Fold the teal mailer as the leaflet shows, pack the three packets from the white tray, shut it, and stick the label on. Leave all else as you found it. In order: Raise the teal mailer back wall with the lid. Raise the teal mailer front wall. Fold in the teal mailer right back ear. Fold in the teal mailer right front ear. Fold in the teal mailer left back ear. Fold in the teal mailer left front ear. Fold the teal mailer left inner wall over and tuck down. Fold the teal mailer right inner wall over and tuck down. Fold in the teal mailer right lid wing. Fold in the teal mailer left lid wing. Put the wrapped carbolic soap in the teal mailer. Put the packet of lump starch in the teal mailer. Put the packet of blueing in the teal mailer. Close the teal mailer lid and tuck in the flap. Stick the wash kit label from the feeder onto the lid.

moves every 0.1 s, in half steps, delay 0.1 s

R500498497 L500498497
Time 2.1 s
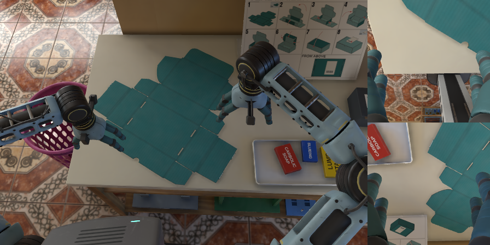C563 R534688353500600500400500506112t519434631i519566631m481566631r481434631e580645294 L429712344500600500600500494111t519566631i519434631m481434631r481566631e367646302

R500494497 L500494497
R500484497e499484501 L500484497e501484501
R499472499e499474501 L499472499e501474501
R499470499e499470501 L499470499e503470503
hold
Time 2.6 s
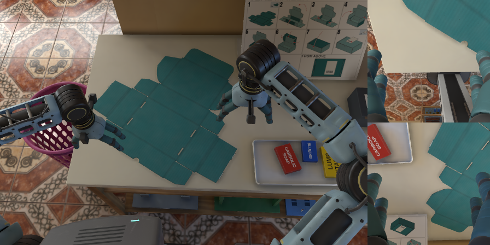C563 R534685353500600500400500506112t519434631i519566631m481566631r481434631e580642294 L429709344500600500600500494111t519566631i519434631m481434631r481566631e366643301

hold
hold
hold
R500498497 B500502500
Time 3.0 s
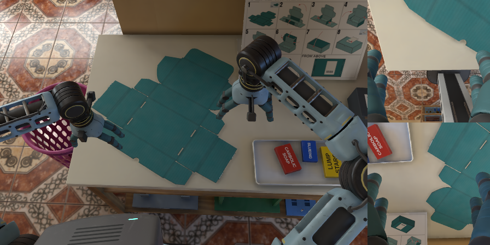C563 R533684353500600500400500506112t519434631i519566631m481566631r481434631e580641294 L429708344500600500600500494111t519566631i519434631m481434631r481566631e367642301

B498512502
B494528505
B491542508
B490548509
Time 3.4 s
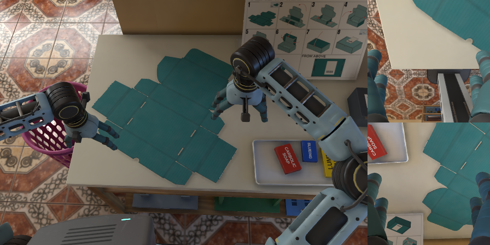C563 R524684353499600500400499505112t519434631i519566631m481566631r481434631e569641294 L419708343499600500600501495111t519566631i519434631m481434631r481566631e356642298

L492500497 B492544509
B494532506
B497514503
hold
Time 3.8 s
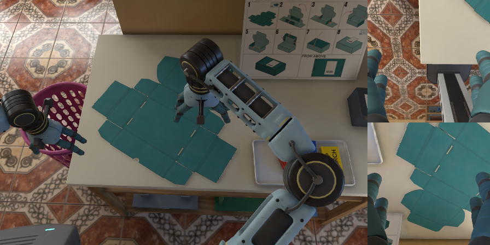C563 R504683352501600500400501503112t519434631i519566631m481566631r481434631e555641294 L401708340501600500600499497111t519566631i519434631m481434631r481566631e341642295

hold
hold
hold
hold
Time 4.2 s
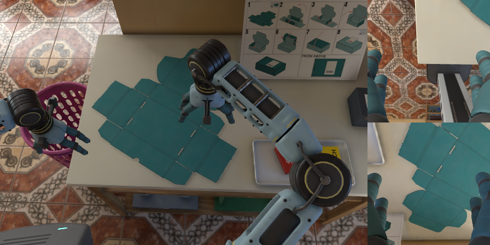C563 R507684352500600500400500503112t519434631i519566631m481566631r481434631e555641294 L403708340500600500600500497111t519566631i519434631m481434631r481566631e342642295

hold
hold
hold
hold
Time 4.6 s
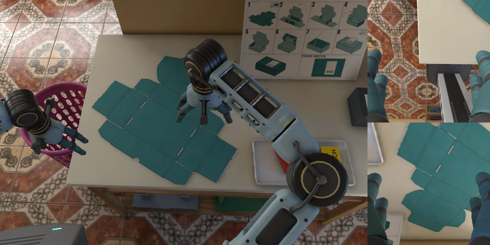C563 R507683352500600500400500503112t519434631i519566631m481566631r481434631e555641294 L403708340500600500600500497111t519566631i519434631m481434631r481566631e341642295

hold
hold
hold
hold
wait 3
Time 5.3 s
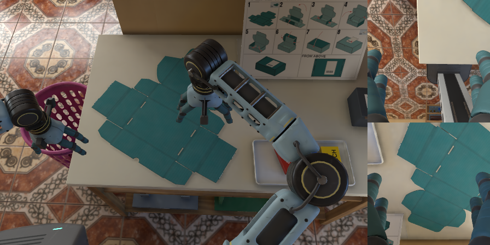C563 R507683352500600500400500503112t519434631i519566631m481566631r481434631e555641294 L403708340500600500600500497111t519566631i519434631m481434631r481566631e342642295

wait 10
L500500500
L504500513507504499500
L511500539519508497500
L522498572536518495500
L536494608553528493500e517500519
L551484640568540492500e526496525
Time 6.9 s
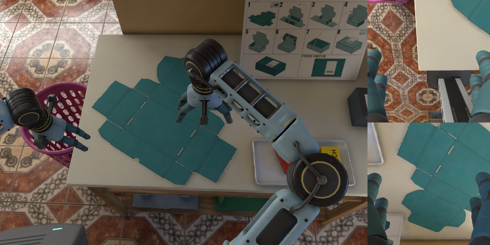C563 R507683352500600500400500503112t519434631i519566631m481566631r481434631e555641294 L404708345501600507600499493111t519566631i519434631m481434631r481566631e342642296

L570466666584556494500e533494530
L592442679599572496500e537500534
L619416676612590501500e539506537
L650394656621608509500e545508540
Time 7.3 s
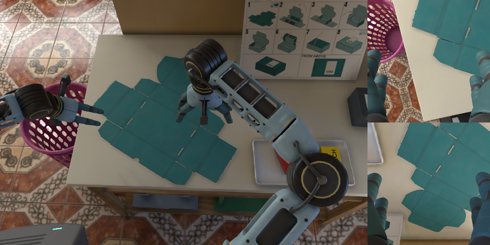C563 R507683352500600500400500503112t519434631i519566631m481566631r481434631e555641294 L416703374514586549593506463111t519566631i519434631m481434631r481566631e349642302

L677382617629624518500e552508542
L701380566636640531500e556512544
L710394511640650543500e562516544
L703420464642656558500
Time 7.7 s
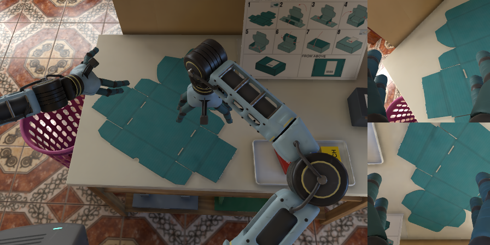C563 R507683352500600500400500503112t519434631i519566631m481566631r481434631e555641294 L444684394551545573552552432111t519566631i519434631m481434631r481566631e358642308

L679462429644658572500
L643510411642656585500e573530542
L598562406634652594500e577528538
L547608414624646604500e579528534
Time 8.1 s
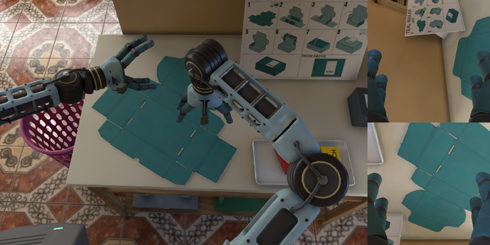C563 R507683352500600500400500503112t519434631i519566631m481566631r481434631e555641294 L473677384588528538478596481111t519566631i519434631m481434631r481566631e369645315

L495638435610638609500e579524528
L448646461592626611500e578520524
L411638486574614611500e577520519
L388616507559598609500e574518516
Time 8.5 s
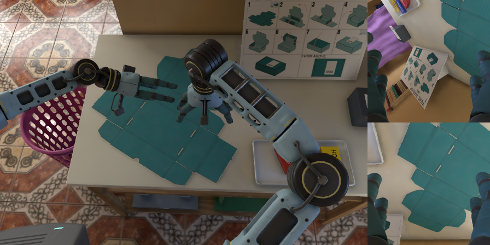C563 R507683352500600500400500503112t519434631i519566631m481566631r481434631e555641294 L473698373575566502448558563111t519566631i519434631m481434631r481566631e380648318

L377592520543584604500e570520512
L377564525532568595500e558518507
L387540524522552583500e554514505
L404520522514538569500e542516502
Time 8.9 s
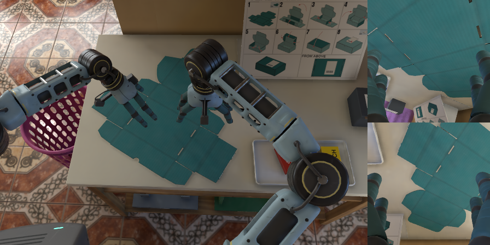C563 R507683352500600500400500503112t519434631i519566631m481566631r481434631e555641294 L454714376529596497466513593111t519566631i519434631m481434631r481566631e389651320

L426506516509526551500
L451500509504516534500
hold
hold
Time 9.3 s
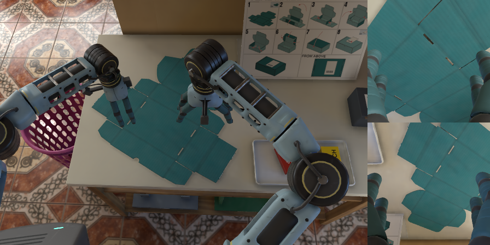C563 R507683352500600500400500503112t519434631i519566631m481566631r481434631e555641294 L442716379502600500478501597111t519566631i519434631m481434631r481566631e392652320

hold
hold
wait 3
L496498496
hold
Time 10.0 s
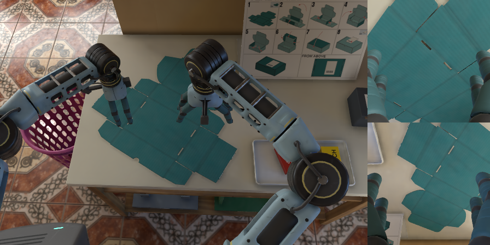C563 R507683352500600500400500503112t519434631i519566631m481566631r481434631e555641294 L442716379500600500478500598111t519566631i519434631m481434631r481566631e393652320

L496498496
hold
hold
R479534498500494500500 L497546497t500493500i500507500m500507500r500493500
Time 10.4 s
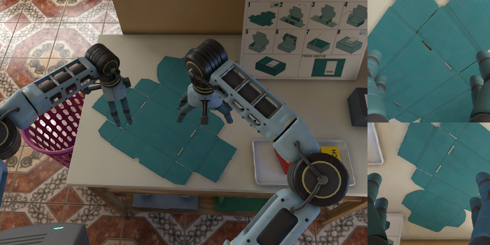C563 R507683352500600500400500503112t519434631i519566631m481566631r481434631e555641294 L441716378500600500478500598111t519566631i519434631m481434631r481566631e392651320

R460568498500488500500 L497588497501500499500t500488500i500512500m500512500r500488500
R445598499500484500500 L497590497t500489500i500512500m500512500r500488500
R439608501500482500500 L499558499t500489500i500511500m500511500r500489500
R438610500501482501500 Lt500497501i500505501m500505501r500495501
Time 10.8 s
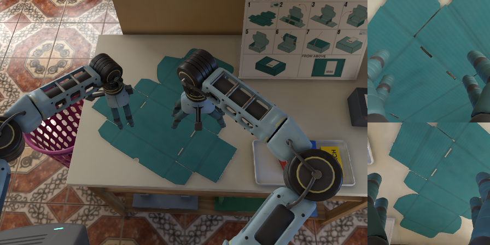C563 R501694352500600499400500498112t519434631i519566631m481566631r481434631e554643296 L441726379500600500478500598092t519554631i519446631m481446631r481554631e392656321

R438612497501482501500 Lt500486501i500522501m500522501r500478501
R439612496501482501500 Lt500498500i500504500m500504500r500496500
R439614499501482501500 Lt500486499i500521499m500521499r500479499
R438612500501480501500 Lt500504498i500493498m500493498r500507498
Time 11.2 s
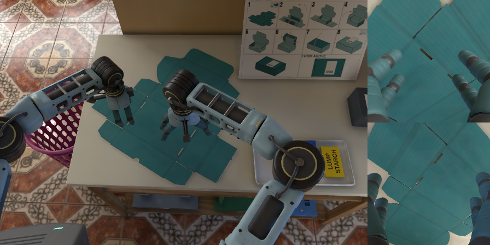C563 R491714352500600500401500487112t519434631i519566631m481566631r481434631e549651303 L441728378500600500478500598067t519543632i519460632m481460632r481540632e392657321

R442608499501482501500e457538536 Lt500505499
R458578498
R476544497
Li500498500m500498500r500502500
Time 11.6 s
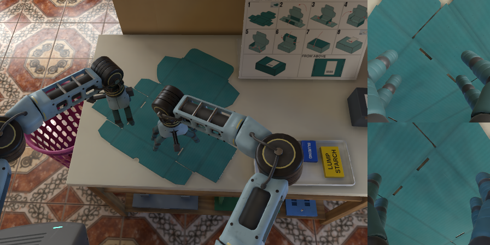C563 R483728352500600500402500479112t519434631i519566631m481566631r481434631e543656307 L441728379500600500478500598079t519548631i519453631m481453631r481547631e392657321

R496502498501498499500
hold
R499498499
R499504499500500500500 L497504497
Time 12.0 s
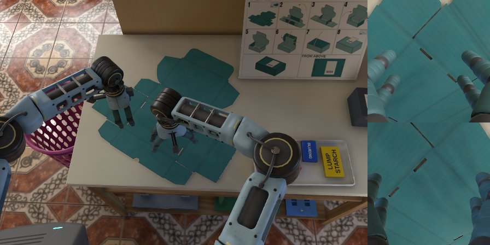C563 R483728352500600500402500478112t519434631i519566631m481566631r481434631e543656308 L441728378500600500478500598080t519548631i519452631m481452631r481548631e392657321

R499530499 L499530499
R499558499 L499558499
R499566499 L499566499
R499556499 L499556499
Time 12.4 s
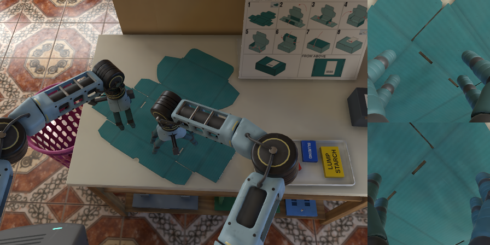C563 R483735352500600500402500478112t519434631i519566631m481566631r481434631e542659309 L441735379500600500478500598080t519548631i519452631m481452631r481548631e394661321

R499540499 L499540499
R499528496 L497530494500498500500
R493518490500492500500 L490520480500492500500
R491510484500486500500 L478510461501484501500
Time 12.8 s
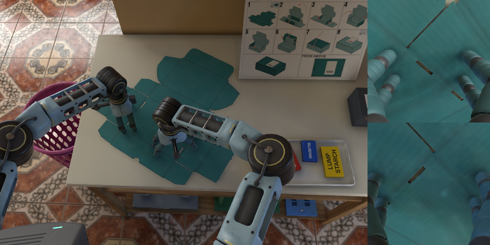C563 R483740352500600500403500478112t519434631i519566631m481566631r481434631e541661309 L441740378500600500477500597080t519549631i519453631m481452631r481548631e394663321

R486504475500476500500 L465506440500476500500
R480504469500470500500 L455506424500472500500i500498500
R475504463500466500500 L450506410500466500500
R471502462500462500500r500502501 L448506401500464500500i500497500m500499500
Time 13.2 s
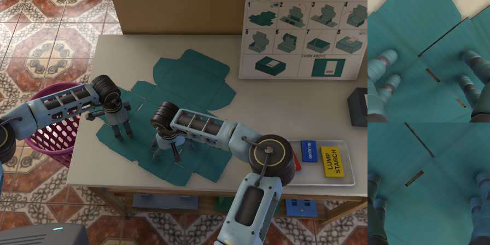C563 R480741349500600500406500465112t519432630i519566631m481566631r481432630e541661309 L436740369500600500464500593079t519548631i519453631m481453631r481548631e382658320

R469502460500460500500t500502501r500503501 L448506396500462500500
R468502462500460500500 L451506396500462500500
R471502465500460500500t500503501 L454508399500462500500i500497501
R470504467500462500500r500503501 L458508406500464500500
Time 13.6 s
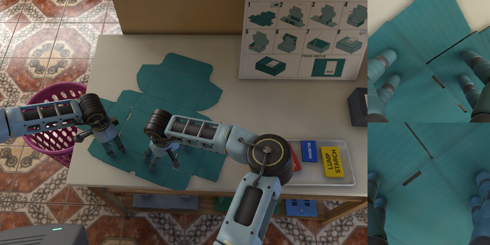C563 R476740344500600500414500448112t519433631i519566631m481566631r481433631e541661309 L429740355501600501448500585080t519549631i519453631m481452631r481548631e372653318

R473504470500466500500 L463508415499468501500i500497501
R476504476499472499500 L469508428499472501500t500499500e466480480
R482504484499480499500e488494505 L478508449
R491502490e488498505 L489506470
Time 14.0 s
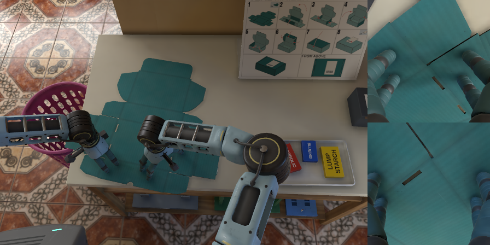C563 R472741339500600500425500433112t519434631i519567631m481566631r481434631e538661311 L423740342501600500433500574081t519548631i519452631m481452631r481548631e362648313

R495492494t499502501r500502501e496490501 L494496484
R499480496500498500500 L498484491
R499468496i500499501 L499472496
R500462497t500499500i500499500r500500501 L500464497i500501500
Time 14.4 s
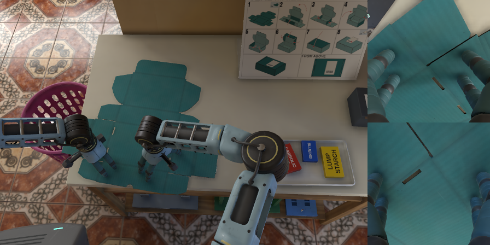C563 R471739339500600500427500432112t518436632i519566631m481566631r481435632e538659310 L422739341500600500432500573082t518548631i519450632m481452631r481548631e361647312

R500470497r500499500 L500470497
Rr500499499
Ri500501500r500499499 Li500502500
hold
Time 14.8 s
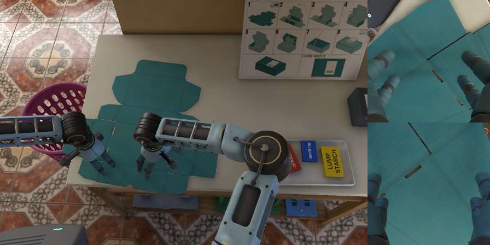C563 R471735339500600500427500432112t518434631i519566631m481566631r481435631e539658310 L422735340500600500432500573080t518548631i519451631m481452631r481548631e361646311

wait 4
L501500499
hold
hold
R484494542507522502500 L492496542503482486500t500492493i500509491m500511490r500490490
R470488586514544506500 L485492587506466473500t500486486i500511487m500514486r500487486
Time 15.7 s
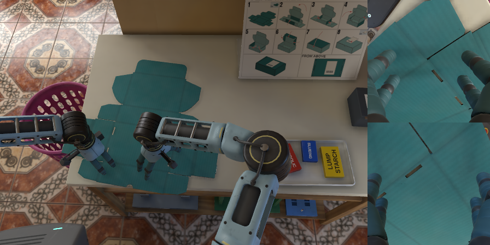C563 R471735339500600500427500432112t518434631i519567631m481566631r481434631e538658310 L423735341500600500432500573078t518547631i519453631m481452631r481547631e360646311

R456484624521562508500 L474488626508452461500t500483483i500517483m500517483r500483483
R451482639522568510500 L471488640509448457500t500487487i500514486m500513487r500487487
R448480642524570508500 L468488643511446455500t500500499i500503499m500502499r500497499
R448480642525572510500 L471486643511446455500t500493497i500513495m500513495r500487495e486542499
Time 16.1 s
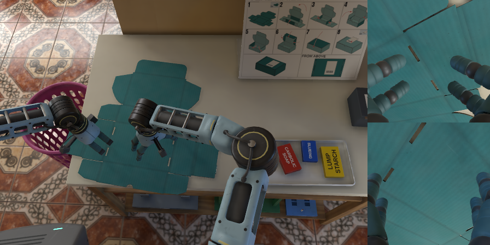C563 R465733358498600510409502458112t518434631i519567631m481566631r481434631e528659314 L420734359519598505418513555041t519528613i519471614m481471614r481529614e355652310

R448480642525572510500 L471486643511446455500t500498499i500503499m500503499r500497499e498544507
R451480636525570510500 L471486643512444454500t500490494i500513492m500513492r500487492
R466486599520550507500 L471488643512444454500t500487491i500519487m500518487r500482487
R480490556514530503500 L471488643512444454500t500500498i500500497m500500498r500500498
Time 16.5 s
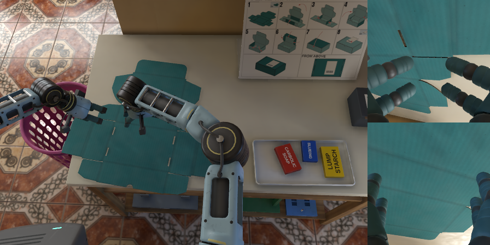C563 R458730378499598520400501490112t518434631i519567631m481566631r481434631e515661317 L417732379536592516411530534030t519524612i519477612m481478612r481522612e355657310

L472488642511444455500t500508502i500490502m500489503r500511503
L477486635510446458500t500509504
L484490598509460468500
hold
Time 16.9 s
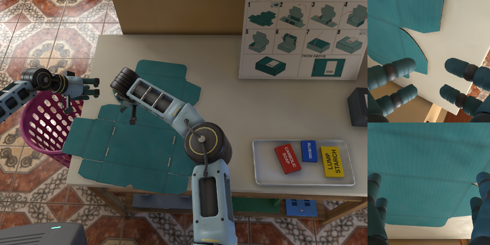C563 R455729385501597526400500504112t518434631i519567631m481566631r481434631e509662317 L412730405551579535415552507033t519526611i519476610m481476610r481524610e362668315

hold
hold
hold
hold
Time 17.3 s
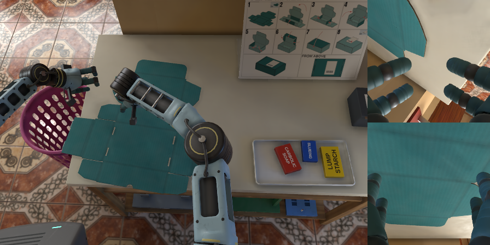C563 R455729385501597526400500504112t518434631i519567631m481566631r481434631e509662317 L411729409553575540418557502035t519526611i519474611m481474611r481526611e363670315

L501500499
hold
hold
R503498494
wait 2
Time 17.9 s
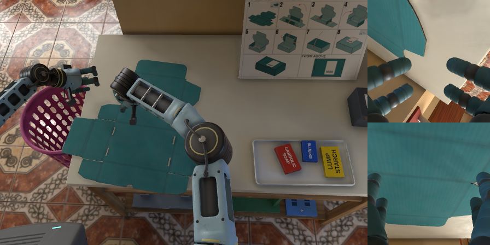C563 R455729385501597526400500504112t518434631i519567631m481566631r481434631e509661317 L411729410553575540418557502035t519526611i519474611m481474611r481526611e363670315

hold
hold
B501500495
B503500481
B506499464
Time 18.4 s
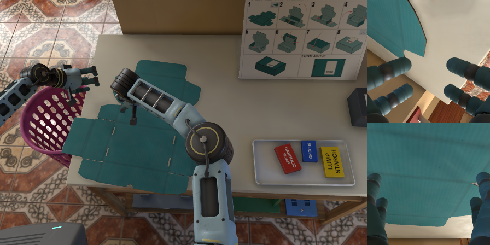C563 R456729385501597526400500504112t518434631i519567631m481566631r481434631e509661317 L412729410553575540418557503035t519526611i519474611m481474611r481526611e363670315

B508499454
B508499456
B505500470
hold
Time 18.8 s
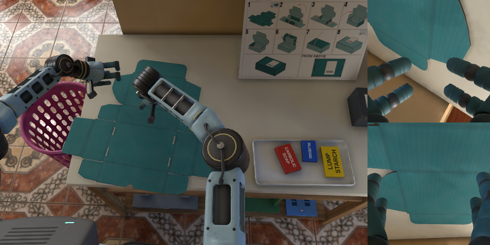C563 R476730386504597525401500516112t518434631i519567631m481566631r481434631e521661312 L435730417558575533419557513035t519526611i519474611m481474611r481526611e376670329

hold
hold
L500498497
hold
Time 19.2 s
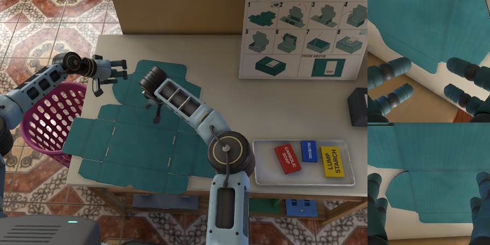C563 R476729385505597526401500517112t518434631i519567631m481566631r481434631e520661312 L436729416558575533419557514035t519526611i519474611m481474611r481526611e375670329

hold
hold
hold
B499500504
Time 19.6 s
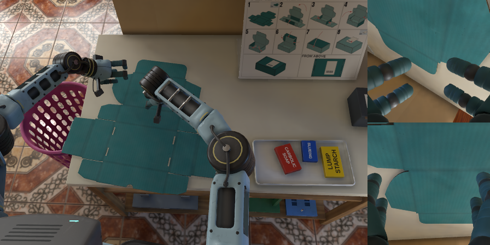C563 R477729386505597526401500517112t518434631i519567631m481566631r481434631e521661312 L436729416558575533419557514035t519526611i519474611m481474611r481526611e375670329

B497500518
B493499535
B491499545
B491499542
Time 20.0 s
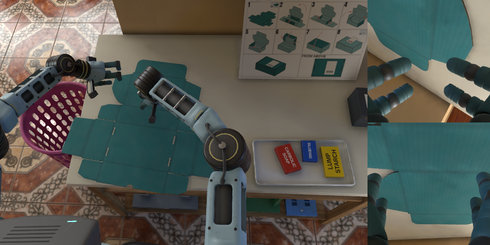C563 R467729386503597526401500511112t518434631i519566631m481566631r481434631e514661315 L425730414556575536418557508035t519526611i519474611m481474611r481526611e368670321

B495500528
hold
hold
hold
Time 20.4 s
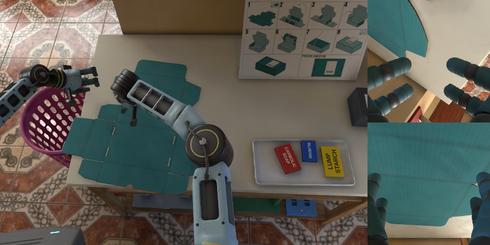C563 R456729384501597526400500504112t518434631i519566631m481566631r481434631e510662317 L412729409553575540418557503035t519526611i519474611m481474611r481526611e364670315

hold
hold
hold
hold
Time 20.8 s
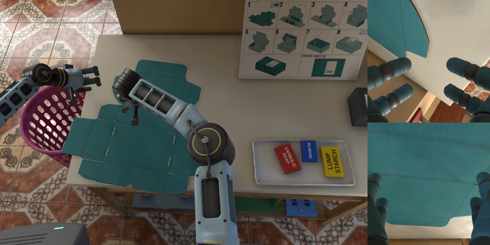C563 R457729384501597526400500504112t518434631i519566631m481566631r481434631e510661317 L413729409553575540418557503035t519526611i519474611m481474611r481526611e364670315

hold
hold
hold
R525528518500516500500 L501500501
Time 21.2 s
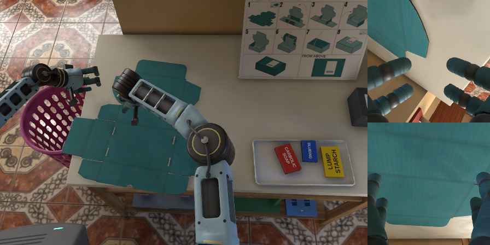C563 R457729384501597526400500504112t518434631i519566631m481566631r481434631e510661317 L413729410553575540418557503035t519526611i519474611m481474611r481526611e364670315

R545554538500528500500 L501502507
R545562538500528500500 L503504506
R529550525
R512536508
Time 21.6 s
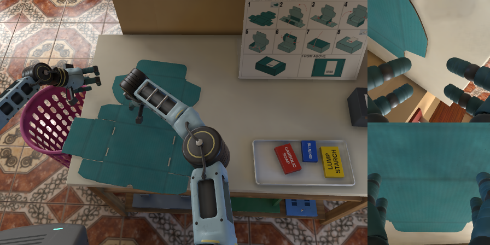C563 R462737390504597525401500517112t518434631i519566631m481566631r481434631e507667317 L413730411553575540418557503035t519526611i519474611m481474611r481526611e365671316

R504528499 L500496497
R495518494501496501500
R488512490501490501500i500499500
R477512486500486500500
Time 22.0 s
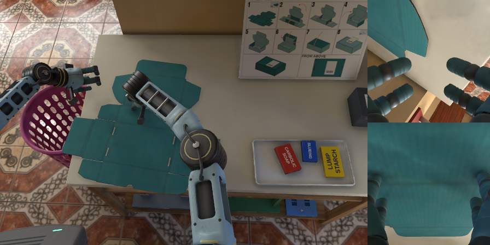C563 R462739390504597526401500516112t518432631i519567631m481566631r481434631e506669316 L413730411553575540418557503035t519526611i519474611m481474611r481526611e366671316

R468512480500482500500t501502500
R462510476500478500500
R462510476500478500500t501505501i500498501
R471510480t501506502i500497501
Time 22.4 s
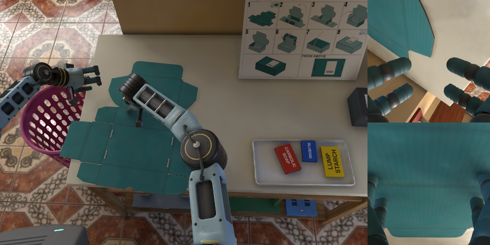C563 R458740388501597526400499508112t518430629i519568630m481566631r481434631e506668316 L413730411553575540418557503035t519526611i519474611m481474611r481526611e366671316

R482510486499490499500t501507503i500496502
Rt501507503
Rt501508504
R497510494501498499500t501508504i500495502
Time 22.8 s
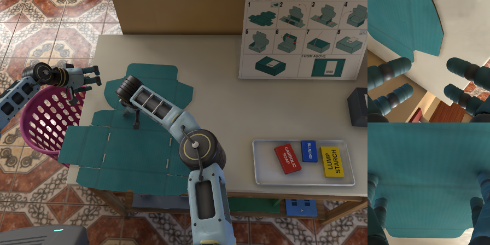C563 R456740386500597525400499503112t519431629i519568630m481566631r481434631e505668316 L413730411553575540418557503035t519526611i519474611m481474611r481526611e366671316

Rt501509504
R497510494t501510504i500494502
hold
Rt501511504
R495510491500494500500i500493503
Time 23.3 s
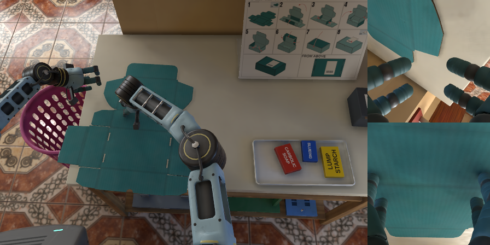C563 R456740386501597526400500503112t519431630i519568630m481566631r481434631e505668316 L413730411553575540418557503035t519526611i519474611m481474611r481526611e366671316

R492510488500490500500t501511504
R489510485500486500500t501512503i500492503
R489512485500486500500t501511503i500492503
R492512488500488500500t501511503i500492503
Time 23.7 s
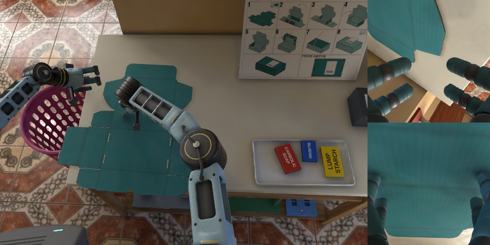C563 R455739385500597526400500498112t519434631i519567631m481566631r481434631e506668317 L413730411553575540418557503035t519526611i519474611m481474611r481526611e366671316

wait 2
Rt500509503
Ri500492503
hold
L503504500
R496516496t500508503 L514526506506504500500
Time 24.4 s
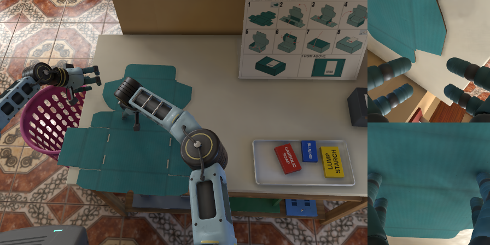C563 R454739385499597526400500496112t519435631i519566631m481566631r481434631e506668317 L413730411553575540418557503035t519526611i519474611m481474611r481526611e366671316

R496520496 L525550513508506500500
Ri500492503 L531560513508508500500
L529554508
R499520496t500509504 L531536501506502500500
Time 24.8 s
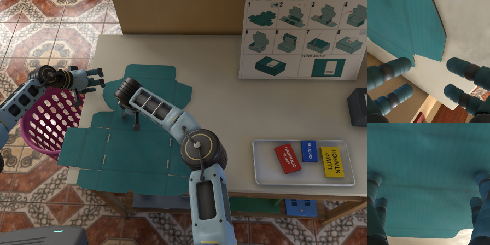C563 R454739384499597526400500496112t519434631i519566631m481566631r481434631e506668316 L416736412554573541418557508035t519526611i519474611m481474611r481526611e373677318

L531518499503500500500
L527504497
L520494498
Ri500493503 L513486499
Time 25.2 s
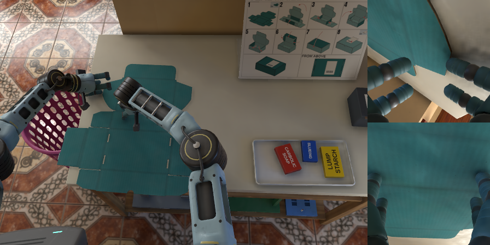C563 R454739384499597526400500496112t518434632i519566631m481566631r481434631e506668317 L420739412554573542418556509036t519526610i519474611m481474611r481526611e375678318

Rt501509503 L514478498
L518470499
Rt501509502i500494502 L524464500t500499499
L531462499
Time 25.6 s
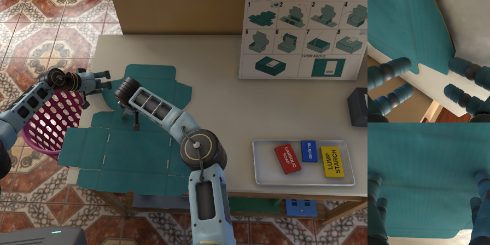C563 R454739384499597525400500496112t519434631i519565632m481566631r481434631e506668317 L421736412554573542418556509037t519528612i519474611m481474611r481526611e373675318

L536464497t500498498
Rt500509503i500495502 L540468496
Rt499509503i500496502 L534474496
L509478498t500499499
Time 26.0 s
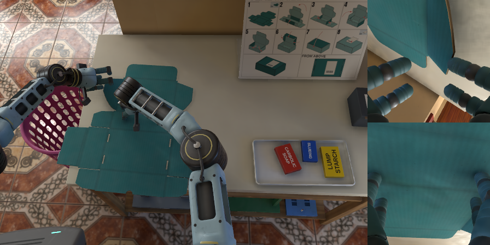C563 R454739384498597525400500496112t519434631i519564632m481566631r481434631e506668317 L424730412554573542417556509035t519526610i519474611m481474611r481526611e373671318

Ri500496501 L475486499
Ri500496501 L446502503
Ri500496501 L432514505t500501501
Rt499507503 L449520503
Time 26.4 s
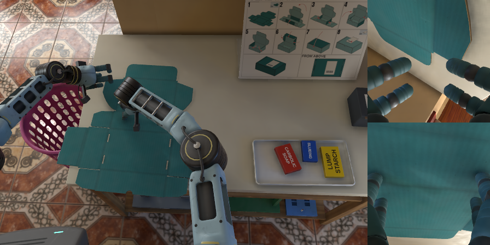C563 R454739384499597525400500496112t519435631i519566631m481566631r481434631e506668316 L421728412554573541418556509035t519525610i519474611m481474611r481526611e370672318

L472514501
Ri500496502
hold
Rt499507502
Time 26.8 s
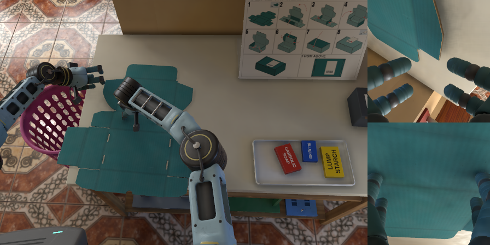C563 R454739384499597525400500497112t519435632i519565631m481566631r481434631e506668316 L416730413555573542418557509036t519526611i519474611m481474611r481526611e369673317

Ri500497501
Rt500506502
hold
L500502503
Rt499506502
Ri500498501
Rt499506502
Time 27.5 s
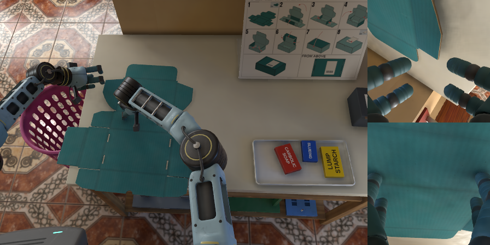C563 R454739384499597525400500496112t519435631i519565631m481566631r481434631e506668316 L415730413555573542418557509036t519526611i519474611m481474611r481526611e370673317

Rt499505502
hold
Ri500499501
hold
R504512502503502500500 L497498500498498491500t500512510i500486512m500487512r500513512
R512498508503514500500 L492494497494492478500t500520519i500481520m500481520r500519520
R517488498499522499500 L485490495490488466500t500519518m500484517r500516517
R517482477493524501500t501503501i500499500 L482484492488486457500t500510509i500489509m500489509r500511509
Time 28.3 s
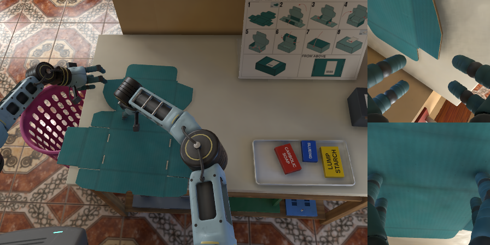C563 R455739385500597525400500500112t518436632i519566631m481566631r481434631e506668317 L415730413558570542421561506066t519542626i519460625m481460625r481540625e368675316

R510480440486518502500 L482480489487484453500t500503503
R502482407479510503500t501498499 L482478486487484453500
R496488385473504503500t500496498i500501499 L482480486487484453500
R492492375467500503500 L482482486487484453500i500499501
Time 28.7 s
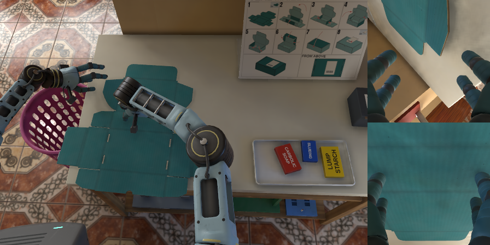C563 R456737376501598518400500510111t519437632i519565632m481566631r481434631e513664317 L412727412570557542439579495079t519548631i519453630m481452631r481548631e364678314

R489498372470500503500t500497499 L484486488487484453500
R489506372474500502500i500501500 L486490488488486457500
R492514391483500502500 L496502487490490466500
R496522428 L508520485494494478500
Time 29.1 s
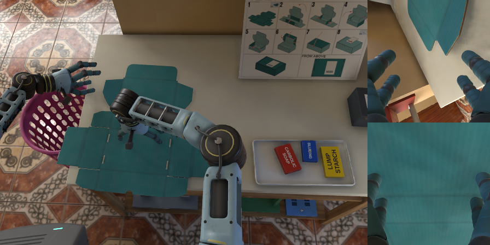C563 R454737356500600504401500510112t518434631i519566631m481566631r481434631e519663316 L409725411579542545461591484080t519548631i519452631m481452631r481548631e361683311

R499528463 L519532485
R501532486 L525536488
R500528494 L536528489
R502518496 L553516490
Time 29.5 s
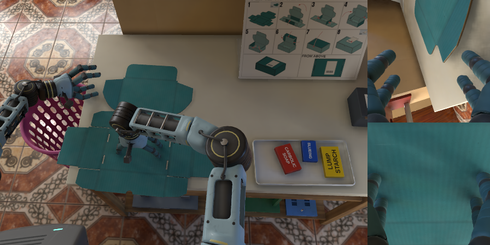C563 R454741350500600501401500510112t519433631i519566631m481566631r481433631e520665316 L412729409581537545467593482080t519548631i519452631m481452631r481548631e362687311

L571508489
Rt500502501r500501501 L581504491
Ri500499500 L585502490
Rr500502501 L585500490
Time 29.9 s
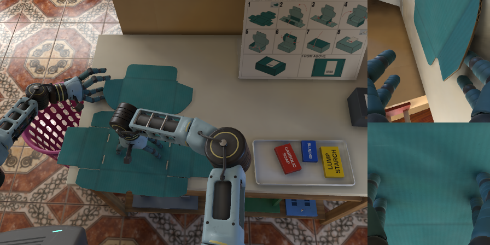C563 R453741350500600501401500510112t518433630i519567631m481566631r481433631e519665316 L422731408581537545467593482079t518547631i519452631m481452631r481547631e364687311

L574496487511500498500
Rt500503501 L552488480531502496500
Ri500499501 L528476472548512494500t500501500
Rr500503501 L511462468554526491500r500501500
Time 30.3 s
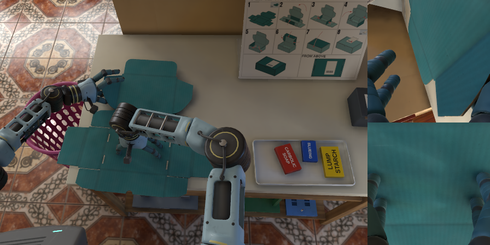C563 R454741350500600501401500510112t518433630i519566631m481566631r481433631e519665316 L432730406581533548468594490081t518549631i519452631m481452631r481547631e363691309

L504452466553538493500
Rt501504502 L502448463551548494500
L501448459550550498500t501497500
Ri500498501 L501450456551552502500t501496500
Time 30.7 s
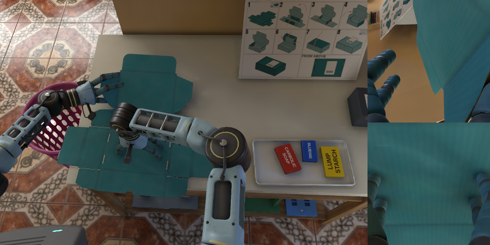C563 R454741350500600501401500510112t519433631i519567631m481566631r481433631e519665316 L433723400591518537472593523083t518551631i519452631m481452631r481548631e364694308

Rr500503502 L498454453549552507500
Rm500499501 L498458450549552509500t500496500
Rr500504502 L495462447549550512500t500496501
Rt500504502r500504501 L491466446550548517500t500496501
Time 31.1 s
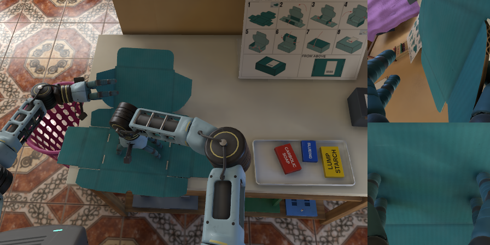C563 R454741350500600501401500510112t519433631i519567631m481567631r481433631e519665316 L433716393598514515480582554081t519549631i519452631m481452631r481548631e366691311

Ri500497501 L487470444551546521500t500496501
L484474441550544525500
Rt500504501m500498500 L483478440550542528500t500496500
L482482438550540531500t500497500r500499501
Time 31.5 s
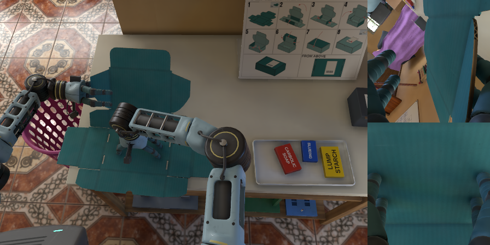C563 R454741350500600501401500510112t519434631i519567631m481567631r481434631e519665316 L431712384597523496488561578080t519548631i519452631m481452631r481548631e363686311

L482488438551538532500
L482492438551536535500
L483498440552534536500
Ri500496502 L485502438552530539500
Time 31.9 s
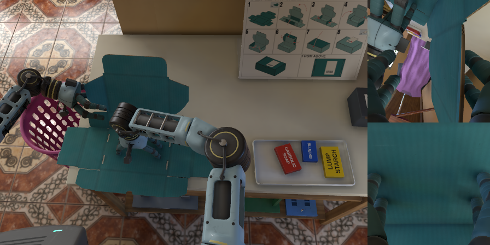C563 R454741350500600500401500510112t518434631i519567631m481567630r481434631e519665316 L428711374590542487497536593079t519547631i519452631m481452631r481548632e355682308

Rt500505502m500497502r500504502 L485506438552526542500t500499500r500499500
L485510438552524542500e444460465
L490506463531514526500t500502500
L504498507492498494500
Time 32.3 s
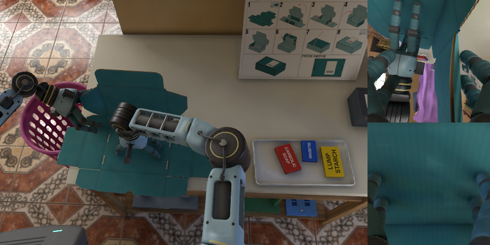C563 R454741350500600500401500510112t518434631i519567631m481567631r481434631e519665316 L425712365576564490506508599078t519546631i519452631m481452631r481550631e346676303

Ri500495501 L516492550455480465500t500502500r500497500
Rm500497501 L525494578432466449500
L528498588423456445500r500497500
Rt501505502 L528508591422450447500r500498500
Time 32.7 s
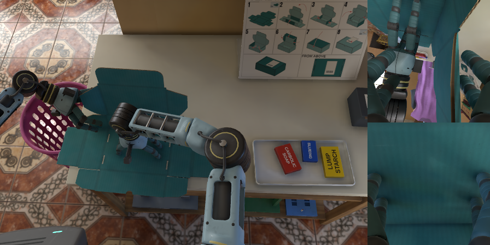C563 R454741350500600501401500510112t518434631i519566631m481566631r481433631e519665316 L427711371586549486499528596080t519548631i519452631m481452631r481548631e355681309

Rr500505502 L528516591422444450500
Rm500497501 L528526588423438454500r500498500
L525526572435444464500r500499500
Ri500495503 L515518546456460478500r500500499
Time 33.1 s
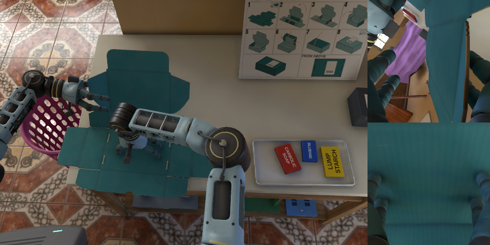C563 R453741350500600501400500510112t519434631i519566630m481566631r481433631e519665316 L432713386598521498487567573080t519548631i519452631m481452631r481547631e366688312

Rr500505501 L507510523
Rm500496501
Lr500501500
hold
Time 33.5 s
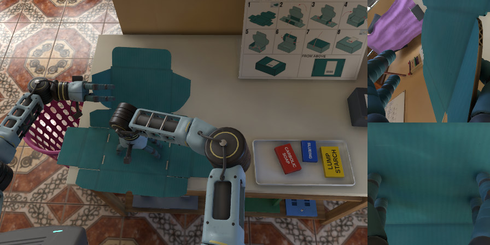C563 R454741350500600501400500510112t519434631i519567631m481566631r481434631e519665316 L433714390599515508483577561080t519548631i519452631m481452631r481547630e367689312

Rr500505502
R504504499t500514500i500486500m500486500r500514500
R509484498t500513500i500487500
R530472494500482500500t500513500m500487500r500514500 Lr500501501
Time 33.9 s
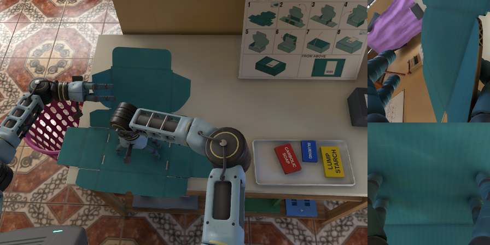C563 R454740350500600500401500510103t519442631i519561631m481559631r481441631e520665316 L433715390598515509483577561080t519548631i519452631m481452631r481548631e367690312

R566466489500450500500t500507500i500488500m500494500r500506500
R600470482500418500500t500505500i500496500m500494500r500506500e593474475 L502496496
R624476479500396500500t500504500i500496500e606478465
R633484479500388500500t500506501i500491501m500490501r500511501e613482454
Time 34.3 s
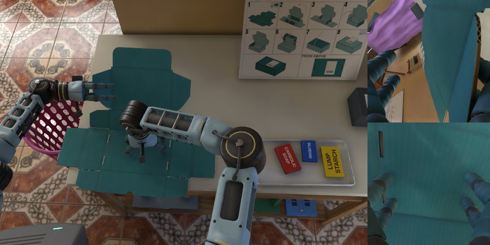C563 R466736348500600500403500476085t519450631i519552631m481550631r481450631e532661313 L433714391598515509483577561080t519548631i519452631m481452631r481549631e366689312

R635490482500384500500t500518500i500472499m500473499r500528499e607490448
R637498484499384499500t499500500i500499500m500500501r500499500
R637506487499382499500t500495499m500507499 Lr500499500
R636514490500382497500
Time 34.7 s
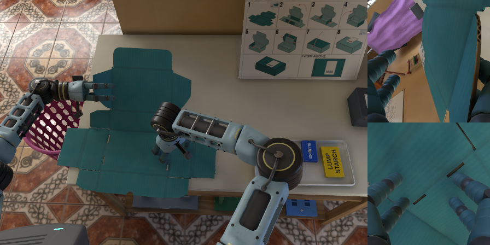C563 R485735346499600500430500429065t518458632i519539632m481539632r481462631e545660306 L433714391598515509483577561080t519548631i519452631m481452631r481549631e367689312

R636518490500382497500m500506499
R614520491501402499500t500499500 Lr500499500
R574524492499436499500r500499500 Lr500499499
R534528496
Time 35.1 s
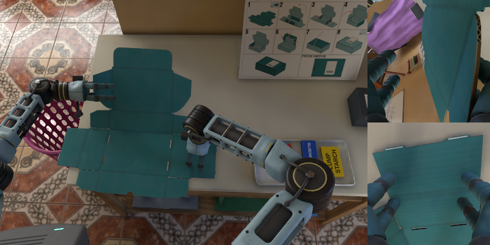C563 R506738345499600500485500401079t519452631i519548631m481547631r481452631e560662294 L433714390598515509483577561080t519548631i519452631m481452631r481548631e367689312

R511532498
R501528499 L495494486511510503500
L489486464531526513500
L486480446548540524500r500501501
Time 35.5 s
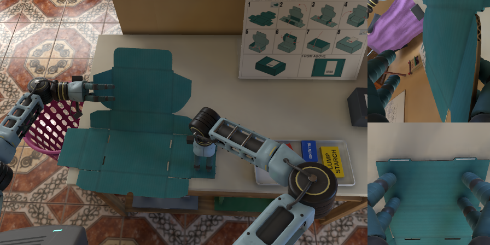C563 R507740344500600500490500400080t519452631i519548631m481547631r481452631e560663294 L433714388599516505484574566080t519548631i519452631m481452631r481547630e367689312

L482476435559548530500
L479480427563550537500
Rm500501501 L478484425565550541500
Rt500499501 L478492423566546546500
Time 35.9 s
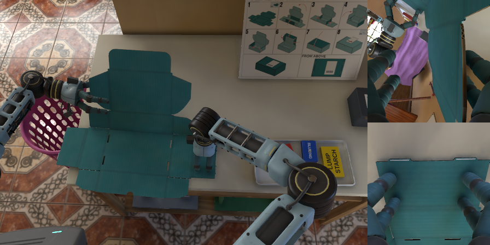C563 R507740345500600500490500400080t519452631i519549631m481548631r481452631e560663294 L429711377593535489493545589080t519548631i519452631m481452631r481550631e359683310

L478500423566540548500r500498500
L480504421564534550500r500497500
Ri500499501 L480510418559528550500
Ri500499500 L482510409546522542500r500496500
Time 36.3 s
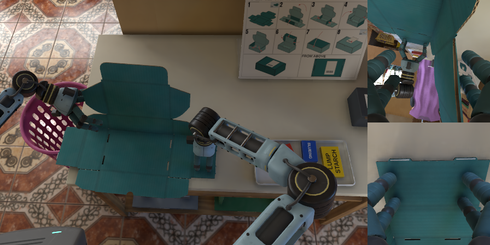C563 R507740345500600500490500400080t519453631i519549631m481548631r481452631e560663294 L425712365578562490504511599080t519548631i519452631m481452631r481550631e347677304

Rt500498500r500500501 L484512396528514534500
L486520386514508528500r500495500
Rm500502501 L487530385505504523500
R500522497500500500500t499498500i500499500 L487542390502504523500
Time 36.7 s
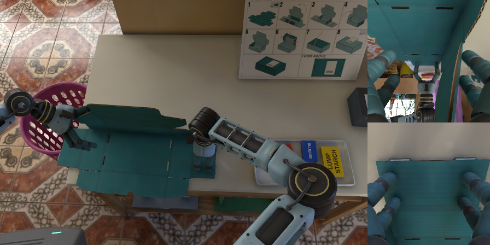C563 R507740345500600500490500400080t519452631i519548631m481547631r481452631e560663294 L422714351566575495508499600080t519548631i519452631m481452631r481549631e339674296

L489552402500504521500
L490556417499502520500r500497501
L492556434499502517500
Ri500498501 L495546453t500498500r500499501
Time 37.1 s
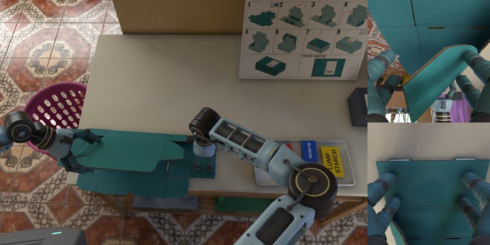C563 R507740345500600500490500400080t518452631i519548631m481548631r481452631e560663294 L420723335557582496509499600082t519550631i519452631m481452631r481547631e332673287

Lr500499500
L503498503497500500500t500497500r500499500
L509460546496500490500r500497500
Rm500503500 L516434586497500481500t500496500e525496542
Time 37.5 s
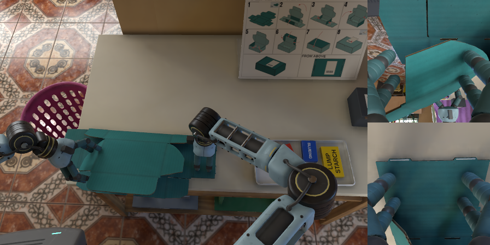C563 R507740345500600500491500400080t518452631i519548631m481547631r481452631e560663294 L419725333556583495510499600080t519548631i519452631m481452631r481549631e332673286

Rt500499500i500498500r500500499 L520426617496500474500r500497500e540498561
R501522499 L523438633497500473500r500499500e553504573
L523456644498500474500t499500500r500501500e566508581
Re497500503 L523480644498500480500e578512583
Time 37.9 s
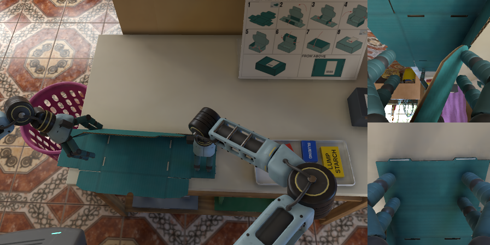C563 R507740345500600500491500400081t518452631i519549631m481548631r481452631e560663294 L422715352566575493510500599078t518546631i519452631m481452631r481547631e339674296

L520502641t500502500e590518581
Rm500503501r500500501 L508512625e587516569
L491512609e578506556
Rt501499500 L459496586
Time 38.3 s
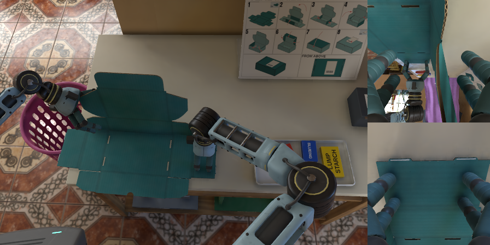C563 R507740345500600500491500400080t518452631i519549631m481548631r481452631e560662294 L424716373570571492511501599080t518548631i519452631m481452631r481548631e353676308

L423470567503498500500
R500508497t501498500i500497501 L393448543
R500484497 L377432517
R500474497 L392438501
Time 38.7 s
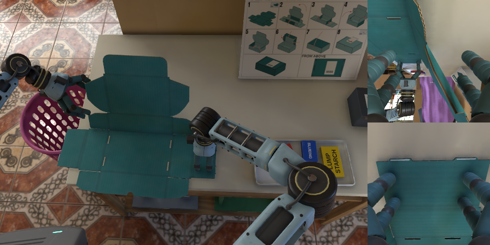C563 R507740345500600500491500400080t519451631i519548631m481548632r481452631e560662294 L410710381570571493510500599080t518548631i519452631m481452631r481548631e355672310

R499472499 L428456492
Rt499501500i500501500m500499500
R499490496m500498499
Ri500502499
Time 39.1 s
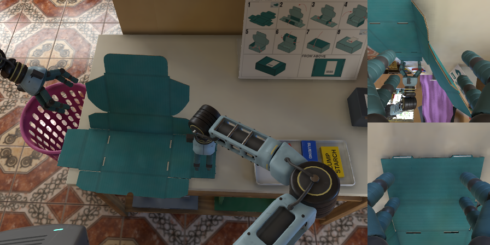C563 R507737344500600500490500400079t519451631i519547632m481549632r481452631e561661293 L401704381570571493510500600080t518548631i519452631m481452631r481548631e352670308

Rt500501500
hold
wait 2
R499500499 L500498494
hold
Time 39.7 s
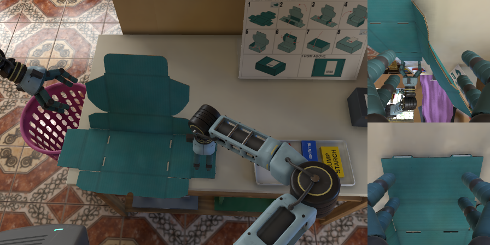C563 R507736345500600500490500400080t518452631i519548631m481548631r481452631e561661293 L401704381570571493510500600080t518548631i519452631m481452631r481548631e352670308

L500498494
hold
hold
hold
B500504497
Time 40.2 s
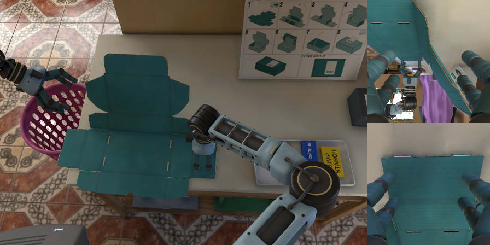C563 R507737345500600500490500400080t518452631i519548631m481548631r481452631e560661294 L401704380570571493510500600080t518548631i519452631m481452631r481548631e351670308

B498512489
B497520481
B497520481
hold
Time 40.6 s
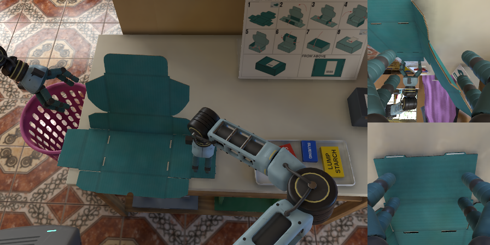C563 R505736341500600500486500401080t518452631i519548631m481548631r481452631e557661288 L401704382570571490514500599080t518548631i519452631m481452631r481548631e348670312

hold
hold
hold
hold
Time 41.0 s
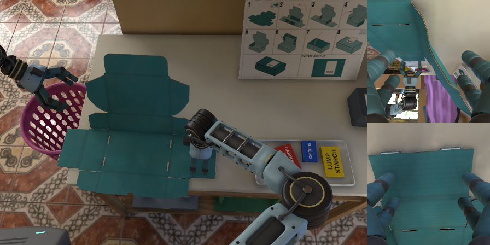C563 R506737341500600500486500401080t518452631i519548631m481548631r481452631e556661288 L401704382570571490514500599080t518548631i519452631m481452631r481548631e348670312

hold
hold
hold
hold
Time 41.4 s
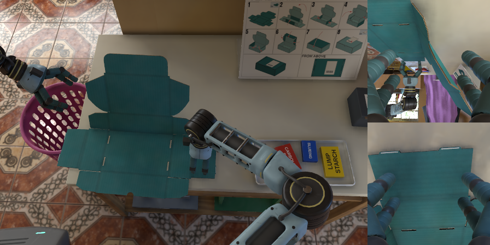C563 R505737341500600500486500401080t518452631i519548631m481548631r481452631e556661288 L400704382570571490514500599080t518548631i519452631m481452631r481548631e348670312

R477494469510498499500t500506497i500493494m500493495r500506496 L502504455497490514500
R453490440517494498500t500513487i500486486m500486487r500511488 L503510411492480527500
R433484412526492498500t500517483i500482483m500482483r500515485 L500516373488470538500
R424482404528492499500t500514485i500486486m500486485r500515484 L503518354487468542500
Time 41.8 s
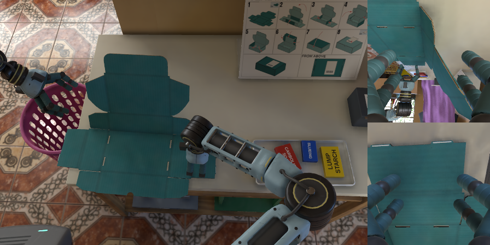C563 R500736335501600507488507401053t519465620i519535620m481535621r481463622e558660286 L401706373562578493506504600080t518548631i519452631m481452631r481548631e338669305

R415488415530494497500t500506494i500495495m500495494r500508493 L506520354485466543500
R403496432528496499500t500504498i500493497m500493497r500508496 L513524366484460545500
R394504445527496497500t500502498i500498497m500497497r500503497e439498569 L539538403478440544500
R388504454528498499500m500498497r500502496 L566550445474418545500
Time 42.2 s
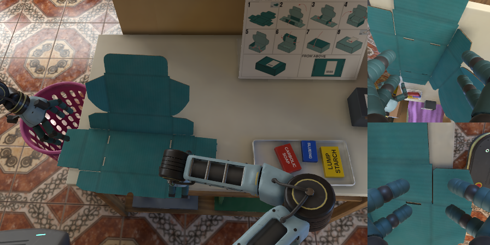C563 R485734323503597523491523403036t519473613i519526613m481526613r481473614e554660290 L402710352543590498482511598080t518548631i519452631m481452631r481548631e329666295

R385506456528498499500t500503498i500495497m500495497r500505497 L590558477472400547500
R386506458528500499500t500510495i500485492m500485492r500515492 L602562494474390545500
R389508461530500500500t500501499i500497499m500498499r500502499 L609564501477388543500e617498602
R391510464534500499500t500496501i500506502m500506502r500495501 L612566507480388540500e634502597
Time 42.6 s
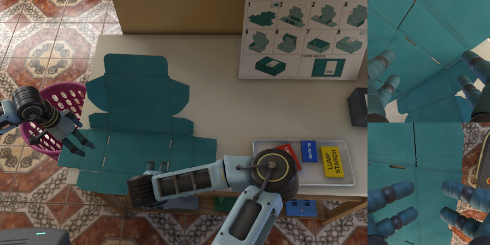C563 R467735318505592538492538408021t519480609i519517608m481517608r481482608e537662304 L416720350519598501430513571080t518548631i519452631m481452631r481548631e342666308

R398518468540500499500i500509503m500509503 L614568513486390532500e642506585
R408522476544500498500 L612572520492396527500
R436518483535498500500 L596574516498418518500
L573572512501444510500
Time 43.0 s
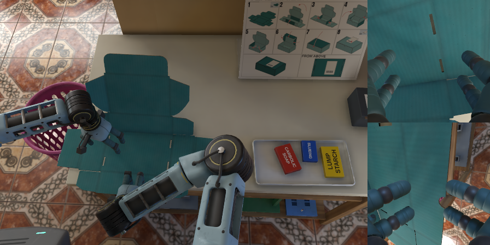C563 R453738314506582557493557418036t519474611i519526610m481526611r481474611e514668312 L433731352502600499402502522080t518548631i519452631m481452631r481548631e363668320

L544554504501470504500
R497500497
L507512499
hold
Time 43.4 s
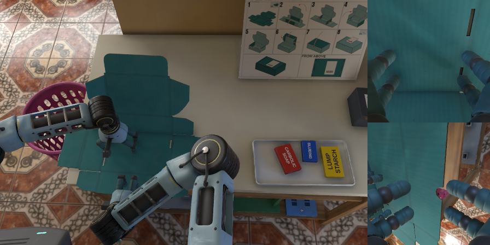C563 R451738314505580560493560420036t519474611i519526610m481526611r481474611e512668313 L438738353500600500400500509080t518548631i519452631m481452631r481548631e370671321

hold
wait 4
L500498500
hold
hold
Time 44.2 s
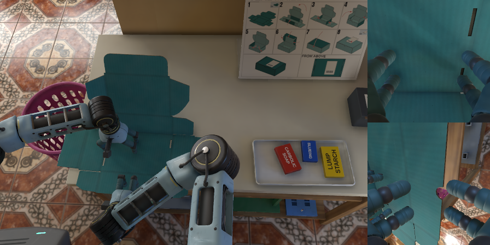C563 R451738314505580560493560420036t519474611i519526610m481526611r481474611e512668313 L438738353500600500400500509080t518548631i519452631m481452631r481548631e370671321

hold
R497512500 L497508497
R494526500 L494516497
R494536503 L494526497
R497536506 L496530498
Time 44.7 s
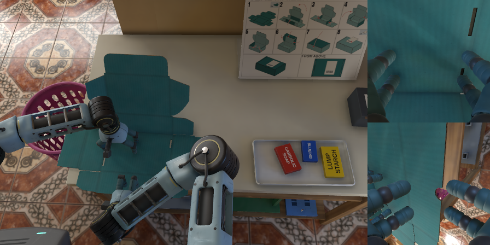C563 R450741314505580560493560420036t519474611i519526610m481526611r481474611e511670313 L438739353500600500400500509080t518548631i519452631m481452631r481548631e370672321

R501530513 L497524497
R502524523
R504516534
R502506538e510490499
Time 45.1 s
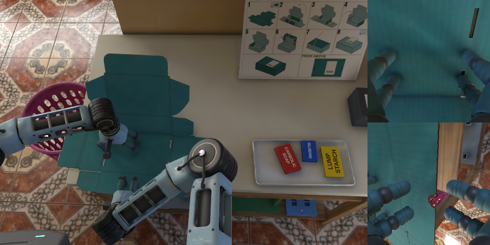C563 R450745316505580560493560421036t519474611i519526610m481526611r481474611e511672312 L438740353500600500400500509080t518548631i519452631m481452631r481548631e370672321

R501496531e511484501 Lt500500501
R502488520
R501478513 Lm500499501r500500501
R501474507
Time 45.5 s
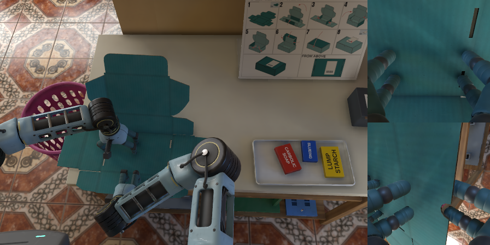C563 R451745321505580560493560420036t519474611i519526611m481526611r481474611e513669312 L438740353500600500400500509080t518548631i519452631m481452631r481548631e370672321

R500470508
R501468513503500500500
R501466518507500499500 Li500501500
R502464520514500498500
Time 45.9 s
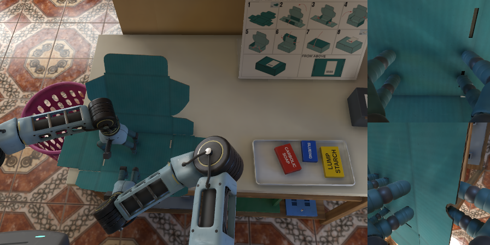C563 R451741322505579561493561421037t519474611i519527611m481527611r481474611e514667312 L438740353500600500400500509080t518548631i519452631m481452631r481548631e370672321

R505462523517500498500
R507462523520500498500
R517462525520500498500
R529466525520500498500i500498499m500498499
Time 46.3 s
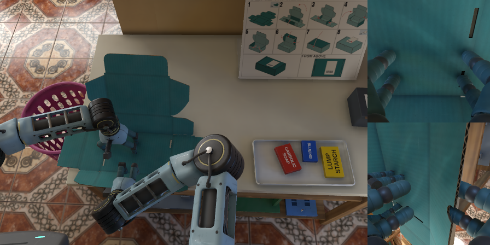C563 R451735325505574567494568427037t519474611i519527612m481527612r481474611e514664312 L438740353500600500400500509080t518548631i519452631m481452631r481548631e370672321

R537468529517502498500i500498498m500498498 Lt501500500
R541472530
R542476535497500500500e550462484 Li500501501
R543480539486500502500e566460478
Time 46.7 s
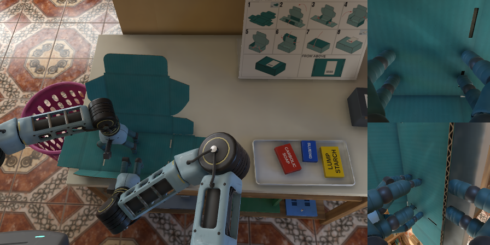C563 R456730329506568573494573432037t519474611i519526611m481527611r481474611e519660311 L438740353500600501400500509080t519548631i519451631m481452631r481548631e370672321

R545488543476500503500e572466472 Li500502501m500499500
R546496545470500503500e577474468 Lr500501500
R545506546463500501500e569484469 Lt500501501
R545512546457500504500
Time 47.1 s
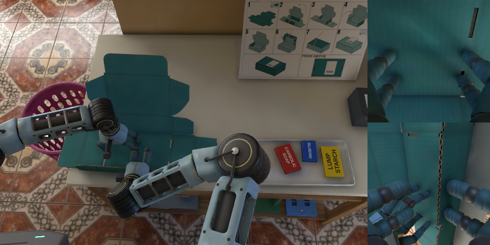C563 R463729335505576564494564424036t519474611i519526610m481526610r481474611e530655307 L438740353500600500400500509080t519548631i519451631m481452631r481548631e370672321

R540518547453500505500
R535524547453500505500 L497524497500500500500
R525528542453500505500i500501501
R514530539456500505500m500501501
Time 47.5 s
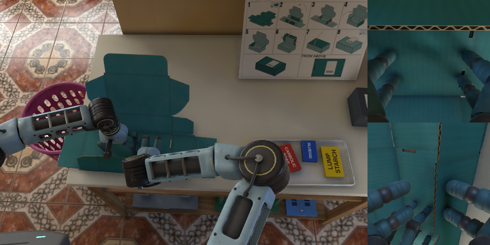C563 R469732341504590544493544410035t519474611i519525610m481525610r481474611e537656304 L438740353500600500400500508080t519548631i519452631m481452631r481548631e370672321

R507530531460500504500
R502526526469500504500i500501501 Lm500498500
R502520517479500503500m500501501
R501514510493500501500
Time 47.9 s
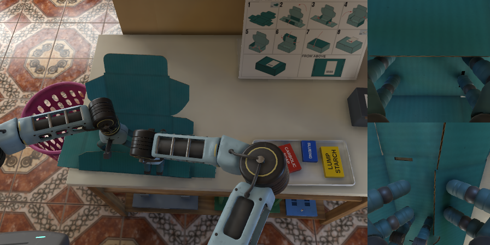C563 R470735344502597525492525404036t519474611i519526610m481526610r481474611e536658304 L438740353500600500400500508080t519548631i519452631m481452631r481548631e370672321

R502496496520500498500i500501501
R495478477547500495500m500501501
R478466455570500493500e487470501 Lr500499500
R456462437580500492500 Lt500499500
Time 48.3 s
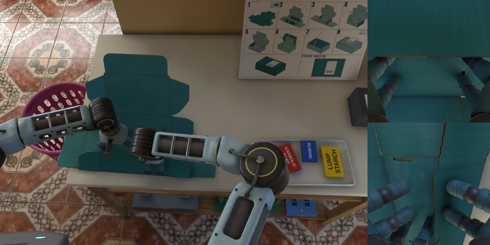C563 R470734343503594534492534406036t519474611i519526611m481526610r481474611e537656304 L438740353500600500400500508080t518549631i519452631m481452631r481549631e370672321

R436466426574500495500
R433472429560500497500m500501501
R464474443525500501500 Lm500498501
R508474461490500504500
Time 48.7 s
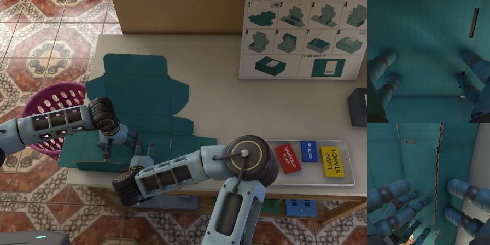C563 R462728333506575566494566425037t519474611i519527611m481527611r481474611e525655309 L438740353500600500400500508080t518548631i519452631m481452631r481548631e370672321

R544472474463500504500m500499500
R556472481452500503500i500499500
R543478488460498504500m500499499 Lt501500500i500503500m500499500
R523488493
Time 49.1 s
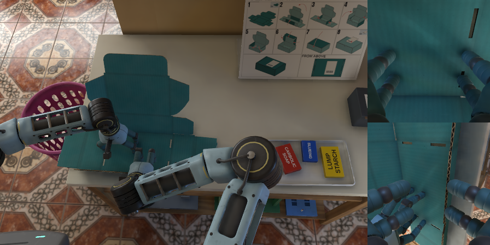C563 R467724328505585553493553416037t519474611i519527611m481527611r481474611e537652303 L438740353500600500400500508080t518548631i519452631m481452631r481548631e370672321

hold
hold
Lt500499501
hold
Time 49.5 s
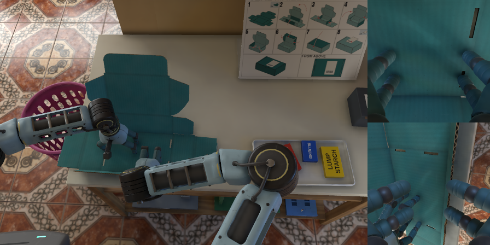C563 R469723327504588547493547412036t519474611i519526611m481526611r481474611e539652301 L438740353500600501400500509080t519548631i519452631m481452631r481549631e370672321

Li500503501
Lr500498501
R499502501
R498502504
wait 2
Lt500499501
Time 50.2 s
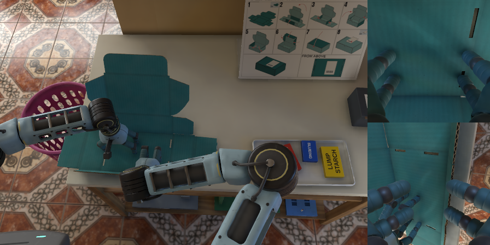C563 R469723328504588547493547412036t519474611i519526611m481526611r481474611e539652302 L438740353500600500400500509080t519548631i519452631m481452631r481549631e370672321

Li500503501
R500500500
Re497492500
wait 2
R544498506475498514500
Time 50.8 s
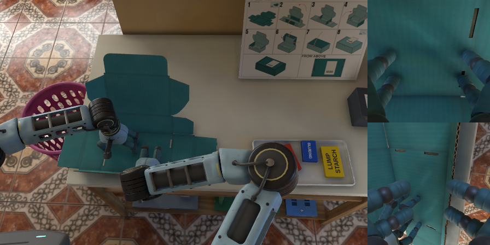C563 R469723328504588547493547412036t519474611i519526611m481526611r481474611e539651302 L438740353500600500400500509080t519548631i519452631m481452631r481548631e370672321

R589492514449494530500
R626488520430492545500 Lt500499500r500498500
R636486525427490553500 Lr500498500
R627502541446492565500
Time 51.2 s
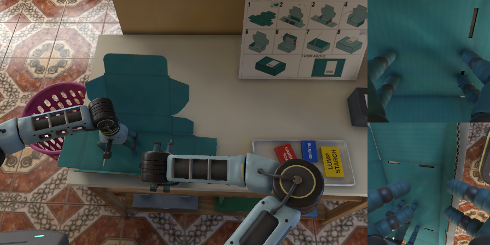C563 R482723329490597522490521403036t519474611i519526611m481526611r481474611e558655285 L438740353500600500400500508080t519548631i519452631m481452631r481548631e370672321

R615520561471496575500
R605540577492504580500 Lt500498501
R600548590506510578500
R579548604510514559500
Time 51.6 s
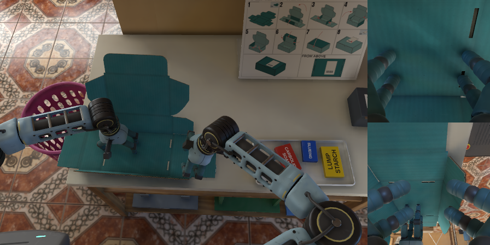C563 R499726337452587504489499401036t519474611i519526611m481526611r481474611e566664272 L438740353500600500400500508080t519548631i519452631m481452631r481548631e370672321

R552544620511518539500
R526540630507518523500 Li500503501
R513540634506518516500e445532594
R508538636505516514500e432536592
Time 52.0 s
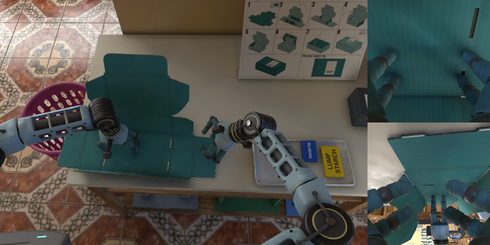C563 R508732356433574513480499402036t519474611i519526611m481526611r481474611e561670280 L438740353500600500400500508080t519549631i519452631m481452631r481548631e370672321

R503536635505516512500
R483532627504520507500 Lr500497501
R459528613504522504500
R425520581501518501500
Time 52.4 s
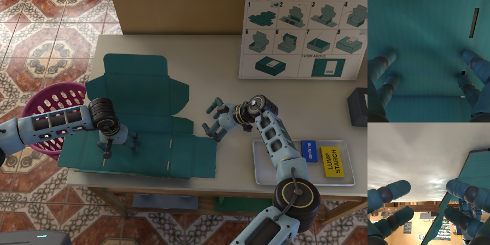C563 R510737375430569520473500404036t519474611i519526611m481526611r481474611e552675291 L438740353500600500400500508080t519549631i519452631m481452631r481548631e370672321

R404512546
R414508492501508499500
R437504446501508499500 Lt500497500
R462502413501516499500
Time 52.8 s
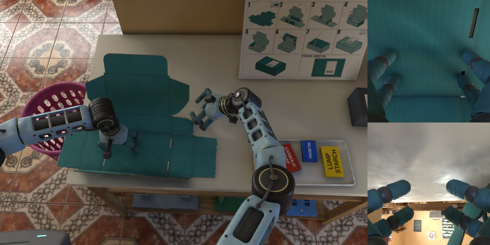C563 R498739384432568527464500407036t519474611i519526611m481524609r481474611e547677296 L438740353500600500400500508080t519548631i519452631m481452631r481548631e370672321

R461508398499522499500m500505504
R451518401500530497500m500510507 Li500503501r500497500
R438524413502536496500m500512509e542448457
R425516444506542497500m500509508
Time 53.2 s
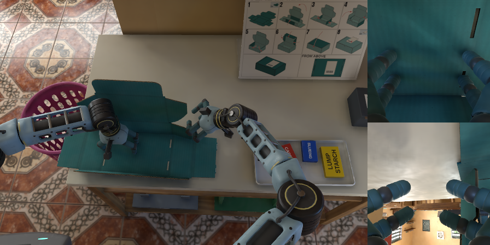C563 R494739369435569533453498412036t519474611i519526611m481524608r481474611e557671286 L438740353500600500400500508080t519549631i519453631m481452631r481549631e369673321

R424504461504540499500m500507505
R426498484503530503500m500504502 Lt500497501i500503501m500499500r500497501
R429496499500520503500
R450498510500514500500e416412563
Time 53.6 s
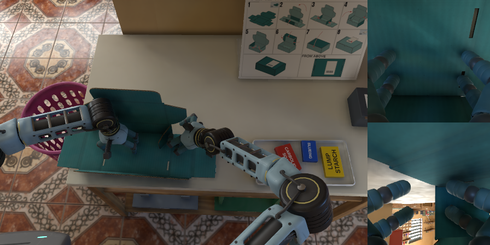C563 R482740364443568547436500423036t519474611i519526611m481529613r481474611e552656292 L438740353500600500400500508080t519548631i519452631m481451631r481548631e370673321

Rm500502500
R506498500500496497500m500501499 Lt500498501
R540496491500476497500m500500499e577580439
R579492485500454497500m500500498e604628406 Le501510499
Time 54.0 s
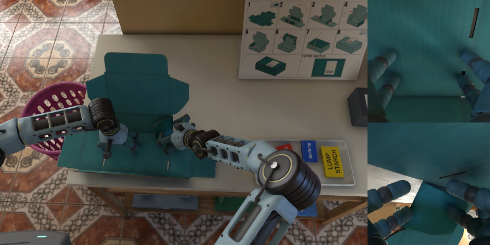C563 R479740365445568549433499426036t519474611i519526611m481529613r481473611e546650296 L438740353500600500400500508079t519548631i519452631m481451631r481548631e370673321

R614484480500436497500m500500498r500501499 Lm500500499
R621478463503430500500m500500498 Lm500501500
R603478438503434503500m500499499
R579484417501444504500
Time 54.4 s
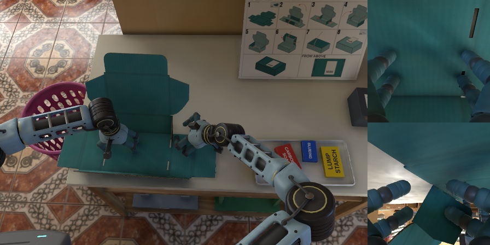C563 R492738361435569531456500410036t519474611i519526611m481527611r481474611e560667283 L438740353500600500400500508079t519548631i519452631m481451631r481548631e370673321

R564490404500452503500
R548496392499458501500
R527502381499462501500
R510506374499466501500
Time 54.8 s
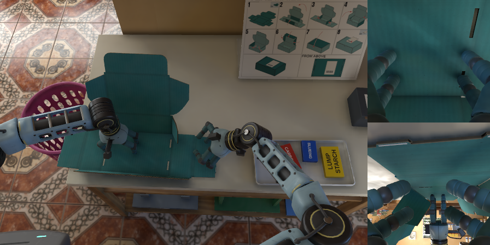C563 R504736345428568511485501401036t519474611i519526611m481527611r481474611e567670270 L438740353500600500400500508079t519548631i519452631m481452631r481548631e370673321

R499508371497466500500
R496510371499466499500
R495510370497466500500
R482512379499468501500
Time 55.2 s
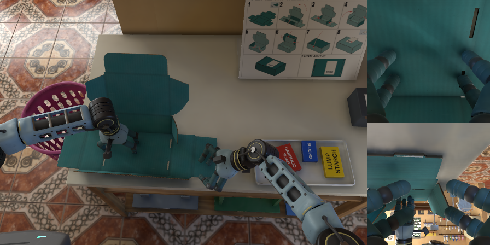C563 R505737327427568500501501400036t519474611i519526611m481527611r481474611e569669261 L438740353500600500400500508079t519548631i519452631m481452631r481548631e370673321

R458512395499470501500
R431512425499476501500
R410510457 Lr500496500
R416506503499490499500e489504559
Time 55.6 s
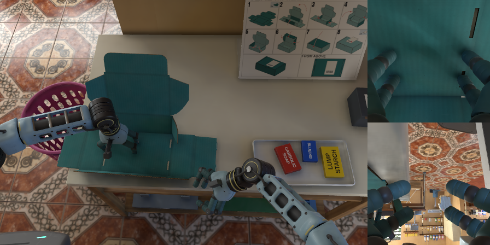C563 R499739308428568487518501402036t519474611i519526611m481527611r481474611e571670255 L438740353500600500400500508079t519548631i519452631m481452631r481548631e370673321

R444504545499492499500e481504580
R469502576499486499500e471504596 Lm500501500r500498500
R480506591497476500500e459510613 Lr500502500
R477504591497468500500r500499501 Li500501500
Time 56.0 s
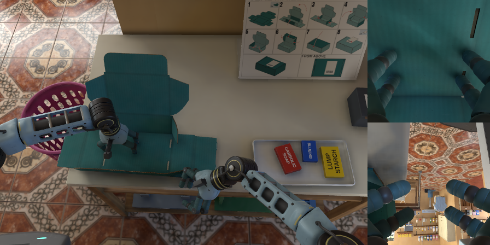C563 R491739312429568485522501402036t519474611i519526611m481527611r481474610e569670264 L438740353500600500400500508079t519549631i519453631m481452631r481545631e370673321

R469500582499462499500r500499501 Lt500497500m500500501
R456498564500460500500 Lr500502500
R443498547500462500500 Li500501501r500502500
R435500527500468500500 Lm500501501
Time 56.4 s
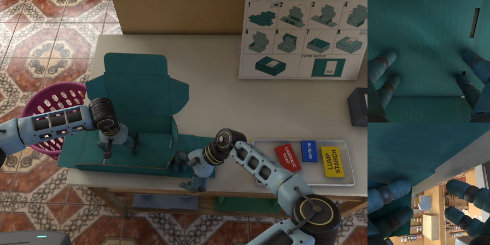C563 R486740326434568469543500410036t519474611i519526611m481527611r481473611e558673285 L438740353500600500400500508080t519548631i519452631m481452631r481547631e370673321

R430500512501476499500 Lr500502500
R440500503501484499500 Lr500502500
Lt500497501
R503500500500506500500r500498501 Lr500502500
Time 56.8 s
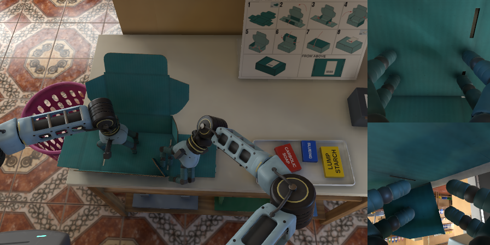C563 R477740328438568461554500416036t519474611i519526611m481527611r481475610e552674292 L438740353501600500400501508080t519548630i519452631m481452631r481547631e370673321

R548498502500524500500r500498501
R588490504500548500500 L497508497
R616480506500572500500 L499486499i500501501
R603478504500570500500 L500476497t500497501r500503499
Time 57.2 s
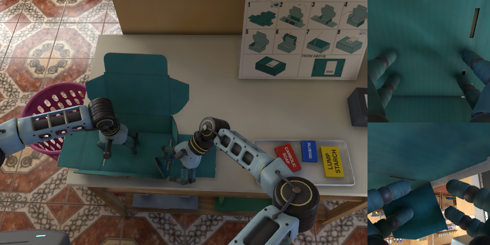C563 R483739329433568470542500409036t519474611i519526611m481527611r481473611e559672283 L438740353500600500400500508079t519548631i519452631m481452631r481547631e370672321

R569482499500548500500r500500499 L500476497t500498501
Lt500501500i500499500r500500499
L496492498500498500500t500502499i500499499m500499499r500499500
hold
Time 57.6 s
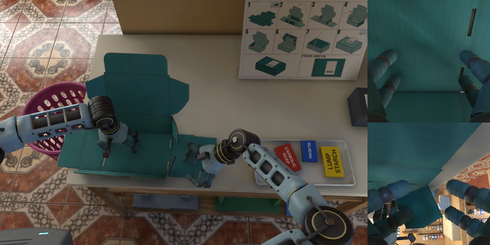C563 R494736330428568488517500401036t519474611i519526611m481527611r481473611e565671272 L438737353500600500400500509076t519546632i519453632m481453632r481550631e369671321

Lr500499501
Lt500501500
hold
R497500497
R497500497 L496502498
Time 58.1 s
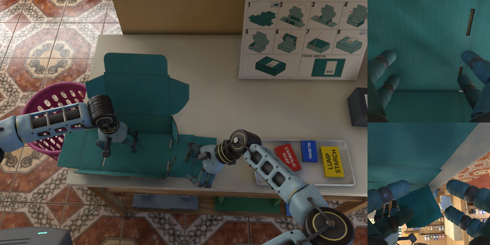C563 R495736330428568488517500401036t519474611i519526611m481527611r481474611e566670272 L438737353500600500400500508080t519548631i519452631m481452631r481548631e369671321

hold
hold
hold
R499496499497506497500t500499501i500501501m500501501r500499501 L490498498501504499500t500498500i500501500m500502500
R499482501488528484500t500488512i500515514m500514514r500486515 L450496499502520493500t500491493i500511489m500512489r500490490
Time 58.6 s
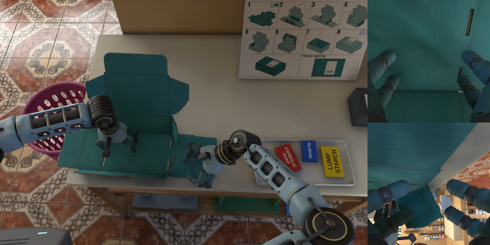C563 R494736329428568488517500401036t519474611i519526611m481527611r481474611e566670272 L438737353500600500400500508080t519548631i519452631m481452631r481548631e369671321

R498466507475556469500t500485519i500515519m500514519r500485520e509464486 L404492501502538485500t500486486i500513486m500514486r500488488
R498450513465578456500t500489515e508454490 L367490502502552479500t500484483i500517483m500516483r500483483
R497444514460588450500i500507508m500507508r500492508e500448500 L350490504504558475500t500488487i500512487m500512487r500487486
R499442517459592448500t500497503r500496503e489444521 L360492506508562473500t500500499i500503499m500503499r500497498
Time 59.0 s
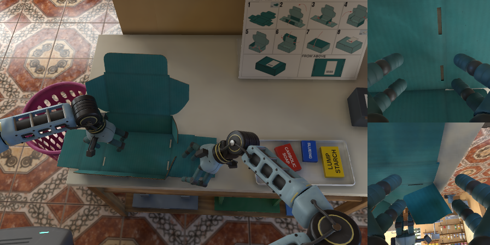C563 R495732331438578497487487402066t519459629i519541629m481541629r481459629e567664270 L424736354508600500404507527046t519531616i519468617m481468616r481533618e351671314

R499444520459594448500e481442536 L379494510514566471500t500492497i500513494m500513494r500487494
R492450524460598450500m500501501 L413496514524570467500t500498499i500503499m500503499r500497499
R482456527464600452500 L441496518533574462500t500490494i500513493m500513493r500487493
R466466534470604455500 L461498522540576458500t500501498i500497499m500497499r500503498
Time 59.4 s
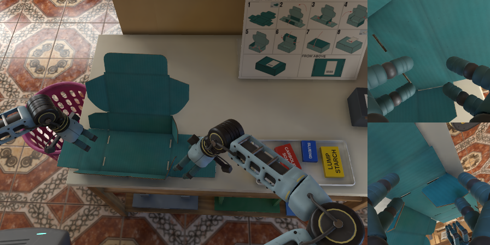C563 R495724334459591503443477421071t519456631i519544631m481544631r481456631e565658274 L407735355522597502419518555032t519525613i519477612m481477612r481524613e338671304

R453474537475606458500 L469500525543578455500
R443480541478606461500 L472502526545578454500r500506500
R440488544482604462500 L472502526545578454500
R441518540486582470500 L473500527545576454500i500498500m500498500
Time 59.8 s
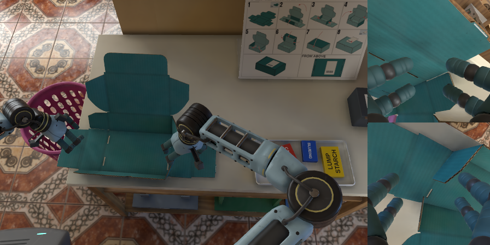C563 R488720341487599503404489475071t519456631i519544631m481544631r481456631e549647292 L402735360550586507459517590034t519526611i519475611m481475611r481526611e330675294

R448552531492558480500e407500573 L475500526543572455500
R464592520496530490500e434526555 L484498518533554468500
R481614509499514496500 L492498510
R496602501
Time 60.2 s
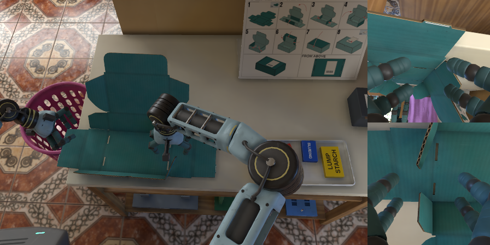C563 R481728346500600500400500507071t519456631i519544631m481544631r481456631e537648302 L398735363569572501496502600036t519526611i519474611m481474611r481526611e331679294

R500578497 L501498499503504497500
R502552496
R502538496
R501524499
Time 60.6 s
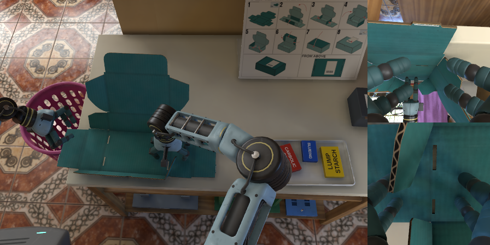C563 R480740346500600500400500508071t519456631i519544631m481544631r481456631e535653304 L398735364571571501499500600036t519526611i519473611m481473611r481526611e331679294

R503522497i500501500
hold
Rm500501500
hold
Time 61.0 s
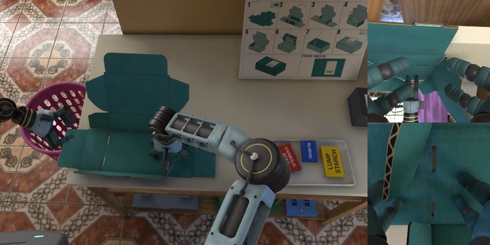C563 R480740346500600500400500508071t519456631i519543630m481543630r481455631e535653304 L398735363571571501499500600036t519526611i519473611m481473611r481526611e331679294

Ri500502501
Rm500502501
Rr500501501
L504500502
L506500503
hold
Rt500500501i500503501
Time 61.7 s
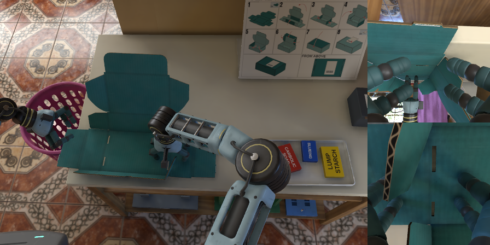C563 R480740346500600500400500508071t519456631i519543631m481543631r481456631e535653304 L399735364571571501499500600036t519526611i519473611m481473611r481526611e331679295

Rm500503501
Rr500501500
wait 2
Rr500501500 L504506543501494499500
Rm500503500 L504510585500488497500
L507516621500482494500
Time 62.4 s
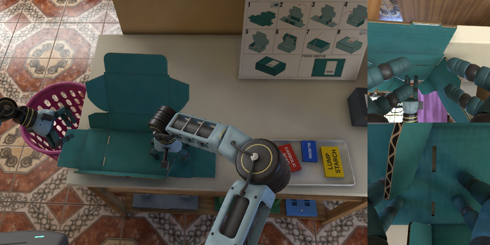C563 R480740346500600500400500508071t519456631i519543631m481543631r481456631e535653304 L399735366571570502498500600036t519526611i519473611m481473611r481526611e334681297

Ri500504500 L511518631500480494500
L528520623500476497500
Rm500504500 L550518606501474499500
L577514573
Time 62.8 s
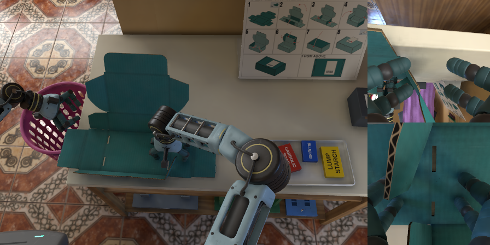C563 R480740346500600500400500508071t519456631i519543631m481544631r481456631e535653304 L401738386573568509488501599036t519526611i519473611m481473611r481526611e349684309

Rt500499500 L592510533501486501500e545500529
L573506482501490501500
Ri500504500 L544502438501490501500
L518502410501484501500
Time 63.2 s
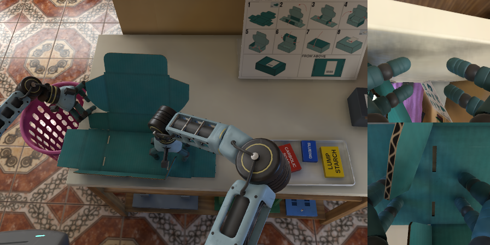C563 R480740346500600500400500508071t519457631i519544631m481544631r481456631e535653304 L413739391571568515479500598036t519526611i519473611m481475610r481526611e350684311

L518510395501478501500
L528520394501470501500m500492506
Rm500505500 L543528404503462503500m500490509
Ri500506500 L558518433504458502500m500491508
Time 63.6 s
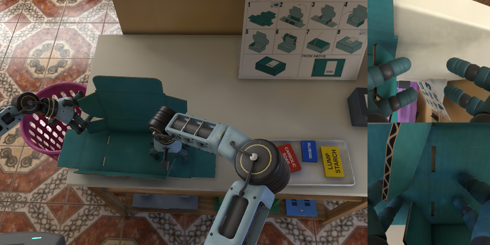C563 R480740346500600500400500508071t519455631i519543631m481543631r481456631e535653304 L414739376569569522468502595036t519526611i519474611m481476608r481526611e337681301

L562500452504460499500
Ri500505501 L569496475503468497500
L574496492501476499500
L558498504501484499500m500497501
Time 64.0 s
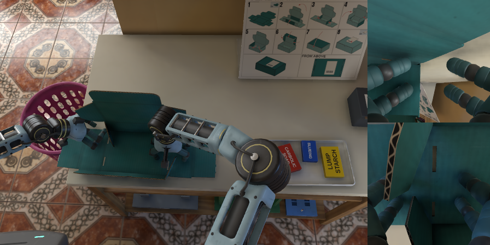C563 R480740346500600500400500508071t519456631i519544631m481544631r481456631e535653304 L422740369563569536451500587036t519526611i519474611m481472613r481526611e335677300

L528500504500494500500m500499500
Rr500500501 L477500499500512500500m500500499
L438496494499532501500
Ri500506500m500499500 L404490495500554503500m500500498
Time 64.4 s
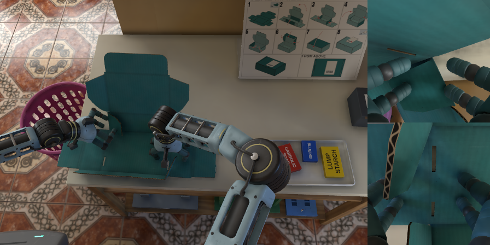C563 R480740346500600500400500508071t519456631i519543631m481547631r481456631e535653304 L427740369563568538448500586036t519526611i519474611m481471613r481527611e336677301

Rm500497500 L390480492500568500500m500500498
Ri500506500 L397476470500570497500m500501499
Rm500497500 L408476446500564494500m500501499
L419484423499554496500
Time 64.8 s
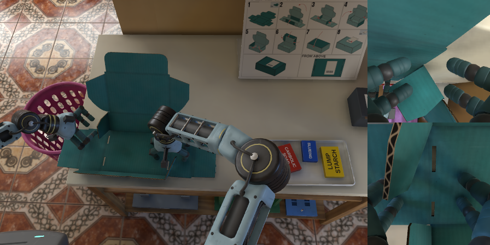C563 R480740346500600500400500508071t519456631i519543631m481546631r481456631e535653304 L411738366570569516479500598036t519526611i519474611m481473611r481526611e332678295

Ri500507500m500497500 L428490409500546497500
Rm500497500 L444496394499540499500
L460502382499536499500
L472506374500534500500
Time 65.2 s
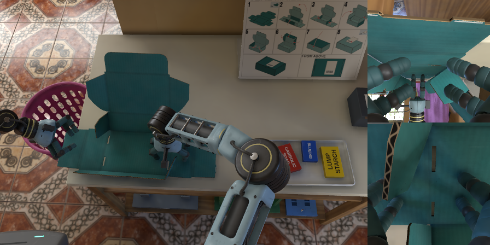C563 R480740346500600500400500508071t519456631i519543631m481545631r481456631e535653304 L400736351573568498503499600036t519526611i519474611m481474611r481526611e325676286

Ri500508501m500497501 L479508370497534500500
L481508369497534500500
L486508369497534500500
Rm500497500 L506510379499532499500
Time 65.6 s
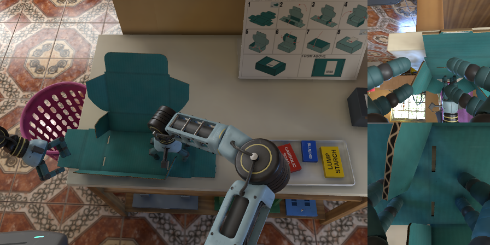C563 R480740346500600500400500508071t519456631i519543631m481545631r481456631e535653304 L396737331571568486520499598036t519526611i519474611m481474611r481526611e320672276

Rm500496500 L533512394499530499500
Ri500509500 L566512424497522500500
L584508459
Rm500498500 L575504511499508501500e523522558
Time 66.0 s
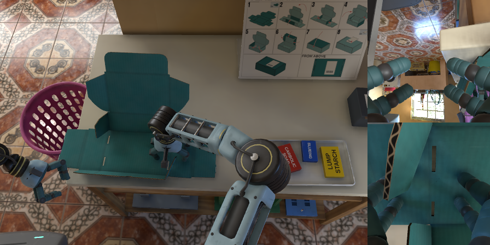C563 R480740346500600500400500508071t519456631i519543631m481543631r481456631e535653304 L401739315569568475534500594036t519526611i519474611m481474611r481526611e320673274

L553502552500510500500
Rt499500500m500499500 L540504583499518501500
Ri500510500 L540510591497528503500r500504504
Ri500511500r500502500 L548512586496538504500r500504505
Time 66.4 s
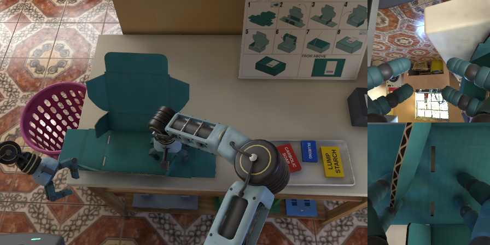C563 R480740346500600500400500508071t518455631i519543631m481542631r481455631e535653304 L408739322568568473539498592036t519526611i519474611m481474611r481525609e325677286

Rm500501500 L547504576497542503500r500503503
L555500555499540501500
Rt500499500 L563498534499536501500
L569498510500530503500
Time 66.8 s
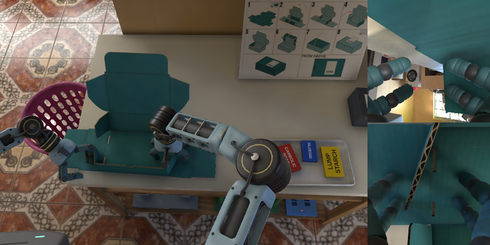C563 R480740346500600500400500508072t518456631i519544631m481543631r481457631e535653304 L415740332561568459556500583036t519526611i519474611m481474611r481528612e335681298

L568498495501524501500r500501500
L551500491r500502500
Rr500500501 L524500494500504500500
Rm500501501 L480500505500486500500
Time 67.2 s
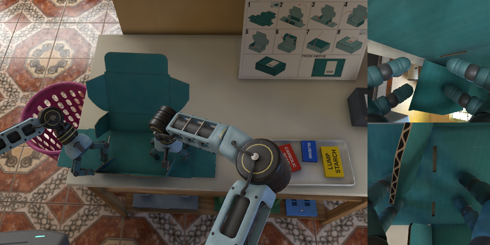C563 R480740346500600500400500508072t518456631i519544631m481543631r481457631e535653304 L425739332554568451567500574036t519526611i519474611m481474611r481527611e344683306

L440496514500468500500
Rt501499501r500499501 L401488522500442500500
Ri500508499m500501500 L384478524500426500500
L409480518500438500500r500500499
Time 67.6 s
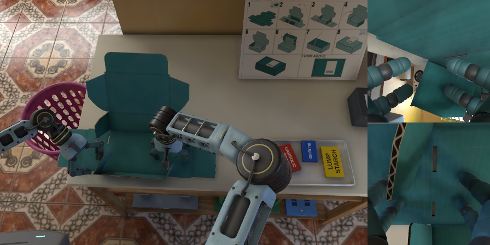C563 R480740346500600500400500507075t518456631i519547632m481543631r481456631e535653304 L416738335562568462552500585036t519526611i519474611m481474611r481527611e333680296

Ri500501499m500502500 L447486510500462500500r500499499
Rt500504500i500495501m500496501r500506500
Rt500511500i500483501m500487500r500516499
Rt500517499i500474500m500477498r500526497
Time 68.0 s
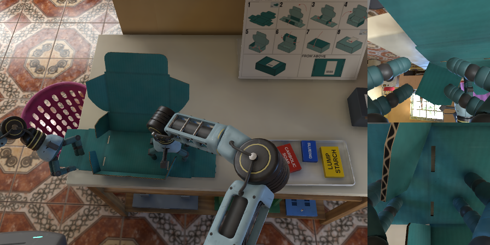C563 R480740346501600501400501507078t518455631i519550631m481542631r481456631e535653304 L407736337569568477532499595036t519526611i519474611m481474611r481526611e327677289

Ri500474499
Rt500510499i500482500m500487499r500513499
Rt500503500i500489500m500503501r500497501
Rt500499501i500495501m500512502r500488502 L496498504491486505500
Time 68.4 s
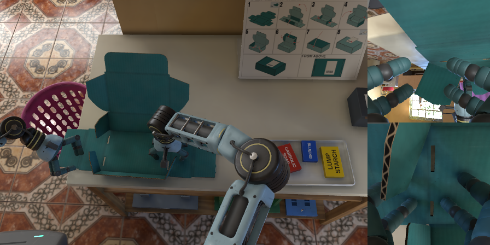C563 R480740346500600500400500507064t519463630i519543631m481523630r481477630e535653304 L407736337569568477532500595036t519526611i519474611m481474611r481526611e327677289

Rt500498501i500498501m500513502r500486502 L483492510477462513500
Rt500497501i500500501m500514502r500486502 L469486520461438519500
Rt500496500i500501500m500513501r500487501 L463482525454424523500
R506522497i500502500m500512501r500488501 L461480525451418526500
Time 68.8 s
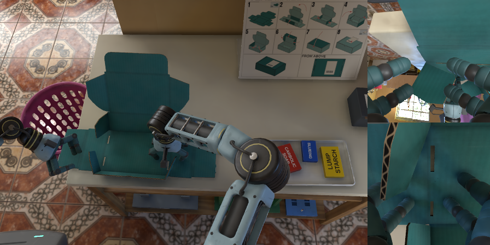C563 R480740346500600500400500508064t518463631i519543631m481529630r481471630e535653304 L404735339569570482512513598036t519526611i519474611m481474611r481526611e325675287

Rt500495501m500511501 L461478525451418526500
Rt500495501i500503501m500511501r500489501 L462480527449416524500
L465486529447418522500
Ri500503500 L469496534444418519500e500488503
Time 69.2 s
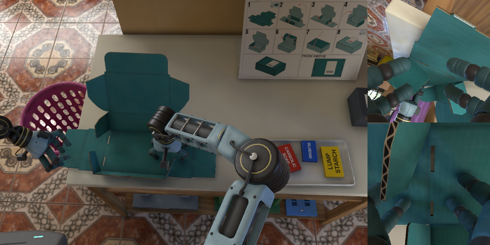C563 R480740346500600500400500508064t518462631i519543631m481533631r481465631e535653304 L397732343564576493466537586036t519526611i519474611m481474611r481526611e323672284

Ri500504500 L471506537440418514500e506490516
Rt500495500m500507500 L474512540440420511500
Rr500494500 L475516541439420510500
Rt500494500r500494500 L478522539444428507500
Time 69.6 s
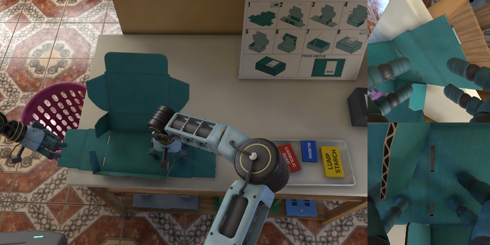C563 R480740346500600500400500508065t518462631i519543631m481536631r481463631e535653304 L392733349561579495432555548036t519526611i519474611m481474611r481526611e325671286

L486530532454440506500
L492530521469458504500
Rm500505501
hold
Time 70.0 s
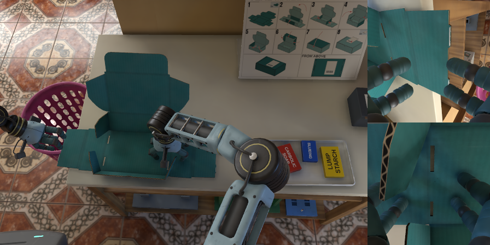C563 R480740346500600500400500508066t518461631i519543631m481538630r481463630e535653304 L389737353560580495421560510036t519526611i519474611m481474611r481526611e327672289

L501504501
hold
hold
hold
L506512500
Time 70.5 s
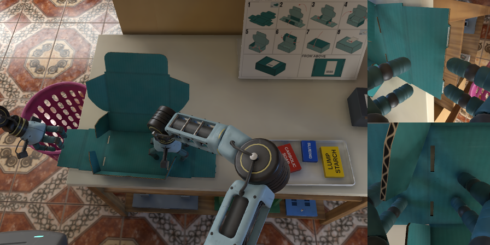C563 R480740346500600500400500508066t518461631i519543631m481538631r481462631e535653304 L389738354560580495420560507036t519526611i519474611m481474611r481526611e327672290

L510522499
L511526501
L513524499
L518516499
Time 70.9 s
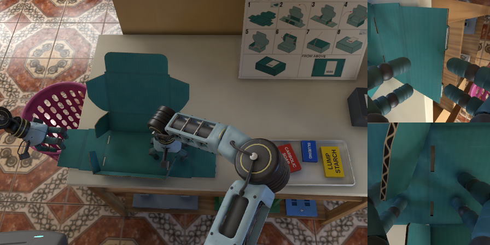C563 R480740346500600500400500508066t518461631i519543631m481538631r481462631e535653304 L390740353560580495420560507036t519526611i519474611m481474611r481526611e327673290

L524508500
L526502498
L521500500
L514496498
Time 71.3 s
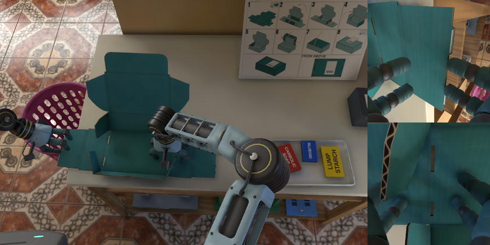C563 R480740346500600500400500508066t518461631i519543631m481538631r481462631e535653304 L393742353560580495420560507036t519526611i519474611m481474611r481526611e328674291

L513490499
L513486499
L513482499
L516478499
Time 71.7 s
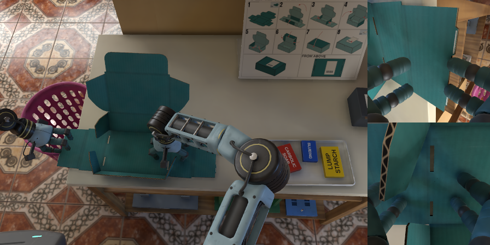C563 R480740346500600500400500508066t518461631i519543631m481538631r481461631e535653304 L393741353560580496420560507037t519527611i519474611m481474611r481527611e328673291

L518474499
L523472498499500496500
L526470498498500491500
L528468499498500486500
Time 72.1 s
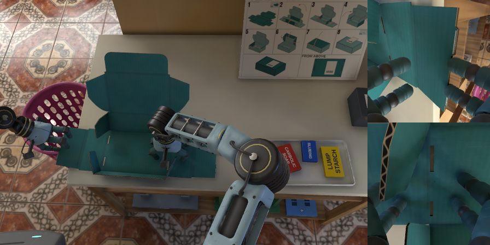C563 R480740346500600500400500508066t518461631i519543631m481538631r481461631e535653304 L394737353560580496420560507036t519526611i519474611m481474611r481526611e327673291

L533468497498500483500
L536470497498502480500r500501501
L537474496498502480500
L537480496499502482500
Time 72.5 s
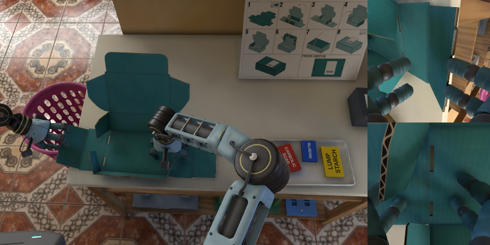C563 R480740346500600500400500508066t518460631i519542631m481538631r481461631e536653304 L397731353566575495425566506035t519525610i519474611m481474611r481525609e327672290

L530488497499500484500t500502502r500502502
L503496500499500493500
L472506501498500504500t500503503r500503503
L455528503499500511500r500503503
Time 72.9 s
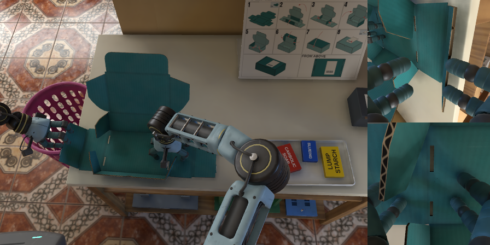C563 R480740346500600500400500508066t518461631i519543631m481538631r481461631e535653304 L399728353571571495430571506035t519525610i519474611m481474611r481525610e327672290

L450548505501500516500t500502502r500502502
L464564503502500514500
L482566501501500510500t500498499i500502499m500503499r500497499
L494548500t500495497i500506497m500506497r500493497
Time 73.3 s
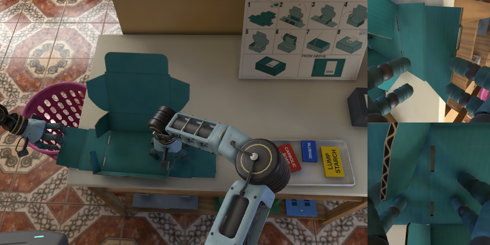C563 R480740346500600500400500508066t518461631i519543631m481538631r481461631e535653304 L392735353565575495425566506038t519528612i519474611m481474611r481528612e327673289

L501526501500500503500t500499499i500499500m500499500r500499499
L503510500i500498501
hold
hold
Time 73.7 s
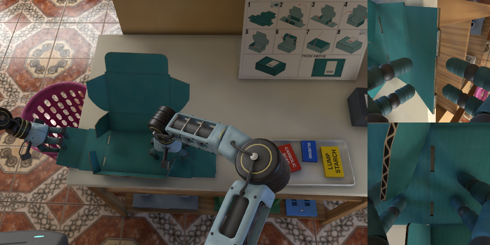C563 R480740346500600500400500508066t518461631i519543631m481538631r481461631e535653304 L392740353564576495424564506035t519526611i519474610m481474610r481525611e327674290

hold
L526500498
L548498497
L564488496
L562472497500500497500
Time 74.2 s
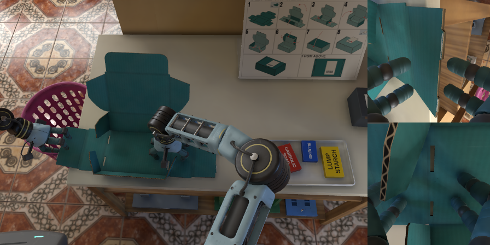C563 R480740346500600500400500508066t518461631i519543631m481538631r481461631e535653304 L394740353564577495424564506036t519527611i519474611m481474610r481526611e328675291

L554450497499500490500
L544432498498500486500
L541420498498500480500e497482500
L543418496498500477500
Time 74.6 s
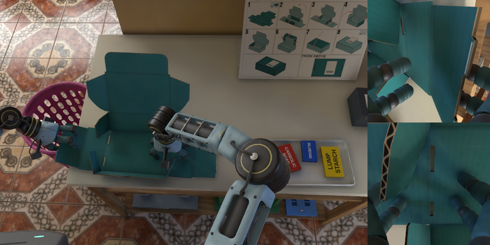C563 R480740346500600500400500508066t518461631i519543631m481538631r481461631e535653304 L403732352568573495427568506037t519527611i519474611m481474610r481527611e328673292

L551420497497500473500t500499499r500499499
L558426496497500470500
L567434496497500467500
L574442495497500464500
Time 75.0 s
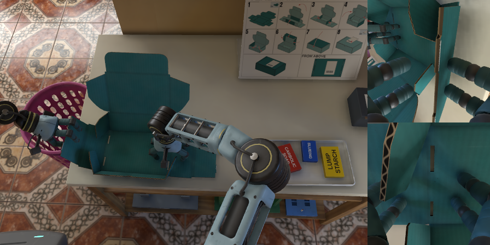C563 R480740346500600500400500508066t518461631i519543631m481538631r481461631e535653304 L410721352576565494435576505036t519526611i519474611m481474610r481527611e328672292

L581454494497500464500
L585464493497500464500
L591476493497500470500
L588490493498500477500
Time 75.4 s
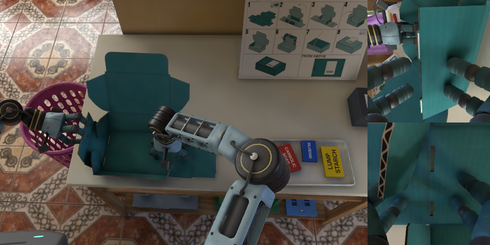C563 R480740346500600500400500508066t518461631i519543631m481538631r481461631e535653304 L424712351588548493453588504036t519526610i519474611m481474610r481526610e331675295

L557508491501500489500
L520528492501500501500
L489542491501500516500t500501501r500501501
L478552490500500527500
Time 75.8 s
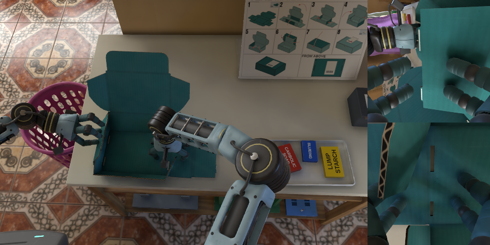C563 R480740346500600500400500508066t518461631i519543631m481538631r481461631e535653304 L432713350590542493458591504035t519525610i519474611m481474610r481525610e333677297

L481552491501500537500
L486552491504500543500
L496548490505500550500
R504516499 L502542490505500553500
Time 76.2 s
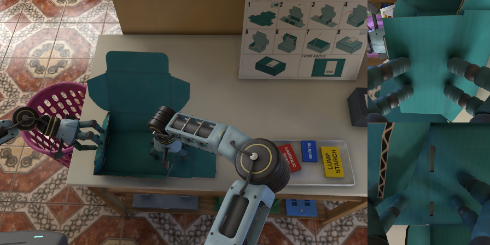C563 R480740346500600500400500508066t518461631i519543631m481538631r481461631e535653304 L428722348581558493442581505037t519527611i519473611m481474610r481526611e333674298

R504488510 L503528494504500540500
R503454524 L503516497503500524500
R501418537
R497398538t500499500i500498500m500503500r500497500 L502502496501500504500
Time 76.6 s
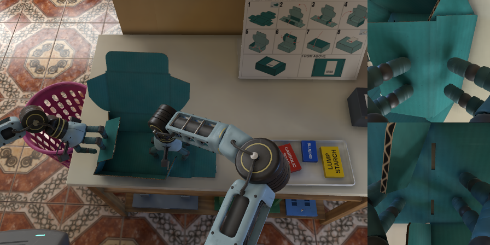C563 R480737349500600500400500508073t518457631i519546631m481542631r481458631e535651304 L428726348568574494427568506037t519527611i519474611m481474610r481527611e335671301

R499420525i500498500
R499454514
hold
hold
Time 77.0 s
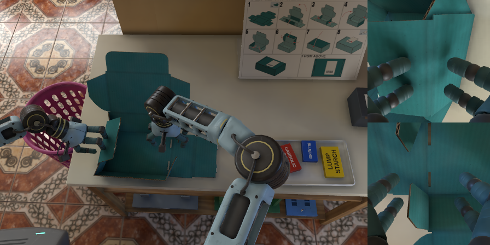C563 R480725353500600500400500508072t518456631i519545631m481544631r481456631e534648304 L428726347567574495426567506037t519527611i519474611m481474610r481527611e335671301

hold
hold
Lm500499501
hold
R504500499
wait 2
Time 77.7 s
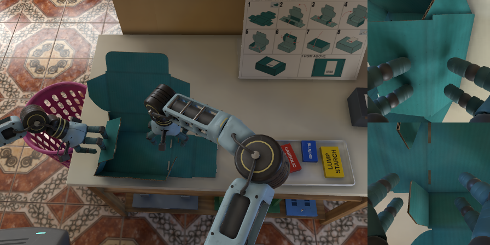C563 R480725353500600500400500507072t518456631i519545631m481544631r481456631e534648304 L428726347567574495426567506037t519527611i519474611m481474611r481527611e335671301

hold
hold
Rt500506500i500492500m500492500r500508500
Rm500485500r500514501
Rt500505500i500494500m500485500r500514500
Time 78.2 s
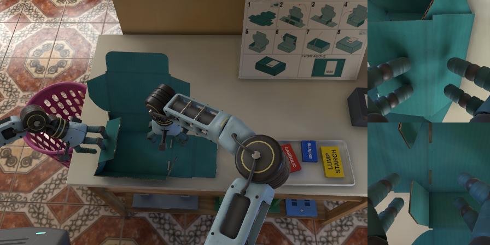C563 R480725353500600500400500507063t518461631i519540631m481538631r481462631e534648304 L428726347567574495426567506037t519527611i519474611m481474611r481527611e335671301

Rm500486500r500513500
Rm500487500r500513500
Rm500488499r500512500
Rm500488499r500512499
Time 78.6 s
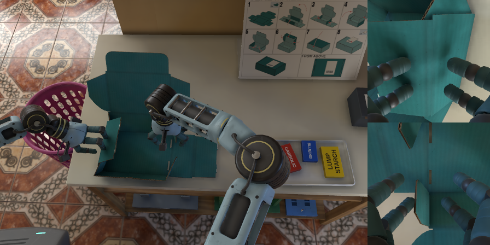C563 R480725353500600500400500507059t518462631i519537631m481521631r481477632e534648304 L428726347567574495426567506037t519527611i519474611m481474611r481527611e335671301

Rm500488498r500512498
Rm500488498r500513498
Rm500488497r500512497 Lm500499501
Rm500492498r500510498
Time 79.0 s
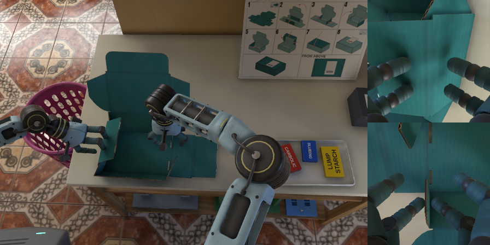C563 R480725353500600500400500507059t518462631i519537631m481508629r481491630e534648304 L428726347567574495426567506037t519527611i519474611m481474611r481527611e335671301

Rm500494498r500508497
Rm500491497r500513495
Rm500487495r500514494
R502502496m500486494r500515493
R502508485m500485492r500515492
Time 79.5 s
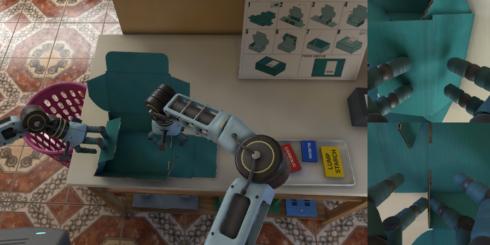C563 R480725353500600500400500507059t518462631i519537631m481507630r481493630e534648304 L428726347567574495426567506037t519527611i519474611m481474611r481527611e335671301

R501514472m500485492
R502522463
R501530459
R501536459
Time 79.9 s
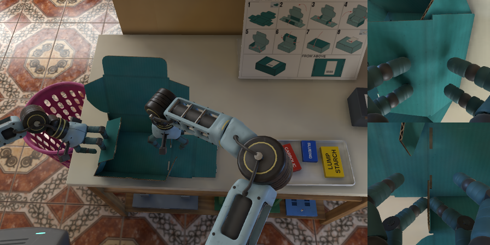C563 R480727350500600500400500507059t518463631i519537631m481506630r481493630e536648303 L428726347567574495426567506037t519527611i519474611m481473611r481527611e335671301

R500540462
R499532472
hold
R502514490 Li500499501
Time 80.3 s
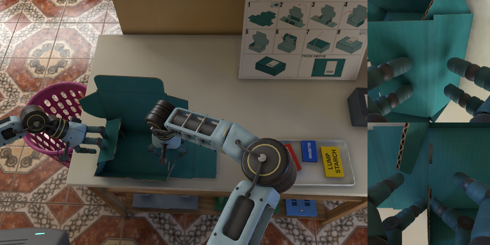C563 R480731345500600501400500507059t518463631i519537631m481506629r481493629e537649302 L428726347567574495426567506036t519527611i519474610m481474611r481527611e335671301

hold
hold
hold
Li500498501
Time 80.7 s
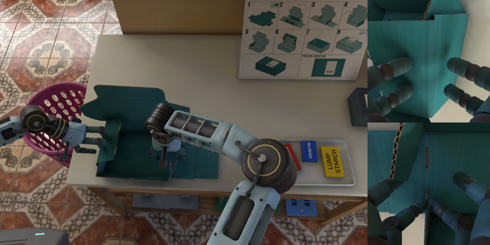C563 R480733344500600501400500508059t518462631i519537631m481506629r481492629e538649302 L428726347567574495426567506036t519527611i519475610m481474611r481527611e335671301

Rt500517500i500487500m500495497r500508497
Rt500518501m500492496r500512495
Rt500518500i500487500m500489494r500514494
Rt500518498i500488499m500486493r500514493 Li500498502m500498502
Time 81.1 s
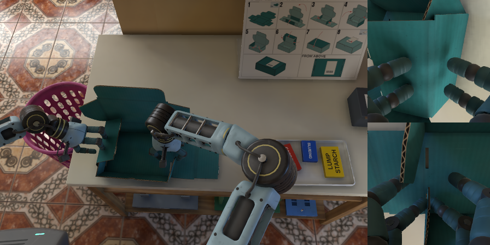C563 R480733344500600500400500507038t518475632i519529631m481507629r481493629e538649302 L428726347567574495426567506036t519527611i519474610m481474610r481527611e335671301

Rt500516498i500488499m500485493r500515493 Li500497502
Ri500488499r500515492
Rt500512497i500488498m500485492
Rt500512496i500488497 Lm500497501
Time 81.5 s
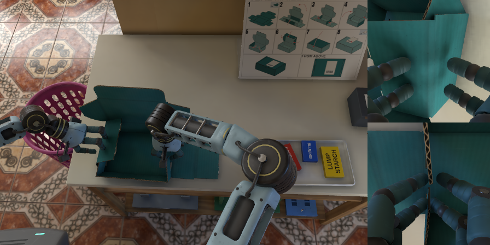C563 R480733344500600500400500507003t518495630i519514631m481507629r481493629e538649302 L428726347567574495426567506037t519527611i519474611m481474611r481527611e335671301

Rt500500499i500490497m500496498r500504498
Ri500487496m500493498r500508497
Rt500497499m500489496r500512495
Rt500500498m500487495r500514494
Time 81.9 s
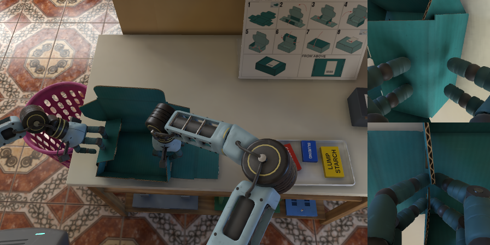C563 R480733344500600500400500507000t518493630i519509630m481507629r481492630e538649302 L428726347567574495426567506037t519527611i519473611m481473611r481527611e335671301

Rt500504497m500486493r500514493
Rt501508497i500491496m500485492r500515492 Li500498501
Rt501509497
R501506501
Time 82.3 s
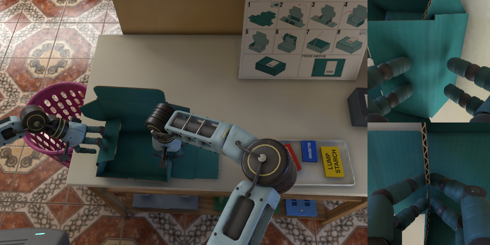C563 R480733344500600500400500507000t519492629i519507630m481506629r481493630e538649302 L428726347567574495426567506037t519527611i519473611m481473611r481527611e335671301

R501514507m500495498r500507498
R502522511m500492496r500510496
R502528514i500490495m500488494r500514494 Lm500499500
R502532514m500485492r500515492
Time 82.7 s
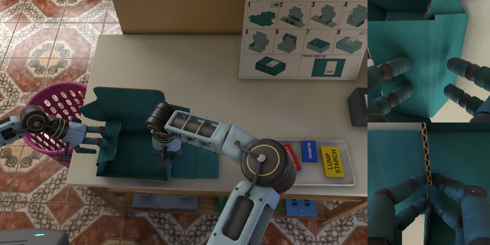C563 R480734345500600500400500507000t519494629i519508630m481507629r481493630e537651303 L428726347567574495426567506037t519527611i519473611m481473611r481527611e335671301

R504534513m500485492r500515492
R504540510i500489495r500515492
R505548509e490520509 Li500499501
R504546504e485514511
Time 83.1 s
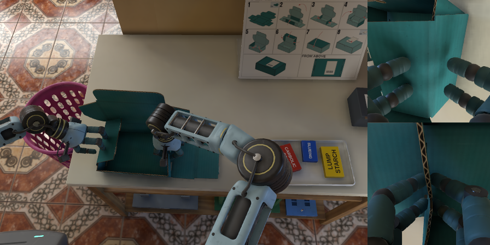C563 R480738347500600500400500507000t519494629i519508630m481507629r481493629e536653304 L428726347567574495426567506037t519527611i519473611m481473611r481527611e335671301

R503536503e488510508 L503502500
Re496512504
R504522499m500495499r500506499
Rm500492498r500510498 Li500499500m500500499
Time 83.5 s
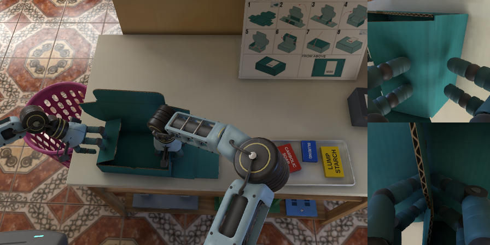C563 R480740347500600501400500507000t519494629i519508630m481506628r481493629e535653305 L428726347567574495426567506037t519527611i519473611m481473611r481527611e335671301

Rm500491499r500510498
Rm500490498r500511497
Rm500489496r500512495 L507504499500500508500
Rm500487495r500514494 L513508496502500520500i500499500m500500501
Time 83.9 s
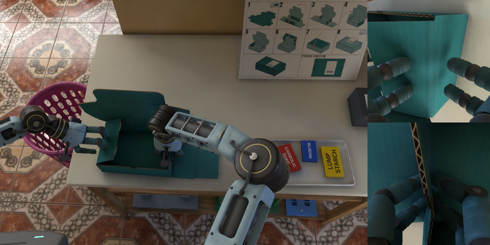C563 R480740347500600501400500507000t519494629i519508630m481507630r481493630e535653304 L428726347567574495426567506037t519527611i519473611m481474610r481527611e335671301

L519512494503502533500e530472533
L522516491504502540500e539464540
L522518491503502545500m500499501
L516520491503500545500
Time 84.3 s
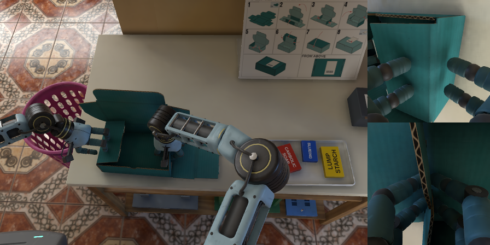C563 R480740347500600501400500507000t519494629i519508630m481507630r481493630e535653304 L430728346554584495416554507037t519527611i519474611m481475610r481527611e340666306

L510520493505500547500m500498501
L505522493505500547500
L503522494505500547500
L500526494503500545500
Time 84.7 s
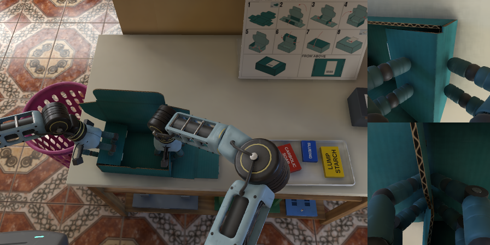C563 R480740347500600501400500507000t519494629i519508630m481507630r481493630e535653304 L430731345532595497406532508037t519527611i519474611m481474611r481527611e349662313

L500528494503500545500
L497530494504500543500
L497534494503500536500
L496536496503500524500
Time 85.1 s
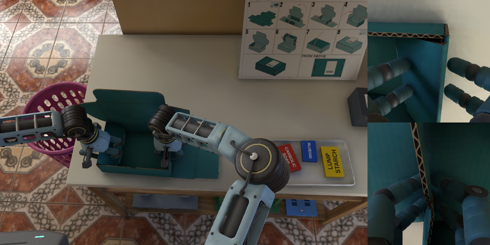C563 R480740347500600501400500507000t519494629i519508630m481507630r481493630e535653304 L430735344511599499401511509037t519527611i519474611m481474611r481527611e356660317

L494534497502500514500
hold
hold
hold
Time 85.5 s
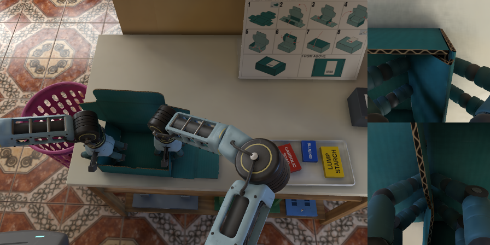C563 R480740347500600501400500507000t519494629i519508630m481507630r481493630e535653304 L429740343500600500400500509037t519527611i519474611m481474611r481527611e361660319

hold
hold
Rt500482502i500508499m500508499r500492499
Rt500480503i500507499m500507499r500493499
Rt500478503i500507499m500507499r500493499
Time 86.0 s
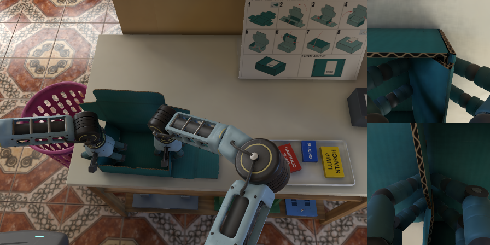C563 R480740347500600501400500507000t519492629i519508629m481507629r481493629e535653304 L429740343500600500400500509037t519527611i519474611m481474611r481527611e361660319

R504518499t500472505i500509500m500510501r500490501 Lm500500499
Rt500469505i500512501m500513502r500487502 Lm500501500
Rt500469504i500513503m500514504r500486504 Lm500501500
Lm500501500
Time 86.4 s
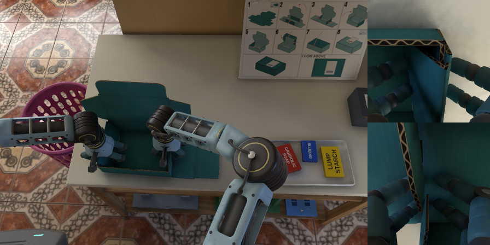C563 R479740347500600500400500508022t519482629i519520628m481517628r481483628e534654305 L428741343500600500400500509037t519527611i519473611m481473611r481527611e361660319

Lm500501500
Rt500479502i500491500m500492501r500509500 Li500501499m500501499
Rm500492501r500509500
Rt500491501i500489499r500510500
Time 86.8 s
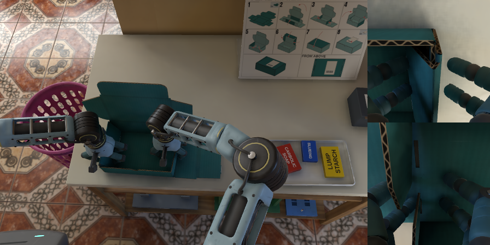C563 R479740347501600500400501508040t519465631i519521630m481521631r481480631e534653305 L429741343500600500400500509038t519527611i519472612m481473612r481527611e361660319

Rt500495501r500511499 Li500502498m500502498
Ri500498499r500512497
Ri500501500m500494500r500511496
Li500502498
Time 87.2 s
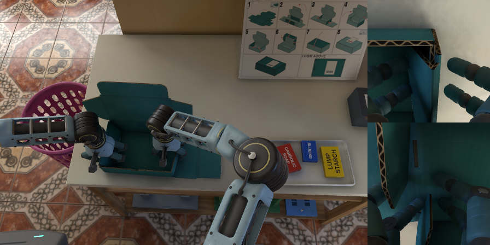C563 R479740347500600501400500507034t519464632i519514629m481520631r481491630e534653305 L429741343500600500400500509038t519527611i519473612m481473611r481527611e361660319

L500502503504500502500t500491498i500500499m500501500r500491498
L495508507510500502500t500497499i500504499m500504499r500496499
L494510511517500504500t500495497i500511495m500511495r500491495
L492510515522500504500t500494496i500517491m500517491r500488493
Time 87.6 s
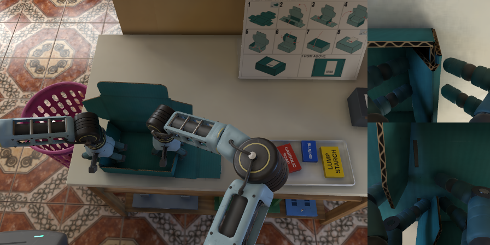C563 R479740347500600501400500507035t519464632i519515629m481520632r481495628e534653305 L428741344500600503400499509032t519522610i519474611m481474611r481522610e361660319

L493508520525500504500t500492495i500518490m500517490r500487492
Rr500488503 L493504520527500503500t500493496i500517490m500516490r500490494
Rt500496501 L495500515525502501500t500492496i500514491m500515491r500491495e492498497
Rr500488502 L498496513524502500500t500502503i500498503m500499503r500505505e478528493
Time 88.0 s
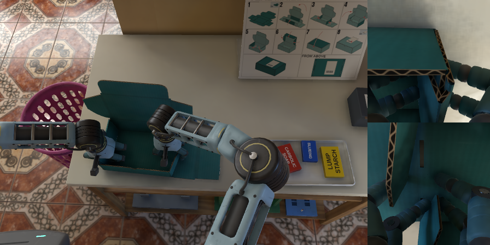C563 R480740347501600500400501507036t519462632i519515629m481514630r481491629e534653305 L428742346497599516400496509013t519515606i519485606m481485607r481512604e361659319

Rr500496500 L499496511518502499500m500496504r500507507e475544493
Rr500501500e503514500 L498496510513500499500t500505504i500494505m500495503r500508506e479542492
L498498507t500502501m500497501r500503502
Li500498502
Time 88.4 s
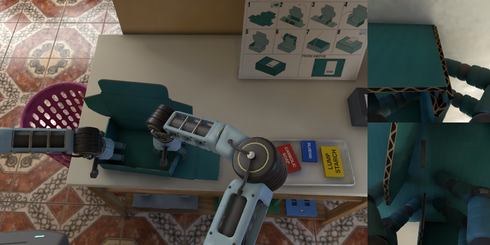C563 R480740347502600500400502508037t519461632i519515629m481512630r481484630e534653305 L427742348498597525401495509019t519517610i519482610m481482610r481518610e358665318

Lr500499499
hold
Li500501500m500501500
L501502501t500495499i500502498m500501499r500494499
L500504503501500499500
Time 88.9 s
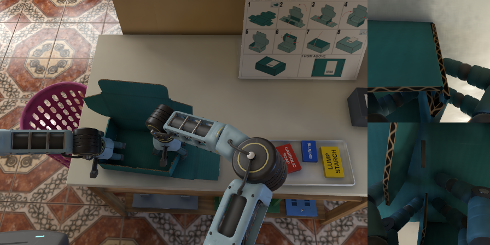C563 R480740347502600500400502508037t519461632i519515629m481512630r481485630e534653305 L427742348498596526401495509021t519518609i519481611m481481610r481518609e358665318

L500506503503500500500t500495500r500495500
L500506503504500499500t500495500r500495500e494512497
L500504503506500500500t500495500r500495500e494518497
L500504503t500497500r500495500e493522495
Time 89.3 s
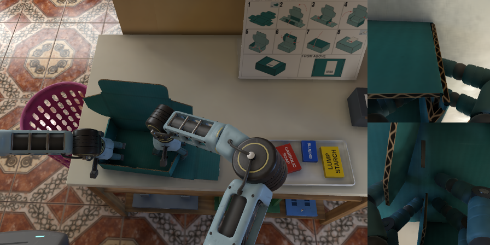C563 R480740347502600500400502508037t519461632i519515629m481512630r481485630e534653305 L427742349498596528401496509013t519511609i519482609m481481609r481511609e357667317

L501506504504500499500t500499500r500499500e493522495
L501506504504500499500t500497497i500506496m500507496r500496496e496522496
L501508504506500500500t500494494i500512492m500513492r500491491e497518497
Lt500491492i500516489m500516488r500487488e497518497
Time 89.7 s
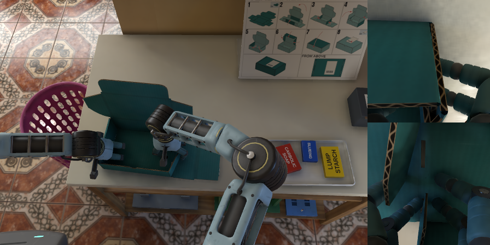C563 R480740347502600500400502508037t519461632i519515629m481512630r481485630e534653305 L427743349499595530400496509009t519509608i519483608m481483608r481508608e356670316

L504506504506500500500t500492495i500513492m500513491r500488491
L504506504i500509494e496522496
L504508504507500499500e496520496
Le495524494
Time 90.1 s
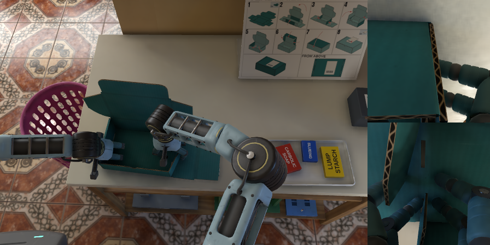C563 R480740347502600500400502508038t519461632i519515629m481512630r481485630e534653305 L426743349498595531400495509003t519507607i519487607m481486607r481506607e356672316

L505508506507500499500
hold
hold
hold
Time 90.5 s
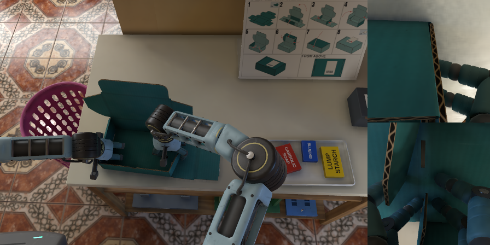C563 R480740347502600500400502508038t519461632i519515629m481512630r481485630e534653305 L427743349498595532400496508003t519507607i519487607m481486607r481506607e355674316

L504500504507500505500
L504494504508500512500t500494496i500508495m500510492r500491492
L504492504t500495496
Lt500495497i500507495m500509493r500492493
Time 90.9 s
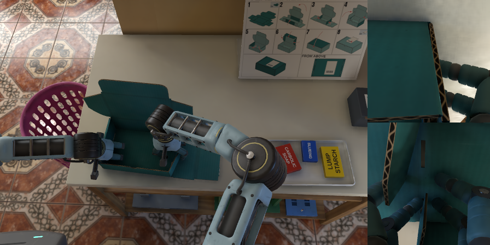C563 R480740347502600500400502508038t519461632i519515629m481511630r481485631e534653305 L426742350495594532401492509003t519507607i519487607m481486608r481506607e357673316

Rr500503499 L506498503
Rt500498501r500504498 L506506503
Rr500505497 L504514504510500502500t500496497i500507496e503522497
Rr500505497 L505518506513500502500e500534494
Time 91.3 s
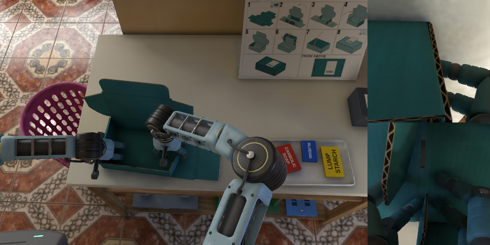C563 R480740347502600500400502508038t519461632i519515629m481511630r481487629e534653305 L426743350494594533401491509004t519507607i519487607m481486608r481506608e357674317

L505518506514500501500e498538491
L504520507514500501500i500506496m500508493e498536491
L504522507514500501500i500507495r500492493e499530493
L504524507515500502500e500526494
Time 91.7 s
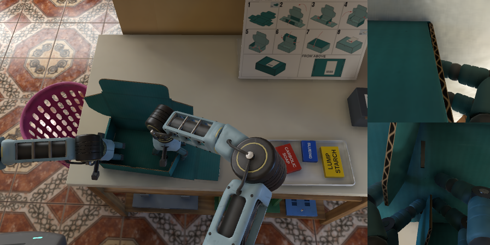C563 R480740347502600500400502508038t518460632i519515629m481511630r481489628e533653305 L427743350495593535401491509004t519507607i519487607m481486608r481506608e356678315

L504526507
hold
L504526507
hold
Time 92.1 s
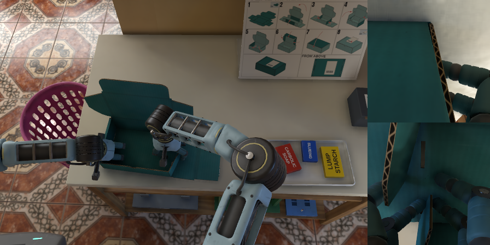C563 R480740347502600500400502507038t518460632i519515629m481511630r481489628e533653305 L427743350494593536401490509004t519507606i519487607m481486608r481506607e357679315

hold
L504526507i500506496m500507494r500493494
Lt500497499i500505497m500506496r500494496
Lt500498499i500504497m500505496r500495496
Lt500498500i500503498m500504497r500496497
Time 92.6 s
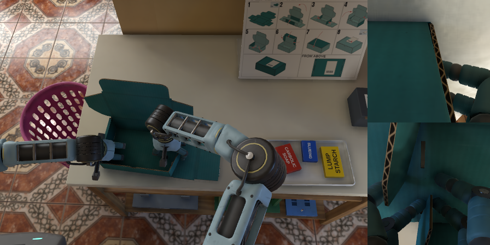C563 R480740347502600500400502507038t518461632i519515629m481511630r481489628e533653305 L427743350494593536401490509004t519507606i519487607m481486608r481507607e357679315

Li500502498m500503497
Lt500498500r500496497
Li500502499
Lm500502498r500496498
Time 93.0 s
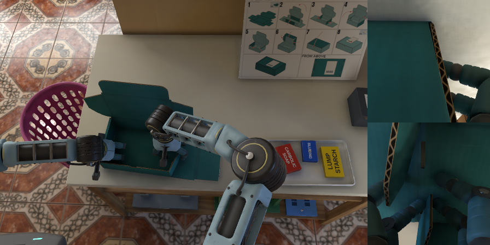C563 R480740347502600500400502507038t518461632i519515629m481511630r481489628e533653305 L427743350494593536401491509005t519508607i519487607m481486608r481507607e357679315

hold
Lt500498500i500501499r500497498
L503526506
hold
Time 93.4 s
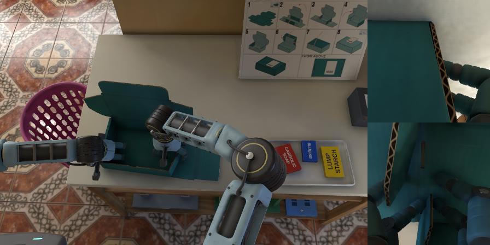C563 R480740347502600500400502507038t518461632i519515629m481511630r481489628e533653305 L427743350494593537401490508005t519508607i519486607m481486607r481508607e357680315

hold
hold
hold
Rt500501493i500516493m500519494r500467503 L503526506t500499499m500501499r500498499
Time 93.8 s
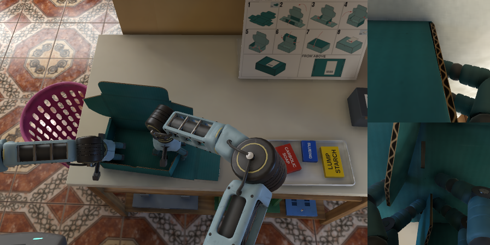C563 R480740347502600500400502507038t518461632i519515629m481511630r481489628e533653305 L427743350494593537401490508005t519508607i519486607m481486607r481508607e357680315

R504520499t500511481i500514484m500518483 Lt500499500i500501500m500501500r500499500
R503516500i500511484 L503528506t500502500i500498500m500498500r500502500
R506512500t499509487i500502488m500505487 Lt500504500i500496500m500496500r500504500
Rt499500499i500501499m500502499r500491494 Lt500512500i500490501m500491501r500512500
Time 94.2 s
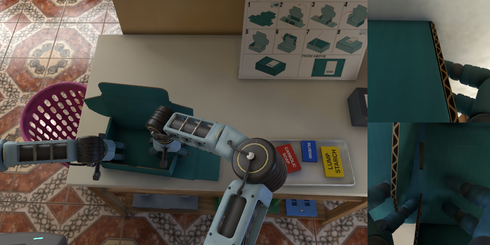C563 R480741347501600501400501507040t519471615i519527615m481527616r481476628e534653305 L427743351494593537401491509008t519510607i519485607m481485608r481509607e357680315

R504506502t500509496i500486494m500487494r500511484 L498526504t500522507i500478513m500479512r500524507
R501486499t500516491i500477486m500477487r500526476 L498522504t500527518i500474524m500474523r500531522
R499458496500502503500t500517490i500477484m500476485r500526479 L497518503t500522521i500471525m500482519r500520521
R499438493t500512493i500484489m500483488r500515485 L496506504i500465524m500491511r500510513
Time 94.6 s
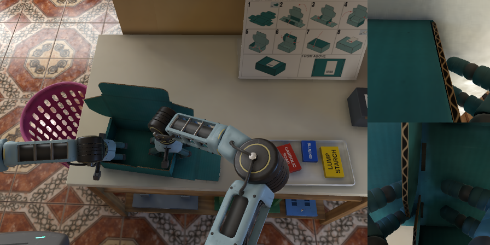C563 R480740346500600500400500507011t519484608i519511606m481512607r481489612e535653304 L428742350496592538401491510032t519532620i519484612m481463624r481535622e357679315

R498514507499500499500t500511495i500491496m500490494r500507489 L498506504499500499500t500502500i500466509m500506493r500494492
R495534510t500509496i500495500m500491495 Lt500493487i500460505m500511486r500492487
R495542510499498499500i500495499r500508491 Lt500493488i500456501r500493488
Rr500508492 Lt500495492i500458499m500504492
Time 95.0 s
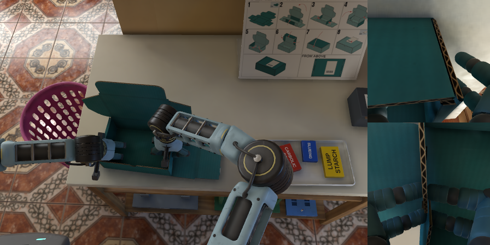C563 R480740347501600499400501508000t519491606i519504602m481505603r481491606e535653305 L428740351497593537401493509042t519535620i519476621m481467620r481532619e356678315

Ri500494497m500493496 Li500463497
Rt500505497i500496499m500496499r500505496 Lt500501501i500464499m500495502r500505502
Rt500502499i500500502m500500502r500501499 Lt500510512i500464504m500490515r500510515
R503504497t500501500i500502503m500503503r500499500 L503514497t500512515i500467506
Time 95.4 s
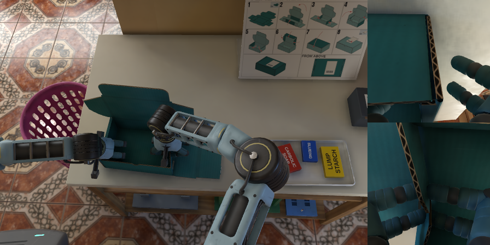C563 R480740347500600500400500507000t519491606i519504602m481505604r481490607e535653305 L427740351498593537401494510056t519533617i519460620m481466617r481533617e355678315

R503504497t500500501i500503503m500504503r500497501 L504516499i500472506m500492511r500508511
R503502500m500504503 Li500482503r500505504
Rt500499501i500502502m500503502r500497501 L507518505494502508500i500493503
R500498500i500502502 L510512508485504508500i500504504
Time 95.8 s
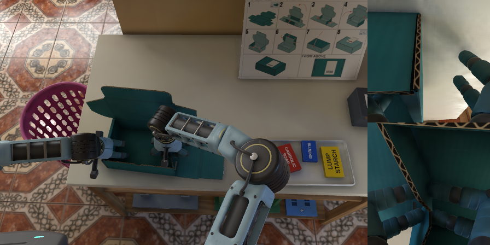C563 R480740347500600500400500507001t519490607i519507605m481509607r481487608e535654304 L428739351500593537401496510095t519544631i519433626m481457631r481543631e354678314

R501486499500504500500t500499501i500503502m500502501 L511504501473506506500i500514506
R503468497500506500500i500502503m500501501r500500501 L510500491463504501500i500519507
R507450496501508501500r500501500 L510498488456500502500i500522506
R509436495501508501500t500501500 L510498491453498505500i500523505
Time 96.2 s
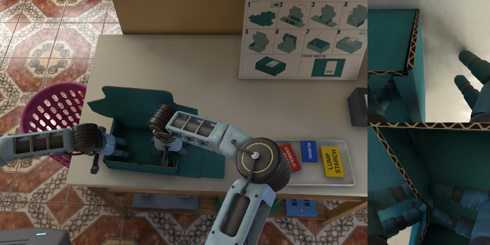C563 R481738347500600500400500509005t519489609i519510608m481511608r481485609e536652303 L430739351501598522401498513092t519544631i519435630m481456631r481544631e357678316

R512428492t500490501i500513502m500513502r500489501 L511500501463500507500i500520502
R515422492500504500500t500485502i500515502m500515502r500489502 L515502508476500506500i500516500
R540434485501502513500t500489501i500511501m500510501r500493501 L515504511i500511499
R576452474503502530500t500494500i500507500m500506500r500496500 L515504511
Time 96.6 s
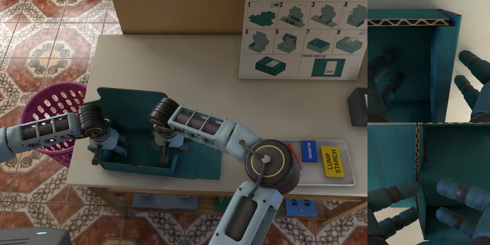C563 R483726346500600501401499512027t519478610i519521610m481522610r481477610e541647299 L431739350499600502401499513071t519544631i519456632m481456631r481544631e363679318

R608478467505500547500t500497500i500504500m500504500r500497500 L514504509i500503499
R626500469507500556500 L514504509i500500499
R630522476507500564500 L514504506i500497500
R628540486507500567500 L513504505i500494500
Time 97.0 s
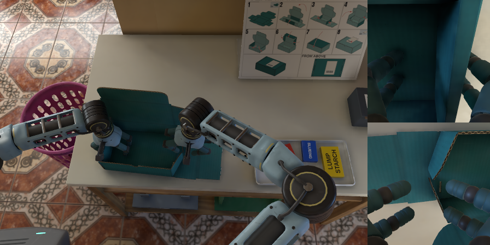C563 R495722342480598503403479512035t519474610i519526610m481526610r481474610e557651285 L433740352498600501401498513066t519544631i519462631m481456631r481544631e365679319

R616552494508500563500 Li500493500
R602562499507500553500 Li500491500
R573566504508502536500 Li500490500
R544570504505500520500e501520504 L500502500i500491500
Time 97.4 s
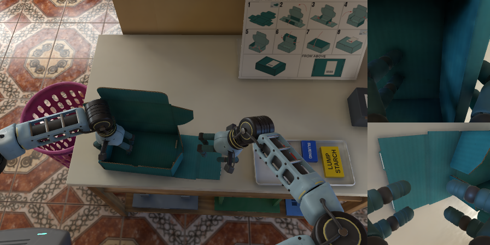C563 R515730341445583506418444510036t519474610i519526610m481526610r481474610e568664267 L435740353498600501401498513071t519544631i519457631m481456631r481544631e367679319

R520556504e494512514 Li500492500m500499500
hold
Li500498500
R499504499 Li500502500
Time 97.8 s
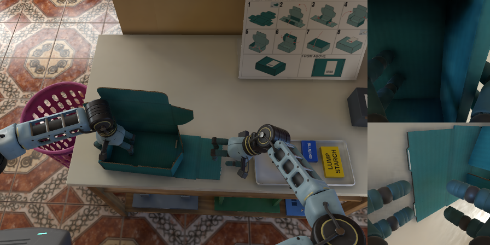C563 R519738342440579508421439510036t519474610i519526610m481526610r481474610e567665268 L435740353498600501401498513079t519544631i519449631m481457631r481544631e367679319

Li500503500
hold
Lm500498499
Li500502500
R497498500
Li500502500
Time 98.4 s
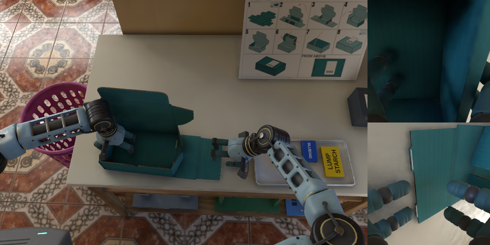C563 R519739342440580508421440510036t519474610i519526610m481526610r481474610e567665268 L435740353498600501401498513077t519544631i519451631m481455630r481544631e367679319

R494496500 Lm500501500
Li500502501m500501501
hold
R499498499
Li500502500
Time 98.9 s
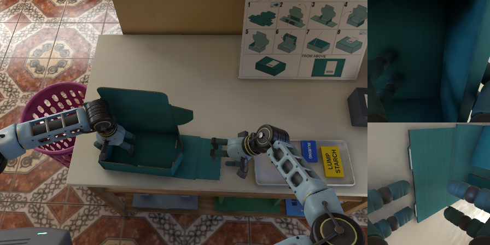C563 R519738342440580508421440510036t519474610i519526610m481526610r481474610e567665268 L435740353499600501401498513076t519544631i519452631m481456631r481544631e367679319

hold
Li500502500
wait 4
L500502494499500499500
R496500498 L503502492497500497500
R492508497500502500500 L505512490
R486514494 L505522493
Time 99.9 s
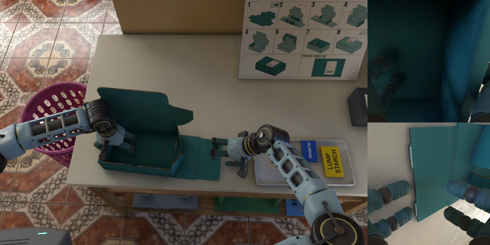C563 R519739342440580508421440510036t519474610i519526610m481526610r481474610e567665268 L436740352499600501401499513075t519544631i519453631m481456631r481544631e367679319

R485520495499502499500 L502524496i500499500m500499500
R486520497
R482514501 L499522496m500497500
R479508503 Lm500497500
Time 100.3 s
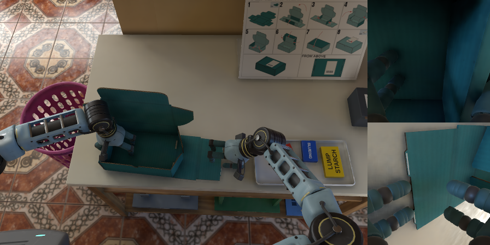C563 R516741341441580508421440511036t519474610i519526610m481526610r481474610e567666270 L436740352502600501401502512074t519544631i519454631m481458631r481544631e366680319

R477504502r500499501 Li500497501m500496500
R480502502t500499501
R483498502 Li500496501m500495501
R483494502 Lt500499500
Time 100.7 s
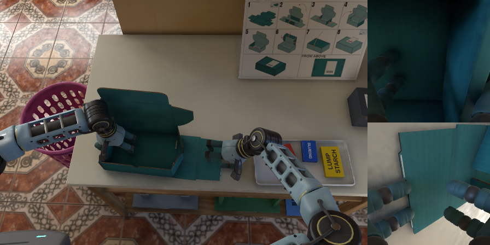C563 R515742341441580508420441511036t519474610i519526610m481526610r481474610e567666270 L436741352502600500401502512073t519545631i519455631m481457630r481544631e366680319

R483488502t500499501 Li500494501
R483482502r500499501
R480476502 Li500493501
R477474502 Li500492501m500496501r500500501
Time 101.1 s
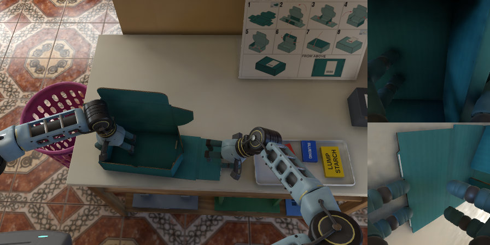C563 R515740341441581508420441511038t519472612i519526610m481526610r481472612e567665270 L436740352503600500401503512073t519544631i519455631m481457631r481544631e366680319

R473472503501500507500r500501499
R469468504501500510500t500502499 Li500491500m500495500
R466468504502500514500t500502498 Li500490500m500495500
R463468504502500517500 Li500489500
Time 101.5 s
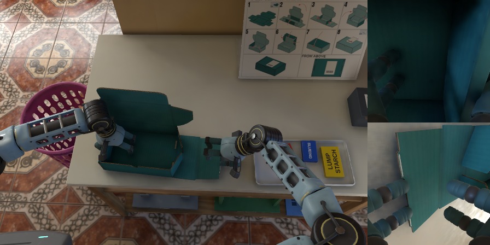C563 R513735342440579508421439511037t519473611i519526610m481526610r481473611e567664269 L436740352503600500401503512072t519544631i519456631m481455631r481544632e366680318

R463474504503500521500t500501499r500501499 Li500488500m500499500
R460476504502500523500 Lm500502500
R463482504502500520500t500499502r500498502 Lt500498500i500499500m500501500r500499500
R470492503501500516500 Lt500495500i500507500m500507500r500493500
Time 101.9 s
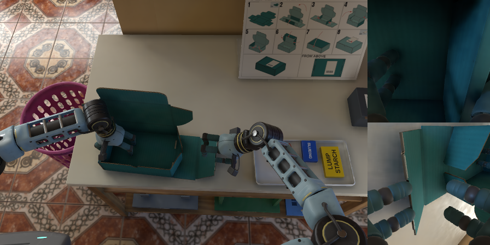C563 R509729342433573509427432510034t519476608i519526610m481526610r481477608e567665269 L436740352503600500401503512072t519544631i519455631m481454631r481544632e366680319

R479500503t500497504r500496504 Lt500494500i500509500m500508500r500491500
Rt500496504r500495504 Lt500495499i500510500m500508500
Rt500497502r500498501 Lt500497499i500508501m500507501r500493500
Lt500498499i500506501m500505501r500496500
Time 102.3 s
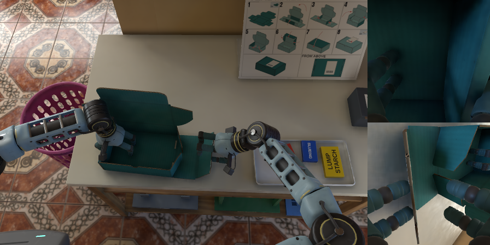C563 R506729343429570509430429509036t519473611i519526610m481526610r481473611e567665269 L436741352503600500401503512069t519541631i519456631m481454631r481543631e366680319

R499500499500500500500r500501499 L500500500500500500500
hold
Rt500500499
Rt500501499 L500500497i500504500m500502500
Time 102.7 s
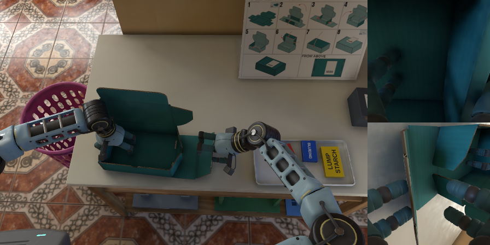C563 R506729343429570509431428510038t519472612i519526610m481526610r481474611e567665269 L436740352504600500401504512067t519541630i519458631m481456632r481542631e366680319

Rt500501499
Lt500499499i500502500r500498500
R496496498t500501499 L499508496501500504500t500500499i500500499m500499500r500499500
R493494498501498501500 L499516493500502508500r500501500
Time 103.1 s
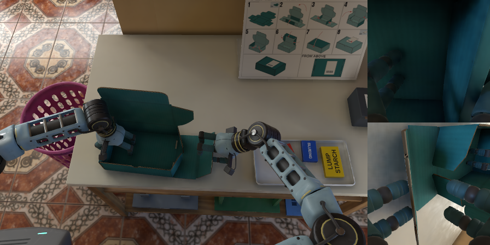C563 R506729343429570509431428509037t519473611i519526610m481526610r481474611e567665268 L436740352503600500401503512065t519540629i519459631m481457632r481541631e366680319

R503490497 L500520492i500499500m500498500
R523486495500500497500 Lt500501500
R541494495499500493500 L499520493
R550510492498500486500
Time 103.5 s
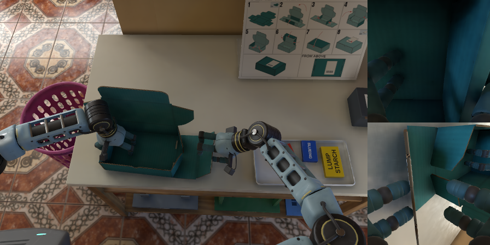C563 R508727342429570509431428509036t519474611i519526610m481526610r481474611e568665267 L436740352502600501401502512066t519541629i519459630m481457631r481542631e366680319

R541520495498500486500
L499520493500502508500r500501500
hold
hold
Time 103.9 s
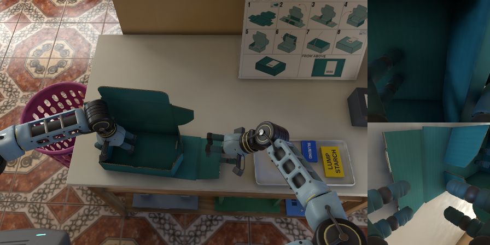C563 R514730342434574509426433509036t519474610i519526610m481526610r481474611e568665266 L437740352502600501401502512066t519542629i519459630m481457631r481542631e366680319

hold
hold
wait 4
R510510499500500497500t500494505i500507505m500507506r500494505
R520520495499500493500t500487514i500514515m500514515r500486515
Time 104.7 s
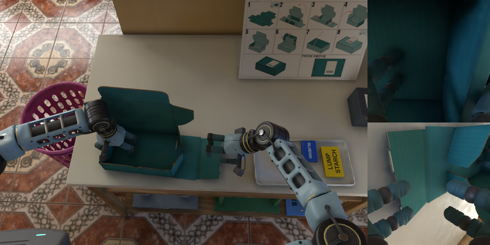C563 R514730342434575509426433510036t519474611i519526611m481526610r481474611e568665266 L437740352502600501401502512066t519542629i519459630m481457631r481543631e366680319

R523526495
R517526495t500493508i500509509m500509509r500491509
R506524497501500501500t500496503
R492520500501500507500
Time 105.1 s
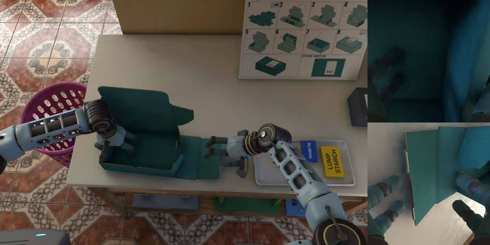C563 R517734341436577508424436510063t519461624i519540625m481540625r481460625e568665266 L437740352502600501401502512066t519542629i519459630m481457631r481543631e366680319

R463508501502500509500t500499501
R435498503501500507500
R411494506
R405496508500500500500
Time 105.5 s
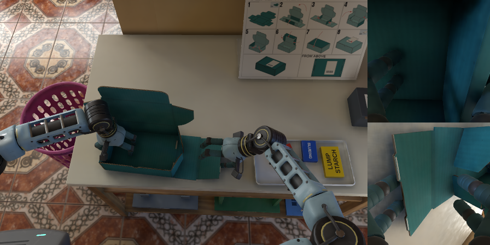C563 R509735341433574509427433509066t519459626i519541625m481541626r481459626e567666269 L437740352502600501401502512066t519542629i519459630m481457631r481543631e366680319

R415500507498500483500
R433504507496500463500e472466558 Le513506502
R447506505493500444500e461446570
R455504503492500434500e448436582
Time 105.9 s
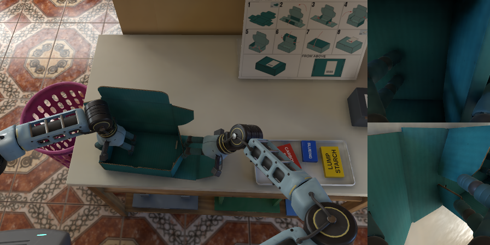C563 R498736343445583507418444510069t519456626i519541625m481541626r481456625e564663277 L437740352502600501401502512066t519542629i519460630m481457631r481543631e366680319

R462496505492500434500t500503500r500503500
R464488505493502439500t500505500r500505500
R466480504494502446500t500507500r500507500
R464472505497502452500t500508500r500509501
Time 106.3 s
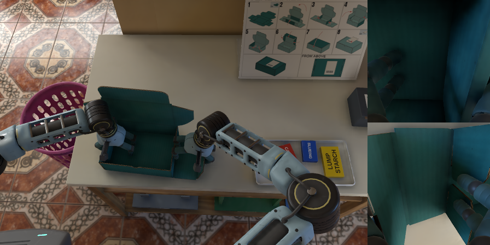C563 R494735343476597502404476512071t519454625i519541626m481541626r481454625e555653289 L437740352502600501401502512066t519542629i519460630m481457631r481543631e366680319

R463466504497500467500t500509500r500510501
R463456504501500489500t500510500r500510500
R470436503504500537500t500510500r500511500
R474418502509500584500t500510500
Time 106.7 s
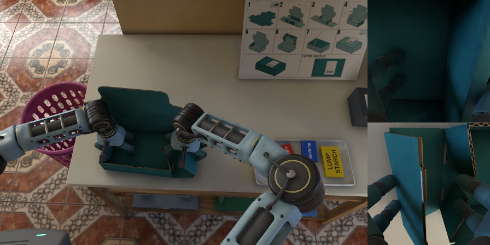C563 R490728344486599502402485513067t519457625i519541626m481541626r481457626e549648293 L437740352502600501401502512066t519542629i519459630m481457631r481543631e366680319

R477410502513500618500t500509500r500510500
R476414503516500634500
R470434506518502630500
R468452510517504614500t501500500r500502500
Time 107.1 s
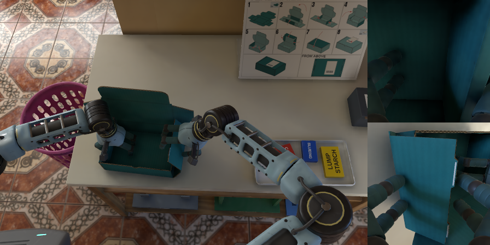C563 R484716343436576506424435509060t518465626i519541626m481541626r481464626e561657281 L437740352502600501401502512066t519542629i519459630m481457631r481543631e366680319

R480474510513504580500t500495500r500501500
Rt500494500r500499500
Rr500498500
R500498503502502509500t500496500r500495500
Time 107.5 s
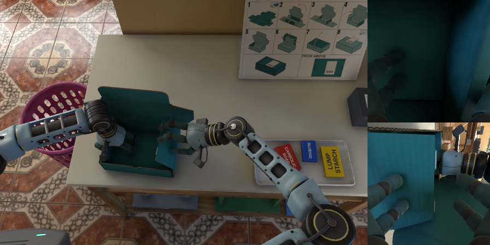C563 R480711345410543511458410505064t519461625i519541626m481541626r481464626e565668274 L437740352502600501401502512066t519542629i519459630m481457631r481543631e366680319

Rr500495500
hold
Rt500497500
R499504499t500502495i500494492m500494492r500505492
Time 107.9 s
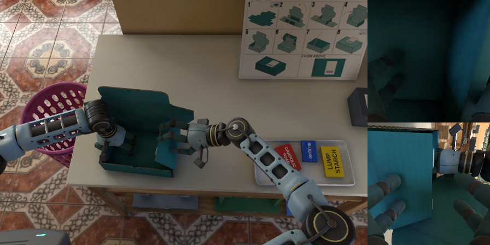C563 R480710345410541512459409505065t519459625i519541626m481541626r481460626e565669273 L437740352502600501401502512066t519542629i519459630m481457631r481543631e367680319

R493516498499500499500t500514486i500486486m500486486r500513486
R487528495499500496500t500514487i500487487m500487487r500512487
R489538494499500487500t500507498i500489497m500489497r500511497
R496542493497500479500t500513494i500479489m500479489r500521489
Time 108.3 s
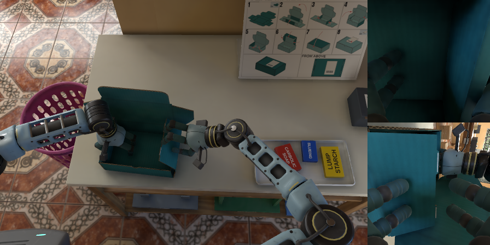C563 R479714345410543511457410505038t519473613i519527614m481527614r481473613e565669274 L437740352502600501401502512066t519542629i519459630m481457631r481543631e366680319

R503544492497500473500t500518489i500474482m500474482r500526482
R506544492496500469500t500515487i500479480m500479480r500521480e492480518
R503538492496500466500t500489502i500515504m500515504r500485504e492474518
R498534491496500463500t500482505e489468524
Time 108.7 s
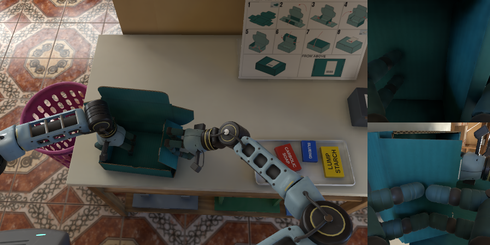C563 R480721343418556510444417507004t519486606i519507601m481508602r481492602e564667276 L437740352502600501401502512066t519542629i519459630m481457631r481543631e366680319

R493532493496500460500t500481505e482462530
R490530492495500459500t500486504e477460537
R490528492494500457500t500497501r500490505
R490526492492500456500t500500499r500487507
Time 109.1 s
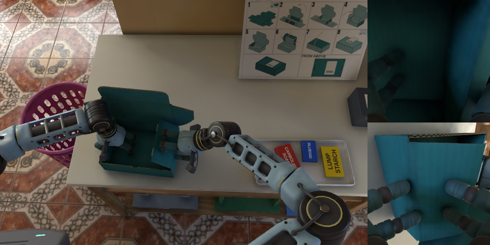C563 R480724343430571509429430508037t519473612i519525610m481526610r481483604e562662279 L437740352502600501401502512066t519542629i519459630m481457631r481543631e367680319

R490522492494500454500t500501499i500502501r500488507
R492520494494500454500r500492504
R495516494494500454500r500499501
R496518493494500454500r500501499
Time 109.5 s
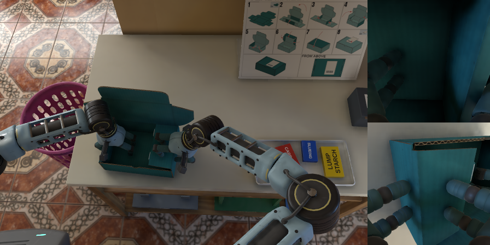C563 R479729341452587506413451511036t519474611i519526611m481526610r481473612e556653287 L437740352502600501401502512066t519542629i519459630m481457631r481543631e366680319

R497520494494500454500m500501501
R497522494497500455500
R499524493497500455500i500501500
R502526493495500456500i500500499
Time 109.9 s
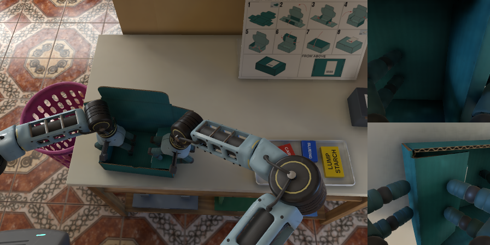C563 R479732340474597503404474512037t519474611i519527611m481526611r481473611e547647295 L437740352502600501401502512066t519542629i519459630m481457631r481543631e367680319

R502528493495500456500i500500499
R503532492496500460500i500501500
R505536490497500470500i500501501
R506536492498500480500
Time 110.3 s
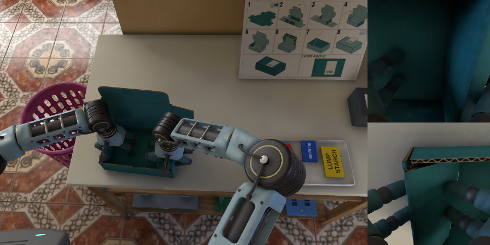C563 R480737339496600501401496512036t519474611i519526610m481527611r481473611e537644301 L436740352502600501401502512067t519542629i519459630m481456631r481543631e367680319

R506528495
hold
R503508500
hold
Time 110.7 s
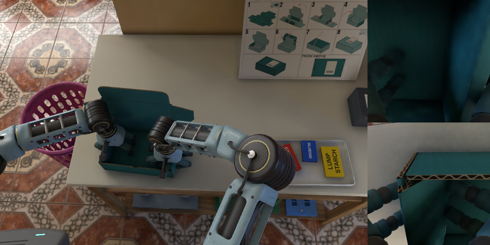C563 R480740338500600500401500512036t519474611i519526611m481527611r481473611e534644302 L436740352502600501401502512067t519542629i519459630m481456631r481543631e366680319

hold
Ri500501501
Rt500504498r500504498
R504506504507500496500t500501499i500498499m500498499r500502499
R510510508514500495500t500503499i500494497m500495498r500505498
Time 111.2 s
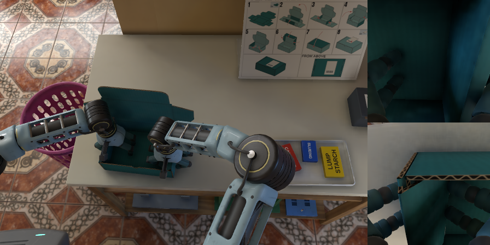C563 R481741339501600501401500512035t519476609i519527611m481527611r481476610e534644303 L436740352502600501401502512067t519542629i519459630m481456631r481543631e367680319

R511512512520500492500t500501500r500503499e496496501
R512508513524500491500t500503498i500494497m500495497r500504498e497494500
R509506513523498493500m500495497r500503498e500498500
R498506507522496494500e547578495
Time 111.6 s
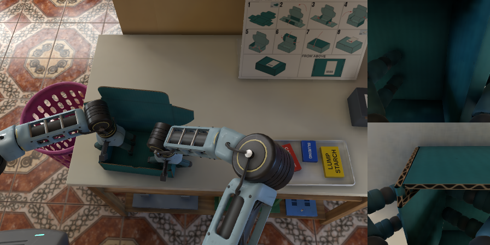C563 R482742341505599512401503512029t519478608i519523608m481522608r481479608e533643303 L436741352502600501401502512068t519542629i519458630m481456631r481543631e367680319

R504502510520498495500e579638483
R509500513521500497500t500501500i500497499e582662474 Lt500502502i500498501m500501500r500501500e514502503
R518498516519504497500r500505498e554626473
R515498513t500502499i500497499m500498499 Lm500500501
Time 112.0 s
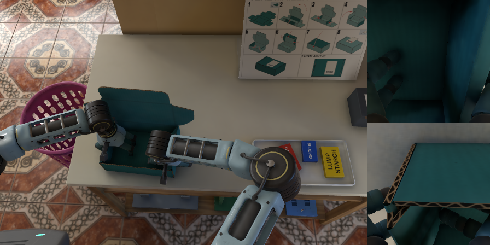C563 R482742342506597522401504511026t519479608i519521607m481519607r481479608e544663300 L437741352502600501401502512069t519544630i519458630m481456630r481544631e367680319

Rt500502499i500495499r500504498 Li500497502r500501500
R507500505504502499500t500502499i500494498m500497499r500503498 Li500497502
Rr500503498 Li500497502
Ri500494497m500497498r500504497 Lm500502501
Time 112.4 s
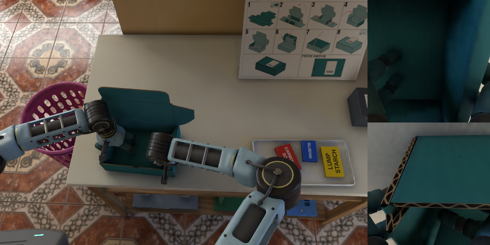C563 R482742343508597525401505513024t519480607i519521607m481518607r481481607e545667299 L436740352502600500401502513071t519544631i519456631m481455631r481544631e367679319

Rt500502498i500494497m500497498r500505497
Rt500503498i500493497m500496498 Lm500503501
R507502502m500496498r500505497
R507504502503500500500t500503498i500492496m500496498r500506497
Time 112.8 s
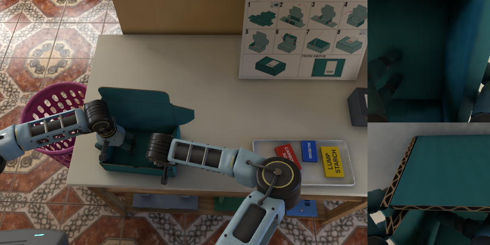C563 R483742343508596525401505513022t519481607i519520607m481517606r481482607e545667299 L436740352503600500401503513071t519544631i519457631m481455631r481544631e367679319

R506504503m500496497r500506496
R506504503504500499500t500503497i500492495m500495497r500506496e504512496 Lm500503500
R504504504504498499500t500503497i500491495r500506496e506518495 Li500497501m500504500
R505504506504498499500t500504497m500494497e507520493 Li500497502
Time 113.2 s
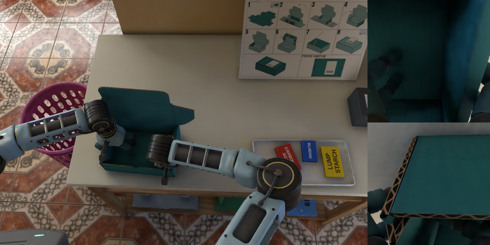C563 R483742343508596527401505513020t519482607i519518606m481516606r481483606e545667299 L436740352503600500401503513071t519544631i519456631m481455631r481544631e367679319

R505504506506498500500r500507496e503520494
R505506506t500504496i500492495m500495496e503520494
R504506504506500500500i500492495m500494496r500507496e503520494
R503506506t500504496i500492495r500507496e503520494 Li500496501
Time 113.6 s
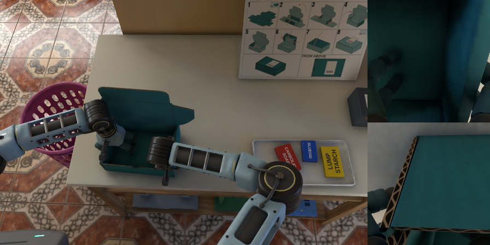C563 R483743344508595529401505512017t519483607i519517605m481515605r481484605e546670298 L436740352503600500401503513071t519544631i519456631m481457631r481544631e367680319

R503506506504500499500e502518496
R503508506504500499500i500493497r500507497e502518496
Re502518496
R504508507504498499500
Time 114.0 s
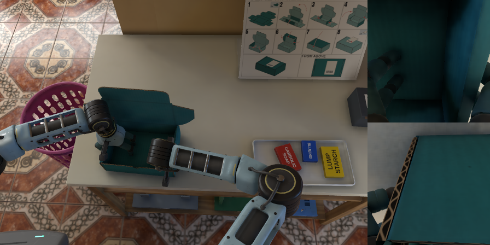C563 R483743344509594532401505513015t519484607i519515605m481513605r481485604e547673297 L436740352502600500401502512071t519544631i519457631m481457631r481544631e367680319

R503508506503498500500t500504495m500496497
Ri500495498r500506498
hold
Li500495501m500501500
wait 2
R501500507503498506500t500506493i500493496m500494496r500508496
R500494506504498510500t500508492i500490494m500491494r500511494
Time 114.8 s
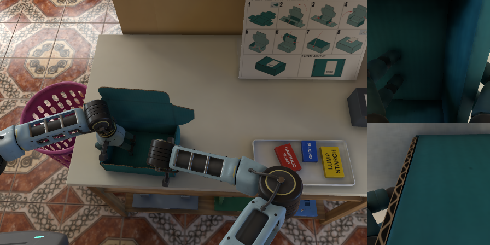C563 R483743344509594533401505513014t519484607i519514605m481513604r481485604e547675296 L436740352503600500401502512071t519544631i519456631m481456631r481544631e367680319

R498492507504498510500t500508491i500490493m500491493r500512493
hold
R498498504i500491494
R499504501r500511493 Lm500500501
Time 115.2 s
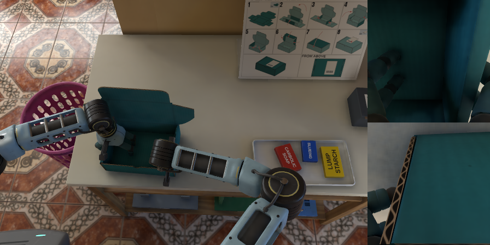C563 R483743345505594534401501513012t519484607i519512604m481512604r481486605e548675295 L437740352503600500401503513071t519544631i519456631m481457631r481544631e367680319

R499508501503498503500i500492494
R498510504506498503500t500508490e503520492 Li500495501
R500512506507498502500m500493494e505524490
R500514506510498502500e503530489
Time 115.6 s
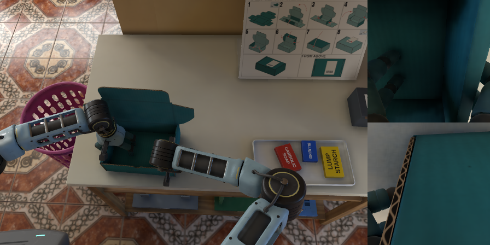C563 R483743345505594534401501513011t519484606i519512604m481511604r481486605e548676295 L436740352502600500401502512072t519544631i519456631m481457631r481544631e367680319

R500516506t500509490i500493495e506524489
Re505520490 Lm500499500
R500518506508498503500t500507493i500491492m500492492r500512491
hold
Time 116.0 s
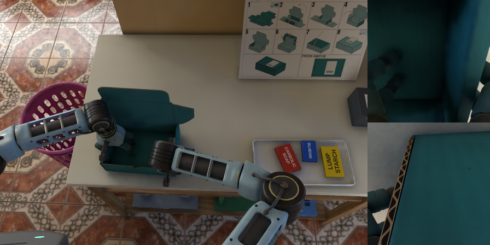C563 R483743345506593536401501514011t519484606i519511604m481511604r481486604e548678294 L436740352502600500401502512072t519544631i519456631m481456631r481544631e367680319

R500516506m500492493
R500514506506496503500
hold
hold
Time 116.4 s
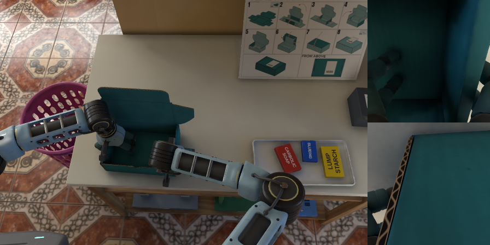C563 R483743345507593536401502514009t519484607i519510603m481510603r481486604e548679294 L436740352502600500401502512072t519544631i519456631m481456631r481544631e367680319

hold
Ri500493494m500494494
Lm500499500
hold
R498512504504496504500t500506494i500495495m500495495r500510493
R499506501501496507500t500505495i500497496m500497497r500508495
R499498501498498510500t500504496i500498497m500498498r500507496
R499494501t500503497i500499498m500499499r500506497 Li500496500
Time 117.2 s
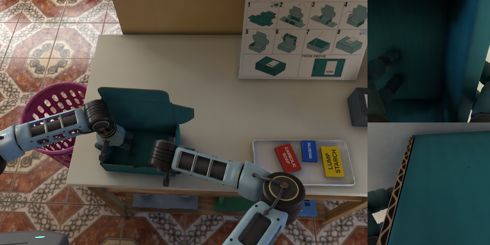C563 R483743345505594534401500514011t519484607i519511604m481511604r481486604e549678294 L436740352502600500401502512072t519544631i519456631m481456631r481544631e367680319

Ri500499498m500499498r500505497 Lm500498500
R499500501t500502497m500499498r500504497
R499506501i500499498r500504497 Li500496501
R498512504507498502500i500499499r500504498
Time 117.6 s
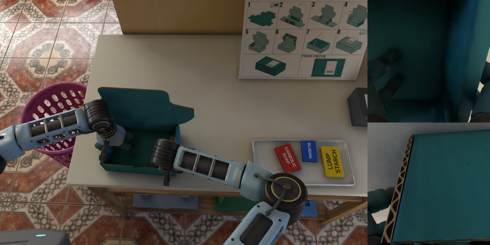C563 R483742345503594534401498514013t519482607i519512604m481512604r481485605e549679293 L436740352502600500401502513072t519544631i519455631m481456631r481544631e366680319

R500518506511498501500t500508497i500494498m500494498r500509497
R501520507511498501500 Li500497501m500498501
R501524507511498501500i500495499m500496499e502522490
R500526508e502524490
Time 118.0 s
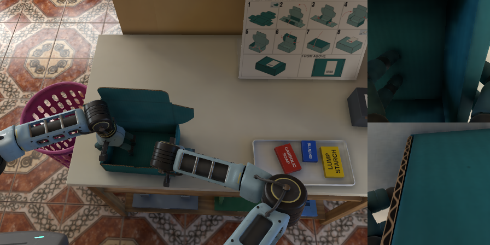C563 R483743345505593537401499514009t519484607i519509604m481510605r481486605e549679293 L436740352502600501401502512072t519544631i519455631m481456631r481544631e367680319

R498528507m500497498
R498530507t500506497
Li500498501
hold
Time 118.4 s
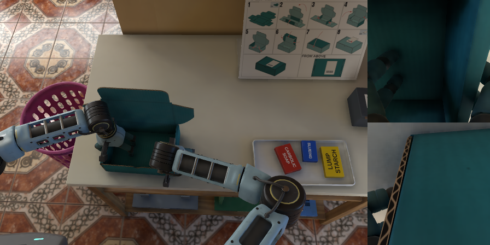C563 R483743345505593537401500515008t519484607i519508604m481510604r481486605e549680293 L436740351502600501401502512072t519544631i519455631m481456631r481544631e367680319

hold
hold
Rt500505498i500500501m500499499r500506498
Rt500504499i500501501m500501500r500505499
R498530507i500502501m500501501r500504499 Li500499501
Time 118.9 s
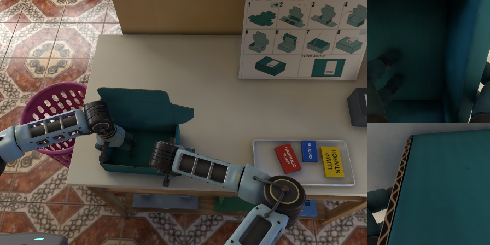C563 R483743345505593537401500515009t519484607i519509604m481510604r481486605e549681293 L436740351502600501401502512072t519544631i519455631m481456631r481544631e367680319

Rt500503499i500502501m500501501r500503500 Li500499502
Ri500502501m500501501
Rt500503500r500503500
Rm500501501
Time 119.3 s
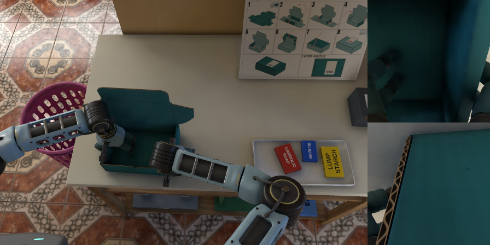C563 R483743345505593537401500514011t519483607i519511605m481511605r481485606e549681293 L436740351502600500401502512072t519544631i519455631m481456631r481544631e367680319

Ri500501501m500501501r500503500 Lm500498500
hold
Li500500501
Rm500501500r500503500
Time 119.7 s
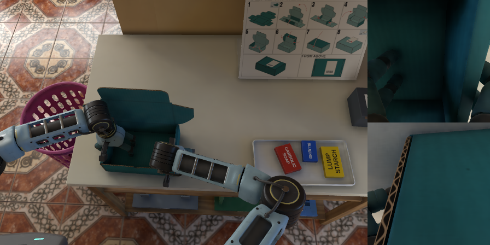C563 R483743345505593537401499514013t519483607i519512606m481512606r481485606e549681293 L436740351502600500401502512072t519544631i519455631m481456631r481544631e367680319

Rt500503499
R501526504504496504500t500502500r500502500
R500520500497496506500t500501500m500499500r500501500
R499510499494496505500t500501500r500501500
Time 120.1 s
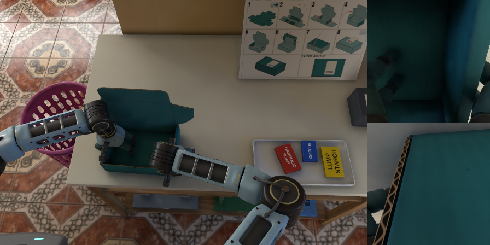C563 R483743345504593536401499514013t519482607i519512606m481513606r481484606e549681293 L436740351502600500401502512072t519544631i519455631m481456631r481544631e367680319

R499498499t500501500i500499500
R500490497496498501500 Li500501500
R502490493489498494500 Lm500497499
R500492492485498489500t500502499 Li500501501
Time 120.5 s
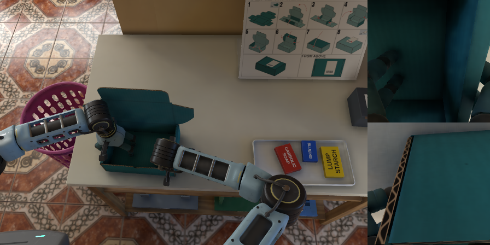C563 R483742344504595532401500513014t519482608i519512607m481512606r481483607e549680293 L437740352503600500401503513072t519544631i519455631m481456631r481544631e366680319

R500494492486498491500i500499499 Lm500497500
R500496494490500495500t500502499r500503499
Rr500503498
Rt500502498i500498498m500499499
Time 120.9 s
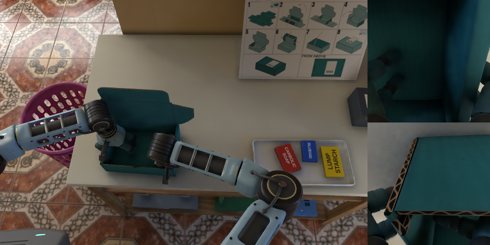C563 R483742343507596526401504512013t519483608i519512607m481512606r481484607e547679295 L436741352502600500401502513072t519544631i519455631m481455630r481544631e367680319

Rr500503497 Li500502502m500498501
hold
hold
R500502500t500502500i500497500m500497500r500503500 Lr500499501
R501504499501500499500t500506497i500492496m500492496r500508496
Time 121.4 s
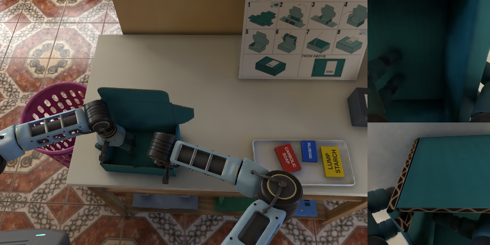C563 R483742343507596525401504513012t519483607i519512606m481512606r481485606e547679295 L437740352502600500401502513072t519544631i519456631m481456631r481544631e366680319

R501504501504500499500t500509494i500488492m500488492r500513492
Rt500508495i500490493m500490493
R499504501504500499500t500507496i500491494m500490493r500512493
R497504503504500499500i500492495r500511494 Lr500500499
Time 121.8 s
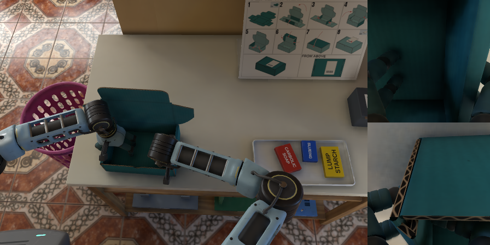C563 R484742344508596527401504513004t519487606i519507605m481508605r481488605e547680295 L437740352502600500401502513072t519544631i519456631m481456631r481544632e366680319

R497504503504500499500
R497506503504500499500
R498508504504500499500r500511493
R498510504506500500500
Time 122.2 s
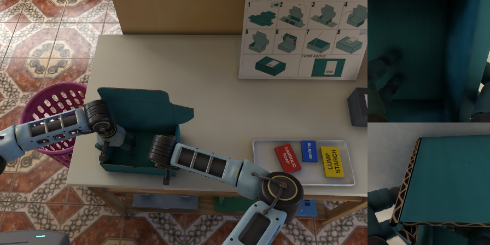C563 R484742344508595529401505513003t519487606i519507605m481508606r481488606e547680295 L437740352502600500401502513072t519544631i519456631m481456631r481544631e367680319

R498510504506500500500
R498512504504500499500 Lr500499500
R497512506504500499500
R498512507506500497500
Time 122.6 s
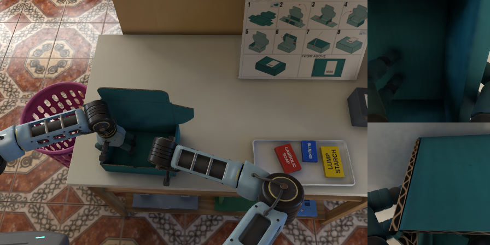C563 R484742344508595531401504513003t519487606i519506604m481508606r481488606e548680294 L437740351502600500401502513072t519544631i519456631m481456631r481544631e367680319

hold
hold
Lr500500501
Ri500493497r500511492
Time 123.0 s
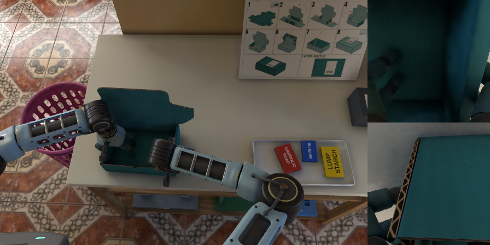C563 R484742344509594533401504513003t519487606i519506604m481508606r481488606e548680294 L437740351502600500401502513072t519544631i519456631m481456631r481544632e367680319

Lm500497500
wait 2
R497502506503498503500t500505497i500495498m500492493r500510493
R497496506503498506500t500505498i500496499m500492494
R497492506r500509494
L497520497
R497498506t500504498m500492493
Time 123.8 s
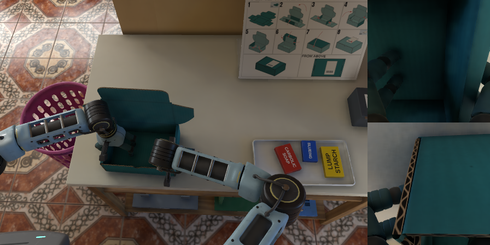C563 R484742344506594533401502512004t519487606i519507605m481508607r481488607e549680293 L437740352503600500401503513072t519544631i519456631m481456631r481544632e366680319

R498504504 Lr500500499
R498512504504502499500
R498518507507502499500i500496498 Li500502501
R498520507510500499500
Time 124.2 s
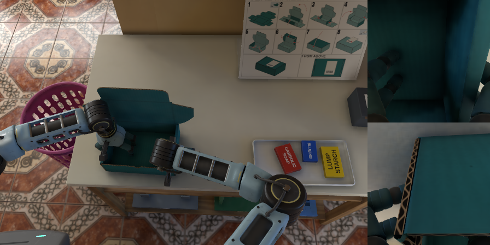C563 R484742344506594534401502512004t519487606i519507605m481508607r481488607e549680293 L437740352502600500401502513072t519544631i519456631m481456631r481544631e367680319

R500522508510500499500
R500524508510500499500i500495498m500493495r500508495
R500524508
R500526508507500499500
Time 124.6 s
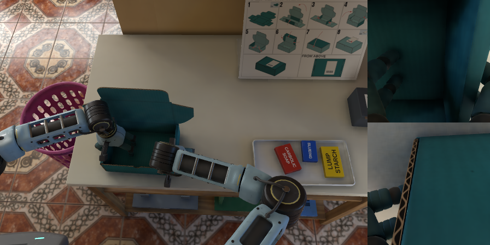C563 R484742345506593537401502513003t519487606i519506604m481508606r481488607e549681293 L436740352502600500401502512072t519544631i519456631m481455631r481544631e367680319

hold
Lm500498500
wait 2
R500528508i500498500m500495496r500506496
Rt500503499i500499501m500497497r500505497 Lm500499500
Rm500497498r500504498
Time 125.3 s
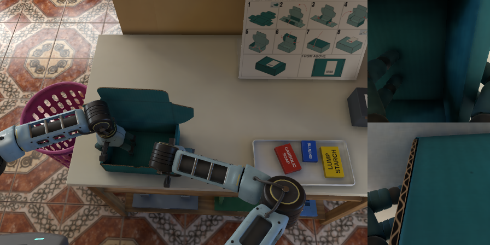C563 R484742345507592537401502513003t519486606i519506603m481508606r481488606e549681293 L436740352502600500401502512072t519544631i519456631m481455631r481544631e367680319

Rt500502500i500500502m500498499 Li500503501
Rr500504499
Ri500500502m500499499
Rt500502500i500500501r500503499
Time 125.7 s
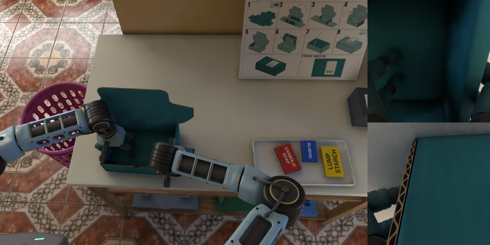C563 R484742345507592537401502513005t519486606i519507605m481508606r481487606e548681293 L436740351502600500401502512072t519544631i519456631m481455631r481544631e367680319

hold
Lm500499500
Lr500500501
Ri500500501r500503500 Li500503502
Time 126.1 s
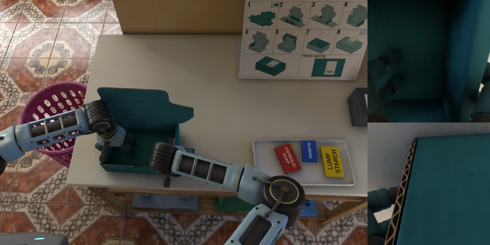C563 R484743345507592538401502513005t519485607i519507605m481508606r481487606e548681293 L437740352502600500401502512072t519544631i519456631m481455631r481544631e367680319

hold
hold
hold
Lm500500501r500499500
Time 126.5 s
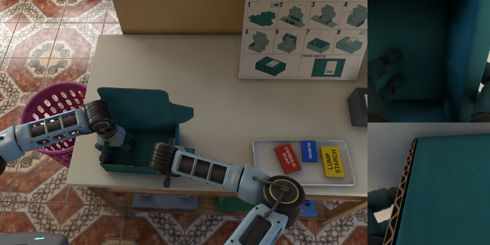C563 R484743345507592538401502513006t519485607i519507606m481508606r481487606e548681293 L436740352502600500401502512072t519544631i519456631m481455631r481544631e367680319

R501524507t500501500m500499500r500502500 Lm500501500
R501526507t500500499m500501500r500500499
Rt500498500i500502500m500502500r500498500
R501528507t500496500i500505500m500504500r500496500
Rt500494501i500512501m500511501r500493501
Rt500493502i500512502m500511502r500493502
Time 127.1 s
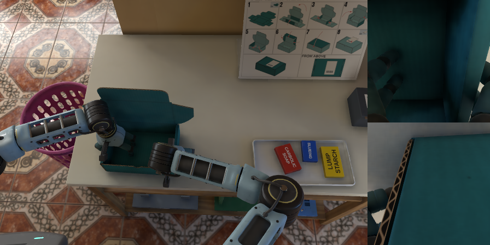C563 R483744345508592538401503513013t519481607i519510605m481511606r481482607e548682294 L436740352503600500401503512072t519544631i519455631m481455631r481544631e367680319

R508522503t500494502i500513504r500493502
R508522503t500499501i500512505r500498502 Li500505501
Rt500500501i500512506m500502501r500501501
Ri500513507
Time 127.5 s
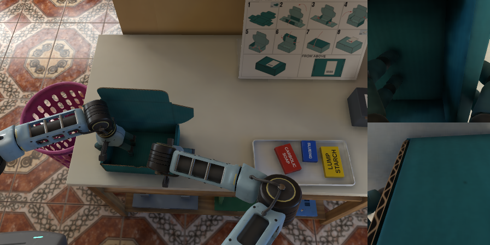C563 R483744346508592538401503513025t519476608i519517604m481521608r481477609e547682294 L436740352502600500401502512073t519544631i519455631m481455631r481544631e367680319

Rt500500501i500513507
Ri500514508 Li500506501m500501500
Rt500500501i500515509m500501500
Ri500516509 Lr500500499
Ri500517510
R508520503t500500501i500517510 Li500506502m500501501
R508512503i500518511
R508500503i500519512e512492492 Lr500500501
R508486503t500500501i500520512 Li500507502
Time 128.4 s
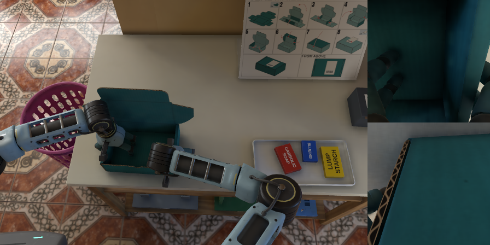C563 R483744345508592538401503513026t519477609i519519605m481522609r481478609e547682294 L436740352503600500401503512072t519544631i519455631m481456631r481544631e367680319

R506474500497498503500t500501500i500520511
R502470490480500502500i500517508
R497460481457500504500i500510504 Li500506501
R492448470433500512500i500495496
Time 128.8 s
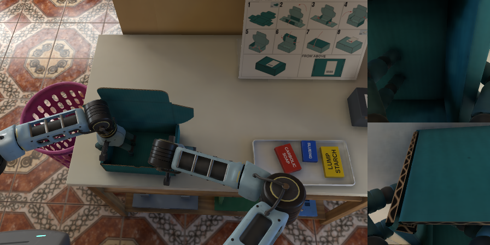C563 R484740345507594534401503513040t519478610i519534617m481522609r481478609e548679294 L437740352503600500401503513071t519544631i519457631m481457631r481544631e367680319

R490448471433500515500i500489493
R491462478450500513500i500489493 Lr500500499
Li500505501m500499500
hold
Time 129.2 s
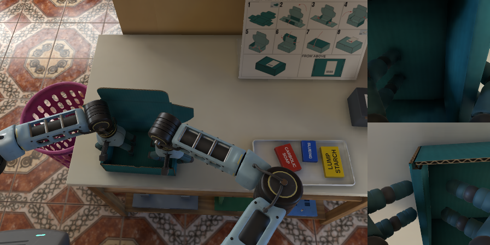C563 R482733340501600502401500512030t519478610i519524610m481522609r481478609e546676297 L437740352503600500401503513071t519544631i519456631m481457631r481544631e366680319

hold
Ri500499499 Lm500499500
Lm500498500
R503508503506496497500t500505499i500495499m500495500r500505500
R508520512519492494500i500495500 Lr500499501
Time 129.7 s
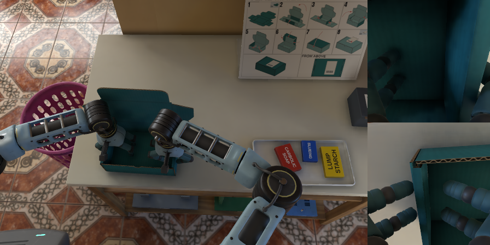C563 R482733340501600501401501512026t519479609i519521609m481521609r481479609e545676297 L437740352503600500401502513072t519544631i519456631m481457631r481544630e367680319

R510530517533488492500t500502499i500497499m500497499r500503499
R510534523542490489500t500504497i500493496m500493496r500507496
R507532523543494491500t500509494i500487491m500487491r500513491
R503530519537498493500t500508495i500489493m500489493r500511493
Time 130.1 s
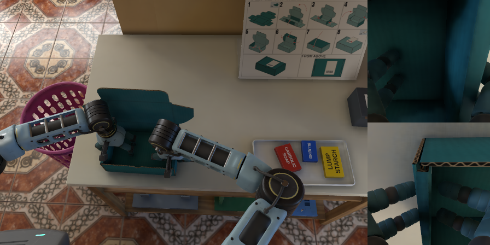C563 R484737344505598520400504507012t519485606i519513605m481513605r481487605e547678295 L437740352503600500401502513072t519544631i519456631m481457631r481544631e367680319

R499528514527498497500t500498503i500504504m500504504r500496504 Lm500498500
R499526511520498498500t500495503i500509507m500509507r500493506
R499528511513498499500t500494504i500510508m500510508r500492507 Lm500497500
R500522506t500498501i500504503m500504502r500496503
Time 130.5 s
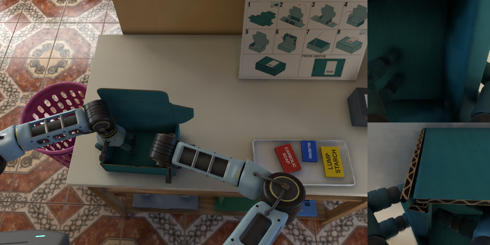C563 R484741346507594532400505507018t519483609i519517609m481517609r481483609e548680294 L437740352503600500401503513072t519544631i519456631m481457631r481544631e367680319

R500518503507500499500r500499500 Lm500497501
R501518504510500499500i500499499m500499499r500501499e500502500
R501516504510500499500
R501520504510500499500r500501499
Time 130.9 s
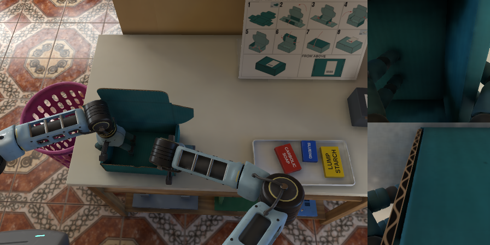C563 R484743347507593536400505507019t519482609i519518609m481518609r481482610e548680294 L436740352503600500401502513072t519544631i519455631m481456631r481544631e367680319

R501522504510500499500
R504524504 Lr500501499
R506526503
hold
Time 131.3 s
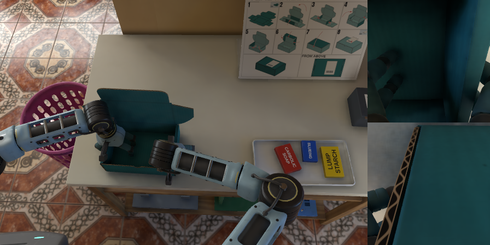C563 R484743347507592538400505507018t519482609i519517608m481517609r481482609e548680294 L436740352503600501401502512072t519544631i519455631m481456631r481544631e367680319

Ri500500501 Lm500498500
Li500507501
Lr500500501
Ri500500502
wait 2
R507518502
R507508502
R506494503i500501503
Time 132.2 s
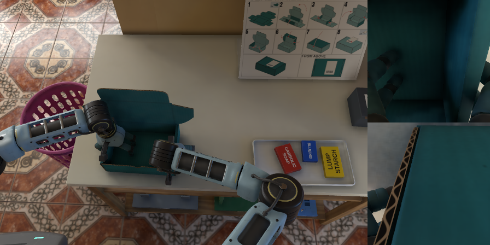C563 R484743347507592538400504507018t519482609i519517608m481517609r481482609e548680294 L436740352503600500401503512072t519544631i519455631m481456631r481545631e367680319

R504480502504500499500 Li500508501
R503470494490500501500
R502466485477500505500i500500499
R501472486476500503500 Lr500499499
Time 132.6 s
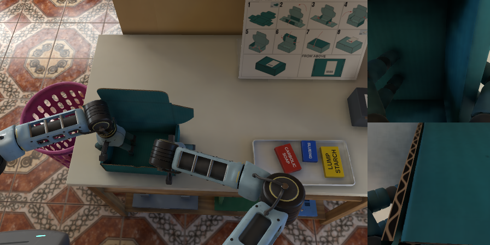C563 R484740347507593536400505507019t519482609i519518611m481517609r481482609e549679294 L437740352503600500401503513072t519544631i519456631m481456631r481545631e366680319

hold
R499494496493500501500
Lr500499500
Lm500497500
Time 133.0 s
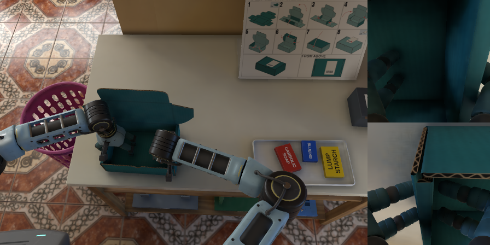C563 R484738345506596528400504507019t519482609i519517609m481517609r481482609e548678294 L437740352503600500401503513072t519544631i519456631m481456631r481544630e366680319

hold
R500498497496500501500t500494500i500506500m500506500r500494500 L497516494500500508500
R501478489471502504500t500489503i500511503m500511503r500489503 L499490490500494508500i500507502
R500450479449502509500t500491503 L497458484500490508500r500500501
R500418476447502510500r500494503 L495418483
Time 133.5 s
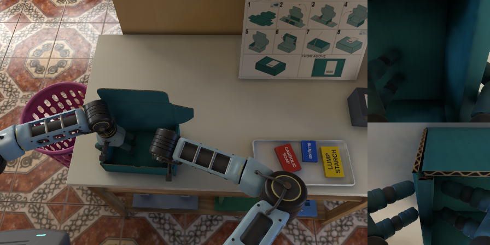C563 R484737344505597524400503507029t519477610i519522610m481522610r481478610e548677295 L437740351502600500401502512071t519544631i519456631m481456631r481543631e367680319

R505398476464494511500 L494386484501494504500i500499500m500501500
R531406480488468522500 L496380487i500495499
R559428487505440536500 L509394489m500502500
R582448493517418549500 L543432491i500496499
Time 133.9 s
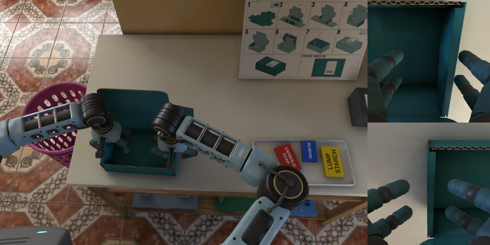C563 R486722341496600503400496500039t519472612i519528612m481528612r481472612e552672292 L436724349500600500400499507069t519544631i519459632m481455631r481544631e366672320

R591458496526408555500 L577476492
R587466507534406555500e569492391 L595522500
R577470522543410556500 L593560510
R562476544557416554500 L569598516
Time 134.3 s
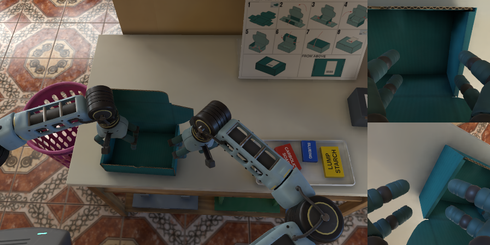C563 R499716341465593506417472452040t519472612i519528612m481528612r481472613e564671274 L447720349498600499400498507071t519544631i519456631m481456631r481544632e378671322

R547482563568424554500 L542622516
R537488577575430556500 L516600512
R533490584578434556500 L505562506
R528492591574444552500 L499526501
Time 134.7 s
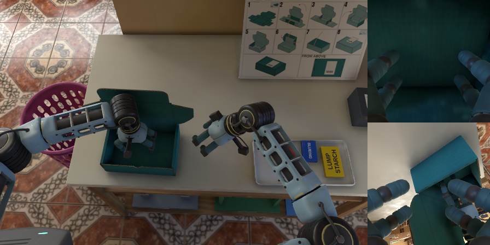C563 R506712350434574513455475414040t519472612i519528612m481528612r481472613e566675271 L454736351498600499400498507072t519544631i519456631m481456631r481544632e384678322

R518494597564456544500
R499498612544478530500
R480500615525498515500
R476500589
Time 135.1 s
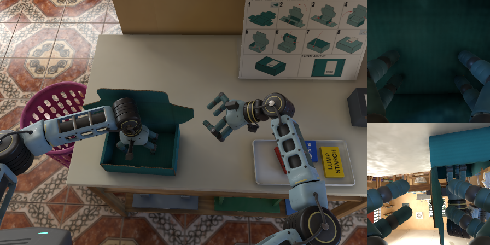C563 R509711367416552517479497402040t519472612i519528612m481528612r481472613e558682282 L454738351499600500400499508072t519544631i519456631m481456631r481544632e384678322

hold
hold
hold
hold
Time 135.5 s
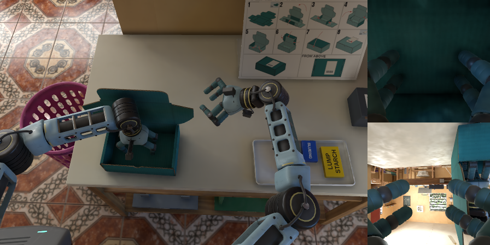C563 R507711376416550521476500403040t519472612i519528612m481528612r481472613e554682287 L454738351499600500400499508072t519544631i519456631m481456631r481544632e384678322

hold
hold
hold
L496500498
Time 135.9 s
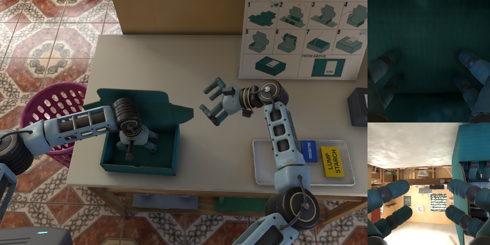C563 R507711376416550521476500403040t519472612i519528612m481528612r481472613e554682287 L454738351499600500400499508072t519544631i519456631m481456631r481544632e384678322

R494498497 L494500497
L493500495
hold
hold
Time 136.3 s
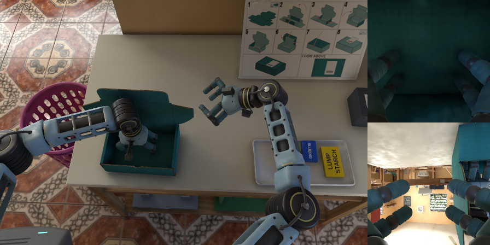C563 R506711376416551521476500403040t519472612i519528612m481528612r481472613e554682287 L454738351499600500400499508072t519544631i519456631m481456631r481544632e384678322

hold
hold
R482498498 L501508507
R463498498 L503516516
R448500499 L503526516
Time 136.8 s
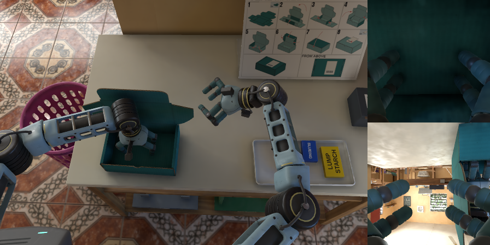C563 R505711376416551521476500403040t519472612i519528612m481528612r481472613e554682287 L454739352499600500400499508072t519544631i519456631m481456631r481544632e384679322

R443500497501498501500 L501530510501498499500
R457500485 L497526503
R472500472500496500500
R482502462500494500500
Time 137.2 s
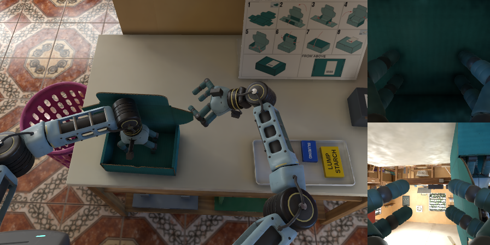C563 R498711374416550520477500403040t519472612i519528612m481528612r481472613e554683287 L454740353500600501400500508071t519544631i519456631m481457631r481544631e385679321

R482500457500494500500
R478500455500492500500
R474500456499490499500 Lt500500501m500499501
R468500462499488499500 Li500499501
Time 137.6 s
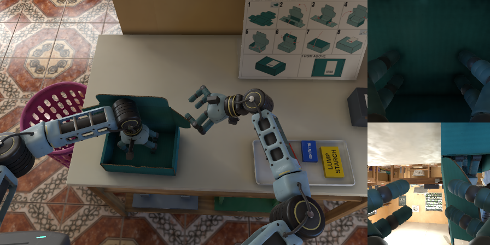C563 R495711367415550517481501402040t519472612i519528612m481527612r481472613e557683283 L454740353500600500400500508071t519544631i519456631m481457631r481544631e385679321

R461500466499488499500 Lm500499501
R452500474500488500500
R447500480500486500500m500502501
R440500490500486500500 Li500498501m500498501
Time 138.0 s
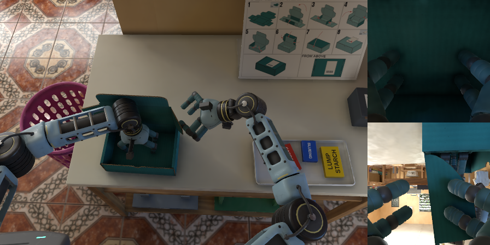C563 R489711362414550511488500401040t519472612i519528612m481526611r481472613e557684283 L454740353500600500400500508071t519544631i519457631m481457631r481544631e385679322

R437500496500488500500
R450500499500492500500m500504502 Lr500499500
Rm500505502
R487500504m500504502
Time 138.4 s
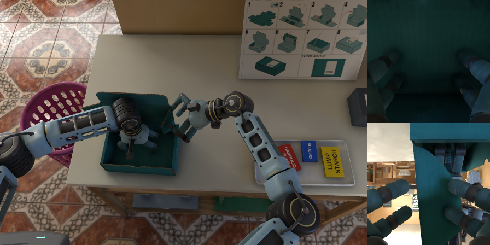C563 R481711360414550506493500400040t519472612i519528612m481528612r481472613e554685286 L454740353500600500400500507071t519544631i519456631m481456631r481544631e385679322

Lm500498500
hold
hold
R481500506t500503497i500497497m500498498r500503497
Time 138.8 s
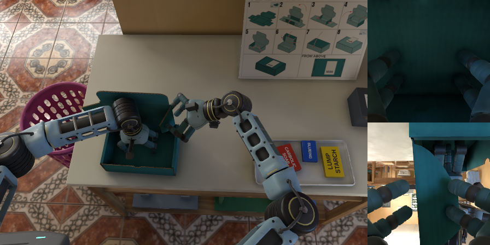C563 R481711361414550506493500400040t519472612i519528612m481529613r481472613e554685286 L454740353500600500400500507071t519544631i519456631m481456631r481544631e385679322

R467500511t500509497i500491497m500492496r500509497 Lt500501500
R461502517t500510497i500491497m500501500r500509497
R464502517t500510499i500491498m500502501r500509498
R474502516t500499500i500494499r500506499 Li500498500
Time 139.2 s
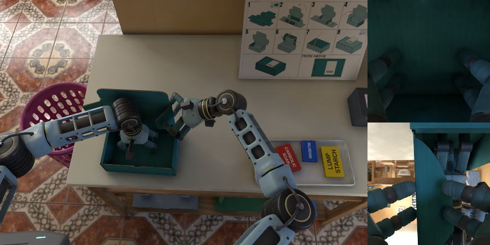C563 R476711362414550506494500400021t519482609i519519609m481527611r481481609e551685289 L454740353500600500400500508071t519544631i519456631m481456631r481544631e385680321

R482500513i500495500m500501501r500505500
R490500512i500495500r500505500
R492500512t500504498i500497498m500495498r500503498
R497502511t500506498m500494498r500502498 Lt500502500r500500501
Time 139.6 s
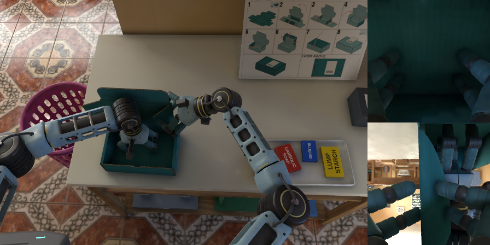C563 R474711364414550506493500400018t519480609i519514609m481527612r481486609e550685290 L454740353500600500400500507071t519544631i519456631m481456631r481544631e385679322

R497502508t500505498i500498497r500502497 Lt500502501
R498502507t500504499i500497498m500495498r500504498
R501500504t500503499i500496498m500494497r500504498
Rt500503499i500495498r500505497
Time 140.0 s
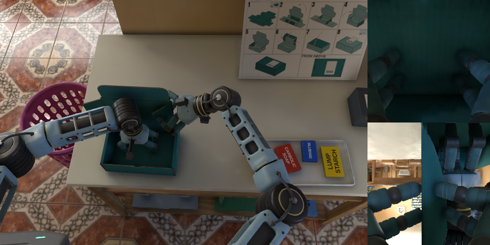C563 R474711365414550506493500400010t519486607i519513607m481523610r481487607e549685291 L454740353500600500400500507071t519544631i519456631m481456631r481544631e385679322

R500500503t500504499i500494498m500494496r500506497
Rt500504499i500493497m500495496r500507497 Li500498501r500501500
Rt500504499i500493497m500495497r500507497
Rt500504499i500492496r500507497
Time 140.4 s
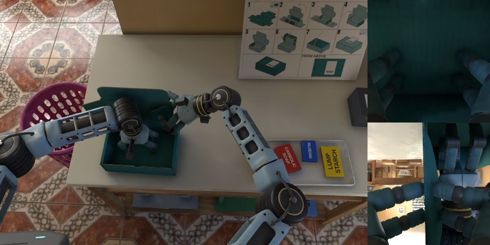C563 R474711365414550506493500400003t519490606i519510607m481517606r481491607e549685291 L454740353500600500400500507071t519544631i519456631m481456631r481544631e385679322

R501500501t500504498i500491495m500496497r500507496 Lt500503500
Rt500505498i500490494m500496498r500507496 Lm500498501
R503500500t500502499i500495497m500499499r500503498 Lt500494491i500512486m500512486r500488485
R506500497t500499500i500501500m500502501r500499500 Lt500486482i500515482m500515482r500485482
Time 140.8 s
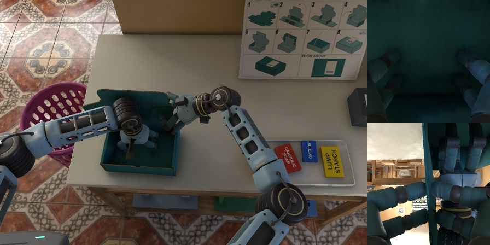C563 R474711365414550506493500400000t519492606i519509608m481514605r481494607e549685291 L454741353500600500400500507071t519544629i519456629m481456629r481542629e385680321

R510500493t500497500i500503499m500504501r500496500 Lt500485483i500515483m500515483r500486483
R515500487t500495500i500504499m500506501r500495500 Lt500491498i500512498m500512498r500490498
R527500479t500487501i500512500m500509505r500486501 Lt500485493i500522489m500522489r500479489
R544498474t500475509i500523509m500526520r500472509 Lt500482489i500525484m500525484r500475484
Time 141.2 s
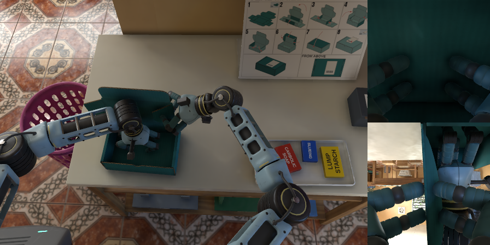C563 R476711364414550506493500400013t519485607i519514607m481521607r481486608e551685289 L454743354499600500400499507032t519526616i519477616m481477615r481523615e385681321

R564500475t500470520i500530524m500538525r500457522 L496474493t500486490i500518486m500518486r500482486
R580500478t500481520i500523521m500531519r500474520 L491432484t500510501i500485503m500485503r500515503
R593500472m500515508r500490512 L484390477t500514506r500521509
R605500455t500498505m500498501 L477366469t500512504
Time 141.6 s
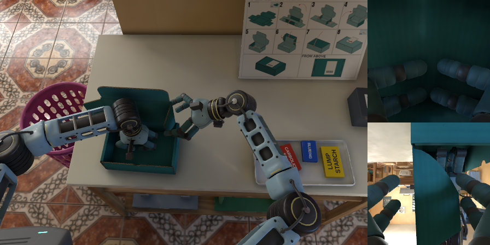C563 R488711361414550506493500400069t519457629i519543630m481556632r481453629e556684283 L453735352499600501400499507027t518524611i519481610m481480610r481520610e383677322

R592500435488512490500m500490500 L453382472
R559500416466534471500t500499501m500490499 L413422479
R523500406444554453500 L376464488499500501500
R496500404431570441500 L352490494
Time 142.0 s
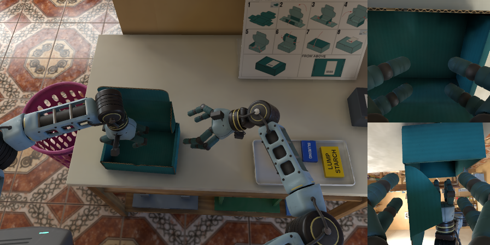C563 R500711350421561510479489403072t519456631i519544631m481546631r481455631e565678271 L443721349500600501400500507039t518528612i519473612m481472612r481528612e371672321

R488502403424576437500 L354494494500516492500
R487504406422580435500 L374484493506546473500
R475508422431586436500 L397474488510572458500
R453516451444594438500e468484578 L409468486515590446500
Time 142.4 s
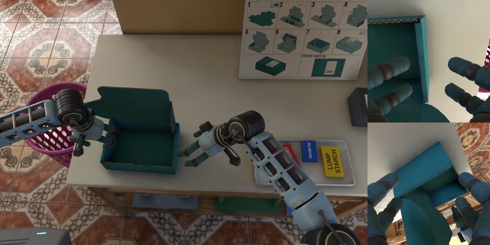C563 R498713335450586506435468431072t519456631i519544631m481544631r481456631e567672267 L423719348511599502404510525039t519528612i519472612m481472612r481528613e349672312

R427522480458602436500e442492618 L418468493521594443500
R411526500468606435500 L426470508530592441500
R399524511476596441500 L441476530540588440500
R390522516484580453500 L456482553551580437500
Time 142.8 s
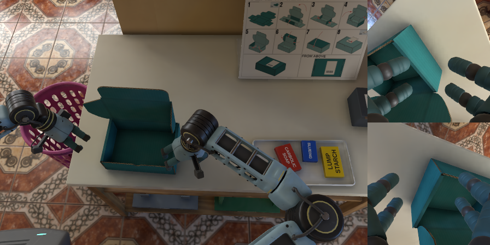C563 R487717333486599503403486482072t519456631i519544631m481544631r481456631e557671287 L412714348543590501435530570039t519528612i519472612m481472612r481528613e332674297

R381518521490554468500 L468486572563574435500
R376516527495530483500 L473488584568568432500
R385526543 L480490591568562435500
R408550562 L488492597562552441500
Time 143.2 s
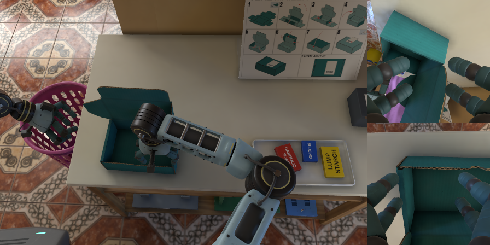C563 R468720338501600500400501506072t519456631i519544631m481544631r481456631e537671304 L408711360573568504478518596039t519528612i519472612m481472612r481528613e329678292

R438578575 L506496605549534456500
R471604575 L527498616531510472500
R492598556 L538498601515496487500
R503568533 L532498565
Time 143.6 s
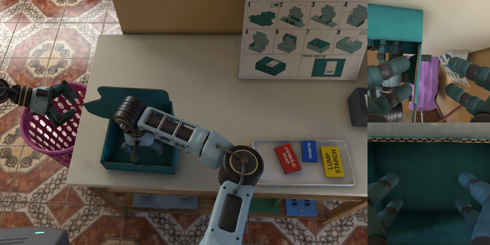C563 R460734349501600499400501506072t519456631i519544631m481544631r481456631e525676309 L410711378586551507492501600039t519528612i519472612m481472612r481528613e339684301

hold
R503510503
L504498499501498501500
hold
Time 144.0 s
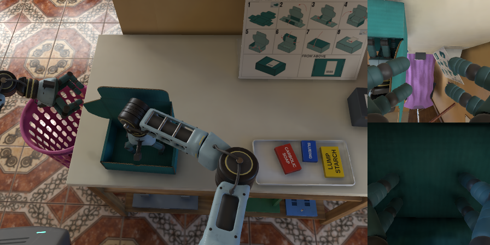C563 R461738351500600500400500506072t519456631i519544631m481544631r481456631e524678308 L412710382586550509490500599039t519528612i519472612m481472612r481528613e342685304

hold
hold
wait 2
R506500497 L503498497
L504498496
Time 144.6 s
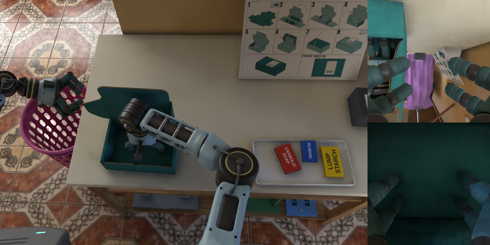C563 R461738351500600500400500506072t519456631i519544631m481544631r481456631e525678308 L412711382586551509489500599039t519528612i519472612m481472612r481528613e342685304

hold
hold
hold
R502508511500504500500 L521500502500502500500
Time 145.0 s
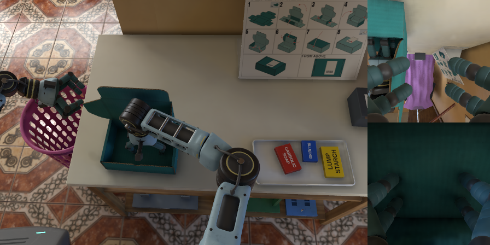C563 R461738351500600500400500506072t519456631i519544631m481544631r481456631e525678308 L412710382586551509489500599039t519528612i519472612m481472612r481528613e342685304

R502518523500506500500 L542500505
R502528523500506500500 L559502508500504500500
R502530514 L562502506500504500500
R503524503 L547500490500506500500
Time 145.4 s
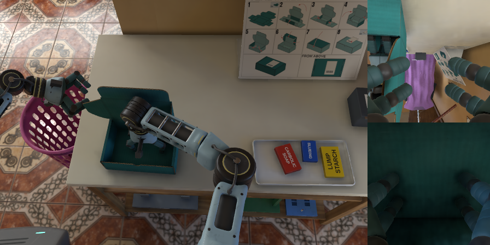C563 R461740354500600500400500508072t519456631i519544631m481544631r481455631e523679309 L418711383586551508491500600039t519528612i519472612m481472612r481528613e344685306

Rr500501500 L528500474500506500500
L513502461500506500500
L508502455500506500500
Rt500500501i500500501 L512500454500508500500m500499501e475496482
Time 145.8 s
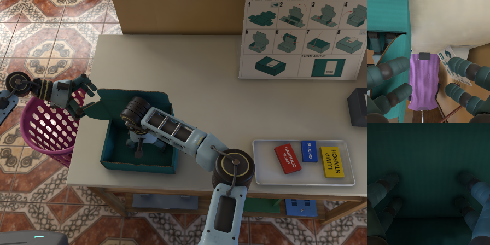C563 R461740354500600500400500509072t519456631i519544631m481544631r481455631e523679309 L423711378586551505495500600039t519528612i519472612m481472612r481528613e345686305

Rr500502501 L518500454499510501500
Rm500499501 L528500456499512501500
L534500461500514500500
L544500465500514500500
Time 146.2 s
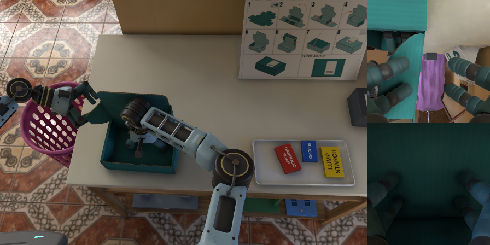C563 R461740354500600500400500509072t519456631i519544631m481544631r481455631e522679309 L425711371586551501499500600039t518528612i519472612m481473612r481528613e342685304

L550500471500514500500
Rt500501501r500503501 L559500479500512500500m500497501
Rm500500501 L562500485500512500500m500495502
Ri500501501 L549500491
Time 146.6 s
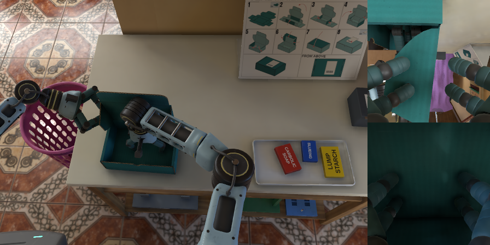C563 R461740354500600500400500509072t519455631i519544631m481544631r481455631e523679309 L432711367586550494507500600039t519528612i519472612m481475611r481528613e344686305

Lm500495502
Rr500503500 L514500501
Rr500503500 Lm500497501
hold
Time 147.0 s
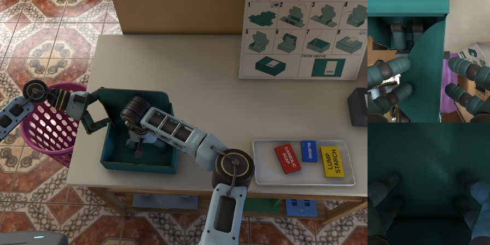C563 R461740354500600500400500509072t519456631i519544631m481544631r481455631e522679309 L437711366586550492510500600039t519528612i519472612m481471613r481528613e347687307

hold
L520502504t500497497i500503497m500499500r500497497
Rm500499501r500503500 L534502507t500491497i500509497r500491497
Rt500501500 L541502509t500490498i500510498m500500499r500491497
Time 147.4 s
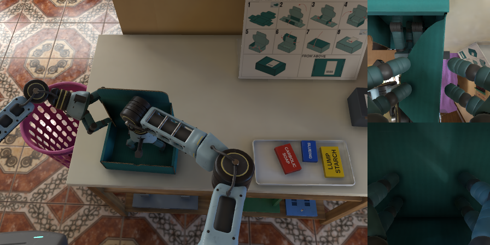C563 R461740354500600500400500509072t519456631i519544631m481544631r481456631e523679309 L438711366586550492510500600032t518524610i519475610m481471613r481525611e348687308

Rr500503500 L536502510t500489499i500510499m500500501r500491498
Rr500503500 L529502511t500501499i500506499m500500501r500494499
L521500511i500505500r500495500
Rt499500500 L515500511t500504500i500504500r500495500
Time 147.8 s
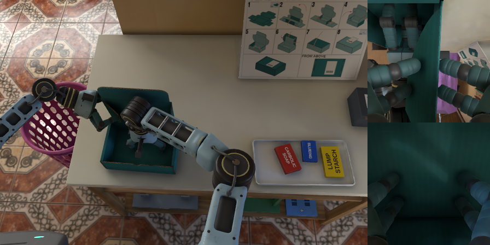C563 R461740354500600500400500509072t519456631i519544631m481545631r481456631e523679309 L443711367586550492510500600018t518520609i519485609m481471613r481516609e352687310

Rt499500500 L507502510t500495498i500504497m500506498r500496497
Rt500500501 L505502509t500488494i500511491m500517492r500489491
Rt500500501m500498500 L504502507t500484490i500518484m500524485r500483485
Li500517485m500521486r500484485
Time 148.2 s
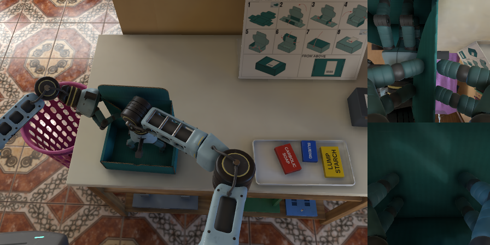C563 R461740354500600500400500509072t519456631i519544631m481545631r481456631e523679309 L444711368586550492510500600002t518511605i519492604m481485607r481508604e353687311

Lt500489494i500516490m500511490r500485490
Ri500499500 L496498504t500492496i500512494m500503496r500489495
Lt500495499i500509497m500500499r500492498
Rr500502501 Lt500497499i500507497m500498500r500496499
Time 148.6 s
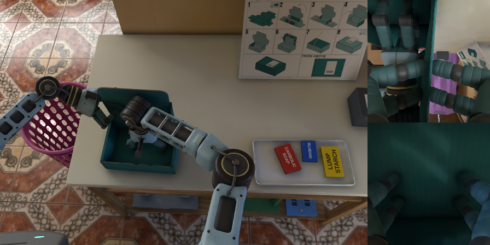C563 R461740354500600500400500509072t519456631i519544631m481545631r481456631e522679309 L444711369586551492509500600000t519508606i519492606m481486606r481506606e353687311

Lt500499499i500506497m500497500r500499499
Lt500500499i500505498m500495501r500500499
Lt500501500i500503498m500495501r500501500
Rm500498501 Li500502499m500495502r500501501
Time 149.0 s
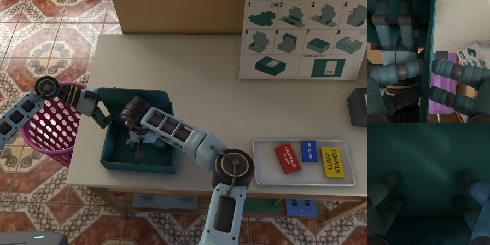C563 R461740354500600500400500509072t519456631i519544631m481544631r481456631e522679309 L444711369586551492509500600001t519509607i519491608m481482607r481507607e353687311

Li500501500m500499501
Rt500500499 L499502499i500501500m500502500r500499500
Ri500500501 L493502495t500501500i500498500m500501499r500501499
Rr500502500 L486502491t500504500i500496499m500498499r500503499
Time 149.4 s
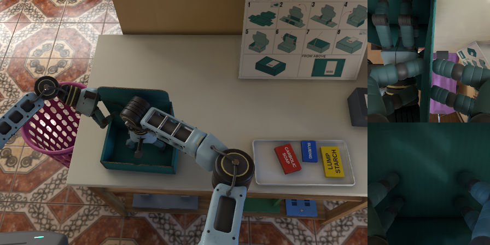C563 R461740354500600500400500509072t519456631i519544631m481544631r481456631e522679309 L444711369586550492509500600003t519510608i519491608m481481608r481508608e353687311

Rt500500501m500497501 L474502489t500510500i500489499m500494502r500512499
Rt500500501 L454502488t500522506i500477506m500479518r500524506
R503504492 L435500491t500528511i500476512m500475525r500534512
R504466475 L418500496t500516509m500478521r500522511
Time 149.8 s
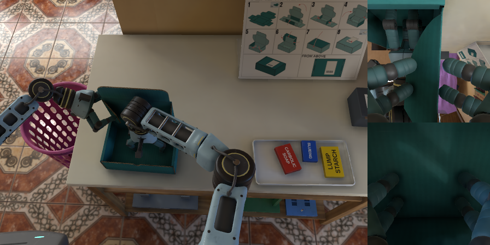C563 R461740354500600500400500509072t519456631i519544631m481544631r481456631e523679309 L437711367586550492509500600043t519531615i519471614m481463623r481530614e348687308

R505424458 L403500494t500507505m500485511r500509506
R504382442m500498500r500500501 L386496479t500502502m500497502r500502501
R517376430m500501500r500499500 L386494458497494511500m500504498r500499500
R546398423i500500499m500502499r500498500 L405494443489478532500m500509491
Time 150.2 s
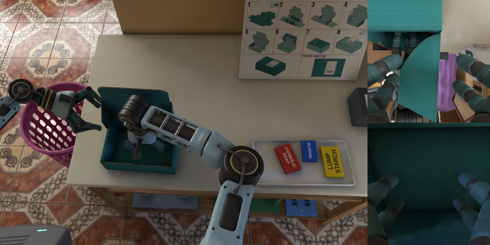C563 R462727347500600501400500509072t519456631i519544632m481542632r481457632e528674308 L421711365586551493508500600059t519538620i519462620m481452633r481539620e339685300

R580430425 L437494433479458557500m500507489
R611454432 L467494428472442579500m500506489
R630468447 L484494423469430591500
R641476461 L491494422467424598500m500502497
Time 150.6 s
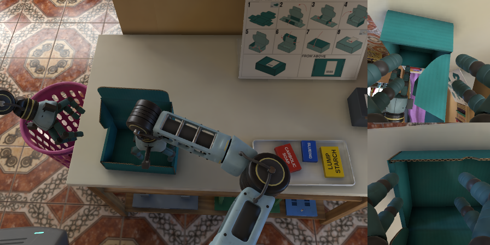C563 R476717336500600501400500509072t519456631i519544631m481544631r481456631e543671300 L412711354563578503481511597059t519538620i519462620m481461621r481538620e330675293

R646480476 L492494426468422599500
R648482482 L492494429468420602500
R651482487 L494494440473430589500
R652484489e570482401 L496494460484452563500
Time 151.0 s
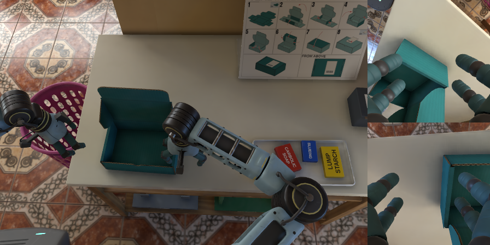C563 R496715334500600501400500509072t519456631i519544631m481544631r481456631e555669289 L410711344520598504443508581059t519538620i519462620m481462620r481538620e334671300

R651484490e557478408
R649484492
R648484493 L497498497498498504500
R649484494
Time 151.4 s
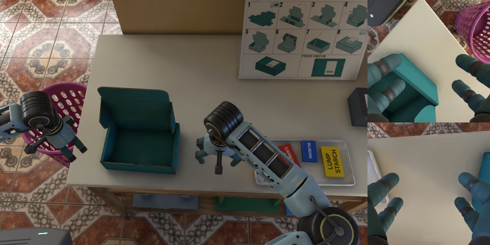C563 R522712333499600500400499509072t519456631i519544631m481544631r481456631e567666270 L409710340499600501430499571059t519538620i519462620m481462620r481538620e342669308

R628488495 L499500499
R587492494
hold
hold
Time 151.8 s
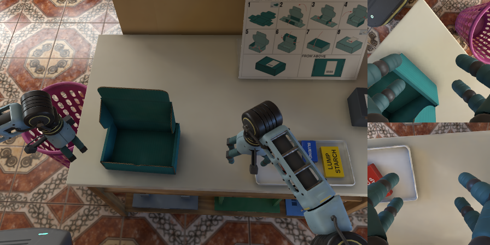C563 R539711332499600500400499509072t519456631i519544631m481544631r481456631e569665262 L409710340499600500430499571059t519538620i519462620m481462620r481538620e342669308

hold
hold
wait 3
R496500501 L497500497
L497502497
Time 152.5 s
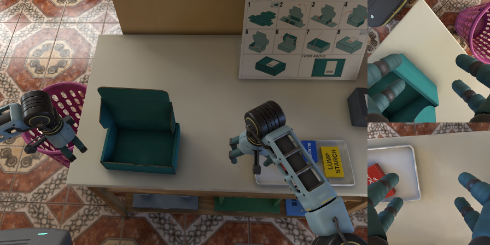C563 R539710332500600500400500509072t519456631i519544631m481544631r481456631e569665262 L409710340499600500430499571059t519538620i519462620m481462620r481538620e342669308

hold
hold
R497498497
hold
hold
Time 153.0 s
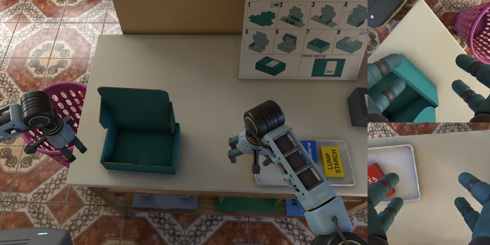C563 R539711332500600500400500509072t519456631i519544631m481544631r481456631e569665263 L409711340499600500430499571059t519538620i519462620m481462620r481538620e342669307

hold
Rt500497500i500503501m500503501r500497500
Rt500490501i500510501m500510501r500490501
Rt500483501i500517501m500517501r500483501
Rt500484500i500518500m500518500r500482500
Rt500488499i500513499m500513499r500487499
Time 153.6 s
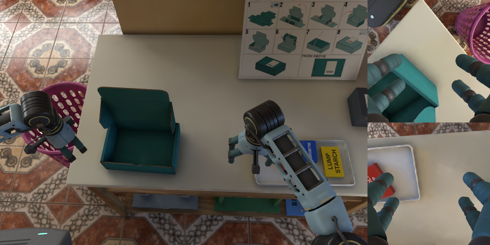C563 R539710332500600500400500509092t519445632i519553632m481553632r481447632e569665263 L409711340499600500430499571059t519538620i519462620m481462620r481538620e342669307

hold
Rt500498499
hold
R503500500500498500500t500505500i500496500m500496500r500505500
R528512513500486500500t500512500i500488500m500489500r500512500
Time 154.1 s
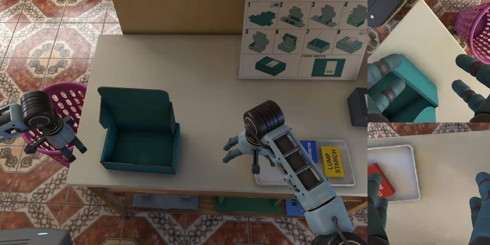C563 R539710332500600500400500509112t519434631i519566631m481565631r481434631e569665263 L409711340499600500430499571059t519538620i519462620m481462620r481538620e342669307

R560526527500468500500t500512500m500489500
R586538538500454500500t500511499i500489499m500490499r500510499
R598544543500448500500t500511499i500489499m500490499r500510499
R603548539501452499500t500512500i500489500m500489500r500511500
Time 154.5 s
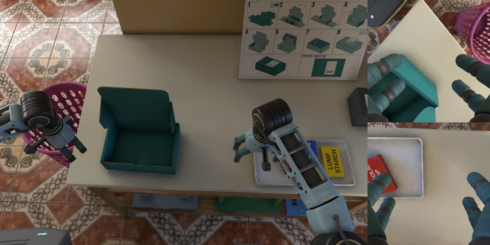C563 R547714336499600500400499493087t519449631i519552631m481553631r481447631e569667264 L409711340499600500430499571059t519538620i519462620m481462620r481538620e342669307

R606552531501460499500t500506500i500490500m500489500r500511500
R608554515501472499500t500505500i500495500m500495500r500505500
R606556504i500496500m500496500r500505500
R580542495t500506500i500493500m500494500r500506500 L499498499
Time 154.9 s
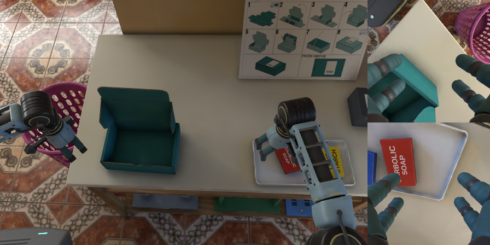C563 R564723341499600499404499472067t519459631i519542631m481543631r481457631e569668265 L409711340499600500430499571059t519538620i519462620m481462620r481538620e342669307

R547524495t500501500i500498500m500498500r500502500
R519508497502500496500t500499500
hold
hold
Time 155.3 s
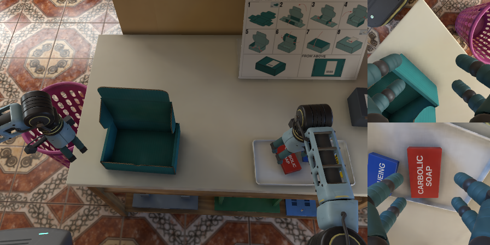C563 R572727341499600500404499470062t519461631i519539631m481540631r481461631e569669264 L409711340499600500430499571059t519538620i519462620m481462620r481538620e342669307

hold
R504520483500502500500t500497500i500503500m500503500r500497500
R507540469500504500500
R509550468i500503500
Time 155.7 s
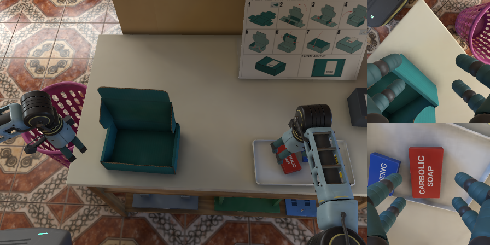C563 R572728340500600500404500471066t519459631i519541631m481541631r481459631e569669263 L409711341499600500430499571059t519538620i519462620m481462620r481538620e342669307

R504548478
R502540490
R499534496
R499522499
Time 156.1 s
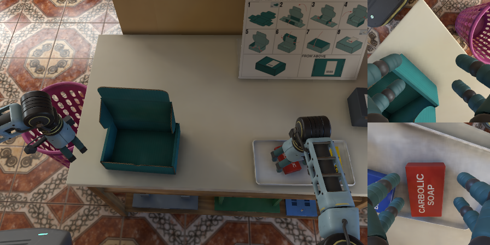C563 R573736337500600500404500472069t519457631i519543631m481542631r481458631e569670261 L409711340499600500430499571059t519538620i519462620m481462620r481538620e342669307

hold
hold
hold
hold
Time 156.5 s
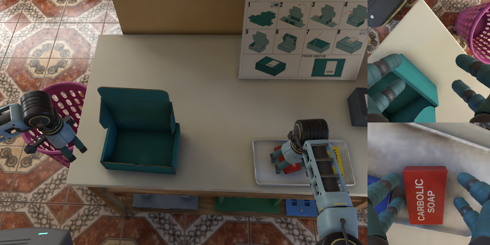C563 R573738337500600500404500472069t519457631i519543631m481543631r481458631e569671261 L409711340499600500430499571059t519538620i519462620m481462620r481538620e342669307

Rt500506500i500495500m500495500r500505500
R499500499
Rt500505500i500495500m500495500r500505500
Rt500505500i500495500m500495500r500505500
Rt500505500i500495500m500495500r500505500
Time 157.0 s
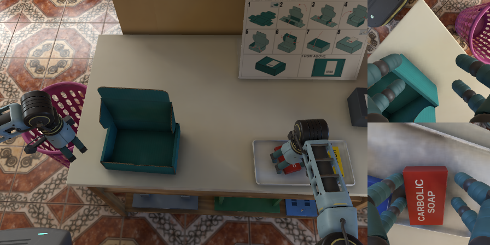C563 R574739337500600500404500472059t519463631i519538631m481538631r481462631e569671261 L409711340499600500430499571059t519538620i519462620m481462620r481538620e342669307

Rt500505500i500495500m500495500r500505500
Rt500505500i500495500m500495500r500505500
Rt500505500i500495500m500495500r500505500
Rt500499500i500500499m500499500r500500499
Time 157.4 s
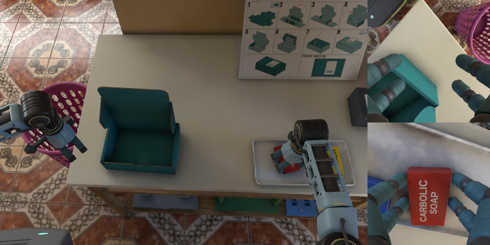C563 R574739337500600500404500472049t519469631i519533631m481532631r481467631e569671261 L409711340499600500430499571059t519538620i519462620m481462620r481538620e342669307

Rt500503499i500494499m500495499r500505499
Rt500507499i500489498m500489498r500511498
Rt500510498i500485498m500486497r500515497
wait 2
R499500499r500513498
Rt500508499
R499502499
hold
R499504499
hold
R499488499
R497462500
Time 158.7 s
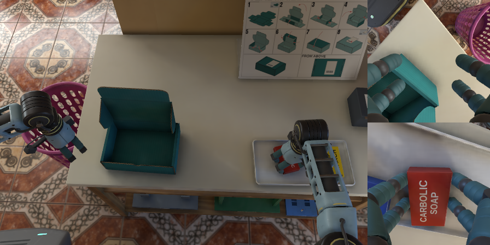C563 R574739337500600500404500472047t519470631i519533631m481532631r481468631e569671261 L409711340499600500430499571059t519538620i519462620m481462620r481538620e342669307

R482428501
R456400502e503472500
R421394502500502500500e500474503
R388406502500506500500
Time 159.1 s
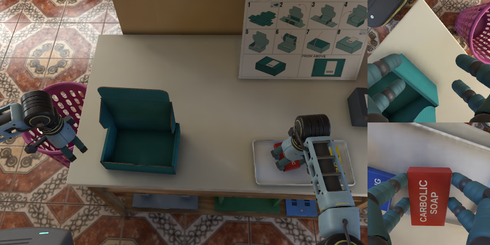C563 R570729337500600500404500472047t519469631i519533631m481532631r481468631e570668261 L409711340499600500430499571059t519538620i519462620m481462620r481538620e342669307

R361432499500512500500
R340460497500518500500
R329480493499522501500
R322490492499524501500
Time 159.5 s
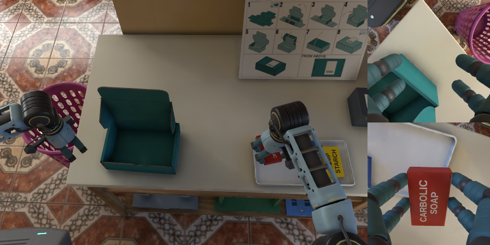C563 R549718338501600500402501479047t519469631i519533631m481532631r481468631e569667264 L409711340499600500430499571059t519538620i519462620m481462620r481538620e342668307

R321494490499526501500
R319496491501526501500
R319496491501526501500e455508590
R319496491500526503500e443506598
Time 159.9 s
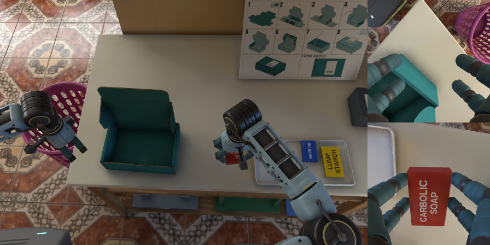C563 R522717337501600500400501493047t519469631i519533631m481532631r481468631e564669276 L409711340499600500430499571059t519538620i519462620m481462620r481538620e342668307

R319496494500524503500
R320498501500522503500
R321500511501516501500
R323502523
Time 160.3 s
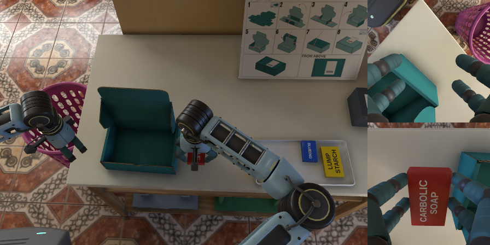C563 R498717337501600500400501504047t519469631i519533631m481532631r481468631e556669288 L409711340499600500430499571059t519538620i519462620m481462620r481538620e342668307

R327510530
R336518533
R357534527
R387556516
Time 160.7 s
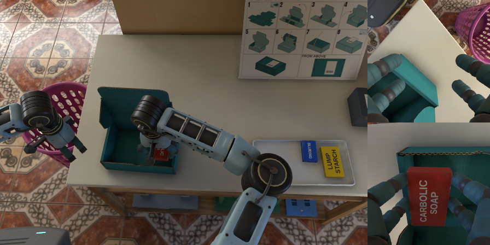C563 R468719342501600500400501508047t519469631i519533631m481532631r481468631e532671307 L409711341499600500430499571059t519538620i519462620m481462620r481538620e342668307

R425578506
R457594501
R482594498
R494582497
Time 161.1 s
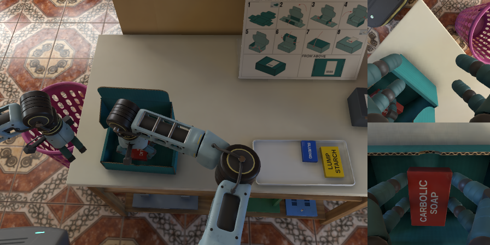C563 R456729344501600500400501508047t519469631i519533631m481532631r481468631e524675309 L409711340499600500430499571059t519538620i519462620m481462620r481538620e342668307

R499558499
R500532497
hold
R500506497
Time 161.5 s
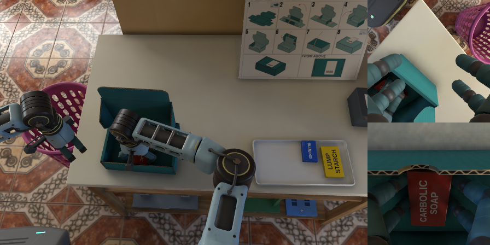C563 R455739344501600500400501508047t519469631i519533631m481531631r481468631e523680308 L409711340499600500430499571059t519538620i519462620m481462620r481538620e342668307

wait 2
Rt500504499i500493499m500493499r500507499
Rt500501500i500501500m500501500r500501500
Rt500498500i500502500m500502500r500498500
Rt500496500i500504500m500504500r500496500
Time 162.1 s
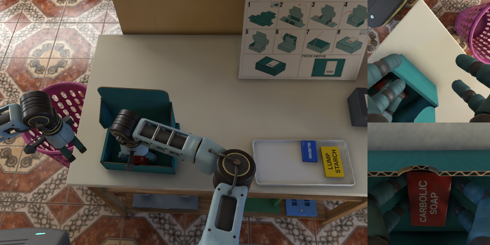C563 R455739344500600500400500508048t519469631i519533631m481532631r481467631e523680308 L409711340499600500430499571059t519538620i519462620m481462620r481538620e342668307

Rt500489500i500510500m500510500r500490500
Rt500489500i500512500m500511500r500489500
Rt500493500i500512500m500511500r500493500
Ri500509500m500505500r500498500
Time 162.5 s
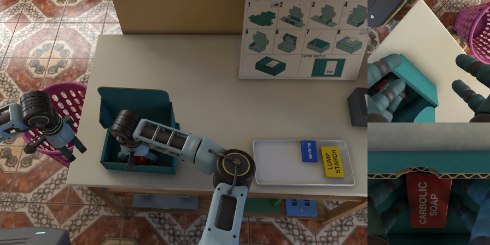C563 R455740344500600500400500508069t519458631i519543631m481542631r481458631e523680308 L409711340499600500430499571059t519538620i519462620m481462620r481538620e342668307

Ri500505500m500501500
Ri500498500m500498500
R503482500i500495500
R505452506i500495500
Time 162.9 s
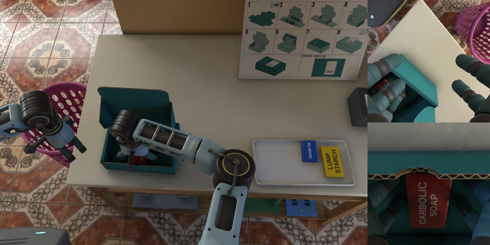C563 R455740344500600500400500508074t519457631i519547631m481544631r481457631e523680308 L409711340499600500430499571059t519538620i519462620m481462620r481538620e342668307

R509420510
R514402512
R531402499
R562414476
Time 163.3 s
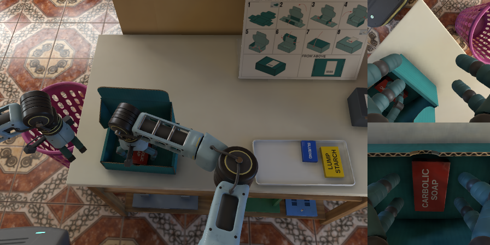C563 R457729345500600501400500508070t519457631i519544631m481543631r481457631e525675309 L409711340499600500430499571059t519538620i519462620m481462620r481538620e342668307

R595436462e588468466
R624462455
R641482459
R648494460
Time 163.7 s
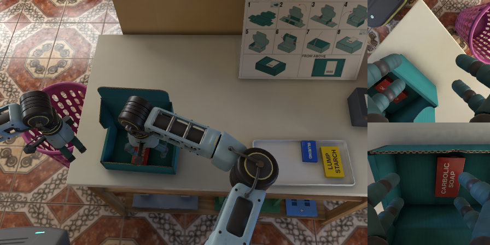C563 R471719340500600501400500508070t519457631i519544631m481543631r481457631e540671302 L409711340499600500430499571059t519538620i519462620m481462620r481538620e341668307

R649500467
R651502476
R652502486499498499500
R653504490
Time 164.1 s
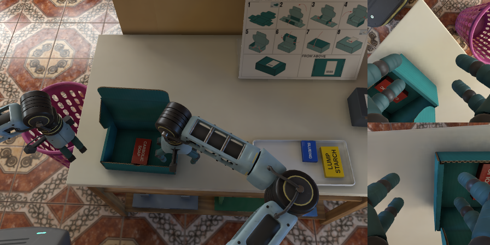C563 R494718336500600501400500508070t519457631i519544631m481543631r481457631e557670287 L409711340499600500430499571059t519538620i519462620m481462620r481538620e341668307

R653504493499496499500
R653502493
R652502494
R652502494499498499500
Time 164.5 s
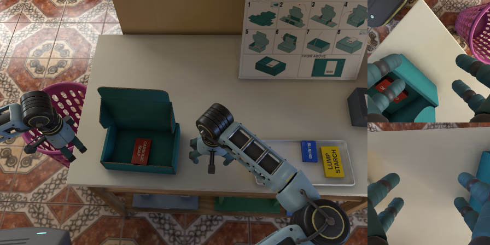C563 R518719335499600501400499506070t519457631i519544631m481543631r481457631e566669272 L409711340499600500430499571059t519538620i519462620m481462620r481538620e342668307

R650502493
R652500494500498497500
R650500493500498497500
R650502493500496497500
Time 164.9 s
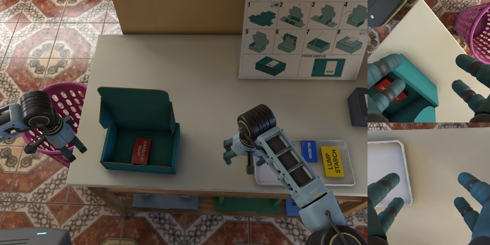C563 R542719335499600500400499505070t519457631i519544631m481543631r481457631e569667262 L409711340499600500430499571059t519538620i519462620m481462620r481538620e342668307

R650502493
R652502494
R650500496501498499500
R650500493501498499500
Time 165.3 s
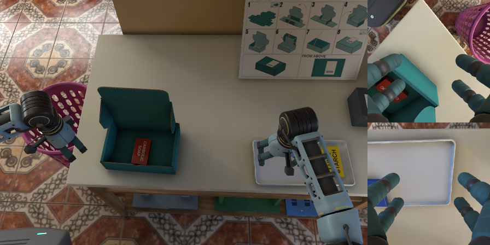C563 R566720334500600500400500503070t519457631i519544631m481543631r481457631e570667257 L409711340499600500430499571059t519538620i519462620m481462620r481538620e342668307

R649504494
R648508493500498497500
R645522493500498497500e493502536
R638540491
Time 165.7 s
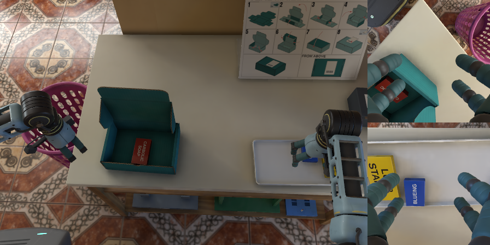C563 R586720333499600500400499502070t519457631i519544631m481543631r481457631e570667258 L409711340499600500430499571059t519538620i519462620m481462620r481538620e342668307

R612544490
R571534492
hold
hold
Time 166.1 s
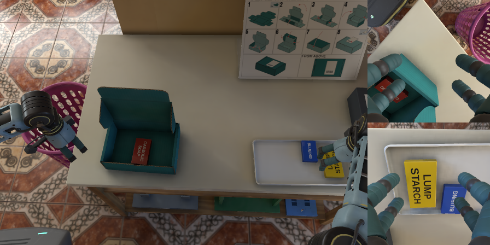C563 R606727332499600500400499502070t519457631i519544631m481543631r481457631e568668265 L409711341499600500430499571059t519538620i519462620m481462620r481538620e342668307

hold
hold
hold
hold
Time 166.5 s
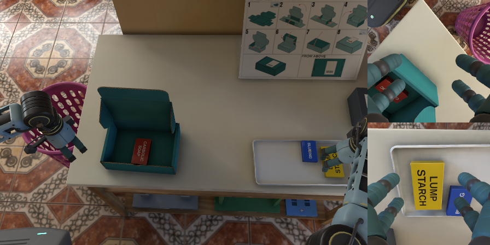C563 R607727332500600500400500502070t519457631i519544631m481543631r481457631e568668265 L409711340499600500430499571059t519538620i519462620m481462620r481538620e342668307

hold
R497496500
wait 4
R504520496t500503500i500496500m500496500r500503500
R507540493t500507500i500491500m500491500r500509500
R507550493t500502500i500497500m500497500r500503500
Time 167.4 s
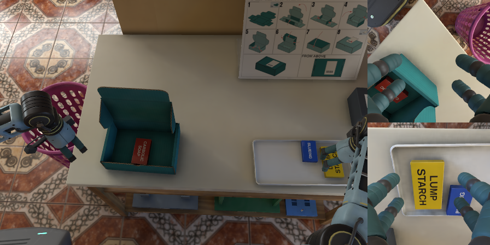C563 R607728332500600500400500502067t519459631i519542631m481541631r481458631e568669266 L409711340499600500430499571059t519538620i519462620m481462620r481538620e342668307

R503546494m500501500r500499500
R500540497i500502500r500497500
R497532497i500502500
R499522499
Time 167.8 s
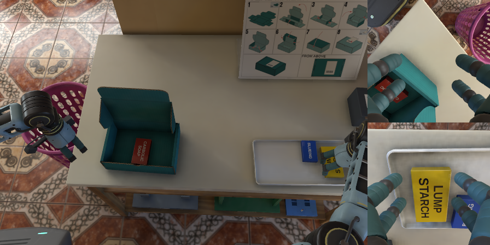C563 R608736331500600500400500502063t519460631i519539631m481540631r481460631e568671267 L409711340499600500430499571059t519538620i519462620m481462620r481538620e342668307

hold
hold
hold
R497498497
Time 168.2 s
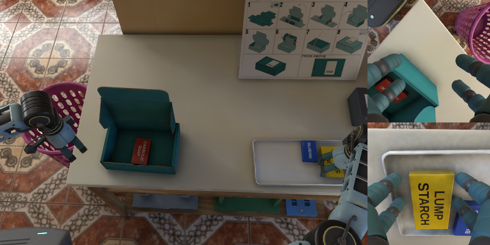C563 R608738331500600500400500502064t519460631i519540631m481540631r481460631e567672267 L409711340499600500430499571059t519538620i519462620m481462620r481538620e342668307

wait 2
Rt500505500i500495500m500495500r500505500
R499500499
Rt500505500i500495500m500495500r500505500
R497502500t500505500i500495500m500495500r500505500
Rt500505500i500495500m500495500r500505500
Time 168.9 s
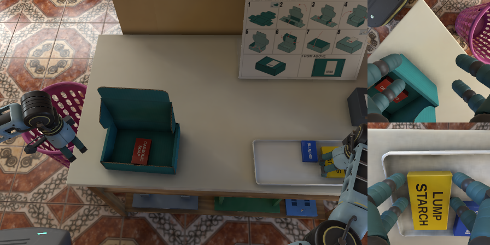C563 R608739331500600500400500502054t519465631i519536631m481536631r481464631e567672267 L409711340499600500430499571059t519538620i519462620m481462620r481538620e342668307

R496502498t500500501i500495500m500499500r500505500
R497502497t500502500i500497500m500497500r500502500
Rt500506499i500493499m500492499r500507499
R499502499t500510498i500488498m500487498r500513498
R499498499t500510498i500486497m500486497r500514497
R497474497
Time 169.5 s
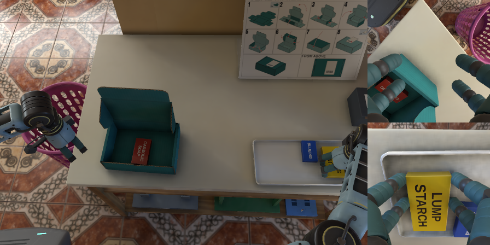C563 R608739331500600500400500502050t519467631i519533631m481534631r481467631e567672267 L409711340499600500430499571059t519538620i519462620m481462620r481538620e342668307

R492442497i500487498m500487498r500513498
R469410499
R439392501
R402400502
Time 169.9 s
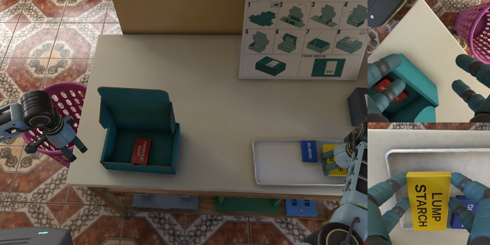C563 R606731331500600500400500502049t519468631i519533631m481533631r481468631e569669263 L409711341499600500430499571059t519538620i519462620m481462620r481538620e342668307

R371418501
R347448498499502501500
R332472493
R322488492499504501500
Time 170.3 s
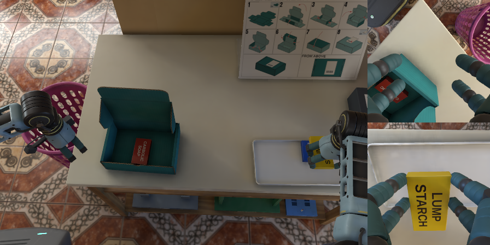C563 R587719332501600500400501502049t519468631i519533631m481533631r481468631e571666256 L409711340499600500430499571059t519538620i519462620m481462620r481538620e342668307

R319494491
R318496490500504503500
R318496490
R318498490500504503500e494504541
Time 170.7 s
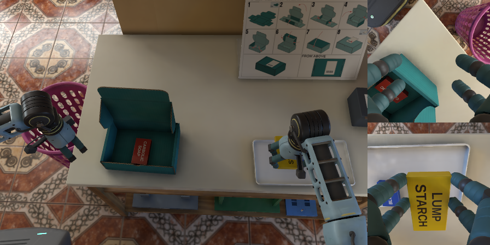C563 R563718331502600500400502504049t519468631i519533631m481533631r481468631e571666255 L409711340499600500430499571059t519538620i519462620m481462620r481538620e342668307

R316498491e487504557
R316498491
R316496491500502503500
R318498490500504503500
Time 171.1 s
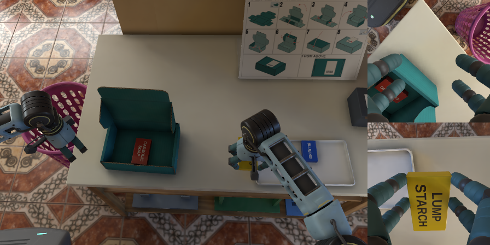C563 R531717330502600500400502506049t519468631i519533631m481533631r481468631e568667266 L409711340499600500430499571059t519538620i519462620m481462620r481538620e342668307

R318498490
R319498491
R319498494500502503500e419512622
R320498510500502503500e405506624
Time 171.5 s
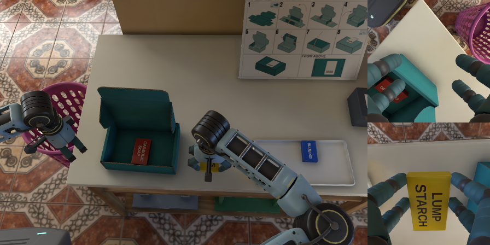C563 R504717329501600500400501508049t519468631i519533631m481533631r481468631e560670283 L409711340499600500430499571059t519538620i519462620m481462620r481538620e342668307

R323502526 Le500496500
R325504540
R329508547
R346524548
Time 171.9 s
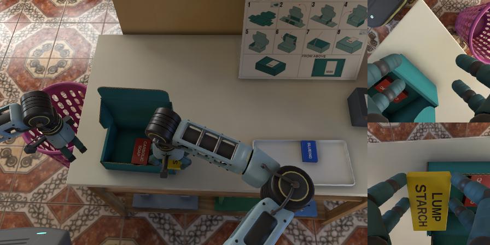C563 R476718334501600500400501508049t519468631i519533631m481533631r481468631e541670302 L409711341499600500430499571059t519538620i519462620m481462620r481538620e342668307

R370544545
R409568534
R444584521
R473582511
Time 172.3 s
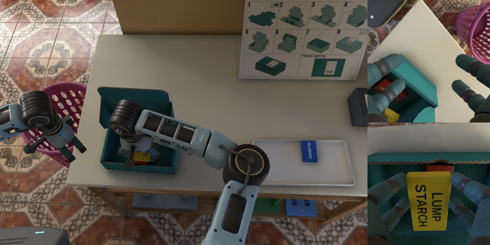C563 R457725341501600499400501508049t519468631i519533631m481533631r481468631e525673309 L408711341499600500430499571059t519538620i519462620m481462620r481538620e341668307

R490568504
R497544500
hold
R500508497
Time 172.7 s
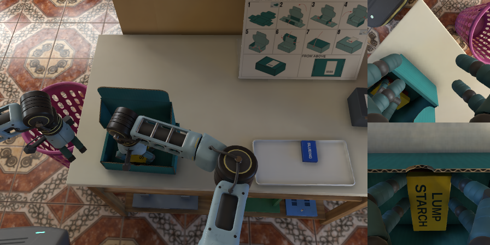C563 R455735342500600500400500508049t519468631i519533631m481533631r481468631e524677309 L409711340499600500430499571059t519538620i519462620m481462620r481538620e341668307

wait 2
Rt500506499i500490498m500490498r500509498
Rt500502500i500497500m500497500r500503500
Rt500499500i500501500m500501500r500499500
Rt500497500i500503500m500503500r500497500
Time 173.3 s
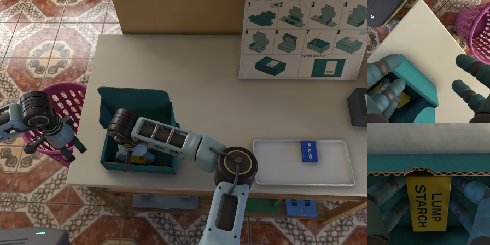C563 R455735342500600500400500508051t519466631i519534631m481534631r481466631e524677309 L409711340499600500430499571059t519538620i519462620m481462620r481538620e341668307

Rt500495500i500505500m500505500r500495500
Rt500493500i500507500m500507500r500493500
Rt500495500i500505500m500505500r500495500
Rm500502500
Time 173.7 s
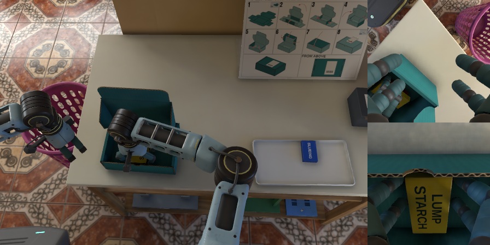C563 R455736342500600500400500508064t519460631i519540631m481540631r481460631e524677309 L409711341499600500430499571059t519538620i519462620m481462620r481538620e341668307

R501494499
R501470504
R504442507
R517420504
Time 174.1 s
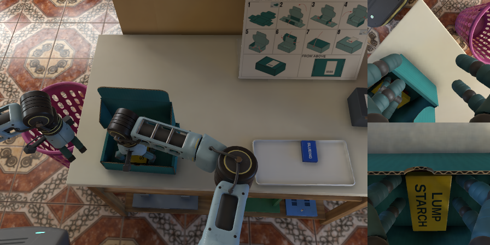C563 R455732342500600500400500508065t519459631i519541631m481541631r481460631e524676309 L409711341499600500430499571059t519538620i519462620m481462620r481538620e341668307

R537414496
R567428488
R594446479
R616468473
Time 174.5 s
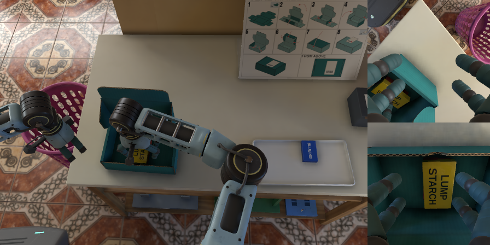C563 R463720342500600501400500508065t519459631i519541631m481541631r481460631e531671307 L409711340499600500430499571059t519538620i519462620m481462620r481538620e341668307

R627484471
R633494468
R635500470
R638502483
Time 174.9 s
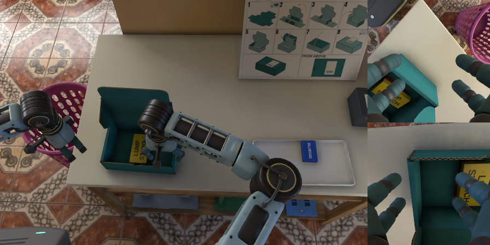C563 R480718338500600501400499508065t519459631i519541631m481541631r481460631e544670300 L409711340499600500430499571059t519538620i519462620m481462620r481538620e341668307

R642502495
R646502506
R647502510
R647502513
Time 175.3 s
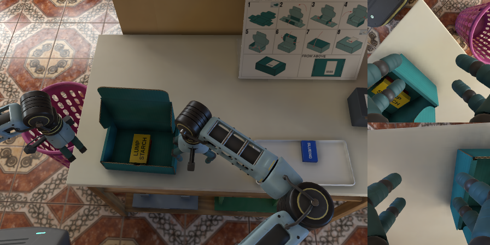C563 R505719337499600500400499508065t519459631i519541631m481541631r481460631e560669283 L409711340499600500430499571059t519538620i519462620m481462620r481538620e341668307

R647502513
R645502514
R645502514
R647502515500498497500
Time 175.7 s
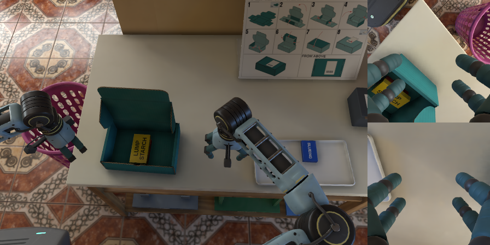C563 R528719340499600500400499508065t519459631i519541631m481541631r481460631e565668273 L409711340499600500430499571059t519538620i519462620m481462620r481538620e341668307

R647502515
R645502514
R647502513
R645502514
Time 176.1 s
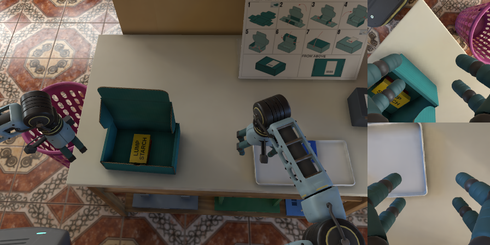C563 R551720342500600500400500507065t519459631i519541631m481541631r481460631e568668268 L409711340499600500430499571059t519538620i519462620m481462620r481538620e341668307

R645502514
R642506511
R640514508
R637530502
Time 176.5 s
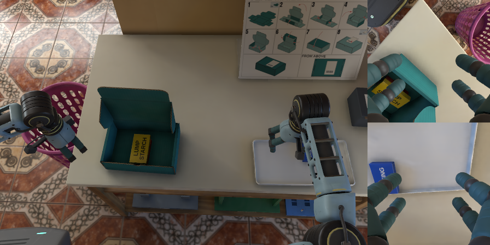C563 R574721345499600500400499507065t519459631i519541631m481541631r481460631e567668268 L409711340499600500430499571059t519538620i519462620m481462620r481538620e341668307

R625544497
R589540494
hold
R517510498
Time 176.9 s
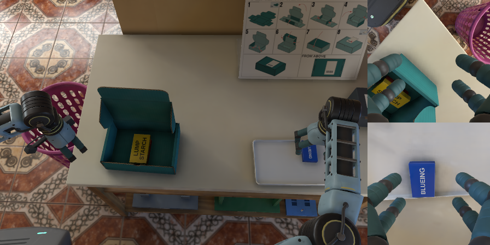C563 R591727344499600500400499507065t519459631i519541631m481541631r481460631e566670271 L409711340499600500430499571059t519538620i519462620m481462620r481538620e341668307

hold
hold
hold
R500520508
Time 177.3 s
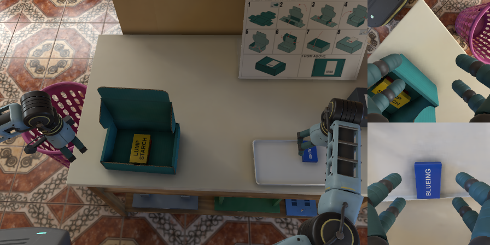C563 R591727344500600500400500507065t519459631i519541631m481541631r481460631e566670272 L409711340499600500430499571059t519538620i519462620m481462620r481538620e341668307

R499540517
R499550517
R498546510
R500538503
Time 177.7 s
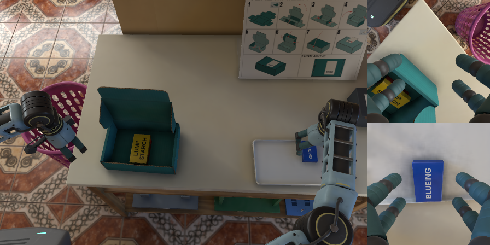C563 R591734347500600500400500507065t519459631i519541631m481541631r481460631e564672275 L409711341499600500430499571059t519538620i519462620m481462620r481538620e341668307

R499532499
R499522499
hold
hold
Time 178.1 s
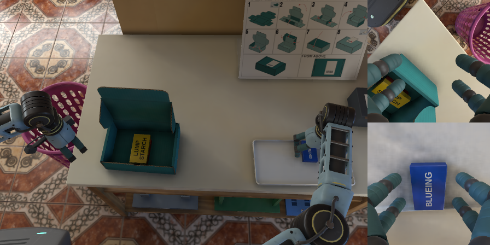C563 R592738347500600500400500507065t519459631i519541631m481541631r481460631e563673276 L409711340499600500430499571059t519538620i519462620m481462620r481538620e341668307

hold
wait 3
Rt500506500i500495500m500495500r500505500
R497500497
Rt500505500i500495500m500495500r500505500
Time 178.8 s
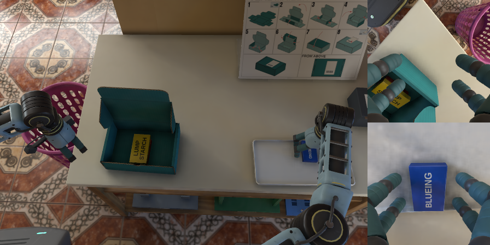C563 R591738347500600500400500507060t519462631i519539631m481539631r481462631e563674276 L409711340499600500430499571059t519538620i519462620m481462620r481538620e341668307

Rt500505500i500495500m500495500r500505500
Rt500505500i500495500m500495500r500505500
R499498499t500505500i500495500m500495500r500505500
Rt500505500i500495500m500495500r500505500
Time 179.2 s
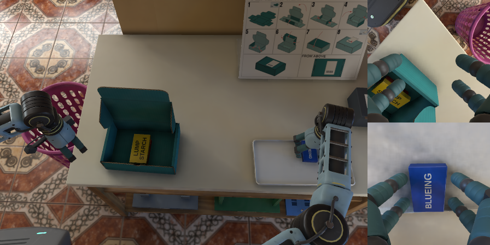C563 R591739347500600500400500507049t519468631i519533631m481533631r481467631e563674276 L409711340499600500430499571059t519538620i519462620m481462620r481538620e341668307

Rt500504500i500495500m500495500r500505500
Rt500504500i500495500m500495500r500505500
Rt500499500i500501500m500501500r500501500
Rt500503499i500495499m500495499r500505499
Rt500506499i500490498m500489498r500510498
Rt500509498i500485497m500485497r500514497
Rr500513497
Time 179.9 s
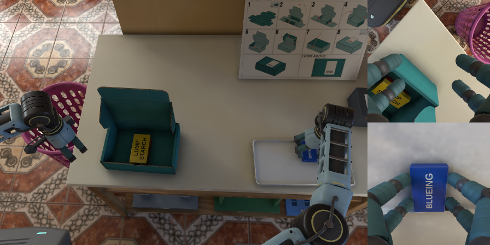C563 R591739347500600500400500507040t519472631i519529631m481529631r481472631e563674276 L409711340499600500430499571059t519538620i519462620m481462620r481538620e341668307

Ri500487497m500487497
hold
R499500499
Re498494507
R497502497
hold
R499504499
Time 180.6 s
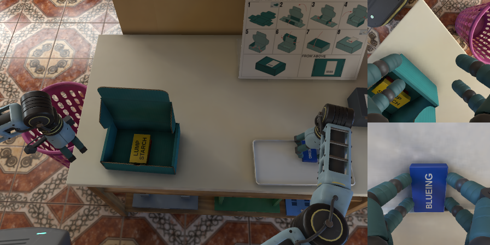C563 R591739347501600500400501507040t519473630i519528631m481528631r481472631e563673276 L409711340499600500430499571059t519538620i519462620m481462620r481538620e341668307

R499504499
R499490499
R497462497
R486432499
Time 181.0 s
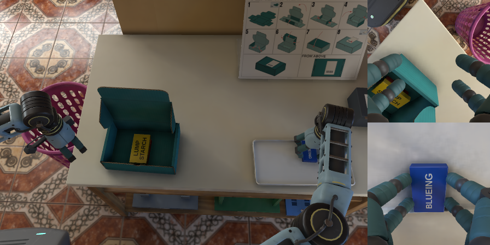C563 R591738347501600500400501507039t519473630i519528631m481528631r481472631e564672276 L409711341499600500430499571059t519538620i519462620m481462620r481538620e341668307

R462404500
R429398499
R397406496
R370428491
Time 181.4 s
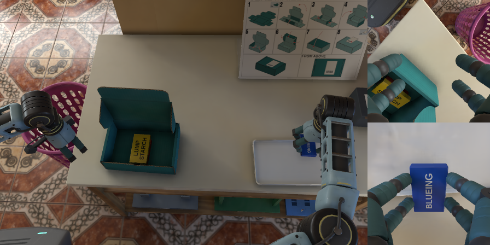C563 R583723347501600500400501507039t519473630i519528631m481528631r481472631e566668272 L409711340499600500430499571059t519538620i519462620m481462620r481538620e341668307

R351454484
R337478478
R333490474
R329496472
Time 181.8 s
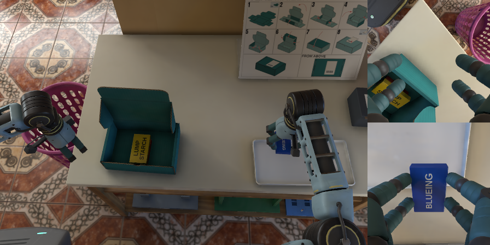C563 R559718345502600501400502507039t519473630i519528631m481528631r481472631e567667268 L409711340499600500430499571059t519538620i519462620m481462620r481538620e342668307

R329496472
R327498473e486504535
R327498473e481502544
R327498473e473502557
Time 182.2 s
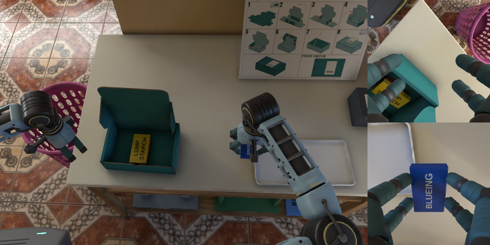C563 R536718342502600501400502507039t519473630i519528631m481528631r481472631e566668270 L409711340499600500430499571059t519538620i519462620m481462620r481538620e342668307

R329496472500502503500
R329498472
R329498472
R328498480
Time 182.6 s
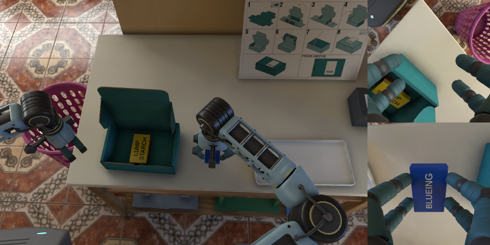C563 R507717337501600501400501508039t519473630i519528631m481528631r481472631e560669283 L409711340499600500430499571059t519538620i519462620m481462620r481538620e342668307

R329500496
R331502513
R332504526
R340510535e370504589
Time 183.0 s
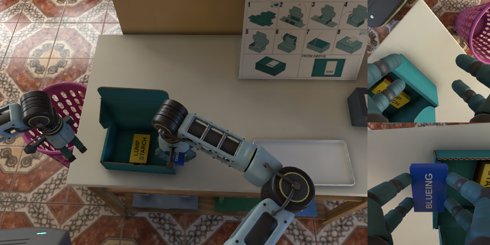C563 R480718339501600500400501508039t519473630i519528631m481528631r481472631e545670299 L409711341499600500430499571059t519538620i519462620m481462620r481538620e342668307

R352522540e372504573
R376540539
R406560534
R438568524
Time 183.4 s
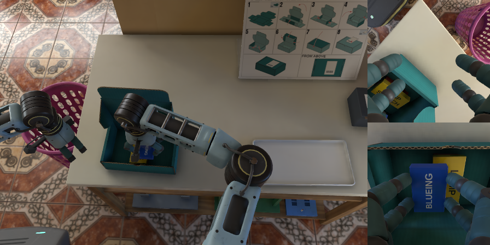C563 R461721344501600500400501508039t519473630i519528631m481528631r481472631e530671307 L409711341499600500430499571059t519538620i519462620m481462620r481538620e342668307

R467564514
R486550505
hold
hold
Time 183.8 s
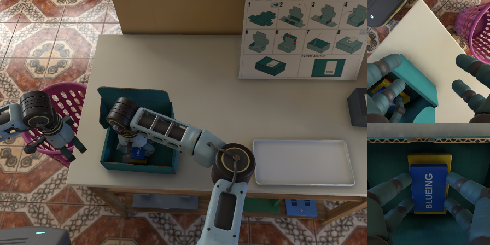C563 R455731347501600500400501508039t519473630i519528631m481528631r481472631e522675310 L409711340499600500430499571059t519538620i519462620m481462620r481538620e341668307

hold
hold
Rt500506499i500491498m500491498r500510498 Lt500492494i500508494m500509493r500492494
Rt500502500i500497500m500497500r500503500 Lm500512490
Rt500499500i500501500m500501500r500499500 Lt500493494i500507494m500507494r500492494
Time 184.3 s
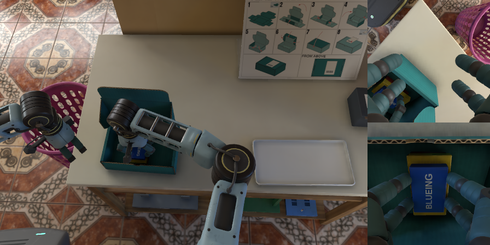C563 R455731347500600501400500508040t519472630i519528631m481528631r481472631e522675310 L409711340499600500430499571050t518533617i519466617m481467617r481534617e342668307

Rt500497500i500503500m500503500r500497500 Lt500495496i500505496m500504496r500495496
Rt500495500i500505500m500505500r500495500 Lt500496497i500504497m500502498r500496497
Rt500495500i500505500m500505500r500494500 Lt500496498i500507497m500507497r500493497
Ri500503500r500496500 Lt500499499i500501498m500501499r500499498
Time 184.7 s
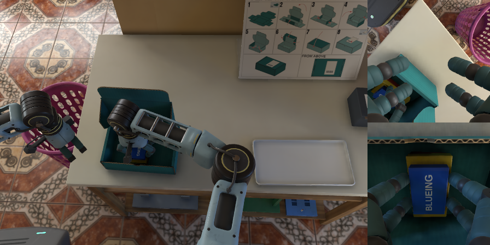C563 R455732347500600500400500508046t519469631i519531631m481531631r481469631e522676310 L409711341499600500430499571038t518527612i519472612m481473612r481528612e342668307

Rm500502500 Lt500496498i500507497m500507497r500493497
R501494499 Lt500501500i500498500m500498500r500502500
R502464496
R508434490
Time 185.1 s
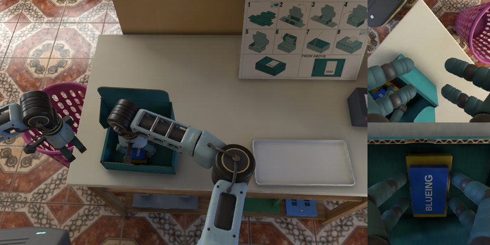C563 R455732347500600500400500508052t519466631i519534631m481534631r481465631e522676310 L409711340499600500430499571032t518525610i519476610m481476610r481524610e341668307

R539420475 Lt500501500
R577428457 L501492499500502500500
R617452450 L507456507504516502500
R641476453 L515412519510534502500
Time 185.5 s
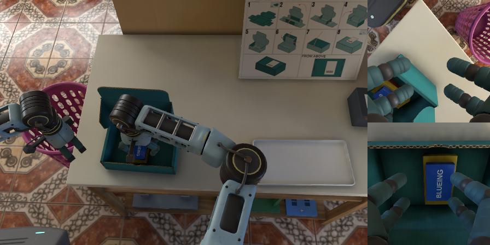C563 R464720342500600501400500508052t519466631i519534631m481535631r481465631e532671307 L409709341499600500431499573036t518526611i519474611m481474610r481526611e342668308

R654490458 L519378526513548502500e525432518
R652496462499494501500 L520362531514554503500e526408514
R630494468504466510500 L518358532514556503500e528394507
R603490477510432523500 L521360535517554504500e534398504
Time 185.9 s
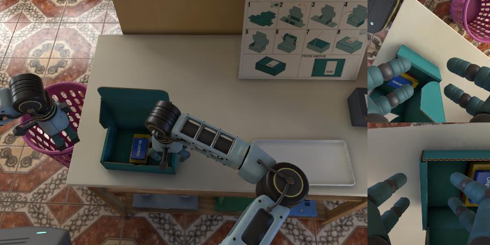C563 R487718337498600502400498504052t519466631i519534631m481535631r481465631e551670293 L412690346499600507453493588036t518526611i519474611m481474610r481526611e346656310

R583486487518406532500 L535378544520550504500e545404505
R571484492521392538500 L554402556521546505500e562422514
R561486496525388539500 L576430572524540505500
R544492501529388538500 L592452584527536506500
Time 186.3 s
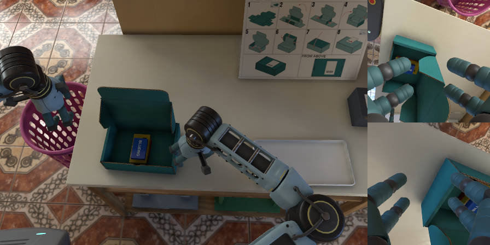C563 R499716335477597505414482452052t519466631i519534631m481535631r481465631e563670277 L419672354500598518478483596036t518526611i519474611m481474610r481526611e354642312

R509506510539390537500 L602466591529532506500
R472520520548392535500 L606472593531530507500
R445530529555394537500 L607474594532530506500
R435534529554402535500 L607476591532530506500
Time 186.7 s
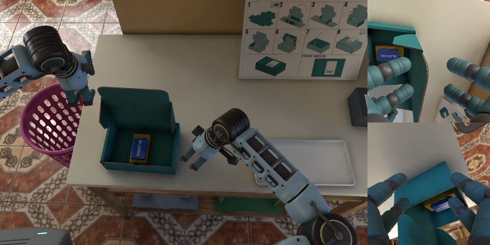C563 R497718338455589505460485409052t519466631i519534631m481535631r481465631e565673272 L435667369500595531496469595036t518526611i519474611m481474610r481526611e371638317

R448526523541428527500 L605488574528524504500
L604502554524518503500
L599520529520510501500
L593532510516506499500
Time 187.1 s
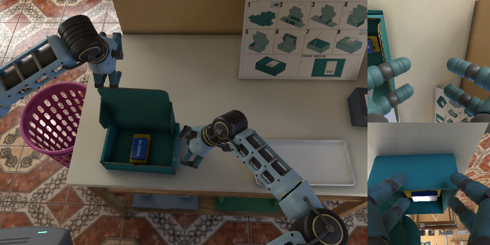C563 R491721341443582504491499400052t519466631i519534631m481535631r481465631e564677274 L452666380502590543508457590036t518526611i519474611m481474610r481526611e387638318

R496500498503500500500 L568528500
hold
hold
hold
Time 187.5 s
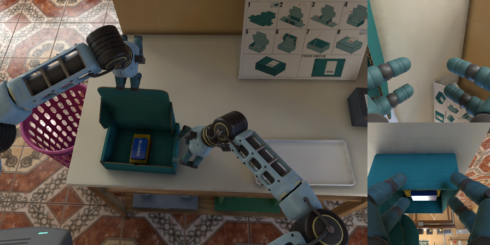C563 R491722341443582505491500400052t519466631i519534631m481535631r481465631e564677274 L460669380503588547508453588036t518526611i519474611m481474610r481526611e394639318

hold
L497500497
hold
hold
R499498496
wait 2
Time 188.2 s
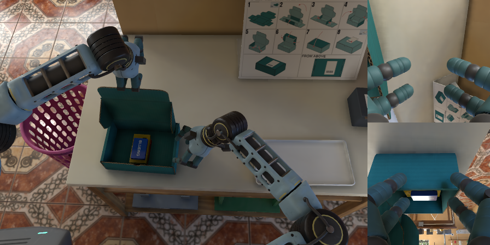C563 R491722341443582505491500400052t519466631i519534631m481535631r481465631e564677274 L460670380503588547508453588036t518526611i519474611m481474610r481526611e394639318

hold
hold
R497510497 L497508497
R494522497 L499516493
R493534495 L498522480506500500500
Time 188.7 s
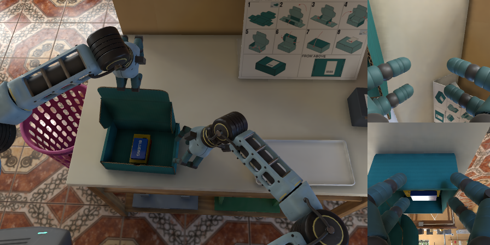C563 R491722340443582505491500400052t519466631i519534631m481535631r481465631e564677273 L460670380503588547508453588036t518526611i519474611m481474610r481526611e393639318

R494538497 L496520466513500499500
R494530497 L492512453523500498500
L491502443531500496500
L493500442534500496500
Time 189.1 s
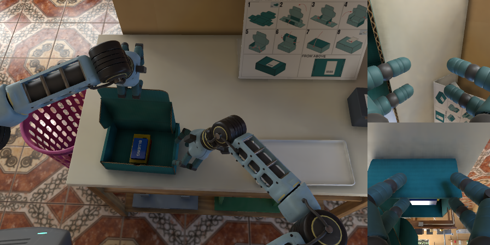C563 R490725340442581506491501400052t519466631i519534631m481534630r481465631e564678273 L460672375503584554508446584036t518526611i519474611m481474610r481526611e387639319

R497520500 L494502443537502496500m500499501
Rm500501502r500502501 L493506444538500498500
Rm500501502 L493510444541500498500
L493518447540500496500m500498502
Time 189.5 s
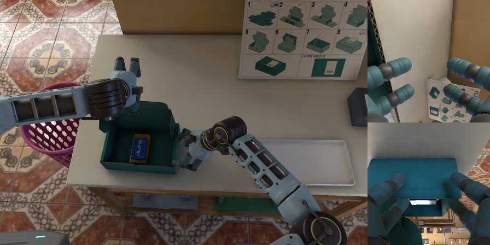C563 R490725340441581506491501400052t519466631i519534631m481534630r481465631e564678273 L459672367505573568507432573035t518526611i519475610m481475610r481526611e381637318

L494528452536502497500m500497502e489490494
Rr500502501 L493540460530502497500i500497502
Rm500502502 L494550470526500498500i500496503m500495503
Rm500503502 L495560480526500498500i500494504m500493504
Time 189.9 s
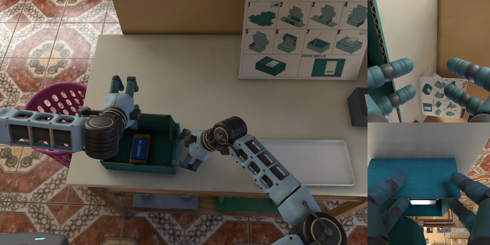C563 R490725340441581506491501400052t519466631i519534631m481533630r481464631e564678273 L459673358507559581506419558033t518526611i519477608m481478608r481526611e379635317

Rr500504500 L496566487526500498500m500492504
Rm500504502r500504500 L496564493527500500500i500494503m500493503
L496560496521500500500
L497550503496500501500m500496502
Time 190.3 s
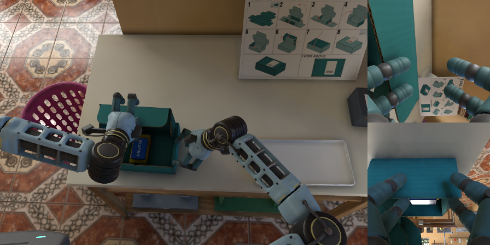C563 R490725340441581505491500400052t519466631i519534631m481535631r481465631e564678274 L458683355508546588505411546037t518526611i519473612m481473612r481526611e382639318

L498538510467500503500
L499528514443498506500i500498500m500497501
L499526514433498507500i500499500
L498524510427500506500m500498500e493514504
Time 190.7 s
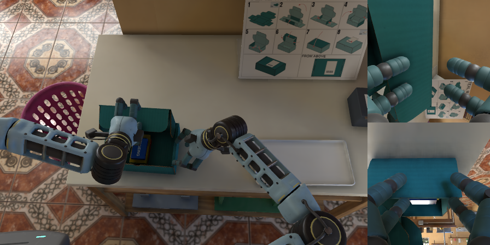C563 R490725340441581505491500400052t519466631i519534631m481535631r481465631e564678274 L458689356506560580506420560038t518526611i519472612m481472612r481526611e380642319

L500526506426500505500i500499499
L498526504426500505500
L500528503428500504500i500499500
L500530500426500505500
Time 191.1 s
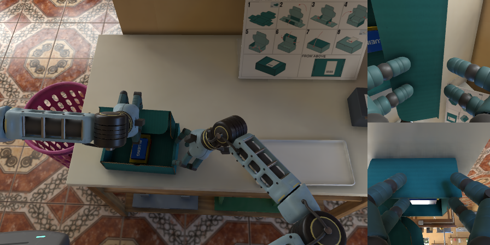C563 R490725340441581505491500400052t519466631i519534631m481535631r481465631e564678274 L458694356503586550508450586037t518526611i519473611m481474611r481526611e381645320

L499532496432500505500
L498536486449500503500
L497540476474500502500
L496542463510500499500
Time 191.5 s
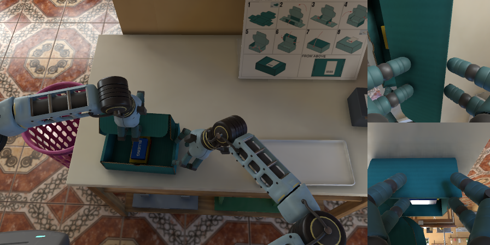C563 R490725340441581505491500400052t519466631i519534631m481535631r481466631e564678274 L458699354501598518509482598037t518526611i519473611m481474611r481526611e384650322

L495546453541500498500i500499500
L494552449561500496500
L494556449570502496500
L494562452571502495500i500500499
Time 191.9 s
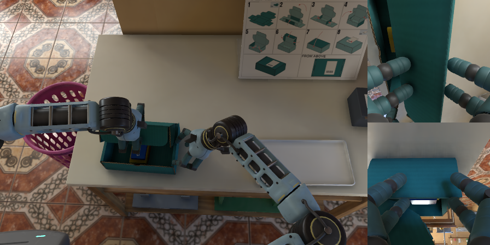C563 R490725340441581505491500400052t519466631i519534631m481535631r481466631e564678274 L457704348502595533508467594037t518526611i519473611m481473611r481526611e381649321

L494564457570502493500
L496548469551502494500
L498528483
Li500500501m500498500
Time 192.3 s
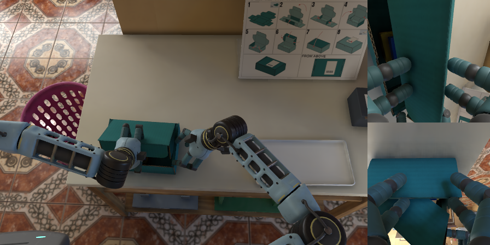C563 R490725340441581505491500400052t519466631i519534631m481535631r481465631e564678274 L457714341505575566507434575036t518527611i519474610m481473612r481527611e383650322

hold
Rm500502501 Li500499501
Lm500499499r500499499
L500504500501500499500
L497516494509500498500
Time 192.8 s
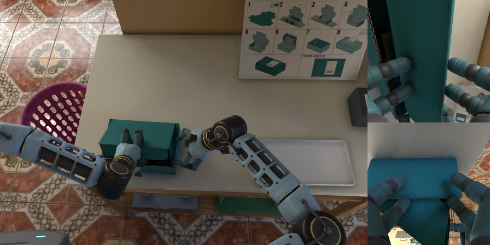C563 R490725340441581505491500400052t519466631i519534631m481535631r481466631e564678274 L457714341505573568507432573036t518527611i519474610m481473611r481527611e384650322

Rr500502501 L498528486511500498500
L497532481501500499500
L497530479483500502500
L495524480463500504500m500499499r500499499
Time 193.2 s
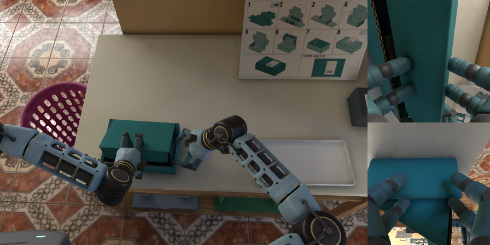C563 R490725340441581505491500400052t519466631i519534631m481535631r481466631e564678274 L456718339506571570507430571037t518527611i519473611m481473611r481527611e385652322

L497522481447500505500e472510501
Rm500501501 L497524479439500504500m500499500
L497528479436500504500m500499500
L498536480446500503500r500499499
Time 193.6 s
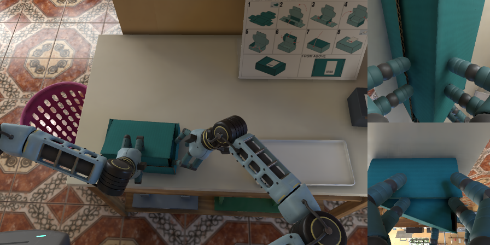C563 R490725340441581505491500400052t519466631i519534631m481535631r481466631e564678273 L456722335503587548508452587037t518527611i519473611m481474610r481527611e381654322

L497542484459500502500
Rr500501500 L498542489474500502500
L499538493486500502500
L497524497493500501500
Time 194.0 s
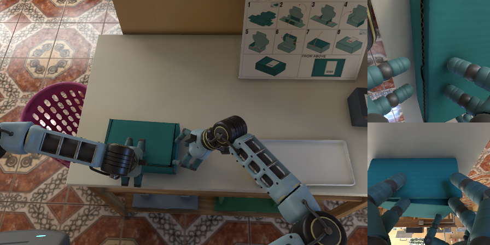C563 R490725340441581505491500400052t519466631i519534631m481535631r481466631e564678273 L456728333502596528509472596037t518527611i519473611m481474610r481526610e381659323

R497516497m500501502 L499510499r500501501
R503488497 L499480499
R507462499m500501502 L499456499
R507456499 L500452500
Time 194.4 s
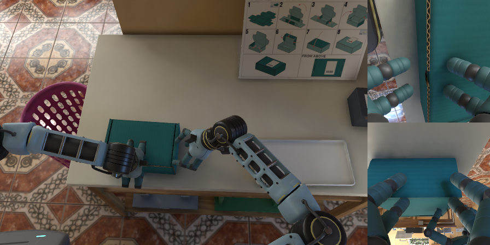C563 R490725340442581505491499400052t519466631i519534631m481535632r481466631e564678273 L456729332501597526509474596037t518526611i519473611m481474610r481526611e380659323

Rm500500499r500499500
Rm500499499
Rm500499499
hold
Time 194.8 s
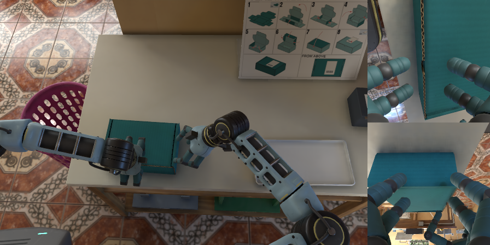C563 R491720340443582505491500400052t519466631i519534631m481535632r481466631e564676273 L456724332501597526509474596037t518526611i519473611m481474610r481527611e380657323

L497500500
B500499501
B500491501
B500477501
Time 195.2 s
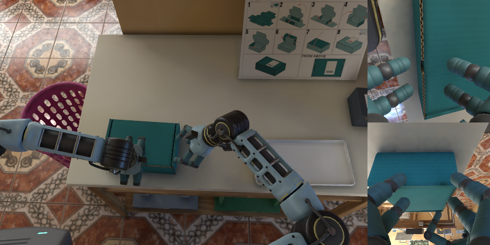C563 R491720340443582505492500400052t519466631i519534631m481534632r481466631e565676273 L456724332501597526509474596037t518526611i519473611m481474610r481527611e381657322

B500462501
B500453501
B500452500
B500459500
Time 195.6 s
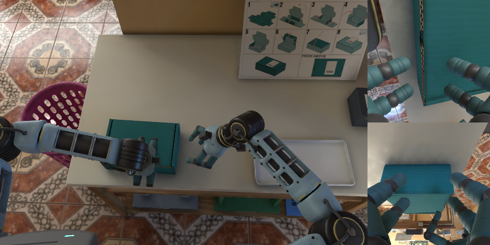C563 R504720339443582505492500400052t519466631i519534631m481534632r481466631e577676272 L468724331501597526508474596037t518526611i519473611m481474610r481527611e393657321

B500473501
hold
hold
hold
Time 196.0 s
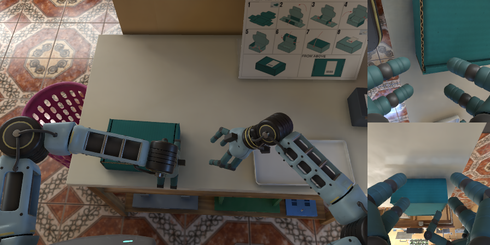C563 R517720338443582505492500400052t519466631i519534631m481534632r481466631e589676272 L481724330501597526508474596037t518526611i519473611m481474610r481527611e404657320

hold
hold
hold
hold
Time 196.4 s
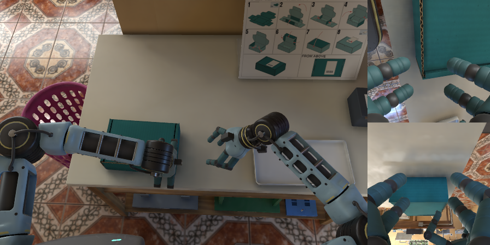C563 R516720339443582505492500400052t519466631i519534631m481534632r481466631e589676272 L480724330501597526508474596037t518526611i519473611m481474610r481527611e404657320

hold
hold
hold
hold
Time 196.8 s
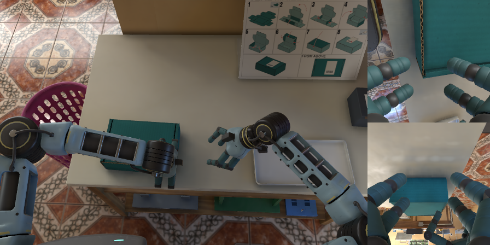C563 R516720339443582505492500400052t519466631i519534631m481534632r481466631e589676272 L480724330501597526508474596037t518526611i519473611m481474610r481527611e404657320

R540476512504502469500t500508500i500492500m500492499r500508500 L469492525493500501500
R582454525507504439500t500512500i500488500m500488499r500512500 L439486552486500499500
R617438534511508420500t500512501i500488500m500488500r500512500 L414482575480500499500
R636438533511508420500t500502500i500496499m500496499r500504499 L405482583479500500500
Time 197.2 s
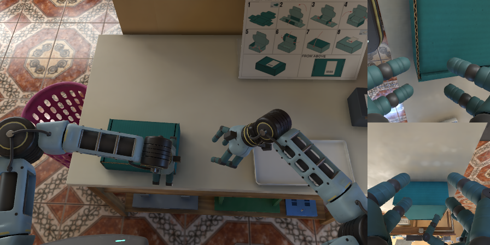C563 R521718340452588506492503400040t519472631i519528631m481529631r481471631e589674273 L477723333501597523508477597037t518526611i519473611m481474610r481527611e401657320

R649450521511508438500t500505499i500491498m500490498r500509498 L404480585477500502500
R661466505510506458500t500502500i500498500m500498500r500502500 L404480585477500502500
R667478494510504475500t500505499i500494499m500494499r500506499 L405478583477500502500
R669484487509502483500t500499501i500502501m500502501r500499501 L410480585479500500500
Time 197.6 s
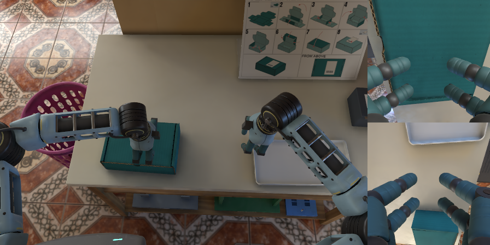C563 R544710344486598513490512401024t519479631i519520630m481519630r481480630e590669272 L462720347501599511508489599037t518526611i519473611m481474610r481527611e390658317

R669484487509500486500t500502499i500496499m500496499r500504499 L432490594484500501500
R668486485509500486500t500500501i500501501m500501501r500499501 L457502598490500501500
R669486487509500486500m500501501 L481506577
R668488488510502488500
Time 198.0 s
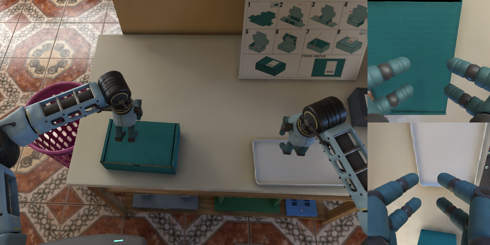C563 R574707343495598519491518402022t519481631i519519630m481518630r481481631e595666258 L450718363500600499509500600037t518526611i519473611m481474610r481527611e390659318

R666488495513502488500
R663492504519500488500
R657500524529500490500
R654508547536500492500
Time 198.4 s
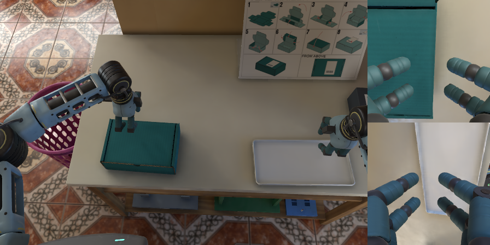C563 R600706343500597526492526404023t519480631i519520631m481520631r481480631e596665252 L450719367500600500509500600037t518526611i519473611m481474610r481527611e391660318

R651512562543500494500
R648516568548500494500
R637522559551500494500
R622528545556500493500
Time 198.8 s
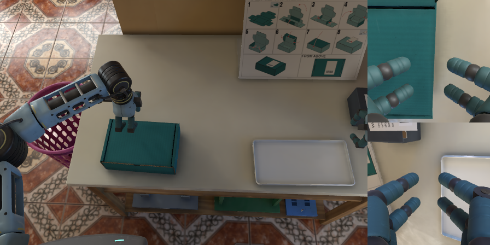C563 R621708351501590543493543410023t519480631i519520631m481520631r481480631e596666255 L450719367500600500509500600037t518526611i519473611m481474610r481527611e391660318

R597542515561500493500
R571554489567500493500
R554560470567502493500
R544558462565504495500
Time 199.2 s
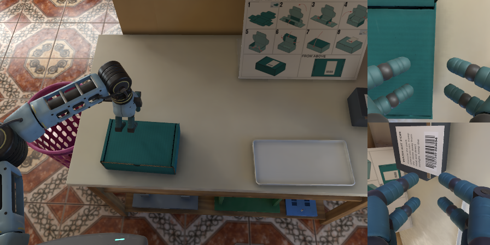C563 R638715357502569572496572431023t519480631i519520631m481520631r481480631e596669251 L450719367500600500509500600037t518526611i519473611m481474610r481527611e391660318

R538548465551506494500
R530532473
R516514485516506497500
hold
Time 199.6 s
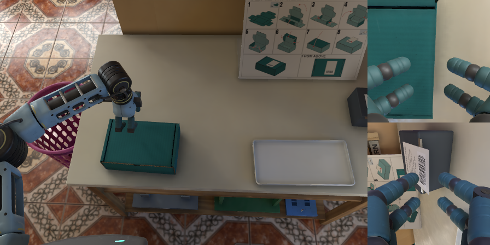C563 R644722352505548587497587452023t519480631i519520631m481520631r481480631e596670247 L450719367500600500509500600037t518526611i519473611m481474610r481527611e391660318

hold
hold
hold
hold
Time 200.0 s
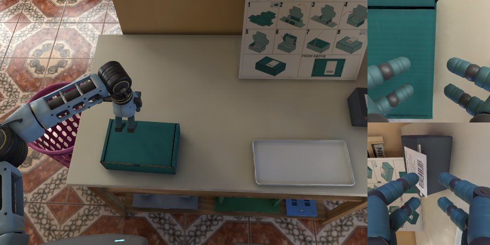C563 R645722352506547588496588453023t519480631i519520631m481520631r481480631e596670246 L450719367500600500509500600037t518526611i519473611m481474610r481527611e391660318

hold
R502508523
R505514547
R506518560
R503514557
R501508537
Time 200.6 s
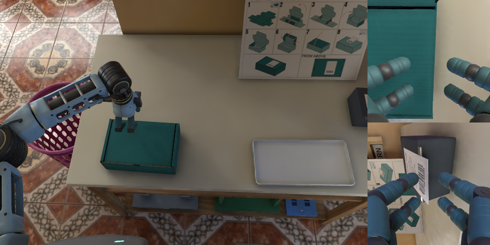C563 R646724359505547588496588453023t519480631i519520631m481520631r481480631e594676255 L450719367500600500509500600037t518526611i519473611m481474610r481527611e391660318

hold
hold
hold
hold
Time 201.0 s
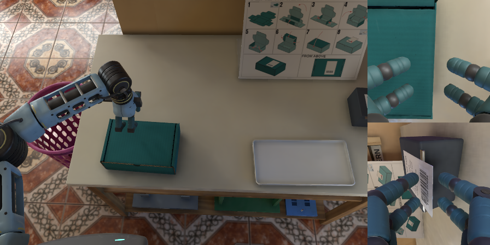C563 R646725362506547588496588453023t519480631i519520631m481520631r481480631e594678258 L450719367500600500509500600037t518526611i519473611m481474610r481527611e391660318

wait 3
R497496497
hold
hold
R497496497t500506500i500495500m500495500r500505500
hold
Rt500506500i500495500m500495500r500506500
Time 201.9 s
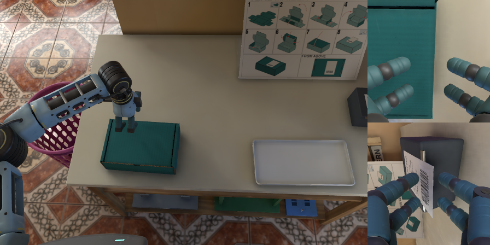C563 R646725362506547588497588453018t519483632i519518631m481518631r481482631e594678258 L450719367500600500509500600037t518526611i519473611m481474610r481527611e391660318

Rt500506500i500495500m500495500r500506500
Rt500506500i500495500m500495500r500506500
Rt500506500i500495500m500495500r500506500
Rt500506500i500495500m500495500r500506500
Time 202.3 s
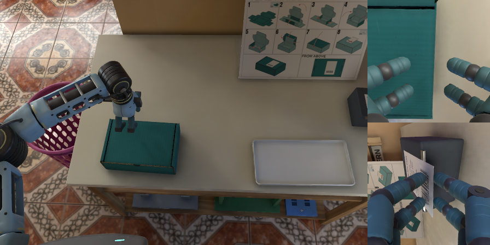C563 R646725362506547588497588453005t519491632i519512631m481512631r481489631e594678258 L450719367500600500509500600037t518526611i519473611m481474610r481527611e391660318

Rt500502499i500495500m500495500r500506500
R499488496497500500500i500495500m500494500
R497474494493500501500t500506497i500494497m500494497r500506497
R492452500484500501500t500512495i500487493m500486493r500515492
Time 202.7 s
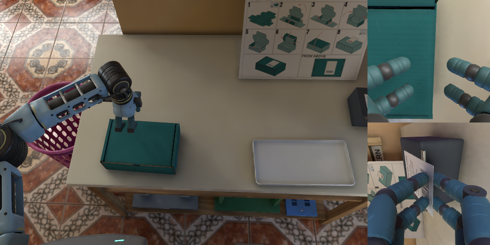C563 R646724362506547588497588453000t519493631i519508632m481508632r481493632e594677258 L450719367500600500509500600037t518526611i519473611m481474610r481527611e391660318

R485430508472498501500t500517492i500479488m500479487r500523486
R473416500459500502500t500516492i500479488m500478487r500523486 L497498497
R460414480453500502500
R446426446450504502500i500479488
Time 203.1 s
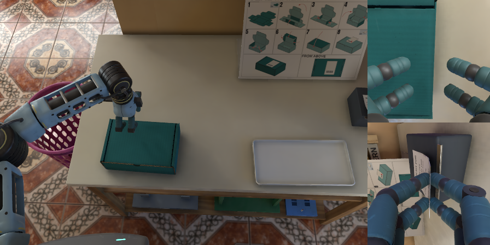C563 R644716363504557582496582443000t519496630i519507630m481506630r481495631e595672258 L450719367500600500509500600037t518526611i519473611m481474610r481527611e391660318

R431440409450504502500m500480488
R416450384450504502500
R404456374452502503500
R386460398452502503500
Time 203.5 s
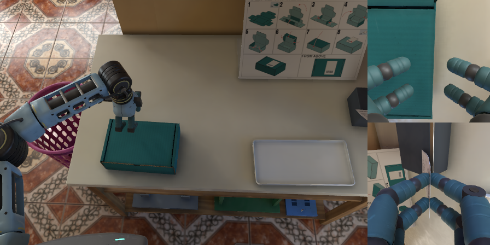C563 R633706349505579561494562421000t519496630i519507630m481506630r481495631e597664244 L450719367500600500509500600037t518526611i519473611m481474610r481527611e391660318

R363466441450500505500
R342472481452500506500
R330474506452498506500
R327478509460498504500
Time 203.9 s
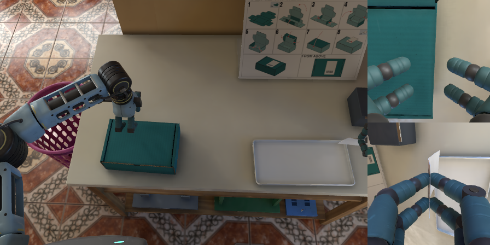C563 R612701340504592540492540409000t519496630i519507630m481506630r481495631e597663245 L450719367500600500509500600037t518526611i519473611m481474610r481527611e391660318

R324482500
R321486490e495498539
R321490484e496496534 Le504496499
R320492483497498503500e492496542
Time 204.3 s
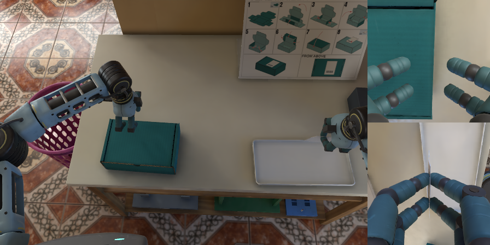C563 R585698340504596527492527404000t519496630i519507630m481506630r481495631e596663252 L450719367500600500509500600037t518526611i519473611m481474610r481527611e391659318

R321496482
R320496483
R320496480
R318496481501498504500
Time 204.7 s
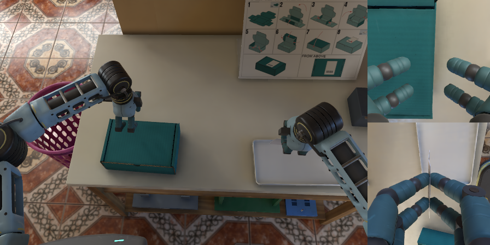C563 R562697338504596526491527404000t519496630i519507630m481506630r481495631e595663258 L450719367500600500509500600037t518526611i519473611m481474610r481527611e391659318

R321500484507498502500t500513493i500478487
R321504490513498502500e450500608
R319508494520498501500e439498612
R319510497525498501500e422496617
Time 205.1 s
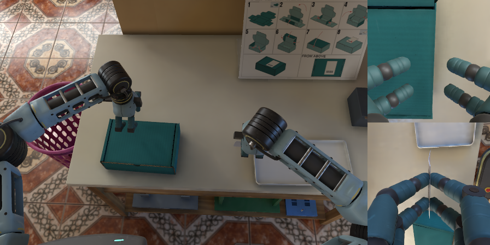C563 R534697336504596529492530405000t519496630i519507630m481506630r481495631e590663273 L450719367500600500509500600037t518526611i519473611m481474610r481527611e391659318

R320512499530498500500e405496619
R320514499530498500500
R320514499530498500500
R322520497533498500500
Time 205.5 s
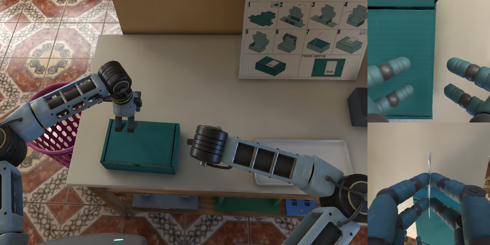C563 R504699338505589545492545411000t519496630i519507630m481506630r481495631e571662296 L450719367500600500509500600037t518526611i519473611m481474610r481527611e391659318

R323530496540498499500
R325540494547498498500e331500573
R326550493554496497500e318478555
R355556492550496498500e336466533 L514504495
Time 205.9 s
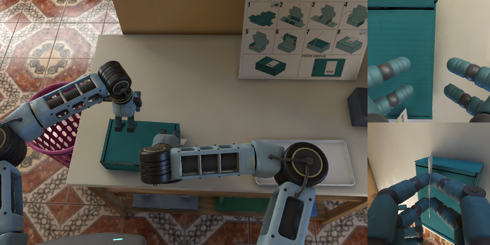C563 R477703338507578563493563423000t519496630i519507630m481506630r481495631e545662309 L450719367500600500509500600037t518526611i519473611m481474610r481527611e391659318

R403562494534496499500e379480515 L541514492
R452566495 L566526489
R483568496507498502500 L583530490
R499558496 L573532491
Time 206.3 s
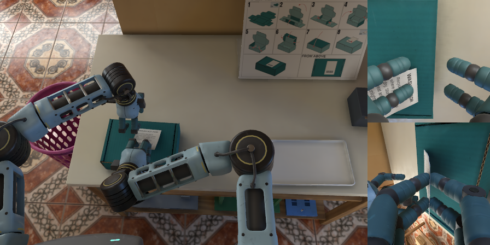C563 R461713338507565576495576436000t519496630i519507630m481506630r481495631e530660312 L456721366500600500509500600037t518526611i519473611m481474610r481527611e397660320

R500538497 L546532491
R499518496 L520532492
L505532493
L502528496
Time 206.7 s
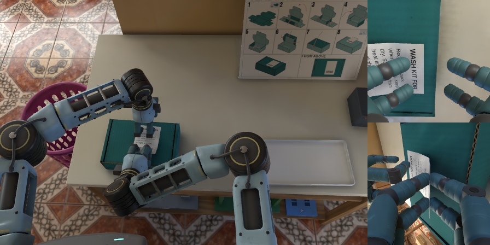C563 R461719338507564577494577436000t519496630i519507630m481506630r481495631e529662312 L463727365500600500509500600037t518526611i519473611m481474610r481527611e402663320

hold
Li500499501m500499501
Li500498502
hold
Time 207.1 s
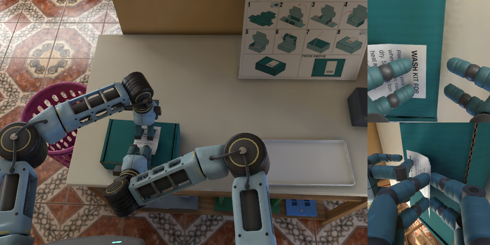C563 R461719338507564577494577436000t519496630i519506630m481506630r481495631e529663312 L463728364500600499509501600035t518526611i519475609m481475609r481527611e402663320

Li500497503m500497503
hold
Rt500507497i500489494m500489494r500512493 Li500496504m500496504
Rt500501500i500500501m500499500r500499500
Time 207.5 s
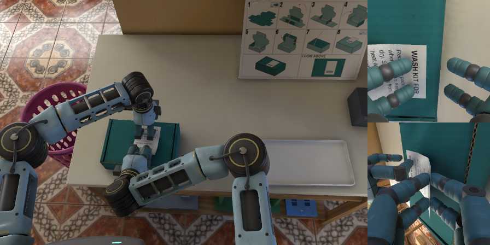C563 R461719338507564577494577436000t519496630i519507630m481506630r481495631e529663312 L463728364500600499509501600035t518526611i519475609m481475609r481527611e402663320

Rt500498500i500502500m500502500r500498500 Lm500496504
Rt500496500i500504500m500504500r500496500 L500514500i500496504m500496504
Rt500488500i500511500m500510500r500490500 Li500495505m500495505
Rt500485500i500516500m500513500r500487500
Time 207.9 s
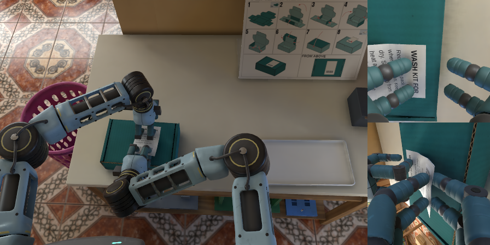C563 R461719338506564577494577436005t519490631i519512631m481511631r481490631e529663312 L463728365500600499509501600035t518526611i519475609m481475609r481527611e402663320

Rt500489500i500516499m500509500
Rt500495500i500513499 Li500495505m500495505
Li500495505
hold
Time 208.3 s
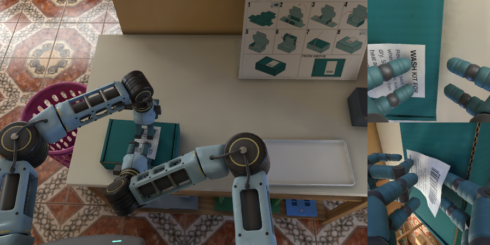C563 R461719339506564577494577436029t519479631i519525631m481520631r481480631e529663312 L463728365500600499509501600036t518526611i519474610m481474610r481527611e402663320

Li500495505m500495505
R500494494i500504500
R499492484494500500500i500503500
R500492470489500499500i500495501 Li500494505m500494504
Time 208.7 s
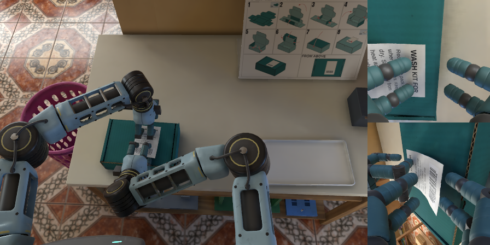C563 R461718337506564576495577436033t519479631i519529630m481520631r481479631e529662312 L463727365500600499509501600035t518526611i519475611m481475611r481527611e402663320

R501492459477500502500i500493501
R504488456464500503500i500493500
R513482464452500503500i500496500 Li500493505m500493504
R531474477442500504500
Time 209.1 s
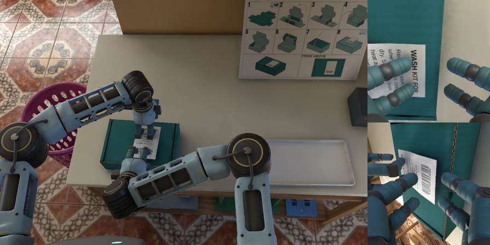C563 R461717331506576565494566425026t519479631i519522631m481520631r481479631e531663312 L463727365500600499509501600035t518526611i519475611m481475611r481527611e402663320

R559468487439500504500
R592464497443500506500
R617460501446500506500 L499510493i500493505m500493504
R633460504449500506500 L498496483
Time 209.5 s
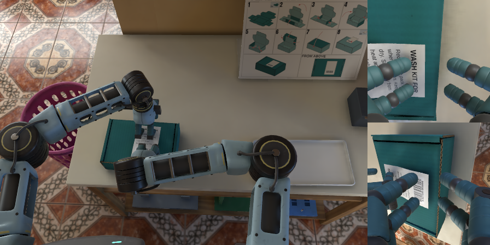C563 R473712329503592539493539408025t519479631i519521631m481520631r481479631e547663309 L463727365500600499509501600036t518526611i519474611m481474611r481527611e402663320

R640460502455500503500 L497486464i500492505
R640462500463500501500 L496482445i500492504m500493504
R640462494473500500500 L494482427
R639462492480500499500 L490484415i500501498m500502498
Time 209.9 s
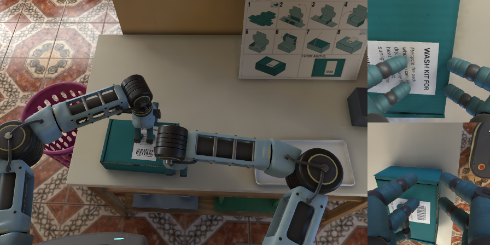C563 R491707329501598519492519402025t519479631i519521631m481520631r481479631e562663302 L463726360500600500509500600041t518526611i519469615m481469615r481527611e399662320

R642464493484502501500 L491494419i500504496m500504496
R642466495486502499500 L493508436i500504496m500504496
R619472494 L495522459
R578482497493500498500 L497530476i500501499
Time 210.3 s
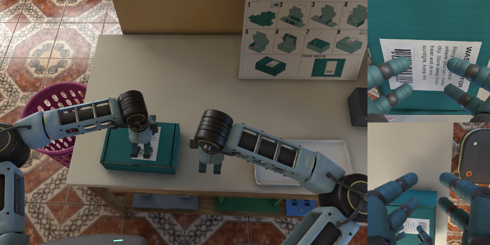C563 R516701328500599510491510401025t519479631i519521631m481520631r481479631e581662287 L462726348500600501509499600037t518526611i519473611m481473611r481527611e392661318

L498528486
hold
hold
hold
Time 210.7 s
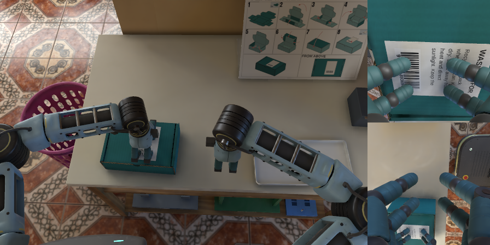C563 R520700328500600509492509401025t519479631i519521631m481520631r481479631e583662284 L462728347500600501508499600035t518525610i519474611m481474611r481526610e391662318

L496514496
hold
R500500500 Lt500502502r500502502
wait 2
R500500500
hold
Lt500503503r500503503
hold
R497500500
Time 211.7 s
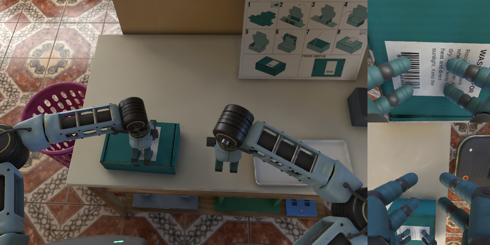C563 R521700328500600509492509401025t519479631i519521631m481520631r481479631e583662284 L462728346500600502509498600036t518526610i519474611m481474610r481526610e391662318

L497500497
L497476497
L479456498t501503503
L449440498
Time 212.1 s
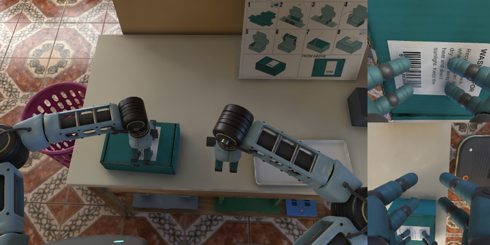C563 R521700328501600508492508401025t519479631i519521631m481520631r481479631e583662284 L461726346500600501509500600038t519528613i519474611m481474610r481528612e391661318

L415438496t500499499r500499499
L390444495t500498498r500498498
L374450495
L367452496
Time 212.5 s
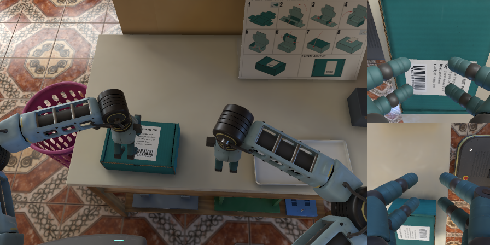C563 R521700328500600509492509401025t519479631i519521631m481520631r481479631e583662284 L447716346500600500509500600037t519527611i519474611m481474610r481527611e378658312

L364452496
L366454495e416486431
Re500496500 L366452495
L366454495
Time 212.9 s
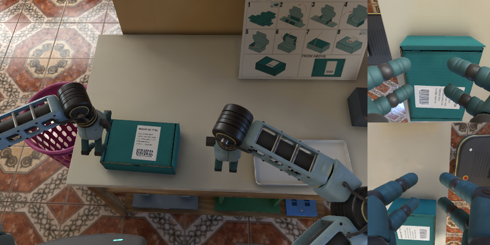C563 R520700328500600508492508401025t519479631i519521631m481520631r481479631e583662284 L429710346501600500509500600037t519527611i519474611m481474610r481526611e366656304

L387460495
L425474495
hold
hold
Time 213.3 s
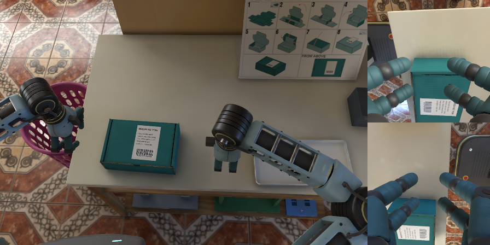C563 R520700328501600508492508401025t519479631i519521631m481520631r481479631e583662284 L412704345501600500509500600037t519527611i519474611m481474610r481526611e356656294

hold
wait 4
L501498499
L503498500
hold
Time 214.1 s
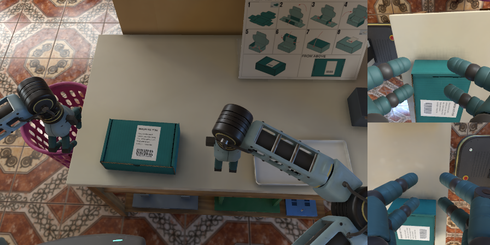C563 R520700328501600508492509401025t519479631i519521631m481520631r481479631e583662284 L411704345500600500509500600037t519527611i519474611m481474610r481526611e356656293

hold
hold
hold
hold
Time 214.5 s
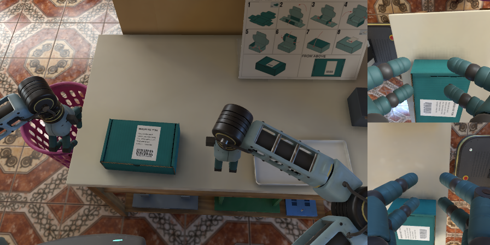C563 R520700328501600508492508401025t519479631i519521631m481520631r481479631e583662284 L412704346500600500509500600037t519527611i519474611m481474610r481526611e356655293

hold
hold
hold
hold
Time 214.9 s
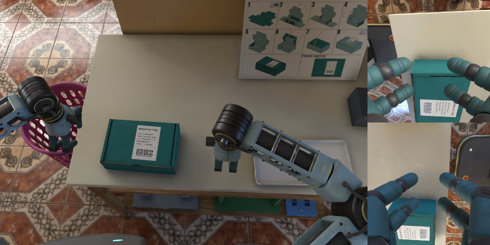C563 R520700328501600508492508401025t519479631i519521631m481520631r481479631e583662284 L412704346500600500509500600037t519527611i519474611m481474610r481526611e356655293

hold
hold
hold
hold
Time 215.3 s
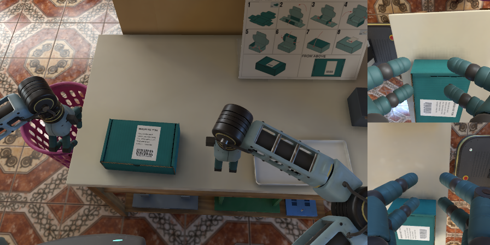C563 R520700328501600508492508401025t519479631i519521631m481520631r481479631e583662284 L412704346500600500509500600037t519527611i519474611m481474610r481526611e356655293

done
